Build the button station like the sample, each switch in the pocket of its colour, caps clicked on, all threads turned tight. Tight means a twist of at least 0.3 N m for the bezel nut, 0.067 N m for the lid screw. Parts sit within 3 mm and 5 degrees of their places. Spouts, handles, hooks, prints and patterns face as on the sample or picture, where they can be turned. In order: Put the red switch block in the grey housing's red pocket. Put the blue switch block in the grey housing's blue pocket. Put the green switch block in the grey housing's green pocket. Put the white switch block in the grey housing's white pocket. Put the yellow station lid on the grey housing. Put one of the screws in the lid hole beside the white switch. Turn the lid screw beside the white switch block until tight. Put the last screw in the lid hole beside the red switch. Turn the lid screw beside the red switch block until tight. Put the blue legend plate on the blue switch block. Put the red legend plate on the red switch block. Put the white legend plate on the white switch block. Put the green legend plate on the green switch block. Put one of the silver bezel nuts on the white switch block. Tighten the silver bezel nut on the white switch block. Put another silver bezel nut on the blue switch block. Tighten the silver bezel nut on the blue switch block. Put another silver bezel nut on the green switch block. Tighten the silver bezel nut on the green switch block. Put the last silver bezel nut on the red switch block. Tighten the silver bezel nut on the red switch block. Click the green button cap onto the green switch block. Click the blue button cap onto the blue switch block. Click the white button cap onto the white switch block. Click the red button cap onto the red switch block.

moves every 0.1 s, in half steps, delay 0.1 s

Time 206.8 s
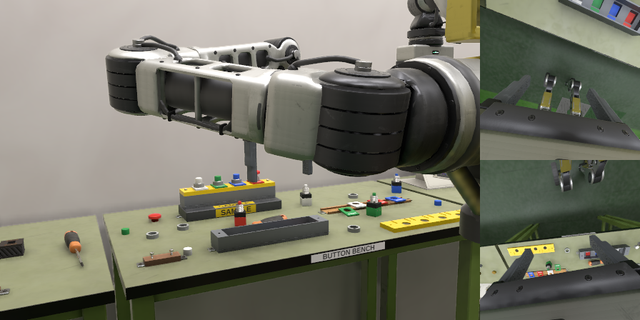C509 R592515476500600500411500454110e662472467 L517541452500600500589500546110e467496402

hold
B500500495
B500500481
B500500463
L502500502 B500500448
R504500499 B500500439
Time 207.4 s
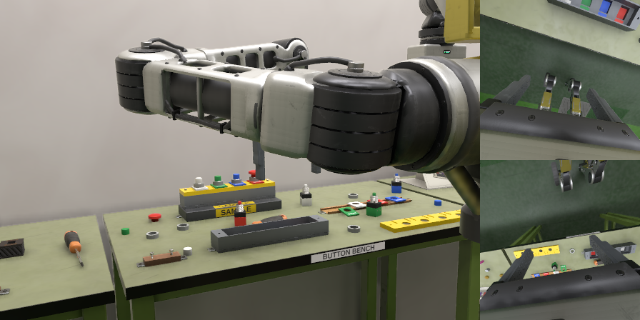C509 R604515474500600500406500465110e671472459 L527541460500600500594500535110e470496413

L502500500 B500500437
B500500441
L500500500 B500500452
R498500500 B500500467
L498500500 B501500486
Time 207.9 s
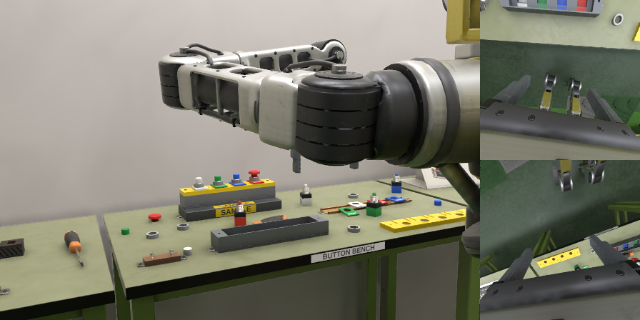C509 R621515469500600500402500482110e686472439 L543541468500600500598500518110e480496435

R496500501 L496500499 B507500498
B520500501
R499502504 B535500500
B547500500
L501502504 B555500499
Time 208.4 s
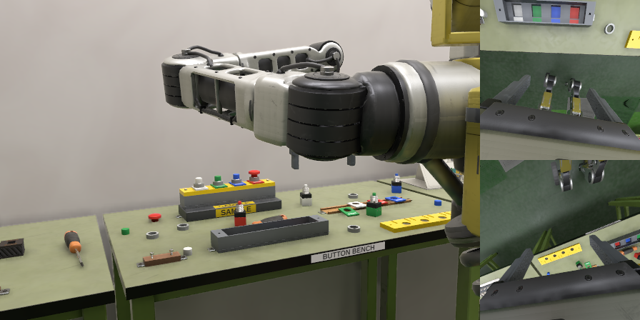C509 R618515485500600500402500482110e683472452 L540541485500600500598500518110e477496448

B557500499
B555500499
B548500499
B536500499
B521500500
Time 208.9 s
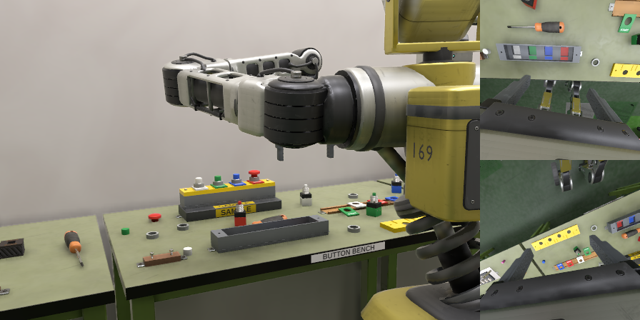C509 R614515510500600500402500483110e679472479 L536541509500600500598500518110e473496476

B508500502
B502500509
B504500521
B510500535
B515501548
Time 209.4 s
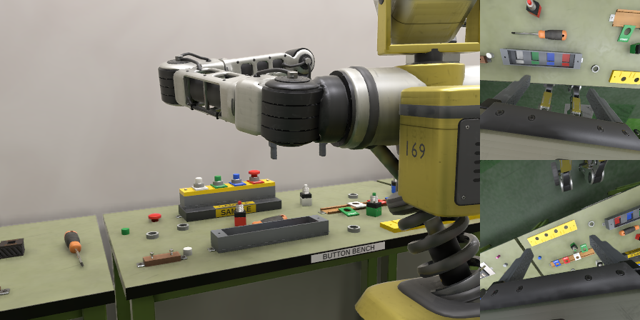C509 R608515515500600500403500477110e674472489 L530541510500600500597500523110e468496473

R496500503 B518501558
L498500498 B520501566
L498500498 B522501571
B522501574
B522501574
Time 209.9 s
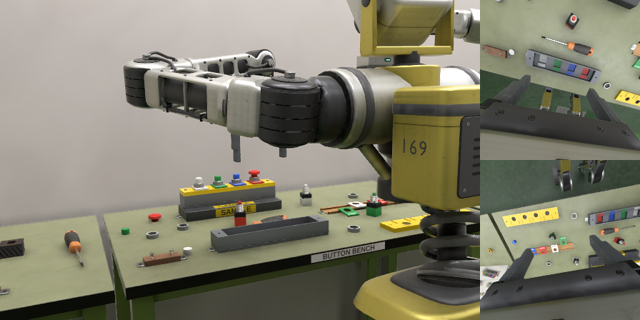C509 R576515532500600500413500451110e650472522 L502541505500600500587500549110e455496455

B521502571
B520502566
B518501559
B515500550
B511500538
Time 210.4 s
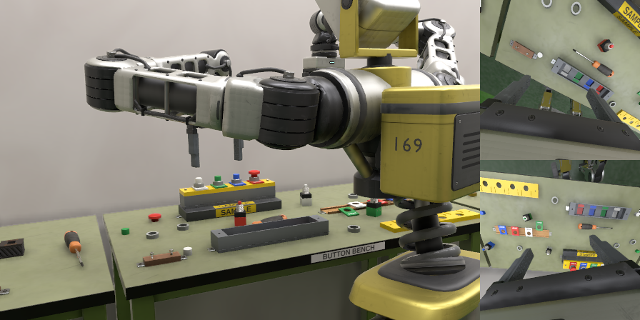C509 R549515538500600500425500434110e620472546 L483541497500600500575500566110e446496435

R502500500 B507500525
B503500511
R504500501 L502500502
hold
hold
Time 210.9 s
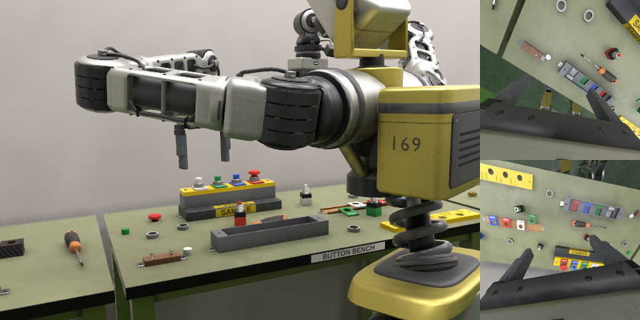C509 R544515539500600500428500430110e614472550 L479541495500600500572500570110e445496432

hold
R516510516500506500460 L506512517500492500460
R537524533500512500460 L515524536500482500460
R555538551500516500460 L521536554500472500460
R565544560500520500486 L525544563500466500500
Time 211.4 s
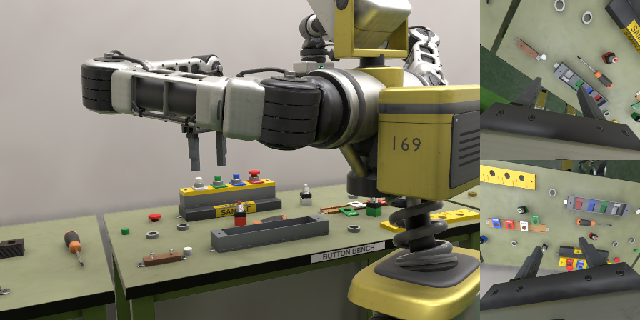C509 R551519545500600500423500436061e621479551 L482545501500600500563500578058e447497438

R569546565500522500500 L526548569500464500500
R574546567500522500500e565564487 L526546571500462500500
R574548567500524500500e560562482 L526546569502462500500
R571548565500524498500e552560481 L526546569502464500500
R571548565502522498500 L528548569500464500500
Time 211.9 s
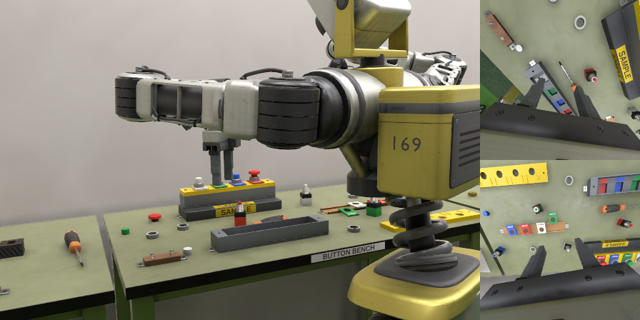C509 R572534565500600499410500456057e638497548 L490560522500600499529500596058e457503456

R572546567502522500500 L526548569500464502500
R572546567500522500500 L528548569502464502500
R572548567500522498500 L525544567502464500500
R572548567502522498500 L520538558502470500500
R572546567502524500500 L516530544500478500500
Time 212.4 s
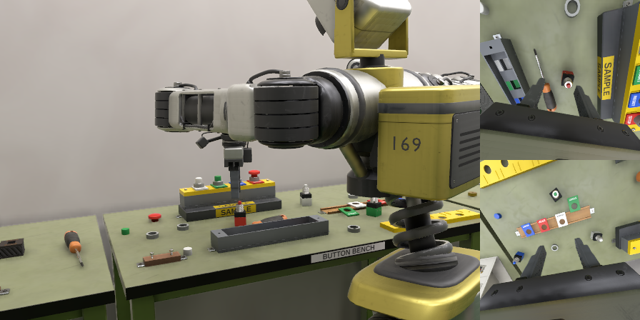C509 R592547583500600499403500476057e647509541 L496571539500600499498501600058e471510471

R571546565502524500500 L509516523502488500500
R572546567502522500500 L503504508
R570546567502522500500
R570546567500522500500
R570548567500522500500
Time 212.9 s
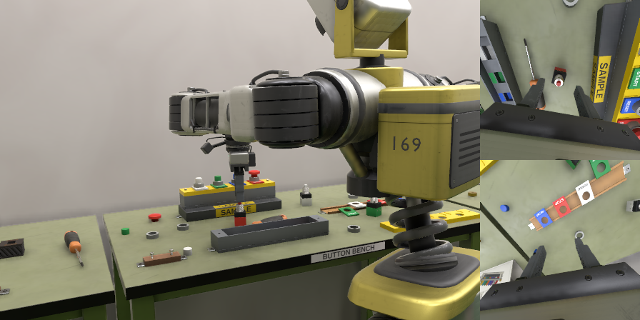C509 R610558599500600499400500495057e649512539 L497573541500600500494500600058e475511473

R570546567502524500500
R570546567502524500500
R566544568502522500500
R554536557502518500500
R538526543502512500500
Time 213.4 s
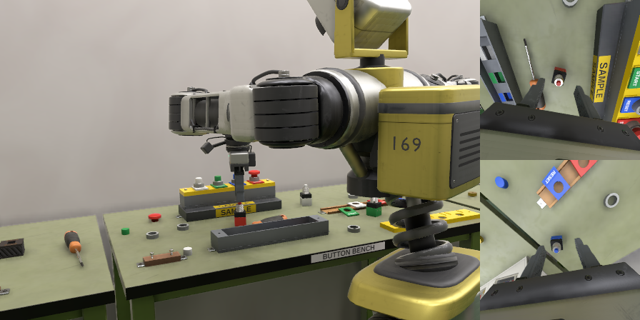C509 R629571616500600499401500516057e642507546 L497572541500600500494500600058e475511473

R519512524502506500500
hold
R498500502
hold
hold
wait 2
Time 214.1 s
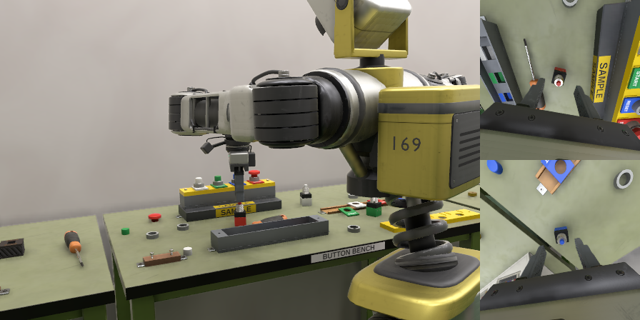C509 R631572619500600500402500518057e639506548 L497572541500600500494500600058e475511473

L499516496498502500485
L497530494
L497536496500502500500
L500534498
L500532500
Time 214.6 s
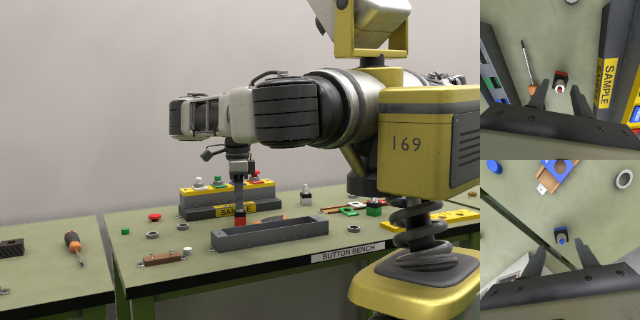C509 R631572619500600500402500518057e639506548 L497580540500600500496500600043e475515472

L500528500
L500518500
hold
hold
L500498500500500500460
L500498500500500500460
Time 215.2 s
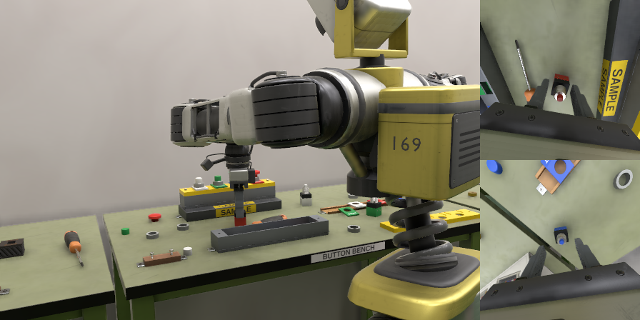C509 R631572619500600500402500518057e639506548 L497583540500600500496500600031e475517473

L500500500500500500469
L500500500
hold
hold
L506482497500504500500
L513464492500512500500
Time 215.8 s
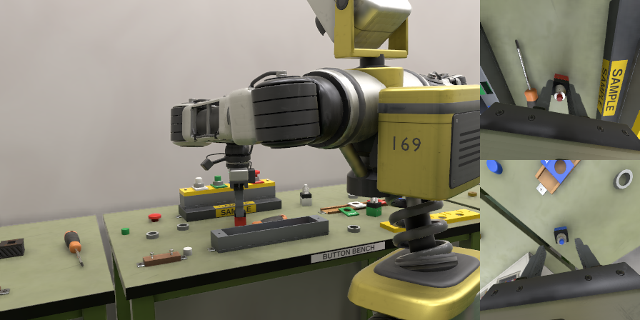C509 R631572619500600500402500518057e639506548 L497582540500600500497500600027e475516472

L526454486500522500500
L536456481500530500500
L539466478500534500500
L539482476500536500500
L539492476498538500500
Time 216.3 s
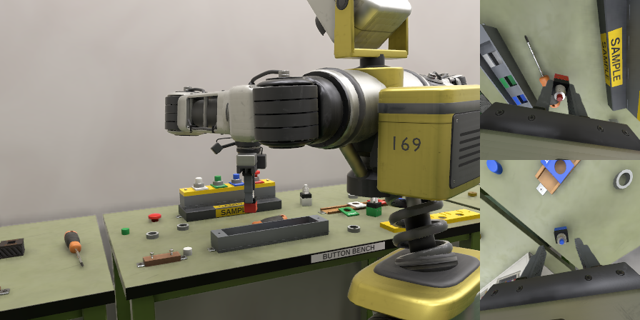C509 R631572619500600500402500518057e639506548 L506572535500600500524500597027e473511471

L541496476498538500500
L543496478500536498500
L541496478500536498500
L541496476500536500500
L541498476500538500500
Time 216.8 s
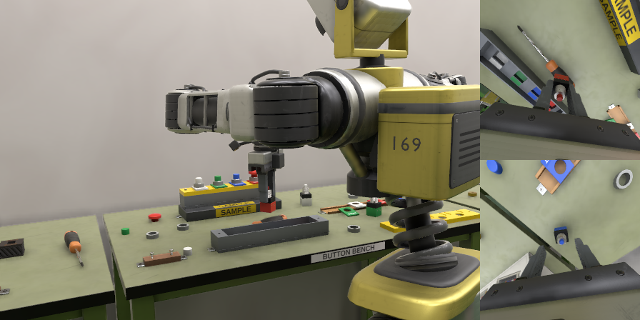C509 R631572619500600500402500518057e639506548 L517571529500600500556500583027e473510472

L541498476500538500500
L541498476500536500500
L541498478500536500500
L541500478498536500500
L539502478498538500500
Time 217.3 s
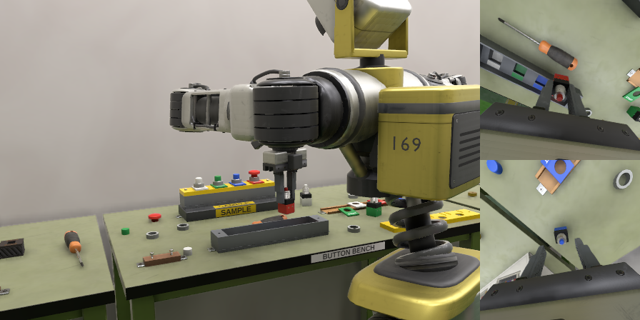C509 R631572619500600500402500518057e639506548 L529571522500600500581500558027e476509474

L537504479500536498500
L534506481500530498500
L528510484500522500500
L515508492500512500500
L506502497
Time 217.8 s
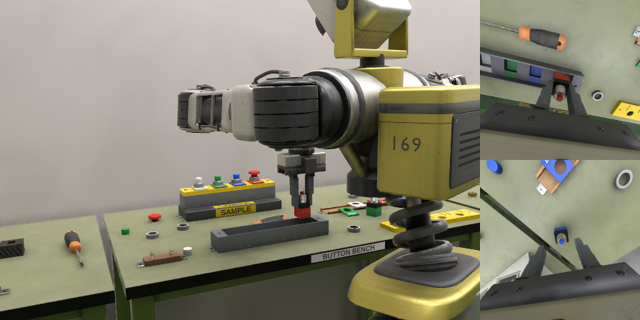C509 R631572619500600500402500518057e639506548 L536573518500600500593500536027e479510475

hold
L500500500
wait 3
L498508498
L496514499
L496520499
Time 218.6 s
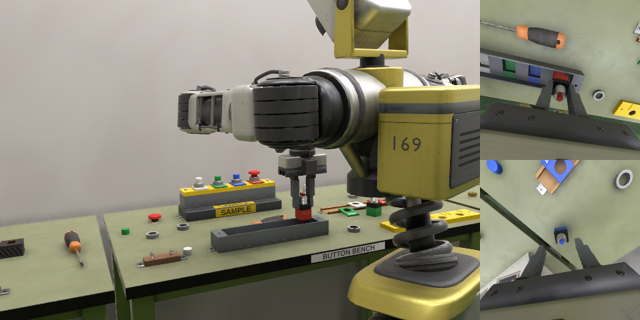C509 R631572619500600500402500518057e639506548 L536574518500600500593500536027e479511475

L498520500
L500512500
hold
hold
L500500500
L500504500
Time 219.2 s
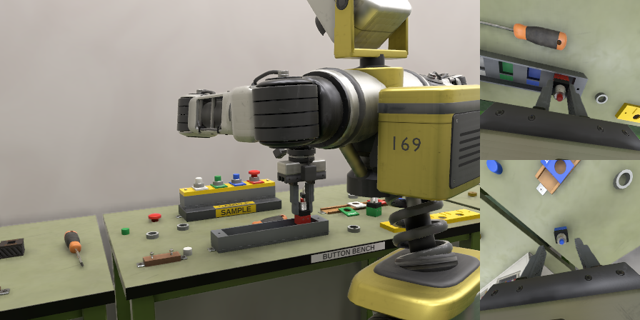C509 R631572619500600500402500518057e639506548 L536577518500600500593500536027e478512475

L500508500502498502500
L500510500
L500510500500500500500
L500510500
L500508500
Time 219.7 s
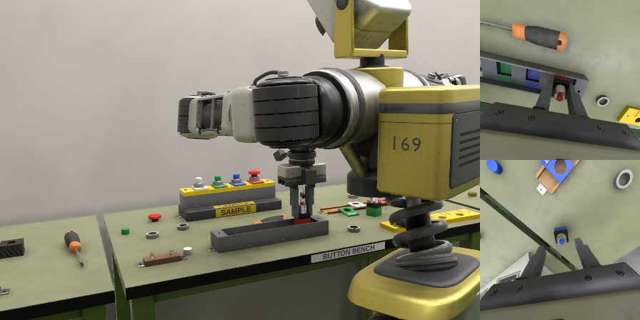C509 R631572619500600500402500518057e639506548 L536579518500600500593500537027e479514475

L502510498
L500510498
hold
L500502498500500500510
L502500498500500500508
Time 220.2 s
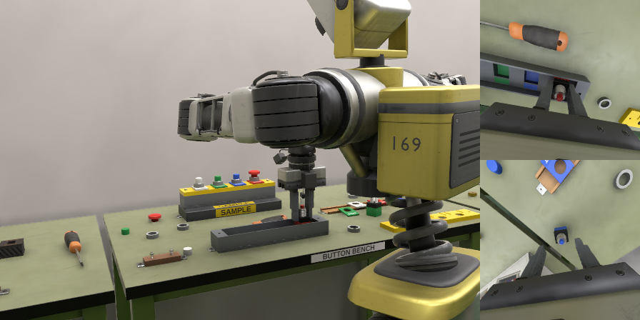C509 R631572619500600500402500518057e639506548 L536581518500600501593500537037e479514475

L500500500
hold
hold
hold
R496514499500510500486 L500480500
R492528497500518500500 L500460500
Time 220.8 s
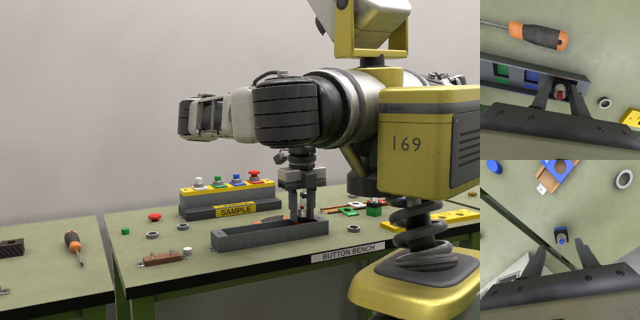C509 R631573619500600500402500519056e639506548 L536581518500600500593500537035e479514475

R494534499500512500500 L500454500
R498532500500504500500 L500458500
R500532500 L500474500
R500528500
R500516500
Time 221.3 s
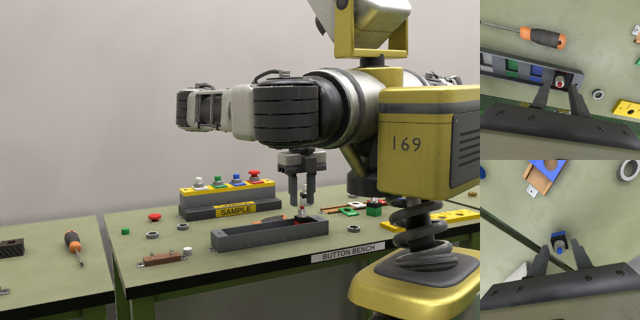C509 R630582619500600500404500527043e637508550 L536571518500600501593500537035e478509475

L500500500
R500500500
R500500500500500500460
R500500500500500500460
R500500500500500500470
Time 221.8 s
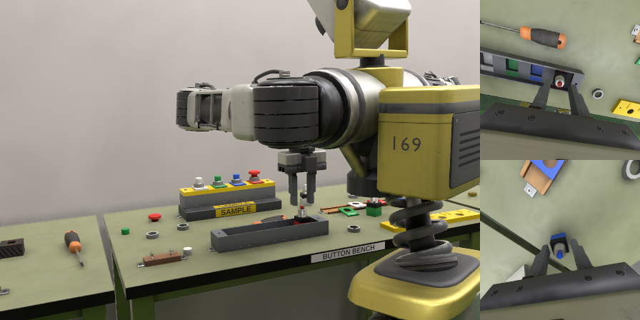C509 R630583619500600500404500527030e637508550 L536571518500600501593500537035e478509475

hold
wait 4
R491488491502504500500 L489492491498496500500
R477478477502506500500 L473486477498492498500
R453476454500510500500 L452490456500484498500
R433480435498516500500 L433498440500476500500
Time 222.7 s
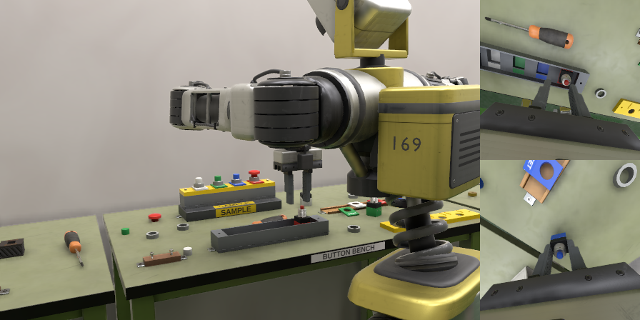C509 R623579612500600501405500533030e643509545 L528569511500600500589500545035e472508471

R423482424500520500500 L422500432500474500500
R422484420500520502500 L420500430500474500500
R420484420498520502500 L420500430498472500500
R420486420498520500500 L420500430498472500500
R419486422498518500500 L420500430498472500500
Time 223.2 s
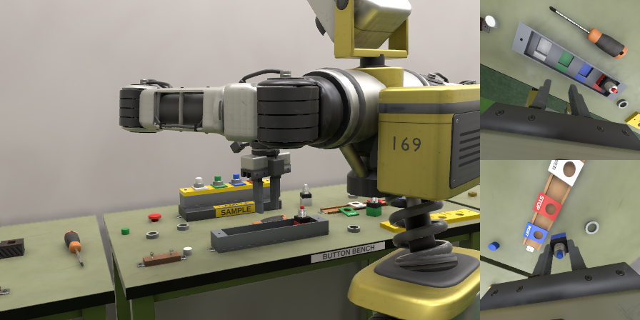C509 R601574591501600501413500549030e650512538 L506569492501600500575500566035e452507449

R418486420498518500500 L420500430500474500500
R420484420498520500500 L420500430500474500500
R421484422498520502500 L420502430498474500500e469490389
R421486422498520502500 L420502430498472502500e478494386
R420486420498520500500 L420500430498472502500e488498383
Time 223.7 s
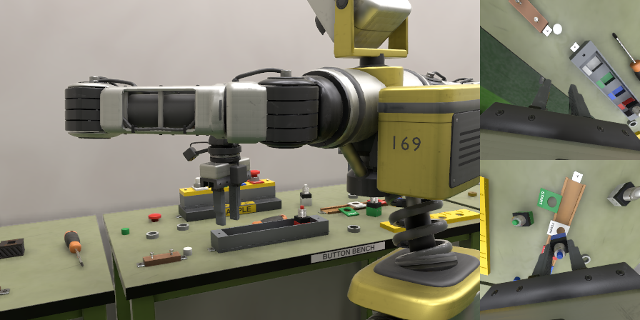C509 R582571571500600501422500563030e647510541 L487569475500600500558500582035e441506419

R420484420500520500500 L420500430498474500500e498500379
R421482422500520500500 L424500434500474500500
R421484422498520500500 L438502446500478500500
R421484424498520502500 L454500462498486500500
R421486424500520502500 L477500481498492500500
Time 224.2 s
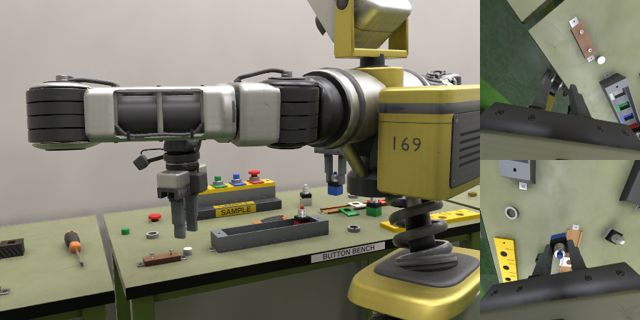C509 R558566548500600501436500577030e632503553 L468569459501600500539500592035e443507392

R421484422500522500500e400462540 L493500495
R421484422498522500500
R421484422498520500500
R421488422498520502500
R421494424500520502500
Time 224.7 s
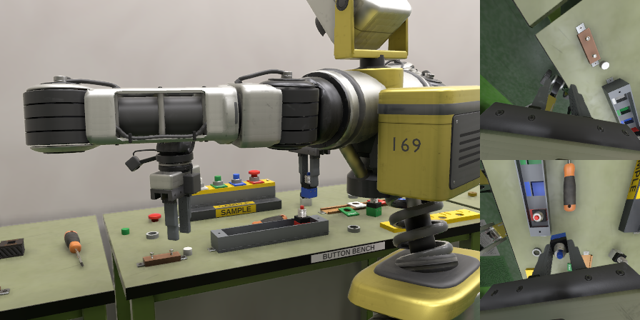C509 R536562527500600500452500588030e602495561 L468569459500600500538500592035e443507391

R423510426500520500500e376482495
R430526429500518500500
R446546447500514502500
R465560468498508502500
R484556488
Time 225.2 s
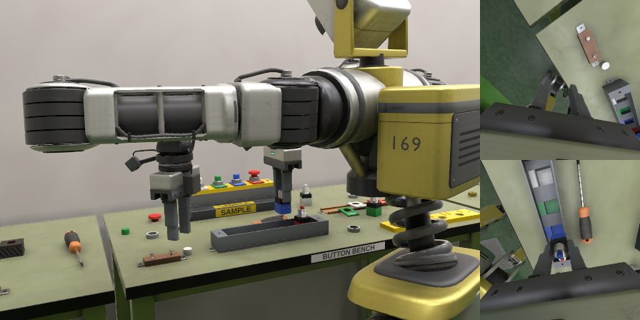C509 R522571513501600500463500593030e574496558 L468569459500600500538500592035e443507391

R495542497
R500524500
hold
hold
hold
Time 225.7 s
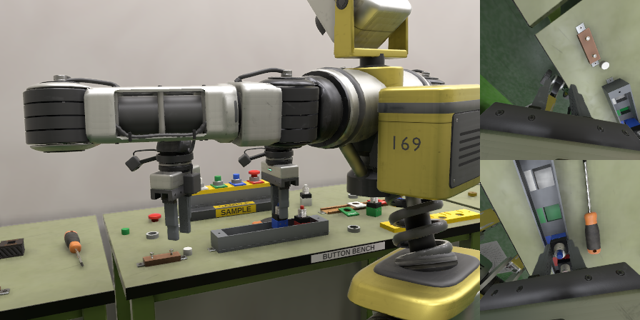C509 R522577512500600500463500593030e573500558 L468569459500600500538500592035e443507391

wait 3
R502500500
R504502499502502500500
R504506499
R502510500
R502510500
R500510500
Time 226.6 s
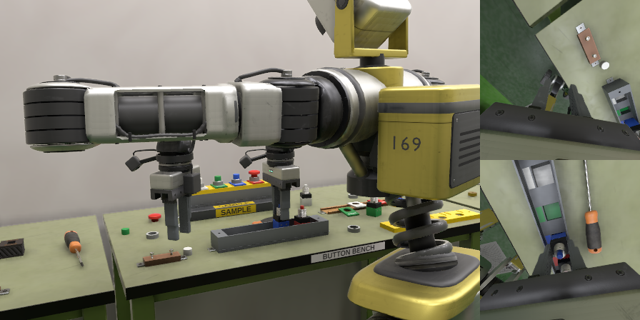C509 R522578512500600501464499593030e572500558 L468569459500600500538500592035e443507391

R502512500
R502512500
R502508502
hold
R502502502500500500510
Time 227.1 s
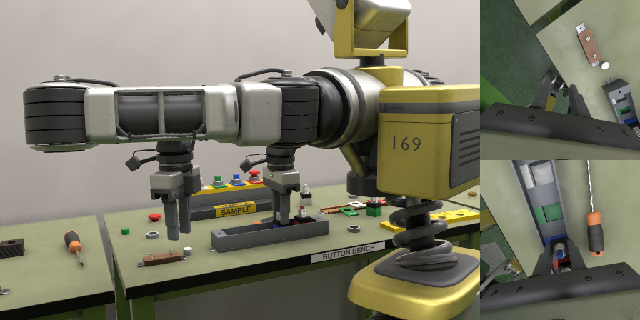C509 R522581512500600500464499593030e572502558 L468569459500600500538500592035e443507391

R502502500500500500508
R500500500
hold
hold
hold
R500482500
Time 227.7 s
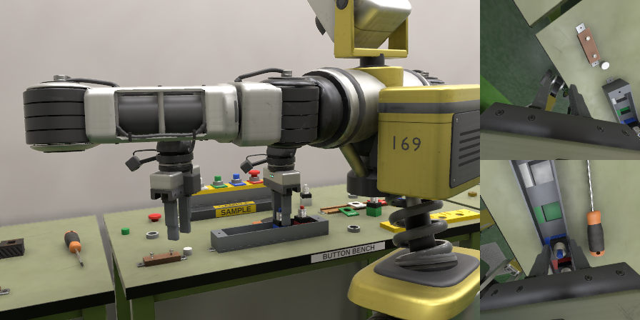C509 R523581512500600500464500593038e573502558 L468569459500600500538500592035e443507391

R500464500500500500520e504474497
R504454501
R511452507500498500500
R537464521500494498500
R566480539500488498500
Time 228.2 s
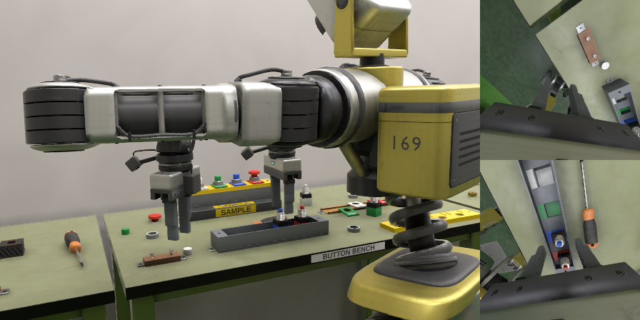C509 R524571513500600500463499593058e579495559 L468569459500600500538500592035e443507391

R583492549500486500500
R586498551500486500500
R586502553500484498500
R584504555500484498500e623514483
R583504557500486500500
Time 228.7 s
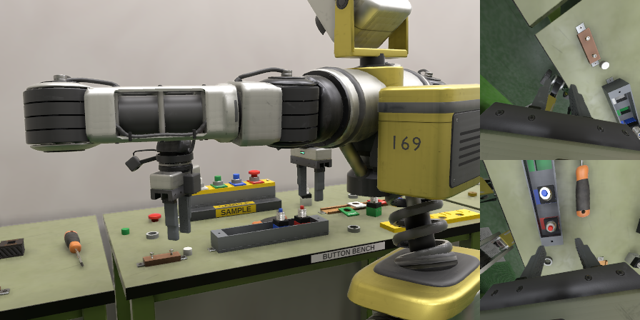C509 R549570529500600500449500586058e612498560 L468570459501600500538500592035e443507391

R583504557500486500500
R585506557500484498500
R586506555502484498500
R589504548502486500500
R591504542502486500500
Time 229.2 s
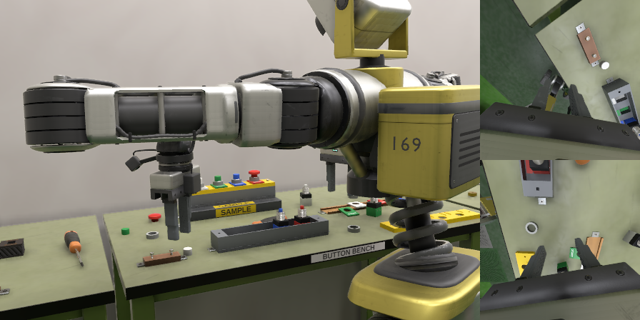C509 R572571543500600500438500578058e644509544 L468569459501600500538500592035e443507391

R589504542500484498500
R583504543500486498500e560538423
R565504535500488498500e539532442
R544502524502492500500
R522502515502496500500
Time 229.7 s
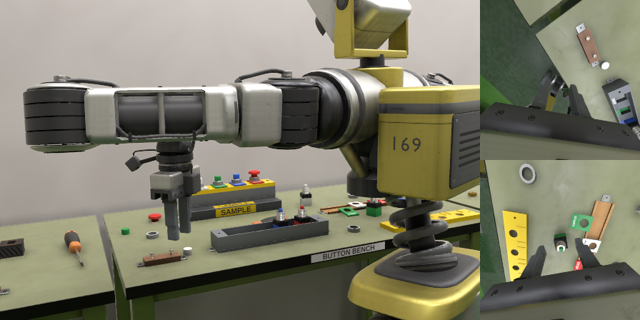C509 R592572553500600500429500571058e659518526 L468569459500600500538500592035e443507391

hold
hold
hold
hold
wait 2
R496514499500508500486
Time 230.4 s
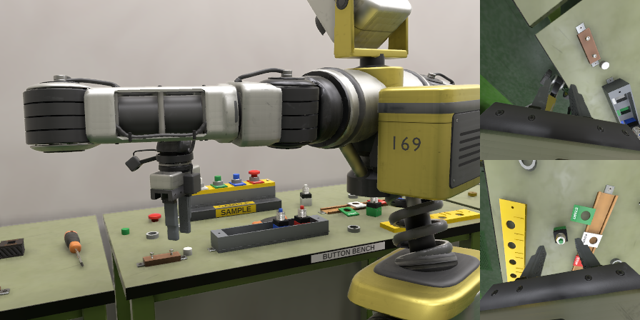C509 R593572553500600501429500570058e659518525 L468569459500600500538500592035e443507391

R494530499500516500500
R496536499500512500500
R498534500
R498530500
R498526500
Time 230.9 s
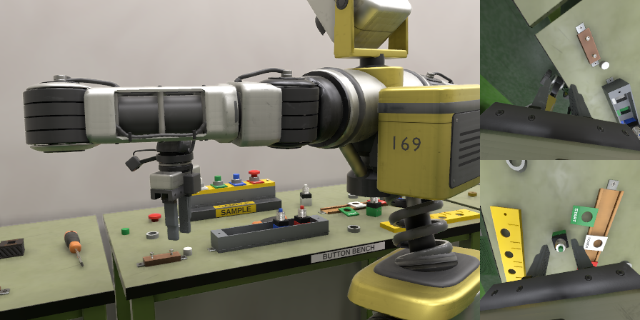C509 R592580553500600500435500576044e658516527 L468569459500600500538500592035e443507391

R500518500
hold
hold
R500498500500500500460
R500498500500500500460
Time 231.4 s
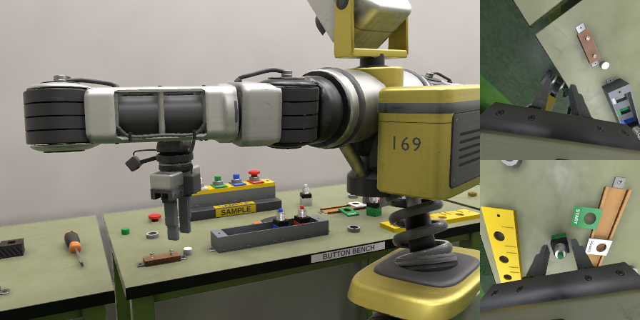C509 R592583553500600500434500576044e658516527 L468569459500600500538500592035e443507391

R500500500500500500466
hold
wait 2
R494482497498502500500
R483466490
R454460476500504500500
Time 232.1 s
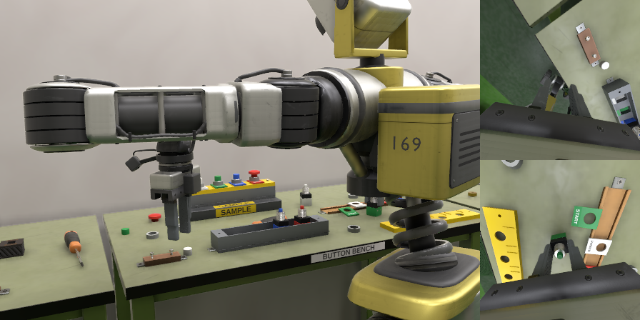C509 R591580553500600500435500576030e657516528 L468569459500600500538500592035e443507391

R426464460500508500500
R411468454500510498500
R407470454500512500500
R407468454500512502500
R408468450498510502500e392444567
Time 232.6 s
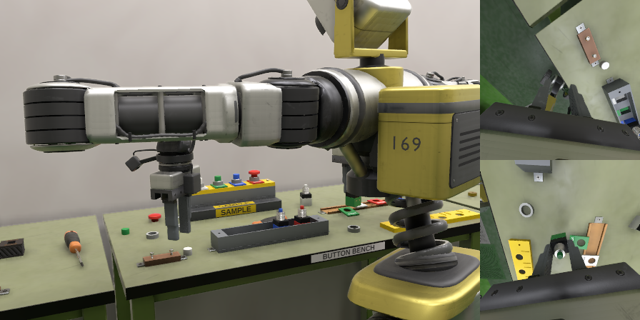C509 R569571542501600500442500581030e638506549 L468569459500600500538500592035e443507391

R410470448498510500500
R412470445500512500500
R412470443500512500500
R410474446500512502500
R406484448500510502500e376462505
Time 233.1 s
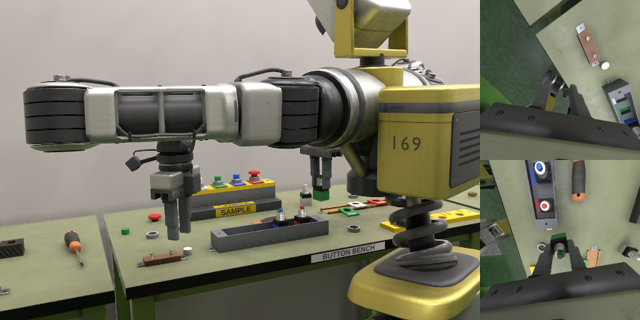C509 R545562527501600500450500587030e604492560 L468569459500600500538500592035e443507391

R404494449498510500500
R404498449498510500500
R406504448500512502500
R413516451500510502500
R421532456500508502500
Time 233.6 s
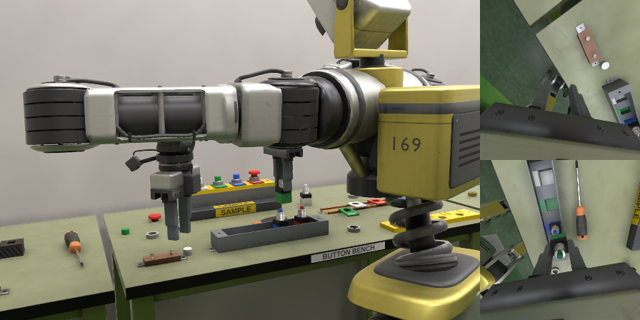C509 R519562513501600500459501591030e571489556 L468569459500600500538500592035e443507391

R441548468500506502500e428520474
R463556481500504502500
R483552494
R496542501
R500524502500500500500
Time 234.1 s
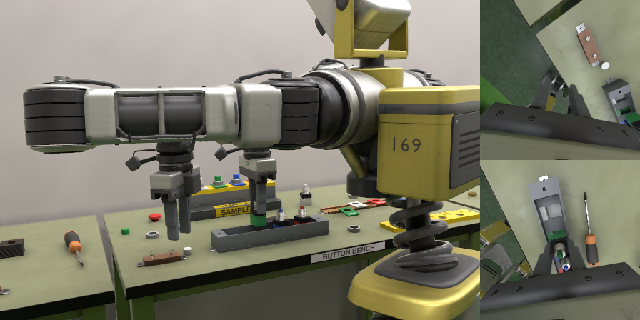C509 R508575507500600500463500593030e559496552 L468569459500600500538500592035e443507391

hold
R502500500
hold
hold
hold
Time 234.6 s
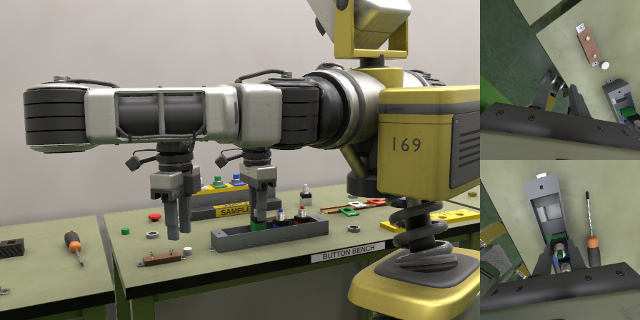C509 R508576507500600500463500593030e559496552 L468569459500600500538500592035e443507391

hold
R500502500
R500506500500502500500
R502510500
R502510498
R500510498
R500510500
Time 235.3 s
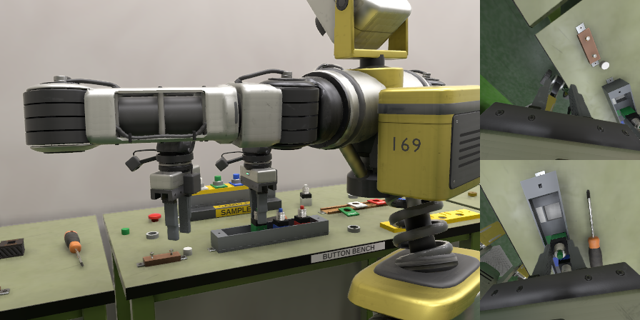C509 R508579507500600500464500593030e558497552 L468569459500600500538500592035e443507391

R500510500
R500510500
R500508500
hold
R500502500500500500510
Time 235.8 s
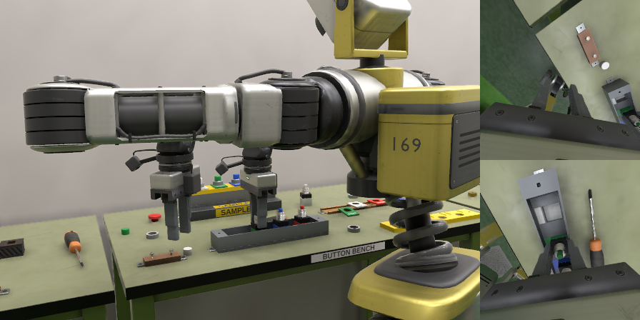C509 R508581507500600500464500593030e558498551 L468569459500600500538500592035e443507391

R500502500500500500508
hold
hold
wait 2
R500480500
R500460502500500500520
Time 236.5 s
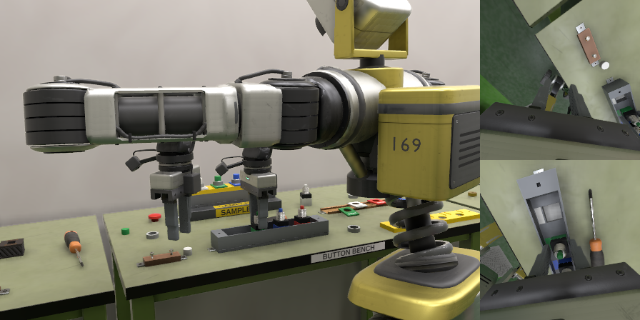C509 R508579507500600500464500593038e558498552 L468569459500600500538500592035e443507391

R503448506
R510448517500502500500
R525464549500506500500
R539486579500508500500e575490530
R549498594500510500500e587496530
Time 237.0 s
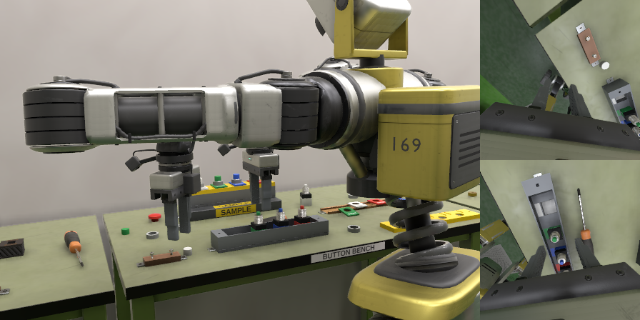C509 R512569514500600500467500594058e570492556 L468569459500600500538500592035e443507391

R549502596500510500500e590502526
R550502598500510500500
R550502598502510500500
R550504598502510498500
R549504596500510498500
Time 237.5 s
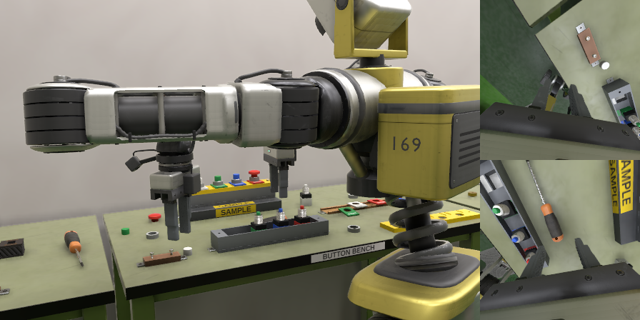C509 R527570543500600500477500597058e594495561 L468569459500600500538500592035e443507391

R549504596500510500500
R550504598500510500500e560508496
R550504598502510500500e552508495
R549502596502510500500e544508494
R549504596500510500500
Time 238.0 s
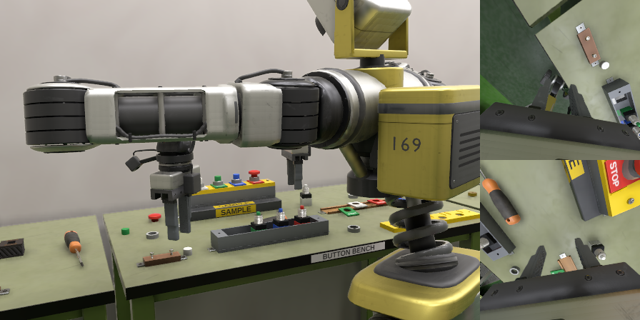C509 R539570567500600500485500599058e610498560 L468569459500600500538500592035e443507391

R545504593500510500500
R536506572502508500500
R525506549502506500500
R511504525
hold
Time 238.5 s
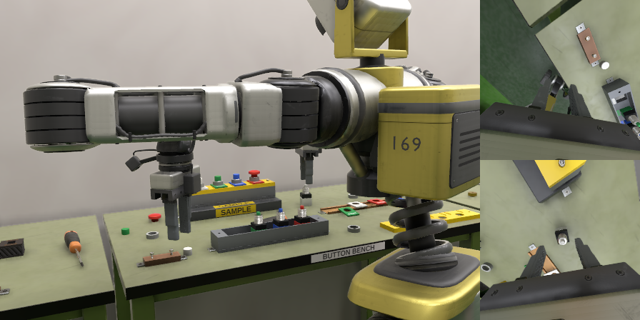C509 R550572587500600500492500600058e614500559 L468569459500600500538500592035e443507391

R500500500
hold
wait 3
R496514499500500500486
R494530497
R495536497
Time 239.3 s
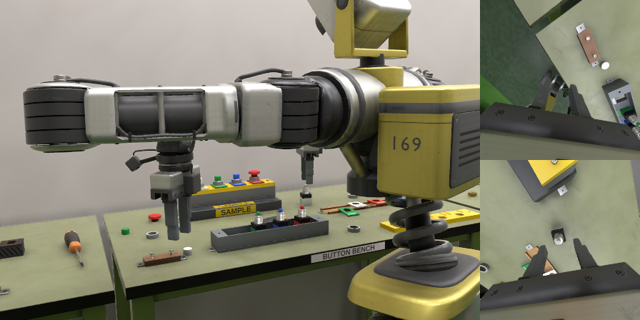C509 R549574586500600500492500600044e613501560 L468569459500600500538500592035e443507391

R498534498
R498532500
R500528500
R500516500
R500506500
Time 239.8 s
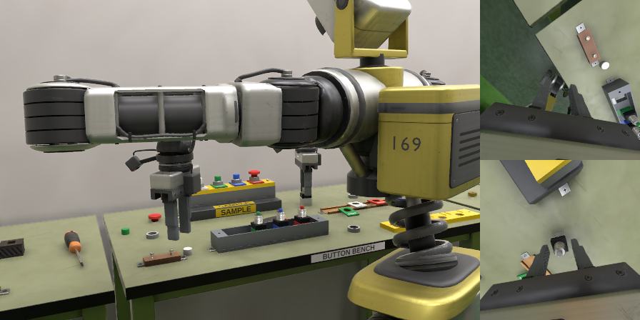C509 R549583586500600500492500600044e612504560 L468569459500600500538500592035e443507391

hold
R500500500500500500460
R500500500500500500460
R500500500500500500469
hold
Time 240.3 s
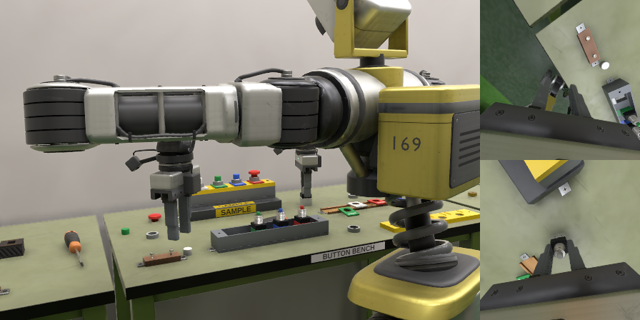C509 R548583586500600500492500600028e611504560 L468569459500600500538500592035e443507391

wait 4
R495488491500504500500
R487476476500510500500e494484501
R469472452500520500500
R454476428500530500500
R446478417500536500500
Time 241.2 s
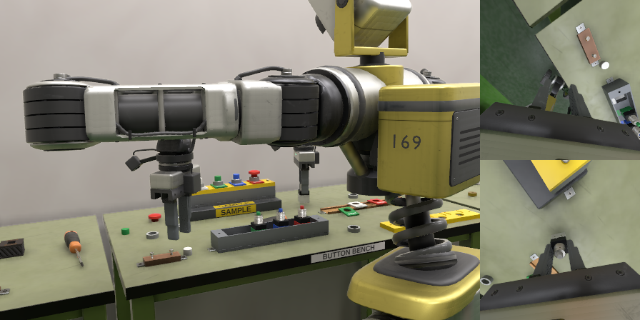C509 R542578576500600500507500600028e609500561 L468569459500600500538500592035e443506391

R446476415498538500500
R446476415498538500500e454480502
R446478415500536500500e443474500
R446478415500536500500
R446476415498538500500
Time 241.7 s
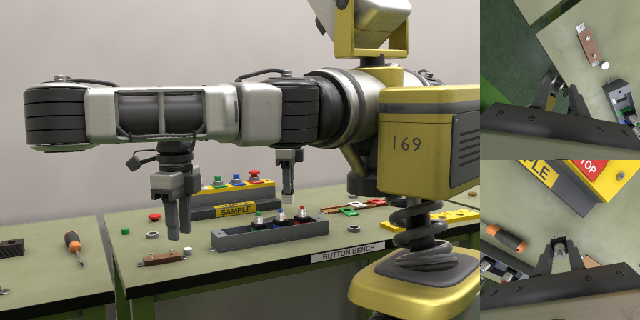C509 R529572555500600500537500593028e596495561 L468569459500600500538500592035e443507391

R446476415498538500500
R446478413500538500500
R444478415500538500500
R446478415500538500500e422474476
R446478415500538500500e421474470
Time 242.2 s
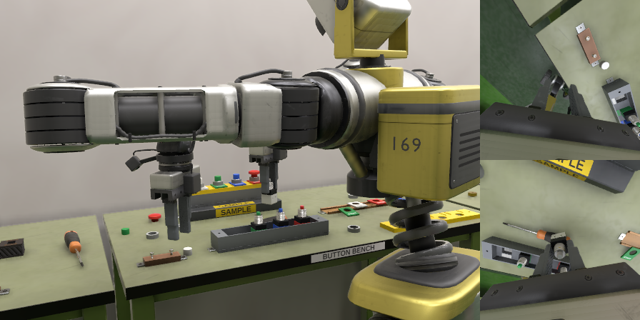C509 R513565530501600500569499572028e576489557 L468569459500600500538500592035e443507391

R446478417498536500500e425478466
R451482424498532500500
R457490433500530502500
R459510433500530502500
R459532435500530500500
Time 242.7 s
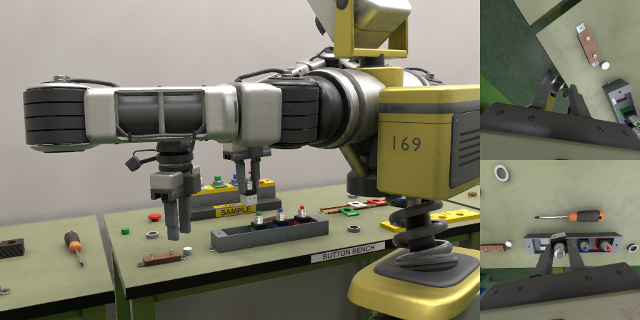C509 R499563509500600500588500548028e557486547 L468569459500600500538500592035e443507391

R469550450500522500500
R480556468500514500500
R490550485
R497540496
R500522500
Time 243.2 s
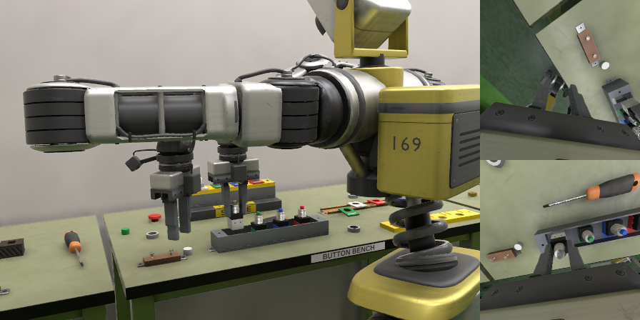C509 R494575501501600500593499537028e547493542 L468569459500600500538500592035e443507391

hold
hold
R502500500
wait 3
R500502500
R500506500500502502500
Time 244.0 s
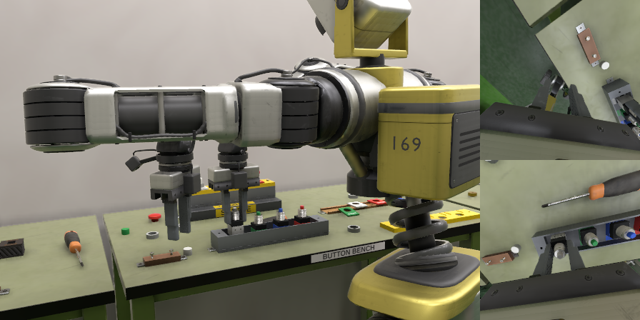C509 R495577501501600500593500537028e546493542 L468569459500600500538500592035e443507391

R500510500
R502512500
R500512500
R500510498
R500510500
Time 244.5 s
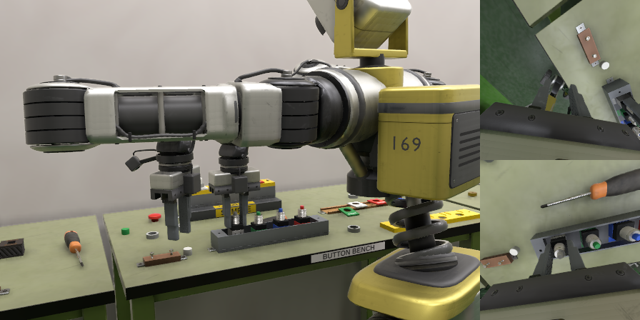C509 R495579501500600500593500536028e546495542 L468569459500600500538500592035e443507391

R500510500
R500508500
hold
R500502500500500500510
R500502500500500500508
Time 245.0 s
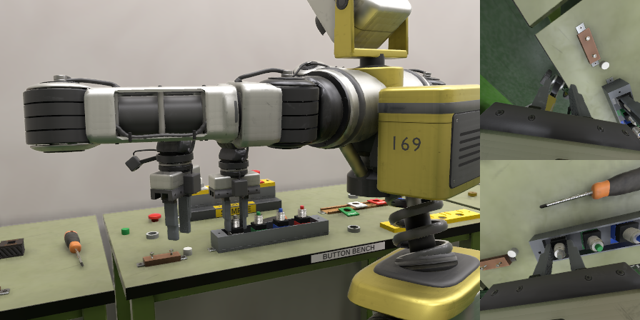C509 R495581501500600500593500536038e546496542 L468569459500600500538500592035e443507391

hold
hold
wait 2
R500486500
R500472500
R500460500
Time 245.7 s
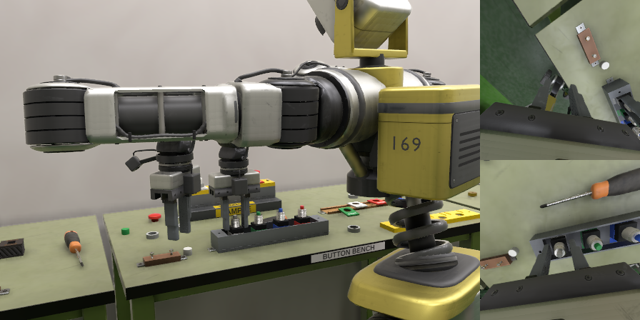C509 R495577501500600500593500536036e546494542 L468569459500600500538500592035e443507391

R500454500
R502458500
R500466500
R500482500
R500494500
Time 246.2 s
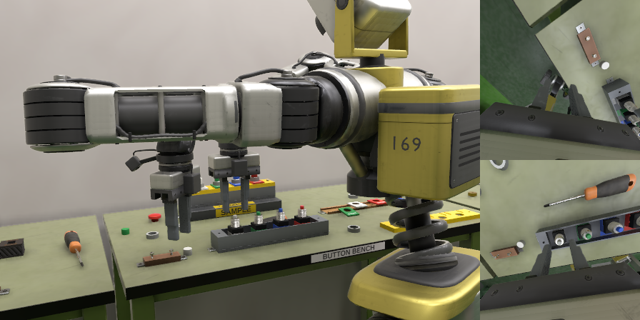C509 R495569501500600500593500536036e549489543 L468569459500600500538500592035e443507391

hold
hold
B500500496
B500500484
B500500467
B500500451
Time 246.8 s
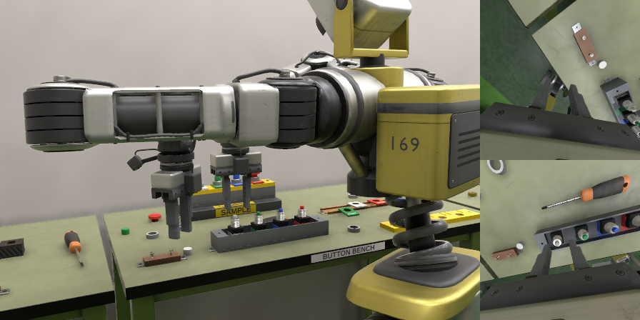C509 R498569504500600500595500532036e553489543 L469569463500600500543500591035e441507397

R500500502 B500500440
L500500502 B500500435
B500500435
R502500500 B500500440
B500500450
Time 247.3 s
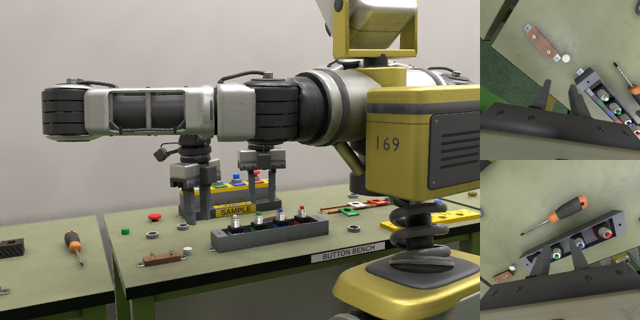C509 R515569518500600500600500509036e578489543 L477569485500600499562500578035e435507427

R500500500 B500500465
L500500498 B500500482
R498500498
L498500498
hold
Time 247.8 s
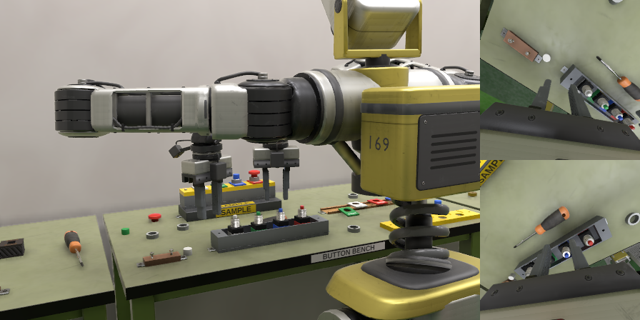C509 R520569521500600500600500502036e585489542 L480569490500600499568500574035e434507436

hold
R504500501500502500540 L498500498500500500505
R521500503500508500540 L487504494500494500500
R543502504500514500537 L472510488500488500500
R572506508500522500500 L453518478500480500500
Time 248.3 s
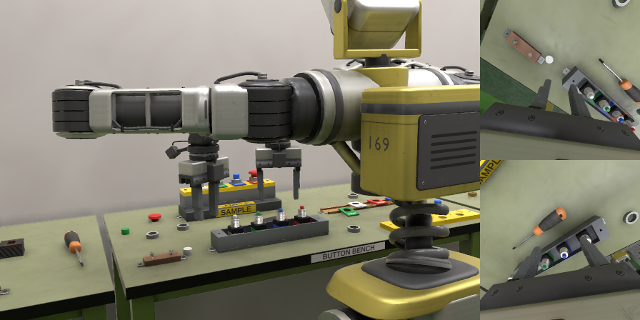C509 R524569522500600500600500497085e589488543 L477570489500600499564500577035e434508432

R592508512500530500500 L438522472500474500500
R601510512500534500500 L431524469500470500500
R605512512500536498500 L429524467500468502500
R607514514500536498500 L429524467500470502500
R609516513500538498500e606500494 L431524469500472500500
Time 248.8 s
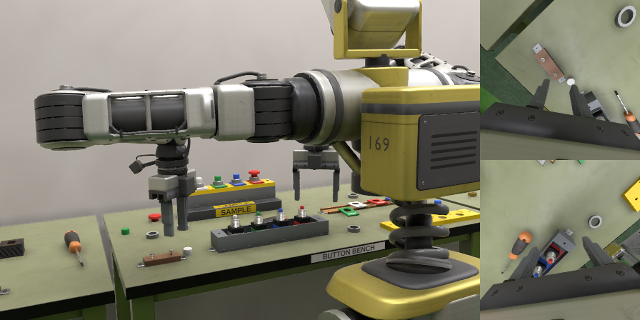C509 R552572525500600500594500466085e614487545 L459577481500600500541500591040e435510414

R609516513500538500500e611502483 L446518475500478500500
R609514513500536500500e624524475 L463512483500484502500
R609514517498536498500e639556465 L481506493500492502500
R610516521498538498500e642574446
R608516524500538498500e629568428 L500500500
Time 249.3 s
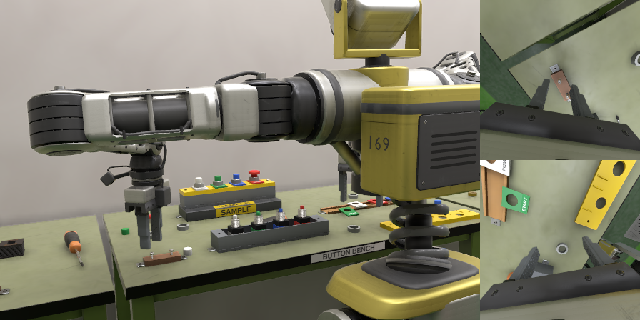C509 R581576529499600499576500435085e649497536 L450580477500600500529500596040e437510408

R608516524502538498500
R608514522502536498500
R609514517500536500500
R610516509500536500500
R605514502500536498500
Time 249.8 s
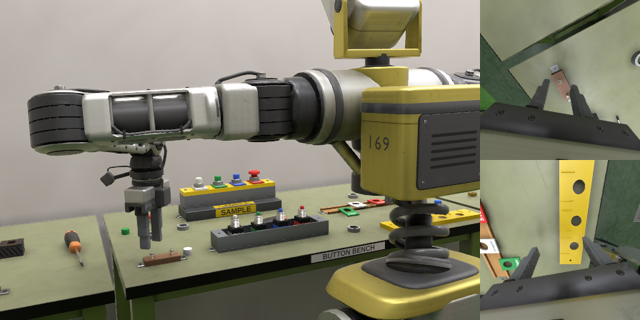C509 R611580534499600500549500413085e677510507 L450580477500600500529500596040e437510407

R585512499500528498500
R558508498500520498500
R530504498
R510500501
hold
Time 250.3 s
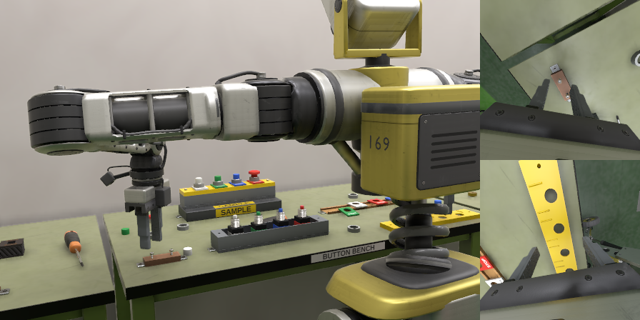C509 R625582533500600500535499406085e682515492 L450580477500600500530500596040e437510407

hold
hold
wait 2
R498512500500502500486
R496522501
R496528501
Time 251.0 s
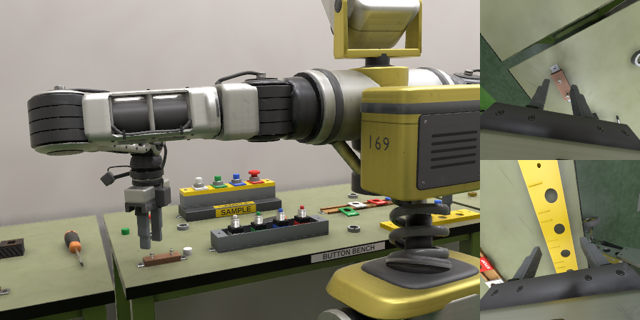C509 R624584533500600500535499406071e682514493 L450580477500600500530500596040e437510408

R496528501502500502500
R498524500
R500520498500500500500
R500512500
R500504500
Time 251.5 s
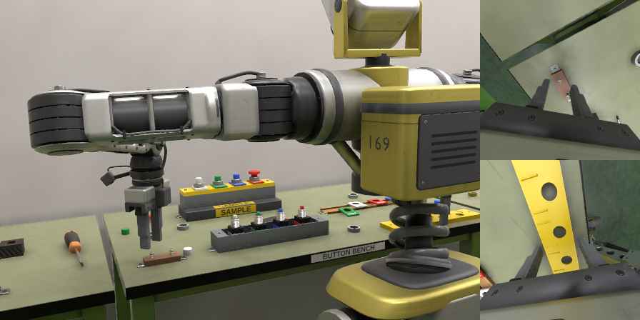C509 R624590533500600500535500406071e681513495 L450580477500600500530500596040e437510408

hold
R500500500500500500460
R500500500500500500460
R500500500500500500460
R500500500500500500490
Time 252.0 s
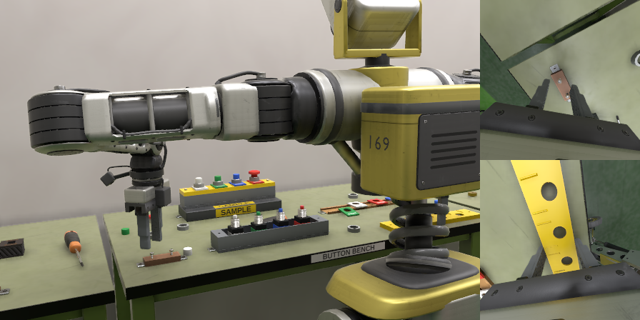C509 R624590533500600500535500406055e681513495 L450580477500600500530500596040e437510408

R500500500500500500490
R500500500500500500490
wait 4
R494488501500494500500
R486478500500486500500
R472478502500476500500
R460482503500468500500
R454486504500462500500
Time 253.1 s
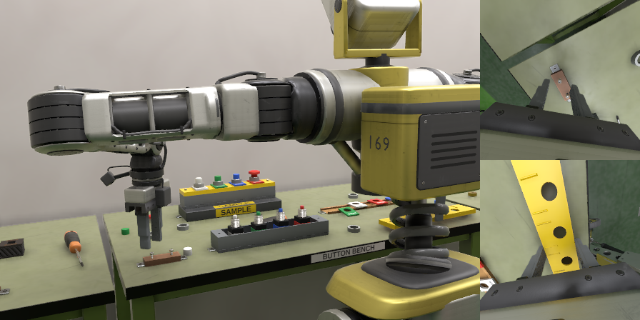C509 R618586534500600500550500413055e679512501 L450580477500600500530500596040e437510408

R456486502500460500500
R456486502500462500500
R456486500500462502500
R453486498500462502500
R451486495500462500500
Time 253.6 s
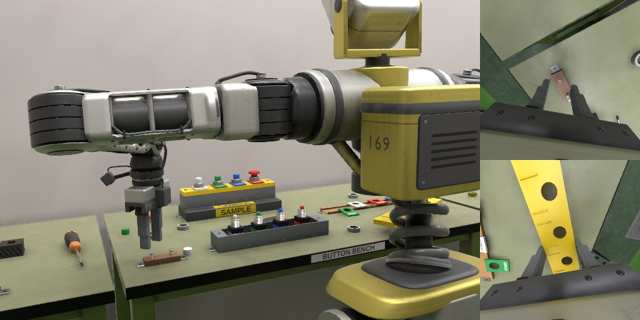C509 R606582534500600500578501437055e673509514 L450580477500600500530500596040e437510408

R448486491500462500500
R448488487500462500500
R448486487500462500500
R448486487500462500500
R447486485500462500500
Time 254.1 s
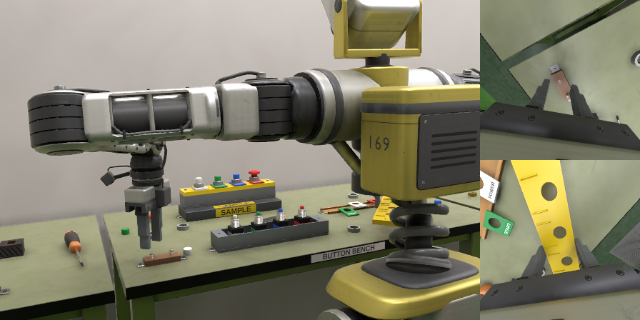C509 R593579531500600500594500466055e661505528 L450580477500600500530500596040e437510408

R449486483500462500500
R451486478500462500500
R454488474500462502500
R456488472498462502500
R455486470498462500500
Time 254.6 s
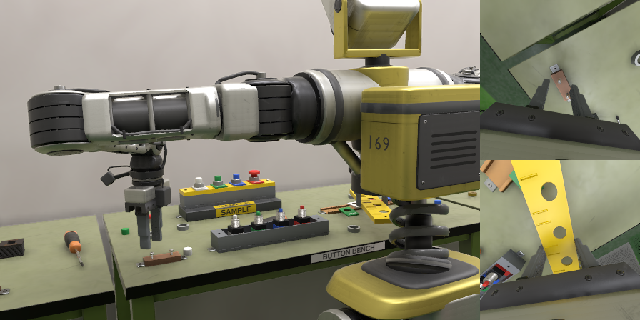C509 R578575525500600500600500505055e647502538 L450580477500600500530500596040e437510408

R455486470500462500500e439480528
R455486470500462500500
R459486469500462500500
R463486469500462500500
R467486468500462500500
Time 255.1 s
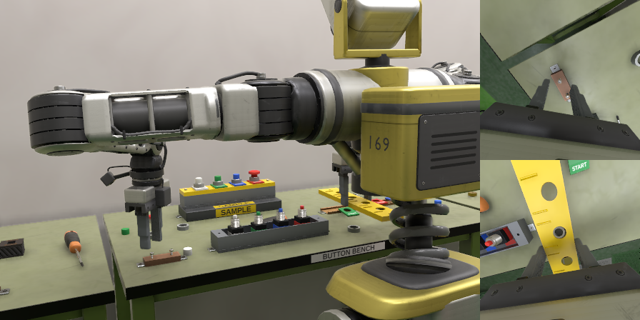C509 R567572516500600500591500541055e630498545 L450580477500600500530500596040e437510408

R469486468500462500500
R472488470500464502500
R474490471500464502500
R474494471500464500500
R472498472500466500500
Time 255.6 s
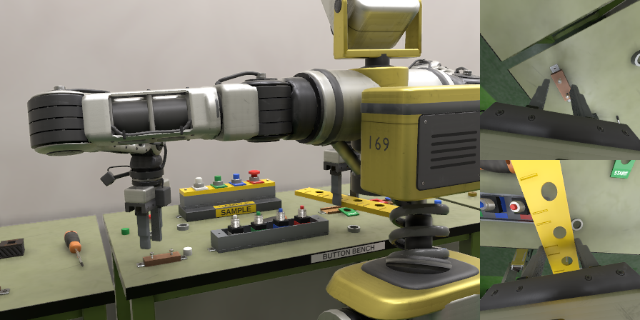C509 R559569508500600501572500570055e617496547 L450580477500600500530500596040e437510408

R466498476498468500500e450492501
R463498483498468500500
R462500485500466500500
R461500483500462500500
R459500483500462500500
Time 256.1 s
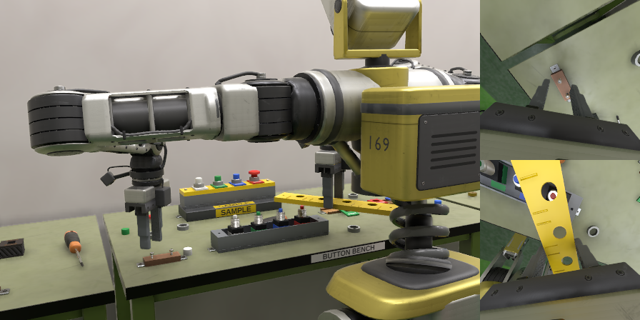C509 R549569503500600500545500589055e603496547 L450580477500600500530500596040e437510407

R459500483500464500500
R457498484500464502500
R457498484500464502500
R459500483500464500500
R459500481500462500500
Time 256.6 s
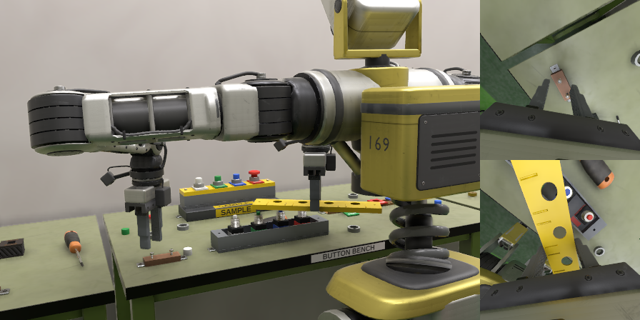C509 R538569498500600500512500599055e590497545 L450580477500600500530500596040e437510407

R457500482500462500500
R457500482500464500500
R459502483500466502500
R462504485500466502500
R464504485500466500500
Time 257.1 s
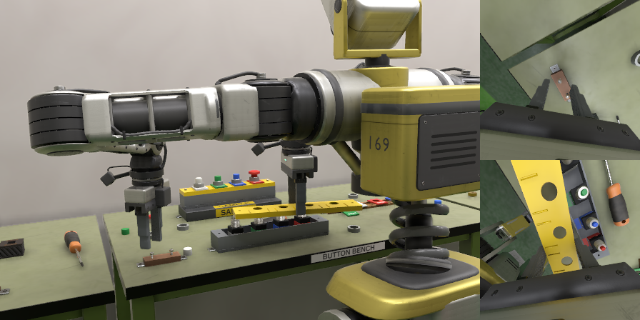C509 R528569494500600500481500598055e579499541 L450580477500600500530500596040e437510407

R468504486500470500500
R481502493500482500500
hold
hold
hold
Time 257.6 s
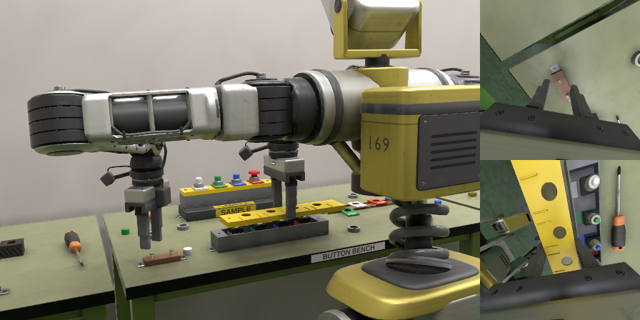C509 R522570492500600500464500593055e574500539 L450580477500600500530500596040e437510407

hold
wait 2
R494500515
R486500532
R482500545
R481500551
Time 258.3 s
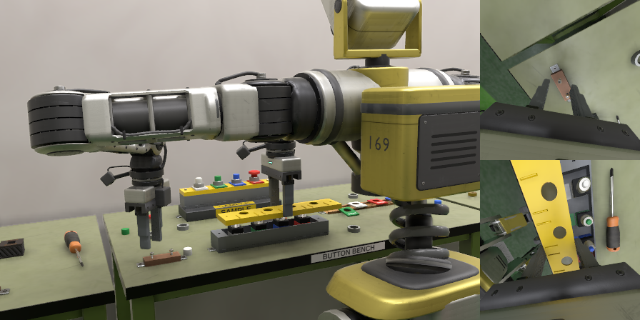C509 R519570499500600500464500593055e576500540 L450580477500600500530500596040e437510407

R481500553
R481502551
R486510532
R494518513
R498514502
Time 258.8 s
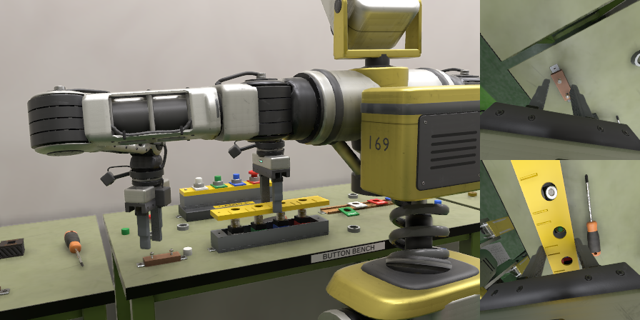C509 R516572508500600500464500593055e578502541 L450580477500600500530500596040e437510407

hold
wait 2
R500502500
R500506500
R500508500
R500508500
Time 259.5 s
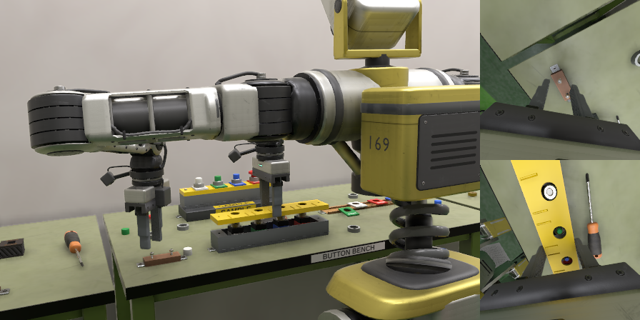C509 R516574508500600500464500593055e578503541 L450580477500600500530500596040e437510407

R500510500
R500510500
R502510500
R502510500
R500510500
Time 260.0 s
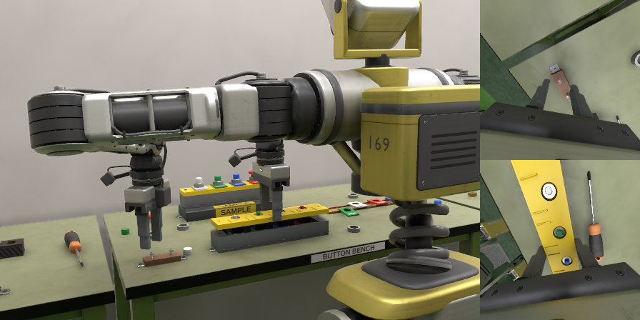C509 R516577508500600500464500593055e578505541 L450580477500600500530500596040e437510407

R498510500e500498500
R500510500
R500510500
R500510500
R500510500
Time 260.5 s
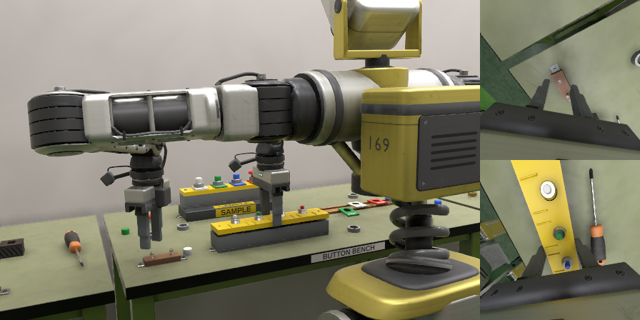C509 R516580508500600500464500593055e577505541 L450580477500600500530500596040e437510407

R500506500
R500502500
R500500500500500500510
R500500500500500500508
hold
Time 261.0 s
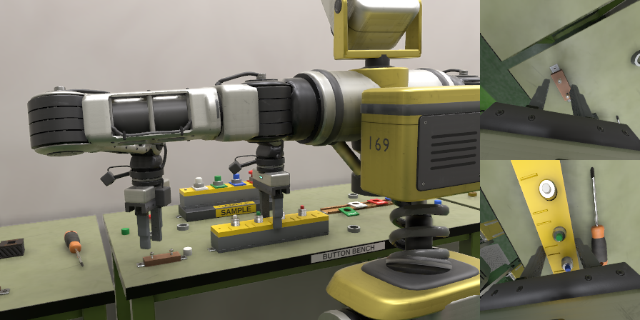C509 R516581508500600500464500593063e577506541 L450580477500600500530500596040e437510407

hold
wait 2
R500490500 L500512500500500500480
R500478500 L498522500
R500466500 L498524498
R502460500 L500522498
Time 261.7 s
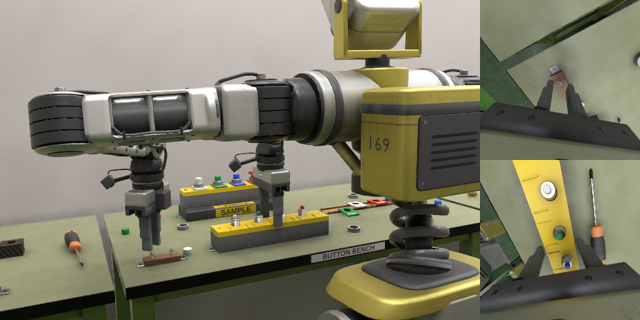C509 R516578508500600500464500593063e578504541 L450583477500600500530500596020e437510408

R502462500
R500472500 L500504500
R500486500
hold
hold
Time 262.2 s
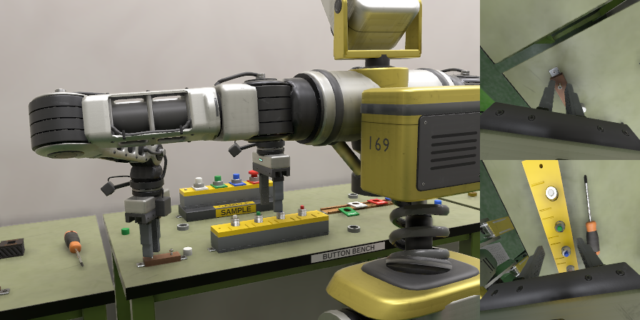C509 R516570508500600500464500593063e578500541 L450585477500600500530500596020e437511409

L500500500500500500480
hold
hold
hold
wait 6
R516496514500508500500 L502484502
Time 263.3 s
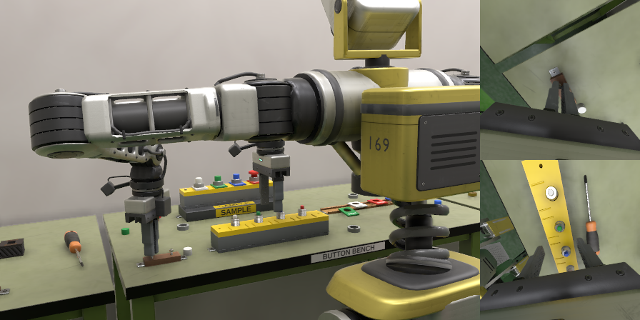C509 R516570508500600500464500593063e578501541 L450585477500600500530500596007e437511409

R534494530500516500500 L506468503500498498500
R559494546500524500500 L528460514500490500500
R575496560500532500500 L550460527500480500500
R584498567500536500500 L568466537498472500500
R586500569500536500500 L577474544500468500500e486492577
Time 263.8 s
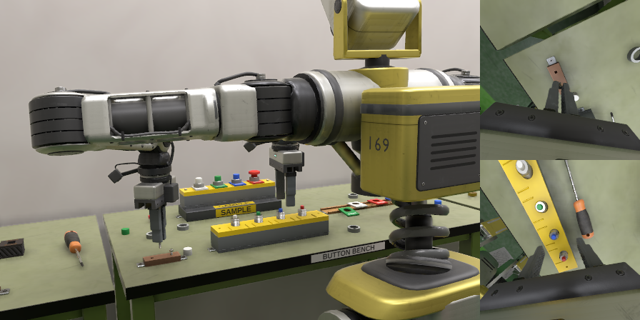C509 R532569521499600500488500599063e598499547 L459576482500600500516500599007e435510415

R586502569500538498500 L581478545500468500500e487490584
R586506569500538498500 L581478543500468500500e496490587
R586510567500536500500 L574482538500470498500e501492583
R584512567500536500500 L565488535500474498500
R584514567500536498500 L550498527500480500500
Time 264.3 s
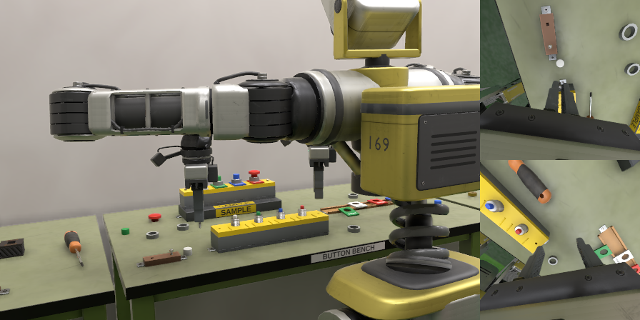C509 R553571538499600500519500598063e626500546 L478571492500600499491501600007e434508438

R584516569500536498500e582508477 L535508519500484500500
R584514569502536500500e579502471 L517508510
R584514569502536500500
R584514567500536500500 L500500500502500500500
R586514567500538498500
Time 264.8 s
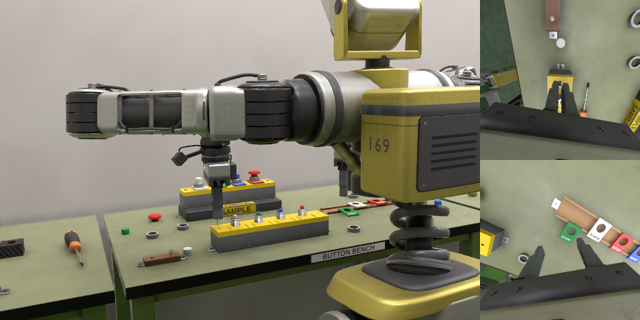C509 R579575558499600500554500584063e646503539 L485572496500600500481500598007e435509444

R586514567500538498500 L500500500
R584514569500536500500
R584514569502536500500
R584514567502536500500e520502485
R584514567500536500500
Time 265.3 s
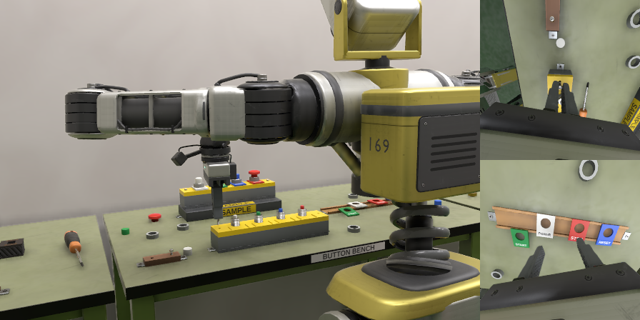C509 R602579577500600500580500560063e656505532 L485572496500600500481500598007e435508444

R582514566500534500500
R566512554502528498500
R548508540502522498500
R525504521
R507502507500504500500
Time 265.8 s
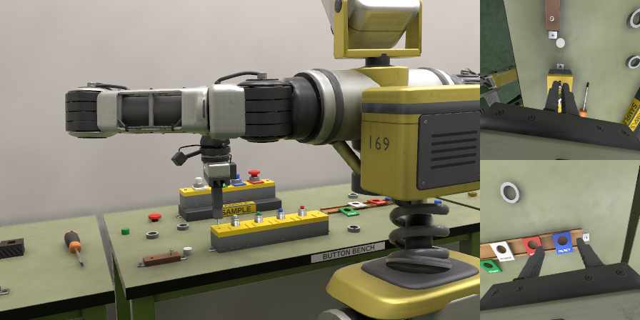C509 R618582589500600500592500540063e657507532 L485572496500600500482500598007e435508444

R500500500
hold
hold
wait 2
L502502500
L502506502
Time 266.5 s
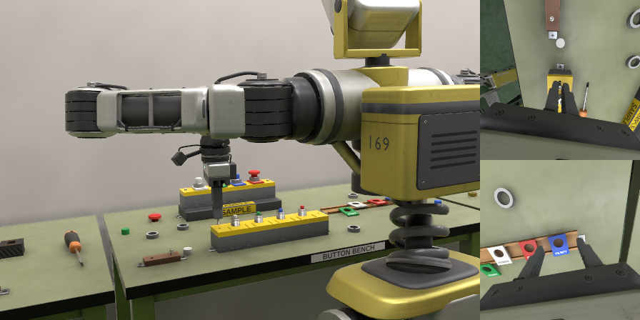C509 R618582589500600500592500540063e657507532 L485572496500600500482500598007e435508444

L502508502
L502510502
L502510500
L500510500
L500510500
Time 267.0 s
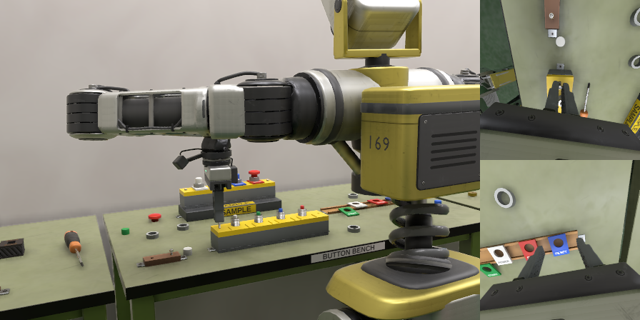C509 R618582589500600500592500540063e657507532 L485574496500600500482500598007e435509445

L500510500
L500510500
L500510500
L500510500
L500510500
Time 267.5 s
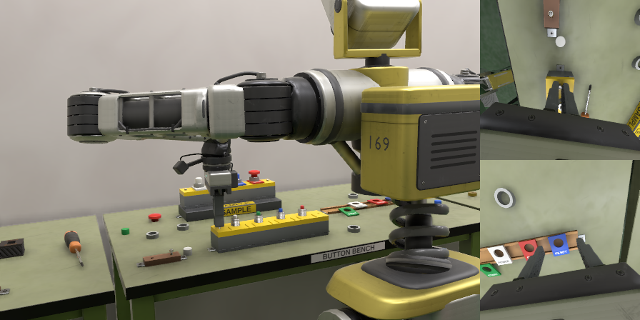C509 R618582589500600500592500540063e657507532 L485577496500600500482500598007e435510445

L500500500
hold
hold
hold
hold
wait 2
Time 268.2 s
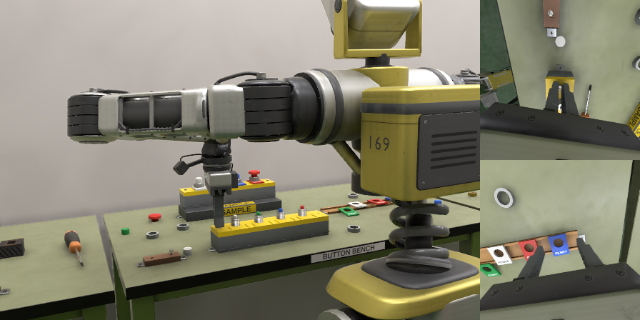C509 R618582589500600500592500540063e657507532 L485577496500600500482500598007e435510445

L500502500
L500504500
L500506500
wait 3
L500504500
hold
L500504498
hold
L498504498
L496504501
L498506502
L502502500
L502502500
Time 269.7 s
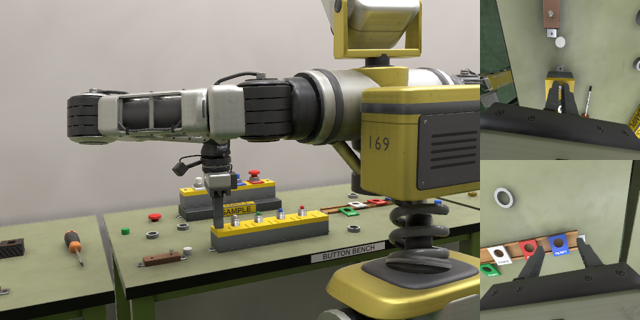C509 R618582589500600500592500540063e657507532 L485578496500600500481500598007e435511445

hold
L502504500
L502506498
hold
L500506498498500500500
L500506498498500498500
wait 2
L500504498
L502504498
hold
L500504498
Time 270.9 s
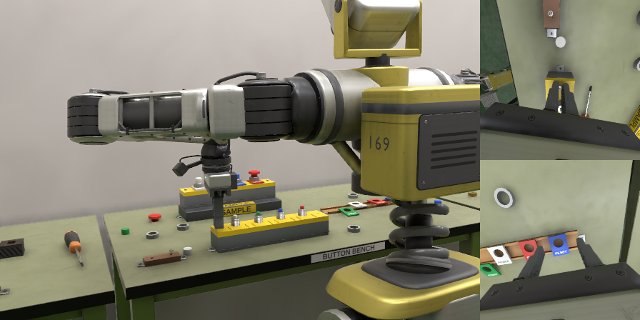C509 R618582589500600500592500540063e657507532 L485578496501600500481500598007e435511445

L499504496
hold
L498506498
hold
L498506500
L500504500
hold
L500506502
L502504502
L504504499
hold
L504504497
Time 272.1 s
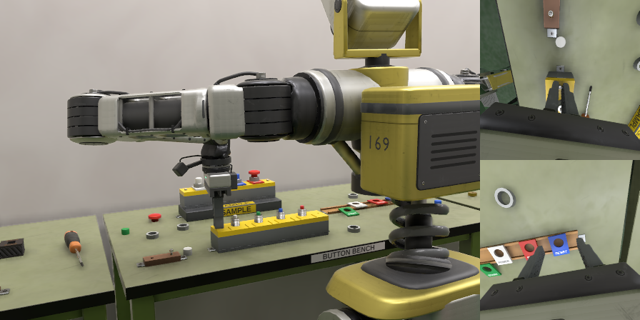C509 R618582589500600500592500540063e657507532 L485578496500600500481500598007e435511445

hold
L505504495
L503504494
hold
L501504494
L501506492
L499506492
L497506492
L497506494
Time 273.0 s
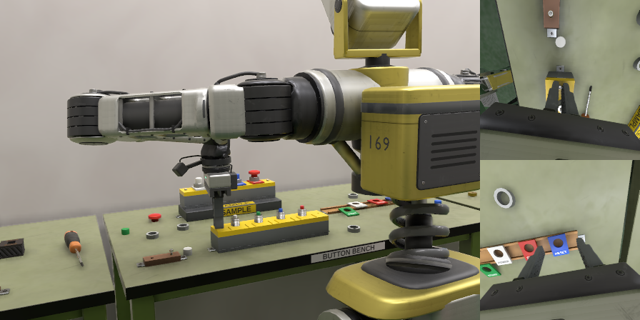C509 R618582589500600500592500540063e657507532 L485578496501600500481500598007e435511444

L500500500500500500500
hold
hold
hold
hold
L500500498500544500500
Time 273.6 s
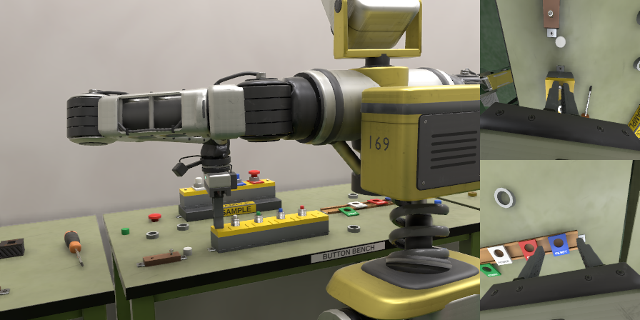C509 R618582589500600500592500540063e657507532 L485578496501600500481500598007e435511444

L500500498500588500500
L500500498502604500500
L500500498502606500500
L500502498502606500500e500492500
L500502498500606500500
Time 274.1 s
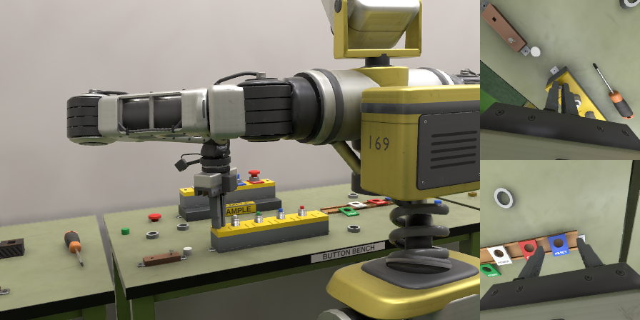C509 R618582589500600500592500540063e657507532 L485578496501600500566499575007e435510444

L500502498500606500500
L498502498502606500500
L498502498502606500500
L498502498502606500500e500492500
L498502498500606500500
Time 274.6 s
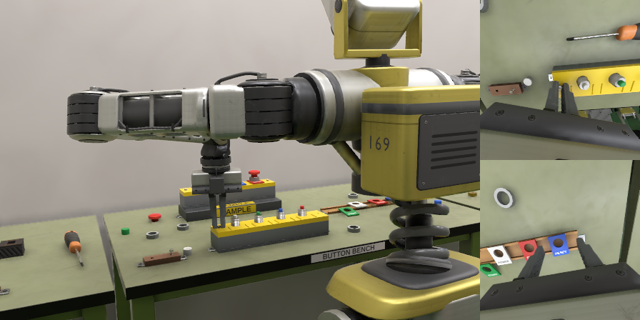C509 R618582589500600500592500540063e657507532 L485578496501600500599499486007e435509445

L498502498500598500500
L498502498500562500500
hold
hold
hold
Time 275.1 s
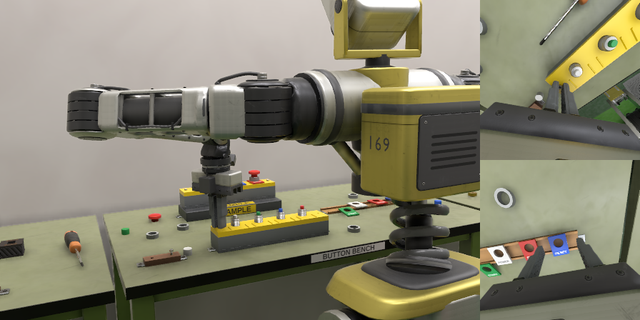C509 R618582589500600500592500540063e657507532 L485578496501600500582499443007e435509445

L500500500500500500500
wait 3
L498502498500456500510
L498502498500412500508
L500502500498394500500
L500500500498394500500
L500500500500394500500e500502498
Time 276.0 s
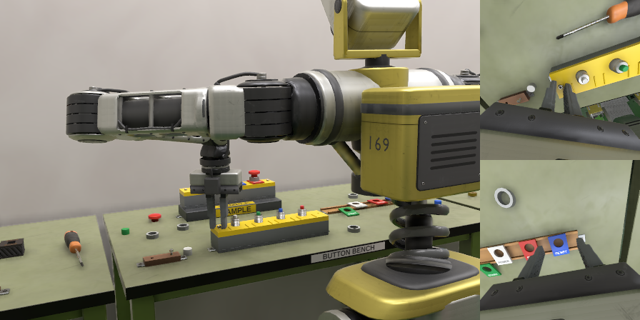C509 R618582589500600500592500540063e657507532 L485578496501600500600499501015e435510444

L500500500500394500500
L500500500500394500500
L500502500498394500500e500502502
L500502500498394500500
L500500500500394500500
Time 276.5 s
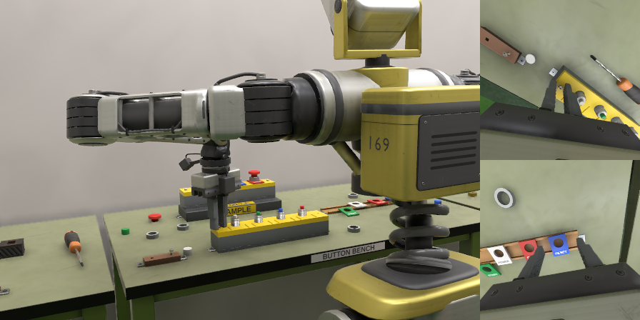C509 R618582589500600500592500540063e657507532 L485578496501600500546500589015e435511444

L500500500500394500500
L500500500500394500500e500500500
L500500500500396500500
L500500500500396500500
L500500500498394498500
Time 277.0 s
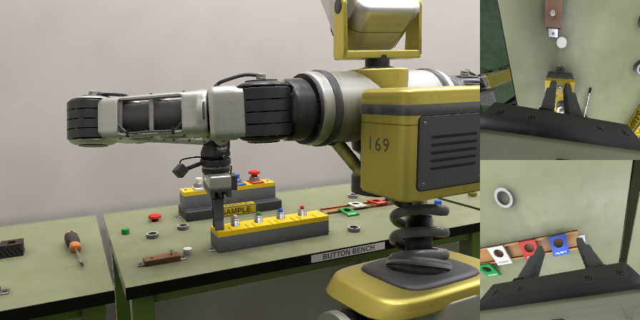C509 R618582589500600500592500540063e657507532 L485578496500600500451500587015e435512444

L500500500498394498500
L500500500500394500500e500502498
L500502500500394500500
L500500500500394500500
L500500500498394500500
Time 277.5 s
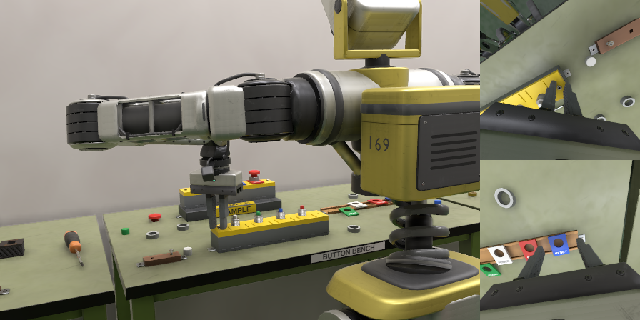C509 R618582589500600500592500540063e657507532 L485578496501600500401501517015e435514443

L500500500498394500500e500500502
L500500500498394500500
L500500500500394500500
L500502500500408500485
L500500500500482500500
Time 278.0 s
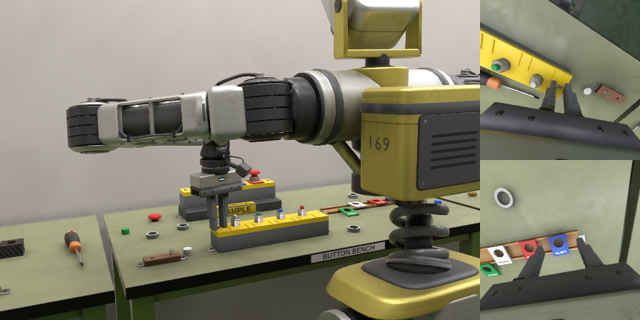C509 R618582589500600500592500540063e657507532 L485578496501600500431501427015e435515443

L498500498498562500500e501492504
L500500498500598500500
L500500498500606502500
L498500498500608502500
L498500498500608500500
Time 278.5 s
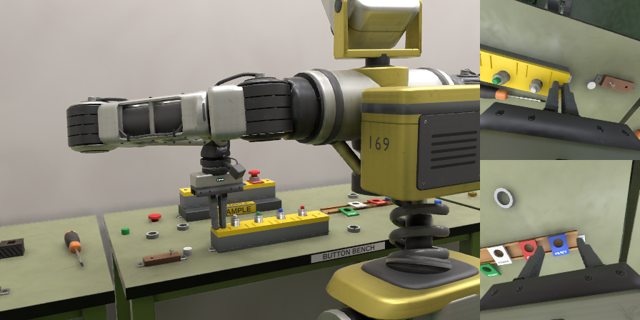C509 R618582589500600500592500540063e657507532 L485578496501600500401501490007e435514444

L498500498500608500500e500492502
L498500498502610500500
L498500498502610500500
L498500498500608500500
L498500498500610500500e500490502
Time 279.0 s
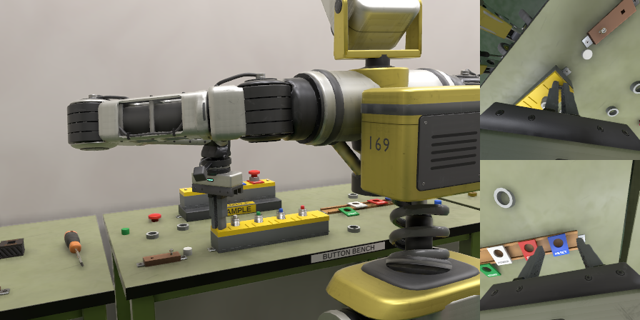C509 R618582589500600500592500540063e657507532 L485578496500600500436500577007e435513444

L498500498500610500500
L498500498500610498500
L498500498500610498500
L498500498500610498500
L498500500502612498500e500490498
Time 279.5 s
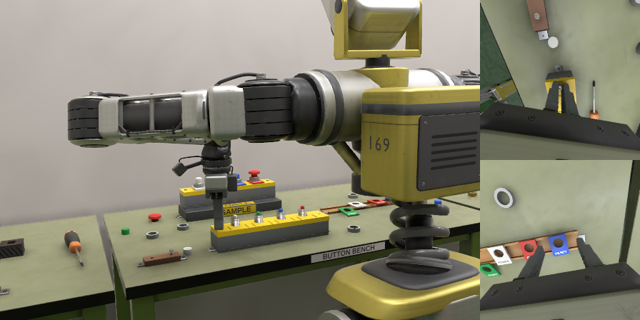C509 R618582589500600500592500540063e657507532 L485578496500600500520500598007e435512445

L498500500502610500500
L498500500500608500500
L498500500500610498500
L498500500500610498500
L498500500502608498500e500490498
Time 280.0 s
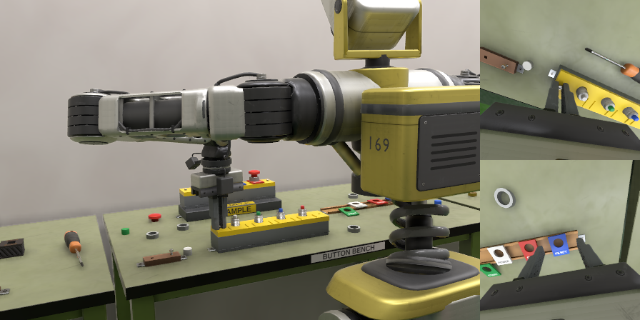C509 R618582589500600500592500540063e657507532 L485578496500600500593500536007e435511445

L498500500502610498500
L498500500500610498500
L498500500500604498500
L498500500500566500500
L498500500500528500500
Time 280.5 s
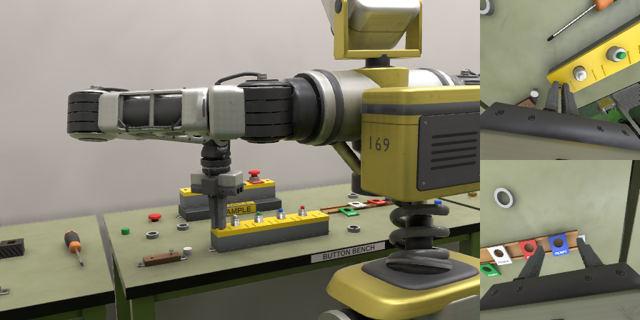C509 R618582589500600500592500540063e657507532 L485578496500600500585500448007e435509445

hold
hold
hold
L498500500500456498510
L498500500500412498508
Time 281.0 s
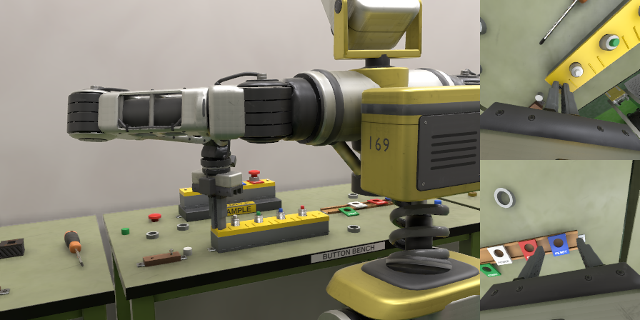C509 R618582589500600500592500540063e657507532 L485578496501600500588500453017e435510445

L500500500500394500500e500500500
L502500500498394500500
L502500500498396500500
L500500500500394500500
L500500500500394500500e500498500
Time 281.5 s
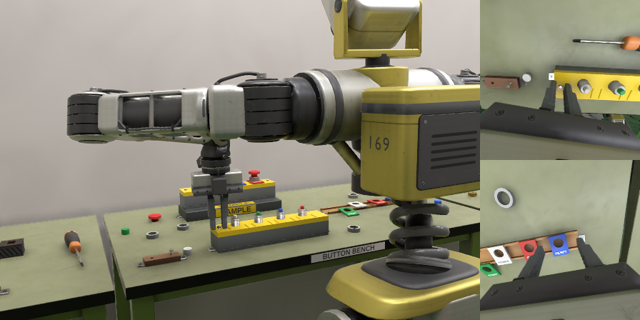C509 R618582589500600500592500540063e657507532 L485578496500600500588500548015e435511445

L500500500500394498500
L500500500500394500500
L500500500498394500500
L500500500498396500500
L500500500500396500500
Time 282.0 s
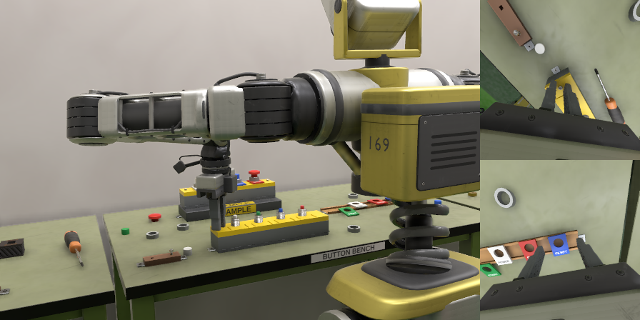C509 R618582589500600500592500540063e657507532 L485578496501600500518500598015e435512444

L500500500500394500500e500502498
L500500500500394500500
L500500500500394500500
L500502500500394500500
L500500500498394500500e500502502
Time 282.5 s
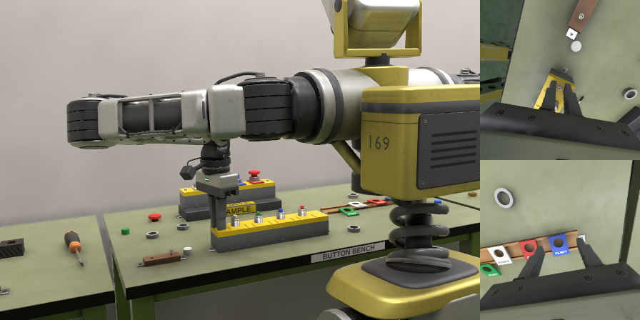C509 R618582589500600500592500540063e657507532 L485578496501600500428500569015e435513444

L500500500498394500500
L500500500500396500500
L500500500500396500500
L500500500500394500500e500500500
L500500500500394500500
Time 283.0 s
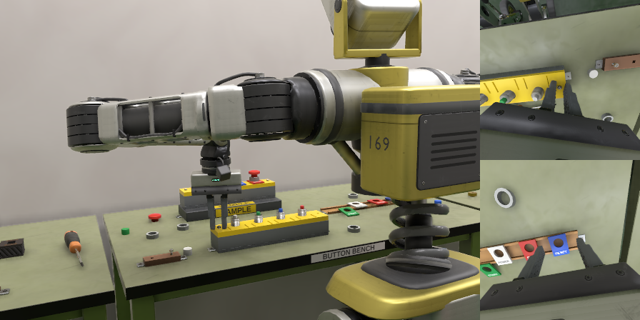C509 R618582589500600500592500540063e657507532 L485578496501600500405501469015e435514444

L500500500498394500500
L500500500498408500485
L500500500500482500500
L500500500502562500500e500490500
L500500498500600500500
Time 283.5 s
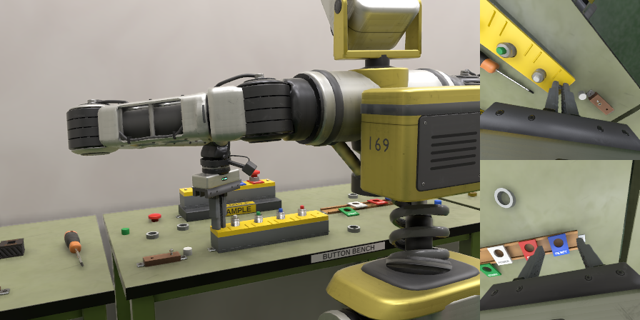C509 R618582589500600500592500540063e657507532 L485578496501600500428501430007e435514444

L500500498500606500500
L500500498500608500500
L498500498502608500500
L498500498502606500500
L498500498500606500500e500492502
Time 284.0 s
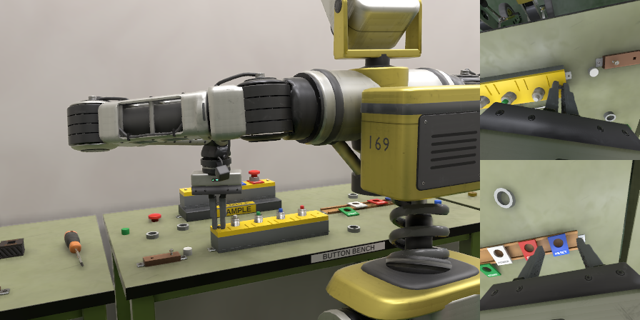C509 R618582589500600500592500540063e657507532 L485578496501600500402501521007e435514444

L498500498500606500500
L498500498500606500500
L498500498500608500500
L498500498502610500500e500492498
L498500498502608500500
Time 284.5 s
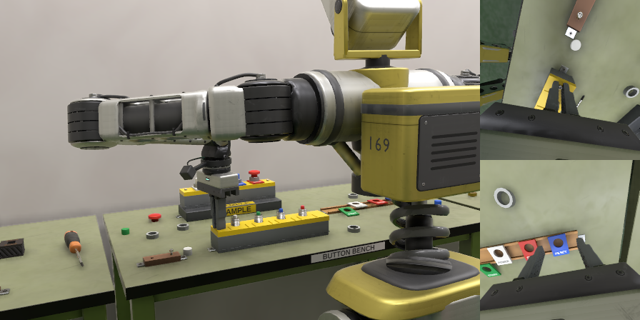C509 R618582589500600500592500540063e657507532 L485578496500600500464500593007e435512444

L498500498500608500500
L498500498500608500500
L498500500500608500500e498490500
L498500500502608500500
L498500500502610498500
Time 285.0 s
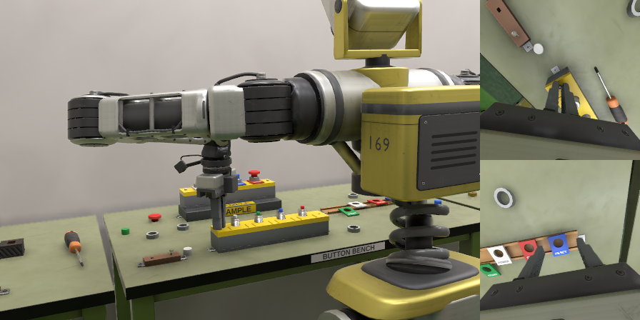C509 R618582589500600500592500540063e657507532 L485578496500600500558500582007e435511445

L498500500500608498500
L498500500500608498500
L498500500502608498500e500488498
L498500500502610498500
L498500500500610498500
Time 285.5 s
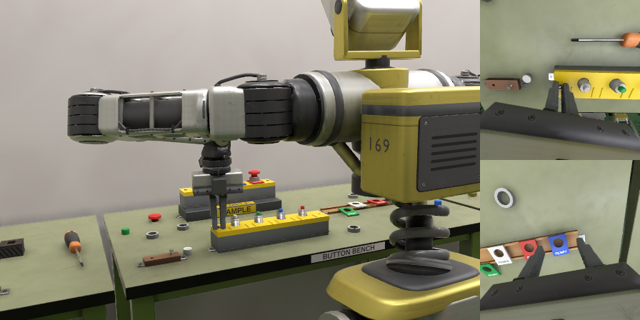C509 R618582589500600500592500540063e657507532 L485578496500600500600500497007e435509445

L498500500500602498500
L498500500500566498500
hold
L498500500500508498500
hold
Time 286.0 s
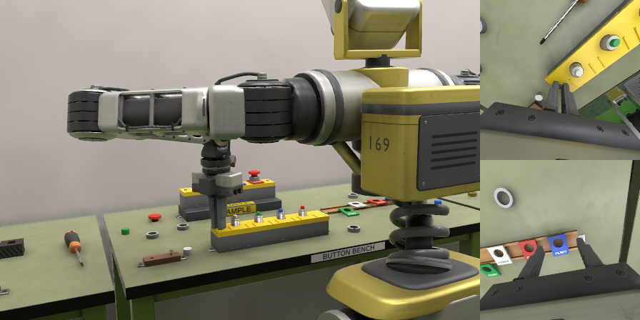C509 R618582589500600500592500540063e657507532 L485578496500600500581500442007e435509445

hold
L498500500500456500510
L498500500500410500508
L500500500500394498500e500500498
L502500500500394498500
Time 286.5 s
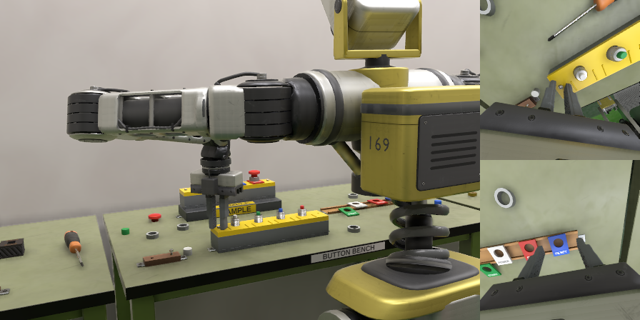C509 R618582589500600500592500540063e657507532 L485578496500600500598500480015e435510445

L500500500498394498500
L500500500498394500500
L500500500500394500500
L502500500500394500500e500500500
L500500500498394500500
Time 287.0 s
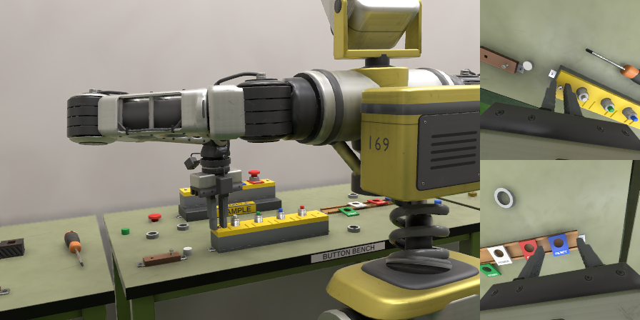C509 R618582589500600500592500540063e657507532 L485578496501600500563500578015e435511444

L500500500500394500500
L500500500500394500500
L500500500500394500500
L500500500498394500500e500500502
L500500500498394500500
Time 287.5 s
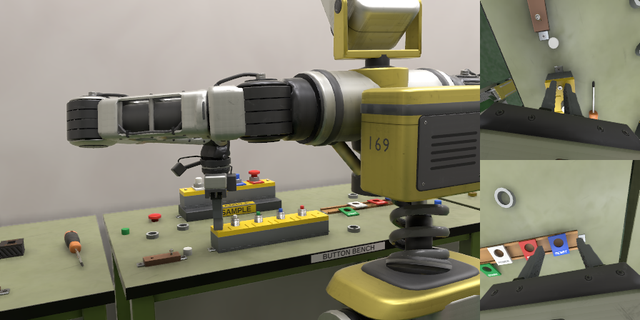C509 R618582589500600500592500540063e657507532 L485578496500600500479500598015e435512444

L500500500500394500500
L500502500500394500500
L500500500500394500500
L500500500500394500500e500502498
L500500500500394500500
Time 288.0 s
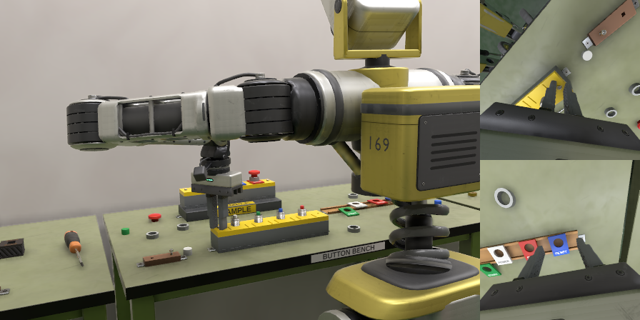C509 R618582589500600500592500540063e657507532 L485578496501600500407501536015e435514444

L500500500500394500500
L500500500498394500500e500502502
L500500500498394500500
L500500500500394500500
L500502500500408500485
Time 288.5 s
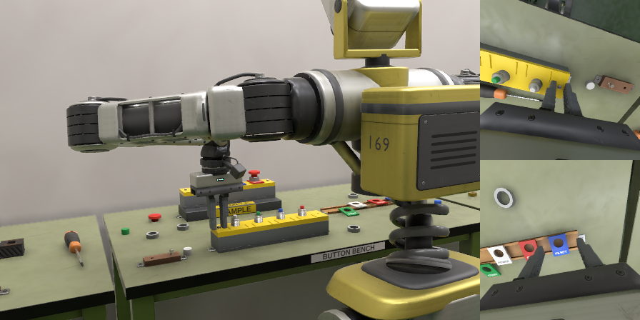C509 R618582589500600500592500540063e657507532 L485578496501600500419500442015e435515443

L500500500500482500500
L500500500500562500500e501490504
L500500498500600500500
L500500498500606500500
L500500498500608500500
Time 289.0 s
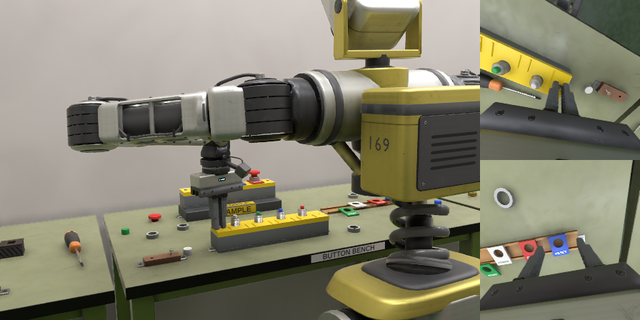C509 R618582589500600500592500540063e657507532 L485578496501600500408501462007e435514444

L500500498500610500500
L498500498500610500500
L498500498500610498500e500490500
L498500498500610498500
L498500498500612498500
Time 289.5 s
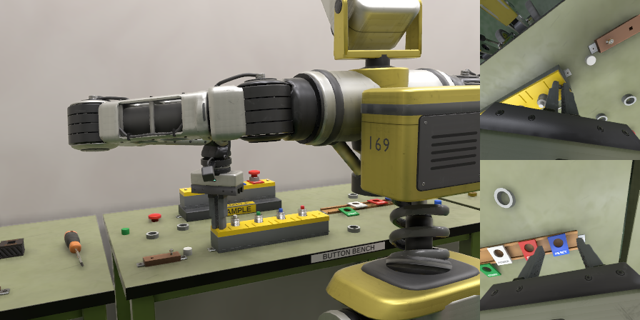C509 R618582589500600500592500540063e657507532 L485578496500600500422500563007e435513444

L498500498500612498500
L498500498500612498500
L498500498500612498500e500490500
L498500498500612498500
L498500498502612498500
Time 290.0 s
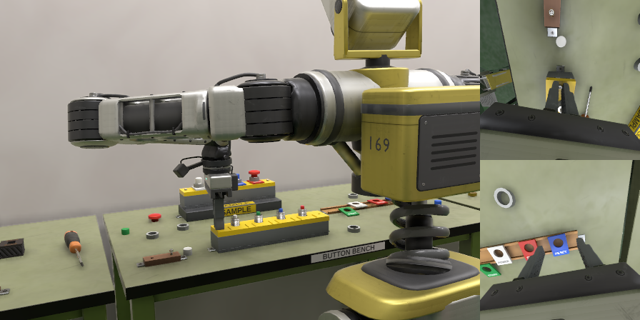C509 R618582589500600500592500540063e657507532 L485578496500600500510500599007e435511445

L498500500502610498500
L498500500502610498500
L498500500502610498500e500490498
L498500500502610498500
L498500500502610498500
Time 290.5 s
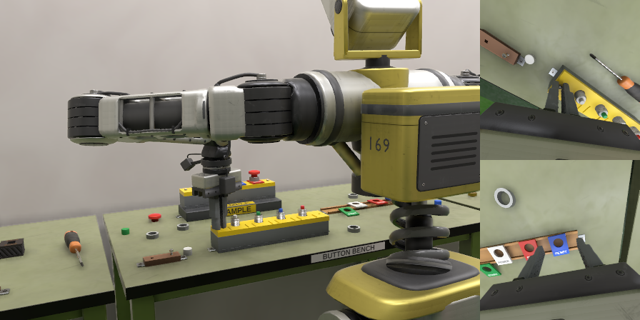C509 R618582589500600500592500540063e657507532 L485578496500600500584500554007e435510445

L498500500500610498500
L498500500500610498500
L498500500500612498500e498490498
L498500500500604498500
L498500500500568498500
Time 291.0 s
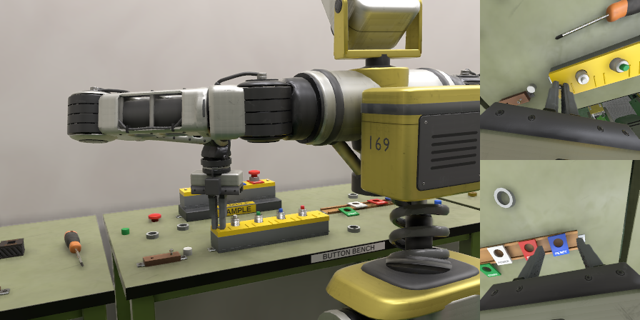C509 R618582589500600500592500540063e657507532 L485578496500600500592500460007e435509445

hold
hold
L498500500500504498500
hold
hold
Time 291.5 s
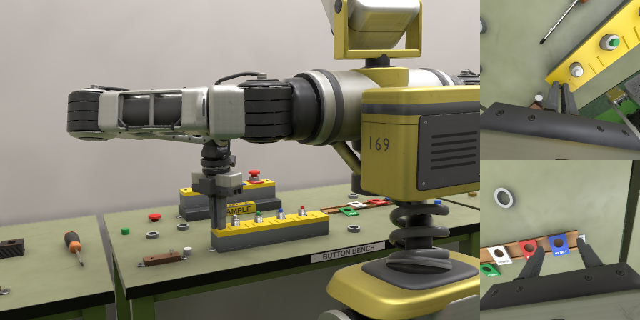C509 R618582589500600500592500540063e657507532 L485578496500600500582500442007e435509445

L500500500500456498510
L500500500500412500508
L498500500500396498500
L500500500500394498500e500500498
L500500500498394498500
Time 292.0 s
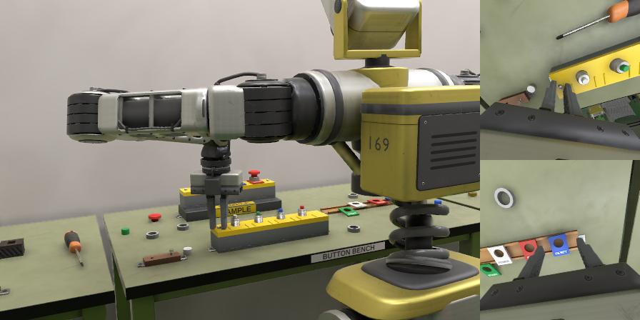C509 R618582589500600500592500540063e657507532 L485578496501600500600499510015e435510444

L502500500498394500500
L500500500498394500500
L500500500500394500500
L500500500500394500500e500502498
L500500500500396500500
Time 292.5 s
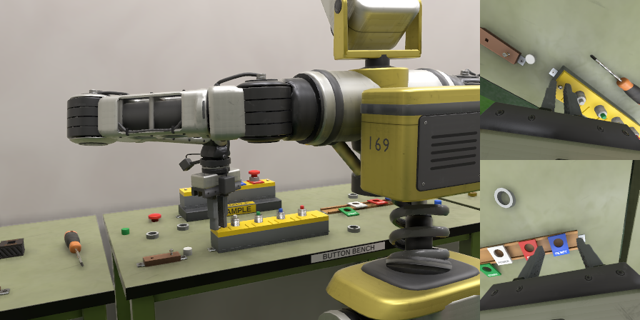C509 R618582589500600500592500540063e657507532 L485578496501600500555500584015e435511444

L500500500500396500500
L500502500498394500500
L500500500498394500500e500502502
L500500500500394500500
L500500500500394500500
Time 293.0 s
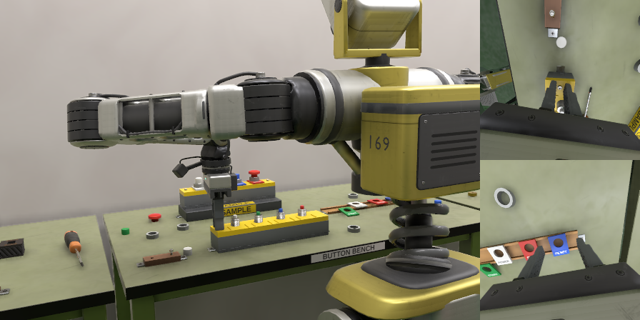C509 R618582589500600500592500540063e657507532 L485578496500600500452500588015e435512444

L500500500500394500500e500504498
L500500500500394500500
L500500500500394500500
L500500500498394500500e500502502
L500500500498394500500
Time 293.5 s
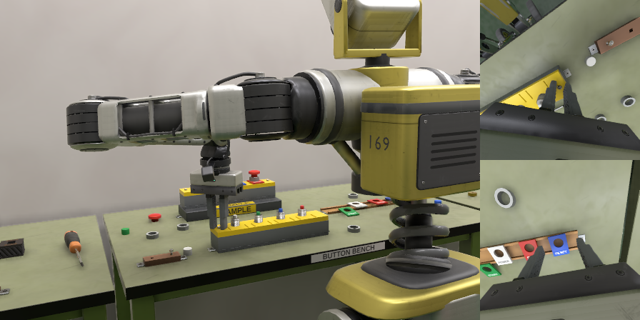C509 R618582589500600500592500540063e657507532 L485578496501600500400501507015e435514444

L500500500500394500500
L500500500500394500500
L500500500500394500500e500500500
L500500500500410500485
L500500500500482500500
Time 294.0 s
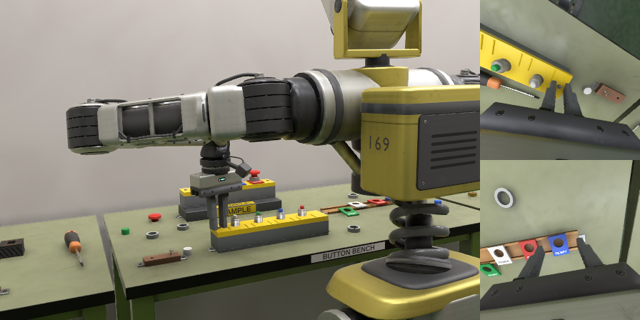C509 R618582589500600500592500540063e657507532 L485578496501600501436501423007e435515443

L500500498500560500500
L500500498500598500500
L500500498500608500500e500494502
L498500498500610500500
L498500498500608500500
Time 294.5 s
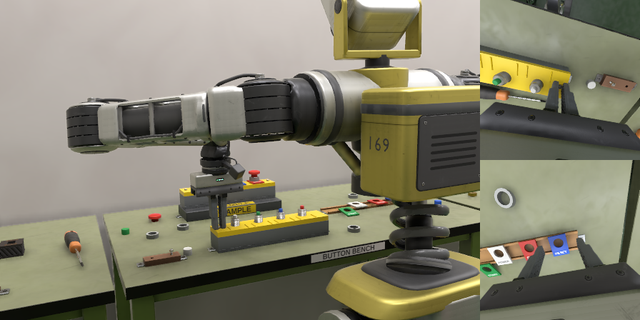C509 R618582589500600500592500540063e657507532 L485578496501600500402501481007e435514444

L498500498500610500500e500492502
L498500498500610500500
L498500498500610500500
L498500498502610500500
L498500498502612500500e500492498
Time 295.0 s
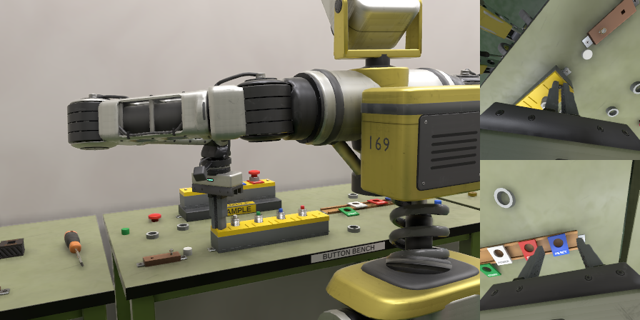C509 R618582589500600500592500540063e657507532 L485578496500600500436500577007e435513444

L498500498500612500500
L498500498500612500500
L498500498500612498500
L498500498500610498500e500490500
L498500500500610498500
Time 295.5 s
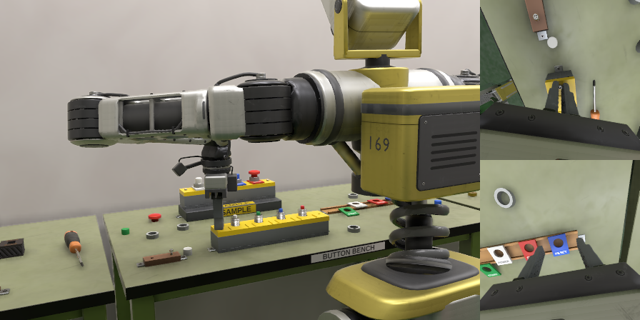C509 R618582589500600500592500540063e657507532 L485578496500600500531500595007e435511445

L498500500500610498500
L498500500502610500500
L498500500502610500500
L498500500502608498500
L498500500500608498500e498488498
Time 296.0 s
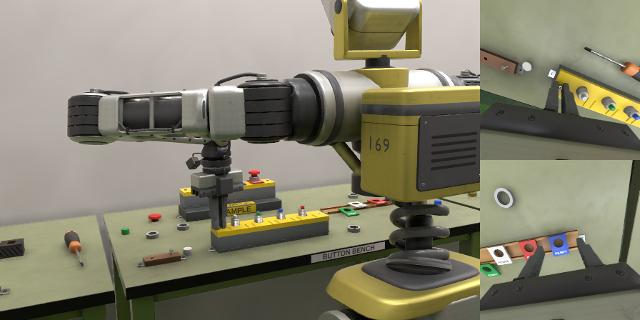C509 R618582589500600500592500540063e657507532 L485578496500600500594500535007e435511445

L498500500500610498500
L498500500500612498500
L498500500500604498500
L498500500500568498500
hold
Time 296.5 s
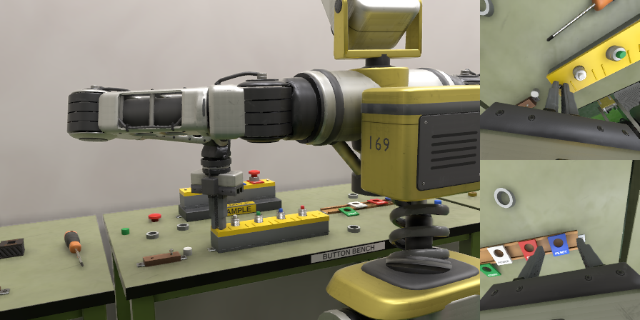C509 R618582589500600500592500540063e657507532 L485578496500600500585500447007e435509445

hold
hold
L498500500500458498510
L498500500500414498508
L498500500500394500500e500498500
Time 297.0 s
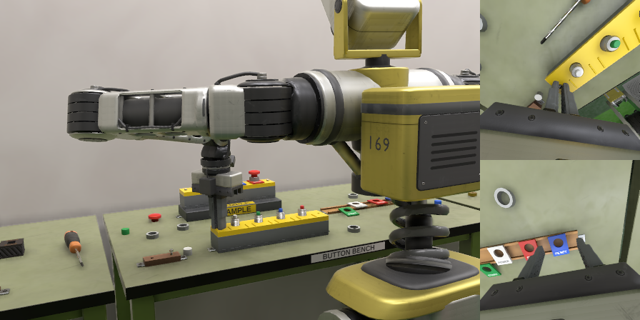C509 R618582589500600500592500540063e657507532 L485578496501600500595499470015e435510444

L500500500498394500500
L502500500498394498500
L500500500500394498500
L500500500500394500500
L502500500500394500500
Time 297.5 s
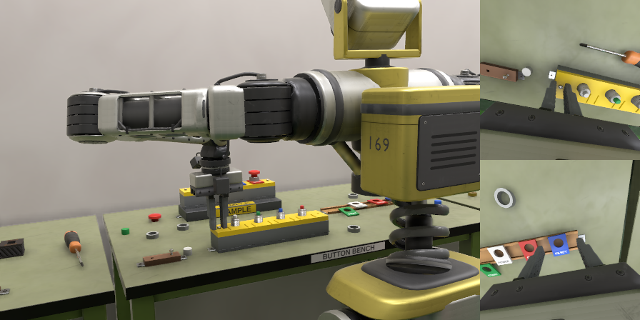C509 R618582589500600500592500540063e657507532 L485578496501600500577499563015e435511444

L502500500498396500500e500502502
L500500500498396500500
L500500500500394500500
L500500500500394500500e500502498
L500500500500394500500
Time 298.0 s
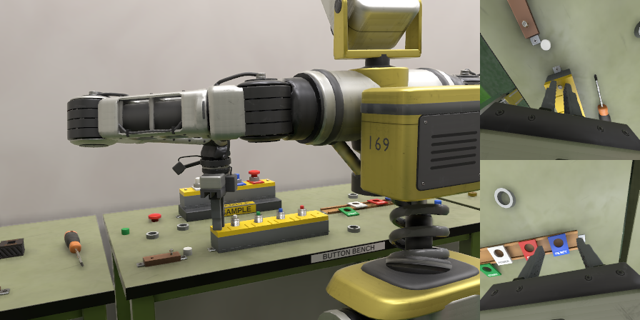C509 R618582589500600500592500540063e657507532 L485578496501600500500500600015e435512444

L500500500500394500500
L500502500498394500500
L500500500498394500500e500502502
L500500500500394500500
L500500500500394500500
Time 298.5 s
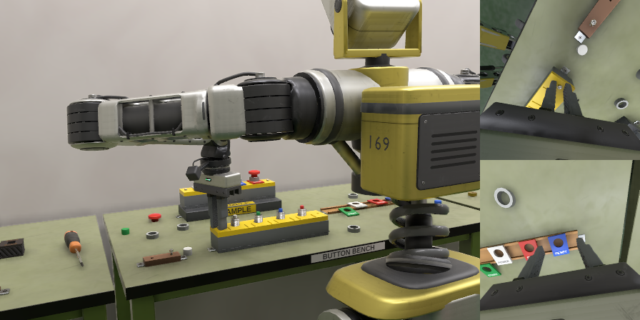C509 R618582589500600500592500540063e657507532 L485578496501600500411500546015e435513444

L500500500500396500500
L498500500500396500500e500500498
L500502500498394500500
L500500500498394500500
L500500500500394500500
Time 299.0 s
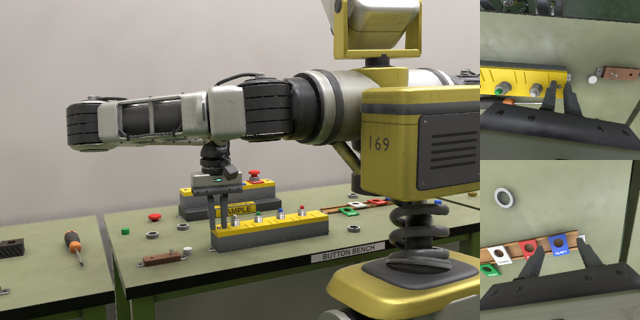C509 R618582589500600500592500540063e657507532 L485578496500600500408500460015e435515444

L500500500500408500485e500498500
L500500500500482500500
L500500500500562500500
L500500498500600500500
L500500498500608500500
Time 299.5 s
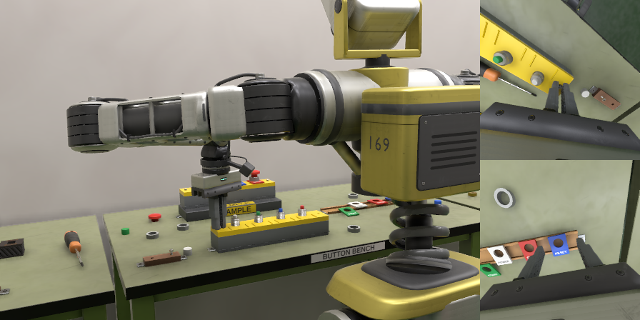C509 R618582589500600500592500540063e657507532 L485578496501600500416501446007e435514444

L500500498500610500500
L498500498500612500500e498490498
L498500498500612498500
L498500498500610498500
L498500498500612498500
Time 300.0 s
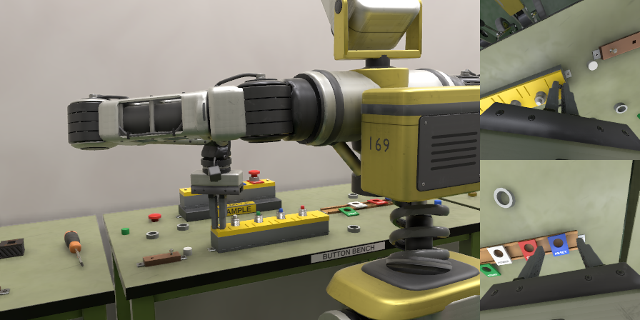C509 R618582589500600500592500540063e657507532 L485578496500600500409500541007e435513444

L498500498500612498500
L498500498500614498500e500488500
L498500498500614498500
L498500498500612498500
L498500498500612498500
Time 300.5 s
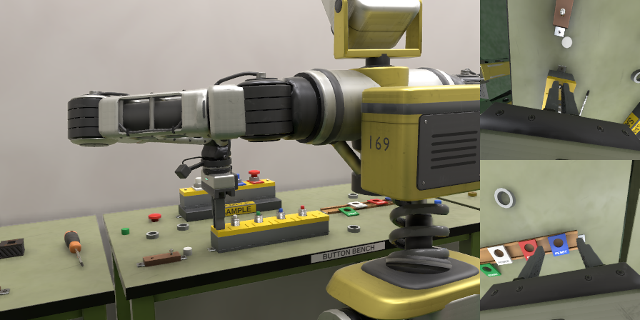C509 R618582589500600500592500540063e657507532 L485578496500600500495500600007e435512445

L498500498500612498500
L498500500500612498500
L498500500500612498500e498490498
L498500500502604500500
L498500500502566500500
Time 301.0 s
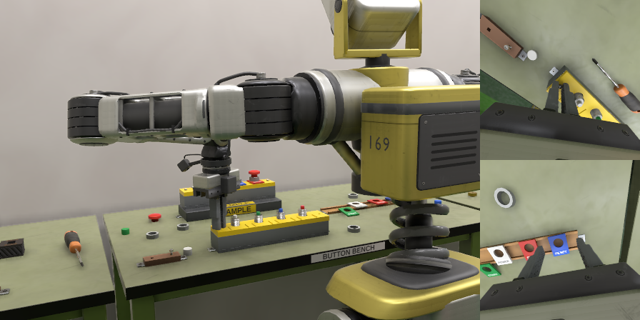C509 R618582589500600500592500540063e657507532 L485578496500600500575500566007e435510445

hold
L498500500500506500500
hold
hold
L498500500500500500504
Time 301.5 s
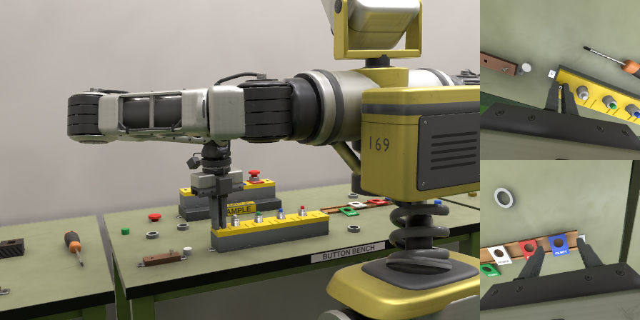C509 R618582589500600500592500540063e657507532 L485578496500600500587500550007e435510445

hold
hold
L500500500
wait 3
L500500500500508500500
L500500500500520500500
L500500500500500500500
hold
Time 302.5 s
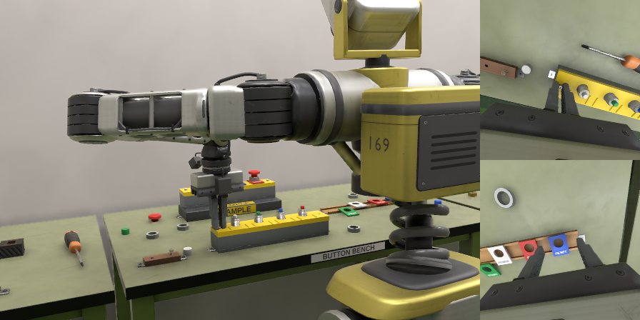C509 R618582589500600500592500540063e657507532 L485578496500600500589500546007e435510445

hold
hold
hold
L500500500500500500510
L500500500500500500507
hold
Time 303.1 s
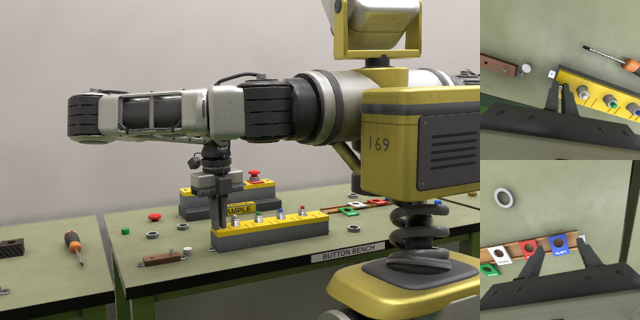C509 R618582589500600500592500540063e657507532 L485578496500600500588500548014e435510445

hold
hold
hold
L500500500500496500500
hold
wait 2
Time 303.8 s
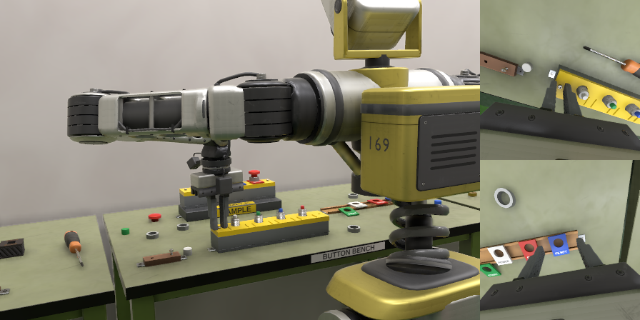C509 R618582589500600500592500540063e657507532 L485578496500600500587500549014e435511445

hold
hold
L500500500500500500495
hold
L500500500500500500495
L500500500500500500497
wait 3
L500500500500500500497
hold
hold
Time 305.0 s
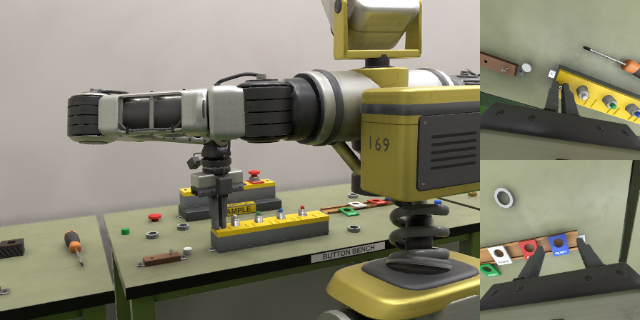C509 R618582589500600500592500540063e657507532 L485578496500600500587500549007e435511445

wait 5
L500500500500502500500
L500500500500510500500
L500500500500500500500
hold
hold
hold
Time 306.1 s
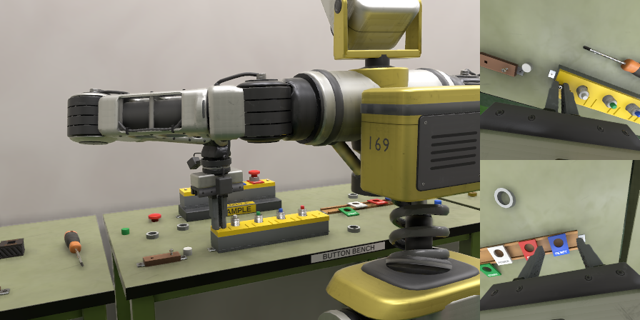C509 R618582589500600500592500540063e657507532 L485578496500600500587500549007e435511445

hold
L500500500500500500507
hold
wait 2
L500482500
L498464498500500500526
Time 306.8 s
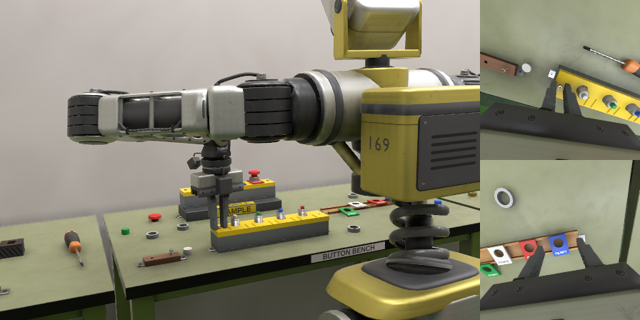C509 R618582589500600500592500540063e657507532 L485577496501600500587500549014e435510445

L489460493500496500500
L474470485500492500500
L449496469500482502500
L429524455500472500500
L418538449500470500500
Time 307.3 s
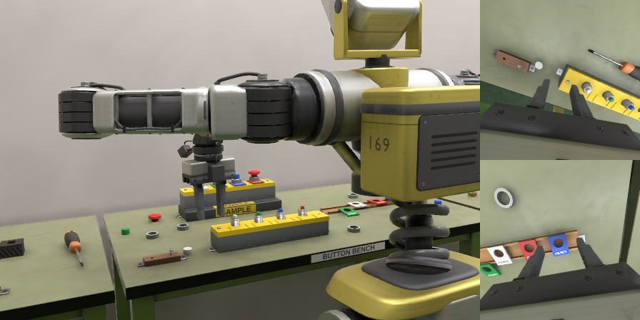C509 R618582589500600500592500540063e657507532 L477572491500600500582500557040e434509431

L419536451500472500500
L436528460500476500500
L456520472498482502500
L476510487
L492504497500498500500
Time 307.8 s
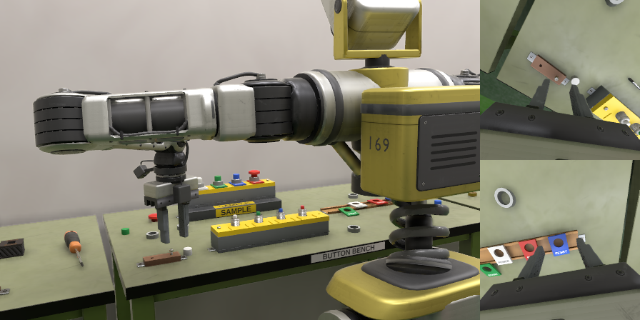C509 R618582589500600500592500540063e657507532 L460580481500600500568500574040e435511414

hold
hold
hold
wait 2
L500510500500500500480
L500520500
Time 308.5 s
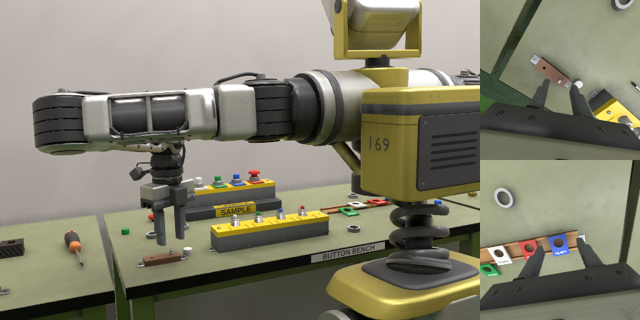C509 R618582589500600500592500540063e657507532 L460580481500600500567500574040e435511414

L498524500
L498522500
L500514500
hold
hold
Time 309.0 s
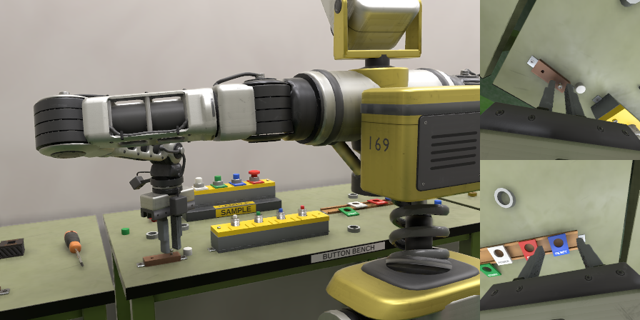C509 R618582589500600500592500540063e657507532 L460585481500600500567500574020e435512415

L500500500500500500480
hold
hold
hold
hold
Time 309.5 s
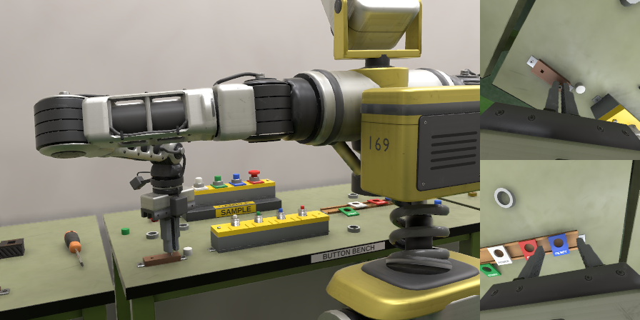C509 R618582589500600500592500540063e657507532 L460585481500600500567500574007e435512415

hold
L504480501
L513462504498496500500
L541454519500484500500
L571456533500474500500e491488566
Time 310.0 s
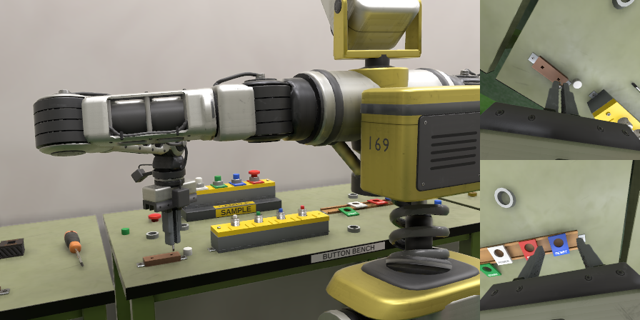C509 R618582589500600500592500540063e657507532 L464579482500600500563500577007e435511418

L586454541500468500500e492484588
L591454542500466500500e499486599
L593456542500466500500e506486606
L593460544500464498500e517480611
L595474544500462498500
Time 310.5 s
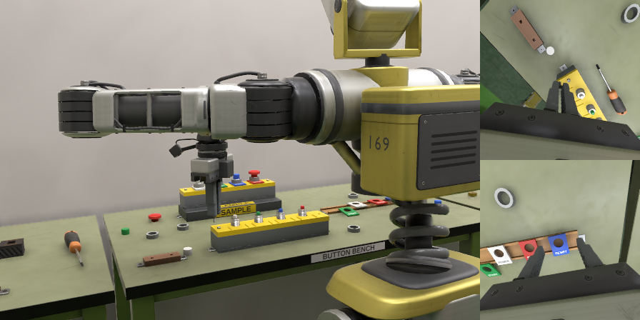C509 R618582589500600500592500540063e657507532 L488567494500600500537501593007e435506445

L597486545500462500500
L601494545502462500500
L601500545502462498500
L599502547500462498500e570496601
L599500547500462500500
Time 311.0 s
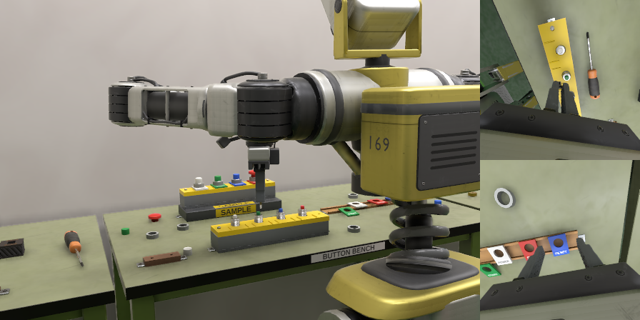C509 R618582589500600500592500540063e657507532 L515565506500600499502501600007e450505475

L601500547502462500500
L601502545502462500500
L595510544502464500500
L586518539502466500500
L562530528500476498500
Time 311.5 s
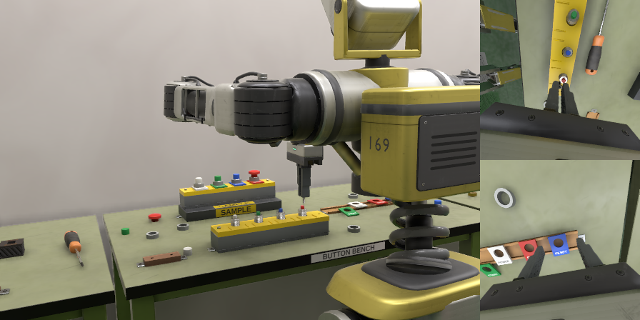C509 R618582589500600500592500540063e657507532 L541567518499600499468500595007e473506495

L534536515500486498500
L513524506
L502508502
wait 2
L500500500
hold
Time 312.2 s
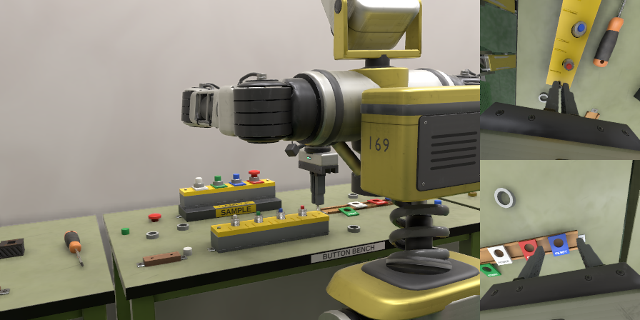C509 R618582589500600500592500540063e657507532 L546572520500600499462501593007e478509497

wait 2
L502502500
L504504499
L504506499502500500500
L502506500
L500508500
L500508500
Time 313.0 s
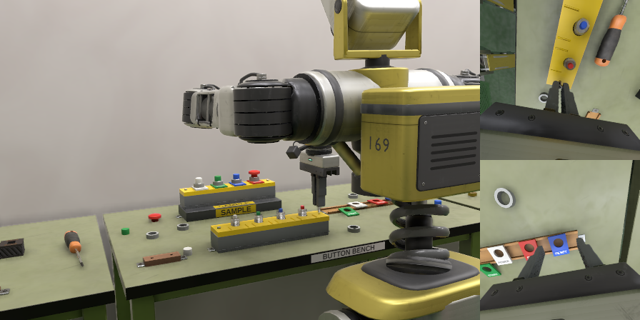C509 R618582589500600500592500540063e657507532 L547573520500600500462500593007e478510497

L500510500
L500510500
L500510500
L500510500
L500510500
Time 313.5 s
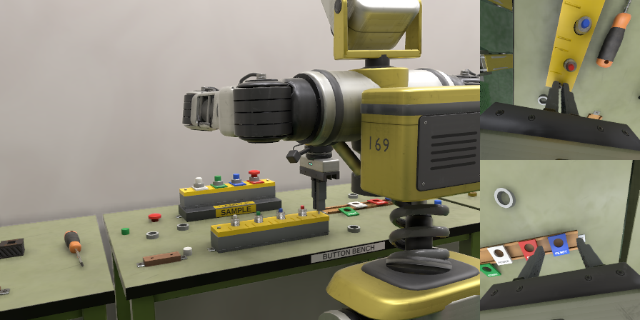C509 R618582589500600500592500540063e657507532 L547576520500600500462500593007e479511497

L500508500
L500508500
L500510500
L500500500
hold
hold
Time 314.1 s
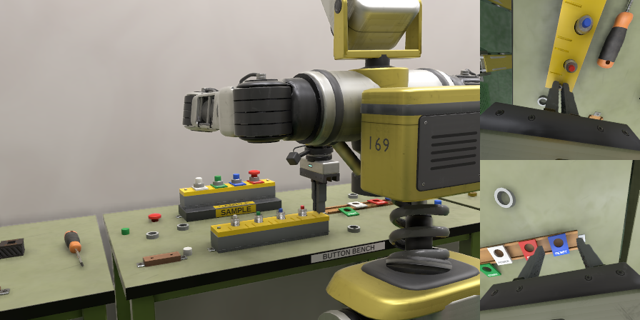C509 R618582589500600500592500540063e657507532 L547577520500600500463500593007e479512497

hold
hold
hold
hold
L500502500
L500504500
L500506500
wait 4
L500506502
L502504500
L502504498
L499504496
L498504498
L496506499
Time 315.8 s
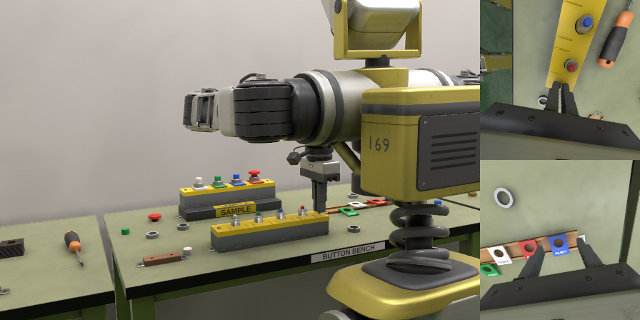C509 R618582589500600500592500540063e657507532 L547577519500600500463500593007e479512497

hold
L496506501
L496504503
L499506504
hold
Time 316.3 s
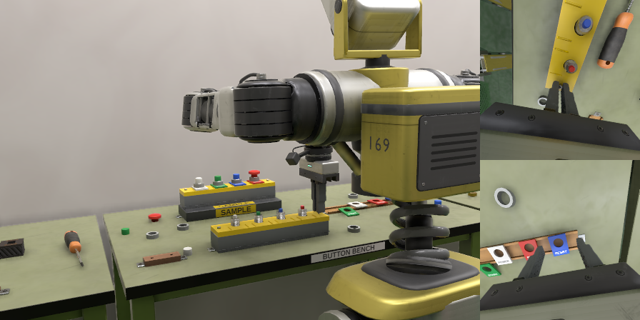C509 R618582589500600500592500540063e657507532 L546577520501600500462500593007e478512497

L500504502
hold
L502502500
L502502500
hold
L500506500
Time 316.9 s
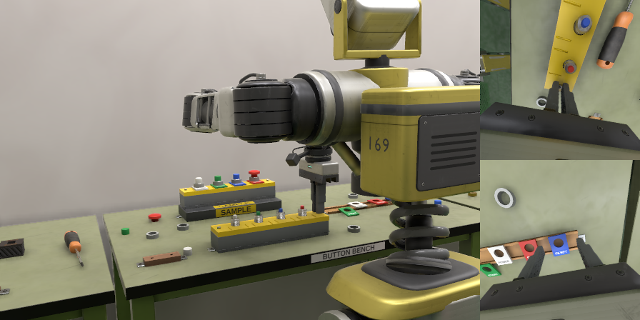C509 R618582589500600500592500540063e657507532 L546577520500600500462500593007e479512497

hold
L500508498
L500508498498500500500
L500506498
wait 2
L500504498
hold
L500504500
hold
L502506498
L501506496
L499506496
L497504496
hold
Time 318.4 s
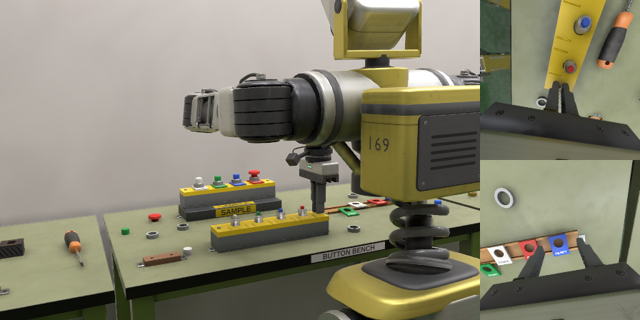C509 R618582589500600500592500540063e657507532 L546577520500600500463500593007e479512497

hold
L496506499
hold
L496506501
L498506500
L498506502
hold
L500506502500500502500
L502504502
hold
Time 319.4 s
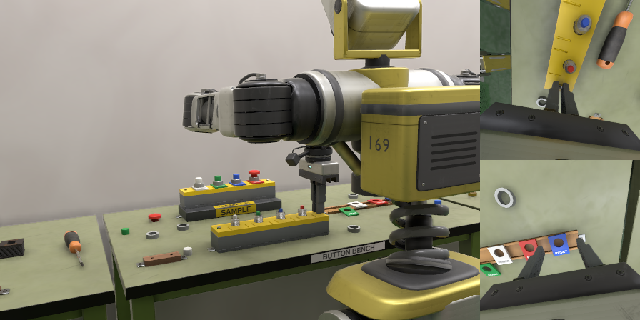C509 R618582589500600500592500540063e657507532 L546577520500600500463500593007e479512497

hold
L504506499
L506504497
L504504497
L503504495
L503504494
hold
L501504492
L499506490
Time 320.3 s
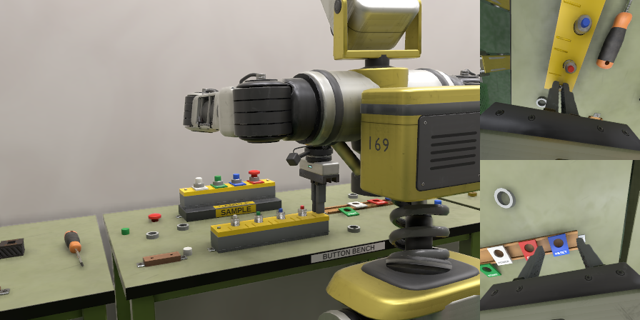C509 R618582589500600500592500540063e657507532 L546577520499600500462499593007e479512497

L500500500500500500500
hold
hold
hold
hold
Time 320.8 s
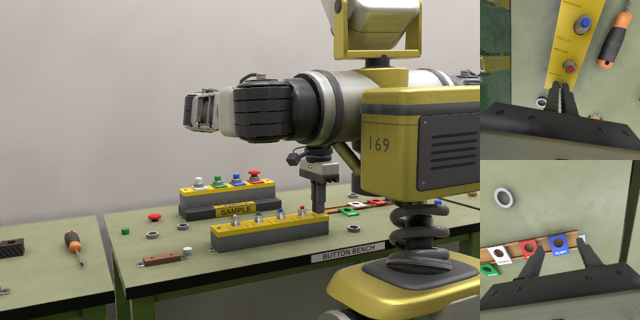C509 R618582589500600500592500540063e657507532 L546577520499600500462499593006e479512497

L500500498500506500500
L500500498500542500500
L500500500500580500500
L500500500500598500500
L500500500498602500500
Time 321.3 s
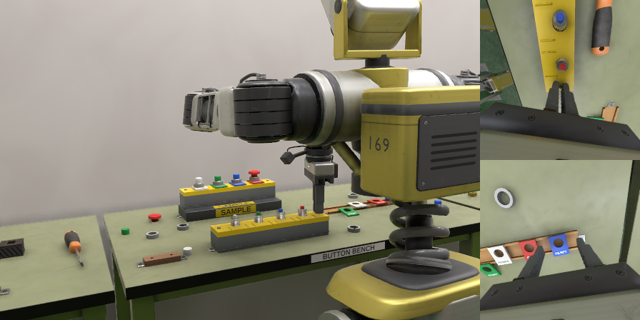C509 R618582589500600500592500540063e657507532 L546577520499600501511499599006e479511497

L500500500498602500500
L500500500498602500500
L500500500498602500500
L500500500498602502500
L500502500498602502500
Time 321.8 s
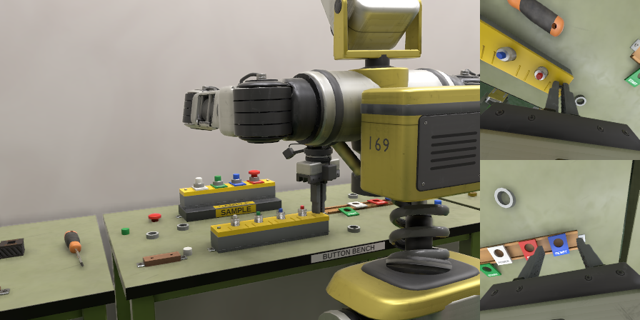C509 R618582589500600500592500540063e657507532 L546577520499600500588500548006e479510497

L500502500498602500500
L500502500498602500500
L500502500498602500500
L500502500498602500500
L500502500498602500500
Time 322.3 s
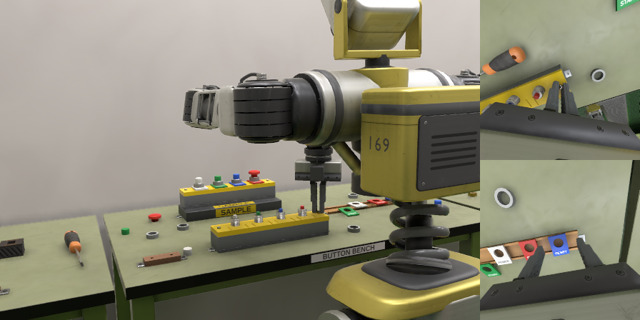C509 R618582589500600500592500540063e657507532 L546577520500600500590500457006e479510497

L500502500500602502500
L500502500500596500500
L500502500498560500500
hold
hold
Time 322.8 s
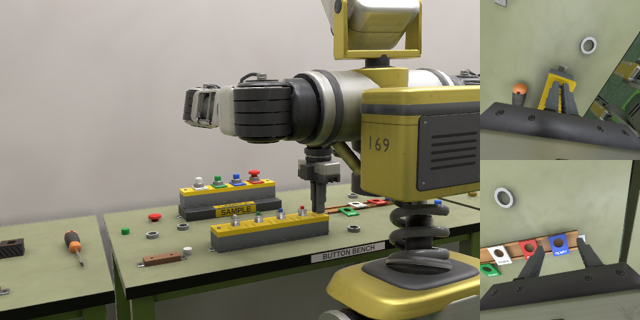C509 R618582589500600500592500540063e657507532 L546577520499600500546500411006e479509498

L500502500500500500500
hold
L500502500500492500510
L500502500500454500509
L500504498500414500500
L500500500502394500500
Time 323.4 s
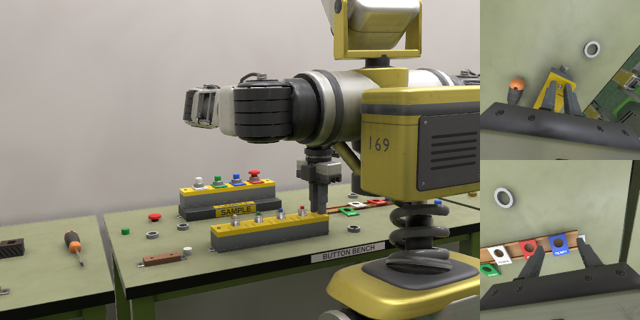C509 R618582589500600500592500540063e657507532 L546578520499600500578501438015e479510498

L500500500502390500500
L500500500500390500500
L500500500500390500500e500498500
L500500500502390500500
L500500500502390500500
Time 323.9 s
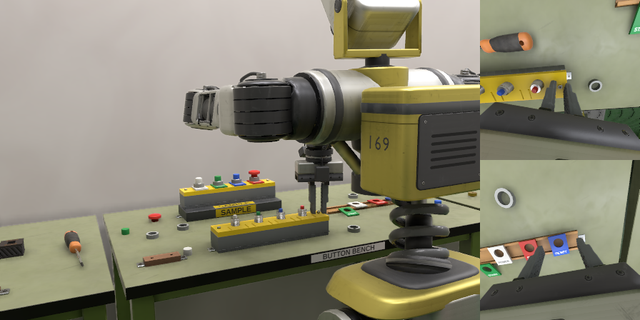C509 R618582589500600500592500540063e657507532 L546578520499600501597501525015e479510498

L500500500500390498500
L500500500500388500500
L500500500500388500500
L500500500502390500500
L500500500502390500500
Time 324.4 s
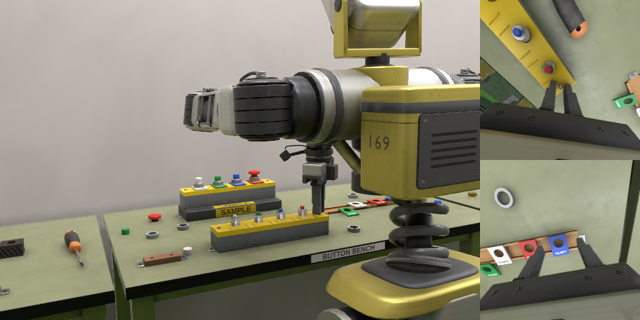C509 R618582589500600500592500540063e657507532 L546578520499600500527500596015e479512497

L500500500502390500500
L500502500500390500500e500502500
L500502500500390500500
L500500500502390500500
L500500500502390500500
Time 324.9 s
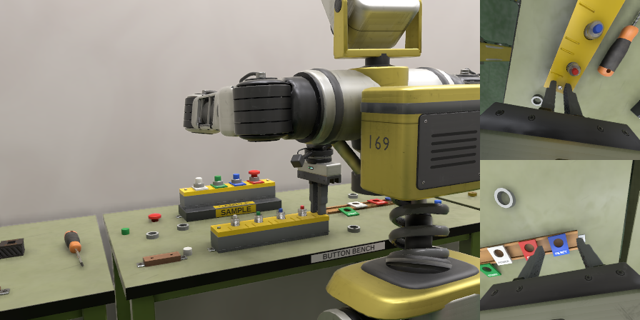C509 R618582589500600500592500540063e657507532 L546578520499600500432499573015e479513497

L500500500500390500500
L500500500500390500500
L500500500502390500500
L500500500502390500500
L500500500502390500500
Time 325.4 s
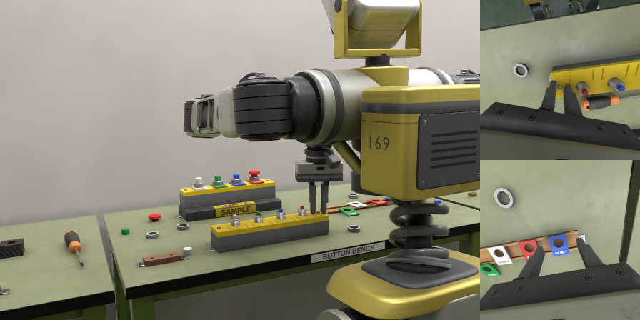C509 R618582589500600500592500540063e657507532 L546578520499600501402499479016e479515497

L503502495500390498500
L504502497500390498500e500504500
L500500500500390500500
L498500500500390500500
L501502496500404500485
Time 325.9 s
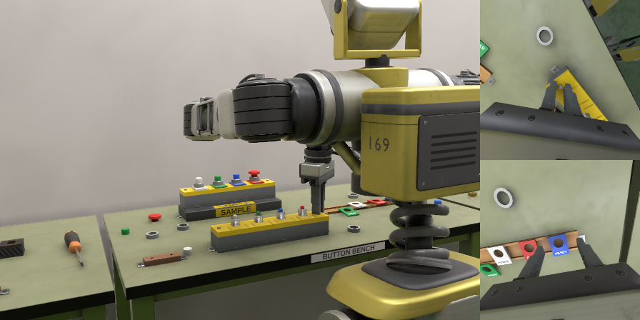C509 R618582589500600500592500540063e657507532 L546578520499600500467500406015e478517497

L500500500500480500500
L500500500498564500500
L500500500498604500500
L500500498498610500500
L500500498498610500500
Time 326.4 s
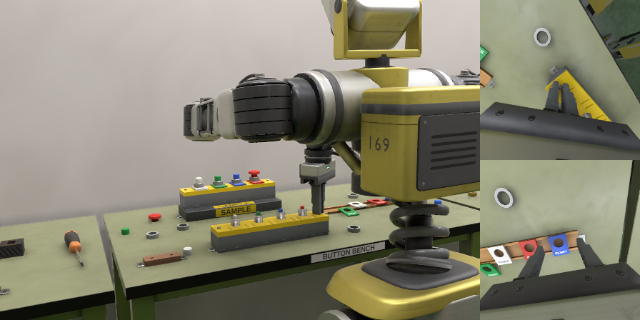C509 R618582589500600500592500540063e657507532 L546578520500600501422500437007e478516497

L500500498498610500500
L500500498498610502500
L500500498498610502500
L500500498498610502500
L500500498498610502500
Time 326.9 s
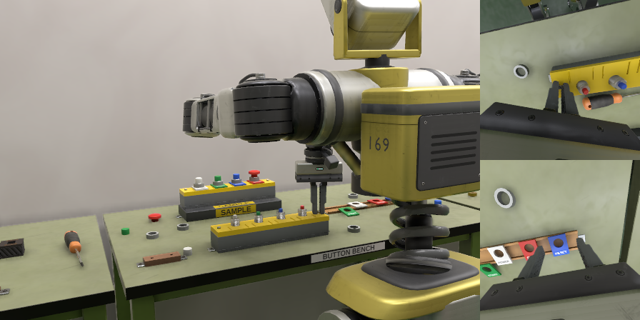C509 R618582589500600500592500540063e657507532 L546578520500600500403500524007e479514497

L500500498500612502500
L500500498500612502500
L500500498498610502500
L500500498498610502500
L500500498498610502500
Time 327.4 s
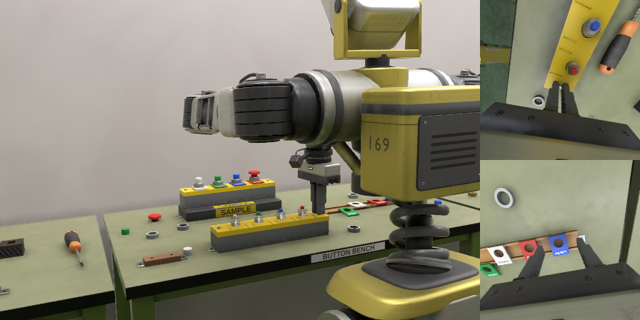C509 R618582589500600500592500540063e657507532 L546578520500600501471499596007e479513497

L500500498498610502500
L500500500498610502500
L500498500498610502500
L500498500498610500500
L500498500498610500500
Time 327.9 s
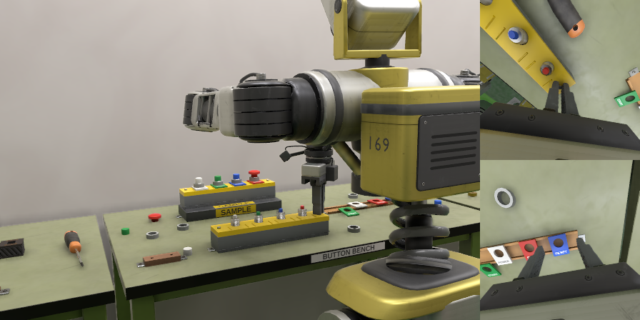C509 R618582589500600500592500540063e657507532 L546578520499600501574500567007e479511497

L500498500498610500500
L500498500498610502500
L500498500500612502500
L500498500500614502500
L500498500500612502500
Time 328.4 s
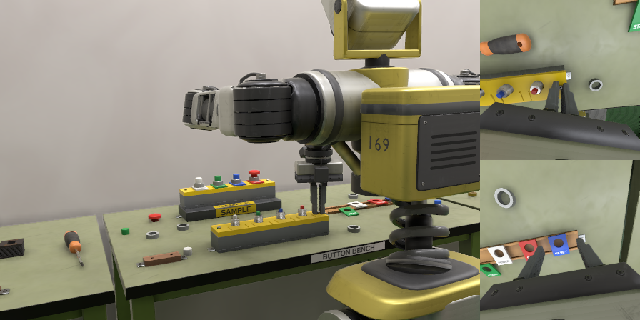C509 R618582589500600500592500540063e657507532 L546578520500600500596500471007e479510497

L500498500500612502500
L500498500500612502500
L500498500500604502500
L500498500500568502500
hold
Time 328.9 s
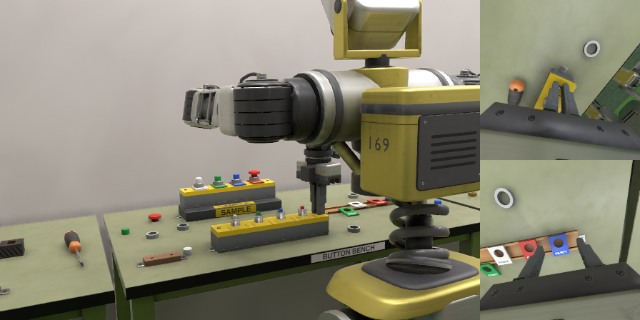C509 R618582589500600500592500540063e657507532 L546578520500600500546500411007e479510497

hold
hold
L500498500500456502510
L500498500502410500508
L500500498502392500500
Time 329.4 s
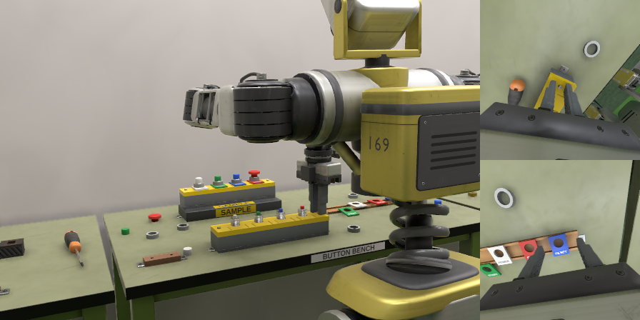C509 R618582589500600500592500540063e657507532 L546578520500600501578501438015e479510498

L500502500500390500500
L500502500500390500500e502496502
L500500500500390500500
L500500500500390500500
L500500498500390500500
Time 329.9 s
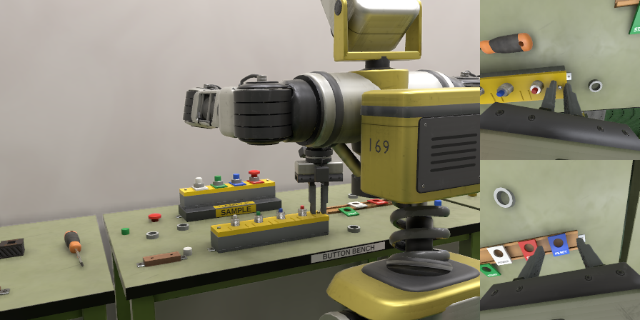C509 R618582589500600500592500540063e657508532 L546578521499600501597501525015e479510498

L503502494500390498500
L509502489500390498500
L502500500502388500500
L500502500500388498500
L500502498500390498500
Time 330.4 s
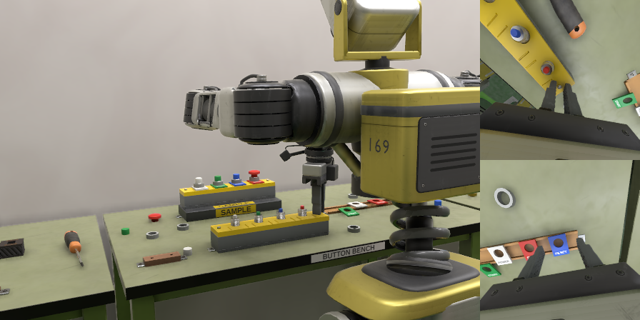C509 R618582589500600500592500540063e657508532 L546578520499600500528500596015e479511497

L498500500500390500500
L500500500500390500500
L500500500502390500500
L500500500502390500500
L500500500500390500500
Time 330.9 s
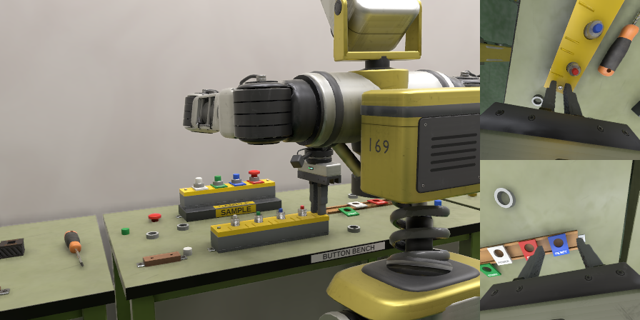C509 R618582589500600500592500540063e657508532 L546578520499600500432499574015e479513497

L500500502500390500500
L500500502502390500500
L500500500502390500500
L500500498500390500500
L500500500500390500500
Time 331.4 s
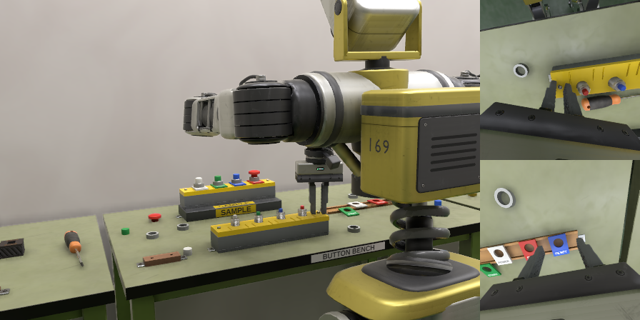C509 R618582589500600500592500540063e657508532 L546578521499600501405499470015e479515497

L503502494500390498500
L507502489500390498500
L504500497500388500500
L502500498500390498500
L500502498500404498485
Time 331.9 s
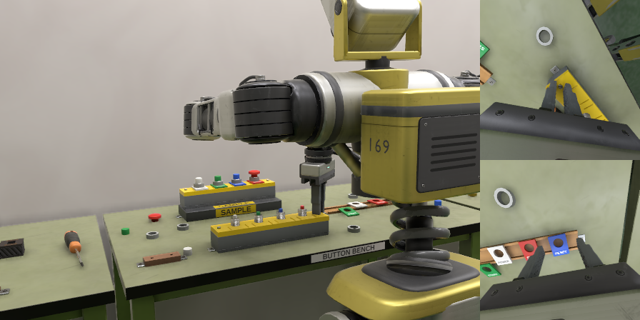C509 R618582589500600500592500540063e657508532 L546578520499600501466500406015e479517497

L498500500500480500500
L500500500498564502500
L500500500498604502500
L500500500498610500500
L500500500498610500500
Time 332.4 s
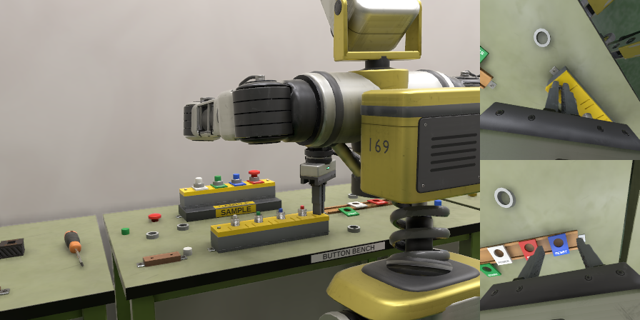C509 R618582589500600500592500540063e657508532 L546578520500600501422500438007e478516497

L500500500498610500500
L500500500498610502500
L500500500500610502500
L500500500500612502500
L500500500500612502500
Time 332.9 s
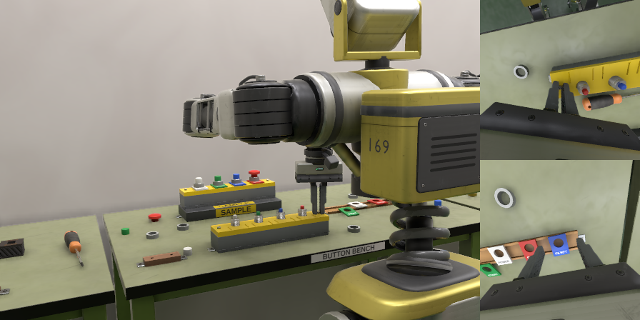C509 R618582589500600500592500540063e657508532 L546578520500600500403500524007e478515497

L500500500500612502500
L500500500500614502500
L500500500500614502500
L500500500500614502500
L500500500500614502500
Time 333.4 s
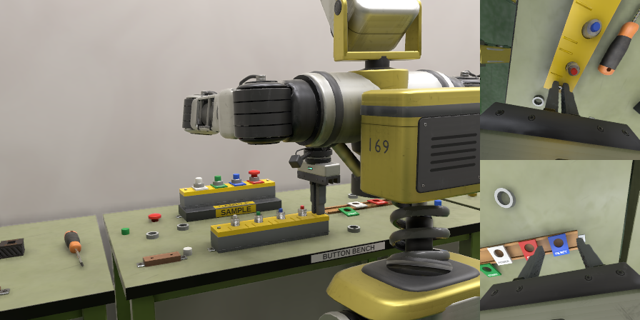C509 R618582589500600500592500540063e657508532 L546578520500600500470500596007e478513497

L500500500500614502500
L500500500500612502500
L500500500500612502500
L500500498500614502500
L500500498500614502500
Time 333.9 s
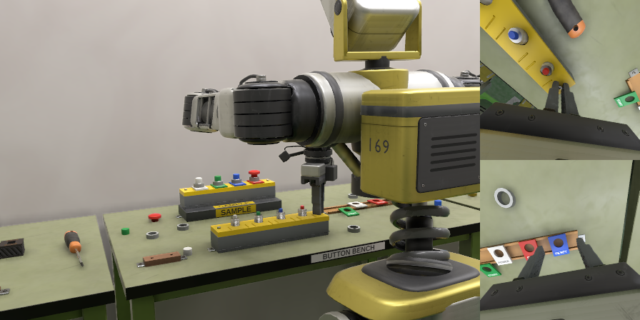C509 R618582589500600500592500540063e657508532 L546578520500600500567500575007e479512497

L500500498500614502500
L500500498500612502500
L500500498500612502500e502486502
L500500498500614502500
L500500498500614502500
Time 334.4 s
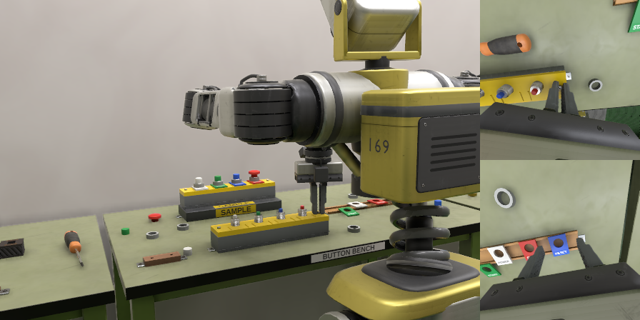C509 R618582589500600500592500540063e657508532 L546578520500600500598500481007e479510497

L500500498500614502500
L500500498500614502500
L500500498500606502500
L500500498500568502500
hold
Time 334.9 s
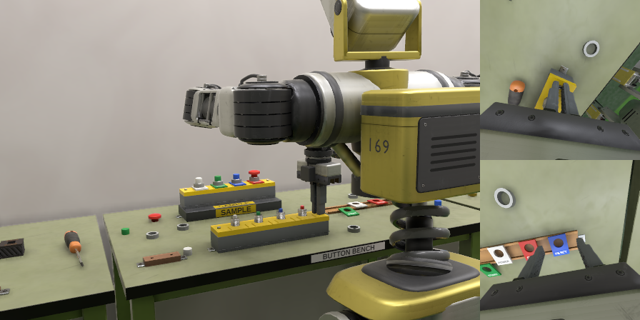C509 R618582589500600500592500540063e657508532 L546578520500600500546500411007e479509498

hold
hold
L500500498500456502510
L500500498500408502508
L500500500502390500500
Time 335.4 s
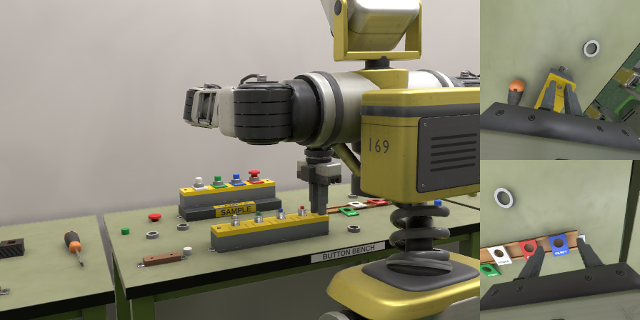C509 R618582589500600500592500540063e657508532 L546578520499600500578501437015e480509498

L498500502502390500500
L498500502500390500500
L500500500500388500500
L500500500502388500500
L500500500502390500500
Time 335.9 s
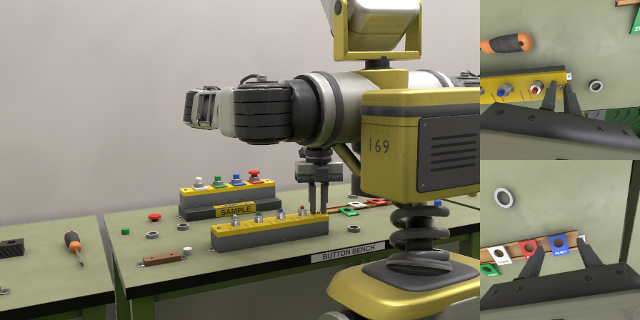C509 R618582589500600500592500540063e657508532 L546578521499600501597501525015e479510497

L505502493500390498500
L509502489497390496500
L503500495500390500500
L500500500500388500500
L501502496500388498500
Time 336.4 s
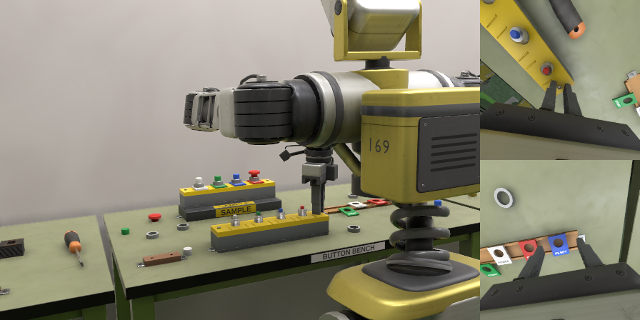C509 R618582589500600500592500540063e657508532 L546578520499600500529500596015e479512498

L500500500502390498500
L498500500502390500500
L500500500500390500500
L500500500500390500500
L500500502502390500500
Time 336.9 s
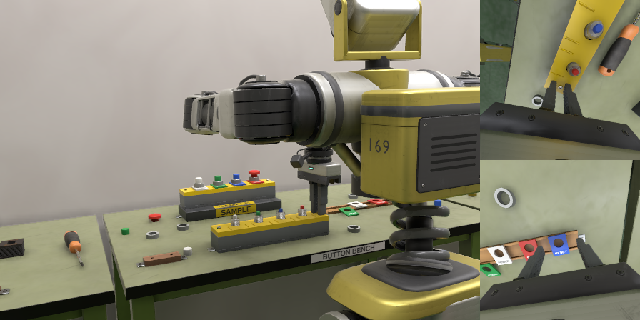C509 R618582589500600500592500540063e657508532 L546578520499600500433499574015e479514497

L500500502502390500500e500500500
L500500500500390500500
L500500500500388500500
L500500500500388500500
L500500500502390500500
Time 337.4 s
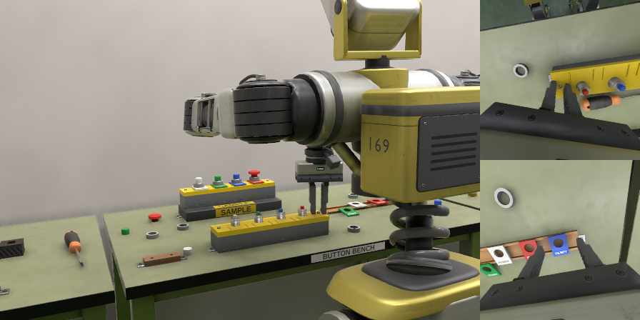C509 R618582589500600500592500540063e657507532 L546578521499600501405499469015e479515497

L503502494500390498500
L507502489500390498500
L500500500500390500500
L500500500500390500500
L501502496500404500485
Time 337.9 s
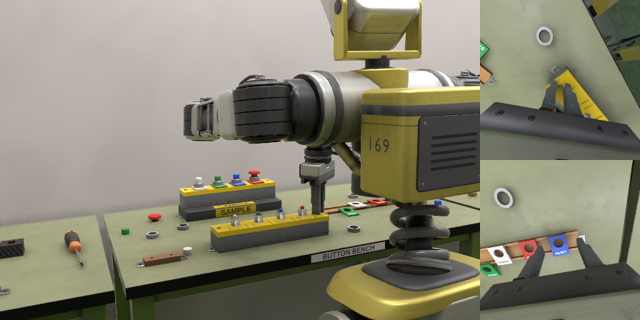C509 R618582589500600500592500540063e657507532 L546578520499600500467500406015e479517497

L502500498500482500500
L500500502500564500500
L500500500498602500500
L500500500498610500500
L500500498498610500500
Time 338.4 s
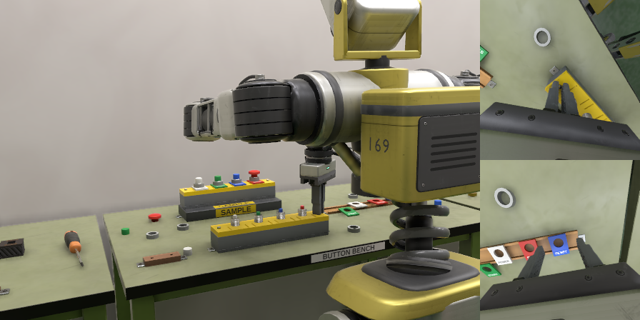C509 R618582589500600500592500540063e657507532 L546578520499600501422500437007e479517497

L500500498498610500500
L500500498498610500500
L500500498498610502500
L500500498498610502500
L500500498498612502500
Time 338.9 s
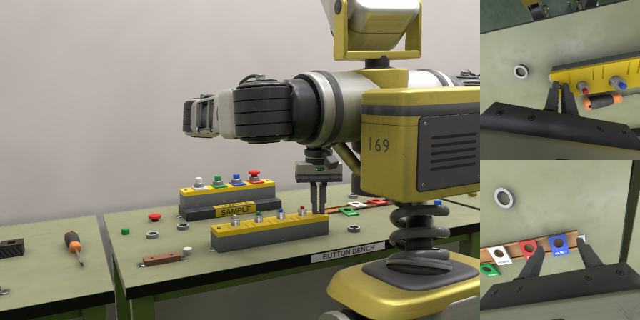C509 R618582589500600500592500540063e657507532 L546578520500600501403500524007e478515497

L500500498500612502500
L500500498500612502500
L500500498500614502500
L500500498500614502500
L500500498500612502500
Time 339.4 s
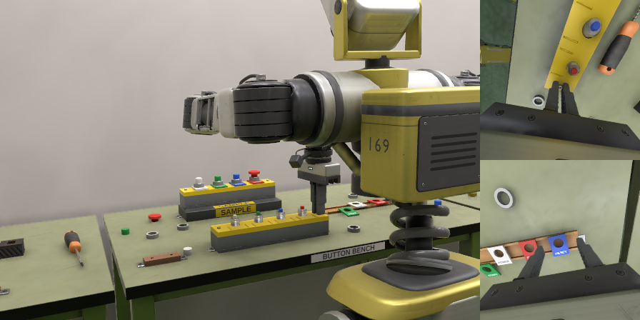C509 R618582589500600500592500540063e657507532 L546578520500600500470500596007e479513497

L500500500500612502500
L500500500500614502500
L500500500500616502500
L500500500500614502500
L500500500500612502500
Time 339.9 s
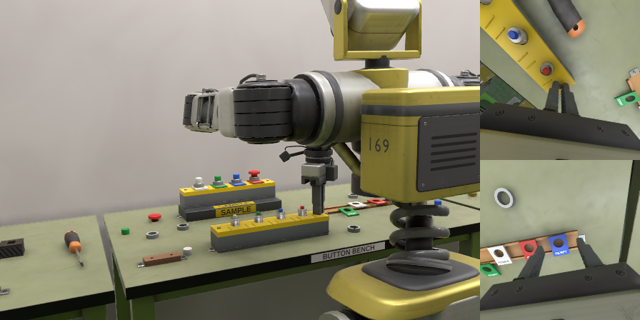C509 R618582589500600500592500540063e657507532 L546578520500600500567500575007e479512497

L500500500500614502500
L500500500500614502500
L500500500500612502500
L500500500500612502500
L500500500500614502500
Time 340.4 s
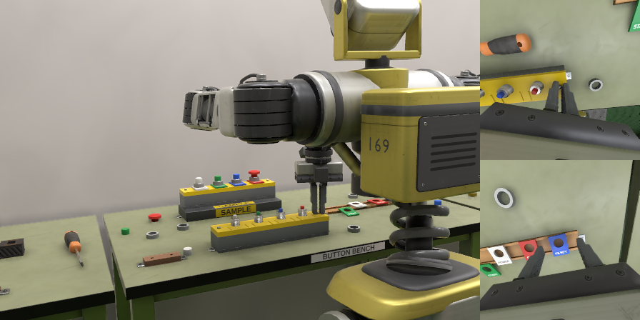C509 R618582589500600500592500540063e657507532 L546578520500600500598500482007e479511497

L500500500500614502500
L500500500500614502500
L500500500500606502500
L500500500500568502500
hold
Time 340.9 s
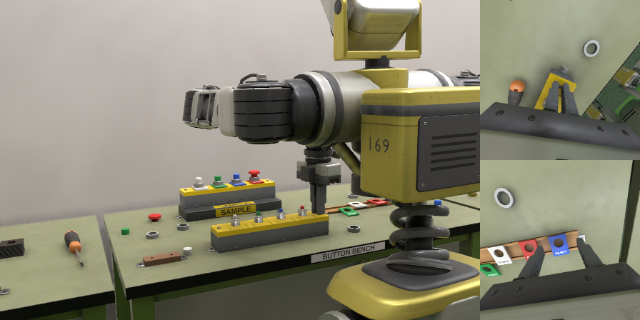C509 R618582589500600500592500540063e657507532 L546578520500600500546500411007e479510497

Le502490502
hold
hold
L500500500500456502510
L500500500500410502508
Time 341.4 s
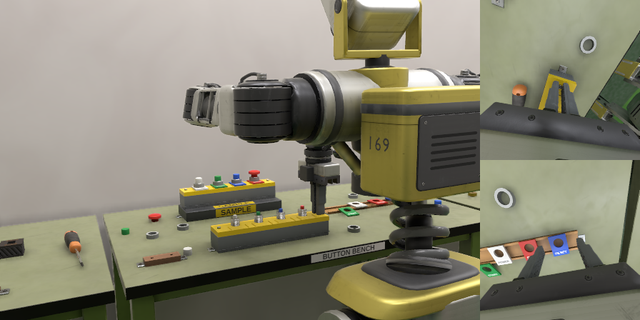C509 R618582589500600500592500540063e657507532 L546578520500600500555500417017e479509498

L500500500502390500500
L500500500502388500500
L500500500500390500500
L500500500500390500500
L500500500502390500500
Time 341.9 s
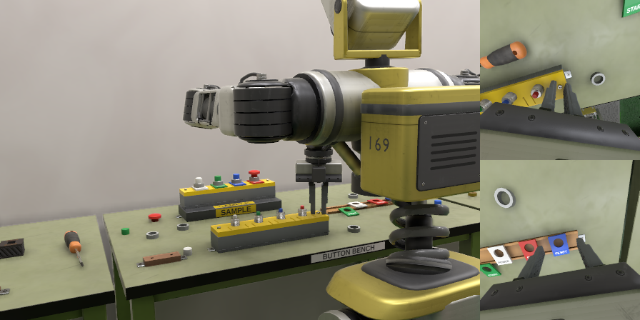C509 R618582589500600500592500540063e657507532 L546578520499600501599501515015e479510498

L500500500502390500500
L503500494500390498500
L509502489497388496500
L505502495500388498500
L500502498500388498500
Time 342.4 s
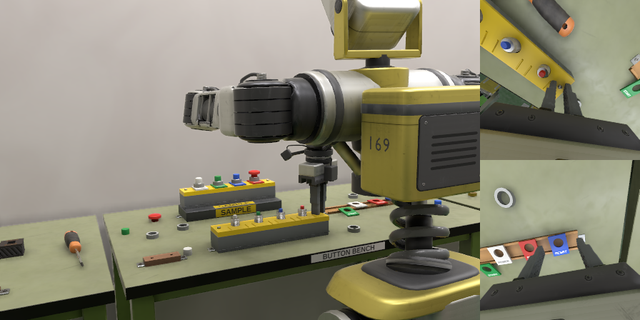C509 R618582589500600500592500540063e657507532 L546578520499600501547500588015e479511497

L501502496500390500500
L500500500500390500500
L500500502500390500500
L498500502502388500500e496498499
L500500500502390500500
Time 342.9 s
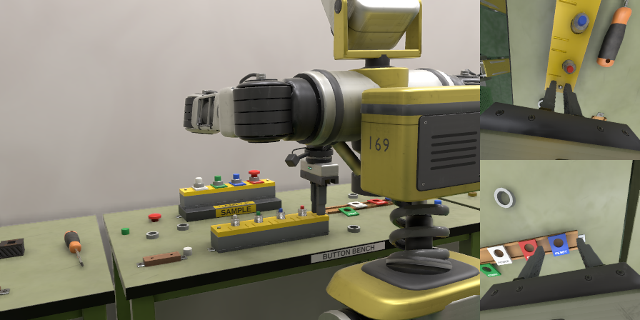C509 R618582589500600500592500540063e657507532 L546578520499600500449499586015e479513497

L500500500502390500500
L500500500500390500500
L500500500500390500500
L500500500502388500500
L500500500502388500500
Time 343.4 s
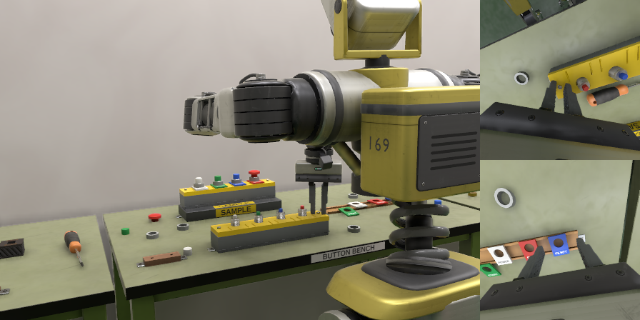C509 R618582589500600500592500540063e657507532 L546578520499600501401499489015e479514497

L500500500500390500500
L503502495500390498500
L509502489500390498500
L505502493500390498500
L502500498500390498500
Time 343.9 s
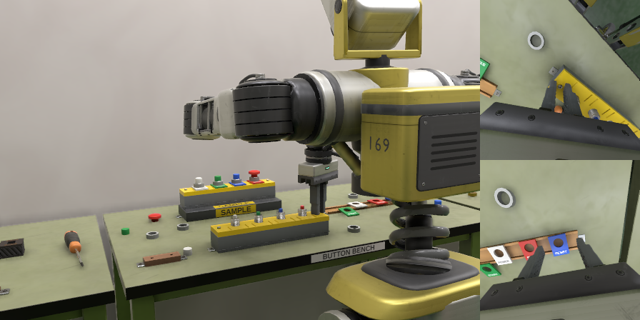C509 R618582589500600500592500540063e657507532 L546578520499600501449500414015e479517497

L500502498500404500485
L500500500500478500500
L500500500498558500500
L500500500498596500500
L500500500498602500500
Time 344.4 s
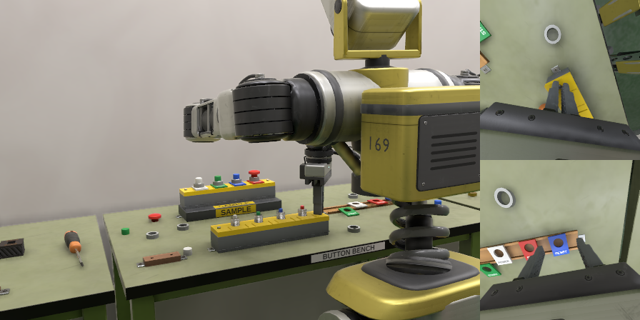C509 R618582589500600500592500540063e657507532 L546578520499600501440500420007e479517497

L500500500498602500500
L500500500498602500500
L500500500498602502500
L500500500498604502500
L500500500498604502500
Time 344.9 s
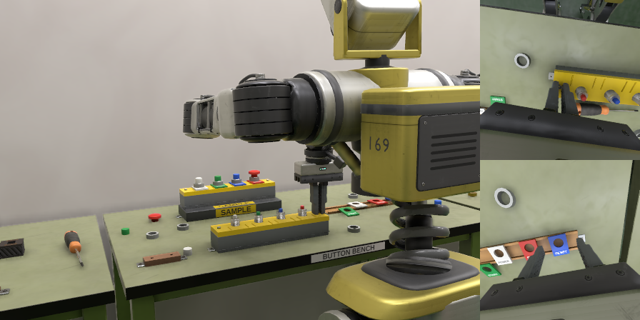C509 R618582589500600500592500540063e657507532 L546578520499600500400499504007e479515497

L500500500500602500500
L500500500500602500500
L500500500500604500500
L500500500500606502500
L500500500500606502500
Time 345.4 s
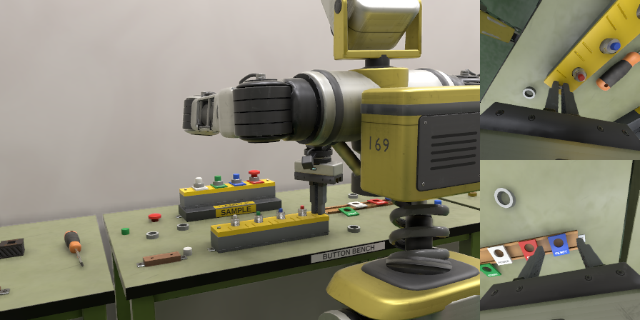C509 R618582589500600500592500540063e657507532 L546578520500600500444500583007e479513497

L500500500500606502500
L500500500500606502500
L500500500500608502500
L500500500500608502500
L500500500500606502500
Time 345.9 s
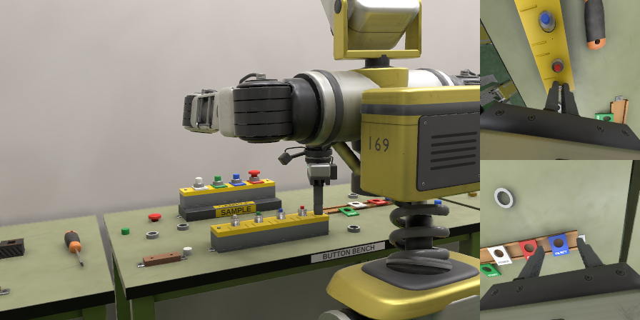C509 R618582589500600500592500540063e657507532 L546578520500600500537500593007e479512497

L500500500500606502500
L500500498500604502500
L500500498500604502500
L500500498500606502500
L500500498500600502500
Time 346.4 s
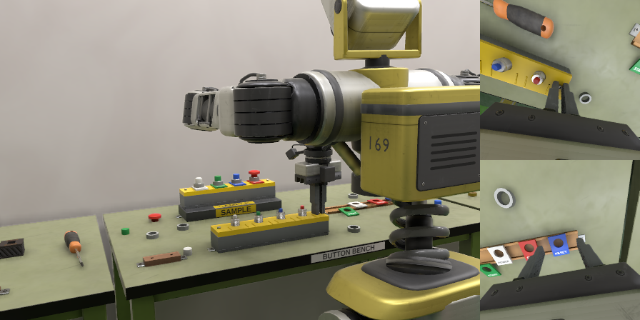C509 R618582589500600500592500540063e657507532 L546578520500600500595500532007e479511497

L500500498500564502500
hold
hold
hold
L500500498500502502504
hold
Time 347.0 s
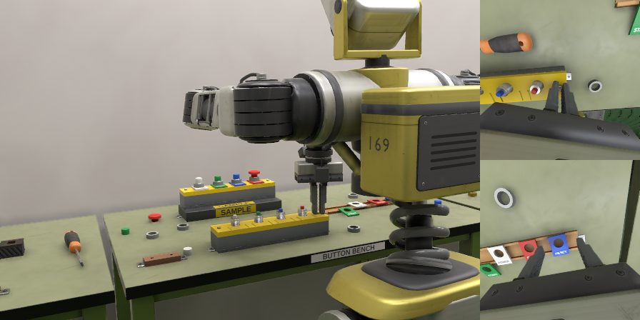C509 R618582589500600500592500540063e657507532 L546578520499600501600501505007e479510497

L500500500500500500500
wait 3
L500500500500506500500
L500500500500518500500
L500500500500500500500
hold
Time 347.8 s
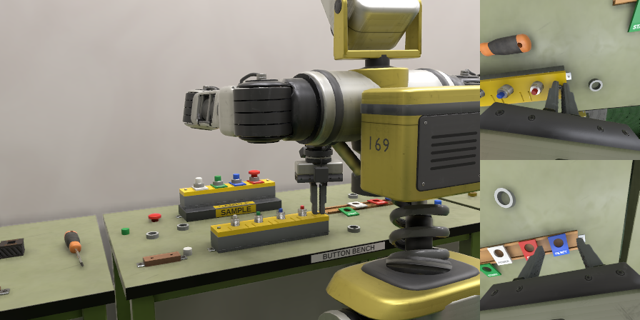C509 R618582589500600500592500540063e657507532 L546578520500600501600500499007e479510497

hold
hold
hold
L500500500500500500510
L500500500500500500507
hold
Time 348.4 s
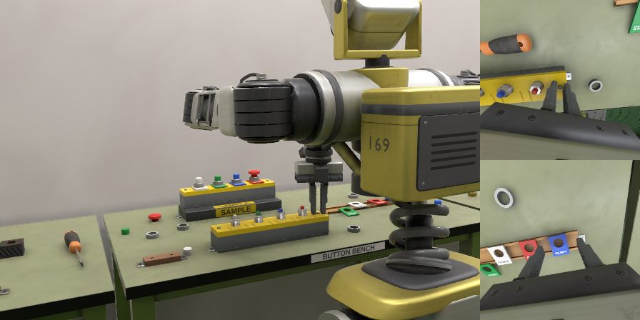C509 R618582589500600500592500540063e657507532 L546578520500600501600500503016e479511497

hold
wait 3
L500500500500496500500
hold
hold
hold
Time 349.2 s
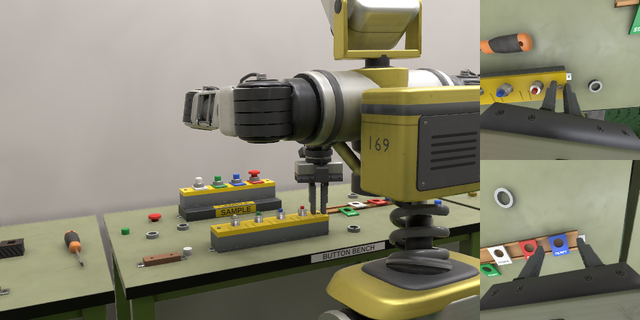C509 R618582589500600500592500540063e657507532 L546578520500600501600500505014e479510497

hold
hold
L500500500500500500495
hold
L500500500500500500497
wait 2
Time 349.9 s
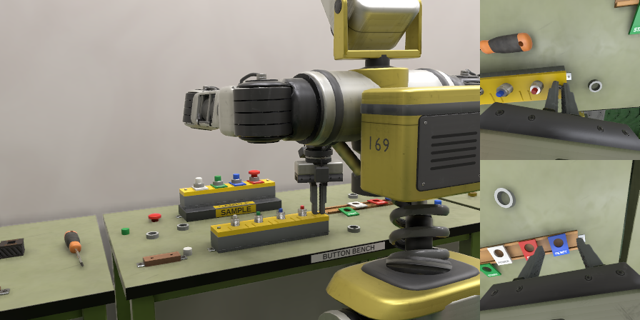C509 R618582589500600500592500540063e657507532 L546578520500600501600500505007e479511497

L500500500500500500497
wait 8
L500500500500502500500
L500500500500510500500
L500500500500500500500
hold
hold
hold
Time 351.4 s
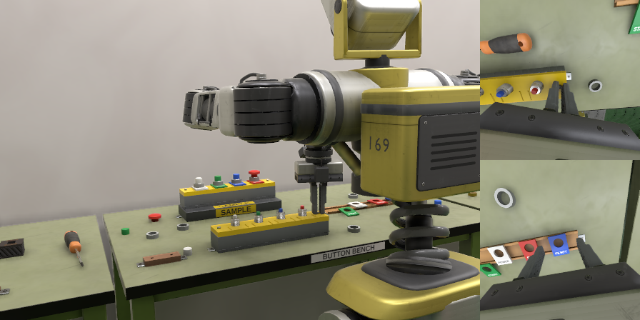C509 R618582589500600500592500540063e657507532 L546578520500600501600500504007e479511497

hold
L500500500500500500507
hold
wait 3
R498514498500500500485 L500486500
R494528499 L500470500
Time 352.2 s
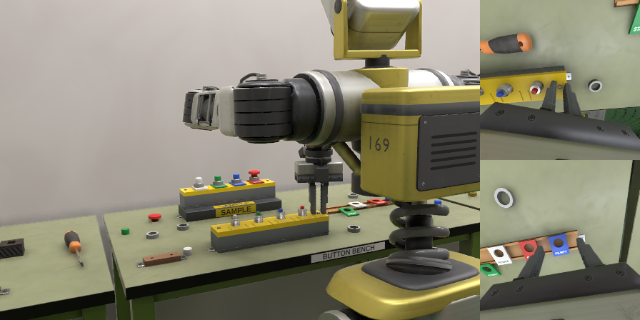C509 R618583589500600500592500540061e657507532 L546577520500600500600500504014e479510497

R494532499 L500464500
R496528499 L500468500
R500518498 L500480500
hold
hold
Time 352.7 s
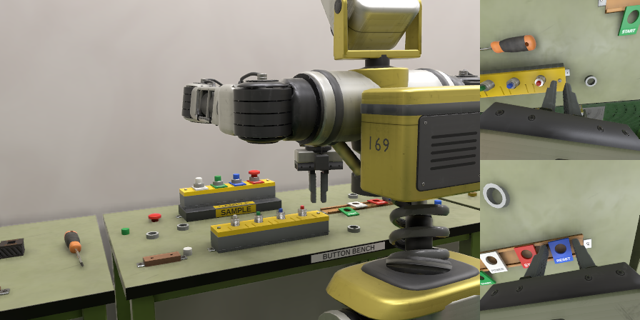C509 R617589589500600500592500540048e656509533 L546571520500600501600500504014e478506497

R500500500500500500460
R500500500500500500460
R500500500500500500463
hold
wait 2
R493484495 L484494500500494500540
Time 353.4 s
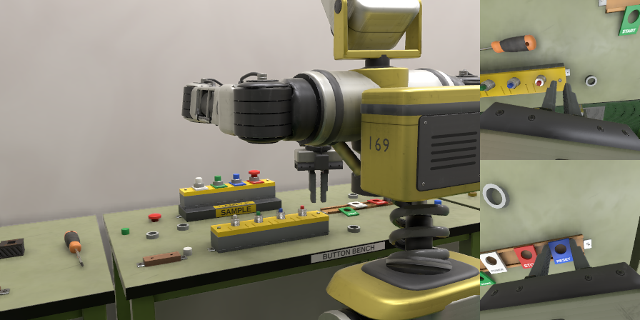C509 R617588589500600500592500540037e656509533 L546571520500600500600500505015e479507497

R480470485 L462490499500486500540
R453468464 L429492500500478498530
R430476443 L405498499500470498500
R416480435 L393502499500464500500
R414482431498502500500 L391506499498464502500
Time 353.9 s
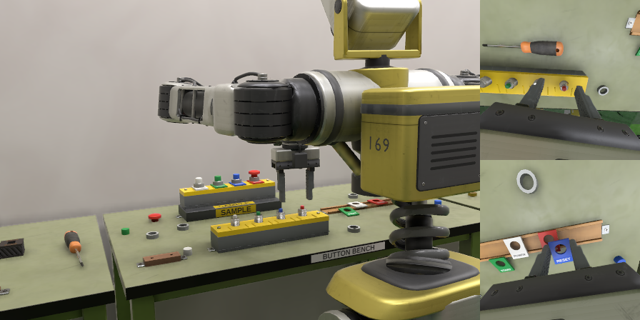C509 R600581576500600500592499540037e656507533 L523570520500600500595500530059e462506487

R414482431e476488517 L391512501498464500500
R414482433e467484523 L391516499500464500500
R416482433e459486526 L391516499500464500500
R416484431500502500500e455486526 L391518501500466502500
R416482433 L391518501500466502500
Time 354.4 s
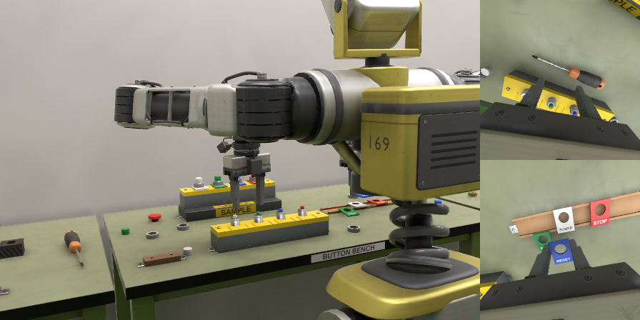C509 R580577559500600500592500539037e646504539 L497573520500600500582500557059e446507470

R414482433 L391518499500464500500
R414482431 L391516499500464500500
R416484431498502502500 L391518499500466500500
R416482433 L393518501500466502500e482500458
R414482433 L393518501500464502500
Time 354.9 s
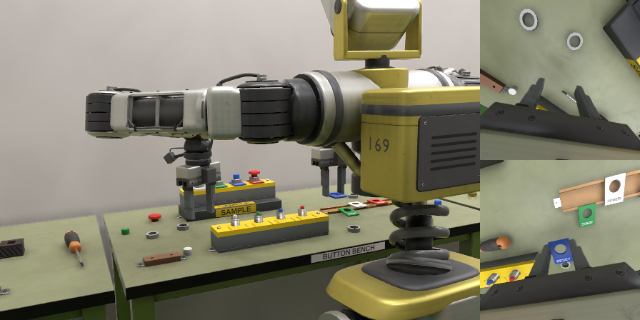C509 R554571539500600500593500537037e627501546 L464579520500600500556500583059e438509455

R414484433e401482512 L393516501500464500500
R414486431500502500500e398488506 L395516498500466500500
R414490431e395496498 L413512500500472502500
R416498433e398502492 L439510500500480502500
R419500436e403504485 L468506500500490500500
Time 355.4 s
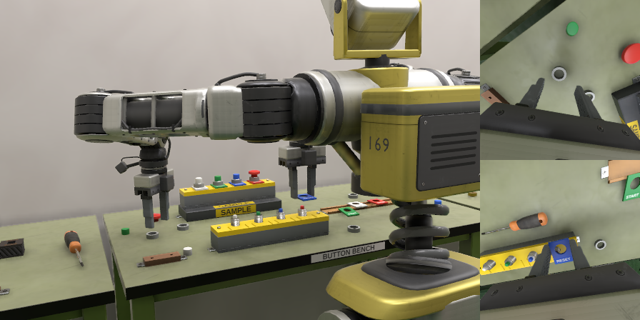C509 R531569520500600500593500537037e599499547 L441582520500600500533500594059e437511450

R427502441e412502480
R452514462
R479524483
R495520497
hold
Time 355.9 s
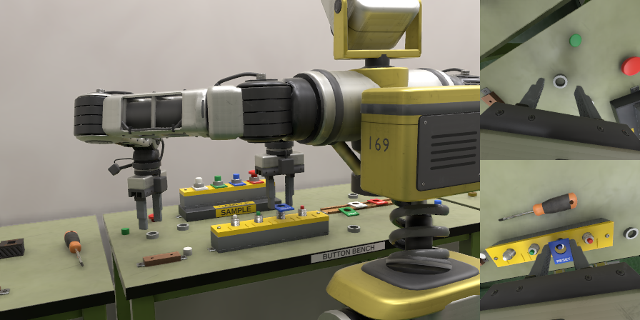C509 R522573513500600500593500537037e585501544 L441582520500600500533500594059e437511449

hold
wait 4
R500502500500502500500
R498506500
R498510498500502500500
R500510498
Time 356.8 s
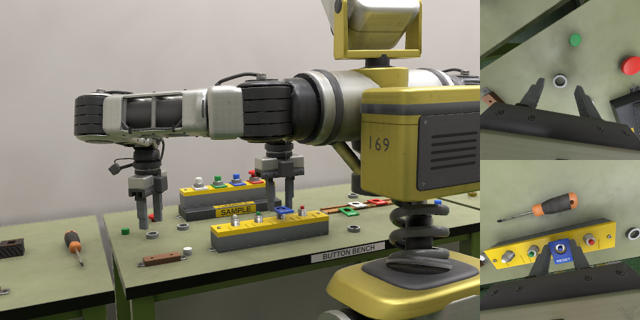C509 R522574513500600500594500535037e585502544 L441582520500600500533500594059e437511449

R500510500
R500510500
R500510500
R500510500
R500510500
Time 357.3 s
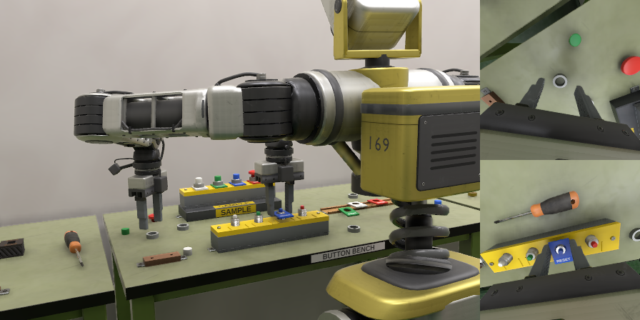C509 R522577513500600500594500535037e584503544 L441582520500600500533500594059e437511449

R500510500
R500508500
hold
R500502500500500500510
R500500500500500500508
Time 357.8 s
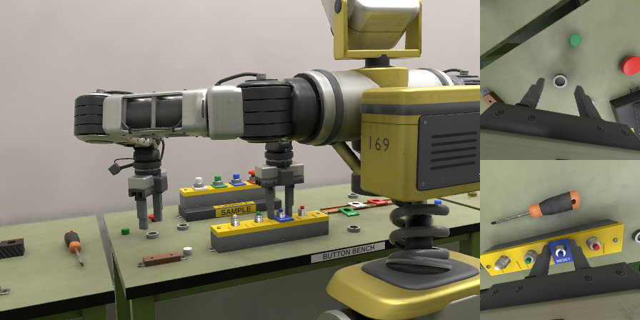C509 R522578513500600500594500535047e584504544 L441582520500600500533500594059e437511449

hold
hold
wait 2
R500480500
R502462502500500500517
R514458512
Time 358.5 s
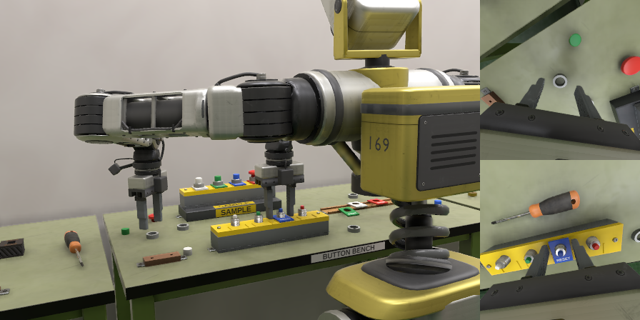C509 R522575513500600500594500535045e585502544 L441582520500600500533500594059e437511449

R530464524
R553480545
R573496563
R583508573
R585514573
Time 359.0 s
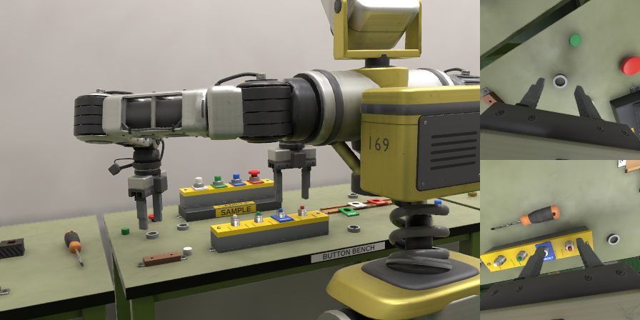C509 R535570525499600500594501535062e605500548 L441582520500600500533500594059e437511449

R582516571
R582516571e594504493
R582516571e585500486
R583514573
R583514573
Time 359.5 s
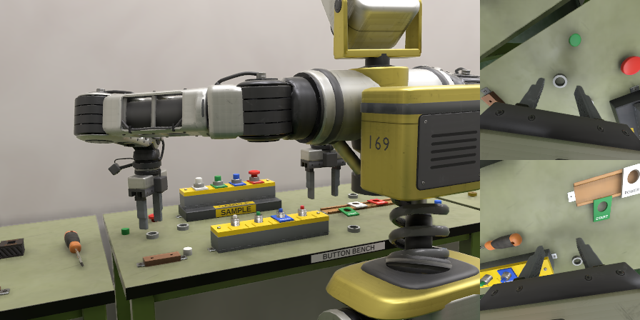C509 R560574546499600500594501535062e630501545 L441582520500600500533500594059e437511449

R582514571
R582514571
R583514573
R583516573
R582516571e537502479
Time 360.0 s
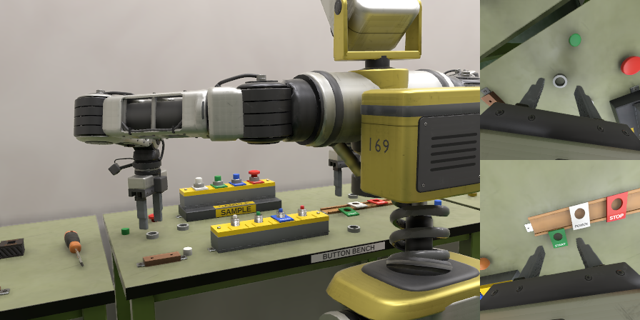C509 R580578564500600500594501535062e647505539 L441582520500600500533500594059e437511449

R582514571
R578512570
R566512556
R548508542
R525504523
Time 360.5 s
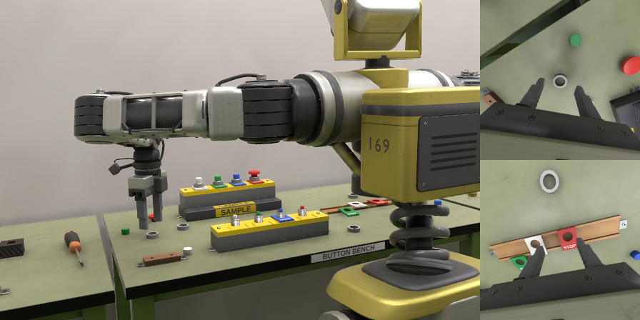C509 R602581582500600500594501535062e653507535 L441582520500600500533500594059e437511449

hold
hold
hold
hold
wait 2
R496514499500500500486
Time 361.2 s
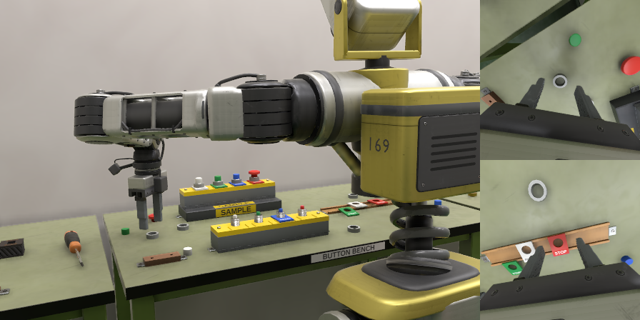C509 R602582583500600500594500535062e653507535 L441582520500600500533500594059e437511449

R494528499500498500500
R496534499
R496528501
R498516500
hold
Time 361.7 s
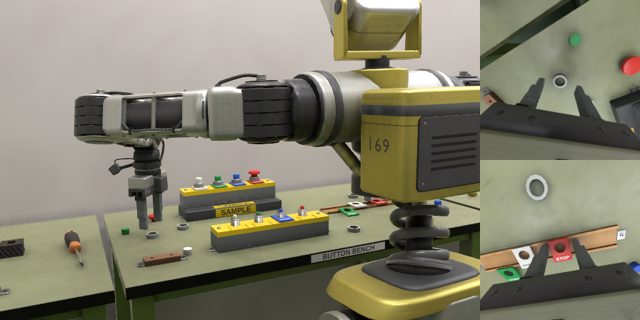C509 R601588583500600500593500536048e651509536 L441582520500600500533500594059e437511449

hold
R500500498500500500460
R500500498500500500460
R500500500500500500460
R500500500500500500490
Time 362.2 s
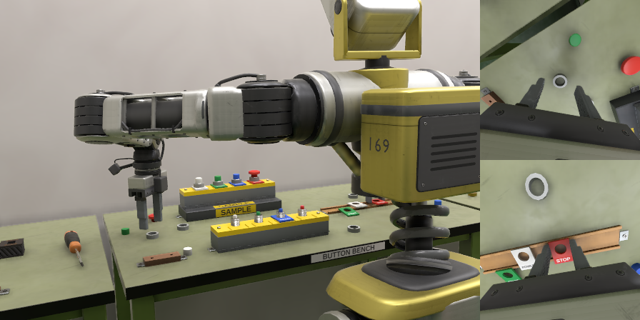C509 R601588583500600500593500536037e651509536 L441582520500600500533500594059e437511449

R500500500500500500490
R500500500500500500490
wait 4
R493486493
R481474482
R461470463
R442476441
R428478431e483484510
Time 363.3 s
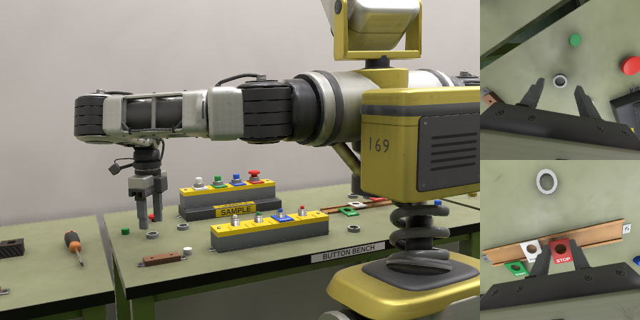C509 R595584577500600500593500536037e651507536 L441582520500600500533500594059e437511449

R425480427
R425480427
R427480427
R425480427
R425480427e443484524
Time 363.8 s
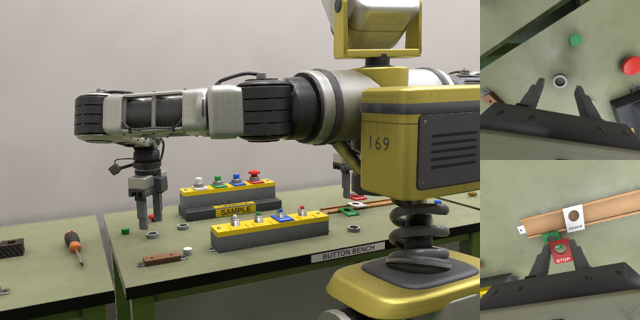C509 R575578557500600500593500536037e641504541 L441582520500600500533500594059e437511450

R425480427
R427480427
R427480427
R425480427
R425480427
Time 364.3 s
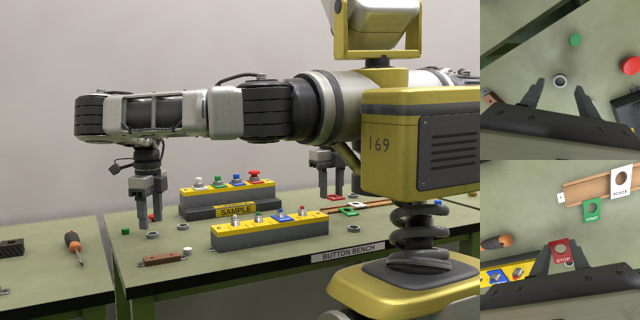C509 R553572535500600500593500536037e622501547 L441582520500600500533500594059e437511449

R428482429e406484505
R430490433
R439500440
R462514461
R484524484500500500500
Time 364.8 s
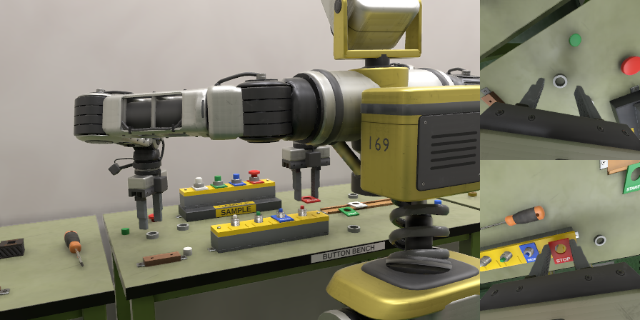C509 R537570520500600500593500536037e600499548 L441582520500600500533500594059e437511450

R495518497
hold
R500502500
hold
hold
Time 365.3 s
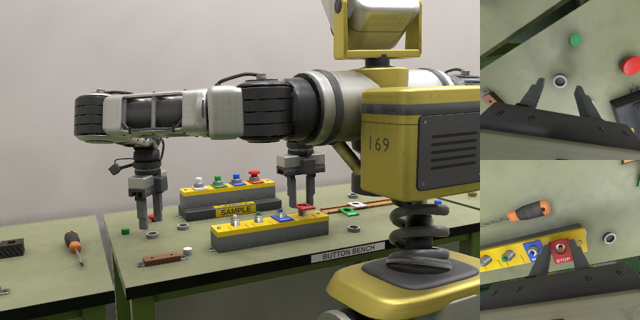C509 R536573519500600500593500536037e599501548 L441582520500600500533500594059e437511449

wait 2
R500502502
R500506502
R500508500500502500500
R500510500
R500510500
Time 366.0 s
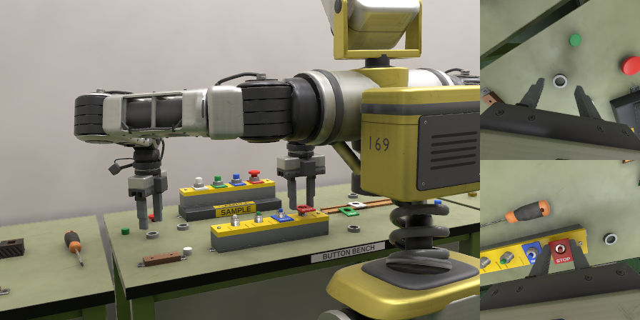C509 R536575519500600500594500535037e599502548 L441582520500600500533500594059e437511449

R500510500
R500508500
R500508500
R500510500
R500510500
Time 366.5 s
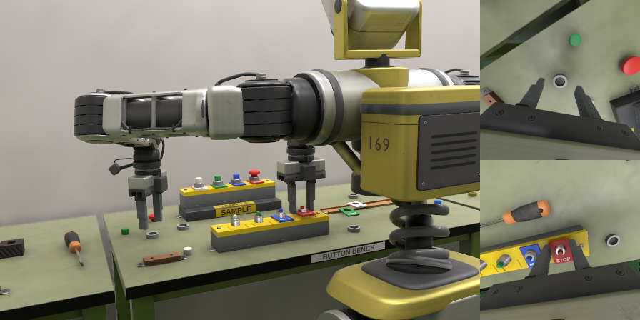C509 R536577519500600500594500535037e599503548 L441582520500600500533500594059e437511449

R500508500
hold
R500502500500500500510
R500502500500500500508
hold
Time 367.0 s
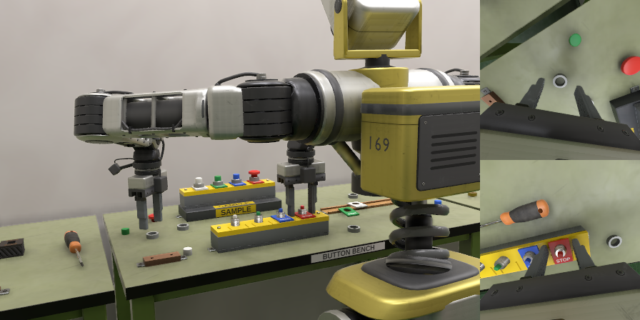C509 R536578519500600500594500535046e599504548 L441582520500600500533500594059e437511449

hold
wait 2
R500482500
R502464502500500500517
R507458509
R517462522
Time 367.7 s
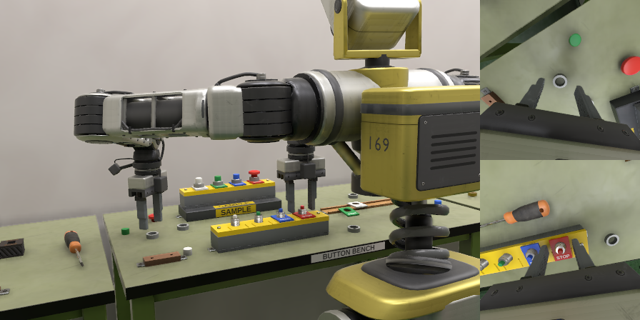C509 R536573519500600500594500535062e601501548 L441582520500600500533500594059e437511449

R539478547
R558494569
R567508578
R567516580e582504493
R567522578
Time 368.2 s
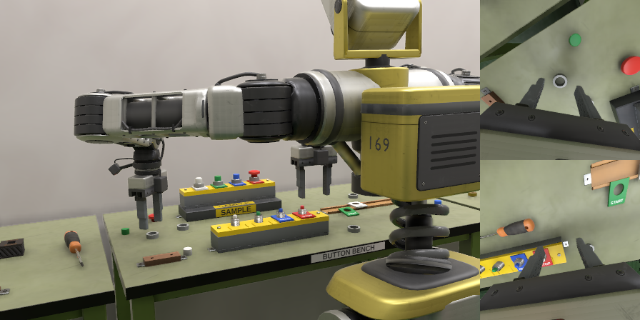C509 R549571535500600500594500535062e621500547 L441582520500600500533500594059e437511449

R565520578
R567522578
R567522580
R565522580
R565520578
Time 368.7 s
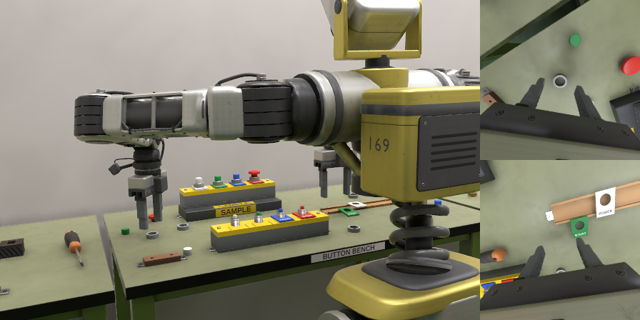C509 R569577558500600500594500535062e637504543 L441582520500600500533500594059e437511449

R565520576
R563520574e525502489
R551516560500498500500e517500492
R536510543
R519506522
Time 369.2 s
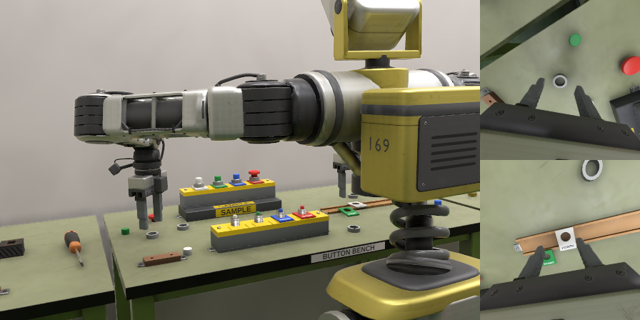C509 R583581575500600499593500536062e644506540 L441582520500600500533500594059e437511449

R505502507
hold
hold
hold
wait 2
R496514499500500500486
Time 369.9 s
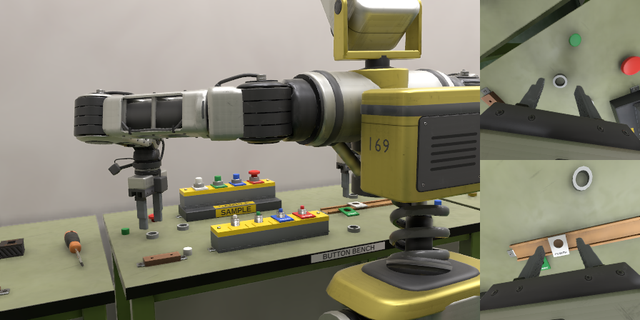C509 R585582576500600500593500536062e644506540 L441582520500600500533500594059e437511449

R494526497
R495532497
R498526498
R498516500
hold
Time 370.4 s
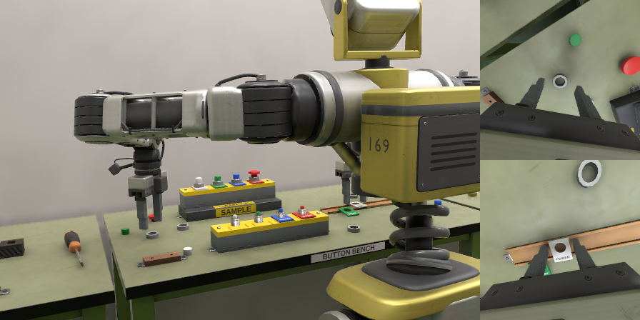C509 R584588576500600500593500536048e642509541 L441582520500600500533500594059e437511449

hold
R502500500500500500460
R502500500500500500460
R500500500500500500490
R500500500500500500490
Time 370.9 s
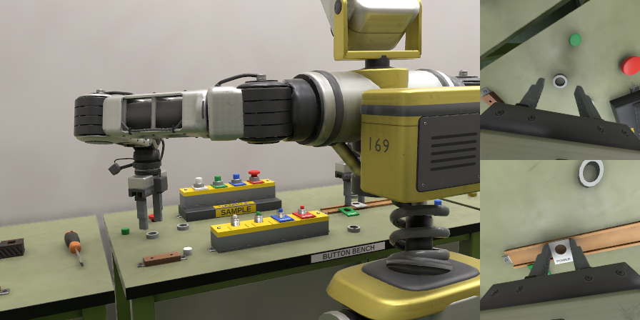C509 R584588576500600500593500536037e642509541 L441582520500600500533500594059e437511449

R500500500500500500490
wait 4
R493486495
R482472484
R455470464
R432474447
R421476436
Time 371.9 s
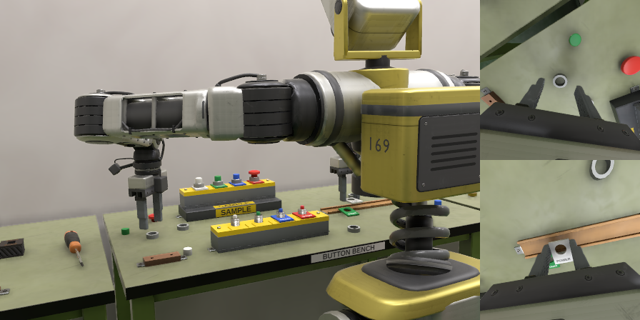C509 R575583569500600500593500536037e639507543 L441582520500600500533500594059e437511449

R420476434
R420476434500500500500e440484518
R418476434e438482517
R420476434e431482513
R420476434
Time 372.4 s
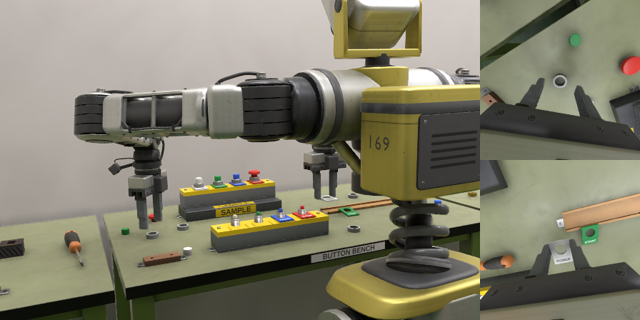C509 R553576551500600500593500536037e622503547 L441582520500600500533500594059e437511450

R420476434
R420476434
R418476434
R418478434
R418488434
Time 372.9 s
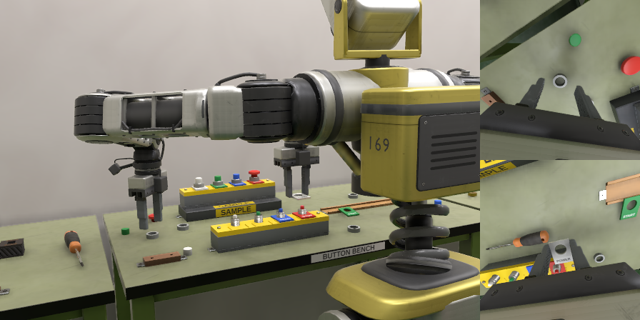C509 R531570533501600500593499536037e600500548 L441582520500600500533500594059e437511449

R418496434
R418500432
R418500432
R418500432
R418500432
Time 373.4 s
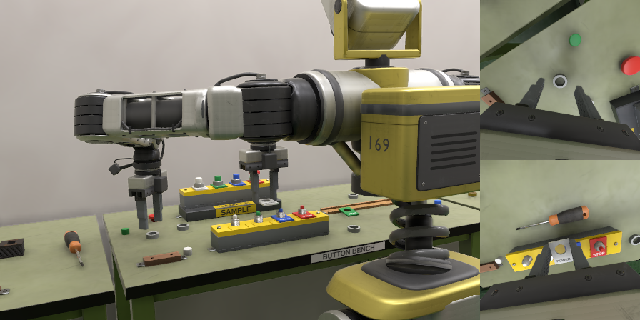C509 R506569513501600500593499536037e575501540 L441582520500600500533500594059e437511449

R423500436
R432504445
R457516466
R482526484
R495518497
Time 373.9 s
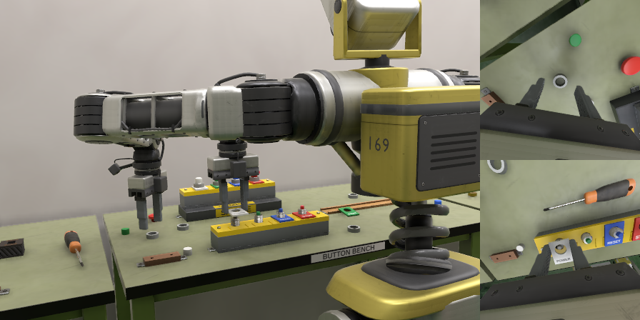C509 R494572503500600500593500536037e560505529 L441582520500600500533500594059e437511449

R498506500
hold
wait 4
R502502500
R502506500
R500510500500502500500
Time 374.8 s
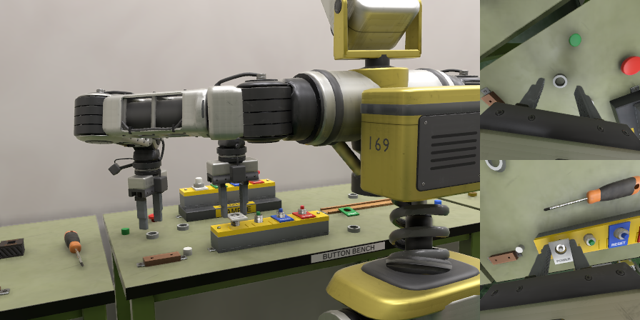C509 R494574503500600500593500536037e560505529 L441582520500600500533500594059e437511449

R500510500
R500510500
R500510500
R500510500
R500510500
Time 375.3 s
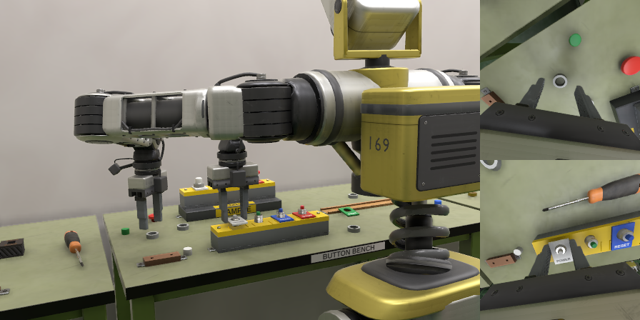C509 R494576503500600500594500535037e559507529 L441582520500600500533500594059e437511449

R500510500
R500510500
hold
R500502500
R500502500500500500510
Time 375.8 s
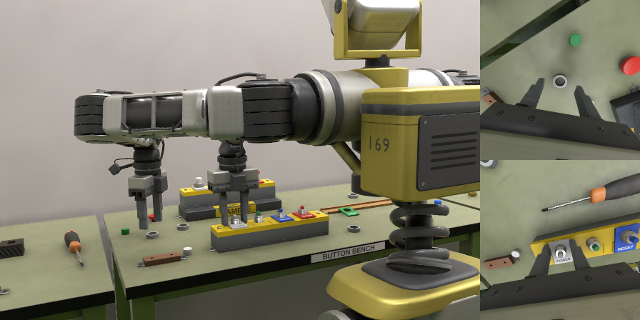C509 R494578503500600500594500535037e559508529 L441582520500600500533500594059e437511449

R500502500500500500508
hold
hold
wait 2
R500482500
R502464502500500500517
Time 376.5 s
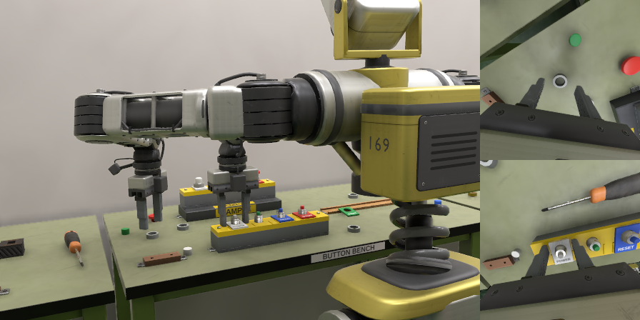C509 R494578503500600500593500535045e559507529 L441582520500600500533500594059e437511449

R509458507
R522462515502500500500
R549476536
R572492553
R583500561500498500500
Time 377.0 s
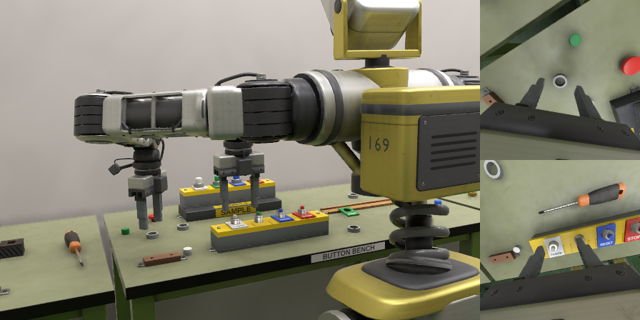C509 R502569508500600501593500535062e570502537 L441582520500600500533500594059e437511449

R585502559502498502500e587486545
R585506559e590486538
R585512561504500499500
R585516561506500501500
R583518561506500501500
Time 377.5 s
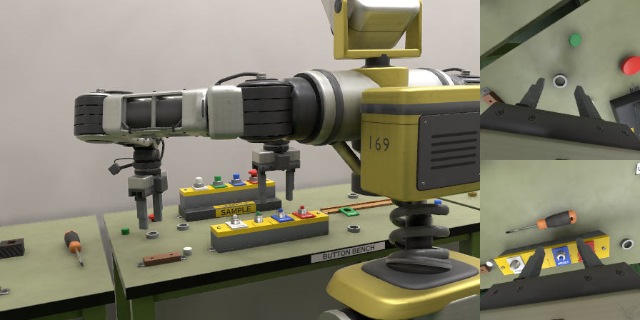C509 R527572526498600504593500536062e595499547 L441582520500600500533500594059e437511449

R583518561506498501500
R583518561506498501500
R583518559506500501500
R583518559506500501500
R583518561506500501500e593502487
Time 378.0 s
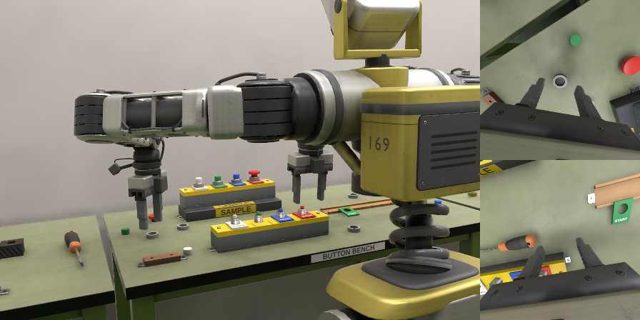C509 R548576541496599509593500537062e620501548 L441582520500600500533500594059e437511449

R583518561506500501500e590502482
R583518559506500501500e584508476
R578518556506498501500e575510474
R563512548506498501500e559506476
R545508534504500501500
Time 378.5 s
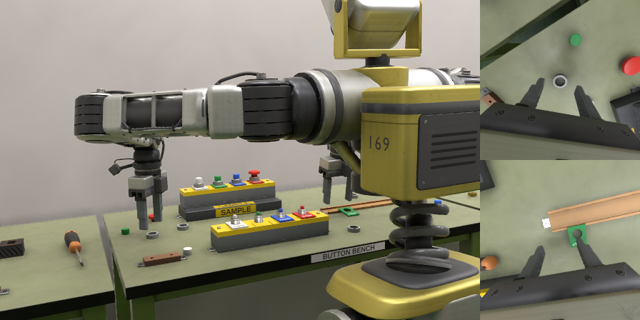C509 R571581558494599515592500538062e642503541 L441582520500600500533500594059e437511450

R525506517
hold
hold
hold
R500500500
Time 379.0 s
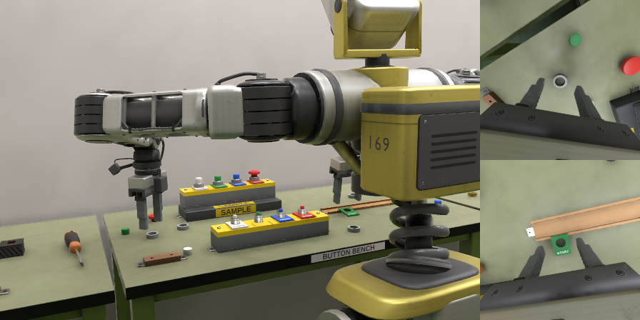C509 R574582560494599516593499538062e644503540 L441582520500600500533500594059e437511450

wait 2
R498514502500502500486
R499530504500504500500
R499534506
R499528504
R500516502
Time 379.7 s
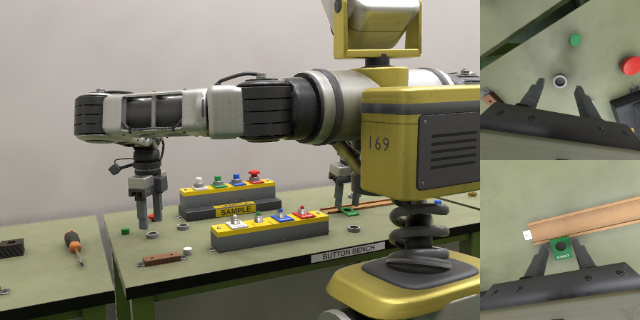C509 R574587561494599516593499536048e643506541 L441582520500600500533500594059e437511450

hold
hold
R500500500500500500460
R500500500500500500460
R500500500500500500461
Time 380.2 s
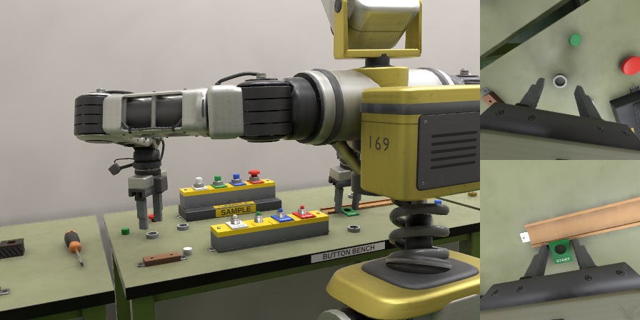C509 R574589561494599516593499536037e643506541 L441582520500600500533500594059e437511450

hold
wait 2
R499492496487500496500
R499482492475500491500
R488476484477500491500
R472476472485500494500
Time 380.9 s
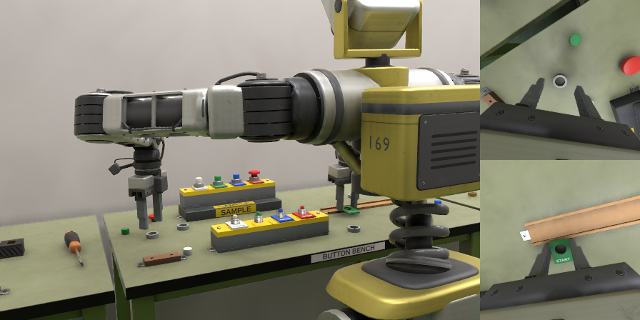C509 R574586560498600505593500536037e639505542 L441582520500600500533500594059e437511450

R450472458e456482516
R430464445e446480518
R421462438e436478517
R421464436e427478514
R421460438
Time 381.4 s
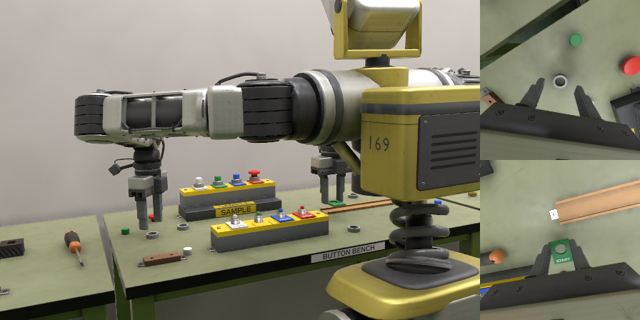C509 R557577547500600501593500536037e624500547 L441582520500600500533500594059e437511449

R421462436
R418468434
R416476435
R416488435
R416498433
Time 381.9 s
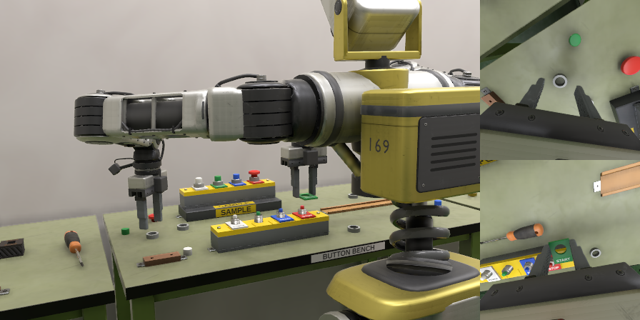C509 R535569529500600501593499536037e599496547 L441582520500600500533500594059e437511449

R414500433
R414500435
R419500436
R430504443
R455516464
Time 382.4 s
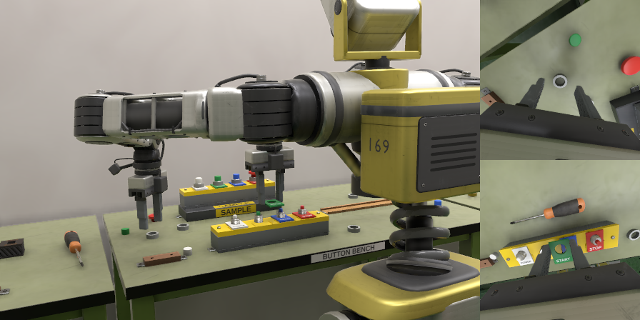C509 R511569510501600501593499536037e574498539 L441582520500600500533500594059e437511449

R480526485
R495518497
R500506500
hold
hold
hold
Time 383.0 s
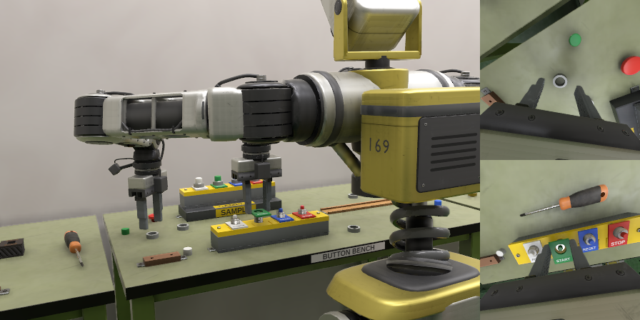C509 R508573508500600500593500536037e571501538 L441582520500600500533500594059e437511449

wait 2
R500502500
R500506500
R498510500
R498510500
R500510500
R500510500
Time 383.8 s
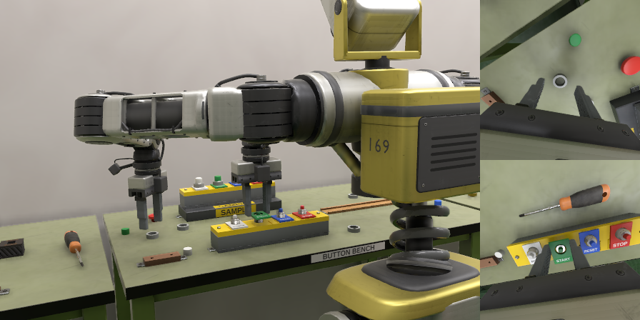C509 R508575508500600500593500536037e571502537 L441582520500600500533500594059e437511449

R500510500
R500510500
R500510500
R500510500e500498500
R500508500
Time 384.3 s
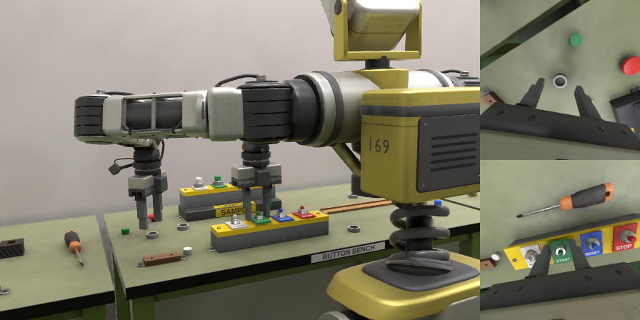C509 R508578508500600500593500536037e571503537 L441582520500600500533500594059e437511449

hold
R500502500500500500510
R500502500500500500508
hold
hold
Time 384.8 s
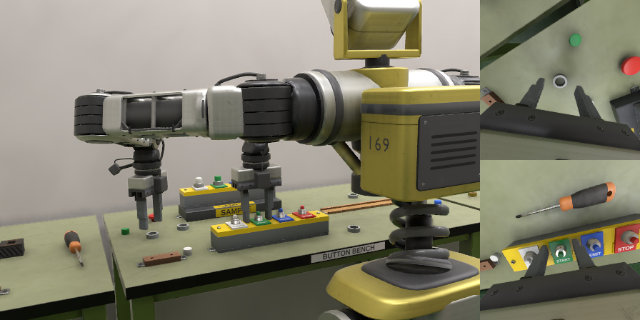C509 R508578508500600500593500536045e570503537 L441582520500600500533500594059e437511449

hold
hold
R500486500 L500516500500500500486
R500470500 L502532500
R500464500 L502538498
R500468500 L500530498
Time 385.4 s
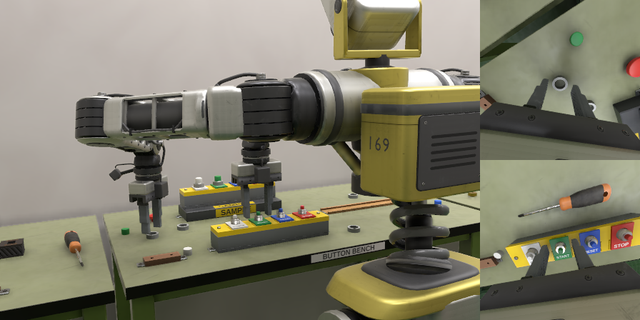C509 R508573508500600500593500536045e571500537 L441588520500600500533500594045e437513450

R500480500 L500518500
hold
hold
L500500500500500500460
L500500500500500500460
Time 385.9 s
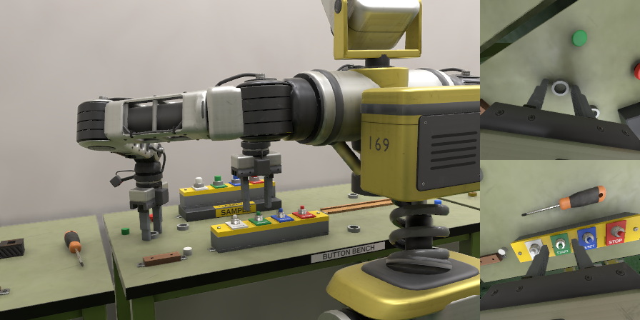C509 R508571508500600500593500536045e571499537 L441590520500600500533500594033e437514451

L500500500500500500467
hold
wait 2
R512494513500496500515 L510486497500496500500
R524490529500488500500 L525474491500490500500
R544492553498476502500 L554464482500480502500
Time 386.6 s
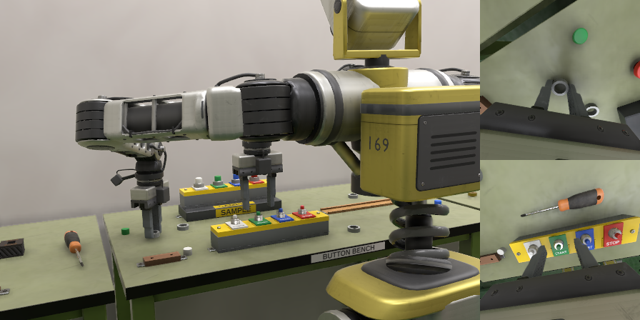C509 R510570511500600500592500540060e575498539 L444587519500600500530500596030e437513449

R560500570498468500500 L577462473500472500500
R569508579500464500500 L591460469500468500500
R572510581500464500500 L593460469500466500500
R570512583500462500500 L594460467498466498500
R570512583502462500500 L593458469500466498500
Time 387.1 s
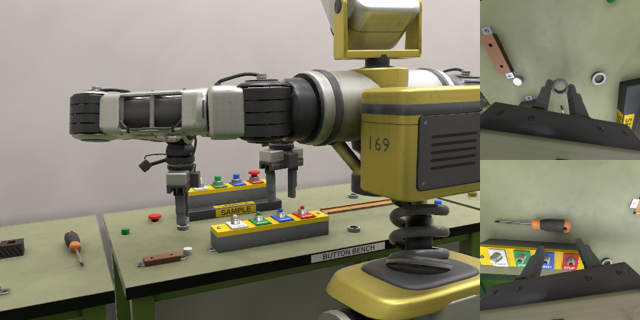C509 R528571532499600499574501568060e597500547 L467576511499600500501500600030e436509447

R570514581502462498500 L593460469500466498500e507480519
R570514581500462498500 L595464469500464498500
R570512583500462500500 L591480469498466500500
R570512583500464500500 L579496473498470500500
R570512581500464500500 L552514481500480498500
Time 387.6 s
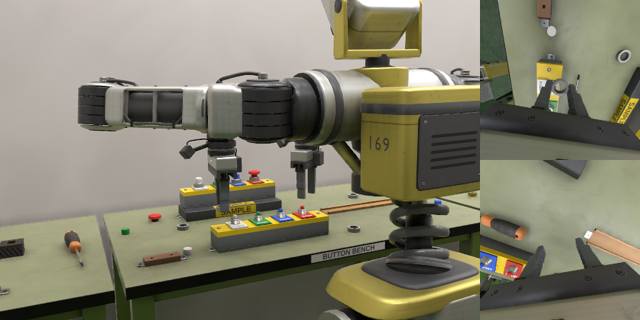C509 R547575554499600500546501589060e617503548 L491569502499600500471500596030e438506455

R570512581502462500500e550504493 L523526491500490498500
R570512581502462500500e545504492 L508520497
R570512583500462500500e537510493
R570514583500462500500e529512494
R570512581502462500500
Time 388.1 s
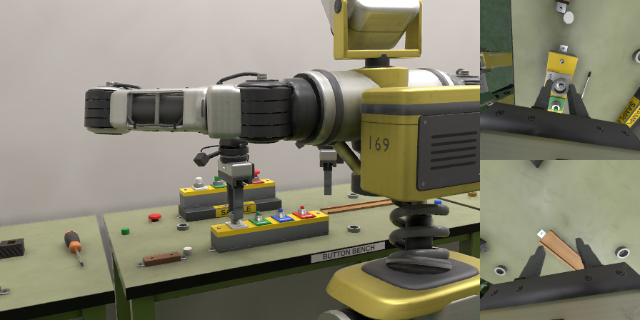C509 R567578577499600499513501599060e629505546 L495573501500600500467500594030e439508457

R570512581502462500500
R570512581500462500500
R570514581500462500500
R565512580502462500500
R553510565502468500500
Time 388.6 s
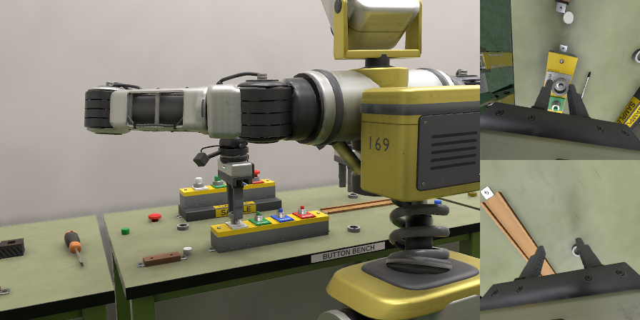C509 R586582599499600499478500598060e631509546 L495573501500600500467500594030e439508456

R539506547502476500500
R522504525
hold
hold
hold
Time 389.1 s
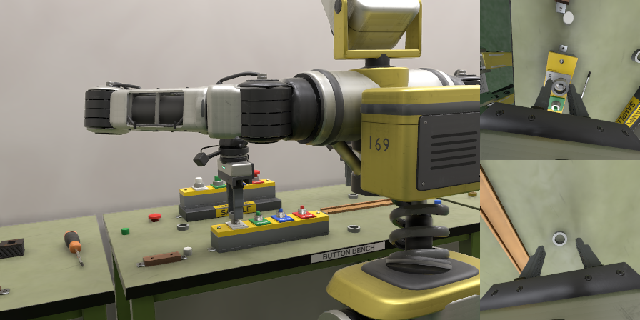C509 R591583605499600500468500595060e629511546 L495573501500600500467500594030e439508456

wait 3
L500502500
L500506502
L500510502
L500510502
L500510500
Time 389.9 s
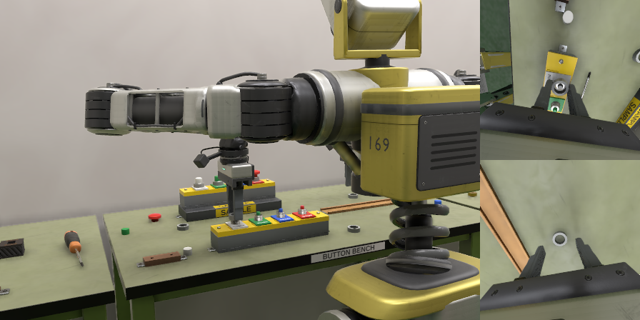C509 R591583605499600500468500595060e629511546 L495575501500600500467500594030e439509457

L500510500
L500506500
L500500500
hold
hold
hold
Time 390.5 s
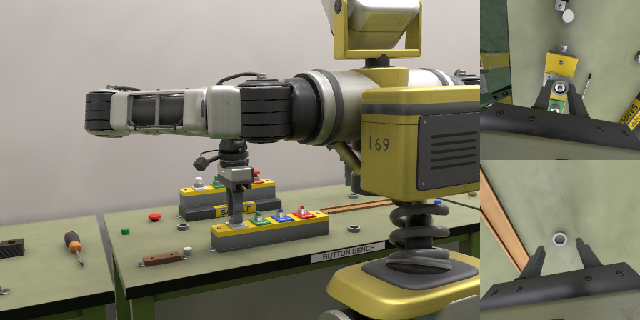C509 R591583605499600500468500595060e629511546 L494575501500600500467500594030e439509457

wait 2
L502500500500542500500
L502500500500584500500
L500500500500600500500
L500500502500602500500
L500500502500602500500e498492502
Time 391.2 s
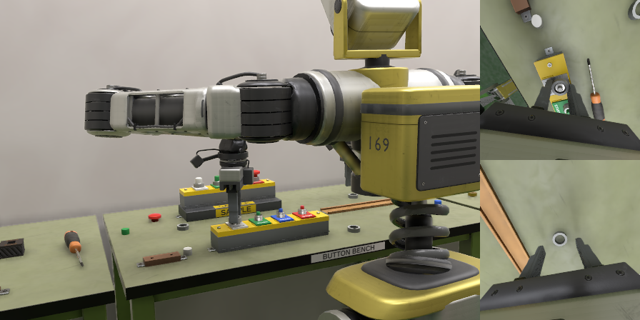C509 R591583605499600500468500595060e629511546 L494576501500600500534500594030e439509457

L500500502500600500500
L500500502500600500500
L502500502500602500500
L502500502500602500500e503492504
L502500502500602500500
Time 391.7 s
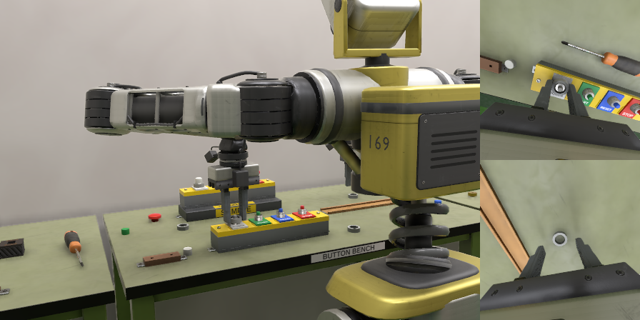C509 R591583605499600500468500595060e629511546 L494576501500600500596500528030e439507457

L502500502500602500500
L502500502500602500500
L502500502500600500500
L502500502500594500500e500492502
L502500502500560500500
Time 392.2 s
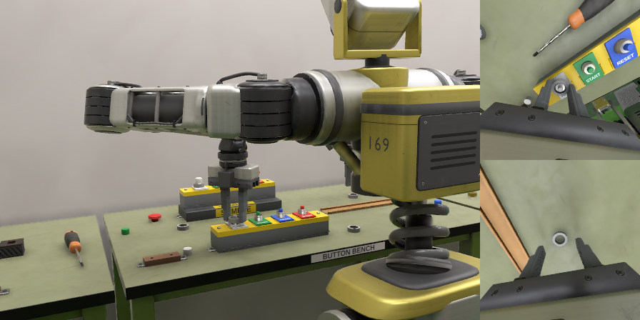C509 R591583605499600500468500595060e629511546 L494576501500600500576500436030e439507457

L502500502500522500500
hold
hold
L500500500500500500500
hold
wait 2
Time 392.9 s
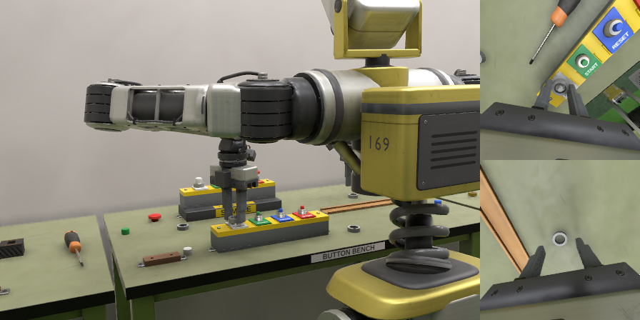C509 R591583605499600500468500595060e629511546 L494576501500600500573500432030e439506457

L502500502500452500510
L502500502500408500500
L502500502500392500500
L500500500500390500500e500502500
L500500500500390500500
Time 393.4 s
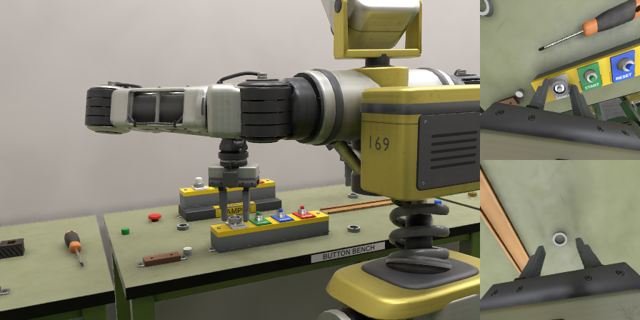C509 R591583605499600500468500595060e629511546 L494576501500600500600500500040e439507457

L500500500500390500500
L500500500500390500500
L500500500500390500500e498502500
L500500500500390500500
L500500500500390500500
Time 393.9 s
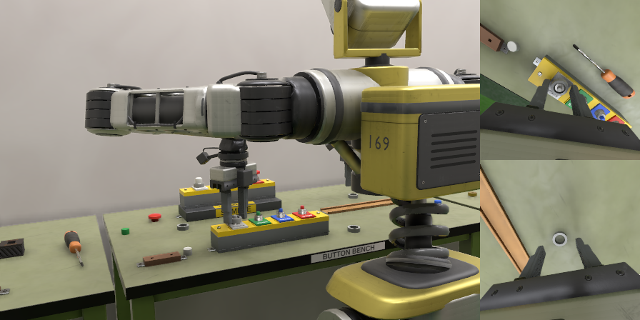C509 R591583605499600500468500595060e629511546 L495576502500600500552500586040e439509457

L500500500500390500500
L500500500500390500500e500502500
L500500500502390500500
L500500500502390500500
L500500500500390500500
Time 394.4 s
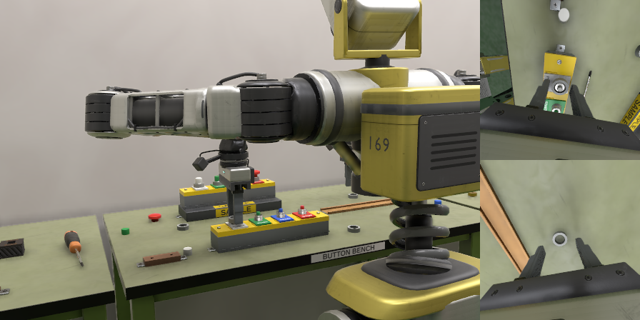C509 R591583605499600500468500595060e629511546 L494576501500600501444500583040e439510456

L500500500500390500500e500502500
L500500500500390500500
L500500500500390500500
L500500500500390500500
L500500500500390500500e498502498
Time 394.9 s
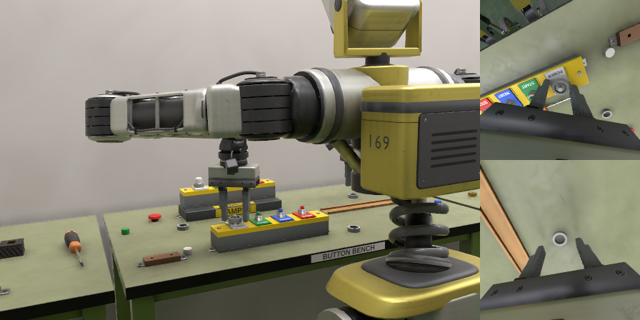C509 R591583605499600500468500595060e629511546 L495576501500600500400500495040e439512456

L500500500500390500500
L500500500500390500500
L500500500500392500500
L500500500500406500460e500500500
L500500500500480500500
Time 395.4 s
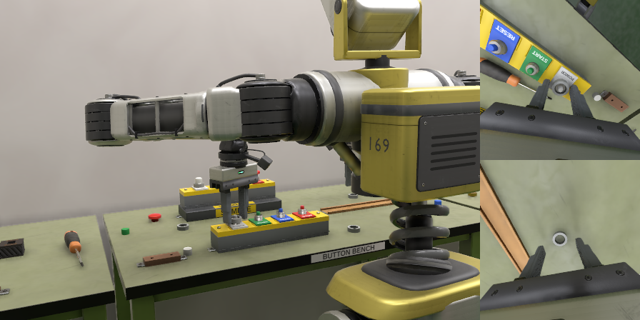C509 R591583605499600500468500595060e629511546 L494576501499600500440500420030e439513456

L502500502500564500500
L502500502500604500500
L502500502500612498500
L502500502500612500500e498490500
L502500502500612500500
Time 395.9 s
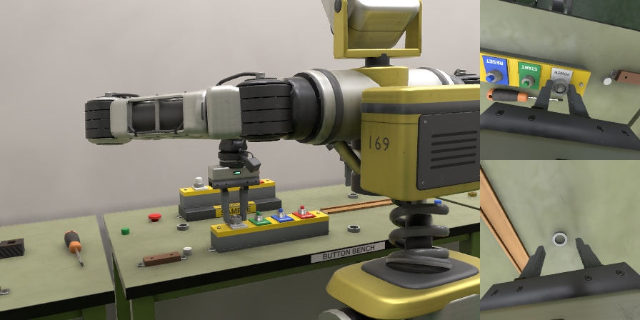C509 R591583605499600500468500595060e629511546 L494576501499600500400499499030e439512456

L502500502500612500500
L502500502500612500500
L502500502500612500500e500494502
L502500502500610500500
L502500502500610500500
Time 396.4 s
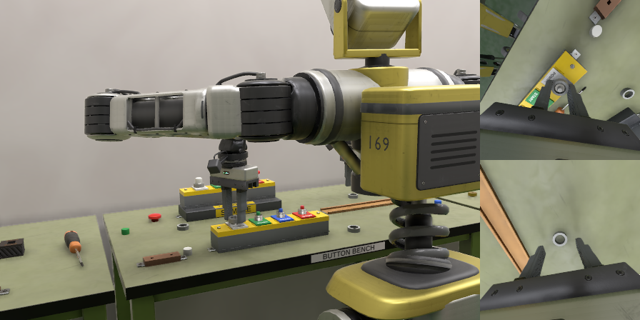C509 R591583605499600500468500595060e629511546 L494576501500600500447500585030e439511456

L502500502500612500500e503490506
L502500502500612500500
L502500502500612500500
L502500502500612500500
L502500502500612500500
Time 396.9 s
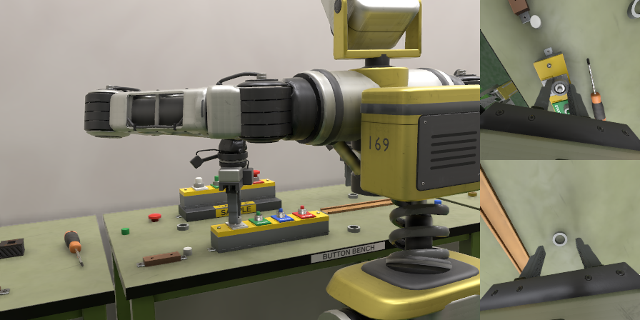C509 R591583605499600500468500595060e629511546 L494576501500600500546500589030e439509456

L502500502500610500500e501492504
L502500502500610500500
L502500502500612500500
L502500502500612500500e503494504
L502500502500612500500
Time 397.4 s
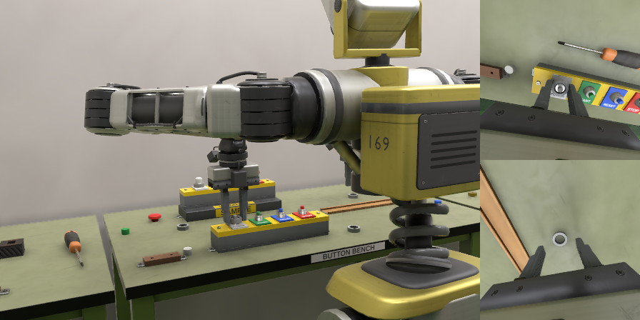C509 R591583605499600500468500595060e629511546 L494576501500600500600500507030e439508457

L502500502500612500500
L502500502500612500500e503490506
L502500502500604500500
L502500502500566500500
hold
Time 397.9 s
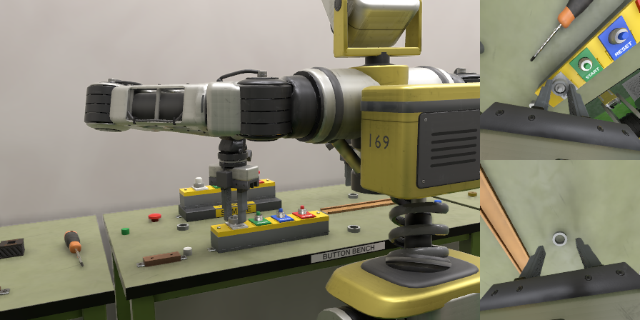C509 R591583605499600500468500595060e629511546 L494576501500600500574500433030e439506457

hold
hold
L502500502502456500510
L502500502502410500500
L502502500500392500500
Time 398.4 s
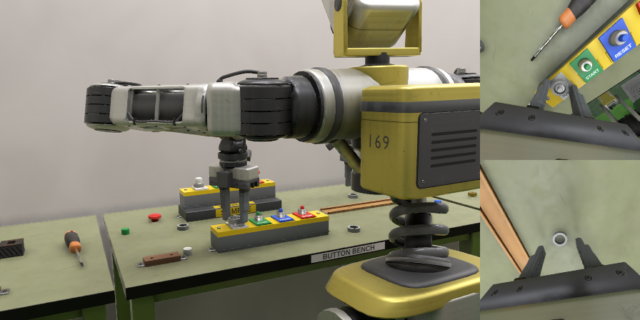C509 R591583605499600500468500595060e629511546 L495576502500600501592500460040e439507457

L500500498500390500500e502500500
L498500500500390500500
L500500500500390500500
L500500500500390500500
L500500500500390500500
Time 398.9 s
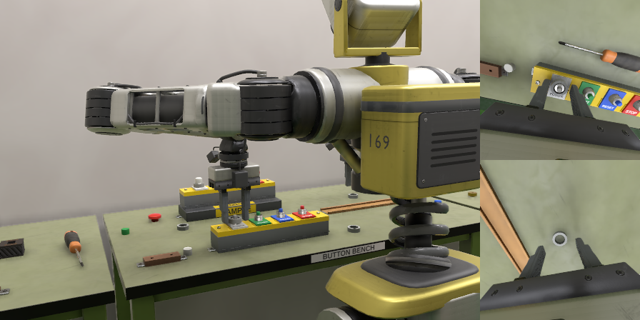C509 R591583605499600500468500595060e629510546 L495576502500600500582500558040e439508457

L500500500500390500500e498500500
L500500500500390500500
L500500500500392498500
L500500500500392498500
L500500500500390500500
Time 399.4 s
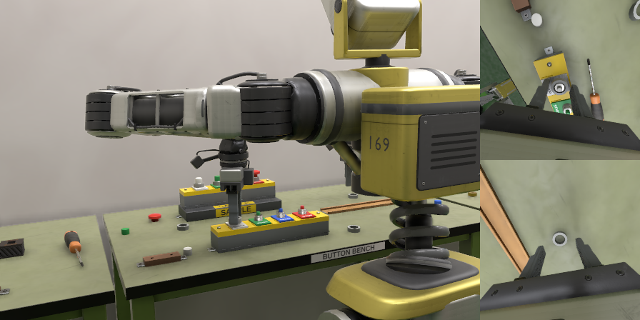C509 R591583605499600500468500595060e629511546 L494576501500600500493500600040e439510457

L500500500500390502500e500498502
L500500500500390500500
L500500500500390500500
L500500500500390500500
L500500500500390500500
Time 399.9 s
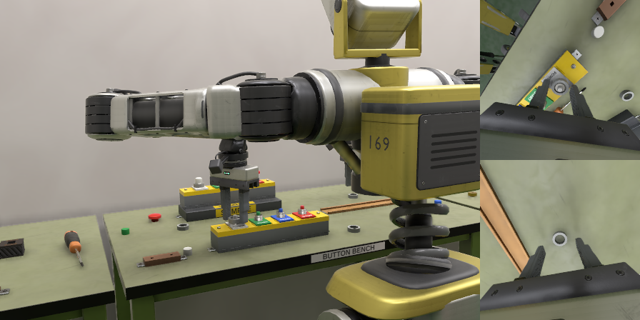C509 R591583605499600500468500595060e629511546 L495576502500600500411500546040e439511457

L500500500500390500500e500500500
L500500500500390500500
L500500500500392500500
L500500500500392500500
L500500500500390500500
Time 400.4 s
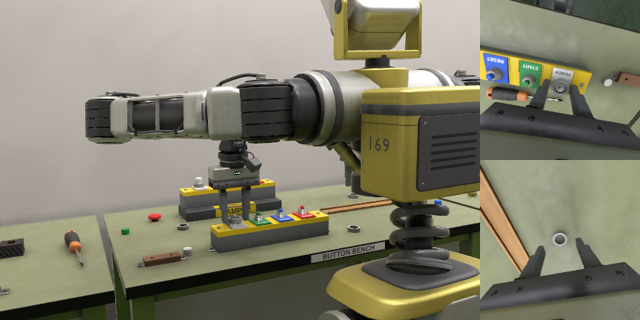C509 R591583605499600500468500595060e629511546 L494576502500600500415500448040e439513456

L500500500500404500460
L500500500500482500500e500498500
L502502502500564500500
L502502500500602500500
L502502500500610500500
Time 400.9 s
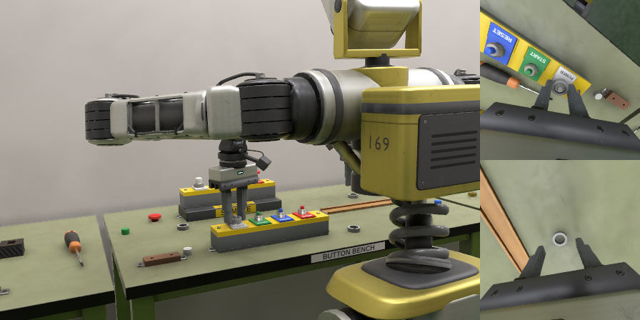C509 R591583605499600500468499595060e629511546 L494576501500600500413500450030e439513456

L502502500500612500500e498490500
L502502500500612500500
L502502500500612500500
L502502500500612500500
L502502500500612500500e500492502
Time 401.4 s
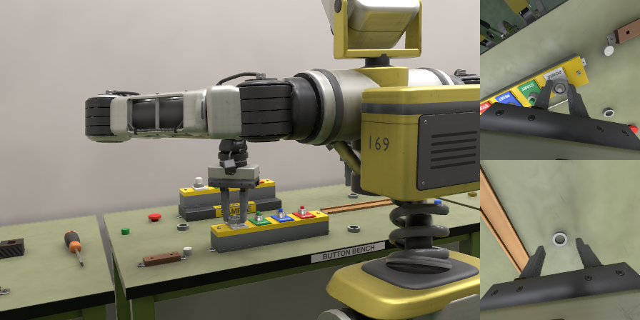C509 R591583605499600500468500595060e629511546 L494576501500600500419500558030e439511456

L502502500500610500500
L502502500500610500500
L502502500500610500500
L502502502500610500500e501490504
L502502502500610500500
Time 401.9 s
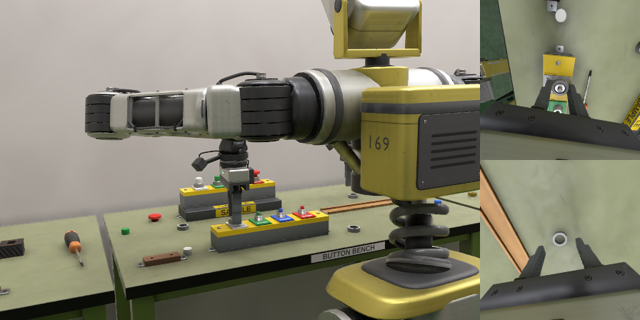C509 R591583605499600500468500595060e629511546 L494576501500600500497500600030e439509457

L502502502500610500500
L502502502500610500500
L502502502500610500500
L502502502500610500500e501494504
L502502502500610500500
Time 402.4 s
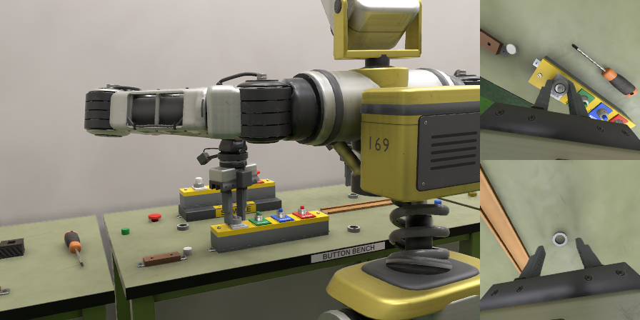C509 R591583605499600500468500595060e629511546 L494576501500600500584500554030e439508457

L502502502500610500500
L502502502500610500500
L502502502500610500500e503492504
L502502502500610500500
L502502502500604500500
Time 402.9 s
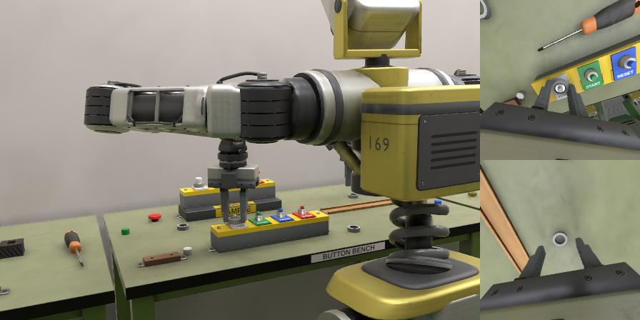C509 R591583605500600500468500595060e629511546 L494576501500600500585500448030e439507457

L502502502500566500500
hold
hold
L502502502500500500500
hold
L500500500
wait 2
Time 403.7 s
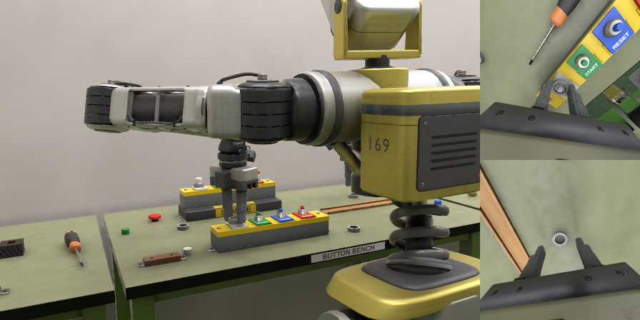C509 R591583605499600500468500595060e630511546 L494576501500600500573500432030e439507457

hold
L502500502500454500510
L502500502500408500500
L502502502500390500500
L500502500500390500500
L500500500500390500500e500498498
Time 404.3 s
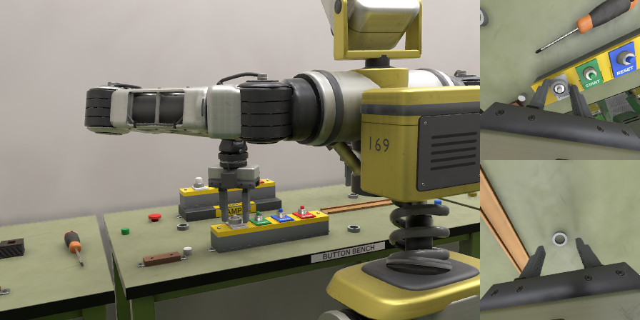C509 R591583605499600500468500595060e629511546 L495576502500600500599500489040e439509457

L500500500500390500500
L500500500500390500500
L500500500500390500500
L500500500500390500500
L500500500500390500500e498502498
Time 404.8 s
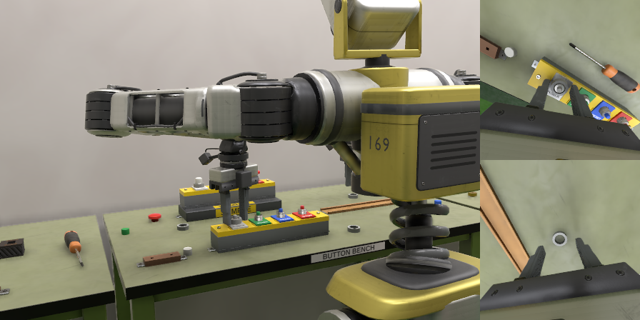C509 R591583605499600500468500595060e629511546 L495576502500600500561500580040e439510457

L500500500500390500500
L500500500500390500500
L500500500500390500500
L500500500500390500500e500502500
L500500500500390500500
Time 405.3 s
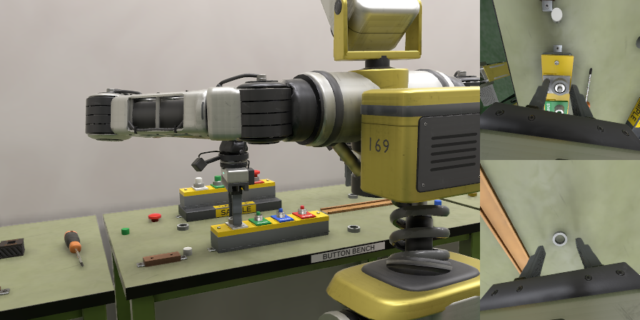C509 R591583605499600500468500595060e630511546 L495576502500600500454500589040e439511457

L500500500500390500500
L500500500500390500500
L500500500500390500500e500500500
L500500500500390500500
L500500500500390500500
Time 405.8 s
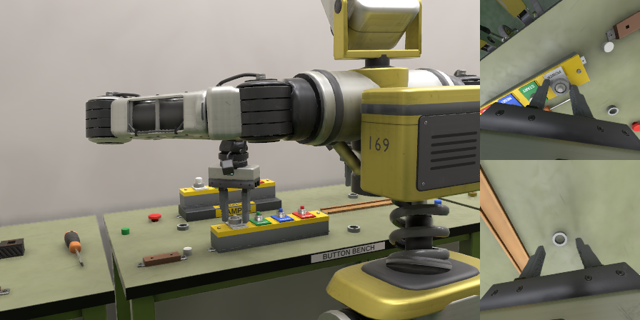C509 R591583605499600500468500595060e629511546 L495576502500600500401500516040e439512456

L500500500500390500500
L500500500500390500500
L500500500500390500500e497502496
L500502498500406500460
L500500500500482502500
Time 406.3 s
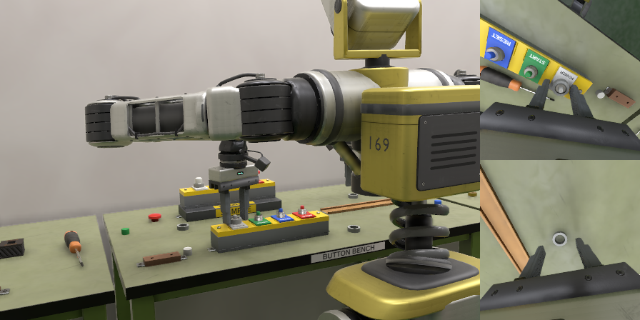C509 R591583605499600500468500595060e629511546 L494576501500600500440500420031e439514456

L500500502500562500500
L502500502500602500500
L502500502500612500500e501492504
L502500502500612500500
L502500502500612500500
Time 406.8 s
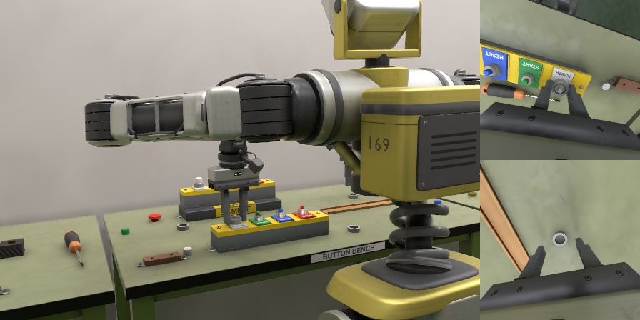C509 R591583605499600500468500595060e629511546 L494576501500600500402500478030e439513456

L502500502500612500500e501488504
L502500502500612500500
L502500502500612500500
L502500502500612500500
L502500502500612500500
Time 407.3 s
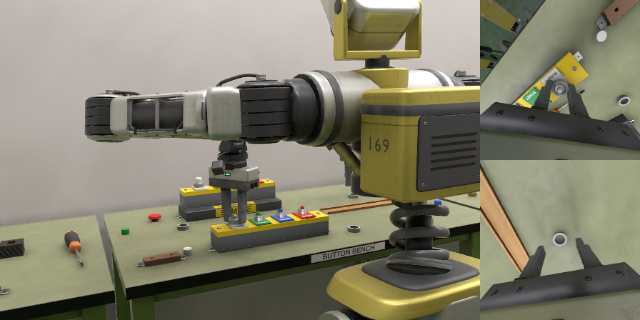C509 R591583605499600500468500595060e629511546 L494576501500600500439500579030e439511456

L502500502500612500500e500494502
L502500502500612500500
L502500502500612500500
L502500502500612500500e501490504
L504500501500612500500
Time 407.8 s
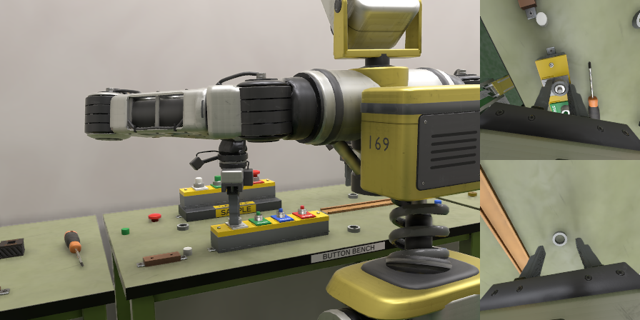C509 R591583605499600500468500595060e629511546 L494576501500600500526500596030e439510457

L502500502500612500500
L502500500500612500500
L502500500500612500500
L502500500500612500500e502490502
L502500500500612500500
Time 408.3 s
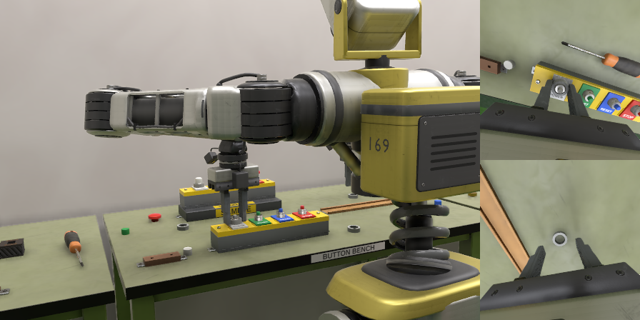C509 R591583605499600500468500595060e630511546 L494576501500600500599500516030e439508457

L502500500500610500500
L502500500500610500500
L502500500500602500500
L502500500500564500500
L502500500500524500500
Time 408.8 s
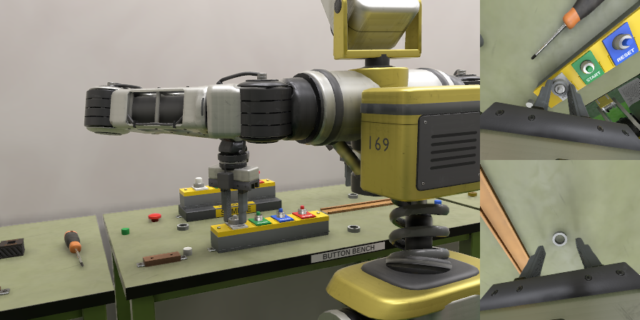C509 R591583605499600500468500595060e629511546 L494577501500600500577500436030e439508457

hold
hold
L502500500500454500510e503492504
L502500500500408500500
L500500500500390500500
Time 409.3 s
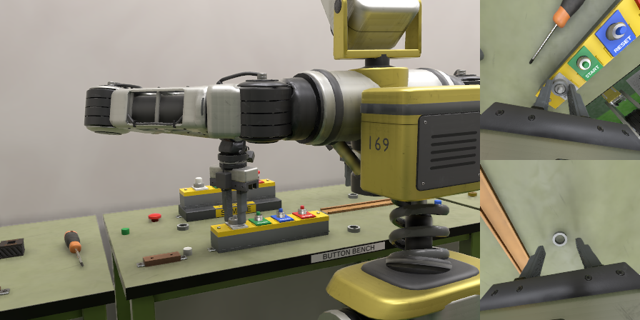C509 R591583605499600500468500595060e629511546 L495577501500600500587500450040e439507457

L500500500500388500500
L500500500500390500500
L500500500500390500500
L498500500500390500500e500502500
L500500500500390500500
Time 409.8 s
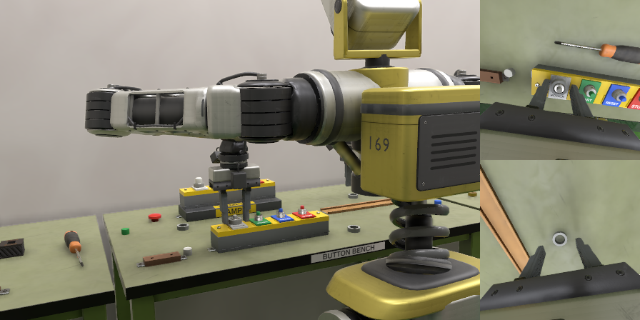C509 R591583605499600500468500595060e629511546 L495577501500600500587500549040e439509457

L500500500500390500500
L500500500500390500500
L500500500500390500500e498500498
L500500500500390500500
L500500500500390500500
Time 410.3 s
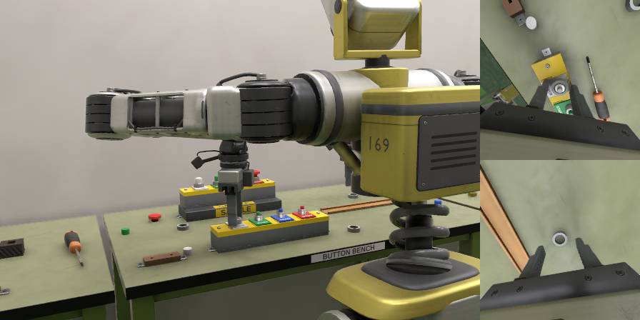C509 R591583605499600500468500595060e629511546 L494576501500600500503500600040e439510457

L500500500500390500500
L500500500502390500500
L500500500500390500500e500500500
L500500500500390500500
L500500500500390500500
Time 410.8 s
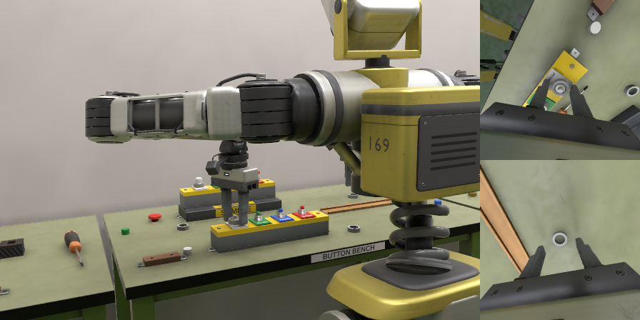C509 R591583605499600500468500595060e629511546 L494576501500600500416500554040e439512457

L500500500500390500500
L500500500500390500500
L500500500500392500500e500500500
L500500500500390500500
L500500500500390500500
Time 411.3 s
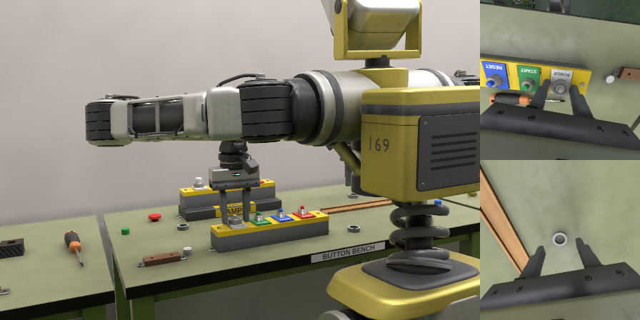C509 R591583605499600500468500595060e629511546 L494576501500600500410500456040e439513456

L500500500500406500460
L500500500500480500500
L502500502500562500500
L502500502500600500500e501490504
L502500502500608500500
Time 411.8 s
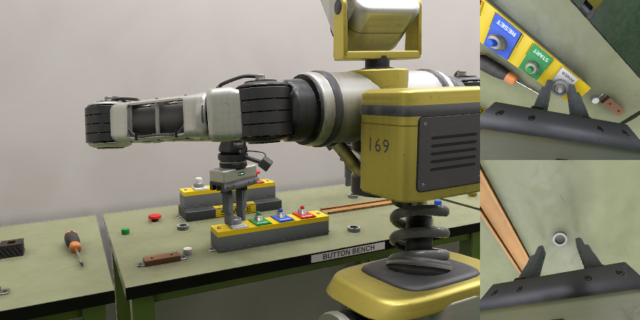C509 R591583605499600500468500595060e629511546 L494576501500600500414500449030e439514456

L502500502500610500500
L502500502500610500500
L502500502500610500500e501488504
L502500502500610500500
L502500502500610500500
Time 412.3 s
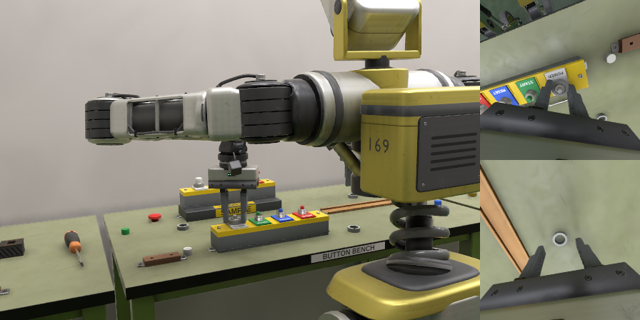C509 R591583605499600500468500595060e630511546 L494577501500600500411500545030e439512456

L502500502500610500500
L502500502500610500500
L502500502500610500500e498490500
L502500502500610500500
L502500502500610500500
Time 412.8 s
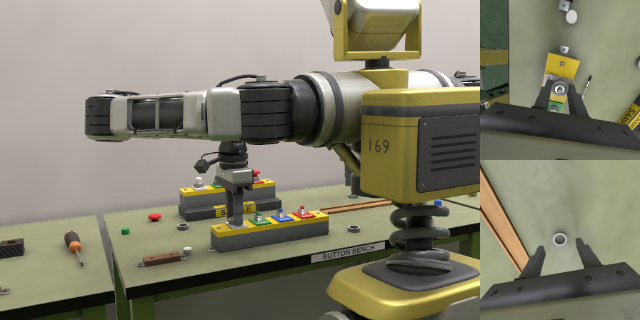C509 R591583605499600500468500595060e630511546 L494577501500600500491500600030e439510456

L502500502500608500500
L502500502500608500500e501490504
L502500502500610500500
L502500500500610500500
L502500500500610500500
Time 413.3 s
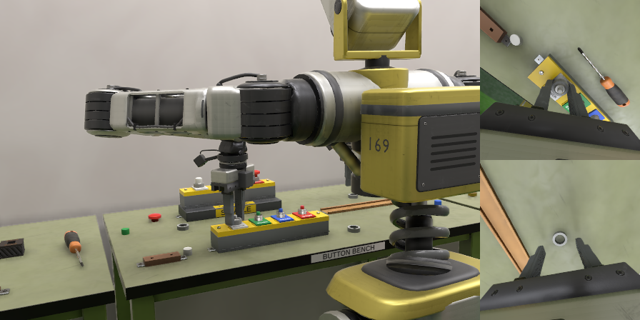C509 R591583605499600500468500595060e630511546 L494577501500600500573500569030e439509457

L502500500500610500500
L502500500500610500500e505492505
L502500500500602500500
L502500500500564500500
hold
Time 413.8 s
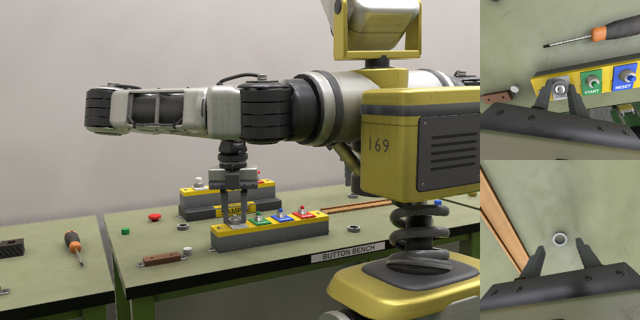C509 R591583605499600500468500595060e629511546 L494577501500600500598500480030e439508457

hold
hold
hold
L502500500500504500512
hold
hold
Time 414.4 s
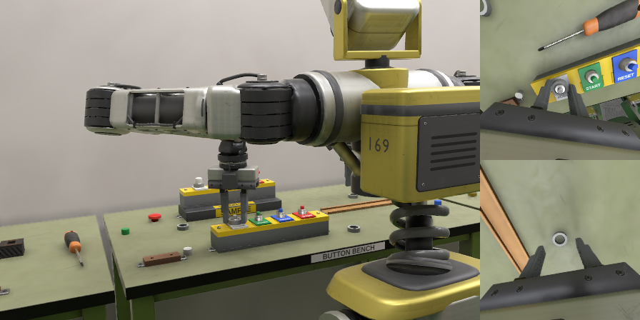C509 R591583605499600500468500595060e630511546 L495577501500600500597500478042e439508457

hold
hold
hold
R496516501500500500486 L500488500
R494530499500498498500 L500476500
R494534499 L500472500
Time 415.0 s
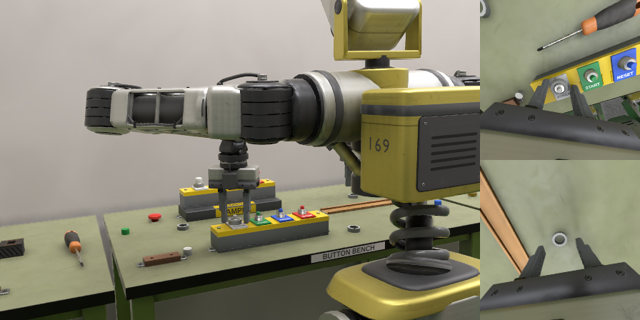C509 R590585605500600500468500595047e628513546 L495575501500600500597500477042e439507457

R498528500 L500474500
R500518500 L500484500
hold
hold
R500498500500500500460
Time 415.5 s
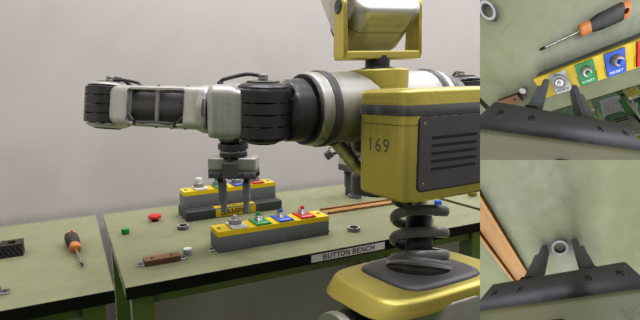C509 R590590605500600500467500595046e627515546 L495571501500600500597500477042e439505456

R500498500500500500460
R500500500500500500460
hold
R500500500
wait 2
R492490489500496500500 L489494510500496500517
R482480474500490502500 L475490524500490500500
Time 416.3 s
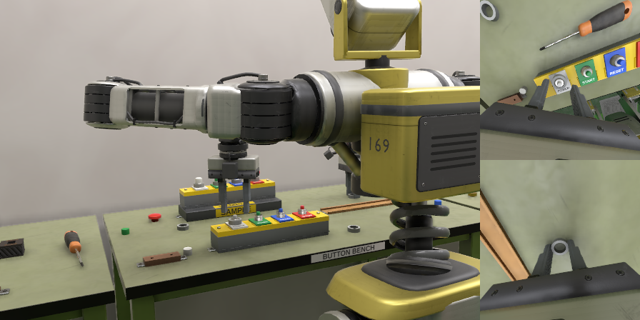C509 R590590605500600500467500594031e628514546 L494571502500600500597500477042e439505456

R465476450500480500500 L457494540500478500500
R448478430500472500500 L441504555500470500500e500500500
R441480419500468500500 L432518564500466500500e503502508
R440480415498466500500 L430528566500466500500
R440480413498466500500 L430532566500466502500
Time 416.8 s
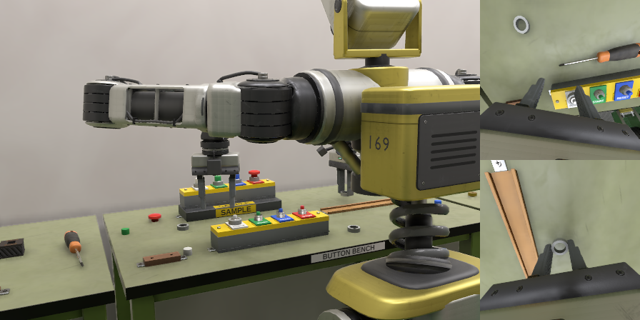C509 R578584588500600501446499584031e633509545 L480572515500600500600500501059e439506457

R438478416498466500500 L430534566500466502500
R438480416498466500500 L432534564502466500500
R438480414498466500500e471484508 L436532561502468500500
R438478414500466500500e463484509 L448526549500474502500
R438480416500466500500e459488510 L464518535500482502500
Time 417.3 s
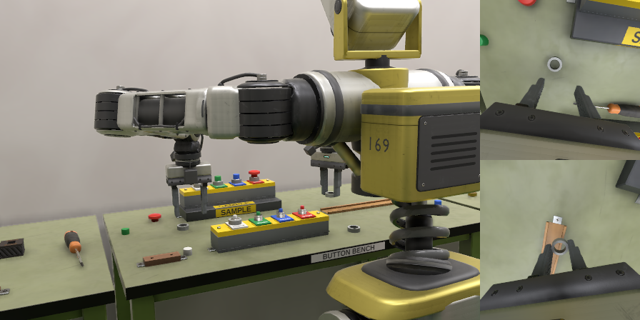C509 R559577563500600500420500560031e627505546 L461581533500600499594500534059e443511465

R438480418500466500500e451486509 L482510519
R438480416498466500500 L495504507502498500500
R440480413498466500500
R438476416500466500500 L500496500
R440480415500466500500
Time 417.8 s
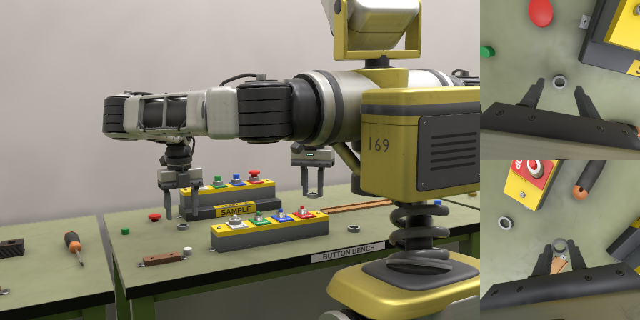C509 R544572542500600500406500535031e612502548 L459582536500600500593500537059e444512466

R438482416500466500500
R441486419500468500500
R443492423498468500500
R448500428498470500500
R453506436500476500500
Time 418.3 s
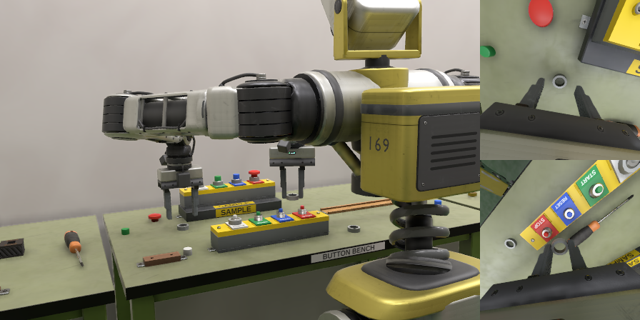C509 R527569518500600500400500502031e592502546 L459582535500600500593500537059e444512466

R468516458500484502500
R485526482
R497520494
R500508498
hold
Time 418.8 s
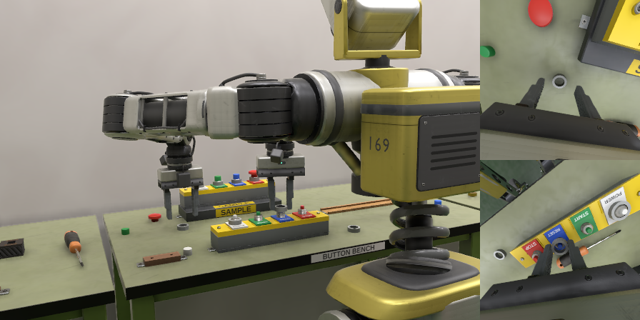C509 R522573512500600500400500494031e585504544 L459582535500600500593500537059e444512466

hold
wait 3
R500502502
R500506502
R500508502e500496500
R500508500
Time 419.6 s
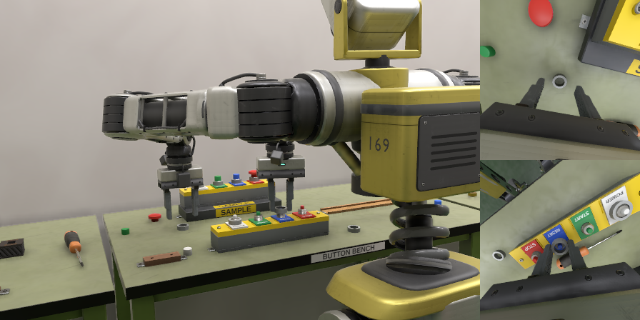C509 R522574512500600500400500495031e585504544 L459582535500600500593500537059e444511466

R500508500500498500500
R500510500
R500500500500500500500
R500496500500500500500
hold
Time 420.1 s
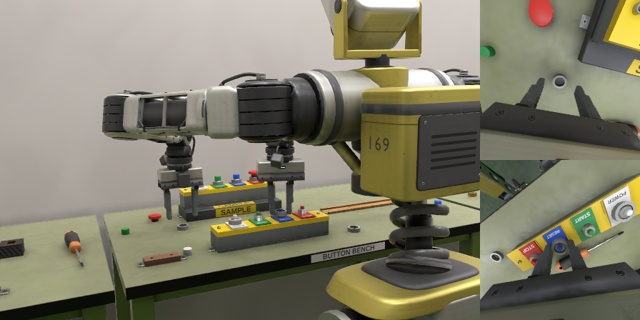C509 R522575512499600500400499494031e585504544 L459582535500600500593500537059e444511466

hold
hold
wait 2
R500502502
R502504502
R502508500
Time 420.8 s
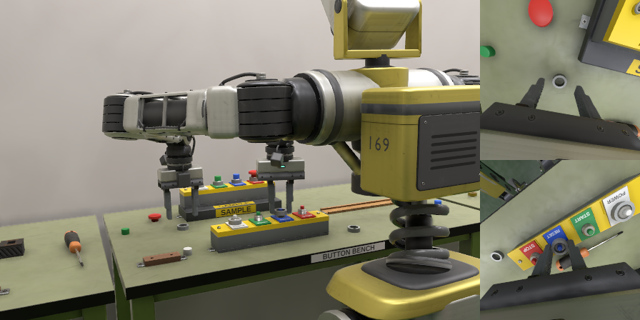C509 R522575512499600500400499494031e585504544 L459582535500600500593500537059e444511466

R500508500
R500510500
hold
R500508500
hold
R500506502
R502506502
R502506500
R502506498
hold
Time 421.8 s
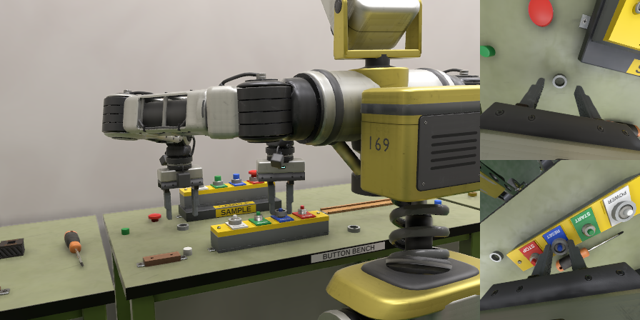C509 R522575512499600500400499494031e585505544 L459582535500600500593500537059e444511466

R500508498500500498500
hold
R498508498
R498506500
R500506502
hold
R501508504
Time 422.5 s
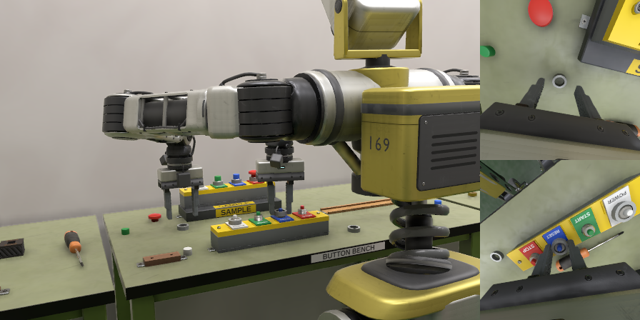C509 R522575512500600500400500494031e585505544 L459582535500600500593500537059e444511466

R503508506
R505506505
hold
R505508503
R507508505
R508508503
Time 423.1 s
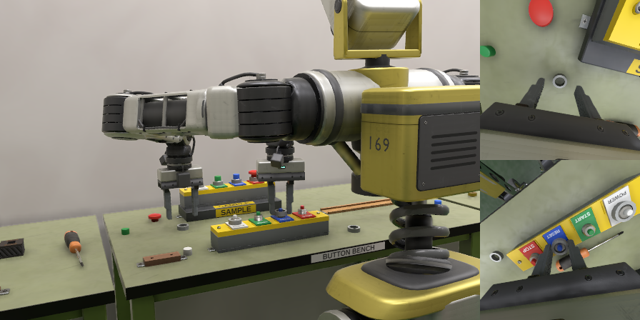C509 R522575512499600500400499494031e585505545 L459582535500600500593500537059e444511466

R508508501
hold
R508508499
hold
R508508497
R505508495
hold
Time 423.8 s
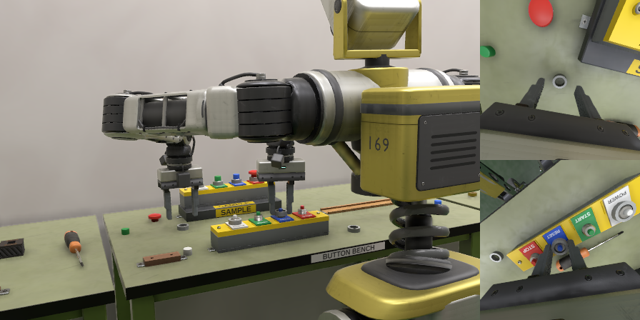C509 R522575512499600500400499494031e585505544 L459582535500600500593500537059e444511466

R503508495
R501508496
R499508494
R499508496
R498508498
R496508499
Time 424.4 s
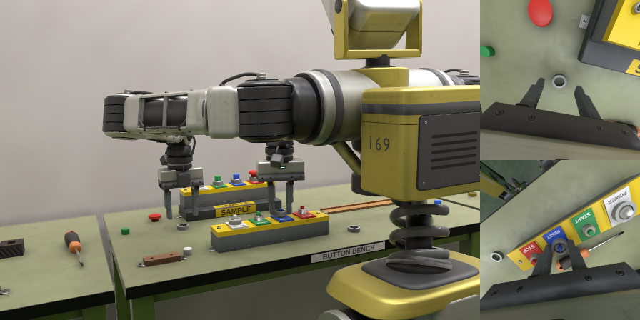C509 R522575512500600500400500494031e585505544 L459582535500600500593500537059e444511466

R496508501
R496506503
R497506505
R495506507
R497506506
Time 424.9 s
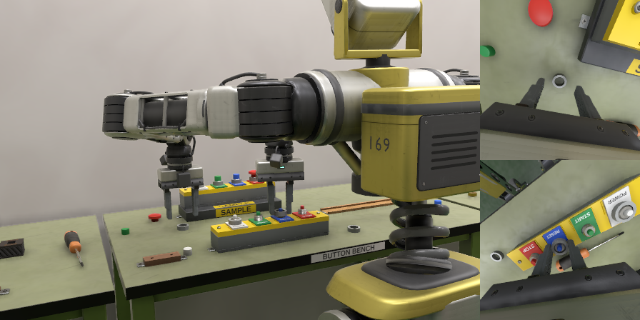C509 R522575512500600500400500493031e585505544 L459582535500600500593500537059e444511466

R499506508
R499506510
R500506512
R502508512
R504508514
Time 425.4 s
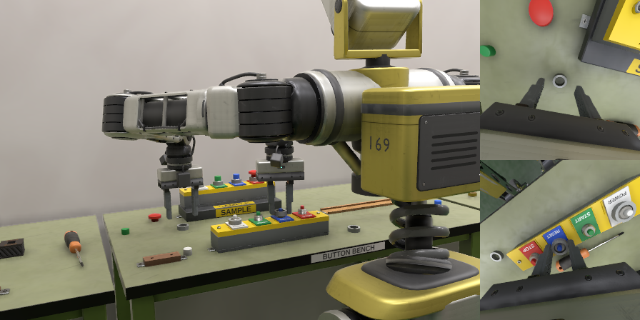C509 R522575512500600499400500493031e585505544 L459582535500600500593500537059e444511466

R506506511
R505508507
R505508503
R502508502
R502508500
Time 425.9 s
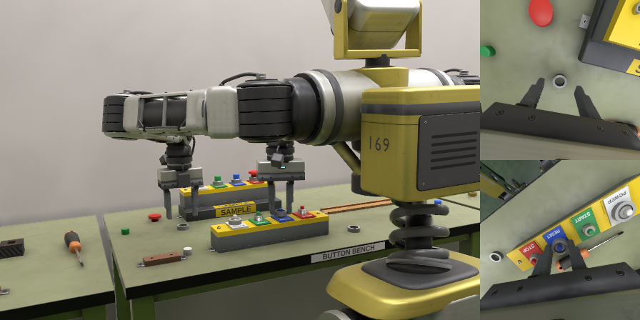C509 R522575512499600500400499494031e585505544 L459582535500600500593500537059e444511466

R502508498
R501508496
hold
R499506496
R502506498
R504508497
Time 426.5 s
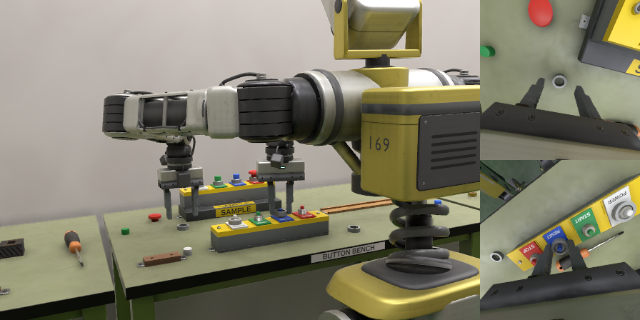C509 R522575512500600500400500494031e585505544 L459582535500600500593500537059e444511466

R503508495
R503506494
R505506493
R505508491
R507508489
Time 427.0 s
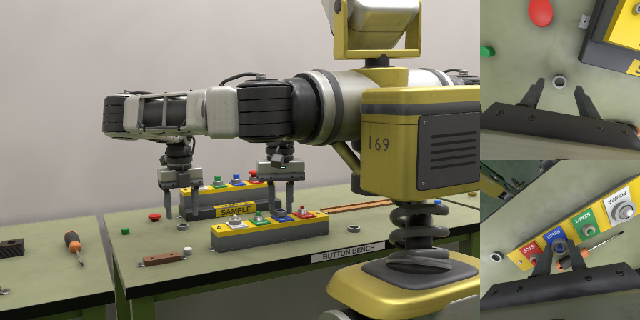C509 R522575512499600501400499494031e585505544 L459582535500600500593500537059e444511466

R506508487
R504508485
R500500500500500500500
hold
hold
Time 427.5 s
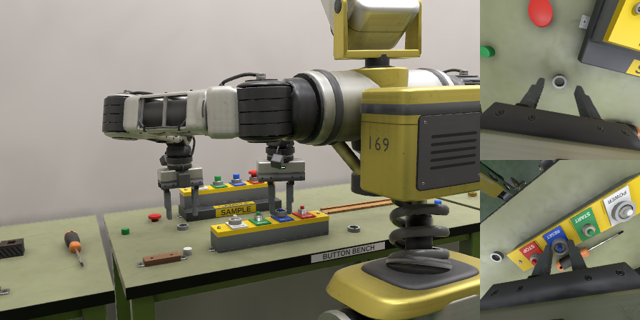C509 R522575512499600501400499494031e585504544 L459582535500600500593500537059e444511466

hold
hold
R500500498500544500500
R500500498498588500500
R500500498498604502500
R500500498498606502500
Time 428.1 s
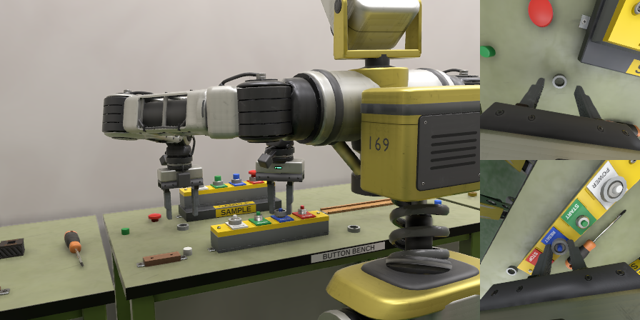C509 R522575512500600501410499544031e585505544 L459582535500600500593500537059e444511466

R500500498498606502500
R500500498500606502500
R500500498501608504500
R500500498501608504500
R500500500501606504500e504496501
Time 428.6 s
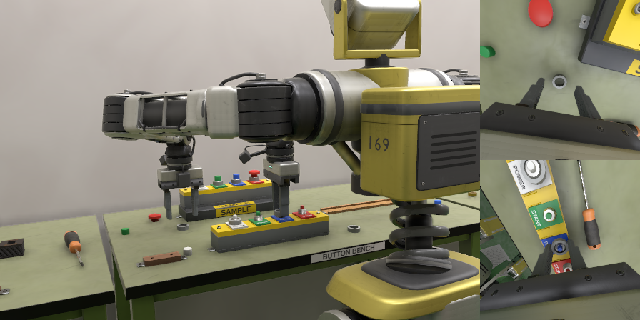C509 R522575512500600501489499599031e585506544 L459582535500600500593500537059e444511466

R500500500501606504500
R500500500501608504500
R500500500500608502500
R500500500500606502500
R500500500500606502500
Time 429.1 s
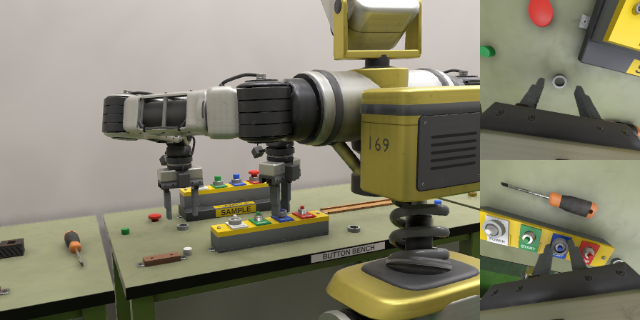C509 R522575512500600501577499563031e585506544 L459582535500600500593500537059e444511466

R500500500501606504500
R500500500501608504500e504494501
R500500500501608504500
R500500500501606504500
R500500500501606504500
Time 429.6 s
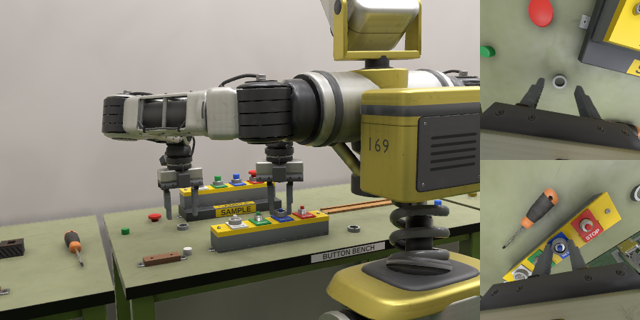C509 R522575512501600501595500470031e584506544 L459582535500600500593500537059e444512466

R500500500501600504500
R500500500501564504500
hold
hold
hold
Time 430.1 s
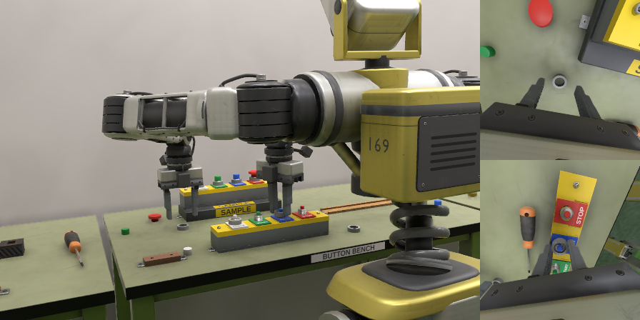C509 R522576512501600500570499429031e584506544 L459582535500600500593500537059e444512466

R500500500500500500500
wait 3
R500500500503454504510
R502500500503408504500
R502500502502392502500
R500500502500392500500
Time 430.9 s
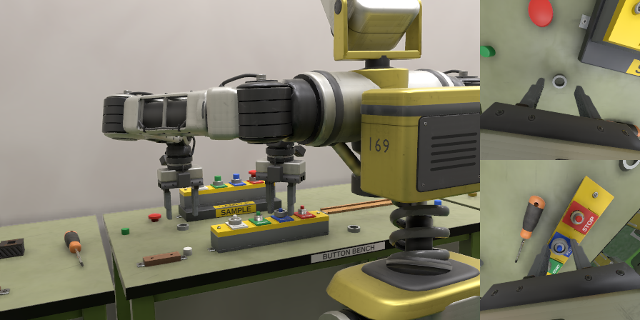C509 R522576512499600501599501484041e585506545 L459582535500600500593500537059e444512466

R498500500500390498500
R500500498502390498500
R500500498502390500500
R500500500502390500500
R500500502502390498500
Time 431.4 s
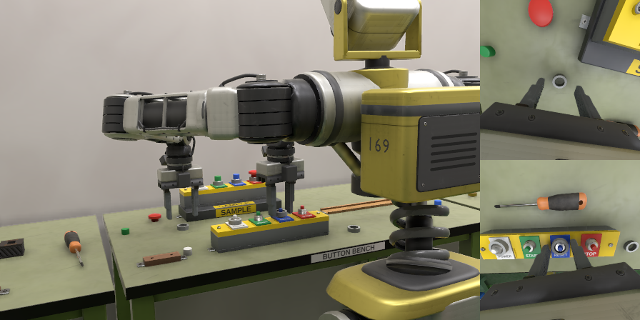C509 R522575512499600501572500569041e585507545 L459582535500600500593500537059e444512466

R500500500502392498500
R500500500500392498500e500494500
R500500500500390498500
R500500500500390500500
R500500500500390500500
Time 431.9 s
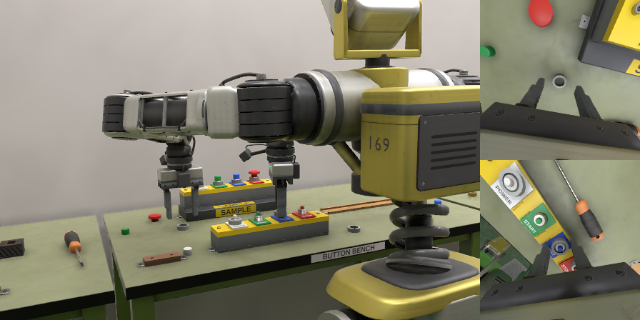C509 R522576512499600501478499598041e585506544 L459582535500600500593500537059e444511466

R500500500502390500500
R500500500502392500500
R500500500502392498500
R500500500500390498500
R500500500500390498500
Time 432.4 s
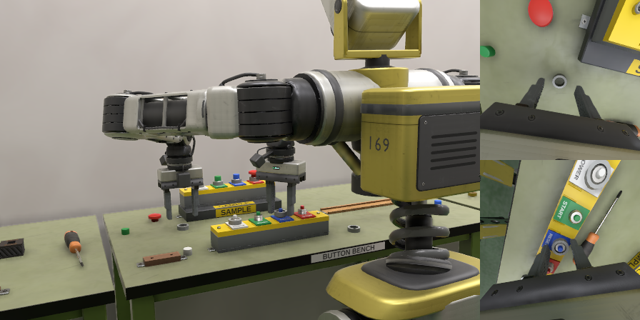C509 R522576512499600501405499532041e585506544 L459582535500600500593500537059e444511466

R500500500502392500500
R500500500502392500500
R500500500502390498500
R500500500500390498500
R500500500500390498500e498490498
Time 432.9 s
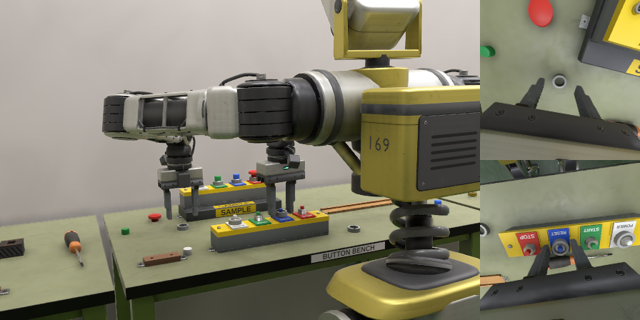C509 R522576512499600501430500428041e585506544 L459582535500600500593500537059e444511466

R500500500502390498500
R498498500502406500460
R500500500500482500500
R500500500498564500500
R500500500498602500500
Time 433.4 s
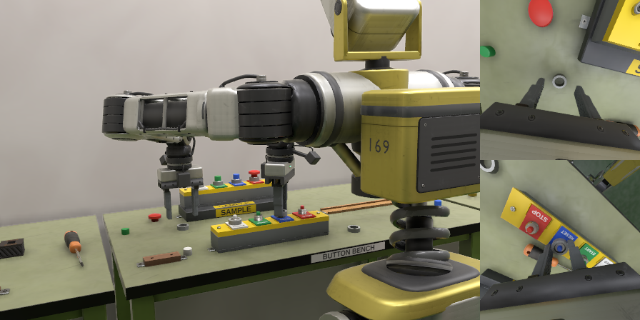C509 R522575512499600501451501413031e585505544 L459582535500600500593500537059e444512466

R500500500498610502500
R500500500498610502500
R500500500498610502500
R500502500499610504500
R500502500499610504500
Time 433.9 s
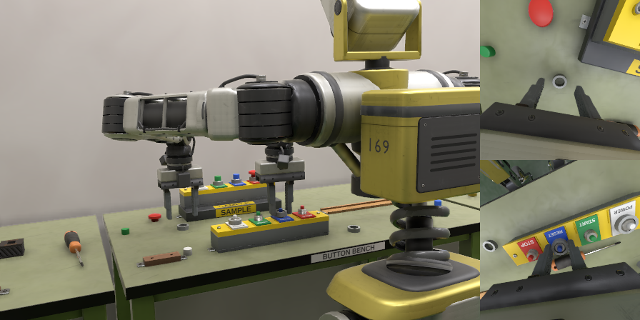C509 R522575512501600501400501496031e584505544 L459582535500600500593500537059e444512466

R500502500499610506500
R500502500499610506500e508500503
R500502500501610506500
R500502500501610506500
R500502500503610506500
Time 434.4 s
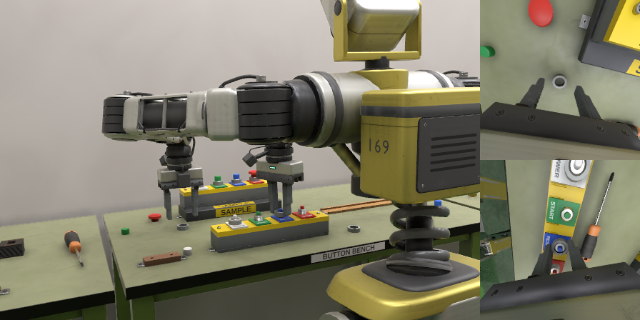C509 R522576512501600500445501584031e584506544 L459582535500600500593500537059e444512466

R500502500503608506500
R500502500503610506500
R500502500505610503500
R500502500504610501500e496494499
R500502500502610502500
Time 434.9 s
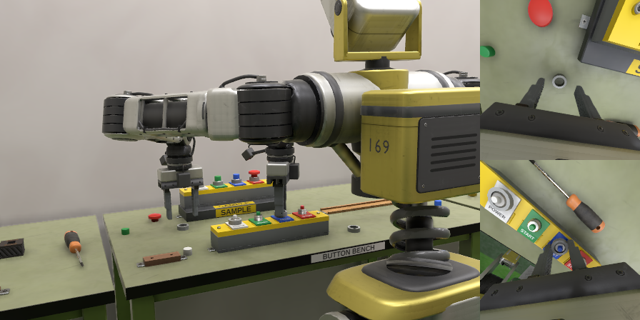C509 R522576512499600500543501590031e585507545 L459582535500600500593500537059e444512466

R500502500502608502500
R500502500502608500500
R500502500502610500500
R500502500500610500500
R500502500500610500500e500494500
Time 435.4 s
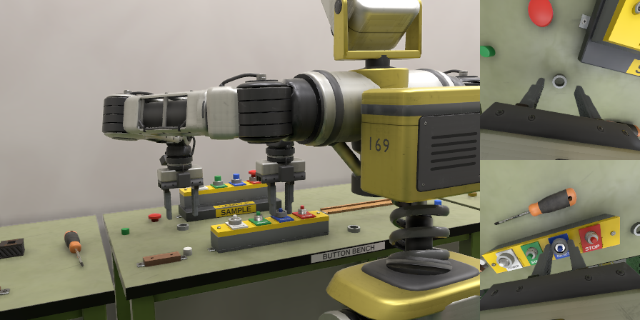C509 R522576512499600501600501500031e585507545 L459582535500600500593500537059e444512466

R500502500500610502500
R500502500500610502500
R500502500500602502500
R500500500500564502500
R500500500500524502500
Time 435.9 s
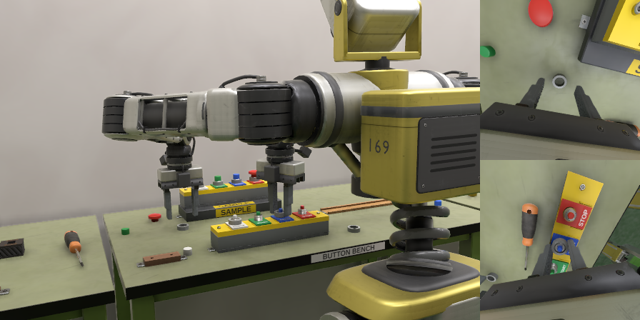C509 R522576512500600501570501428031e585507544 L459582535500600500593500537059e444512466

hold
hold
R500500500500454502510
R500500500500408500500
R500500500502390500500
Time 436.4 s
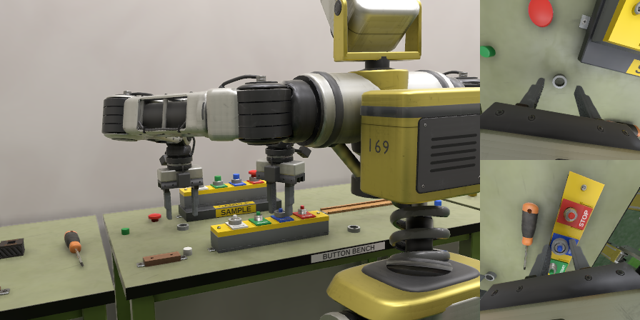C509 R522576512500600501589501454041e585507544 L459582535500600500593500537059e444512466

R500500500502390500500
R500500500500390500500
R500500500500390500500
R500500500502390500500
R500500500502390500500e500492500
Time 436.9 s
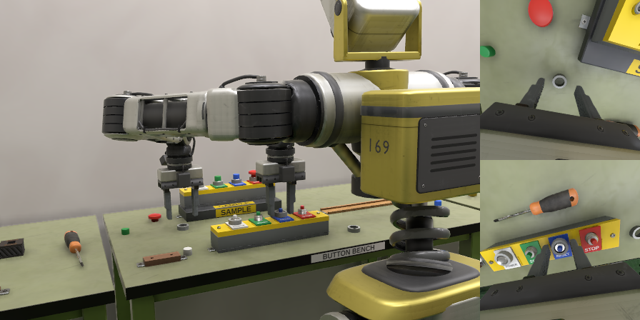C509 R522576512499600501585500553041e585507545 L459582535500600500593500537059e444512466

R500500500502390498500
R500500500502390498500
R500502500500392498500
R500500500500392498500
R500500500500390500500
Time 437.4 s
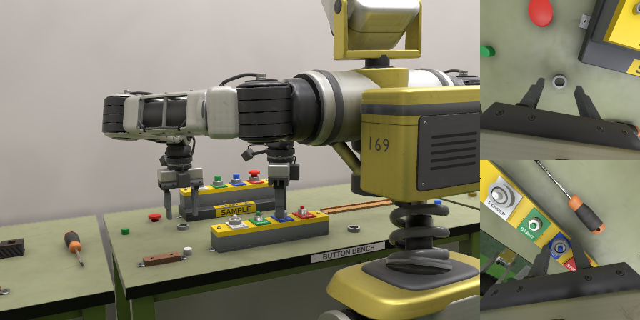C509 R522576512500600501499499600041e585506544 L459582535500600500593500537059e444512466

R500500500500390500500
R500500500502390500500
R498500500502390498500
R500500500502390498500
R500500500500390498500
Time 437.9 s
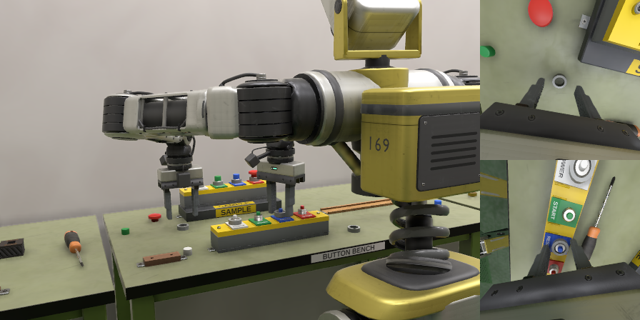C509 R522576512499600501409499541041e585506544 L459582535500600500593500537059e444512466

R500500500500390500500
R500500500500390500500e498492498
R500500500502390498500
R500498500502390498500
R500500500502390498500
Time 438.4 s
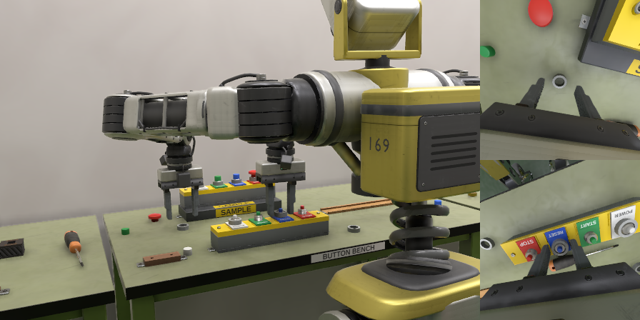C509 R522576512499600501412500452041e585505544 L459582535500600500593500537059e444512466

R500500500500390500500
R500500500500390498500
R500500502502406498460
R500500500500482500500
R500500500500562502500
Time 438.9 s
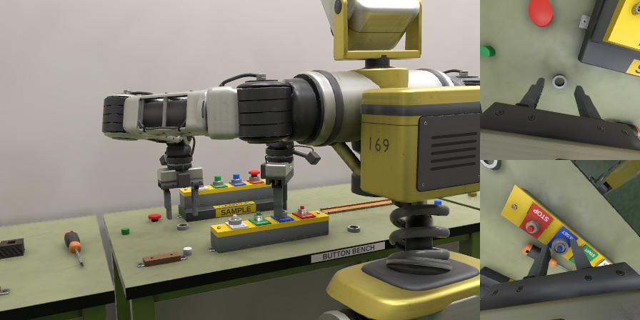C509 R522576512499600501468501405041e585505544 L459582535500600500593500537059e444512466

R500500500500602502500
R500500500498610500500
R500500500498610502500e498496498
R500500500498610502500
R500500500498610502500
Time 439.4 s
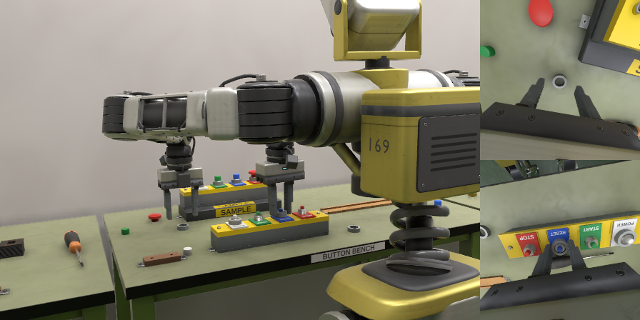C509 R522576512500600501403500475031e584505544 L459582535500600500593500537059e444512466

R500500500499610504500
R500500500499610504500
R500500500499610504500
R500500500501610506500
R500500500501610506500
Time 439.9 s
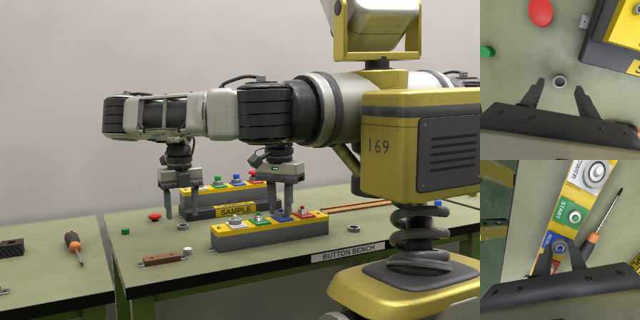C509 R522576512501600501428500570031e584506544 L459582535500600500593500537059e444512466

R500500500501610506500
R500500500503610504500e500496500
R500500500503610504500
R500502500503608504500
R500502500502608502500
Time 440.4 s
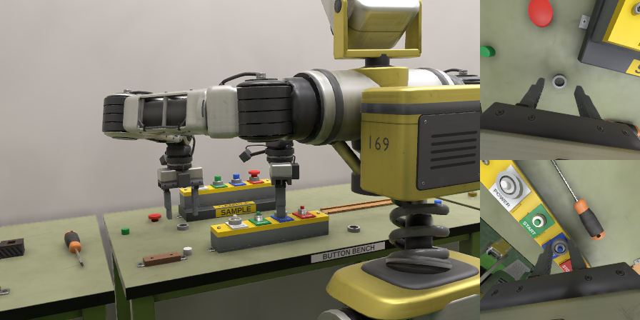C509 R522576512499600500522500597031e585506545 L459582535500600500593500537059e444511466

R500502500502610502500
R500502500500610502500e498496498
R500502500500610502500
R500502500500610502500
R500502500500610502500
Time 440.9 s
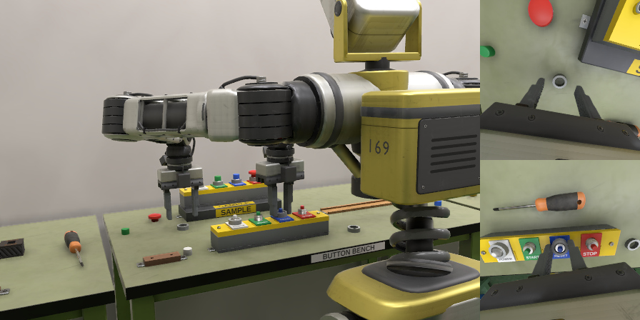C509 R522576512500600501595500531031e585506544 L459582535500600500593500537059e444512466

R500502500500610502500
R500502500500610502500
R500502500501610504500
R500502500501602504500
R500500500501564504500
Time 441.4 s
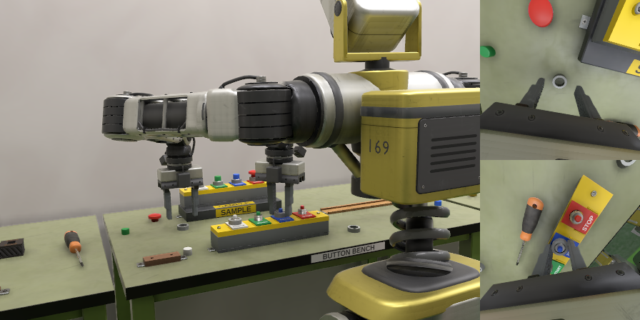C509 R522576512500600501577500437031e585507544 L459582535500600500593500537059e444512466

R500500500501524504500
hold
hold
R500500500502454502510
R500500500502408502500
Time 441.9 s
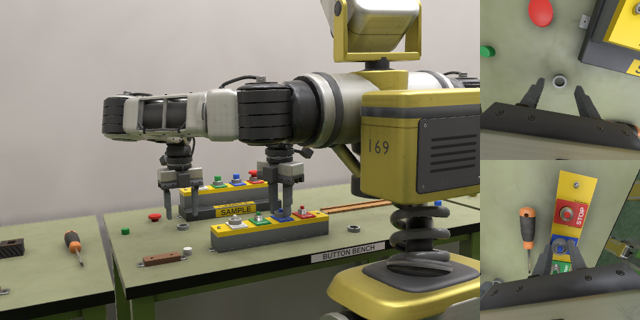C509 R522576512500600501584500446041e585507544 L459582535500600500593500537059e444512466

R500500500500390502500
R500500500500390500500
R500500500502390500500e500492500
R500500500502390500500
R500500500502390500500
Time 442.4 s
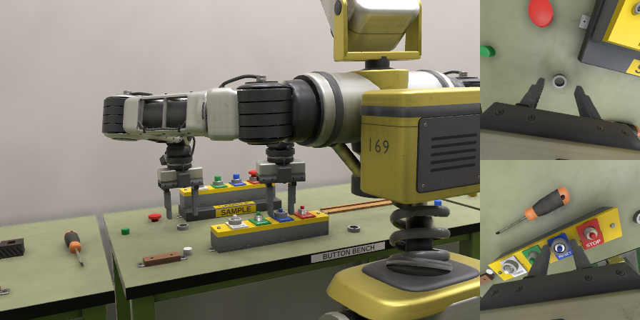C509 R522576512499600501589500545041e585506544 L459582535500600500593500537059e444512466

R500502500500390498500
R500500500500392498500
R500500500500392500500
R500500500502390500500
R500500500502390500500
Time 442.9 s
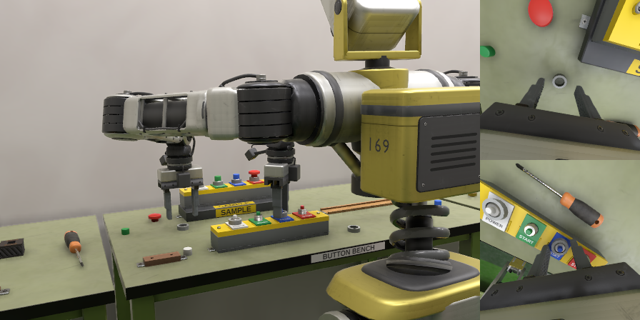C509 R522576512499600501508499600041e585507545 L459582535500600500593500537059e444512466

R500500500502390498500
R500500500500390498500e500492500
R498500500500390498500
R498498500502392500500
R500500500502392500500
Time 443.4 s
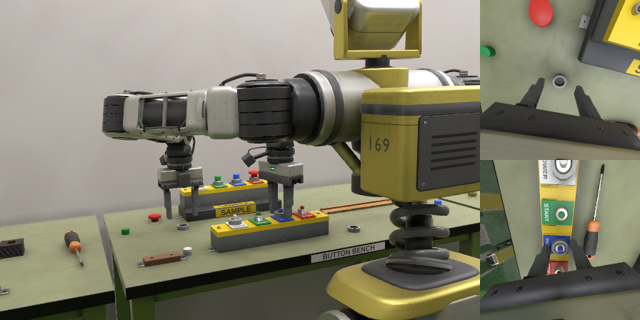C509 R522576512499600501426499567041e585506544 L459582535500600500593500537059e444512466

R500500500502390498500
R500500500500390498500
R500500500500390498500
R500500502500392500500
R500500500502390500500
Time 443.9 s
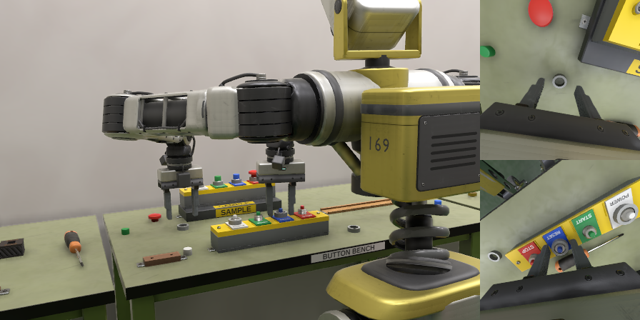C509 R522576512499600501408499462041e585506544 L459582535500600500593500537059e444512466

R500500500502390498500
R500500500502390498500
R500500500502392498500
R500500500500406500460
R500500500500480500500e500496500
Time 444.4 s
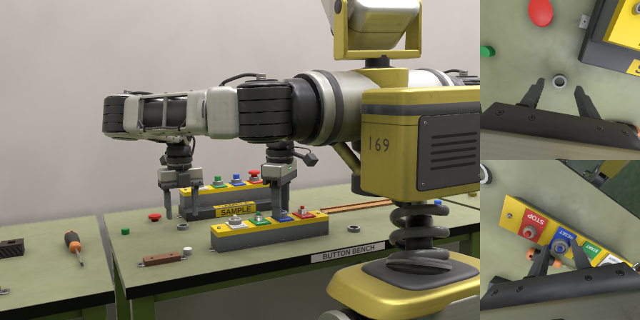C509 R522576512499600501471501404038e585506544 L459582535500600500593500537059e444512466

R500500500500562500500
R500500500498602500500
R500500500498610502500
R500500500498610502500e498496498
R500500500498610502500
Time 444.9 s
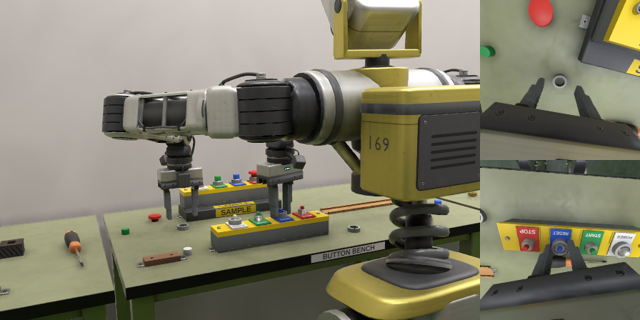C509 R522576512500600502406501465031e584505544 L459582535500600500593500537059e444512466

R500500500499610504500
R500500500499610504500
R500500500499610504500
R500500500499610506500
R500500500501610506500
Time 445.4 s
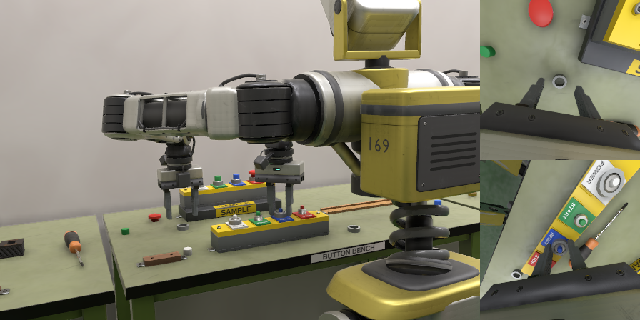C509 R522576512501600501416500554031e584506544 L459582535500600500593500537059e444512466

R500500500501610506500
R500500500501610506500
R500500500503610504500e504494501
R500500500503610504500
R500500500503610504500
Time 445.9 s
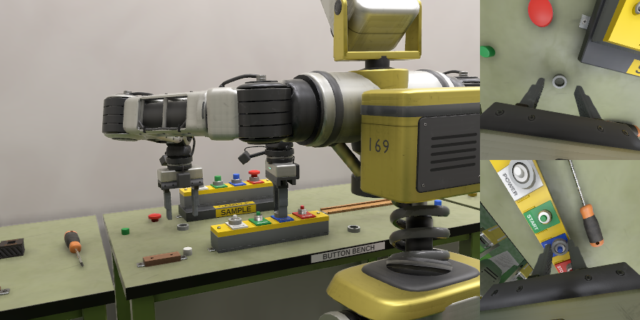C509 R522576512500600500513500599031e585506544 L459582535500600500593500537059e444512466

R500500500502610502500
R500500500502610502500
R500500500502610502500
R500500500502610502500
R500500500502610502500
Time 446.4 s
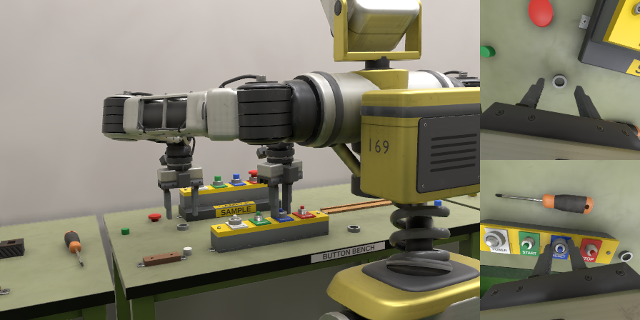C509 R522576512499600500587500549031e585507545 L459582535500600500593500537059e444512466

R500500500500608502500
R500500500500608502500
R500500500500610502500e500496500
R500500500500610502500
R500500500500602502500
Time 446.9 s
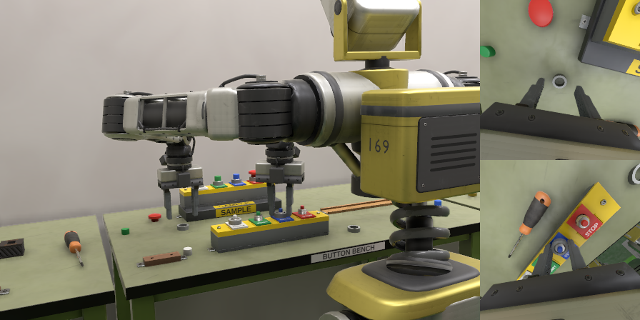C509 R522576512500600501588500452031e585507544 L459582535500600500593500537059e444512466

R500500500500566502500
hold
hold
hold
R500500500500454502510
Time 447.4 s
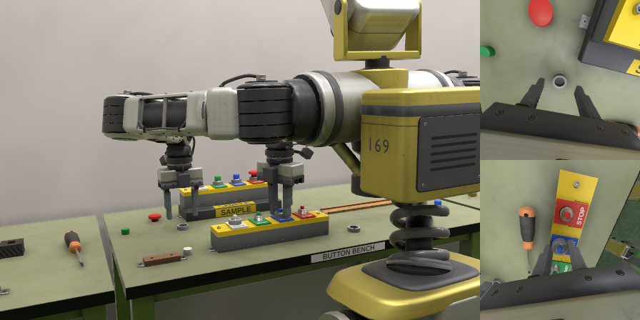C509 R522576512500600501570500429031e585508544 L459582535500600500593500537059e444512466

R500500500500410502500
R500500500502392502500
R500500500502390500500
R500500500502390500500
R500500500500390498500
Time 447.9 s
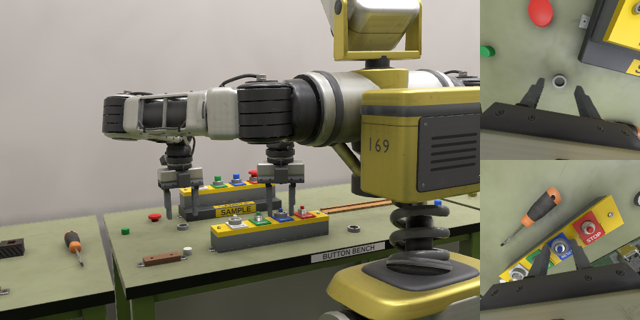C509 R522576512499600501599501515041e585508545 L459582535500600500593500537059e444512466

R500500500502390498500
R500500500502392500500e500492500
R500500500500392500500
R500500500500390498500
R500500500502390498500
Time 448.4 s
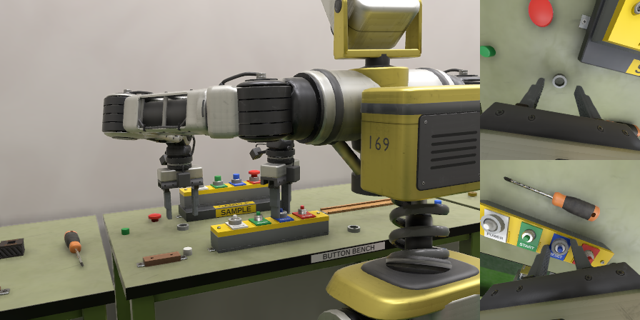C509 R522576512499600501539499592041e585507544 L459582535500600500593500537059e444511466

R500500500502390500500
R500500500500390500500
R500500500500390498500
R500500500502392498500
R500500500502392500500
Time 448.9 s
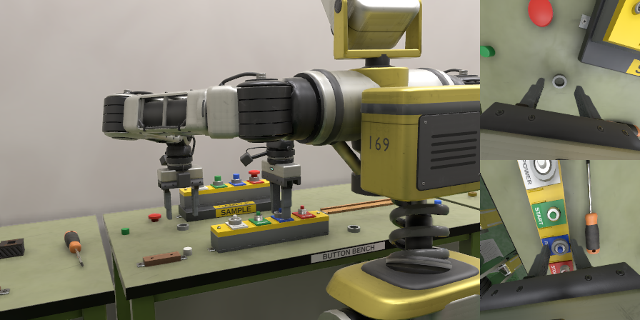C509 R522576512499600501441499581041e585506544 L459582535500600500593500537059e444511466

R500500500500390500500
R500500500500390498500
R500500500502390498500
R500500500502390498500
R500500500502390498500
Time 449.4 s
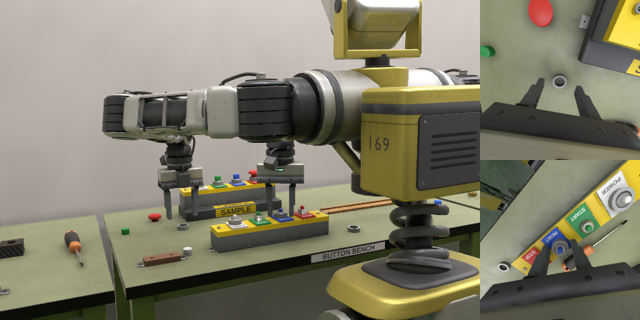C509 R522576512499600501402500482041e585506544 L459582535500600500593500537059e444511466

R500500500500392500500e498492498
R500500500500390500500
R500500502502390498500
R500500500502390498500
R500500500502406498460
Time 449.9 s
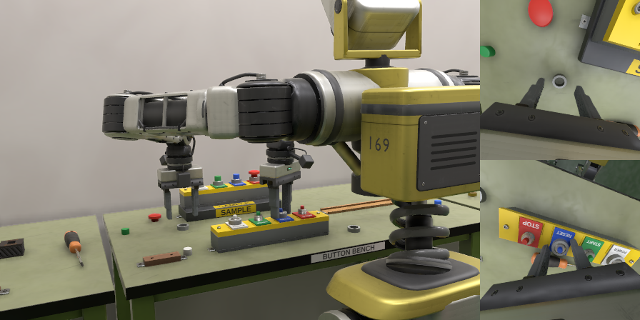C509 R522576512499600501464501407041e585505544 L459582535500600500593500537059e444511466

R500500500500482500500
R500500500498562502500
R500500500498600502500
R500500500498608502500
R500500500498608502500
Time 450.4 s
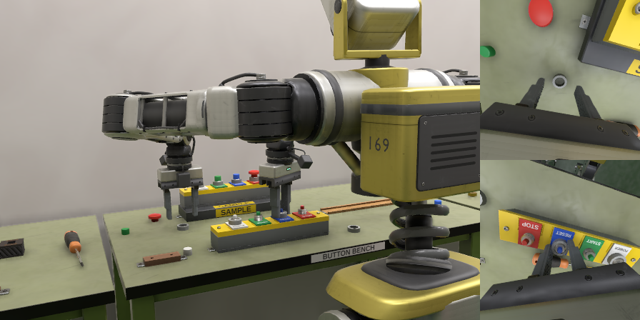C509 R522577512500600502421501438030e584506544 L459582535500600500593500537059e444511466

R500500500499608504500e504498501
R500500500499608504500
R500500500499608504500
R500500500499608506500
R500500500499608506500
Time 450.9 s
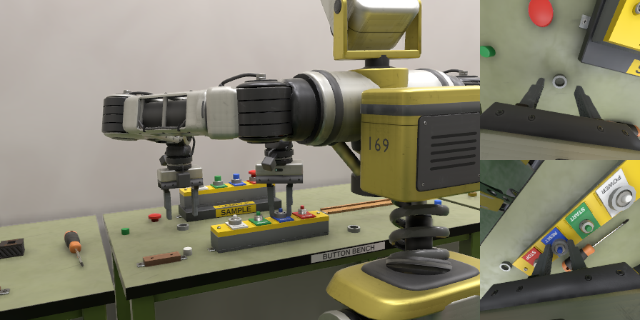C509 R522577512501600501410501543030e584506544 L459582535500600500593500537059e444512466

R500500500501608506500
R500500500501608506500e508494503
R500500500501610506500
R502500502501614504500
R502500502500616502500
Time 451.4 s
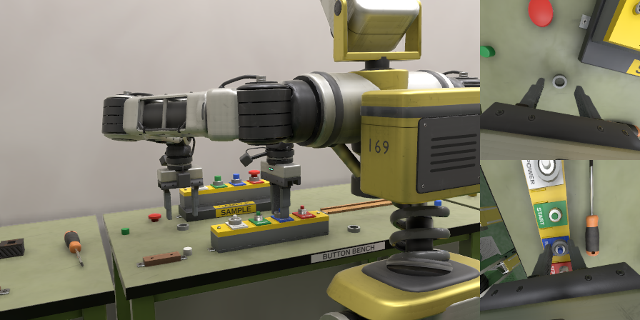C509 R522577512499600501482499598031e585506544 L459582535500600500593500537059e444512466

R502500500500620500500
R500500500498620500500
R500500500498618502500
R500500500500620502500
R500500500500620502500
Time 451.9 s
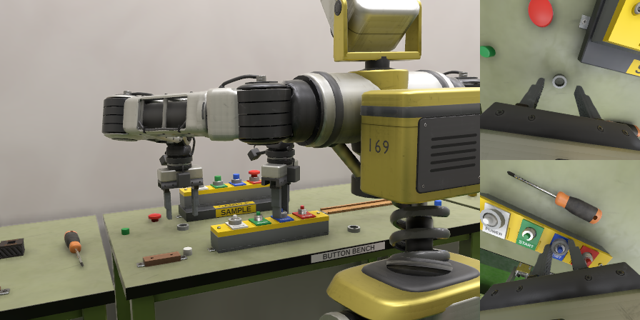C509 R522577512499600501568500574031e585507544 L459582535500600500593500537059e444512466

R500500500500616502500
R500500500498620500500
R500500502498618500500
R500500502498610502500e500500500
R500502502500576502500
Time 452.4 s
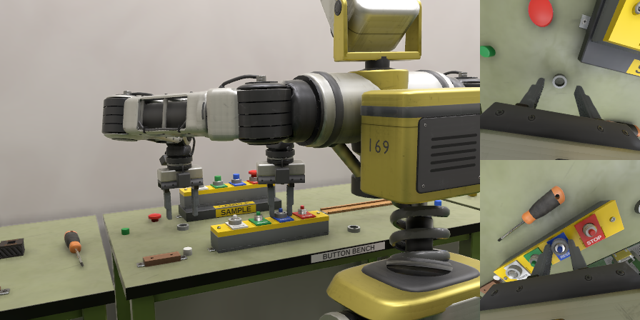C509 R522577512499600501598501478031e585508544 L459582535500600500593500537059e444512466

hold
hold
hold
R500502500500508500513
hold
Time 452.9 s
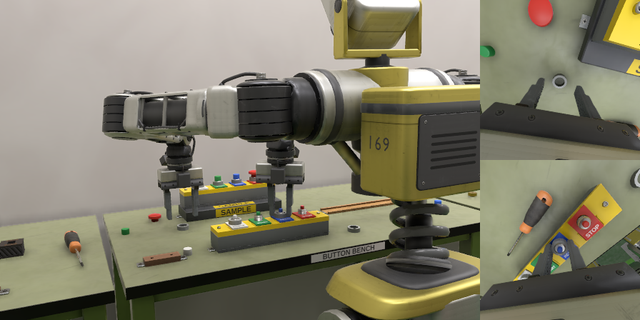C509 R522577512499600501596501473039e585508544 L459582535500600500593500537059e444511466

hold
hold
hold
hold
R500488500 L500516498500500500486
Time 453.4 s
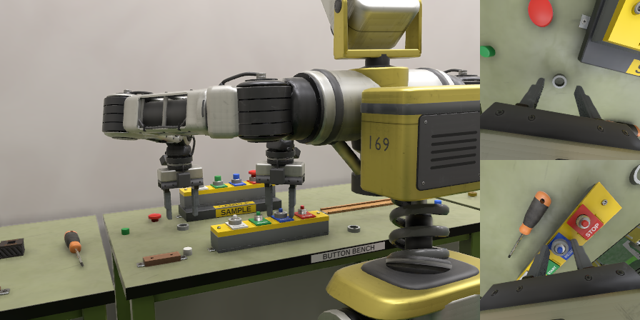C509 R522577512499600501596501471043e585508544 L459582535500600500593500537059e444511466

R500476500 L500532498
R500470500 L500536498
R500474500 L500530500
R500484500 L500518500
hold
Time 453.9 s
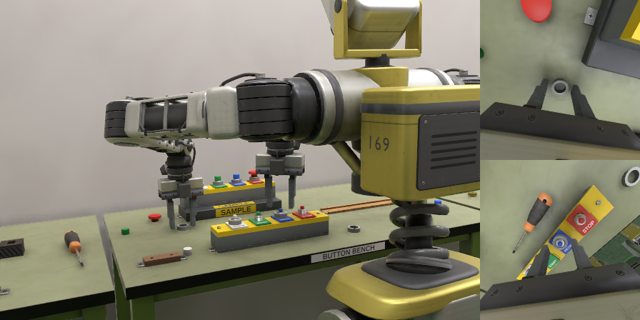C509 R522571512499600502596501471043e586505545 L459590535500600500593500537045e445515467

hold
L500500500500500500460
L500500500500500500460
L500500500500500500464
hold
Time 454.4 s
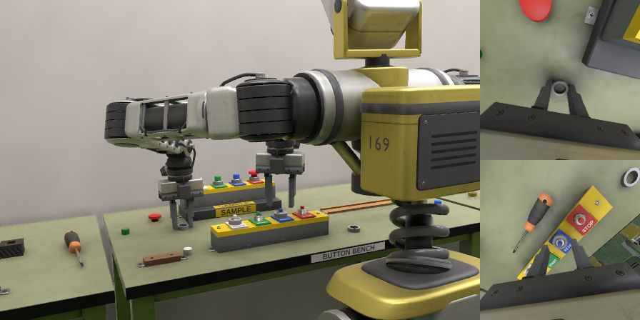C509 R522571512499600502596501471043e586505545 L459590535500600500593500537030e445515467

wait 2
R517494504498496498517 L511488494500496500500
R537490507496490499500 L526474486500490500500
R566492511498480498500 L551464471500480500500
R587496514500472500500 L571460460500472500500
R597500517500468500500 L584460452498468500500
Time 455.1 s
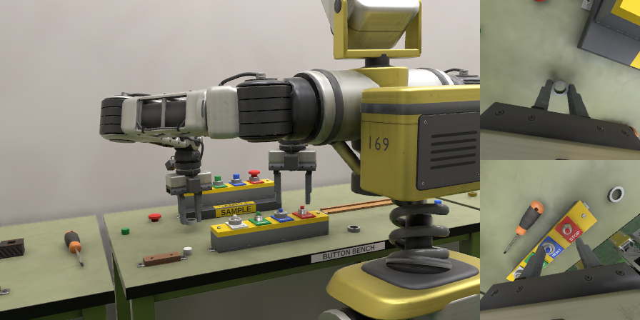C509 R538569515499600500599500487060e598504548 L471582528500600501585500552030e442511464

R599502519500468500500 L588458452498466500500
R599512519500468498500 L586458452500464500500
R595524519500468498500e604504492 L586458452500466498500
R587540516500472500500 L584462452498466498500e506480511
R577550514500476500500 L582466452498466498500e511478519
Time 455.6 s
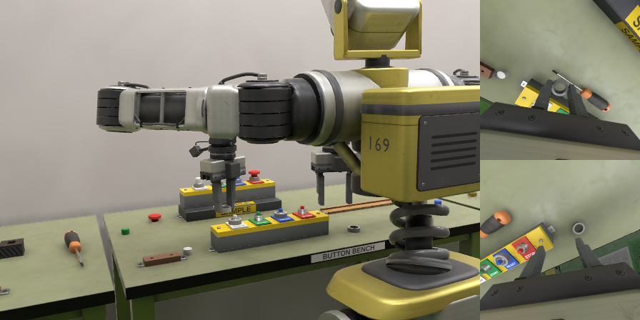C509 R561574519499600500599501514060e627505547 L492572516500600500567500574030e443506465

R556548509500482498500 L583478454500468500500
R533536506500488498500 L577494457500470500500
R517520504 L551512473500480498500
L522526487500490498500
L505522495
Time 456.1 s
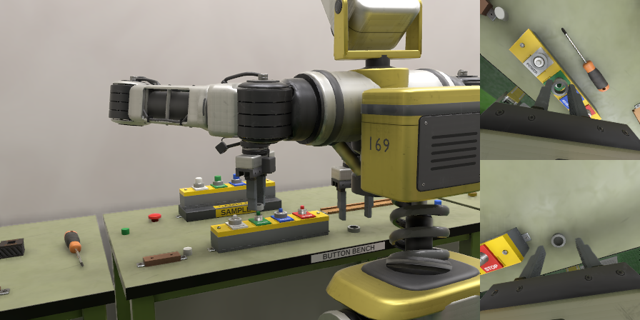C509 R570582520500600499597500523060e636509544 L508572507500600500549500587030e447506471

hold
L500500500
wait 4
L500502500
L498506500
L498510500
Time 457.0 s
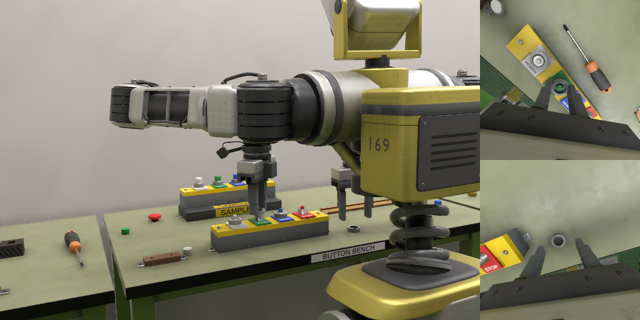C509 R570582521500600500597500523060e635509544 L508573507500600500549500587030e447507471

L500510500
L500510500
L500510500
L500508500
L500500500
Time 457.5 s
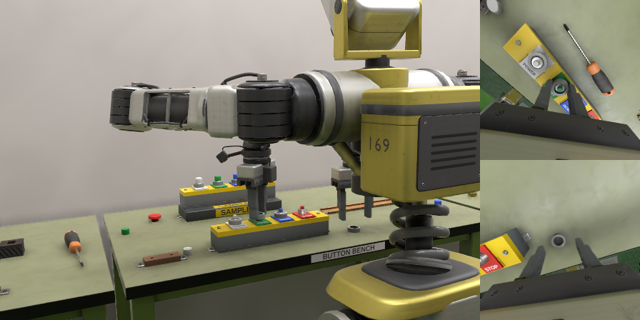C509 R570582520500600500597500523060e635509544 L508575507500600500549500587030e447508471

hold
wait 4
L500500500498542500500
L500500500498586500500
L500500500500604500500
L500500500498604500500
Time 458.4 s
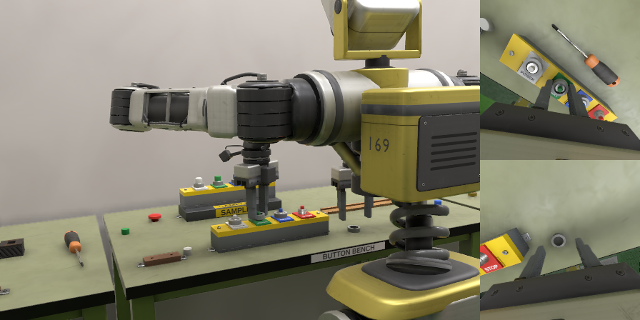C509 R570582521500600500597500523060e635509544 L508575507500600500580500560030e447508471

L500500500498604500500e503492504
L500500500500604500500
L500500500500604500500
L500500500500604500500
L498500500500604500500
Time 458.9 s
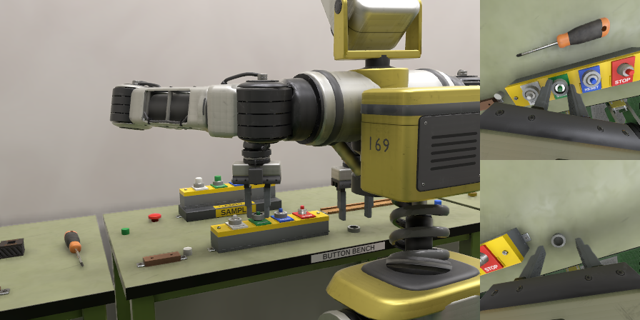C509 R570582521500600500597500523060e635509544 L508575507500600500591500459030e447507471

L498500500500596500500e500490500
L498500500500560500500
hold
hold
L498500500500500500500
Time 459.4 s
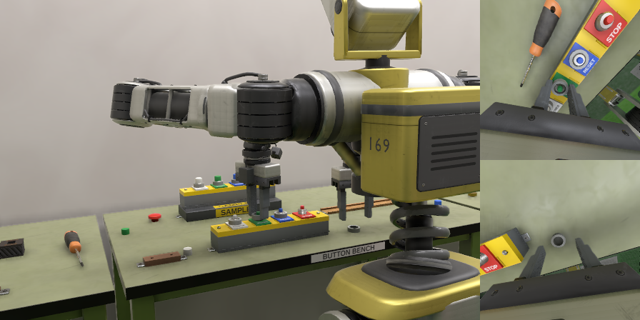C509 R570582521500600500597500523060e635509544 L508575507500600500563500422030e447506471

L500500500
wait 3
L498500500500456500510
L498500500500412500500
L498500500500396500500
L500500500500394500500
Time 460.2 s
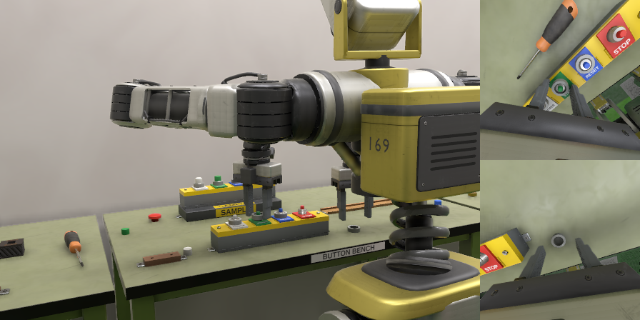C509 R570582521500600500597500523060e635509544 L508575507500600500589500454040e447507471

L500500500500394500500e500498500
L500500500500394500500
L500500500500394500500
L500502500500394500500
L500500500500394500500
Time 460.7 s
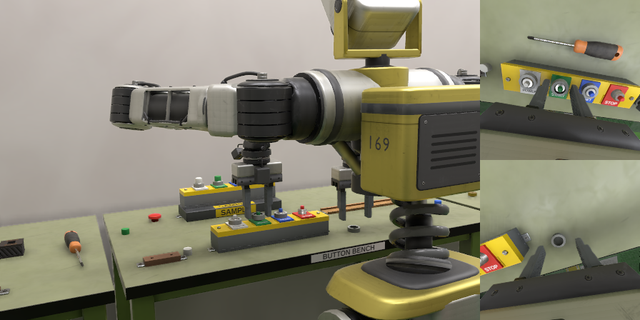C509 R570582521500600500597500523060e635509544 L508575507500600500587500550040e447508471

L500498500500394500500e502500500
L500500500500394500500
L500500500500396500500
L500500500500394500500
L500500498500394500500
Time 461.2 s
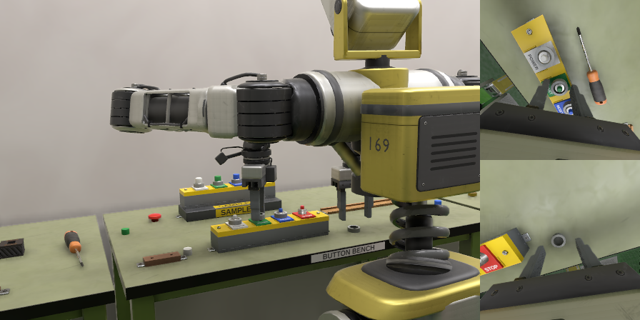C509 R570582521500600500597500523060e635509544 L508575507500600500506500600040e447509471

L500500500500394500500e500502500
L500500500500394500500
L500500500500394500500
L500500500500394500500
L500500500500396500500e502502502
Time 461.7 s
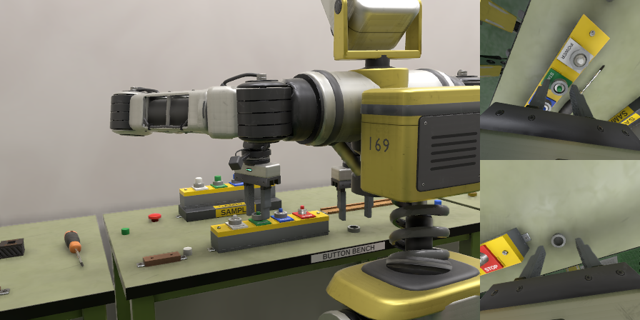C509 R570582521500600500597500523060e635509544 L508575507500600500414500551040e446511470

L500500500500396500500
L500500500500394500500
L500500500500394500500
L500500500500394500500
L500500500500394500500e500500500
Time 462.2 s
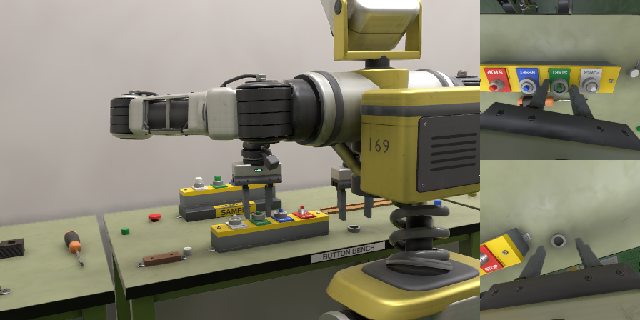C509 R570582521500600500597500523060e635509544 L508575507500600500406500466040e446513470

L500500500500394500500
L502500500500394500500
L500500500498394500500
L500500500498410500460
L500500500500482500500
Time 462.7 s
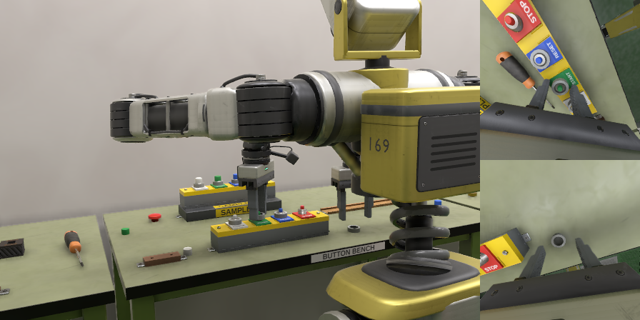C509 R570582521500600500597500523060e635509544 L508575507500600500476500403040e446514470

L500500500500560500500e500488502
L500500500500600500500
L500500500502606500500
L500500500500606500500
L500500500500606500500
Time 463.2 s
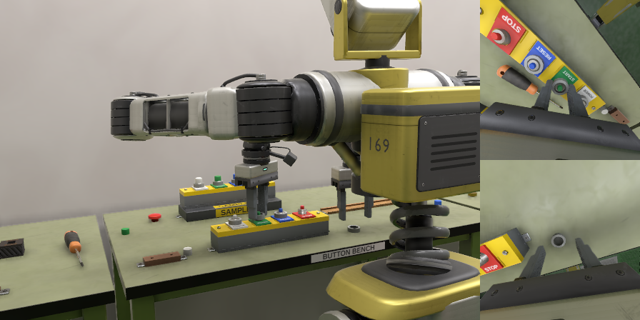C509 R570582521500600500597500523060e635509544 L508575507500600500424499435029e447512471

L500500500500606498500
L500500500500606498500e500490500
L500500498500606498500
L500500498500606498500
L498500498500606498500
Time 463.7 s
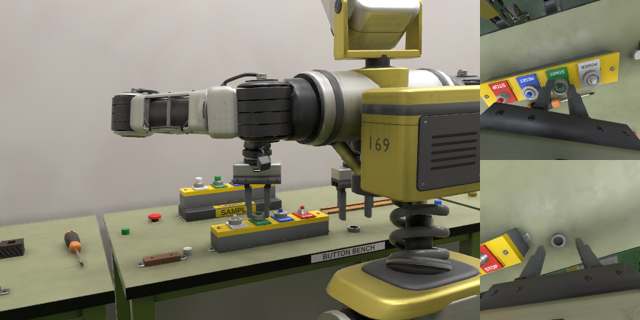C509 R570582521500600500597500523060e635509544 L508575507499600500407499538029e447511471

L498500498500606498500
L498500500500606498500e500488500
L498500500498606498500
L498500500498606500500
L498500500498606500500
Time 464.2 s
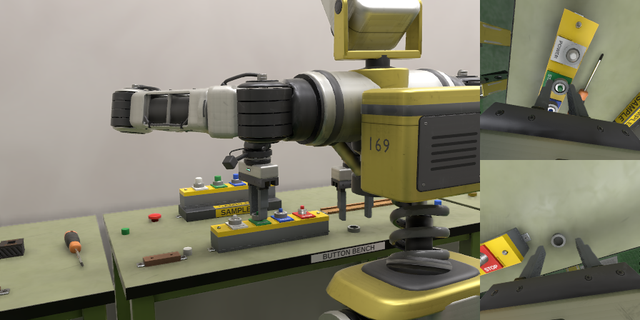C509 R570582520500600500597500523060e635509544 L508576507500600500481500598029e447509471

L496500501498604500500
L496500501498604500500
L496500501498606500500
L496500503498606500500e500492502
L496500503498606500500
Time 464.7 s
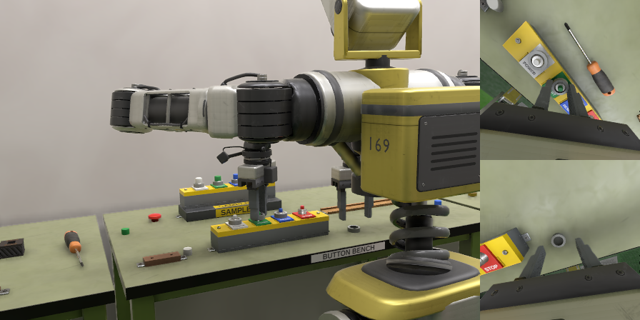C509 R570582520500600500597500523060e635509544 L508576507500600500565500576029e447508471

L498500502500606500500
L498500502500604500500
L498500502500604500500
L498500502500606500500e502492502
L498500502500606500500
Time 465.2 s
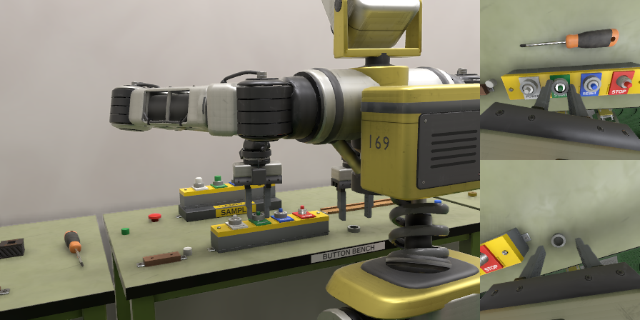C509 R570582520500600500597500523060e635509544 L508576507500600500599500488029e447507471

L498500502500606500500
L500500502500598500500
L500500502500562500500
hold
L500500502500504500500
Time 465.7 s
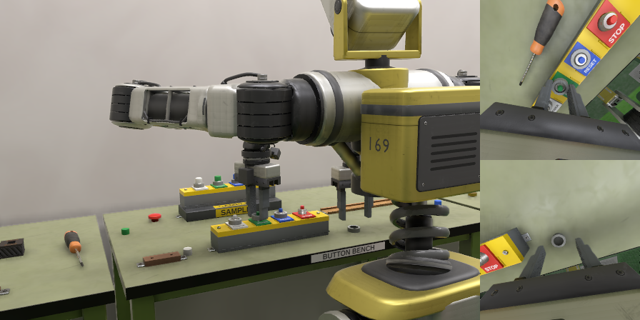C509 R570582521500600500597500523060e635509544 L508576507500600500563500422029e447507471

hold
hold
L500500502500454500510e502496502
L500500502500410500500
L500500502500394500500
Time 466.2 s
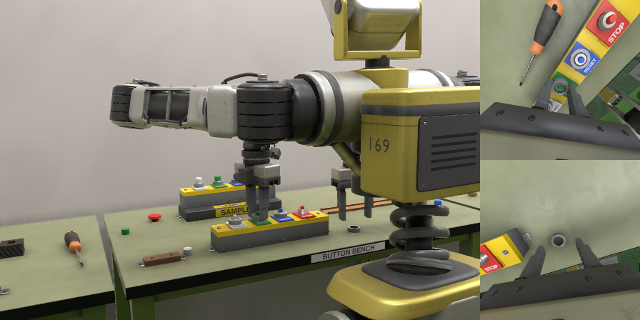C509 R570582520500600499597500523060e635510544 L508576507500600500584500445039e447506471

L500500500500394500500
L500500500500394500500
L500500500500394500500e502502502
L500500500500394500500
L500502500500394500500
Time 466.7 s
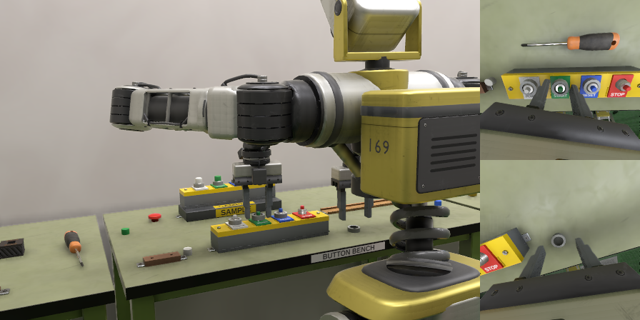C509 R570582521500600500597500523060e635509544 L508576507500600500595500531039e447508471

L500502500500394500500
L500500500500394500500e500500500
L500500498500394500500
L500500500500394500500
L500500500500394500500
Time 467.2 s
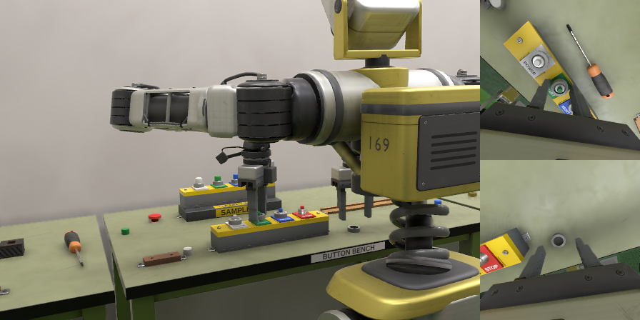C509 R570582520500600500597500523060e635509544 L508576507500600500526500597039e447509471

L500500500500394500500e500502500
L500500500500394500500
L500500500500394500500
L500500500500394500500
L500500500500394500500
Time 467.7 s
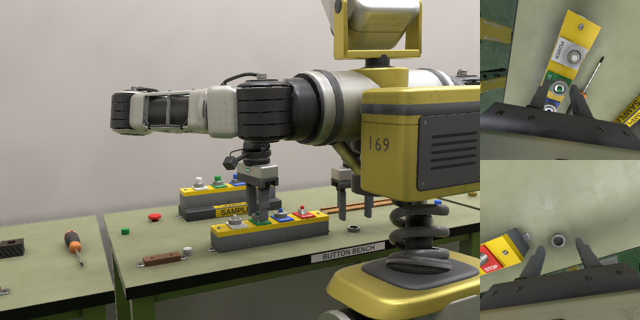C509 R570582521500600500597500523060e635509544 L508576507500600500433500574039e446511471

L500500500500394500500e500500500
L500500500500394500500
L500500500500394500500
L500500500500394500500
L500500500500394500500
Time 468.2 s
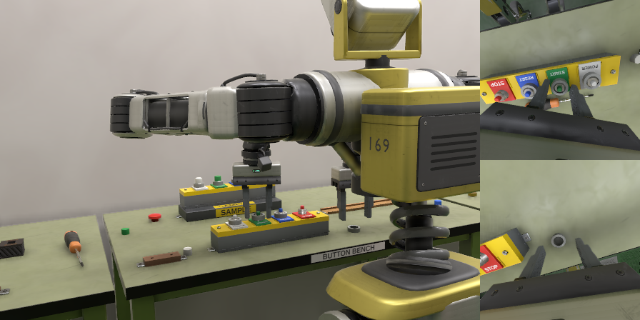C509 R570582521500600500597500523060e635509544 L508576507500600500401500485039e446512470

L500500500500394500500e502500502
L500500500498394500500
L502500500498394500500
L502500500500394500500
L500500500500408502460
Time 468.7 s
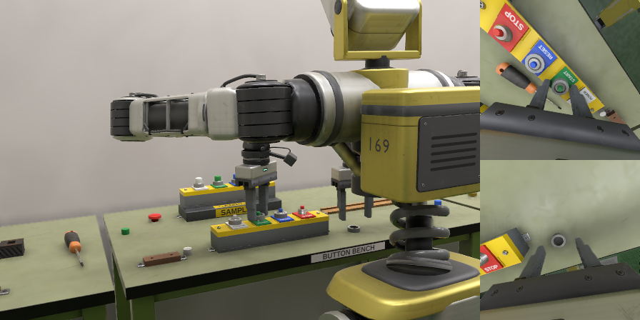C509 R570582521500600500597500523060e635509544 L508576507500600500459500409039e446514470

L498500500500482500500
L500500500500562500500
L500500500500598500500e500488502
L500500500500606500500
L500500500500606500500
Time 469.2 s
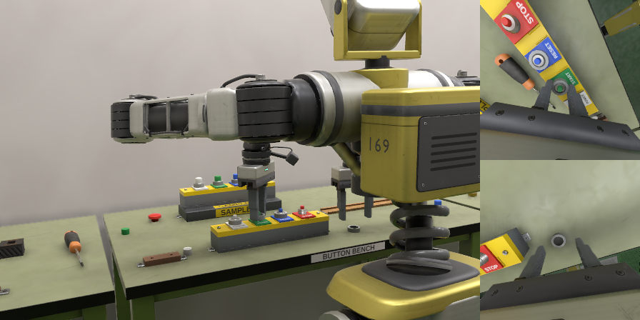C509 R570582521500600500597500523060e635509544 L508576507500600500439500421030e446513470

L500500500500606500500
L500500500500606500500
L500500500500606500500e498488500
L500500500500606500500
L500500500500606500500
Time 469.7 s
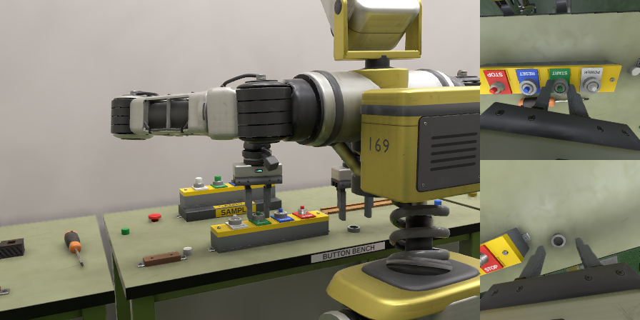C509 R570582520500600500597500523060e635510544 L508576507500600500400500508030e447511471

L498500500500606500500
L498500500500606500500
L498500500500606500500e500488500
L498500500500606500500
L498500500500606500500
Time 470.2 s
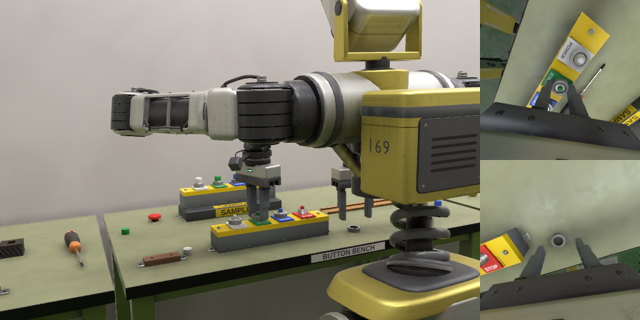C509 R570582521500600500597500523060e635509544 L508576507500600500452500588030e447509471

L498500500500606500500
L498500500498606500500
L498500500498606500500
L498500500498606500500e498492500
L498500502498606500500
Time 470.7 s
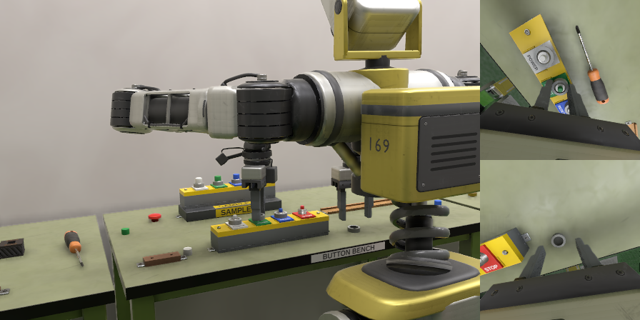C509 R570582520500600500597500523060e635509544 L508576507500600500547500588030e447508471

L498500502498606500500
L498500502498606500500
L498500502498606500500
L498500502500604500500e505490503
L498500502500604500500
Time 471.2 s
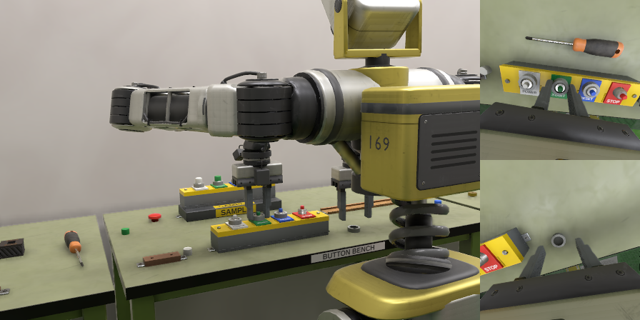C509 R570582520500600500597500523060e635509544 L508576507500600500600500509030e447507471

L498500502500606502500
L498500502500606500500
L500500502500598500500
L500500502500562500500
L500500502500524500500
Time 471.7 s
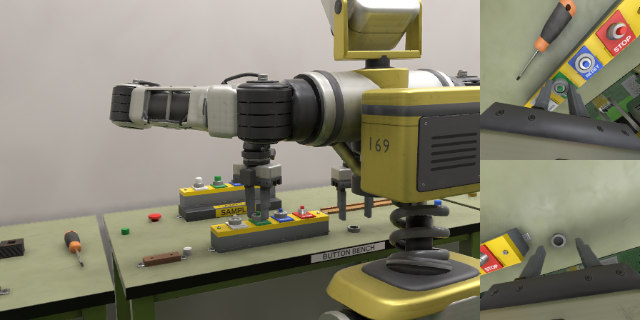C509 R570582521500600500597500523060e635509544 L508576507500600500567499426030e447507471

hold
hold
L500500502500454502510e500496502
L500500502500410502500
L500500502500394500500
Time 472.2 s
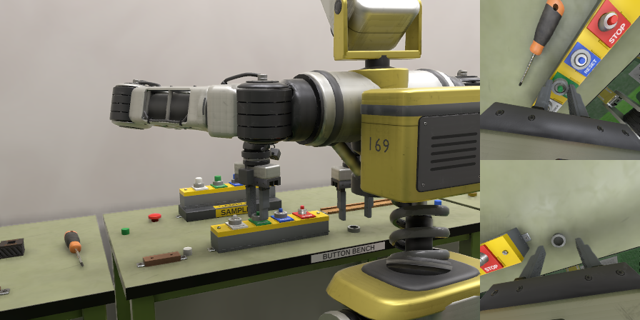C509 R570582520500600500597500523060e635509544 L508576507500600500579500438040e447506471

L500500500500394500500
L500500498500394502500e500502500
L500502498500394500500
L500500500500394500500
L500498500500394500500
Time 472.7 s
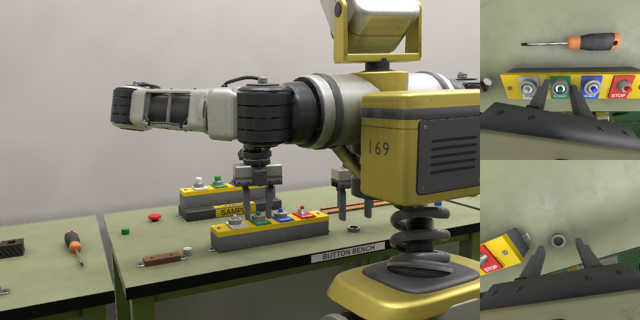C509 R570582520500600499597500523060e636510544 L508576507500600500591500542040e447508471

L500500500500394500500e500502502
L500500500500394500500
L500502500500394500500
L500502500500396500500e500504502
L500500500500396500500
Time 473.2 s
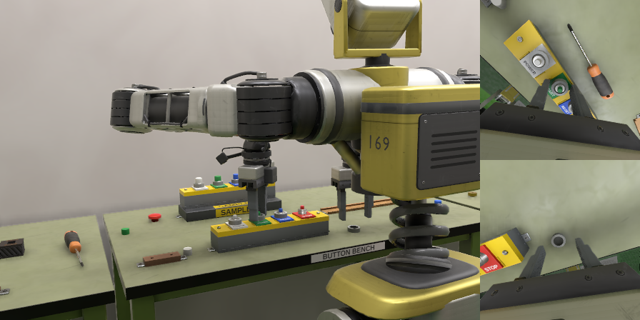C509 R570582520500600499597500523060e635509544 L508576507500600500525500597040e447509471

L500500500500394500500
L500500500500394500500
L500500500500394500500e500500500
L500500500500394500500
L500498500500394500500
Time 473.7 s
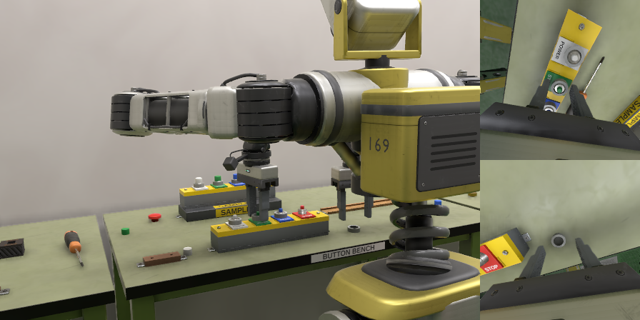C509 R570582521500600500597500523060e635509544 L508576507500600500426500567040e446510471

L500500500500394500500
L500500500500394500500
L500500500500394502500
L500500500500394502500e500500502
L502500500500394500500
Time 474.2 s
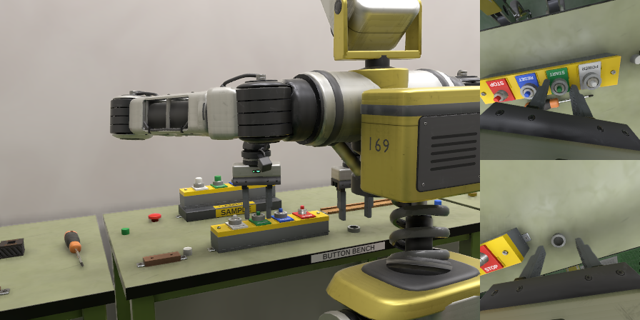C509 R570582521500600500597500523060e635509544 L508576507500600500403500474040e446512471

L500500500500394500500
L500500500500394500500
L500500500500394500500
L500500500500394500500
L500500500500410500460
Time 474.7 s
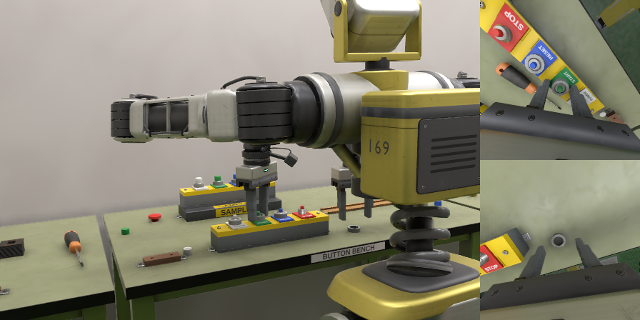C509 R570582521500600500597500523060e636510544 L508576507500600500459500409040e446515470

L500500500500482500500e500496500
L500500500500560500500
L500500500500600500500
L500500500500606500500
L500500500500606500500e500488502
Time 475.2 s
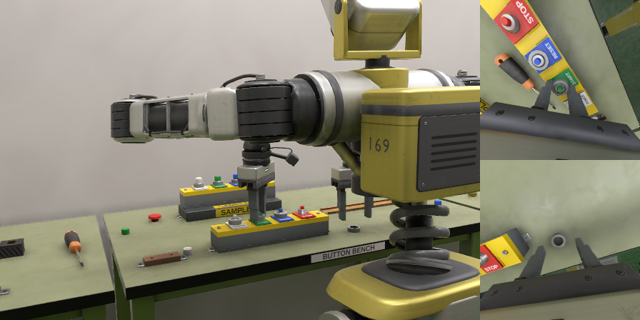C509 R570582521500600500597500523060e635509544 L508576507500600500431500427030e446514470

L500500500500606500500
L500500500500606500500
L500500500500606500500
L500500500500606500500
L498500500500606500500
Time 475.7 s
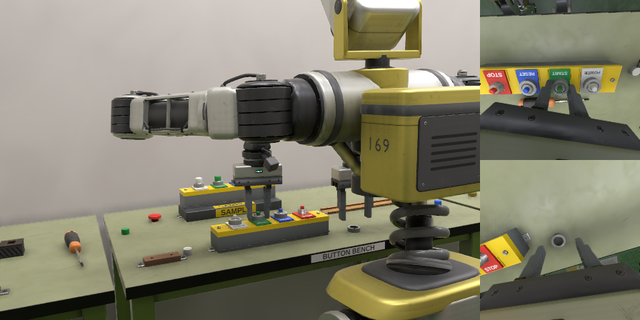C509 R570582521500600500597500523060e635509544 L508576507500600500402500518030e446512471

L498500500500606500500e500488500
L498500500500606500500
L498500500500606500500
L498500500500606500500
L498500500500606500500
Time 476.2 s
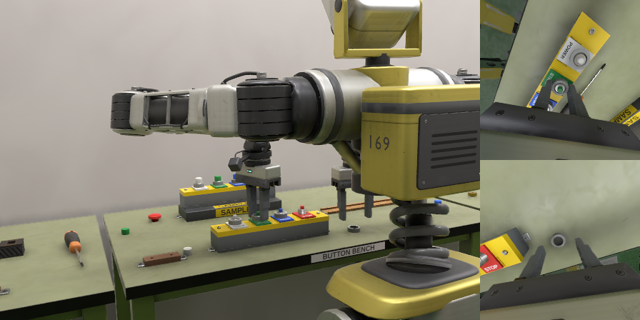C509 R570582520500600499597500523060e635509544 L508576507500600500461500592030e447510471

L498500500500606500500
L498500500500606500500
L498500500500606500500e501490504
L498500500500606500500
L498500502500606500500
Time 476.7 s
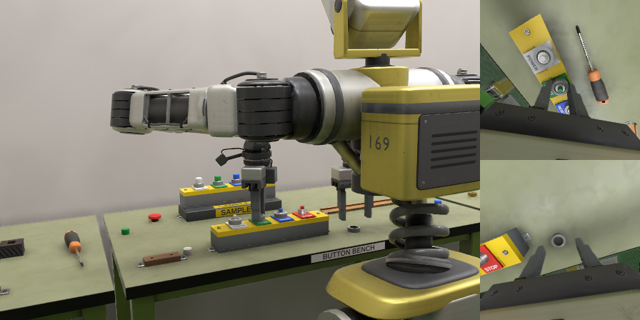C509 R570582520500600500597500523060e635509544 L508576507500600500547500588030e447508471

L498500502500606500500
L498500502500606500500
L498500502500606500500
L498500502500606500500e502490502
L498500502500604500500
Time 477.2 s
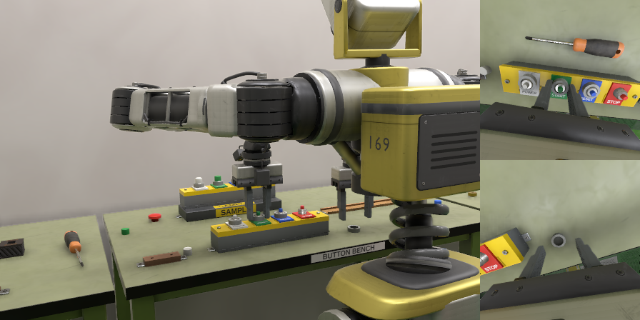C509 R570582520500600500597500523060e635509544 L508576507500600500600500498030e447507471

L498500502500604500500
L498500502500606500500
L500500502500600500500e503490504
L500500502500562500500
L500500502500522500500
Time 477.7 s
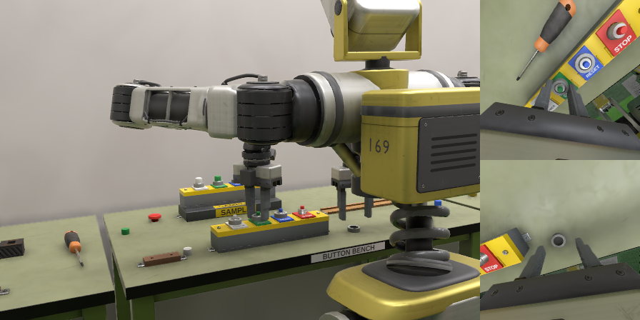C509 R570582521500600500597500523060e635509544 L508576507500600500567500425030e447505472

hold
hold
L500500502500456500510
L500500502500412500500
L500500500500394500500
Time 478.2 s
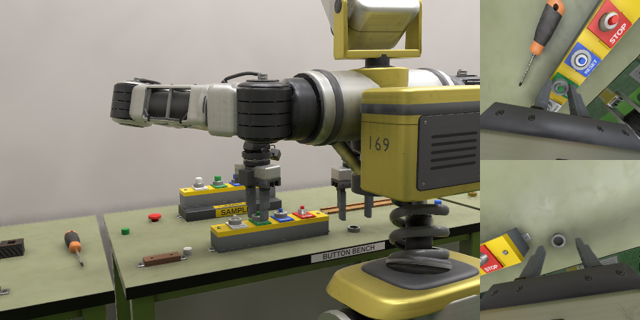C509 R570582521500600500597500523060e635509544 L508576507500600500584500446040e447506472

L500500500500394500500
L500500500500394500500
L500500500500394500500e500500500
L500500498500394500500
L500500498500396500500
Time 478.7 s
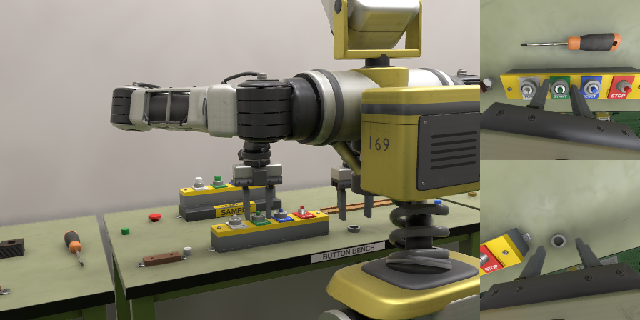C509 R570582521500600500597500523060e635509544 L508576507500600500591500541040e447507471

L500502500500396500500
L500500500500394500500e498504500
L500500500500394500500
L500500500500394500500
L500500500500394500500e500504500
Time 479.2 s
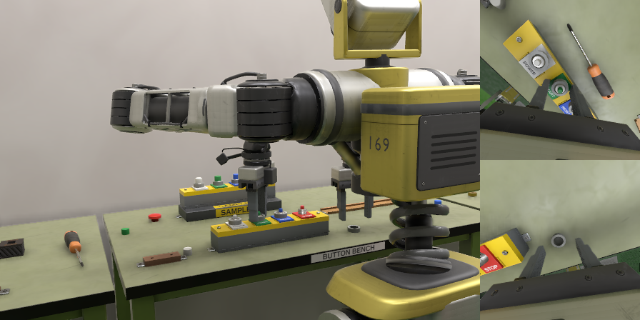C509 R570582521500600500597500523060e635509544 L508576507500600500526500597040e447509471

L500500500500394500500
L500500500500394500500
L500500500500394500500
L500500500500394500500e500500500
L500500500500396500500
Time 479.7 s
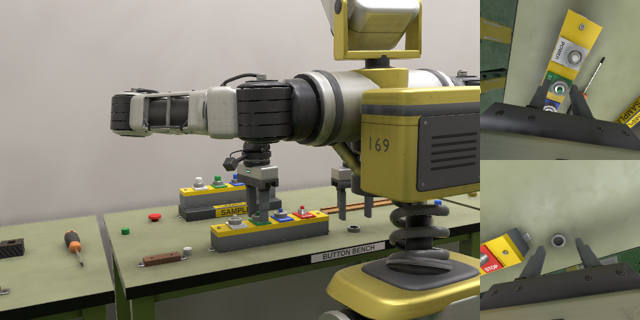C509 R570582521500600500597500523060e635509544 L508576507500600500426500567040e447511471

L500500500500396500500
L500500500500394500500
L500500500500394500500
L500500500500394502500
L500500500500394502500e502504502
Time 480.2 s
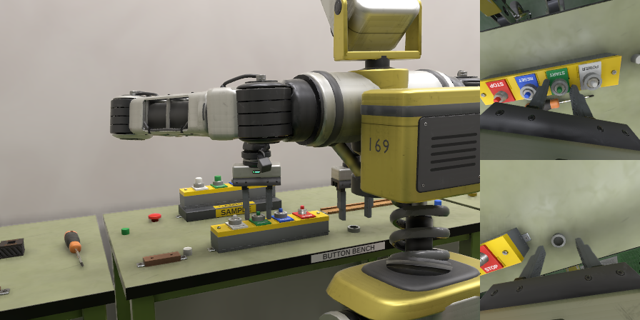C509 R570582521500600500597500523060e635509544 L508576507500600500401500485040e446513470

L502500500500394500500
L500500500500394500500
L498502500500396500500e500502500
L500500500500396500500
L500498500500408500460
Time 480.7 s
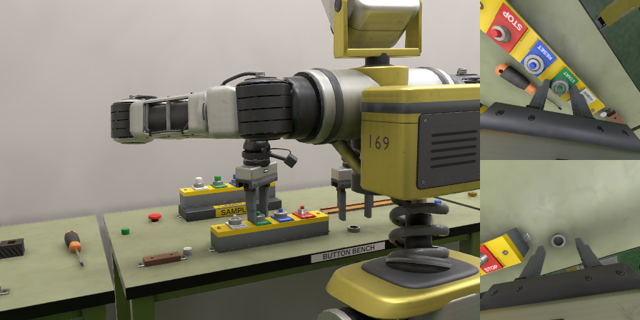C509 R570583520500600500597500523060e635509544 L508577507500600500458500409040e446514470

L500498500500480500500
L500500500500560500500
L500500500500598500500
L500500500500604500500
L500500500500604500500e500488502
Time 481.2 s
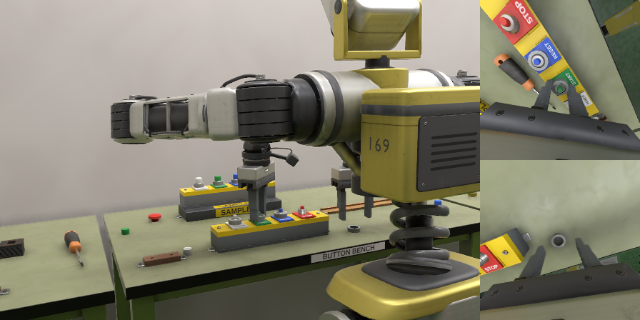C509 R570582521500600500597500523060e635509544 L508576507500600500431500427030e446514470

L500500500500604500500
L500500500500604500500
L500500500500604500500
L500500500500604500500
L498500500500604500500e500492500
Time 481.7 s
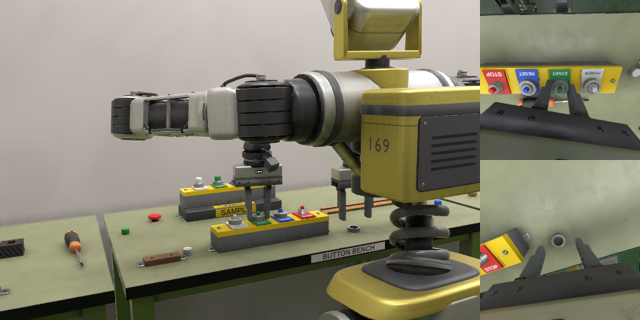C509 R570582521500600500597500523060e635509544 L508576507500600500400500506030e447512471

L498500500500604500500
L498500500500602500500
L498500500500602500500
L498500500500604500500e500486502
L498500500500604500500
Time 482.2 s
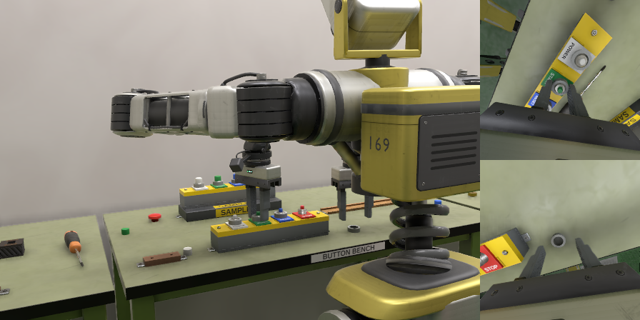C509 R570582520500600500597500523060e635509544 L508576507500600500448500586030e447510471

L498500500500604500500
L498500500500604500500
L498500500500606500500
L498500500500610500500
L500500500500612500500
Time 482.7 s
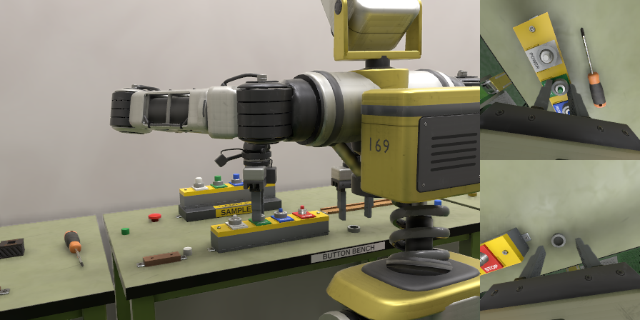C509 R570582521500600500597500523060e635509544 L508576507500600500538500592030e447509471

L500500500500614500500e503492504
L502500500500616500500
L502500498500616500500
L502500498500614500500
L500500498500616500500
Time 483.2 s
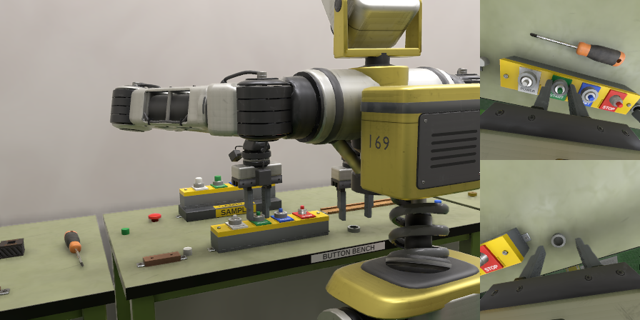C509 R570582521500600499597500523060e635509544 L508576507500600500598500522031e447508471

L500500498500608500500e502490502
L498500500500568500500
L498500498500534500500
hold
hold
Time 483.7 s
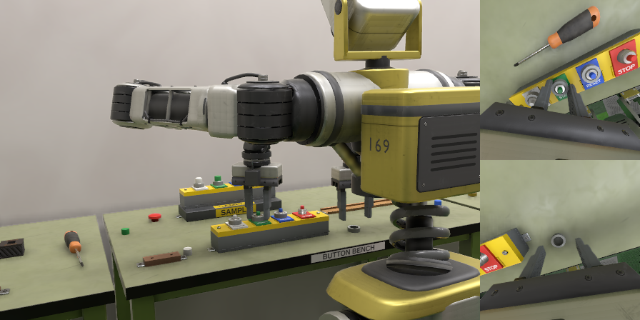C509 R570582521500600500597500523060e635509544 L508576507500600500594500465030e447507471

L500500500500500500500
hold
hold
hold
L500500500500500500512
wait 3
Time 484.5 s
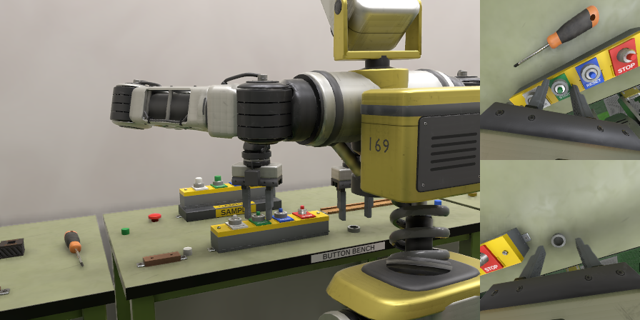C509 R570582521500600500597500523060e635509544 L508576507500600500594500465042e447507471

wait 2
R498516498500500500486 L498488500500504500500
R496532499 L498476500500508500500
R496536499 L500472500
R498530498 L500474498
R500518500 L500484498
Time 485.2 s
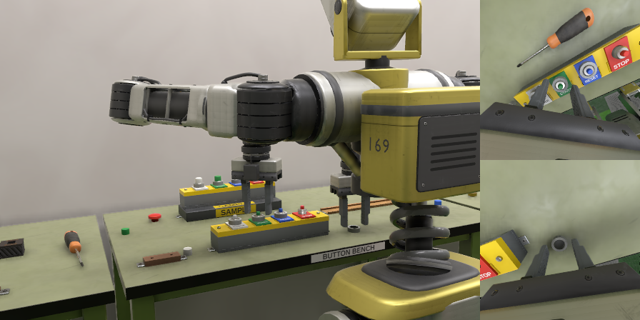C509 R569588520500600499597500523046e633513545 L508572507500600500592500462042e447504471

hold
hold
R500500500500500500460
R500500500500500500460
R500500500500500500461
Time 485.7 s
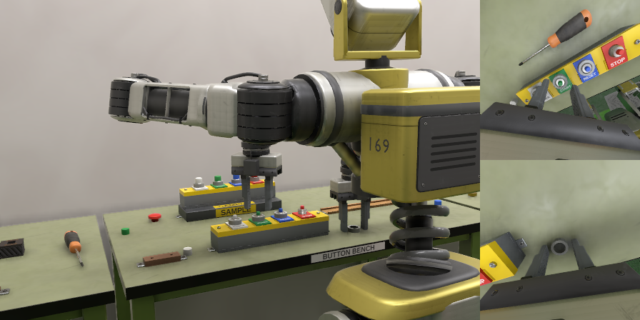C509 R569590520500600500597500523031e633514545 L508570507500600500592500462042e447504470

hold
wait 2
R494484499500498500500 L482494504500494502505
R486466498500494500500 L463492511500486502500
R467446496502488500500 L436494517500476500500
R449434497500482500500 L412500522500468500500
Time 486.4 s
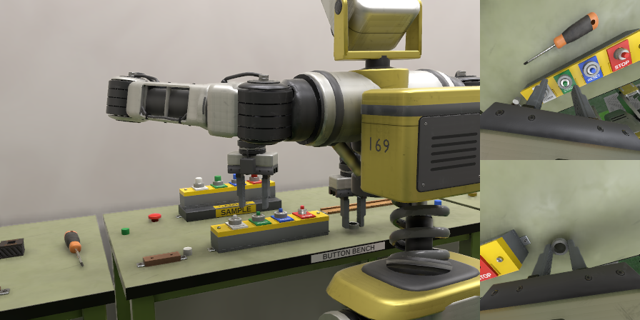C509 R567585520500600500597500526031e630510546 L503569508500600500595500469047e444503466

R433432495500476500500e435460515 L400508524500464500500
R426440494500474500500e425460512 L398514524500464500500e480504454
R424456492500472500500e420470507 L398516524500464500500
R424470492500474502500 L399516526500462502500
R426488494500474502500 L401518526500462502500
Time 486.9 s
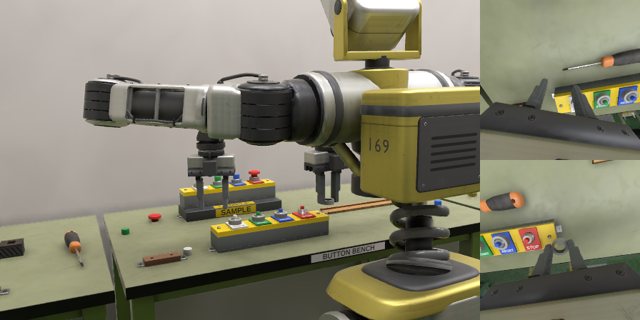C509 R546569518500600500587500550031e610502548 L473573516500600499600500506047e438505454

R433504495500476500500 L401516526500462502500
R457520496500484500500 L400516524500464500500
R482526498500492502500 L399516526502464500500
R496518501 L401516526502462502500
L401516526500462502500
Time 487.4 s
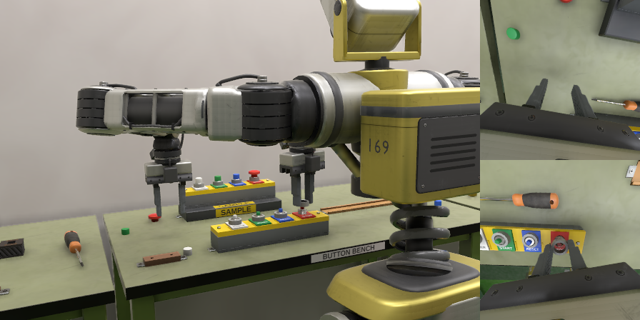C509 R536573517500600500579500561031e600505548 L448577522500600500593500537047e437509452

L400516524500464500500e508506527
L404516523500466502500
L422512521500470502500
L446510516500478502500
L471504508
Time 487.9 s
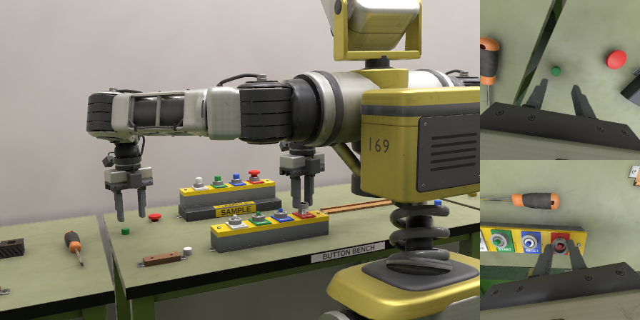C509 R536573517500600500579500561031e600505548 L424581528500600499577500564047e441511460

R500500500 L490502503
L500500502500500500500
L500500500
hold
hold
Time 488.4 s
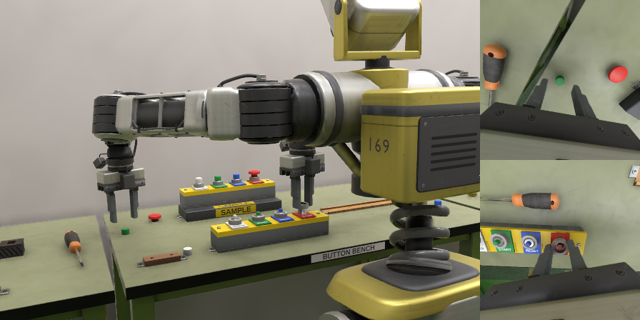C509 R536573517500600500580500561031e600505548 L422581528500600499575501566047e441512461

hold
R500502500
R500506500
R500508500500500498500
R500510500
R500510498
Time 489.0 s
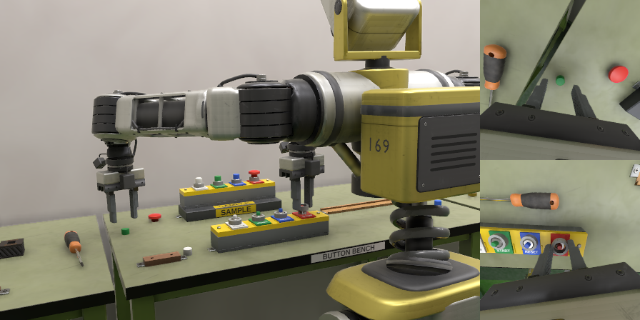C509 R536575517501600500580500561031e600505548 L422581528500600499575501566047e441511461

R500510498
R500508500
hold
R500500500
hold
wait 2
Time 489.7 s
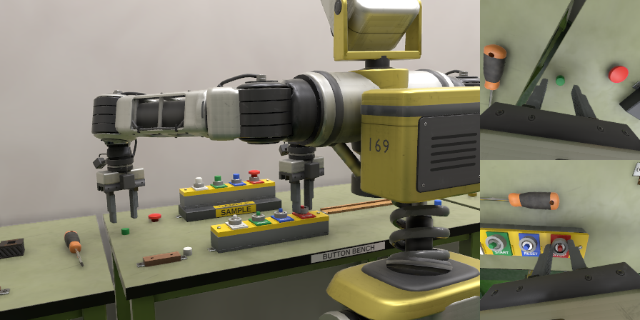C509 R536575517500600500580500561031e600506548 L422581528500600499575501566047e441512461

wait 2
R500500500500542500500
R500500500500582500500
R500500500500598500500
R502500500500598500500
R502500500500598500500
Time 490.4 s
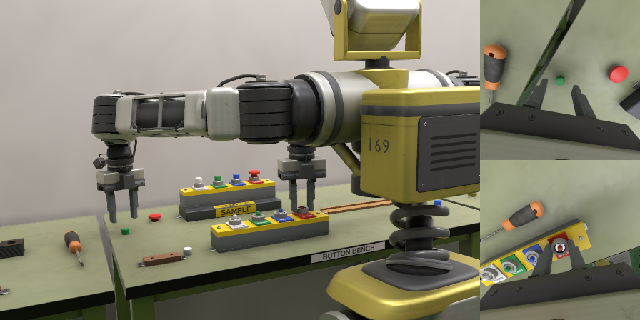C509 R536576517500600500600500498031e600507548 L422581528500600499575501566047e441512461

R502500500500600500500
R502500500500600500500e500500500
R502500500500592500500
R502500500500558500500
hold
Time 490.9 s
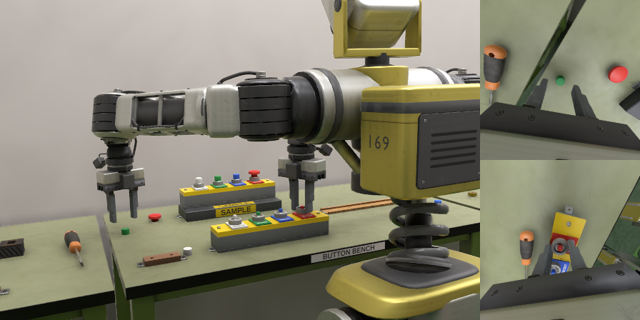C509 R536576517500600500568500427031e600508548 L422581528500600499575501566047e441511461

hold
hold
R504500499500456500510
R504500499500412500500
R502500500500396500500
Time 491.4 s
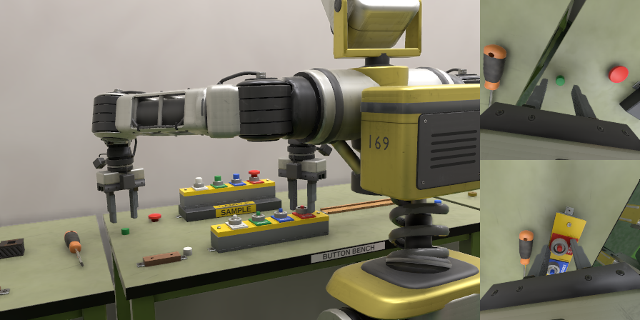C509 R536576517500600500591500459041e600508548 L422581528500600499575501566047e441511461

R500500500500394500500e500490500
R498500500500394500500
R498500500500394500500
R500498500500394500500
R500500500500394500500
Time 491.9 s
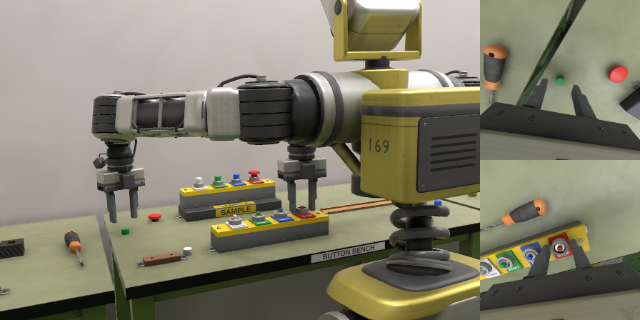C509 R536576517501600500589500546041e600507548 L422581528500600499575501566047e441511461

R500500500500394502500
R500500500500396502500e498492498
R500500500500396500500
R500500500500394500500
R500502500500394500500
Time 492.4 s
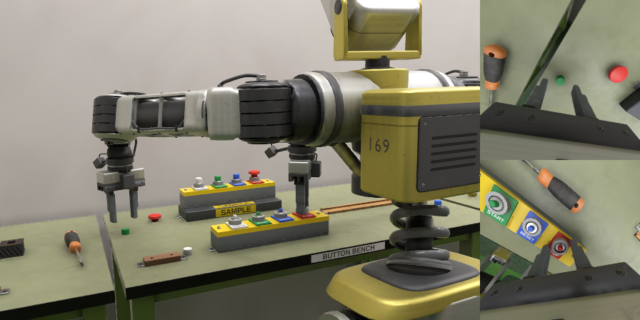C509 R536576517500600500511500599041e600506548 L422581528500600499575501566047e441511461

R500500500500394500500
R500500500500394500500
R500500500500394500500
R500500500500396500500e500492500
R500500500500396498500
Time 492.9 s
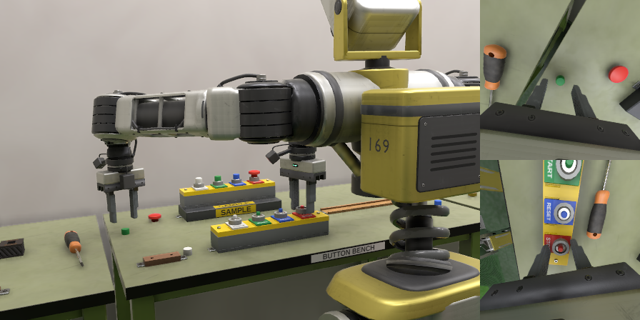C509 R536576517500600500423500564041e600505548 L422581528500600499575501566047e441511461

R500500500500394498500
R500500500500394500500
R500500500498394500500
R500500500500394500500
R500500500500394500500
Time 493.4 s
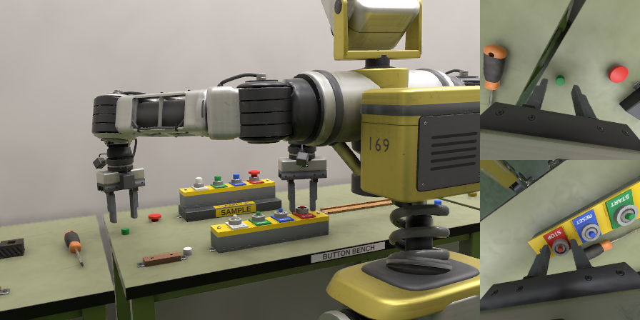C509 R536576517500600500404500471041e600505548 L422581528500600499575501566047e441511461

R500500500500394500500
R500500500500396500500e500492500
R500500500500396500500
R500500500500394500500
R500500500500408500460
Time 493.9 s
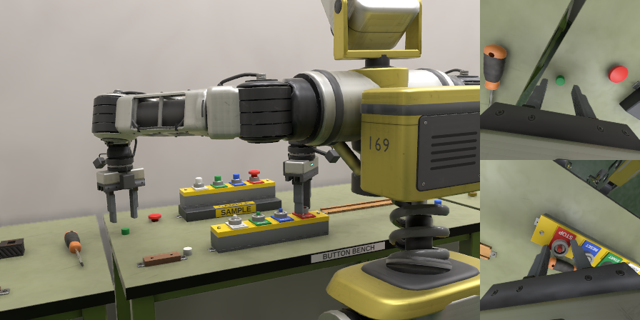C509 R536576517500600500471500404041e600504548 L422581528500600499575501566047e441511461

R500500500500482500500
R500500498500560500500
R500500498500598500500
R500500500500606500500e500496500
R500500500500606500500
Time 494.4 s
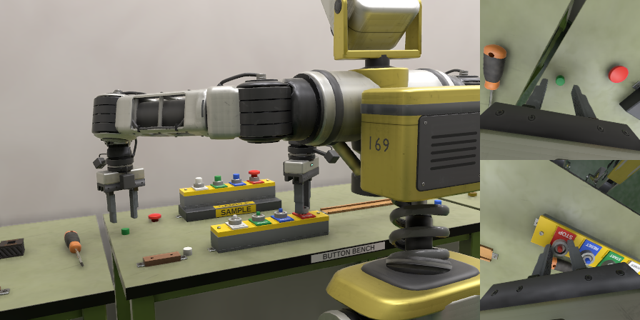C509 R536576517500600500427500432030e600505548 L422581528500600499575501566047e441511461

R500500500500606500500
R500500500500606500500
R500500500500606500500
R502500500500606500500e498498498
R502500500500606500500
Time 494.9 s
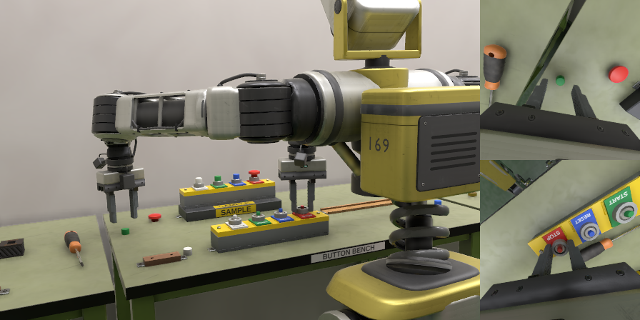C509 R536576517500600500401500514030e599505548 L422581528500600499575501566047e441512461

R502500500500606500500
R502500500500606500500
R504500499500606500500
R504500499500606500500
R504500499500606500500e504498501
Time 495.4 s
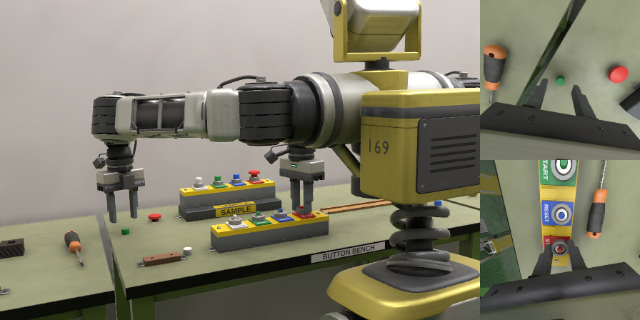C509 R536576517500600500457500590030e599506548 L422581528500600499575501566047e441512461

R504500499500606500500
R504500499500606500500
R504500497500606500500
R504500497500606500500
R504500497500606500500e504498501
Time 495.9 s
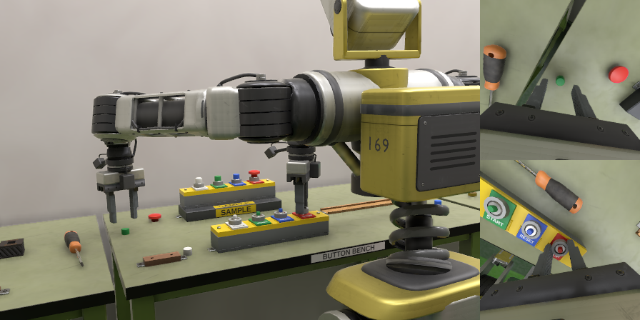C509 R536576518500600500553500585030e600507548 L422581529500600499575501566047e441511461

R504500497500604500500
R504500497500604500500
R503500495500606500500
R503500495500606500500e500498500
R503500495500606500500
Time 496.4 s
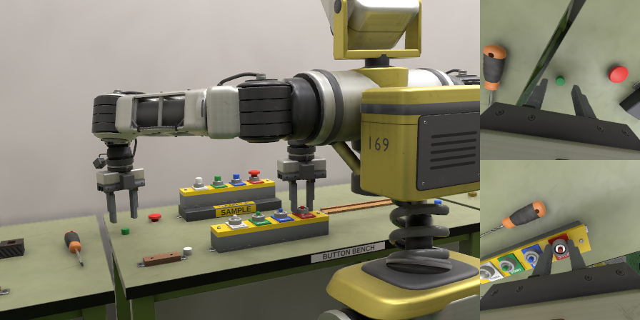C509 R536576518500600500600500503030e600507548 L422581529500600499575501566047e441511461

R501500496500606500500
R501500496500606500500
R501500496500598500500
R501500496500560500500
R499500496500522500500
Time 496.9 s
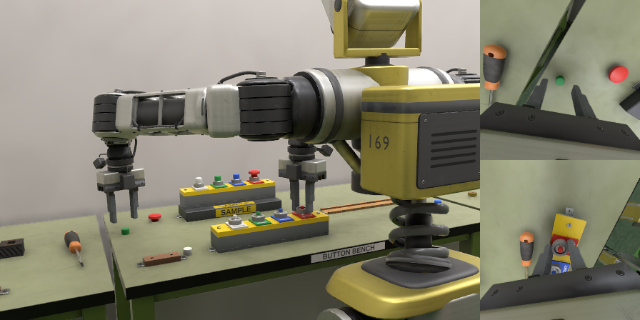C509 R536576518500600500567500426030e600509548 L422581529500600499575501566047e441511461

hold
hold
R500500500500500500500
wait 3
R500500498500454500510
R499500496500410500500
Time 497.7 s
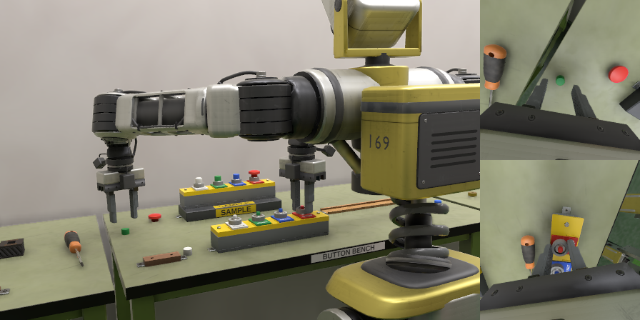C509 R536576518500600500569500428031e600509548 L422581528500600499575501566047e441511461

R500500498500394500500
R500500500500394500500
R500500500500394500500
R500500500500394500500e500490500
R500500500500394500500
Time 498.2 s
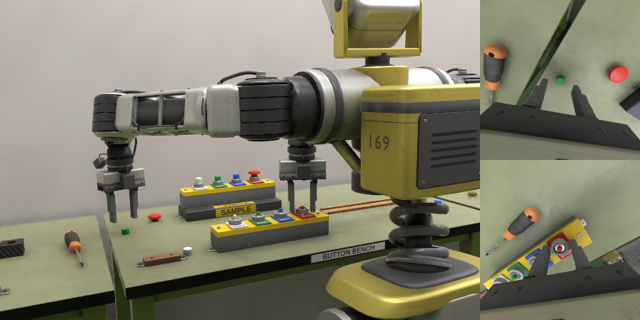C509 R536576517500600500598500517040e600508548 L422581528500600499575501566047e441511461

R500498500500394500500
R500498500500394500500
R500500500500396500500
R500500500498396500500
R500500500498394500500e500490500
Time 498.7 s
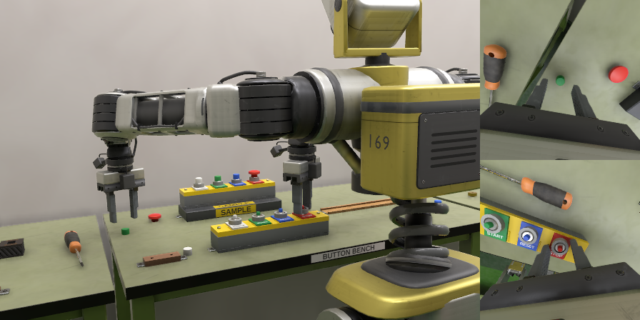C509 R536576517500600500540500592040e600507548 L422581528500600499575501566047e441511461

R500500500500394500500
R500500500500394500500
R500502500500394500500
R500500500500394500500
R500500500500394500500
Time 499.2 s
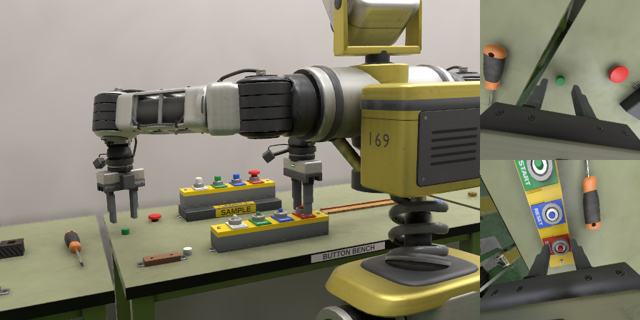C509 R536576517500600500445500584040e599505548 L422581528500600499575501566047e441510461

R500500500500394500500
R500500500500394500500
R500500500500394500500
R500500500500394500500
R500500500500394500500
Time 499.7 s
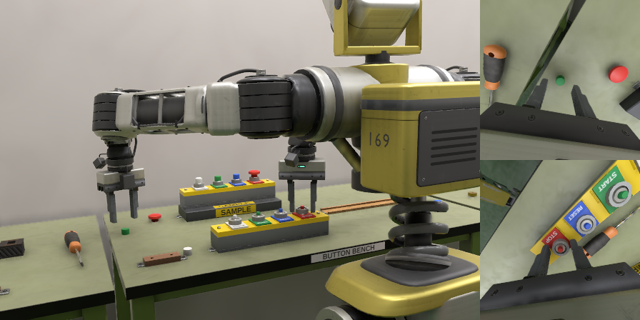C509 R536576517500600500400500500040e599505548 L422581528500600499575501566047e441510461

R500500500500396500500
R500500500500396500500
R500500500500394498500e496490499
R500500500500394498500
R500498500500394500500
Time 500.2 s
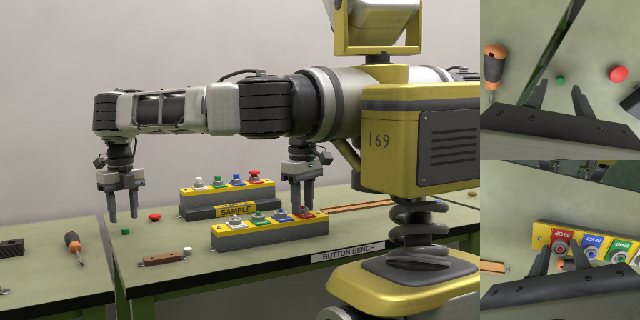C509 R536576517500600500454500411040e599504548 L422581528500600499575501566047e441511461

R500498500500408500460
R500500500500482500500
R500502498498562500500
R500502498500598500500
R500502500500606500500e496498499
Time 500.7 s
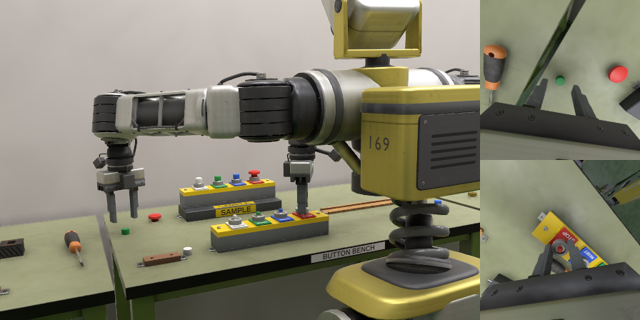C509 R536576517500600500459500409030e599504548 L422581528500600499575501566047e441511461

R500502500498606500500
R500502500500606500500
R500502500500606500500
R500502500500606500500
R500502500500606500500
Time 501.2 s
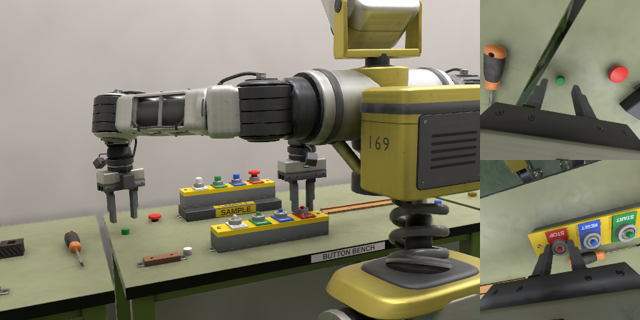C509 R536576517500600500400500494030e599505548 L422581528500600499575501566047e441511461

R502502502500606500500
R502502502500606500500e502496500
R502502502500606500500
R502502500500606500500
R504502499500606500500
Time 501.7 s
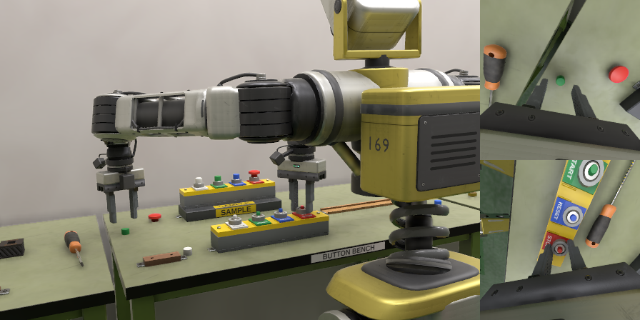C509 R536576517500600500440500580030e599505548 L422581528500600499575501566047e441511461

R504502499500606500500
R504502499502606500500
R504502499502606500500
R504502499502606500500
R504502497500606498500
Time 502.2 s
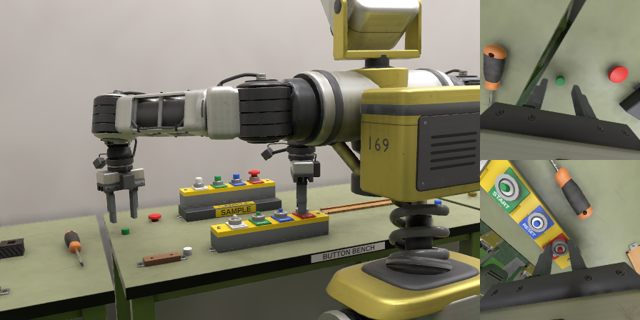C509 R536576518500600500525501597030e600507548 L422581529500600499575501566047e441511461

R504502497500606498500
R504502497500604498500e502498502
R504502497500604498500
R503502495500606498500
R503502495500606498500
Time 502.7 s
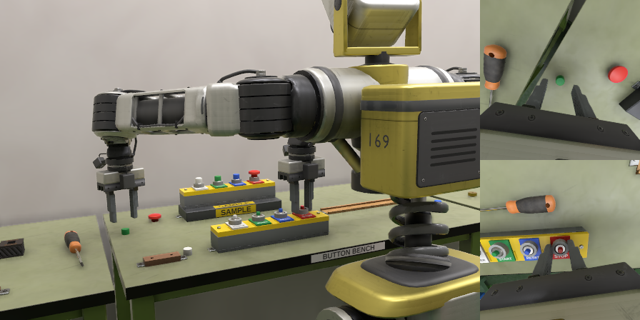C509 R536576518499600500594501533030e600508548 L422581528500600499575501566047e441511461

R503502495500606498500
R501502496500606498500
R501502496500606498500e496500501
R501502496500598498500
R501502496500560498500
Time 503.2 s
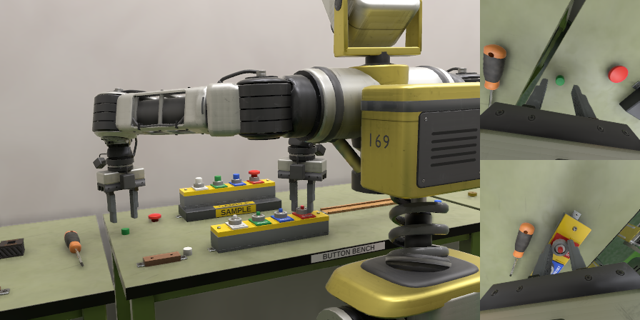C509 R536576518500600500579500439030e600509548 L422581528500600499575501566047e441511461

R499502496498522498500
hold
hold
R500500500500500500500
hold
hold
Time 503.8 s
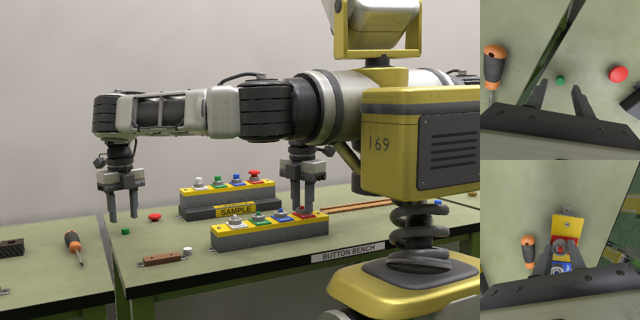C509 R536576518500600500567501425030e601509548 L422581528500600499575501566047e441511461

hold
R500500498500454498510
R499502496500410498500
R500502498500394500500
R500500500498394500500
R500500500500394500500
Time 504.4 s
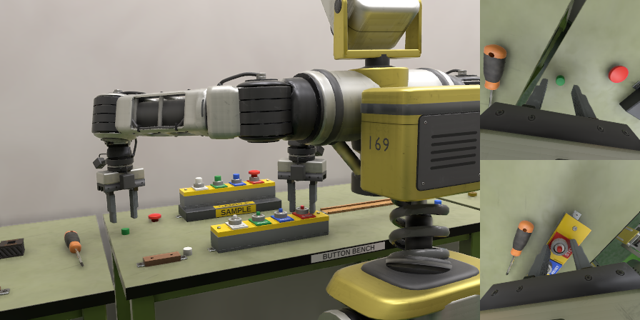C509 R536576517500600500598500478040e600509548 L422581528500600499575501566047e441511461

R500500500500394500500
R500500500500394500500e496488499
R500500500500394500500
R500498500500394500500
R500500500500394500500
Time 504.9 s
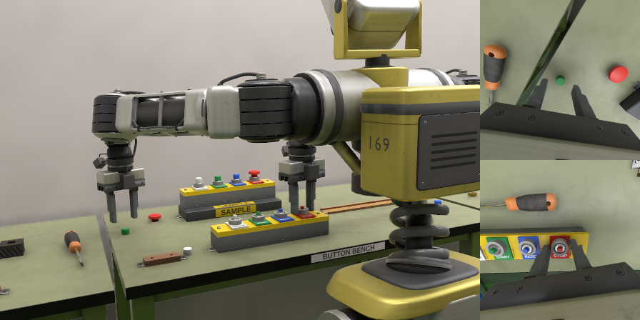C509 R536576517500600500571500570040e600507548 L422581528500600499575501566047e441511461

R500500500500394500500
R500500500500396500500
R500500500500396500500
R500500500500394500500
R500500500500394500500e500492500
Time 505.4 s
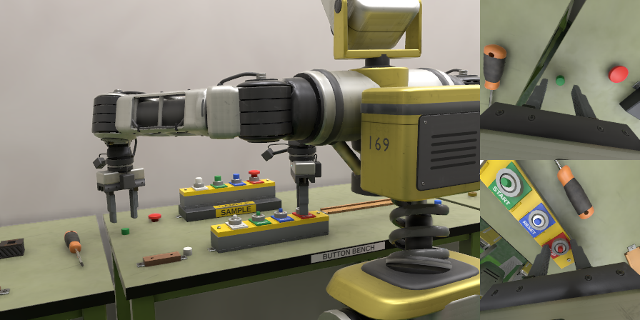C509 R536576517500600500481500598040e600507548 L422581528500600499575501566047e441511461

R500500500500394500500
R500500500500394500500
R500500500500394500500
R500500500500394500500
R500500500500394500500
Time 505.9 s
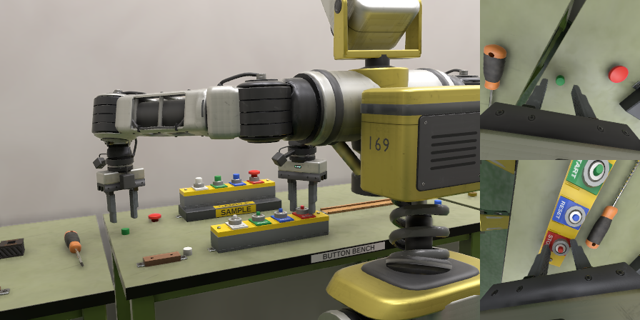C509 R536576517500600500408500538040e600506548 L422581528500600499575501566047e441511461

R500500500500394498500e498492500
R500500500500394498500
R500500500500394500500
R500500500498396500500
R500500500500396500500
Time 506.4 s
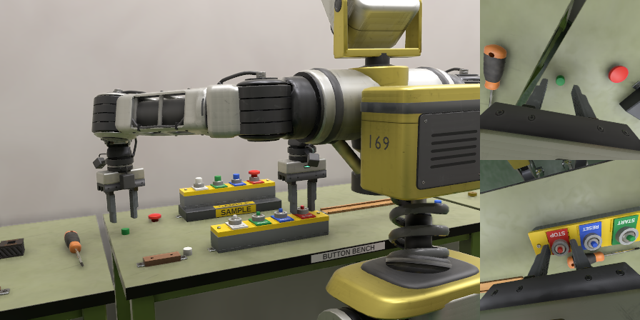C509 R536576517500600500418500443040e599505548 L422581528500600499575501566047e441511461

R500500500500394500500
R500500500500394500500
R500500500500408500461e500492500
R500500500500482500500
R500500498500560500500
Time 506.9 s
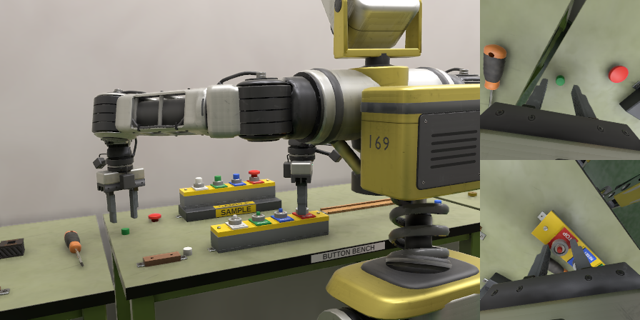C509 R536576518500600500490500401031e599504548 L422581529500600499575501566047e441511461

R500500498500598500500
R500500498500606500500
R500500500500606500500e500498500
R500500500500606500500
R500500500500606500500
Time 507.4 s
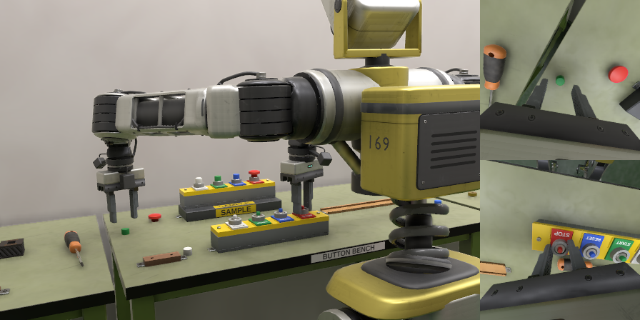C509 R536576517500600500415500447030e599504548 L422581528500600499575501566047e441511461

R500500500500606500500
R502500500500606500500
R502500500500606500500
R502500500500606500500e498498498
R502500500500606500500
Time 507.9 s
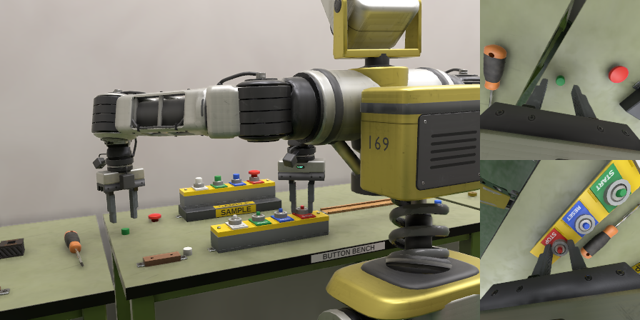C509 R536576517500600500409500542030e599506548 L422581528500600499575501566047e441511461

R502500500500606500500
R504500499500606500500
R504500499500606500500
R504500499500606500500
R504500499500606500500
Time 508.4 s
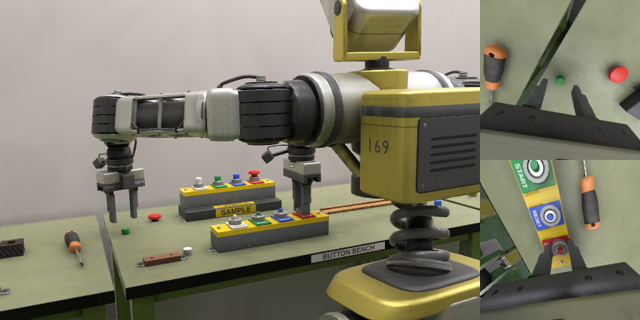C509 R536576518500600500485500599030e600507548 L422581528500600499575501566047e441512461

R504500499500606500500
R504500497500606500500e500496500
R504500497500606500500
R504500497500604500500
R504500497500604498500
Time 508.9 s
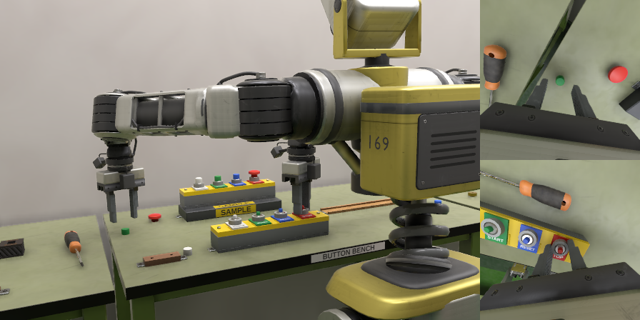C509 R536576518500600500574500567030e600507548 L422581529500600499575501566047e441511461

R504500497500606498500
R503500495500606498500
R503500495500606498500
R501500496500606498500e496498501
R501500496500606498500
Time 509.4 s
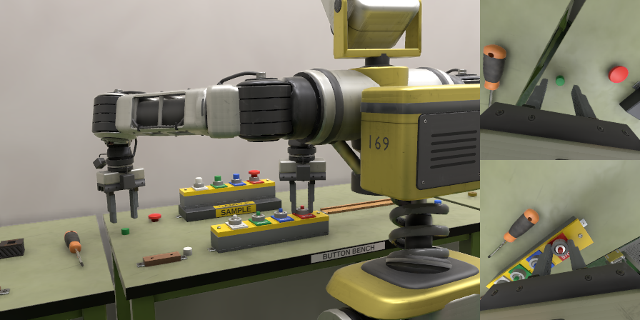C509 R536577518500600500594500465030e600509548 L422581529500600499575501566047e441511461

R501500496500598498500
R501500496500562498500
hold
hold
hold
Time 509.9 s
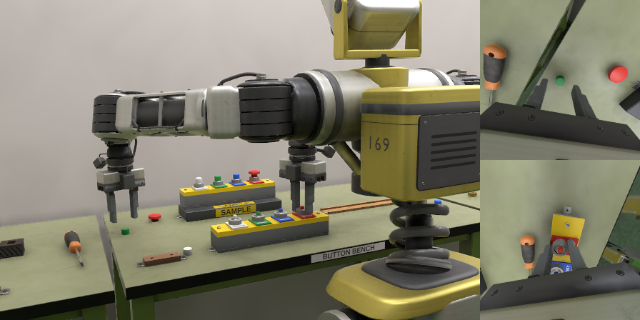C509 R536577518500600501567501426030e600509548 L422581528500600499575501566047e441511461

R500500500500500500500
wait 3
R500500498500456498510
R499500496498410498500
R500500498500394498500
R500500500500394500500
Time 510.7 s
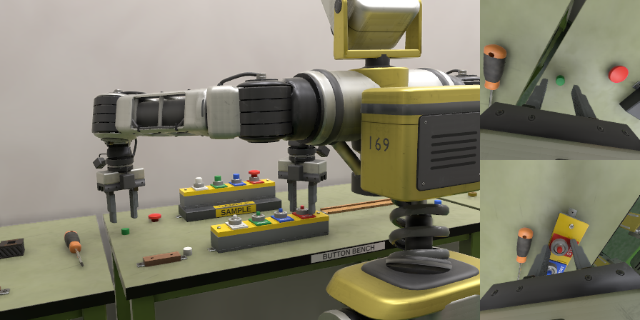C509 R536577517500600500592500460040e600509548 L422581528500600499575501566047e441511461

R500500500500394500500
R500500500500396500500e500488500
R500500500500394500500
R500500500500394500500
R500500500500394500500
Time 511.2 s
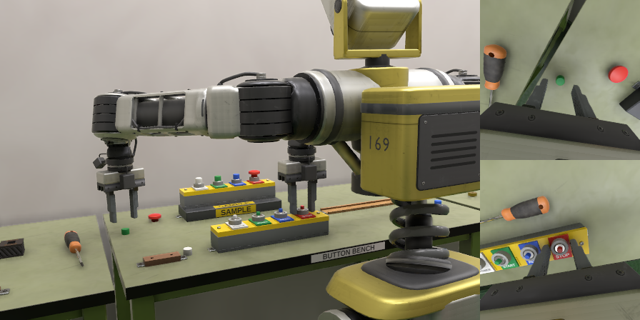C509 R536577517500600500584500555040e600507548 L422581528500600499575501566047e441511461

R500500500500394500500
R500500500498394500500
R500500500498396500500
R500500500500396500500
R500500500500394500500e496490499
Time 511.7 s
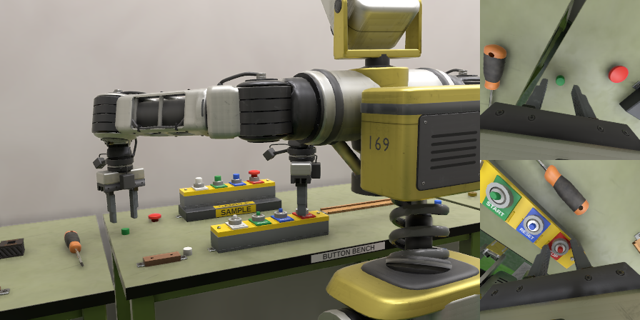C509 R536577517500600500491500600040e600507548 L422581528500600499575501566047e441511461

R500500500500394500500
R500500500500394500500
R500500500500394500500
R500500500500394500500
R500500500500394500500
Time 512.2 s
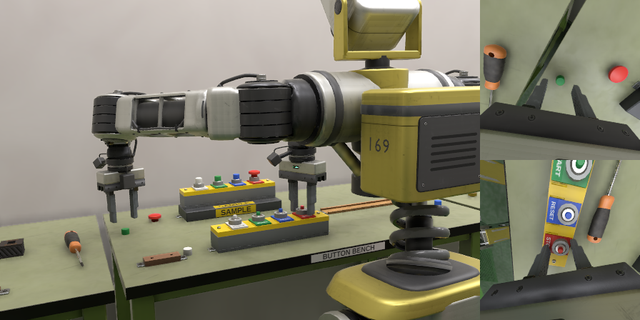C509 R536577517500600500417500555040e599506548 L422581528500600499575501566047e441511461

R500500500500394500500e500492500
R500500500500396500500
R500500500500396500500
R500500500498394500500
R500500500500394500500
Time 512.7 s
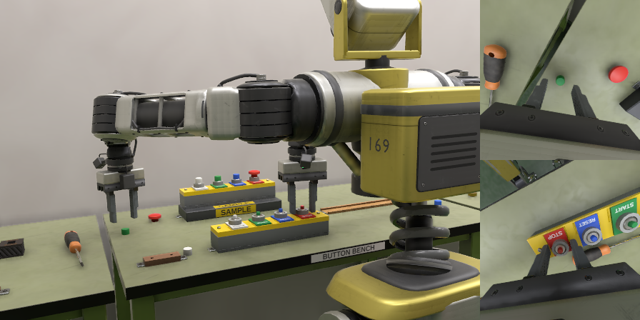C509 R536577517500600500408500461040e599505548 L422581528500600499575501566047e441511461

R500500500500394500500
R500500500500394498500e498492500
R500500500500394500500
R500500500500408500460
R502500500500482500500
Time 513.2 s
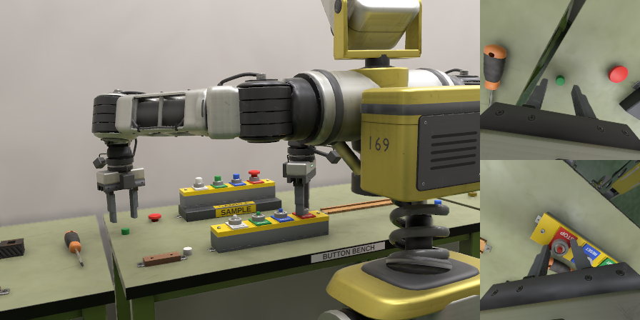C509 R536577517500600500488500401040e599504548 L422581528500600499575501566047e441511461

R500500500500560500500
R500500498500596500500
R500500498500604500500e496498499
R500500500500604500500
R500500500500604500500
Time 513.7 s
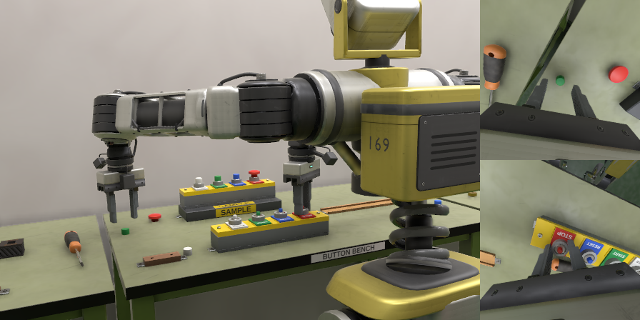C509 R536577517500600500428500430031e599505548 L422581529500600499575501566047e441511461

R500500500500604500500
R500500500500604500500
R502500500500604500500
R502500500500604500500e498498498
R502498500500604500500
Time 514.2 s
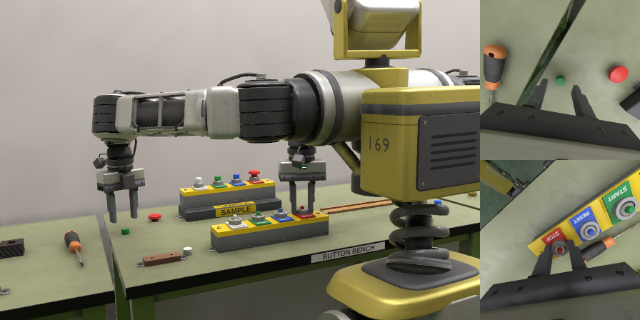C509 R536577517500600500404500529031e599506548 L422581528500600499575501566047e441512461

R502498500500604500500
R502498500500604500500
R504498499500602500500
R504498499500602500500
R504498499500604500500
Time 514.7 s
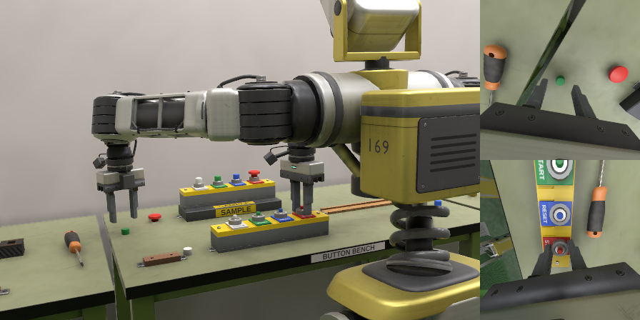C509 R536577517500600500469500595031e600507548 L422581528500600499575501566047e441512461

R504498499500604500500
R504498499500604500500e500498500
R504498497500604500500
R504498497500606498500
R504498497500608498500
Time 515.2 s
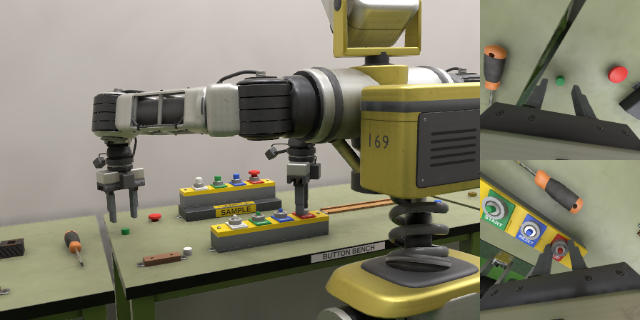C509 R536577518499600500551500586031e600508548 L422581529500600499575501566047e441511461

R502498498500612500500e502502502
R500498500500612500500
R500498502500614500500
R500498502500616500500
R500498502502608500500e500498502
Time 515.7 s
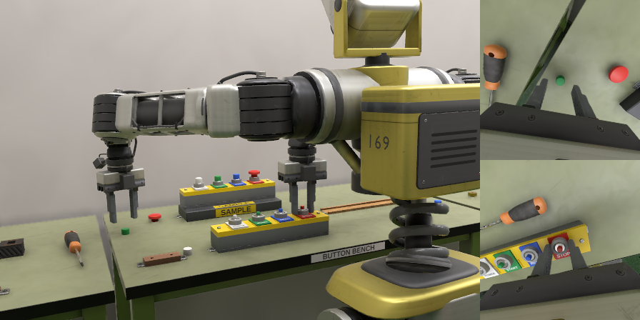C509 R536577517500600500600500508032e600509548 L422581528500600499575501566047e441511461

R503500504500570500500
hold
hold
hold
R502500502502510498512
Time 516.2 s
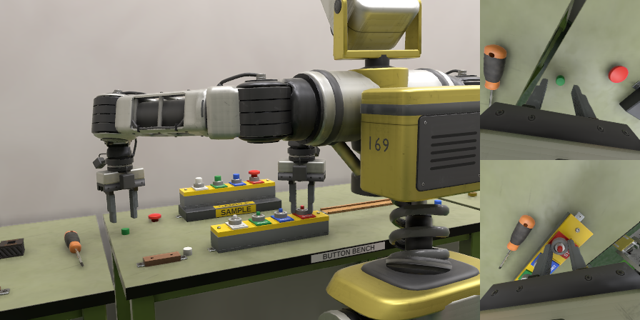C509 R536577517499600499596500472031e600509548 L422581528500600499575501566047e441511461

hold
hold
hold
hold
hold
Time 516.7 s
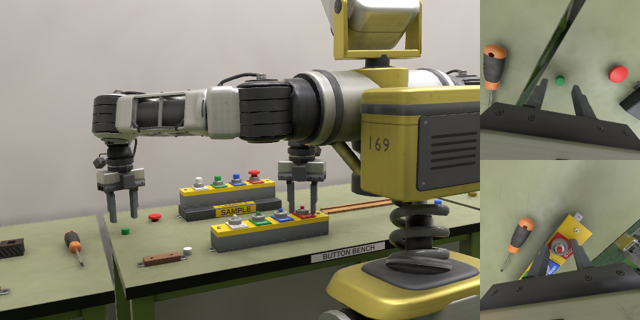C509 R536577517500600500595500468043e600509548 L422581528500600499575501566047e441511461

R500488500 L500510500500500500486
R500476500 L502520500
R502472500 L502528498
R500474500 L502528498
R500484500 L500526500
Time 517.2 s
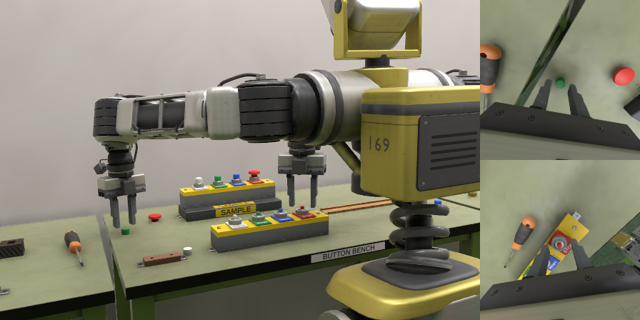C509 R536571517500600500595500468043e600506548 L422586528500600499575501566033e441514461

L500520500
L502512502
hold
L500500500
L498498498500500500467
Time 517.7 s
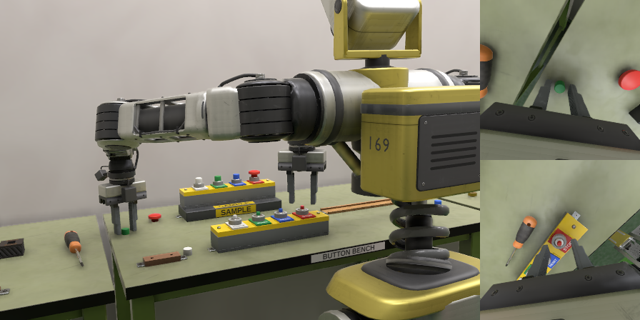C509 R536571517500600500595500468043e600506548 L422589528500600499575501566033e442515462

hold
L500500500
hold
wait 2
R513494508500500500505 L514488498
R533490518 L533478493502500500500
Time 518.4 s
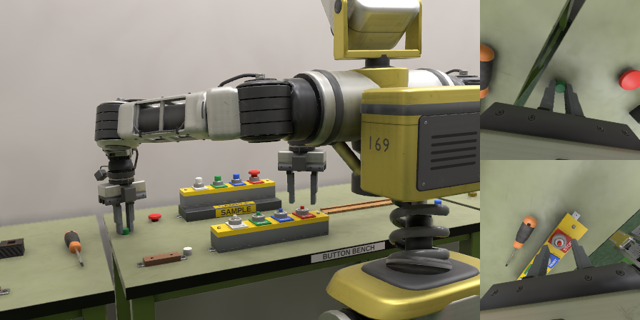C509 R538570519500600500595500468048e602505548 L424588528500600500575501566018e441514461

R559494530498502502500 L563472485
R580502540 L588472478
R591508546 L601472474
R593510548 L605472473
R594512550e605498471 L605472473
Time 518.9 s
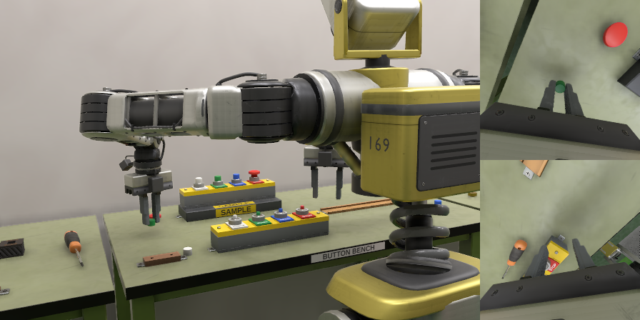C509 R561571530499600499594501467048e628506546 L449580522499600501575500566018e437509452

R594512550 L605472473
R593510548502502500500 L603472474e503478506
R593512548 L604472476e506482517
R594512550 L606472475e507486519
R594512550 L605472473e512484529
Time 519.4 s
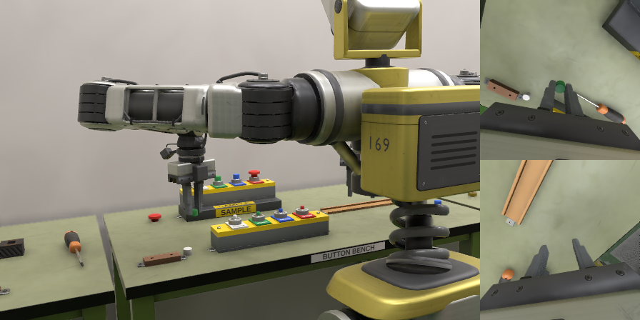C509 R586574543499600500594501466048e655507534 L477572515499600501575500566018e438505454

R594512550500502498500 L603472474e515488536
R594510550 L605474473e523488547
R593512548 L606484475e528488555
R593512548 L600496476
R594510550 L572506482
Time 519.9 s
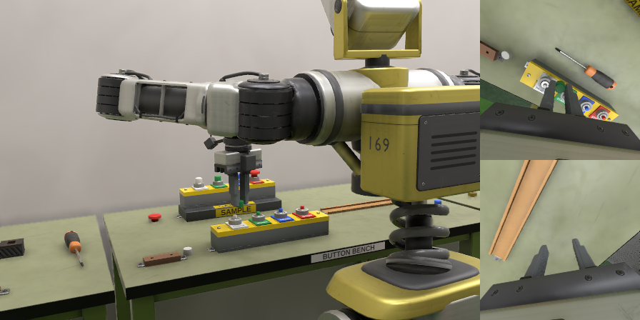C509 R612577557500600500594500465048e670509518 L505568508499600500575500566018e445502467

R592512550 L543514488
R591512548500502500500 L518510496
R593512548 L504504499
R593510548
R589510548
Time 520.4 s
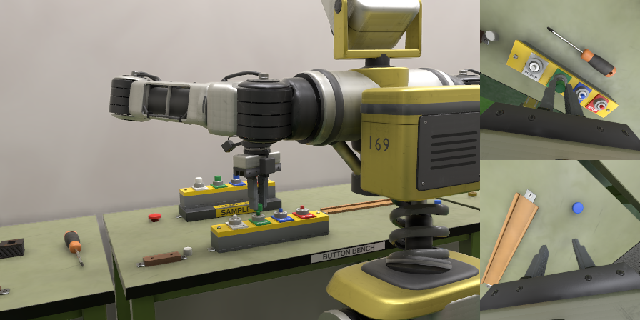C509 R635580568499600499593500464048e675510510 L508570507500600500575500566018e447503471

R572508541
R554508527
R528504514
hold
hold
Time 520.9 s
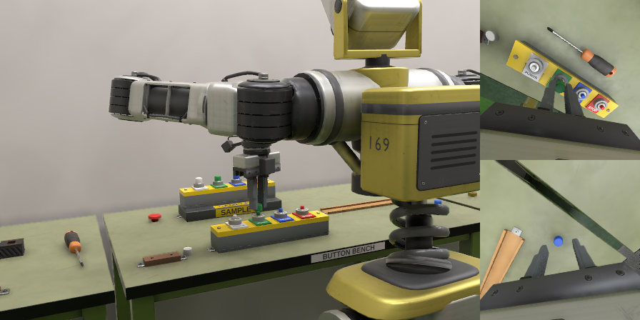C509 R647582575499600499593500464048e675510511 L508570507500600500575500566018e447503471

hold
R500500500
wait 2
L500502500
L500506502
L500510502
L502510500
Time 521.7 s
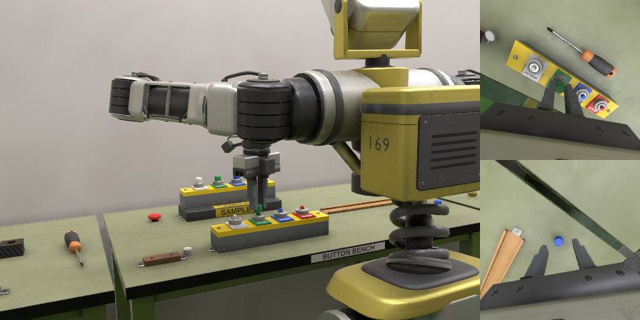C509 R647582575500600500593500464048e675510511 L508571507500600500575500566018e447503471

L502510500
L500510500
L498508500
L500508500
L500512500
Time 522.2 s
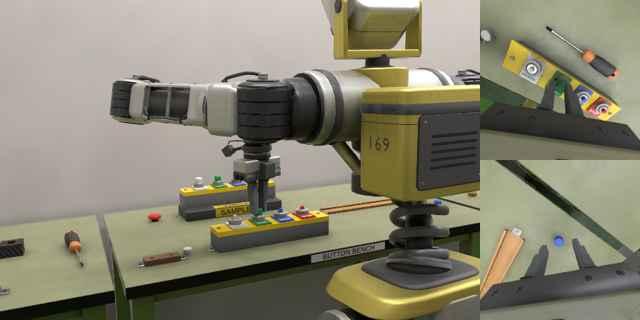C509 R647582575499600500593500464048e675510511 L508573507500600500575500566018e447504471

L500516500
L500518500
hold
hold
hold
L500512500
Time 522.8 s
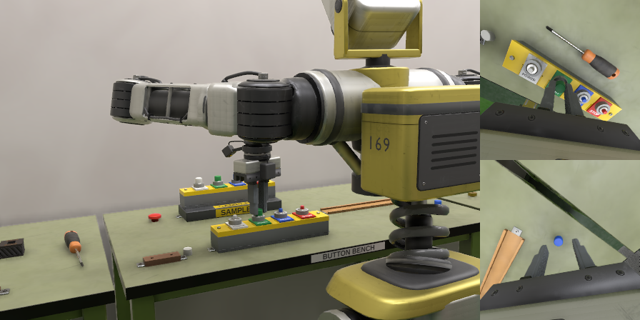C509 R647582575499600500593500464048e675510511 L508573507499600500575500566018e447505471

L500506500500500498511
hold
hold
hold
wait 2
R496518499500502500486 L500488500
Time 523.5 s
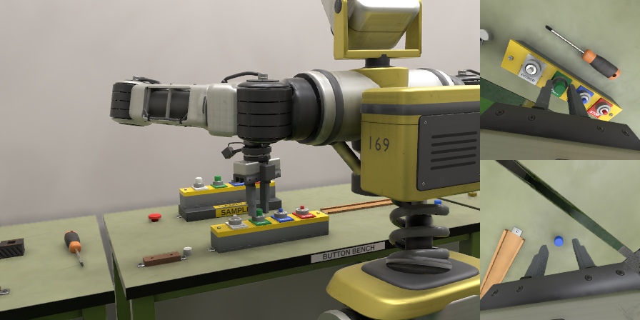C509 R647582575500600500593500464048e675510510 L508574507500600500575500566029e447505471

R494534499 L500478500
R496538499 L500474500
R498530500 L500476500
R500518500 L498486500
L500496500
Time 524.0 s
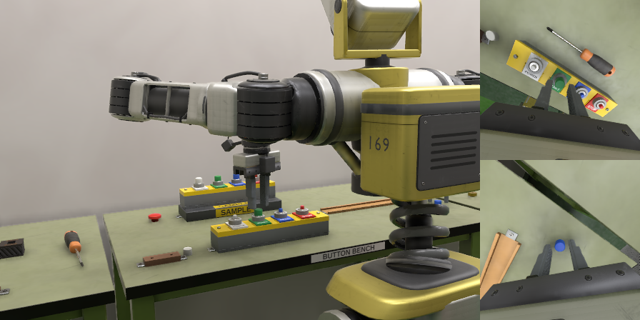C509 R646589575500600499593500463034e674510512 L508568507500600500575500566029e447502470

L500500500
R500500500502500500467
hold
hold
hold
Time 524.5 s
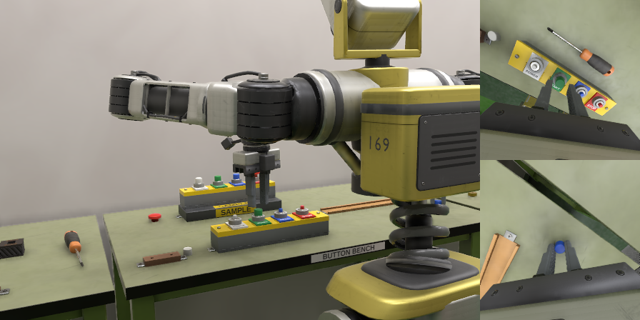C509 R646590575500600500593500464019e674510512 L508568507500600500575500566029e447502470

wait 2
R487490494 L492498497500488500518
R470480484498500498500 L483496492500476500500
R441478470 L476496489500468500500
R416480459 L474498489500464500500e487494476
R405482452 L474500487500464500500e489492475
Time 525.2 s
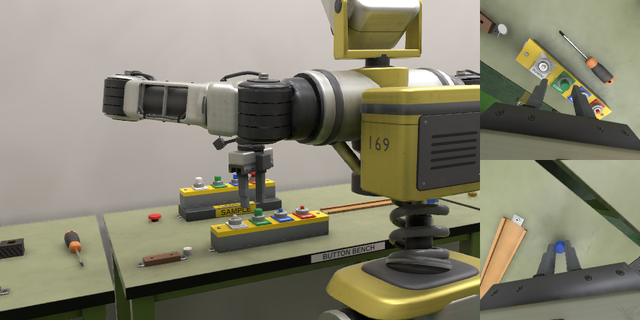C509 R632585567501600500593499463019e674510512 L503567505500600500556500583047e444502466

R402482451 L472500488500464500500
R402482449 L472502488500462500500
R400482449 L472502488500462500500
R400484451 L472504486500462500500
R402484451 L472504486500462500500
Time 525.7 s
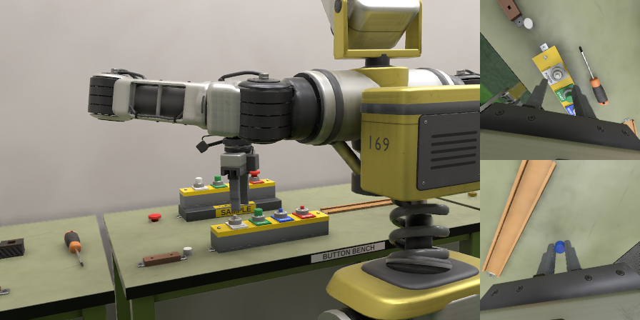C509 R607580555501600500593499464019e668510520 L496568501500600500527500596047e440502457

R402482451 L474504487498462500500
R402482451 L474504487498464500500
R402482451 L472506488500464502500
R400482449 L472508488500462502500
R400482451 L472508488500462500500
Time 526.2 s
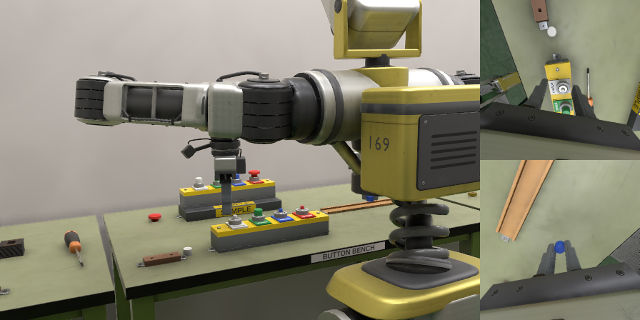C509 R581575542501600500593499464019e652512536 L489569498500600500492500600047e437504449

R402482451 L472508488500464500500
R402482451 L472510488500464500500
R402482451 L472510488500462500500
R402482451e381440530 L472512488500462500500e496500468
R402484451e377434519 L474512487500462500500
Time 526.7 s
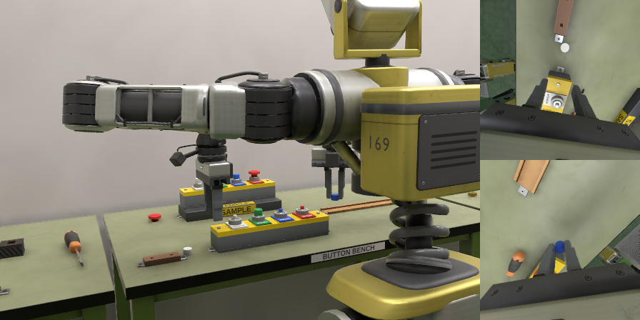C509 R554571528501600499593499464019e622508548 L481572495500600500457500590047e435505441

R403486453 L474512487500462500500
R402492451 L474514487500464500500
R402494451 L472516488500464500500
R407500452 L472518488500462500500
R433508465 L472520488500462500500
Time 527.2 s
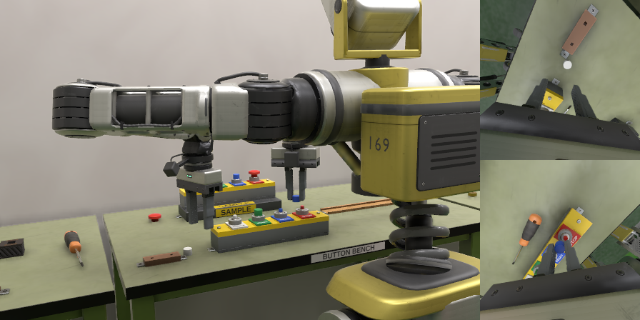C509 R527568515501600499593499463019e591505546 L474576491500600500428500570047e434507433

R461514481 L472522488500464502500
R483512492 L474522487500466502500
L478520489500470500500
L487512494500482500500
L496504499500494500500
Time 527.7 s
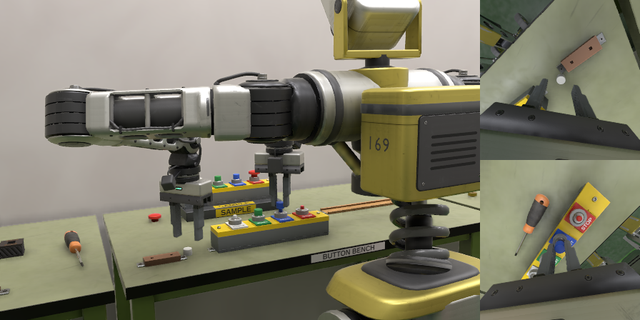C509 R522571512500600499593499463019e586506545 L468581488500600500412500547047e434509427

hold
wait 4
R500502500
R500504500502500500500
R500508498
R500510498
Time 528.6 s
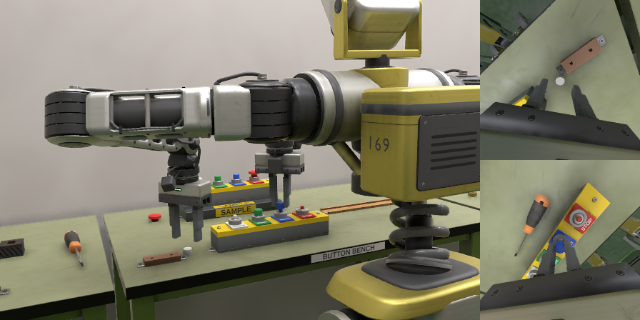C509 R522571512500600500593500463019e585507545 L467581488500600500412500547047e434509427

R500510500
R500508500
R500508500
R500510500
R500514500 L500500500
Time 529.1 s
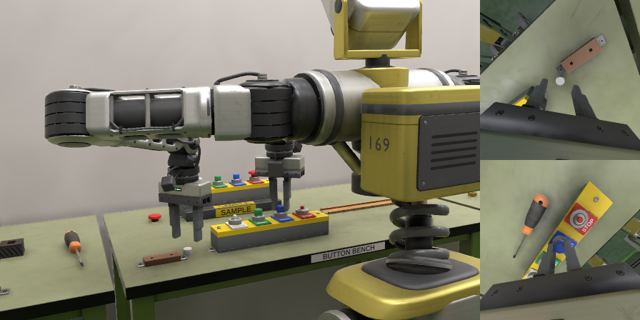C509 R522573512500600500593500464019e585507545 L468581488500600500412500547047e434509427

R500518500
R500520500
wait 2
R500512498
R500508498498500500511
hold
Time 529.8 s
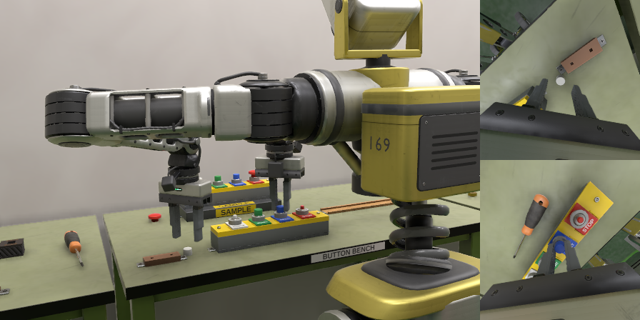C509 R522573512500600500593500463028e585508545 L468581488500600500412500547047e434509427

R500506500
hold
hold
hold
R500488500 L500518500500500500486
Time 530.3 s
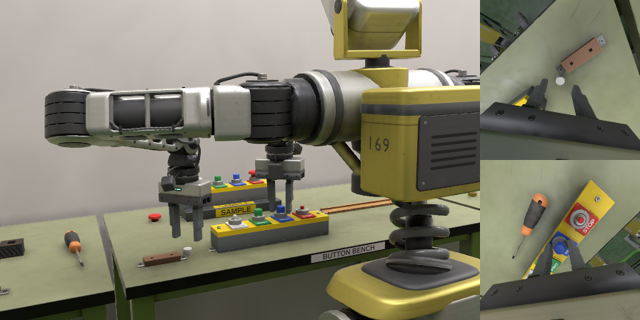C509 R522574512500600500593500464030e586508545 L467581488500600500412500547047e434509427

R500478500 L500534500
R498474500 L500538500
R500476500 L500532498
R500486500 L500518500
R500496500 L500506500
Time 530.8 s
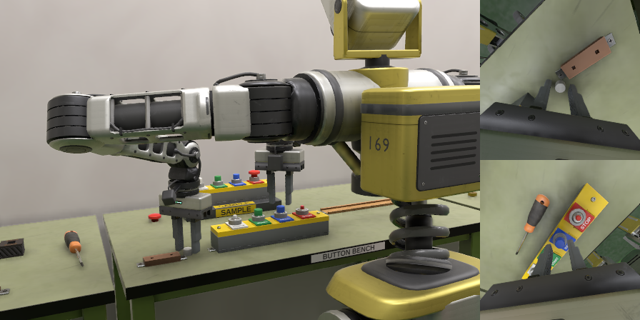C509 R522569512500600500593500463030e586505545 L467589488500600500412500547033e434512429

hold
L500500500500500500467
L500500500
hold
hold
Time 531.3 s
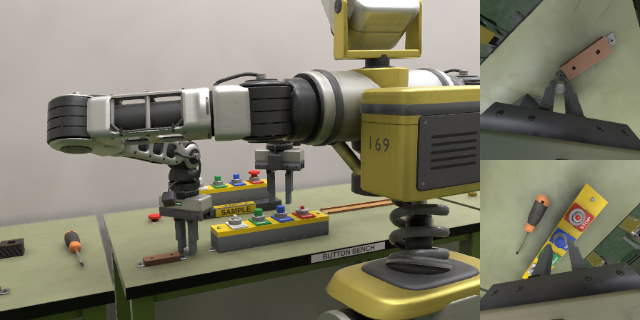C509 R522569512500600500593500464030e586505545 L467589488500600500412500547018e434512429

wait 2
R515496506502494500500 L502482502e498486498
R534492515502486500500 L506462503
R560494528500476500500 L524444511
R575502534500470500500 L543436520
R569506531500472500500 L563436532
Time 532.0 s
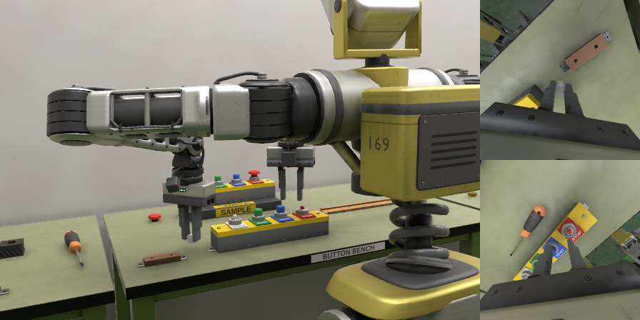C509 R534568517500600501598500479030e598504548 L472578491500600500412500547018e434508432

R549506522500480500500 L574442538
R524504511500490498500 L580456540
R506502503 L580472540e523478592
L561496530
R500500500500500500500 L537510517
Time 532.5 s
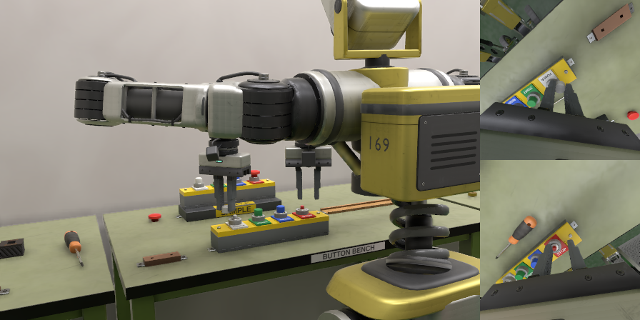C509 R540569520500600501599500489030e606505548 L493569501499600500412500547018e438503454

L515512508
L505504503
R500500500 L500500500
hold
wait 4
L498504498
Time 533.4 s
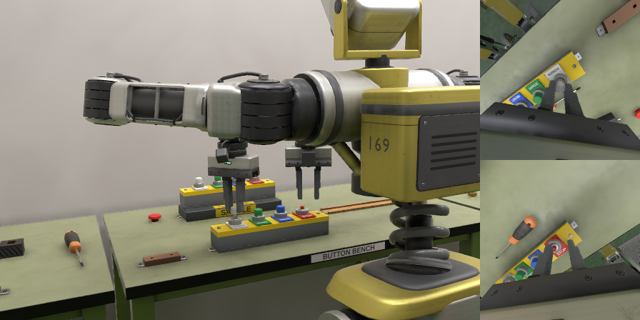C509 R540569520500600501599500489030e606505549 L494570501500600500412500547018e439504456

L498506498
L500510498
L500510500
L500512500
L500512500
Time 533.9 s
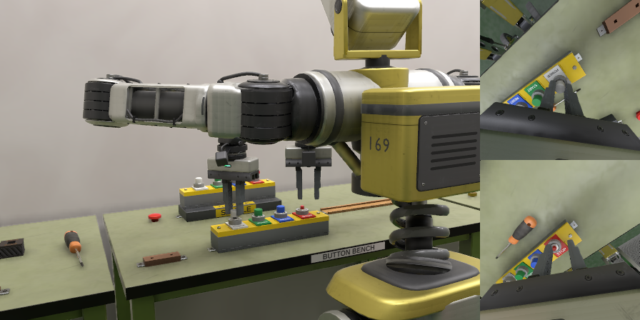C509 R540569520500600501599500489030e606505549 L494572501500600500412500547018e439505456

L500512500
L500512500
L500516498
L498518498
hold
L500518498
hold
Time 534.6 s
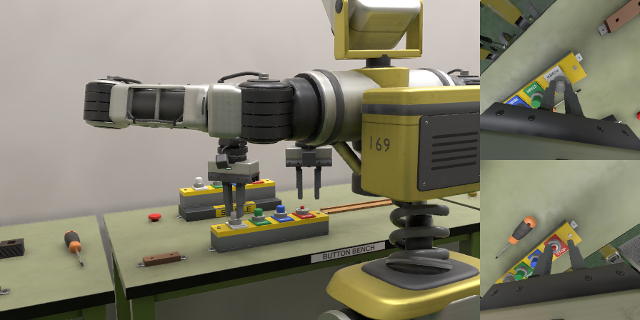C509 R540569520500600501599500489030e606505548 L494573501500600501412499547018e439505456

hold
L498514498
L498508498500500498511
hold
L500508498
hold
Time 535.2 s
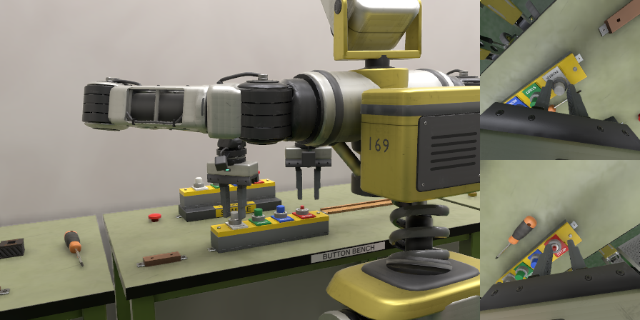C509 R540569520500600500599500489030e606505548 L494574501501600500412500547029e439506456

hold
hold
L500488502
L500478502
L500476502
L500480502
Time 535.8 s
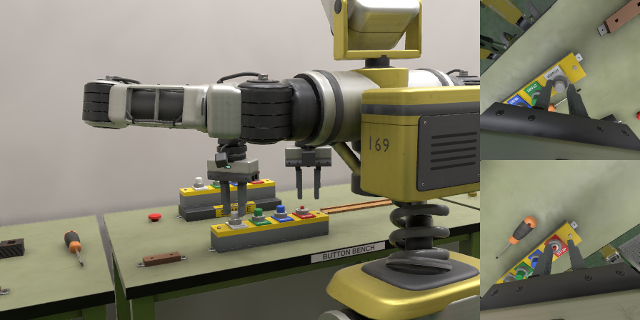C509 R540569520500600501599500489030e606505548 L494571501500600501412500547029e439504456

hold
hold
L500500500
L500500500500500500471
hold
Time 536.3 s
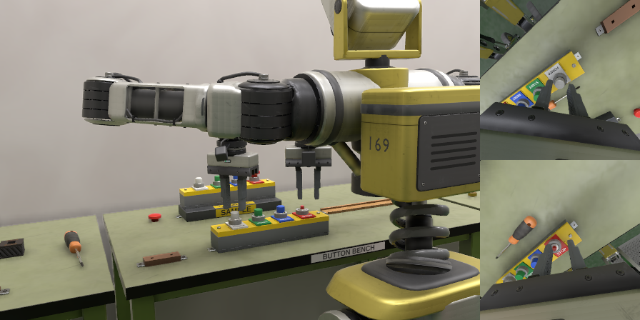C509 R540569520500600500599500489030e606505548 L494569501500600501412500547020e439504456

hold
hold
L500504500
L500508500
L500512500
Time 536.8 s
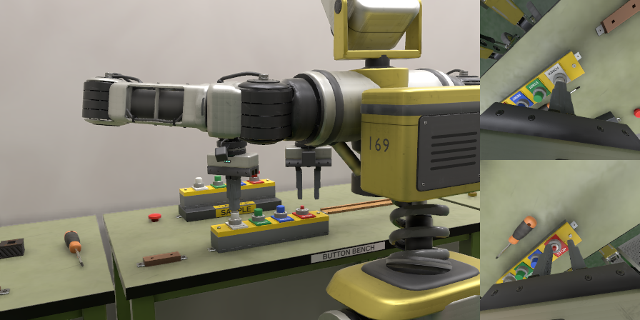C509 R540569520500600501599500489030e606505548 L494570501500600501412500547000e439504456

L500512500
L500512500
L500516500
L500520498498500500500
L500524498
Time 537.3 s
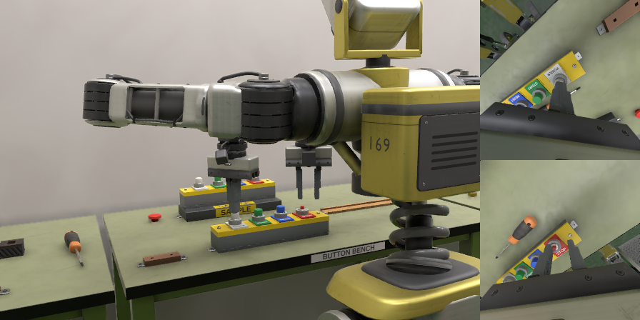C509 R540568520500600501599500489030e606505548 L494570502500600501412500547000e439504456

L500526498
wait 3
L500512498
L500498498
L500486500
L500474500
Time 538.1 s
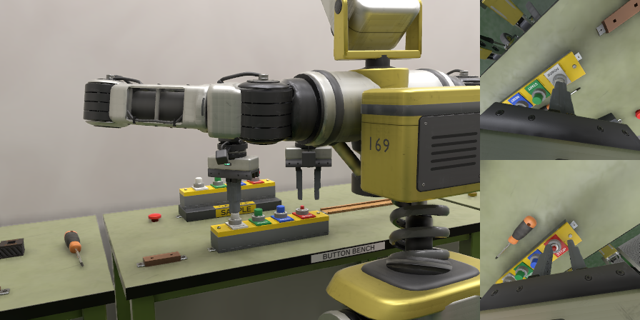C509 R540569520500600500599500489030e606505549 L494569501500600500412500547000e439504456

L500480500
Le502488502
hold
L500500500
B500500499
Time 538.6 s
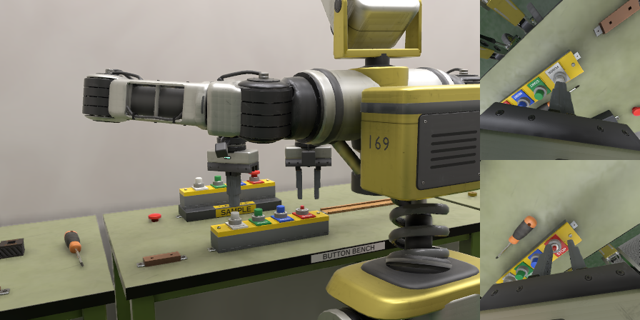C509 R540569520500600500599500489030e606505549 L494567501500600500412500547000e439502456

B500500490
B500500474
R502500502 L502500502 B500500457
B500500444
B500500438
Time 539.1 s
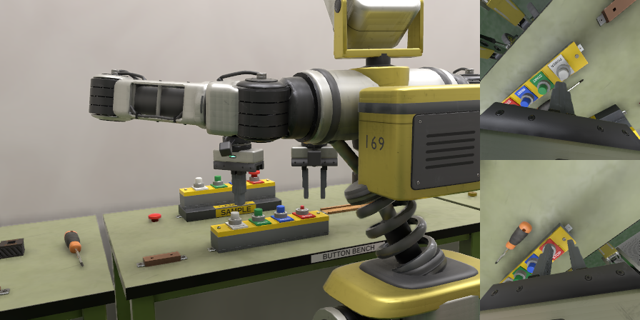C509 R550569523500600500597500477030e618505543 L502567509500600500418500557000e442502471

B500500438
B500500445
B500500457
B500500475
hold
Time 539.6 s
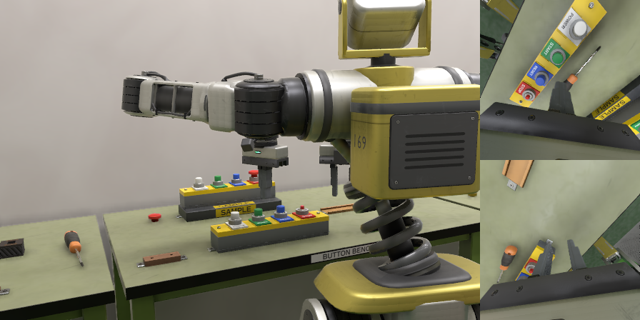C509 R565569524500600500592500460030e636505531 L515567519500600500429500570000e449502492

R498500500 L498500498
hold
hold
hold
R518500502500494500500 L483502508500500500540
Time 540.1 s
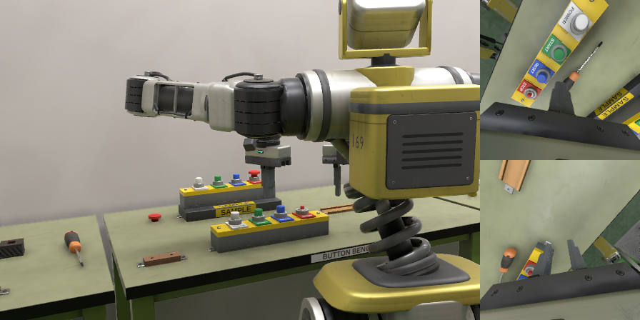C509 R565568524500600500592500460030e636505532 L515567519500600500429500571000e449502492

R541500504500484500500 L464506517500500500540
R566500509500476500500 L439510527500500500540
R580500511500470500500 L420512535500500500537
R572500508500474500500 L411514540
R551500505498480500500 L409516541500498502500
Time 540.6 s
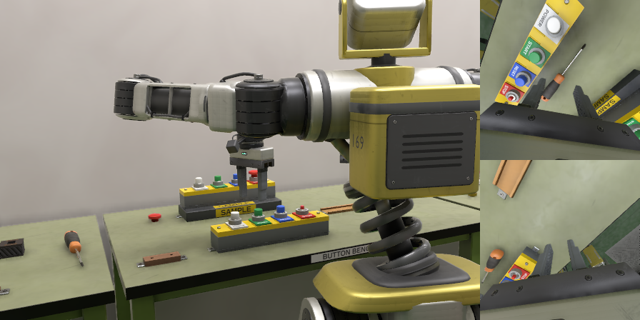C509 R580568526500600501598500478030e653505525 L501569526501600500429500571065e442504482

R527500502 L407516541
L407516543
L407516543e491500481
L407516543
L407514543
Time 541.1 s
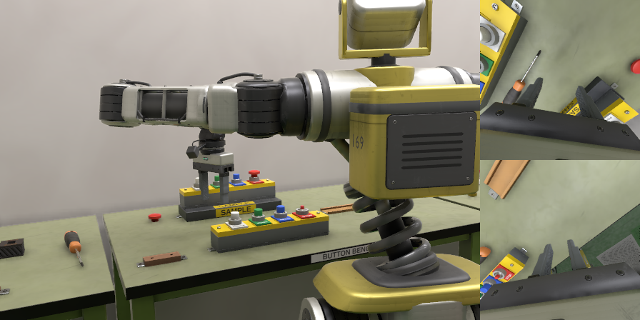C509 R585568526500600500599500484030e656505523 L475573537500600500429500570065e439506476

L409516541
L409514543
L409516543500498500500
L409514543
L413514540
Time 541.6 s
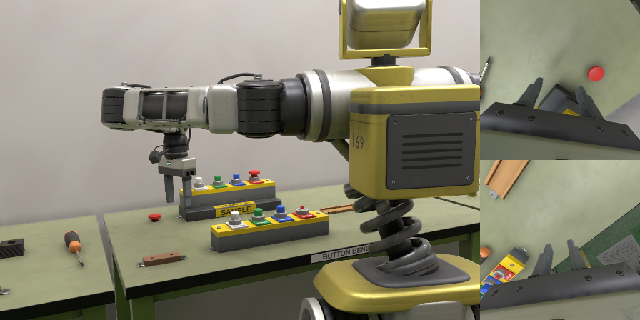C509 R585568526500600500599500484030e656505523 L450578549501600499428501569065e441509480

L430512532
L451510523
L476504513
L493500505
hold
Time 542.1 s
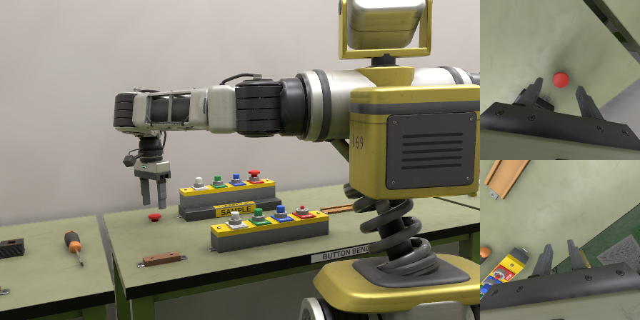C509 R585568526500600500599500484030e656505523 L436580555501600499428501569065e444511485

hold
hold
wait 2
L500512500500500500486
L500524500
L500530500
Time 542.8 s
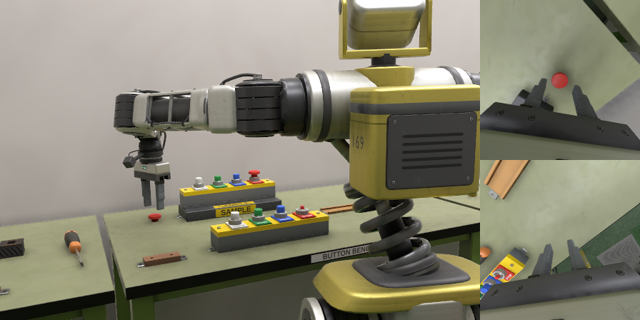C509 R585568526500600500599500484030e656505523 L436583555500600500428500569051e444512485

L500528500
L500526500
L502522500
L500514500
hold
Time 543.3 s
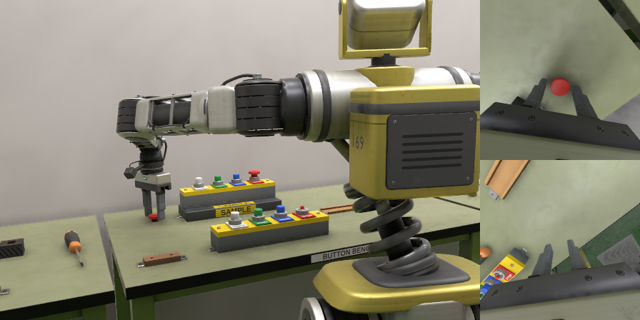C509 R585568526500600500599500484030e656505523 L436589555500600500428500569051e445514486

hold
L500498500500500502460
L500498500500500502460
L500500500500500500460
L500500500500500500490
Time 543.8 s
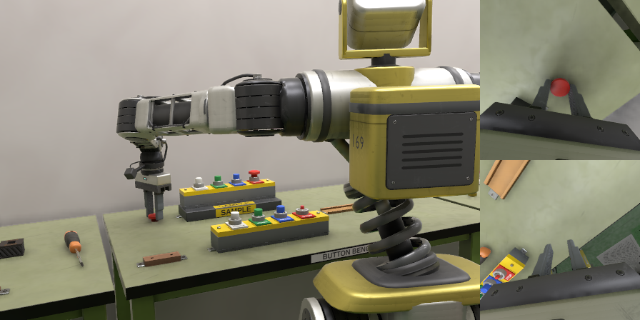C509 R585568526500600500599500484030e656505523 L436588555499600500428500569034e445514486

L500500500500500500490
L500500500500500500490
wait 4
L510482497
L521460491
R500500500 L540438484502500498500
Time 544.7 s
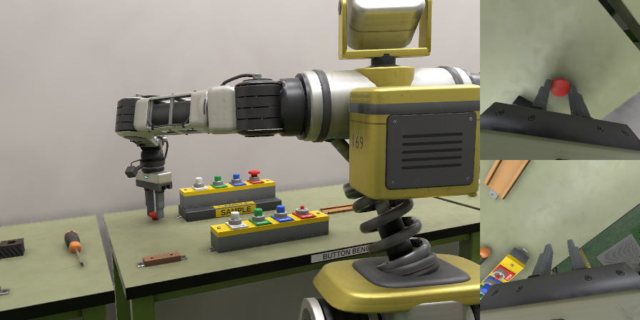C509 R585568526500600500599500484030e656505523 L439583554499600500428500569034e444512485

Re500498500 L556424478e482460470
L565416475
L573422474
L586452468
L598480464
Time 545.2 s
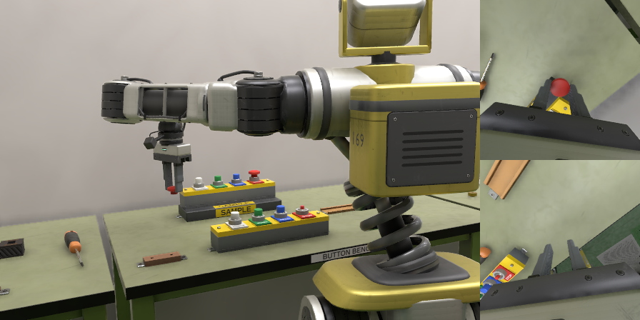C509 R585569526500600500599500484030e656505523 L457565547500600501428499569034e440504477

L604496462
L606500461
L605502459e511492519
L605502459
L606500461
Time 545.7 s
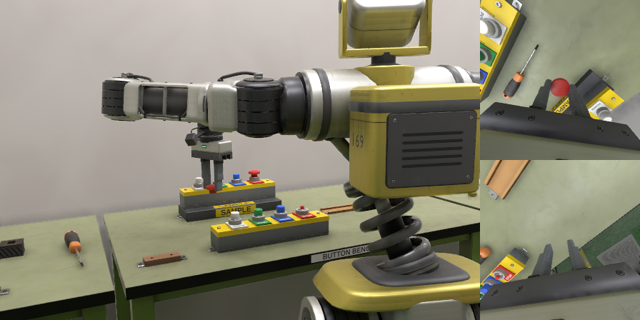C509 R585568526500600500599500484030e656505523 L488565536500600501428499569034e441503480

L606500461
L606502461
L606502461e538488553
L606502461
L604500462
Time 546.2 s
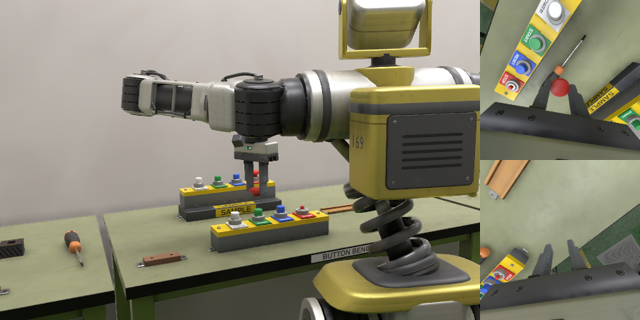C509 R585568526500600500599500484030e656505523 L517565525500600501428499569034e450500493

L604504462
L598510464
L571516474
L540520484
L517514494
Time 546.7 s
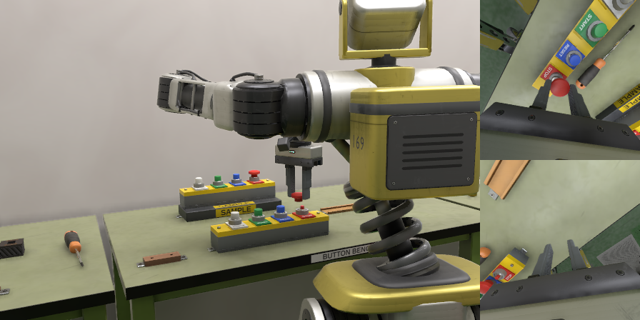C509 R585568526500600500599500484030e656505523 L535568518500600501428500569034e465502507

hold
L500500500
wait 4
L500502500
L500506502
L500508502498500500500
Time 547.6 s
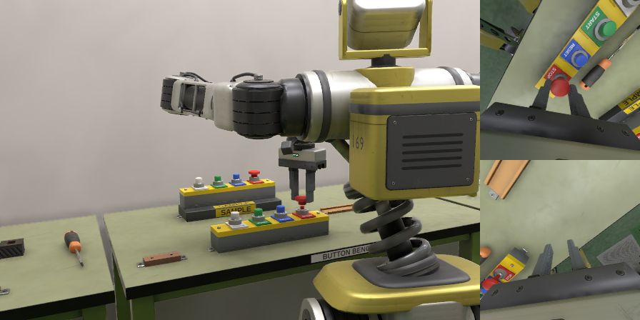C509 R585568526500600500599500484030e656505523 L536570518500600500428500569034e465502507

L500508500
L500508500
L500508500
L500508500
L500508500
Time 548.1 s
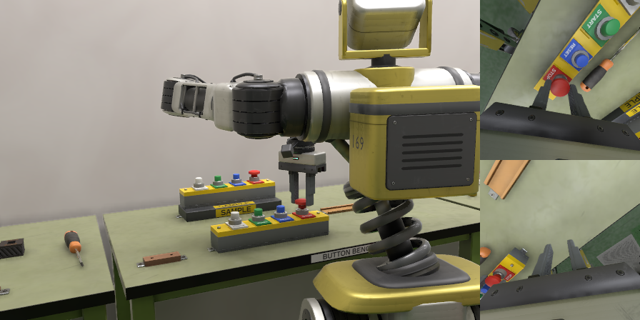C509 R585568526500600500599500484030e656505523 L536572518500600500428500569034e466504507

L500508500
hold
L500500500
hold
hold
hold
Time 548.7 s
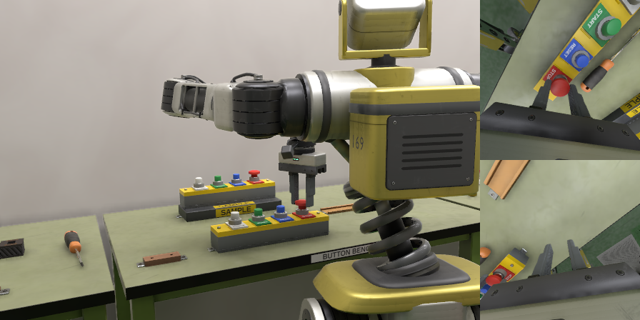C509 R585568526500600500599500484030e656505523 L536572518500600500428500569034e466504507

hold
hold
L500500500500500500513
hold
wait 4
L500490500
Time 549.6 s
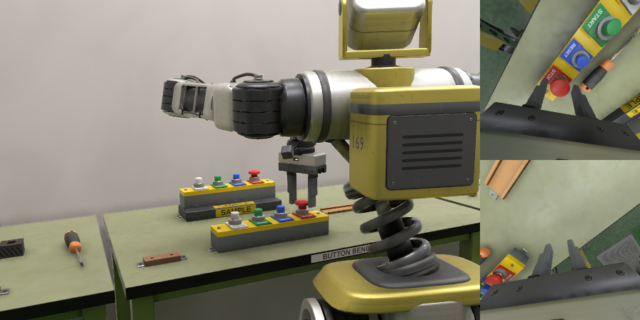C509 R585568526500600500599500484030e656505523 L536572518500600500428500569047e466504507

L500482500
L500480500
L500484498
L500490498
hold
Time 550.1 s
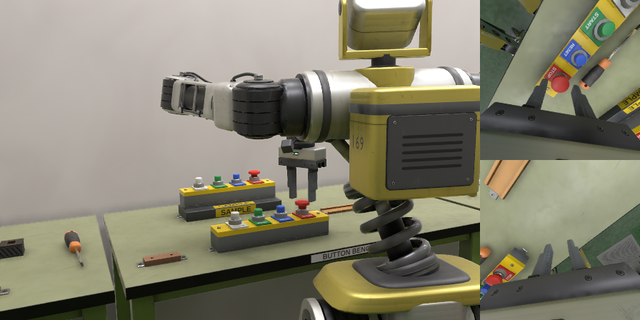C509 R585568526500600500599500484030e656505523 L536568517500600500428500569047e465502507

hold
L500500500500500500460
L500500500500500500460
L500500500500500500462
hold
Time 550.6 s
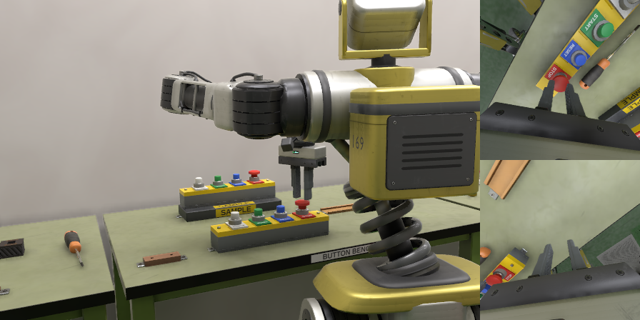C509 R585568526500600500599500484030e656505523 L536567517500600500428500569004e465502507

hold
L500506500
L500512500
L500514500
L500512500
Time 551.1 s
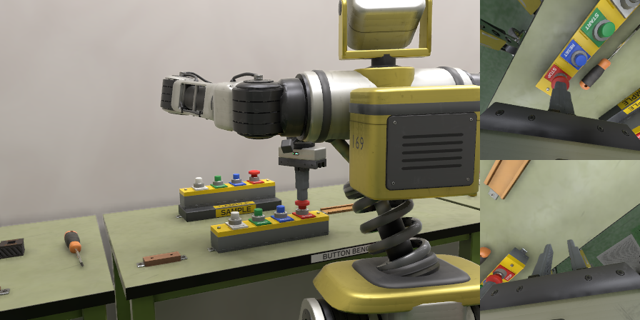C509 R584568526500600500599500484030e656505523 L536569518500600500428500569000e465502507

L500516500
L500520500
L500526500
L500530500
hold
hold
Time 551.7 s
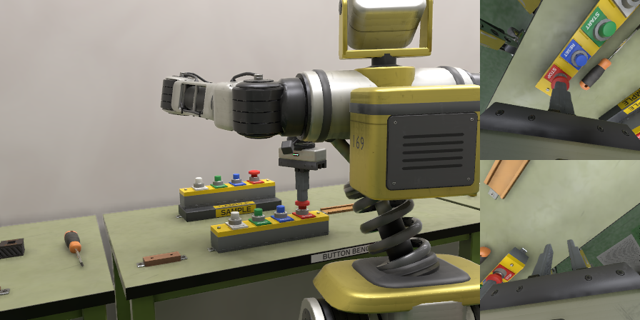C509 R585568526500600500599500484030e656505523 L536569517500600500428500569000e466503507

hold
L500508500
L500486502500500500540
L499452508500500500540
L496418513500500500540
L494402517500498500540
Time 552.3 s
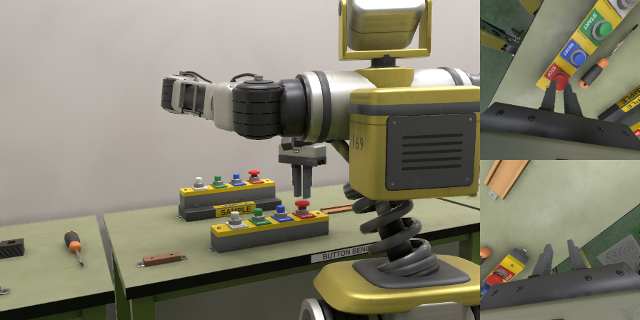C509 R585568526500600500599500484030e656505523 L536560519500600500428500569040e465498506

L495400519500500500540
L496418517e501456490
L498442512
L499470506
hold
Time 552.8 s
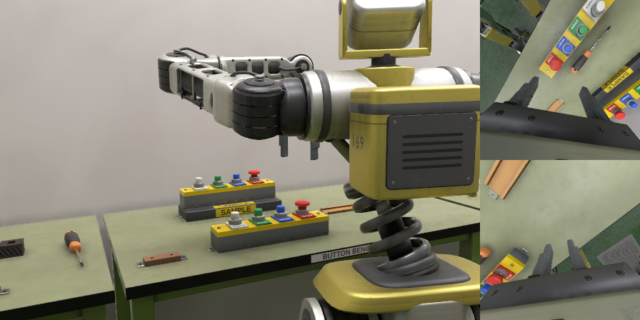C509 R585568526500600500599500484030e656505523 L535541523500600500428500569080e465489504

hold
hold
hold
L500500500
hold
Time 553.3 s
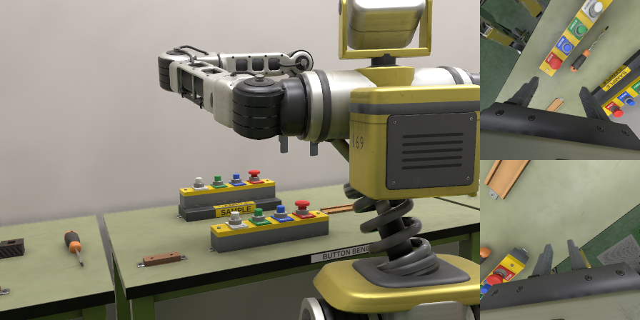C509 R585568526500600500599500484030e656505523 L535541523500600500428500569080e465489504

hold
hold
hold
hold
hold
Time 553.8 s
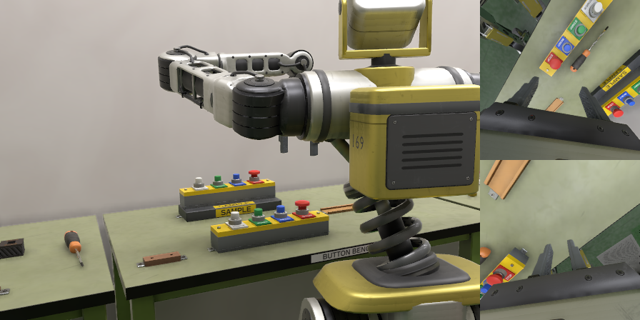C509 R585568526500600500599500484030e656505523 L535540523500600500428500569080e465489504

done
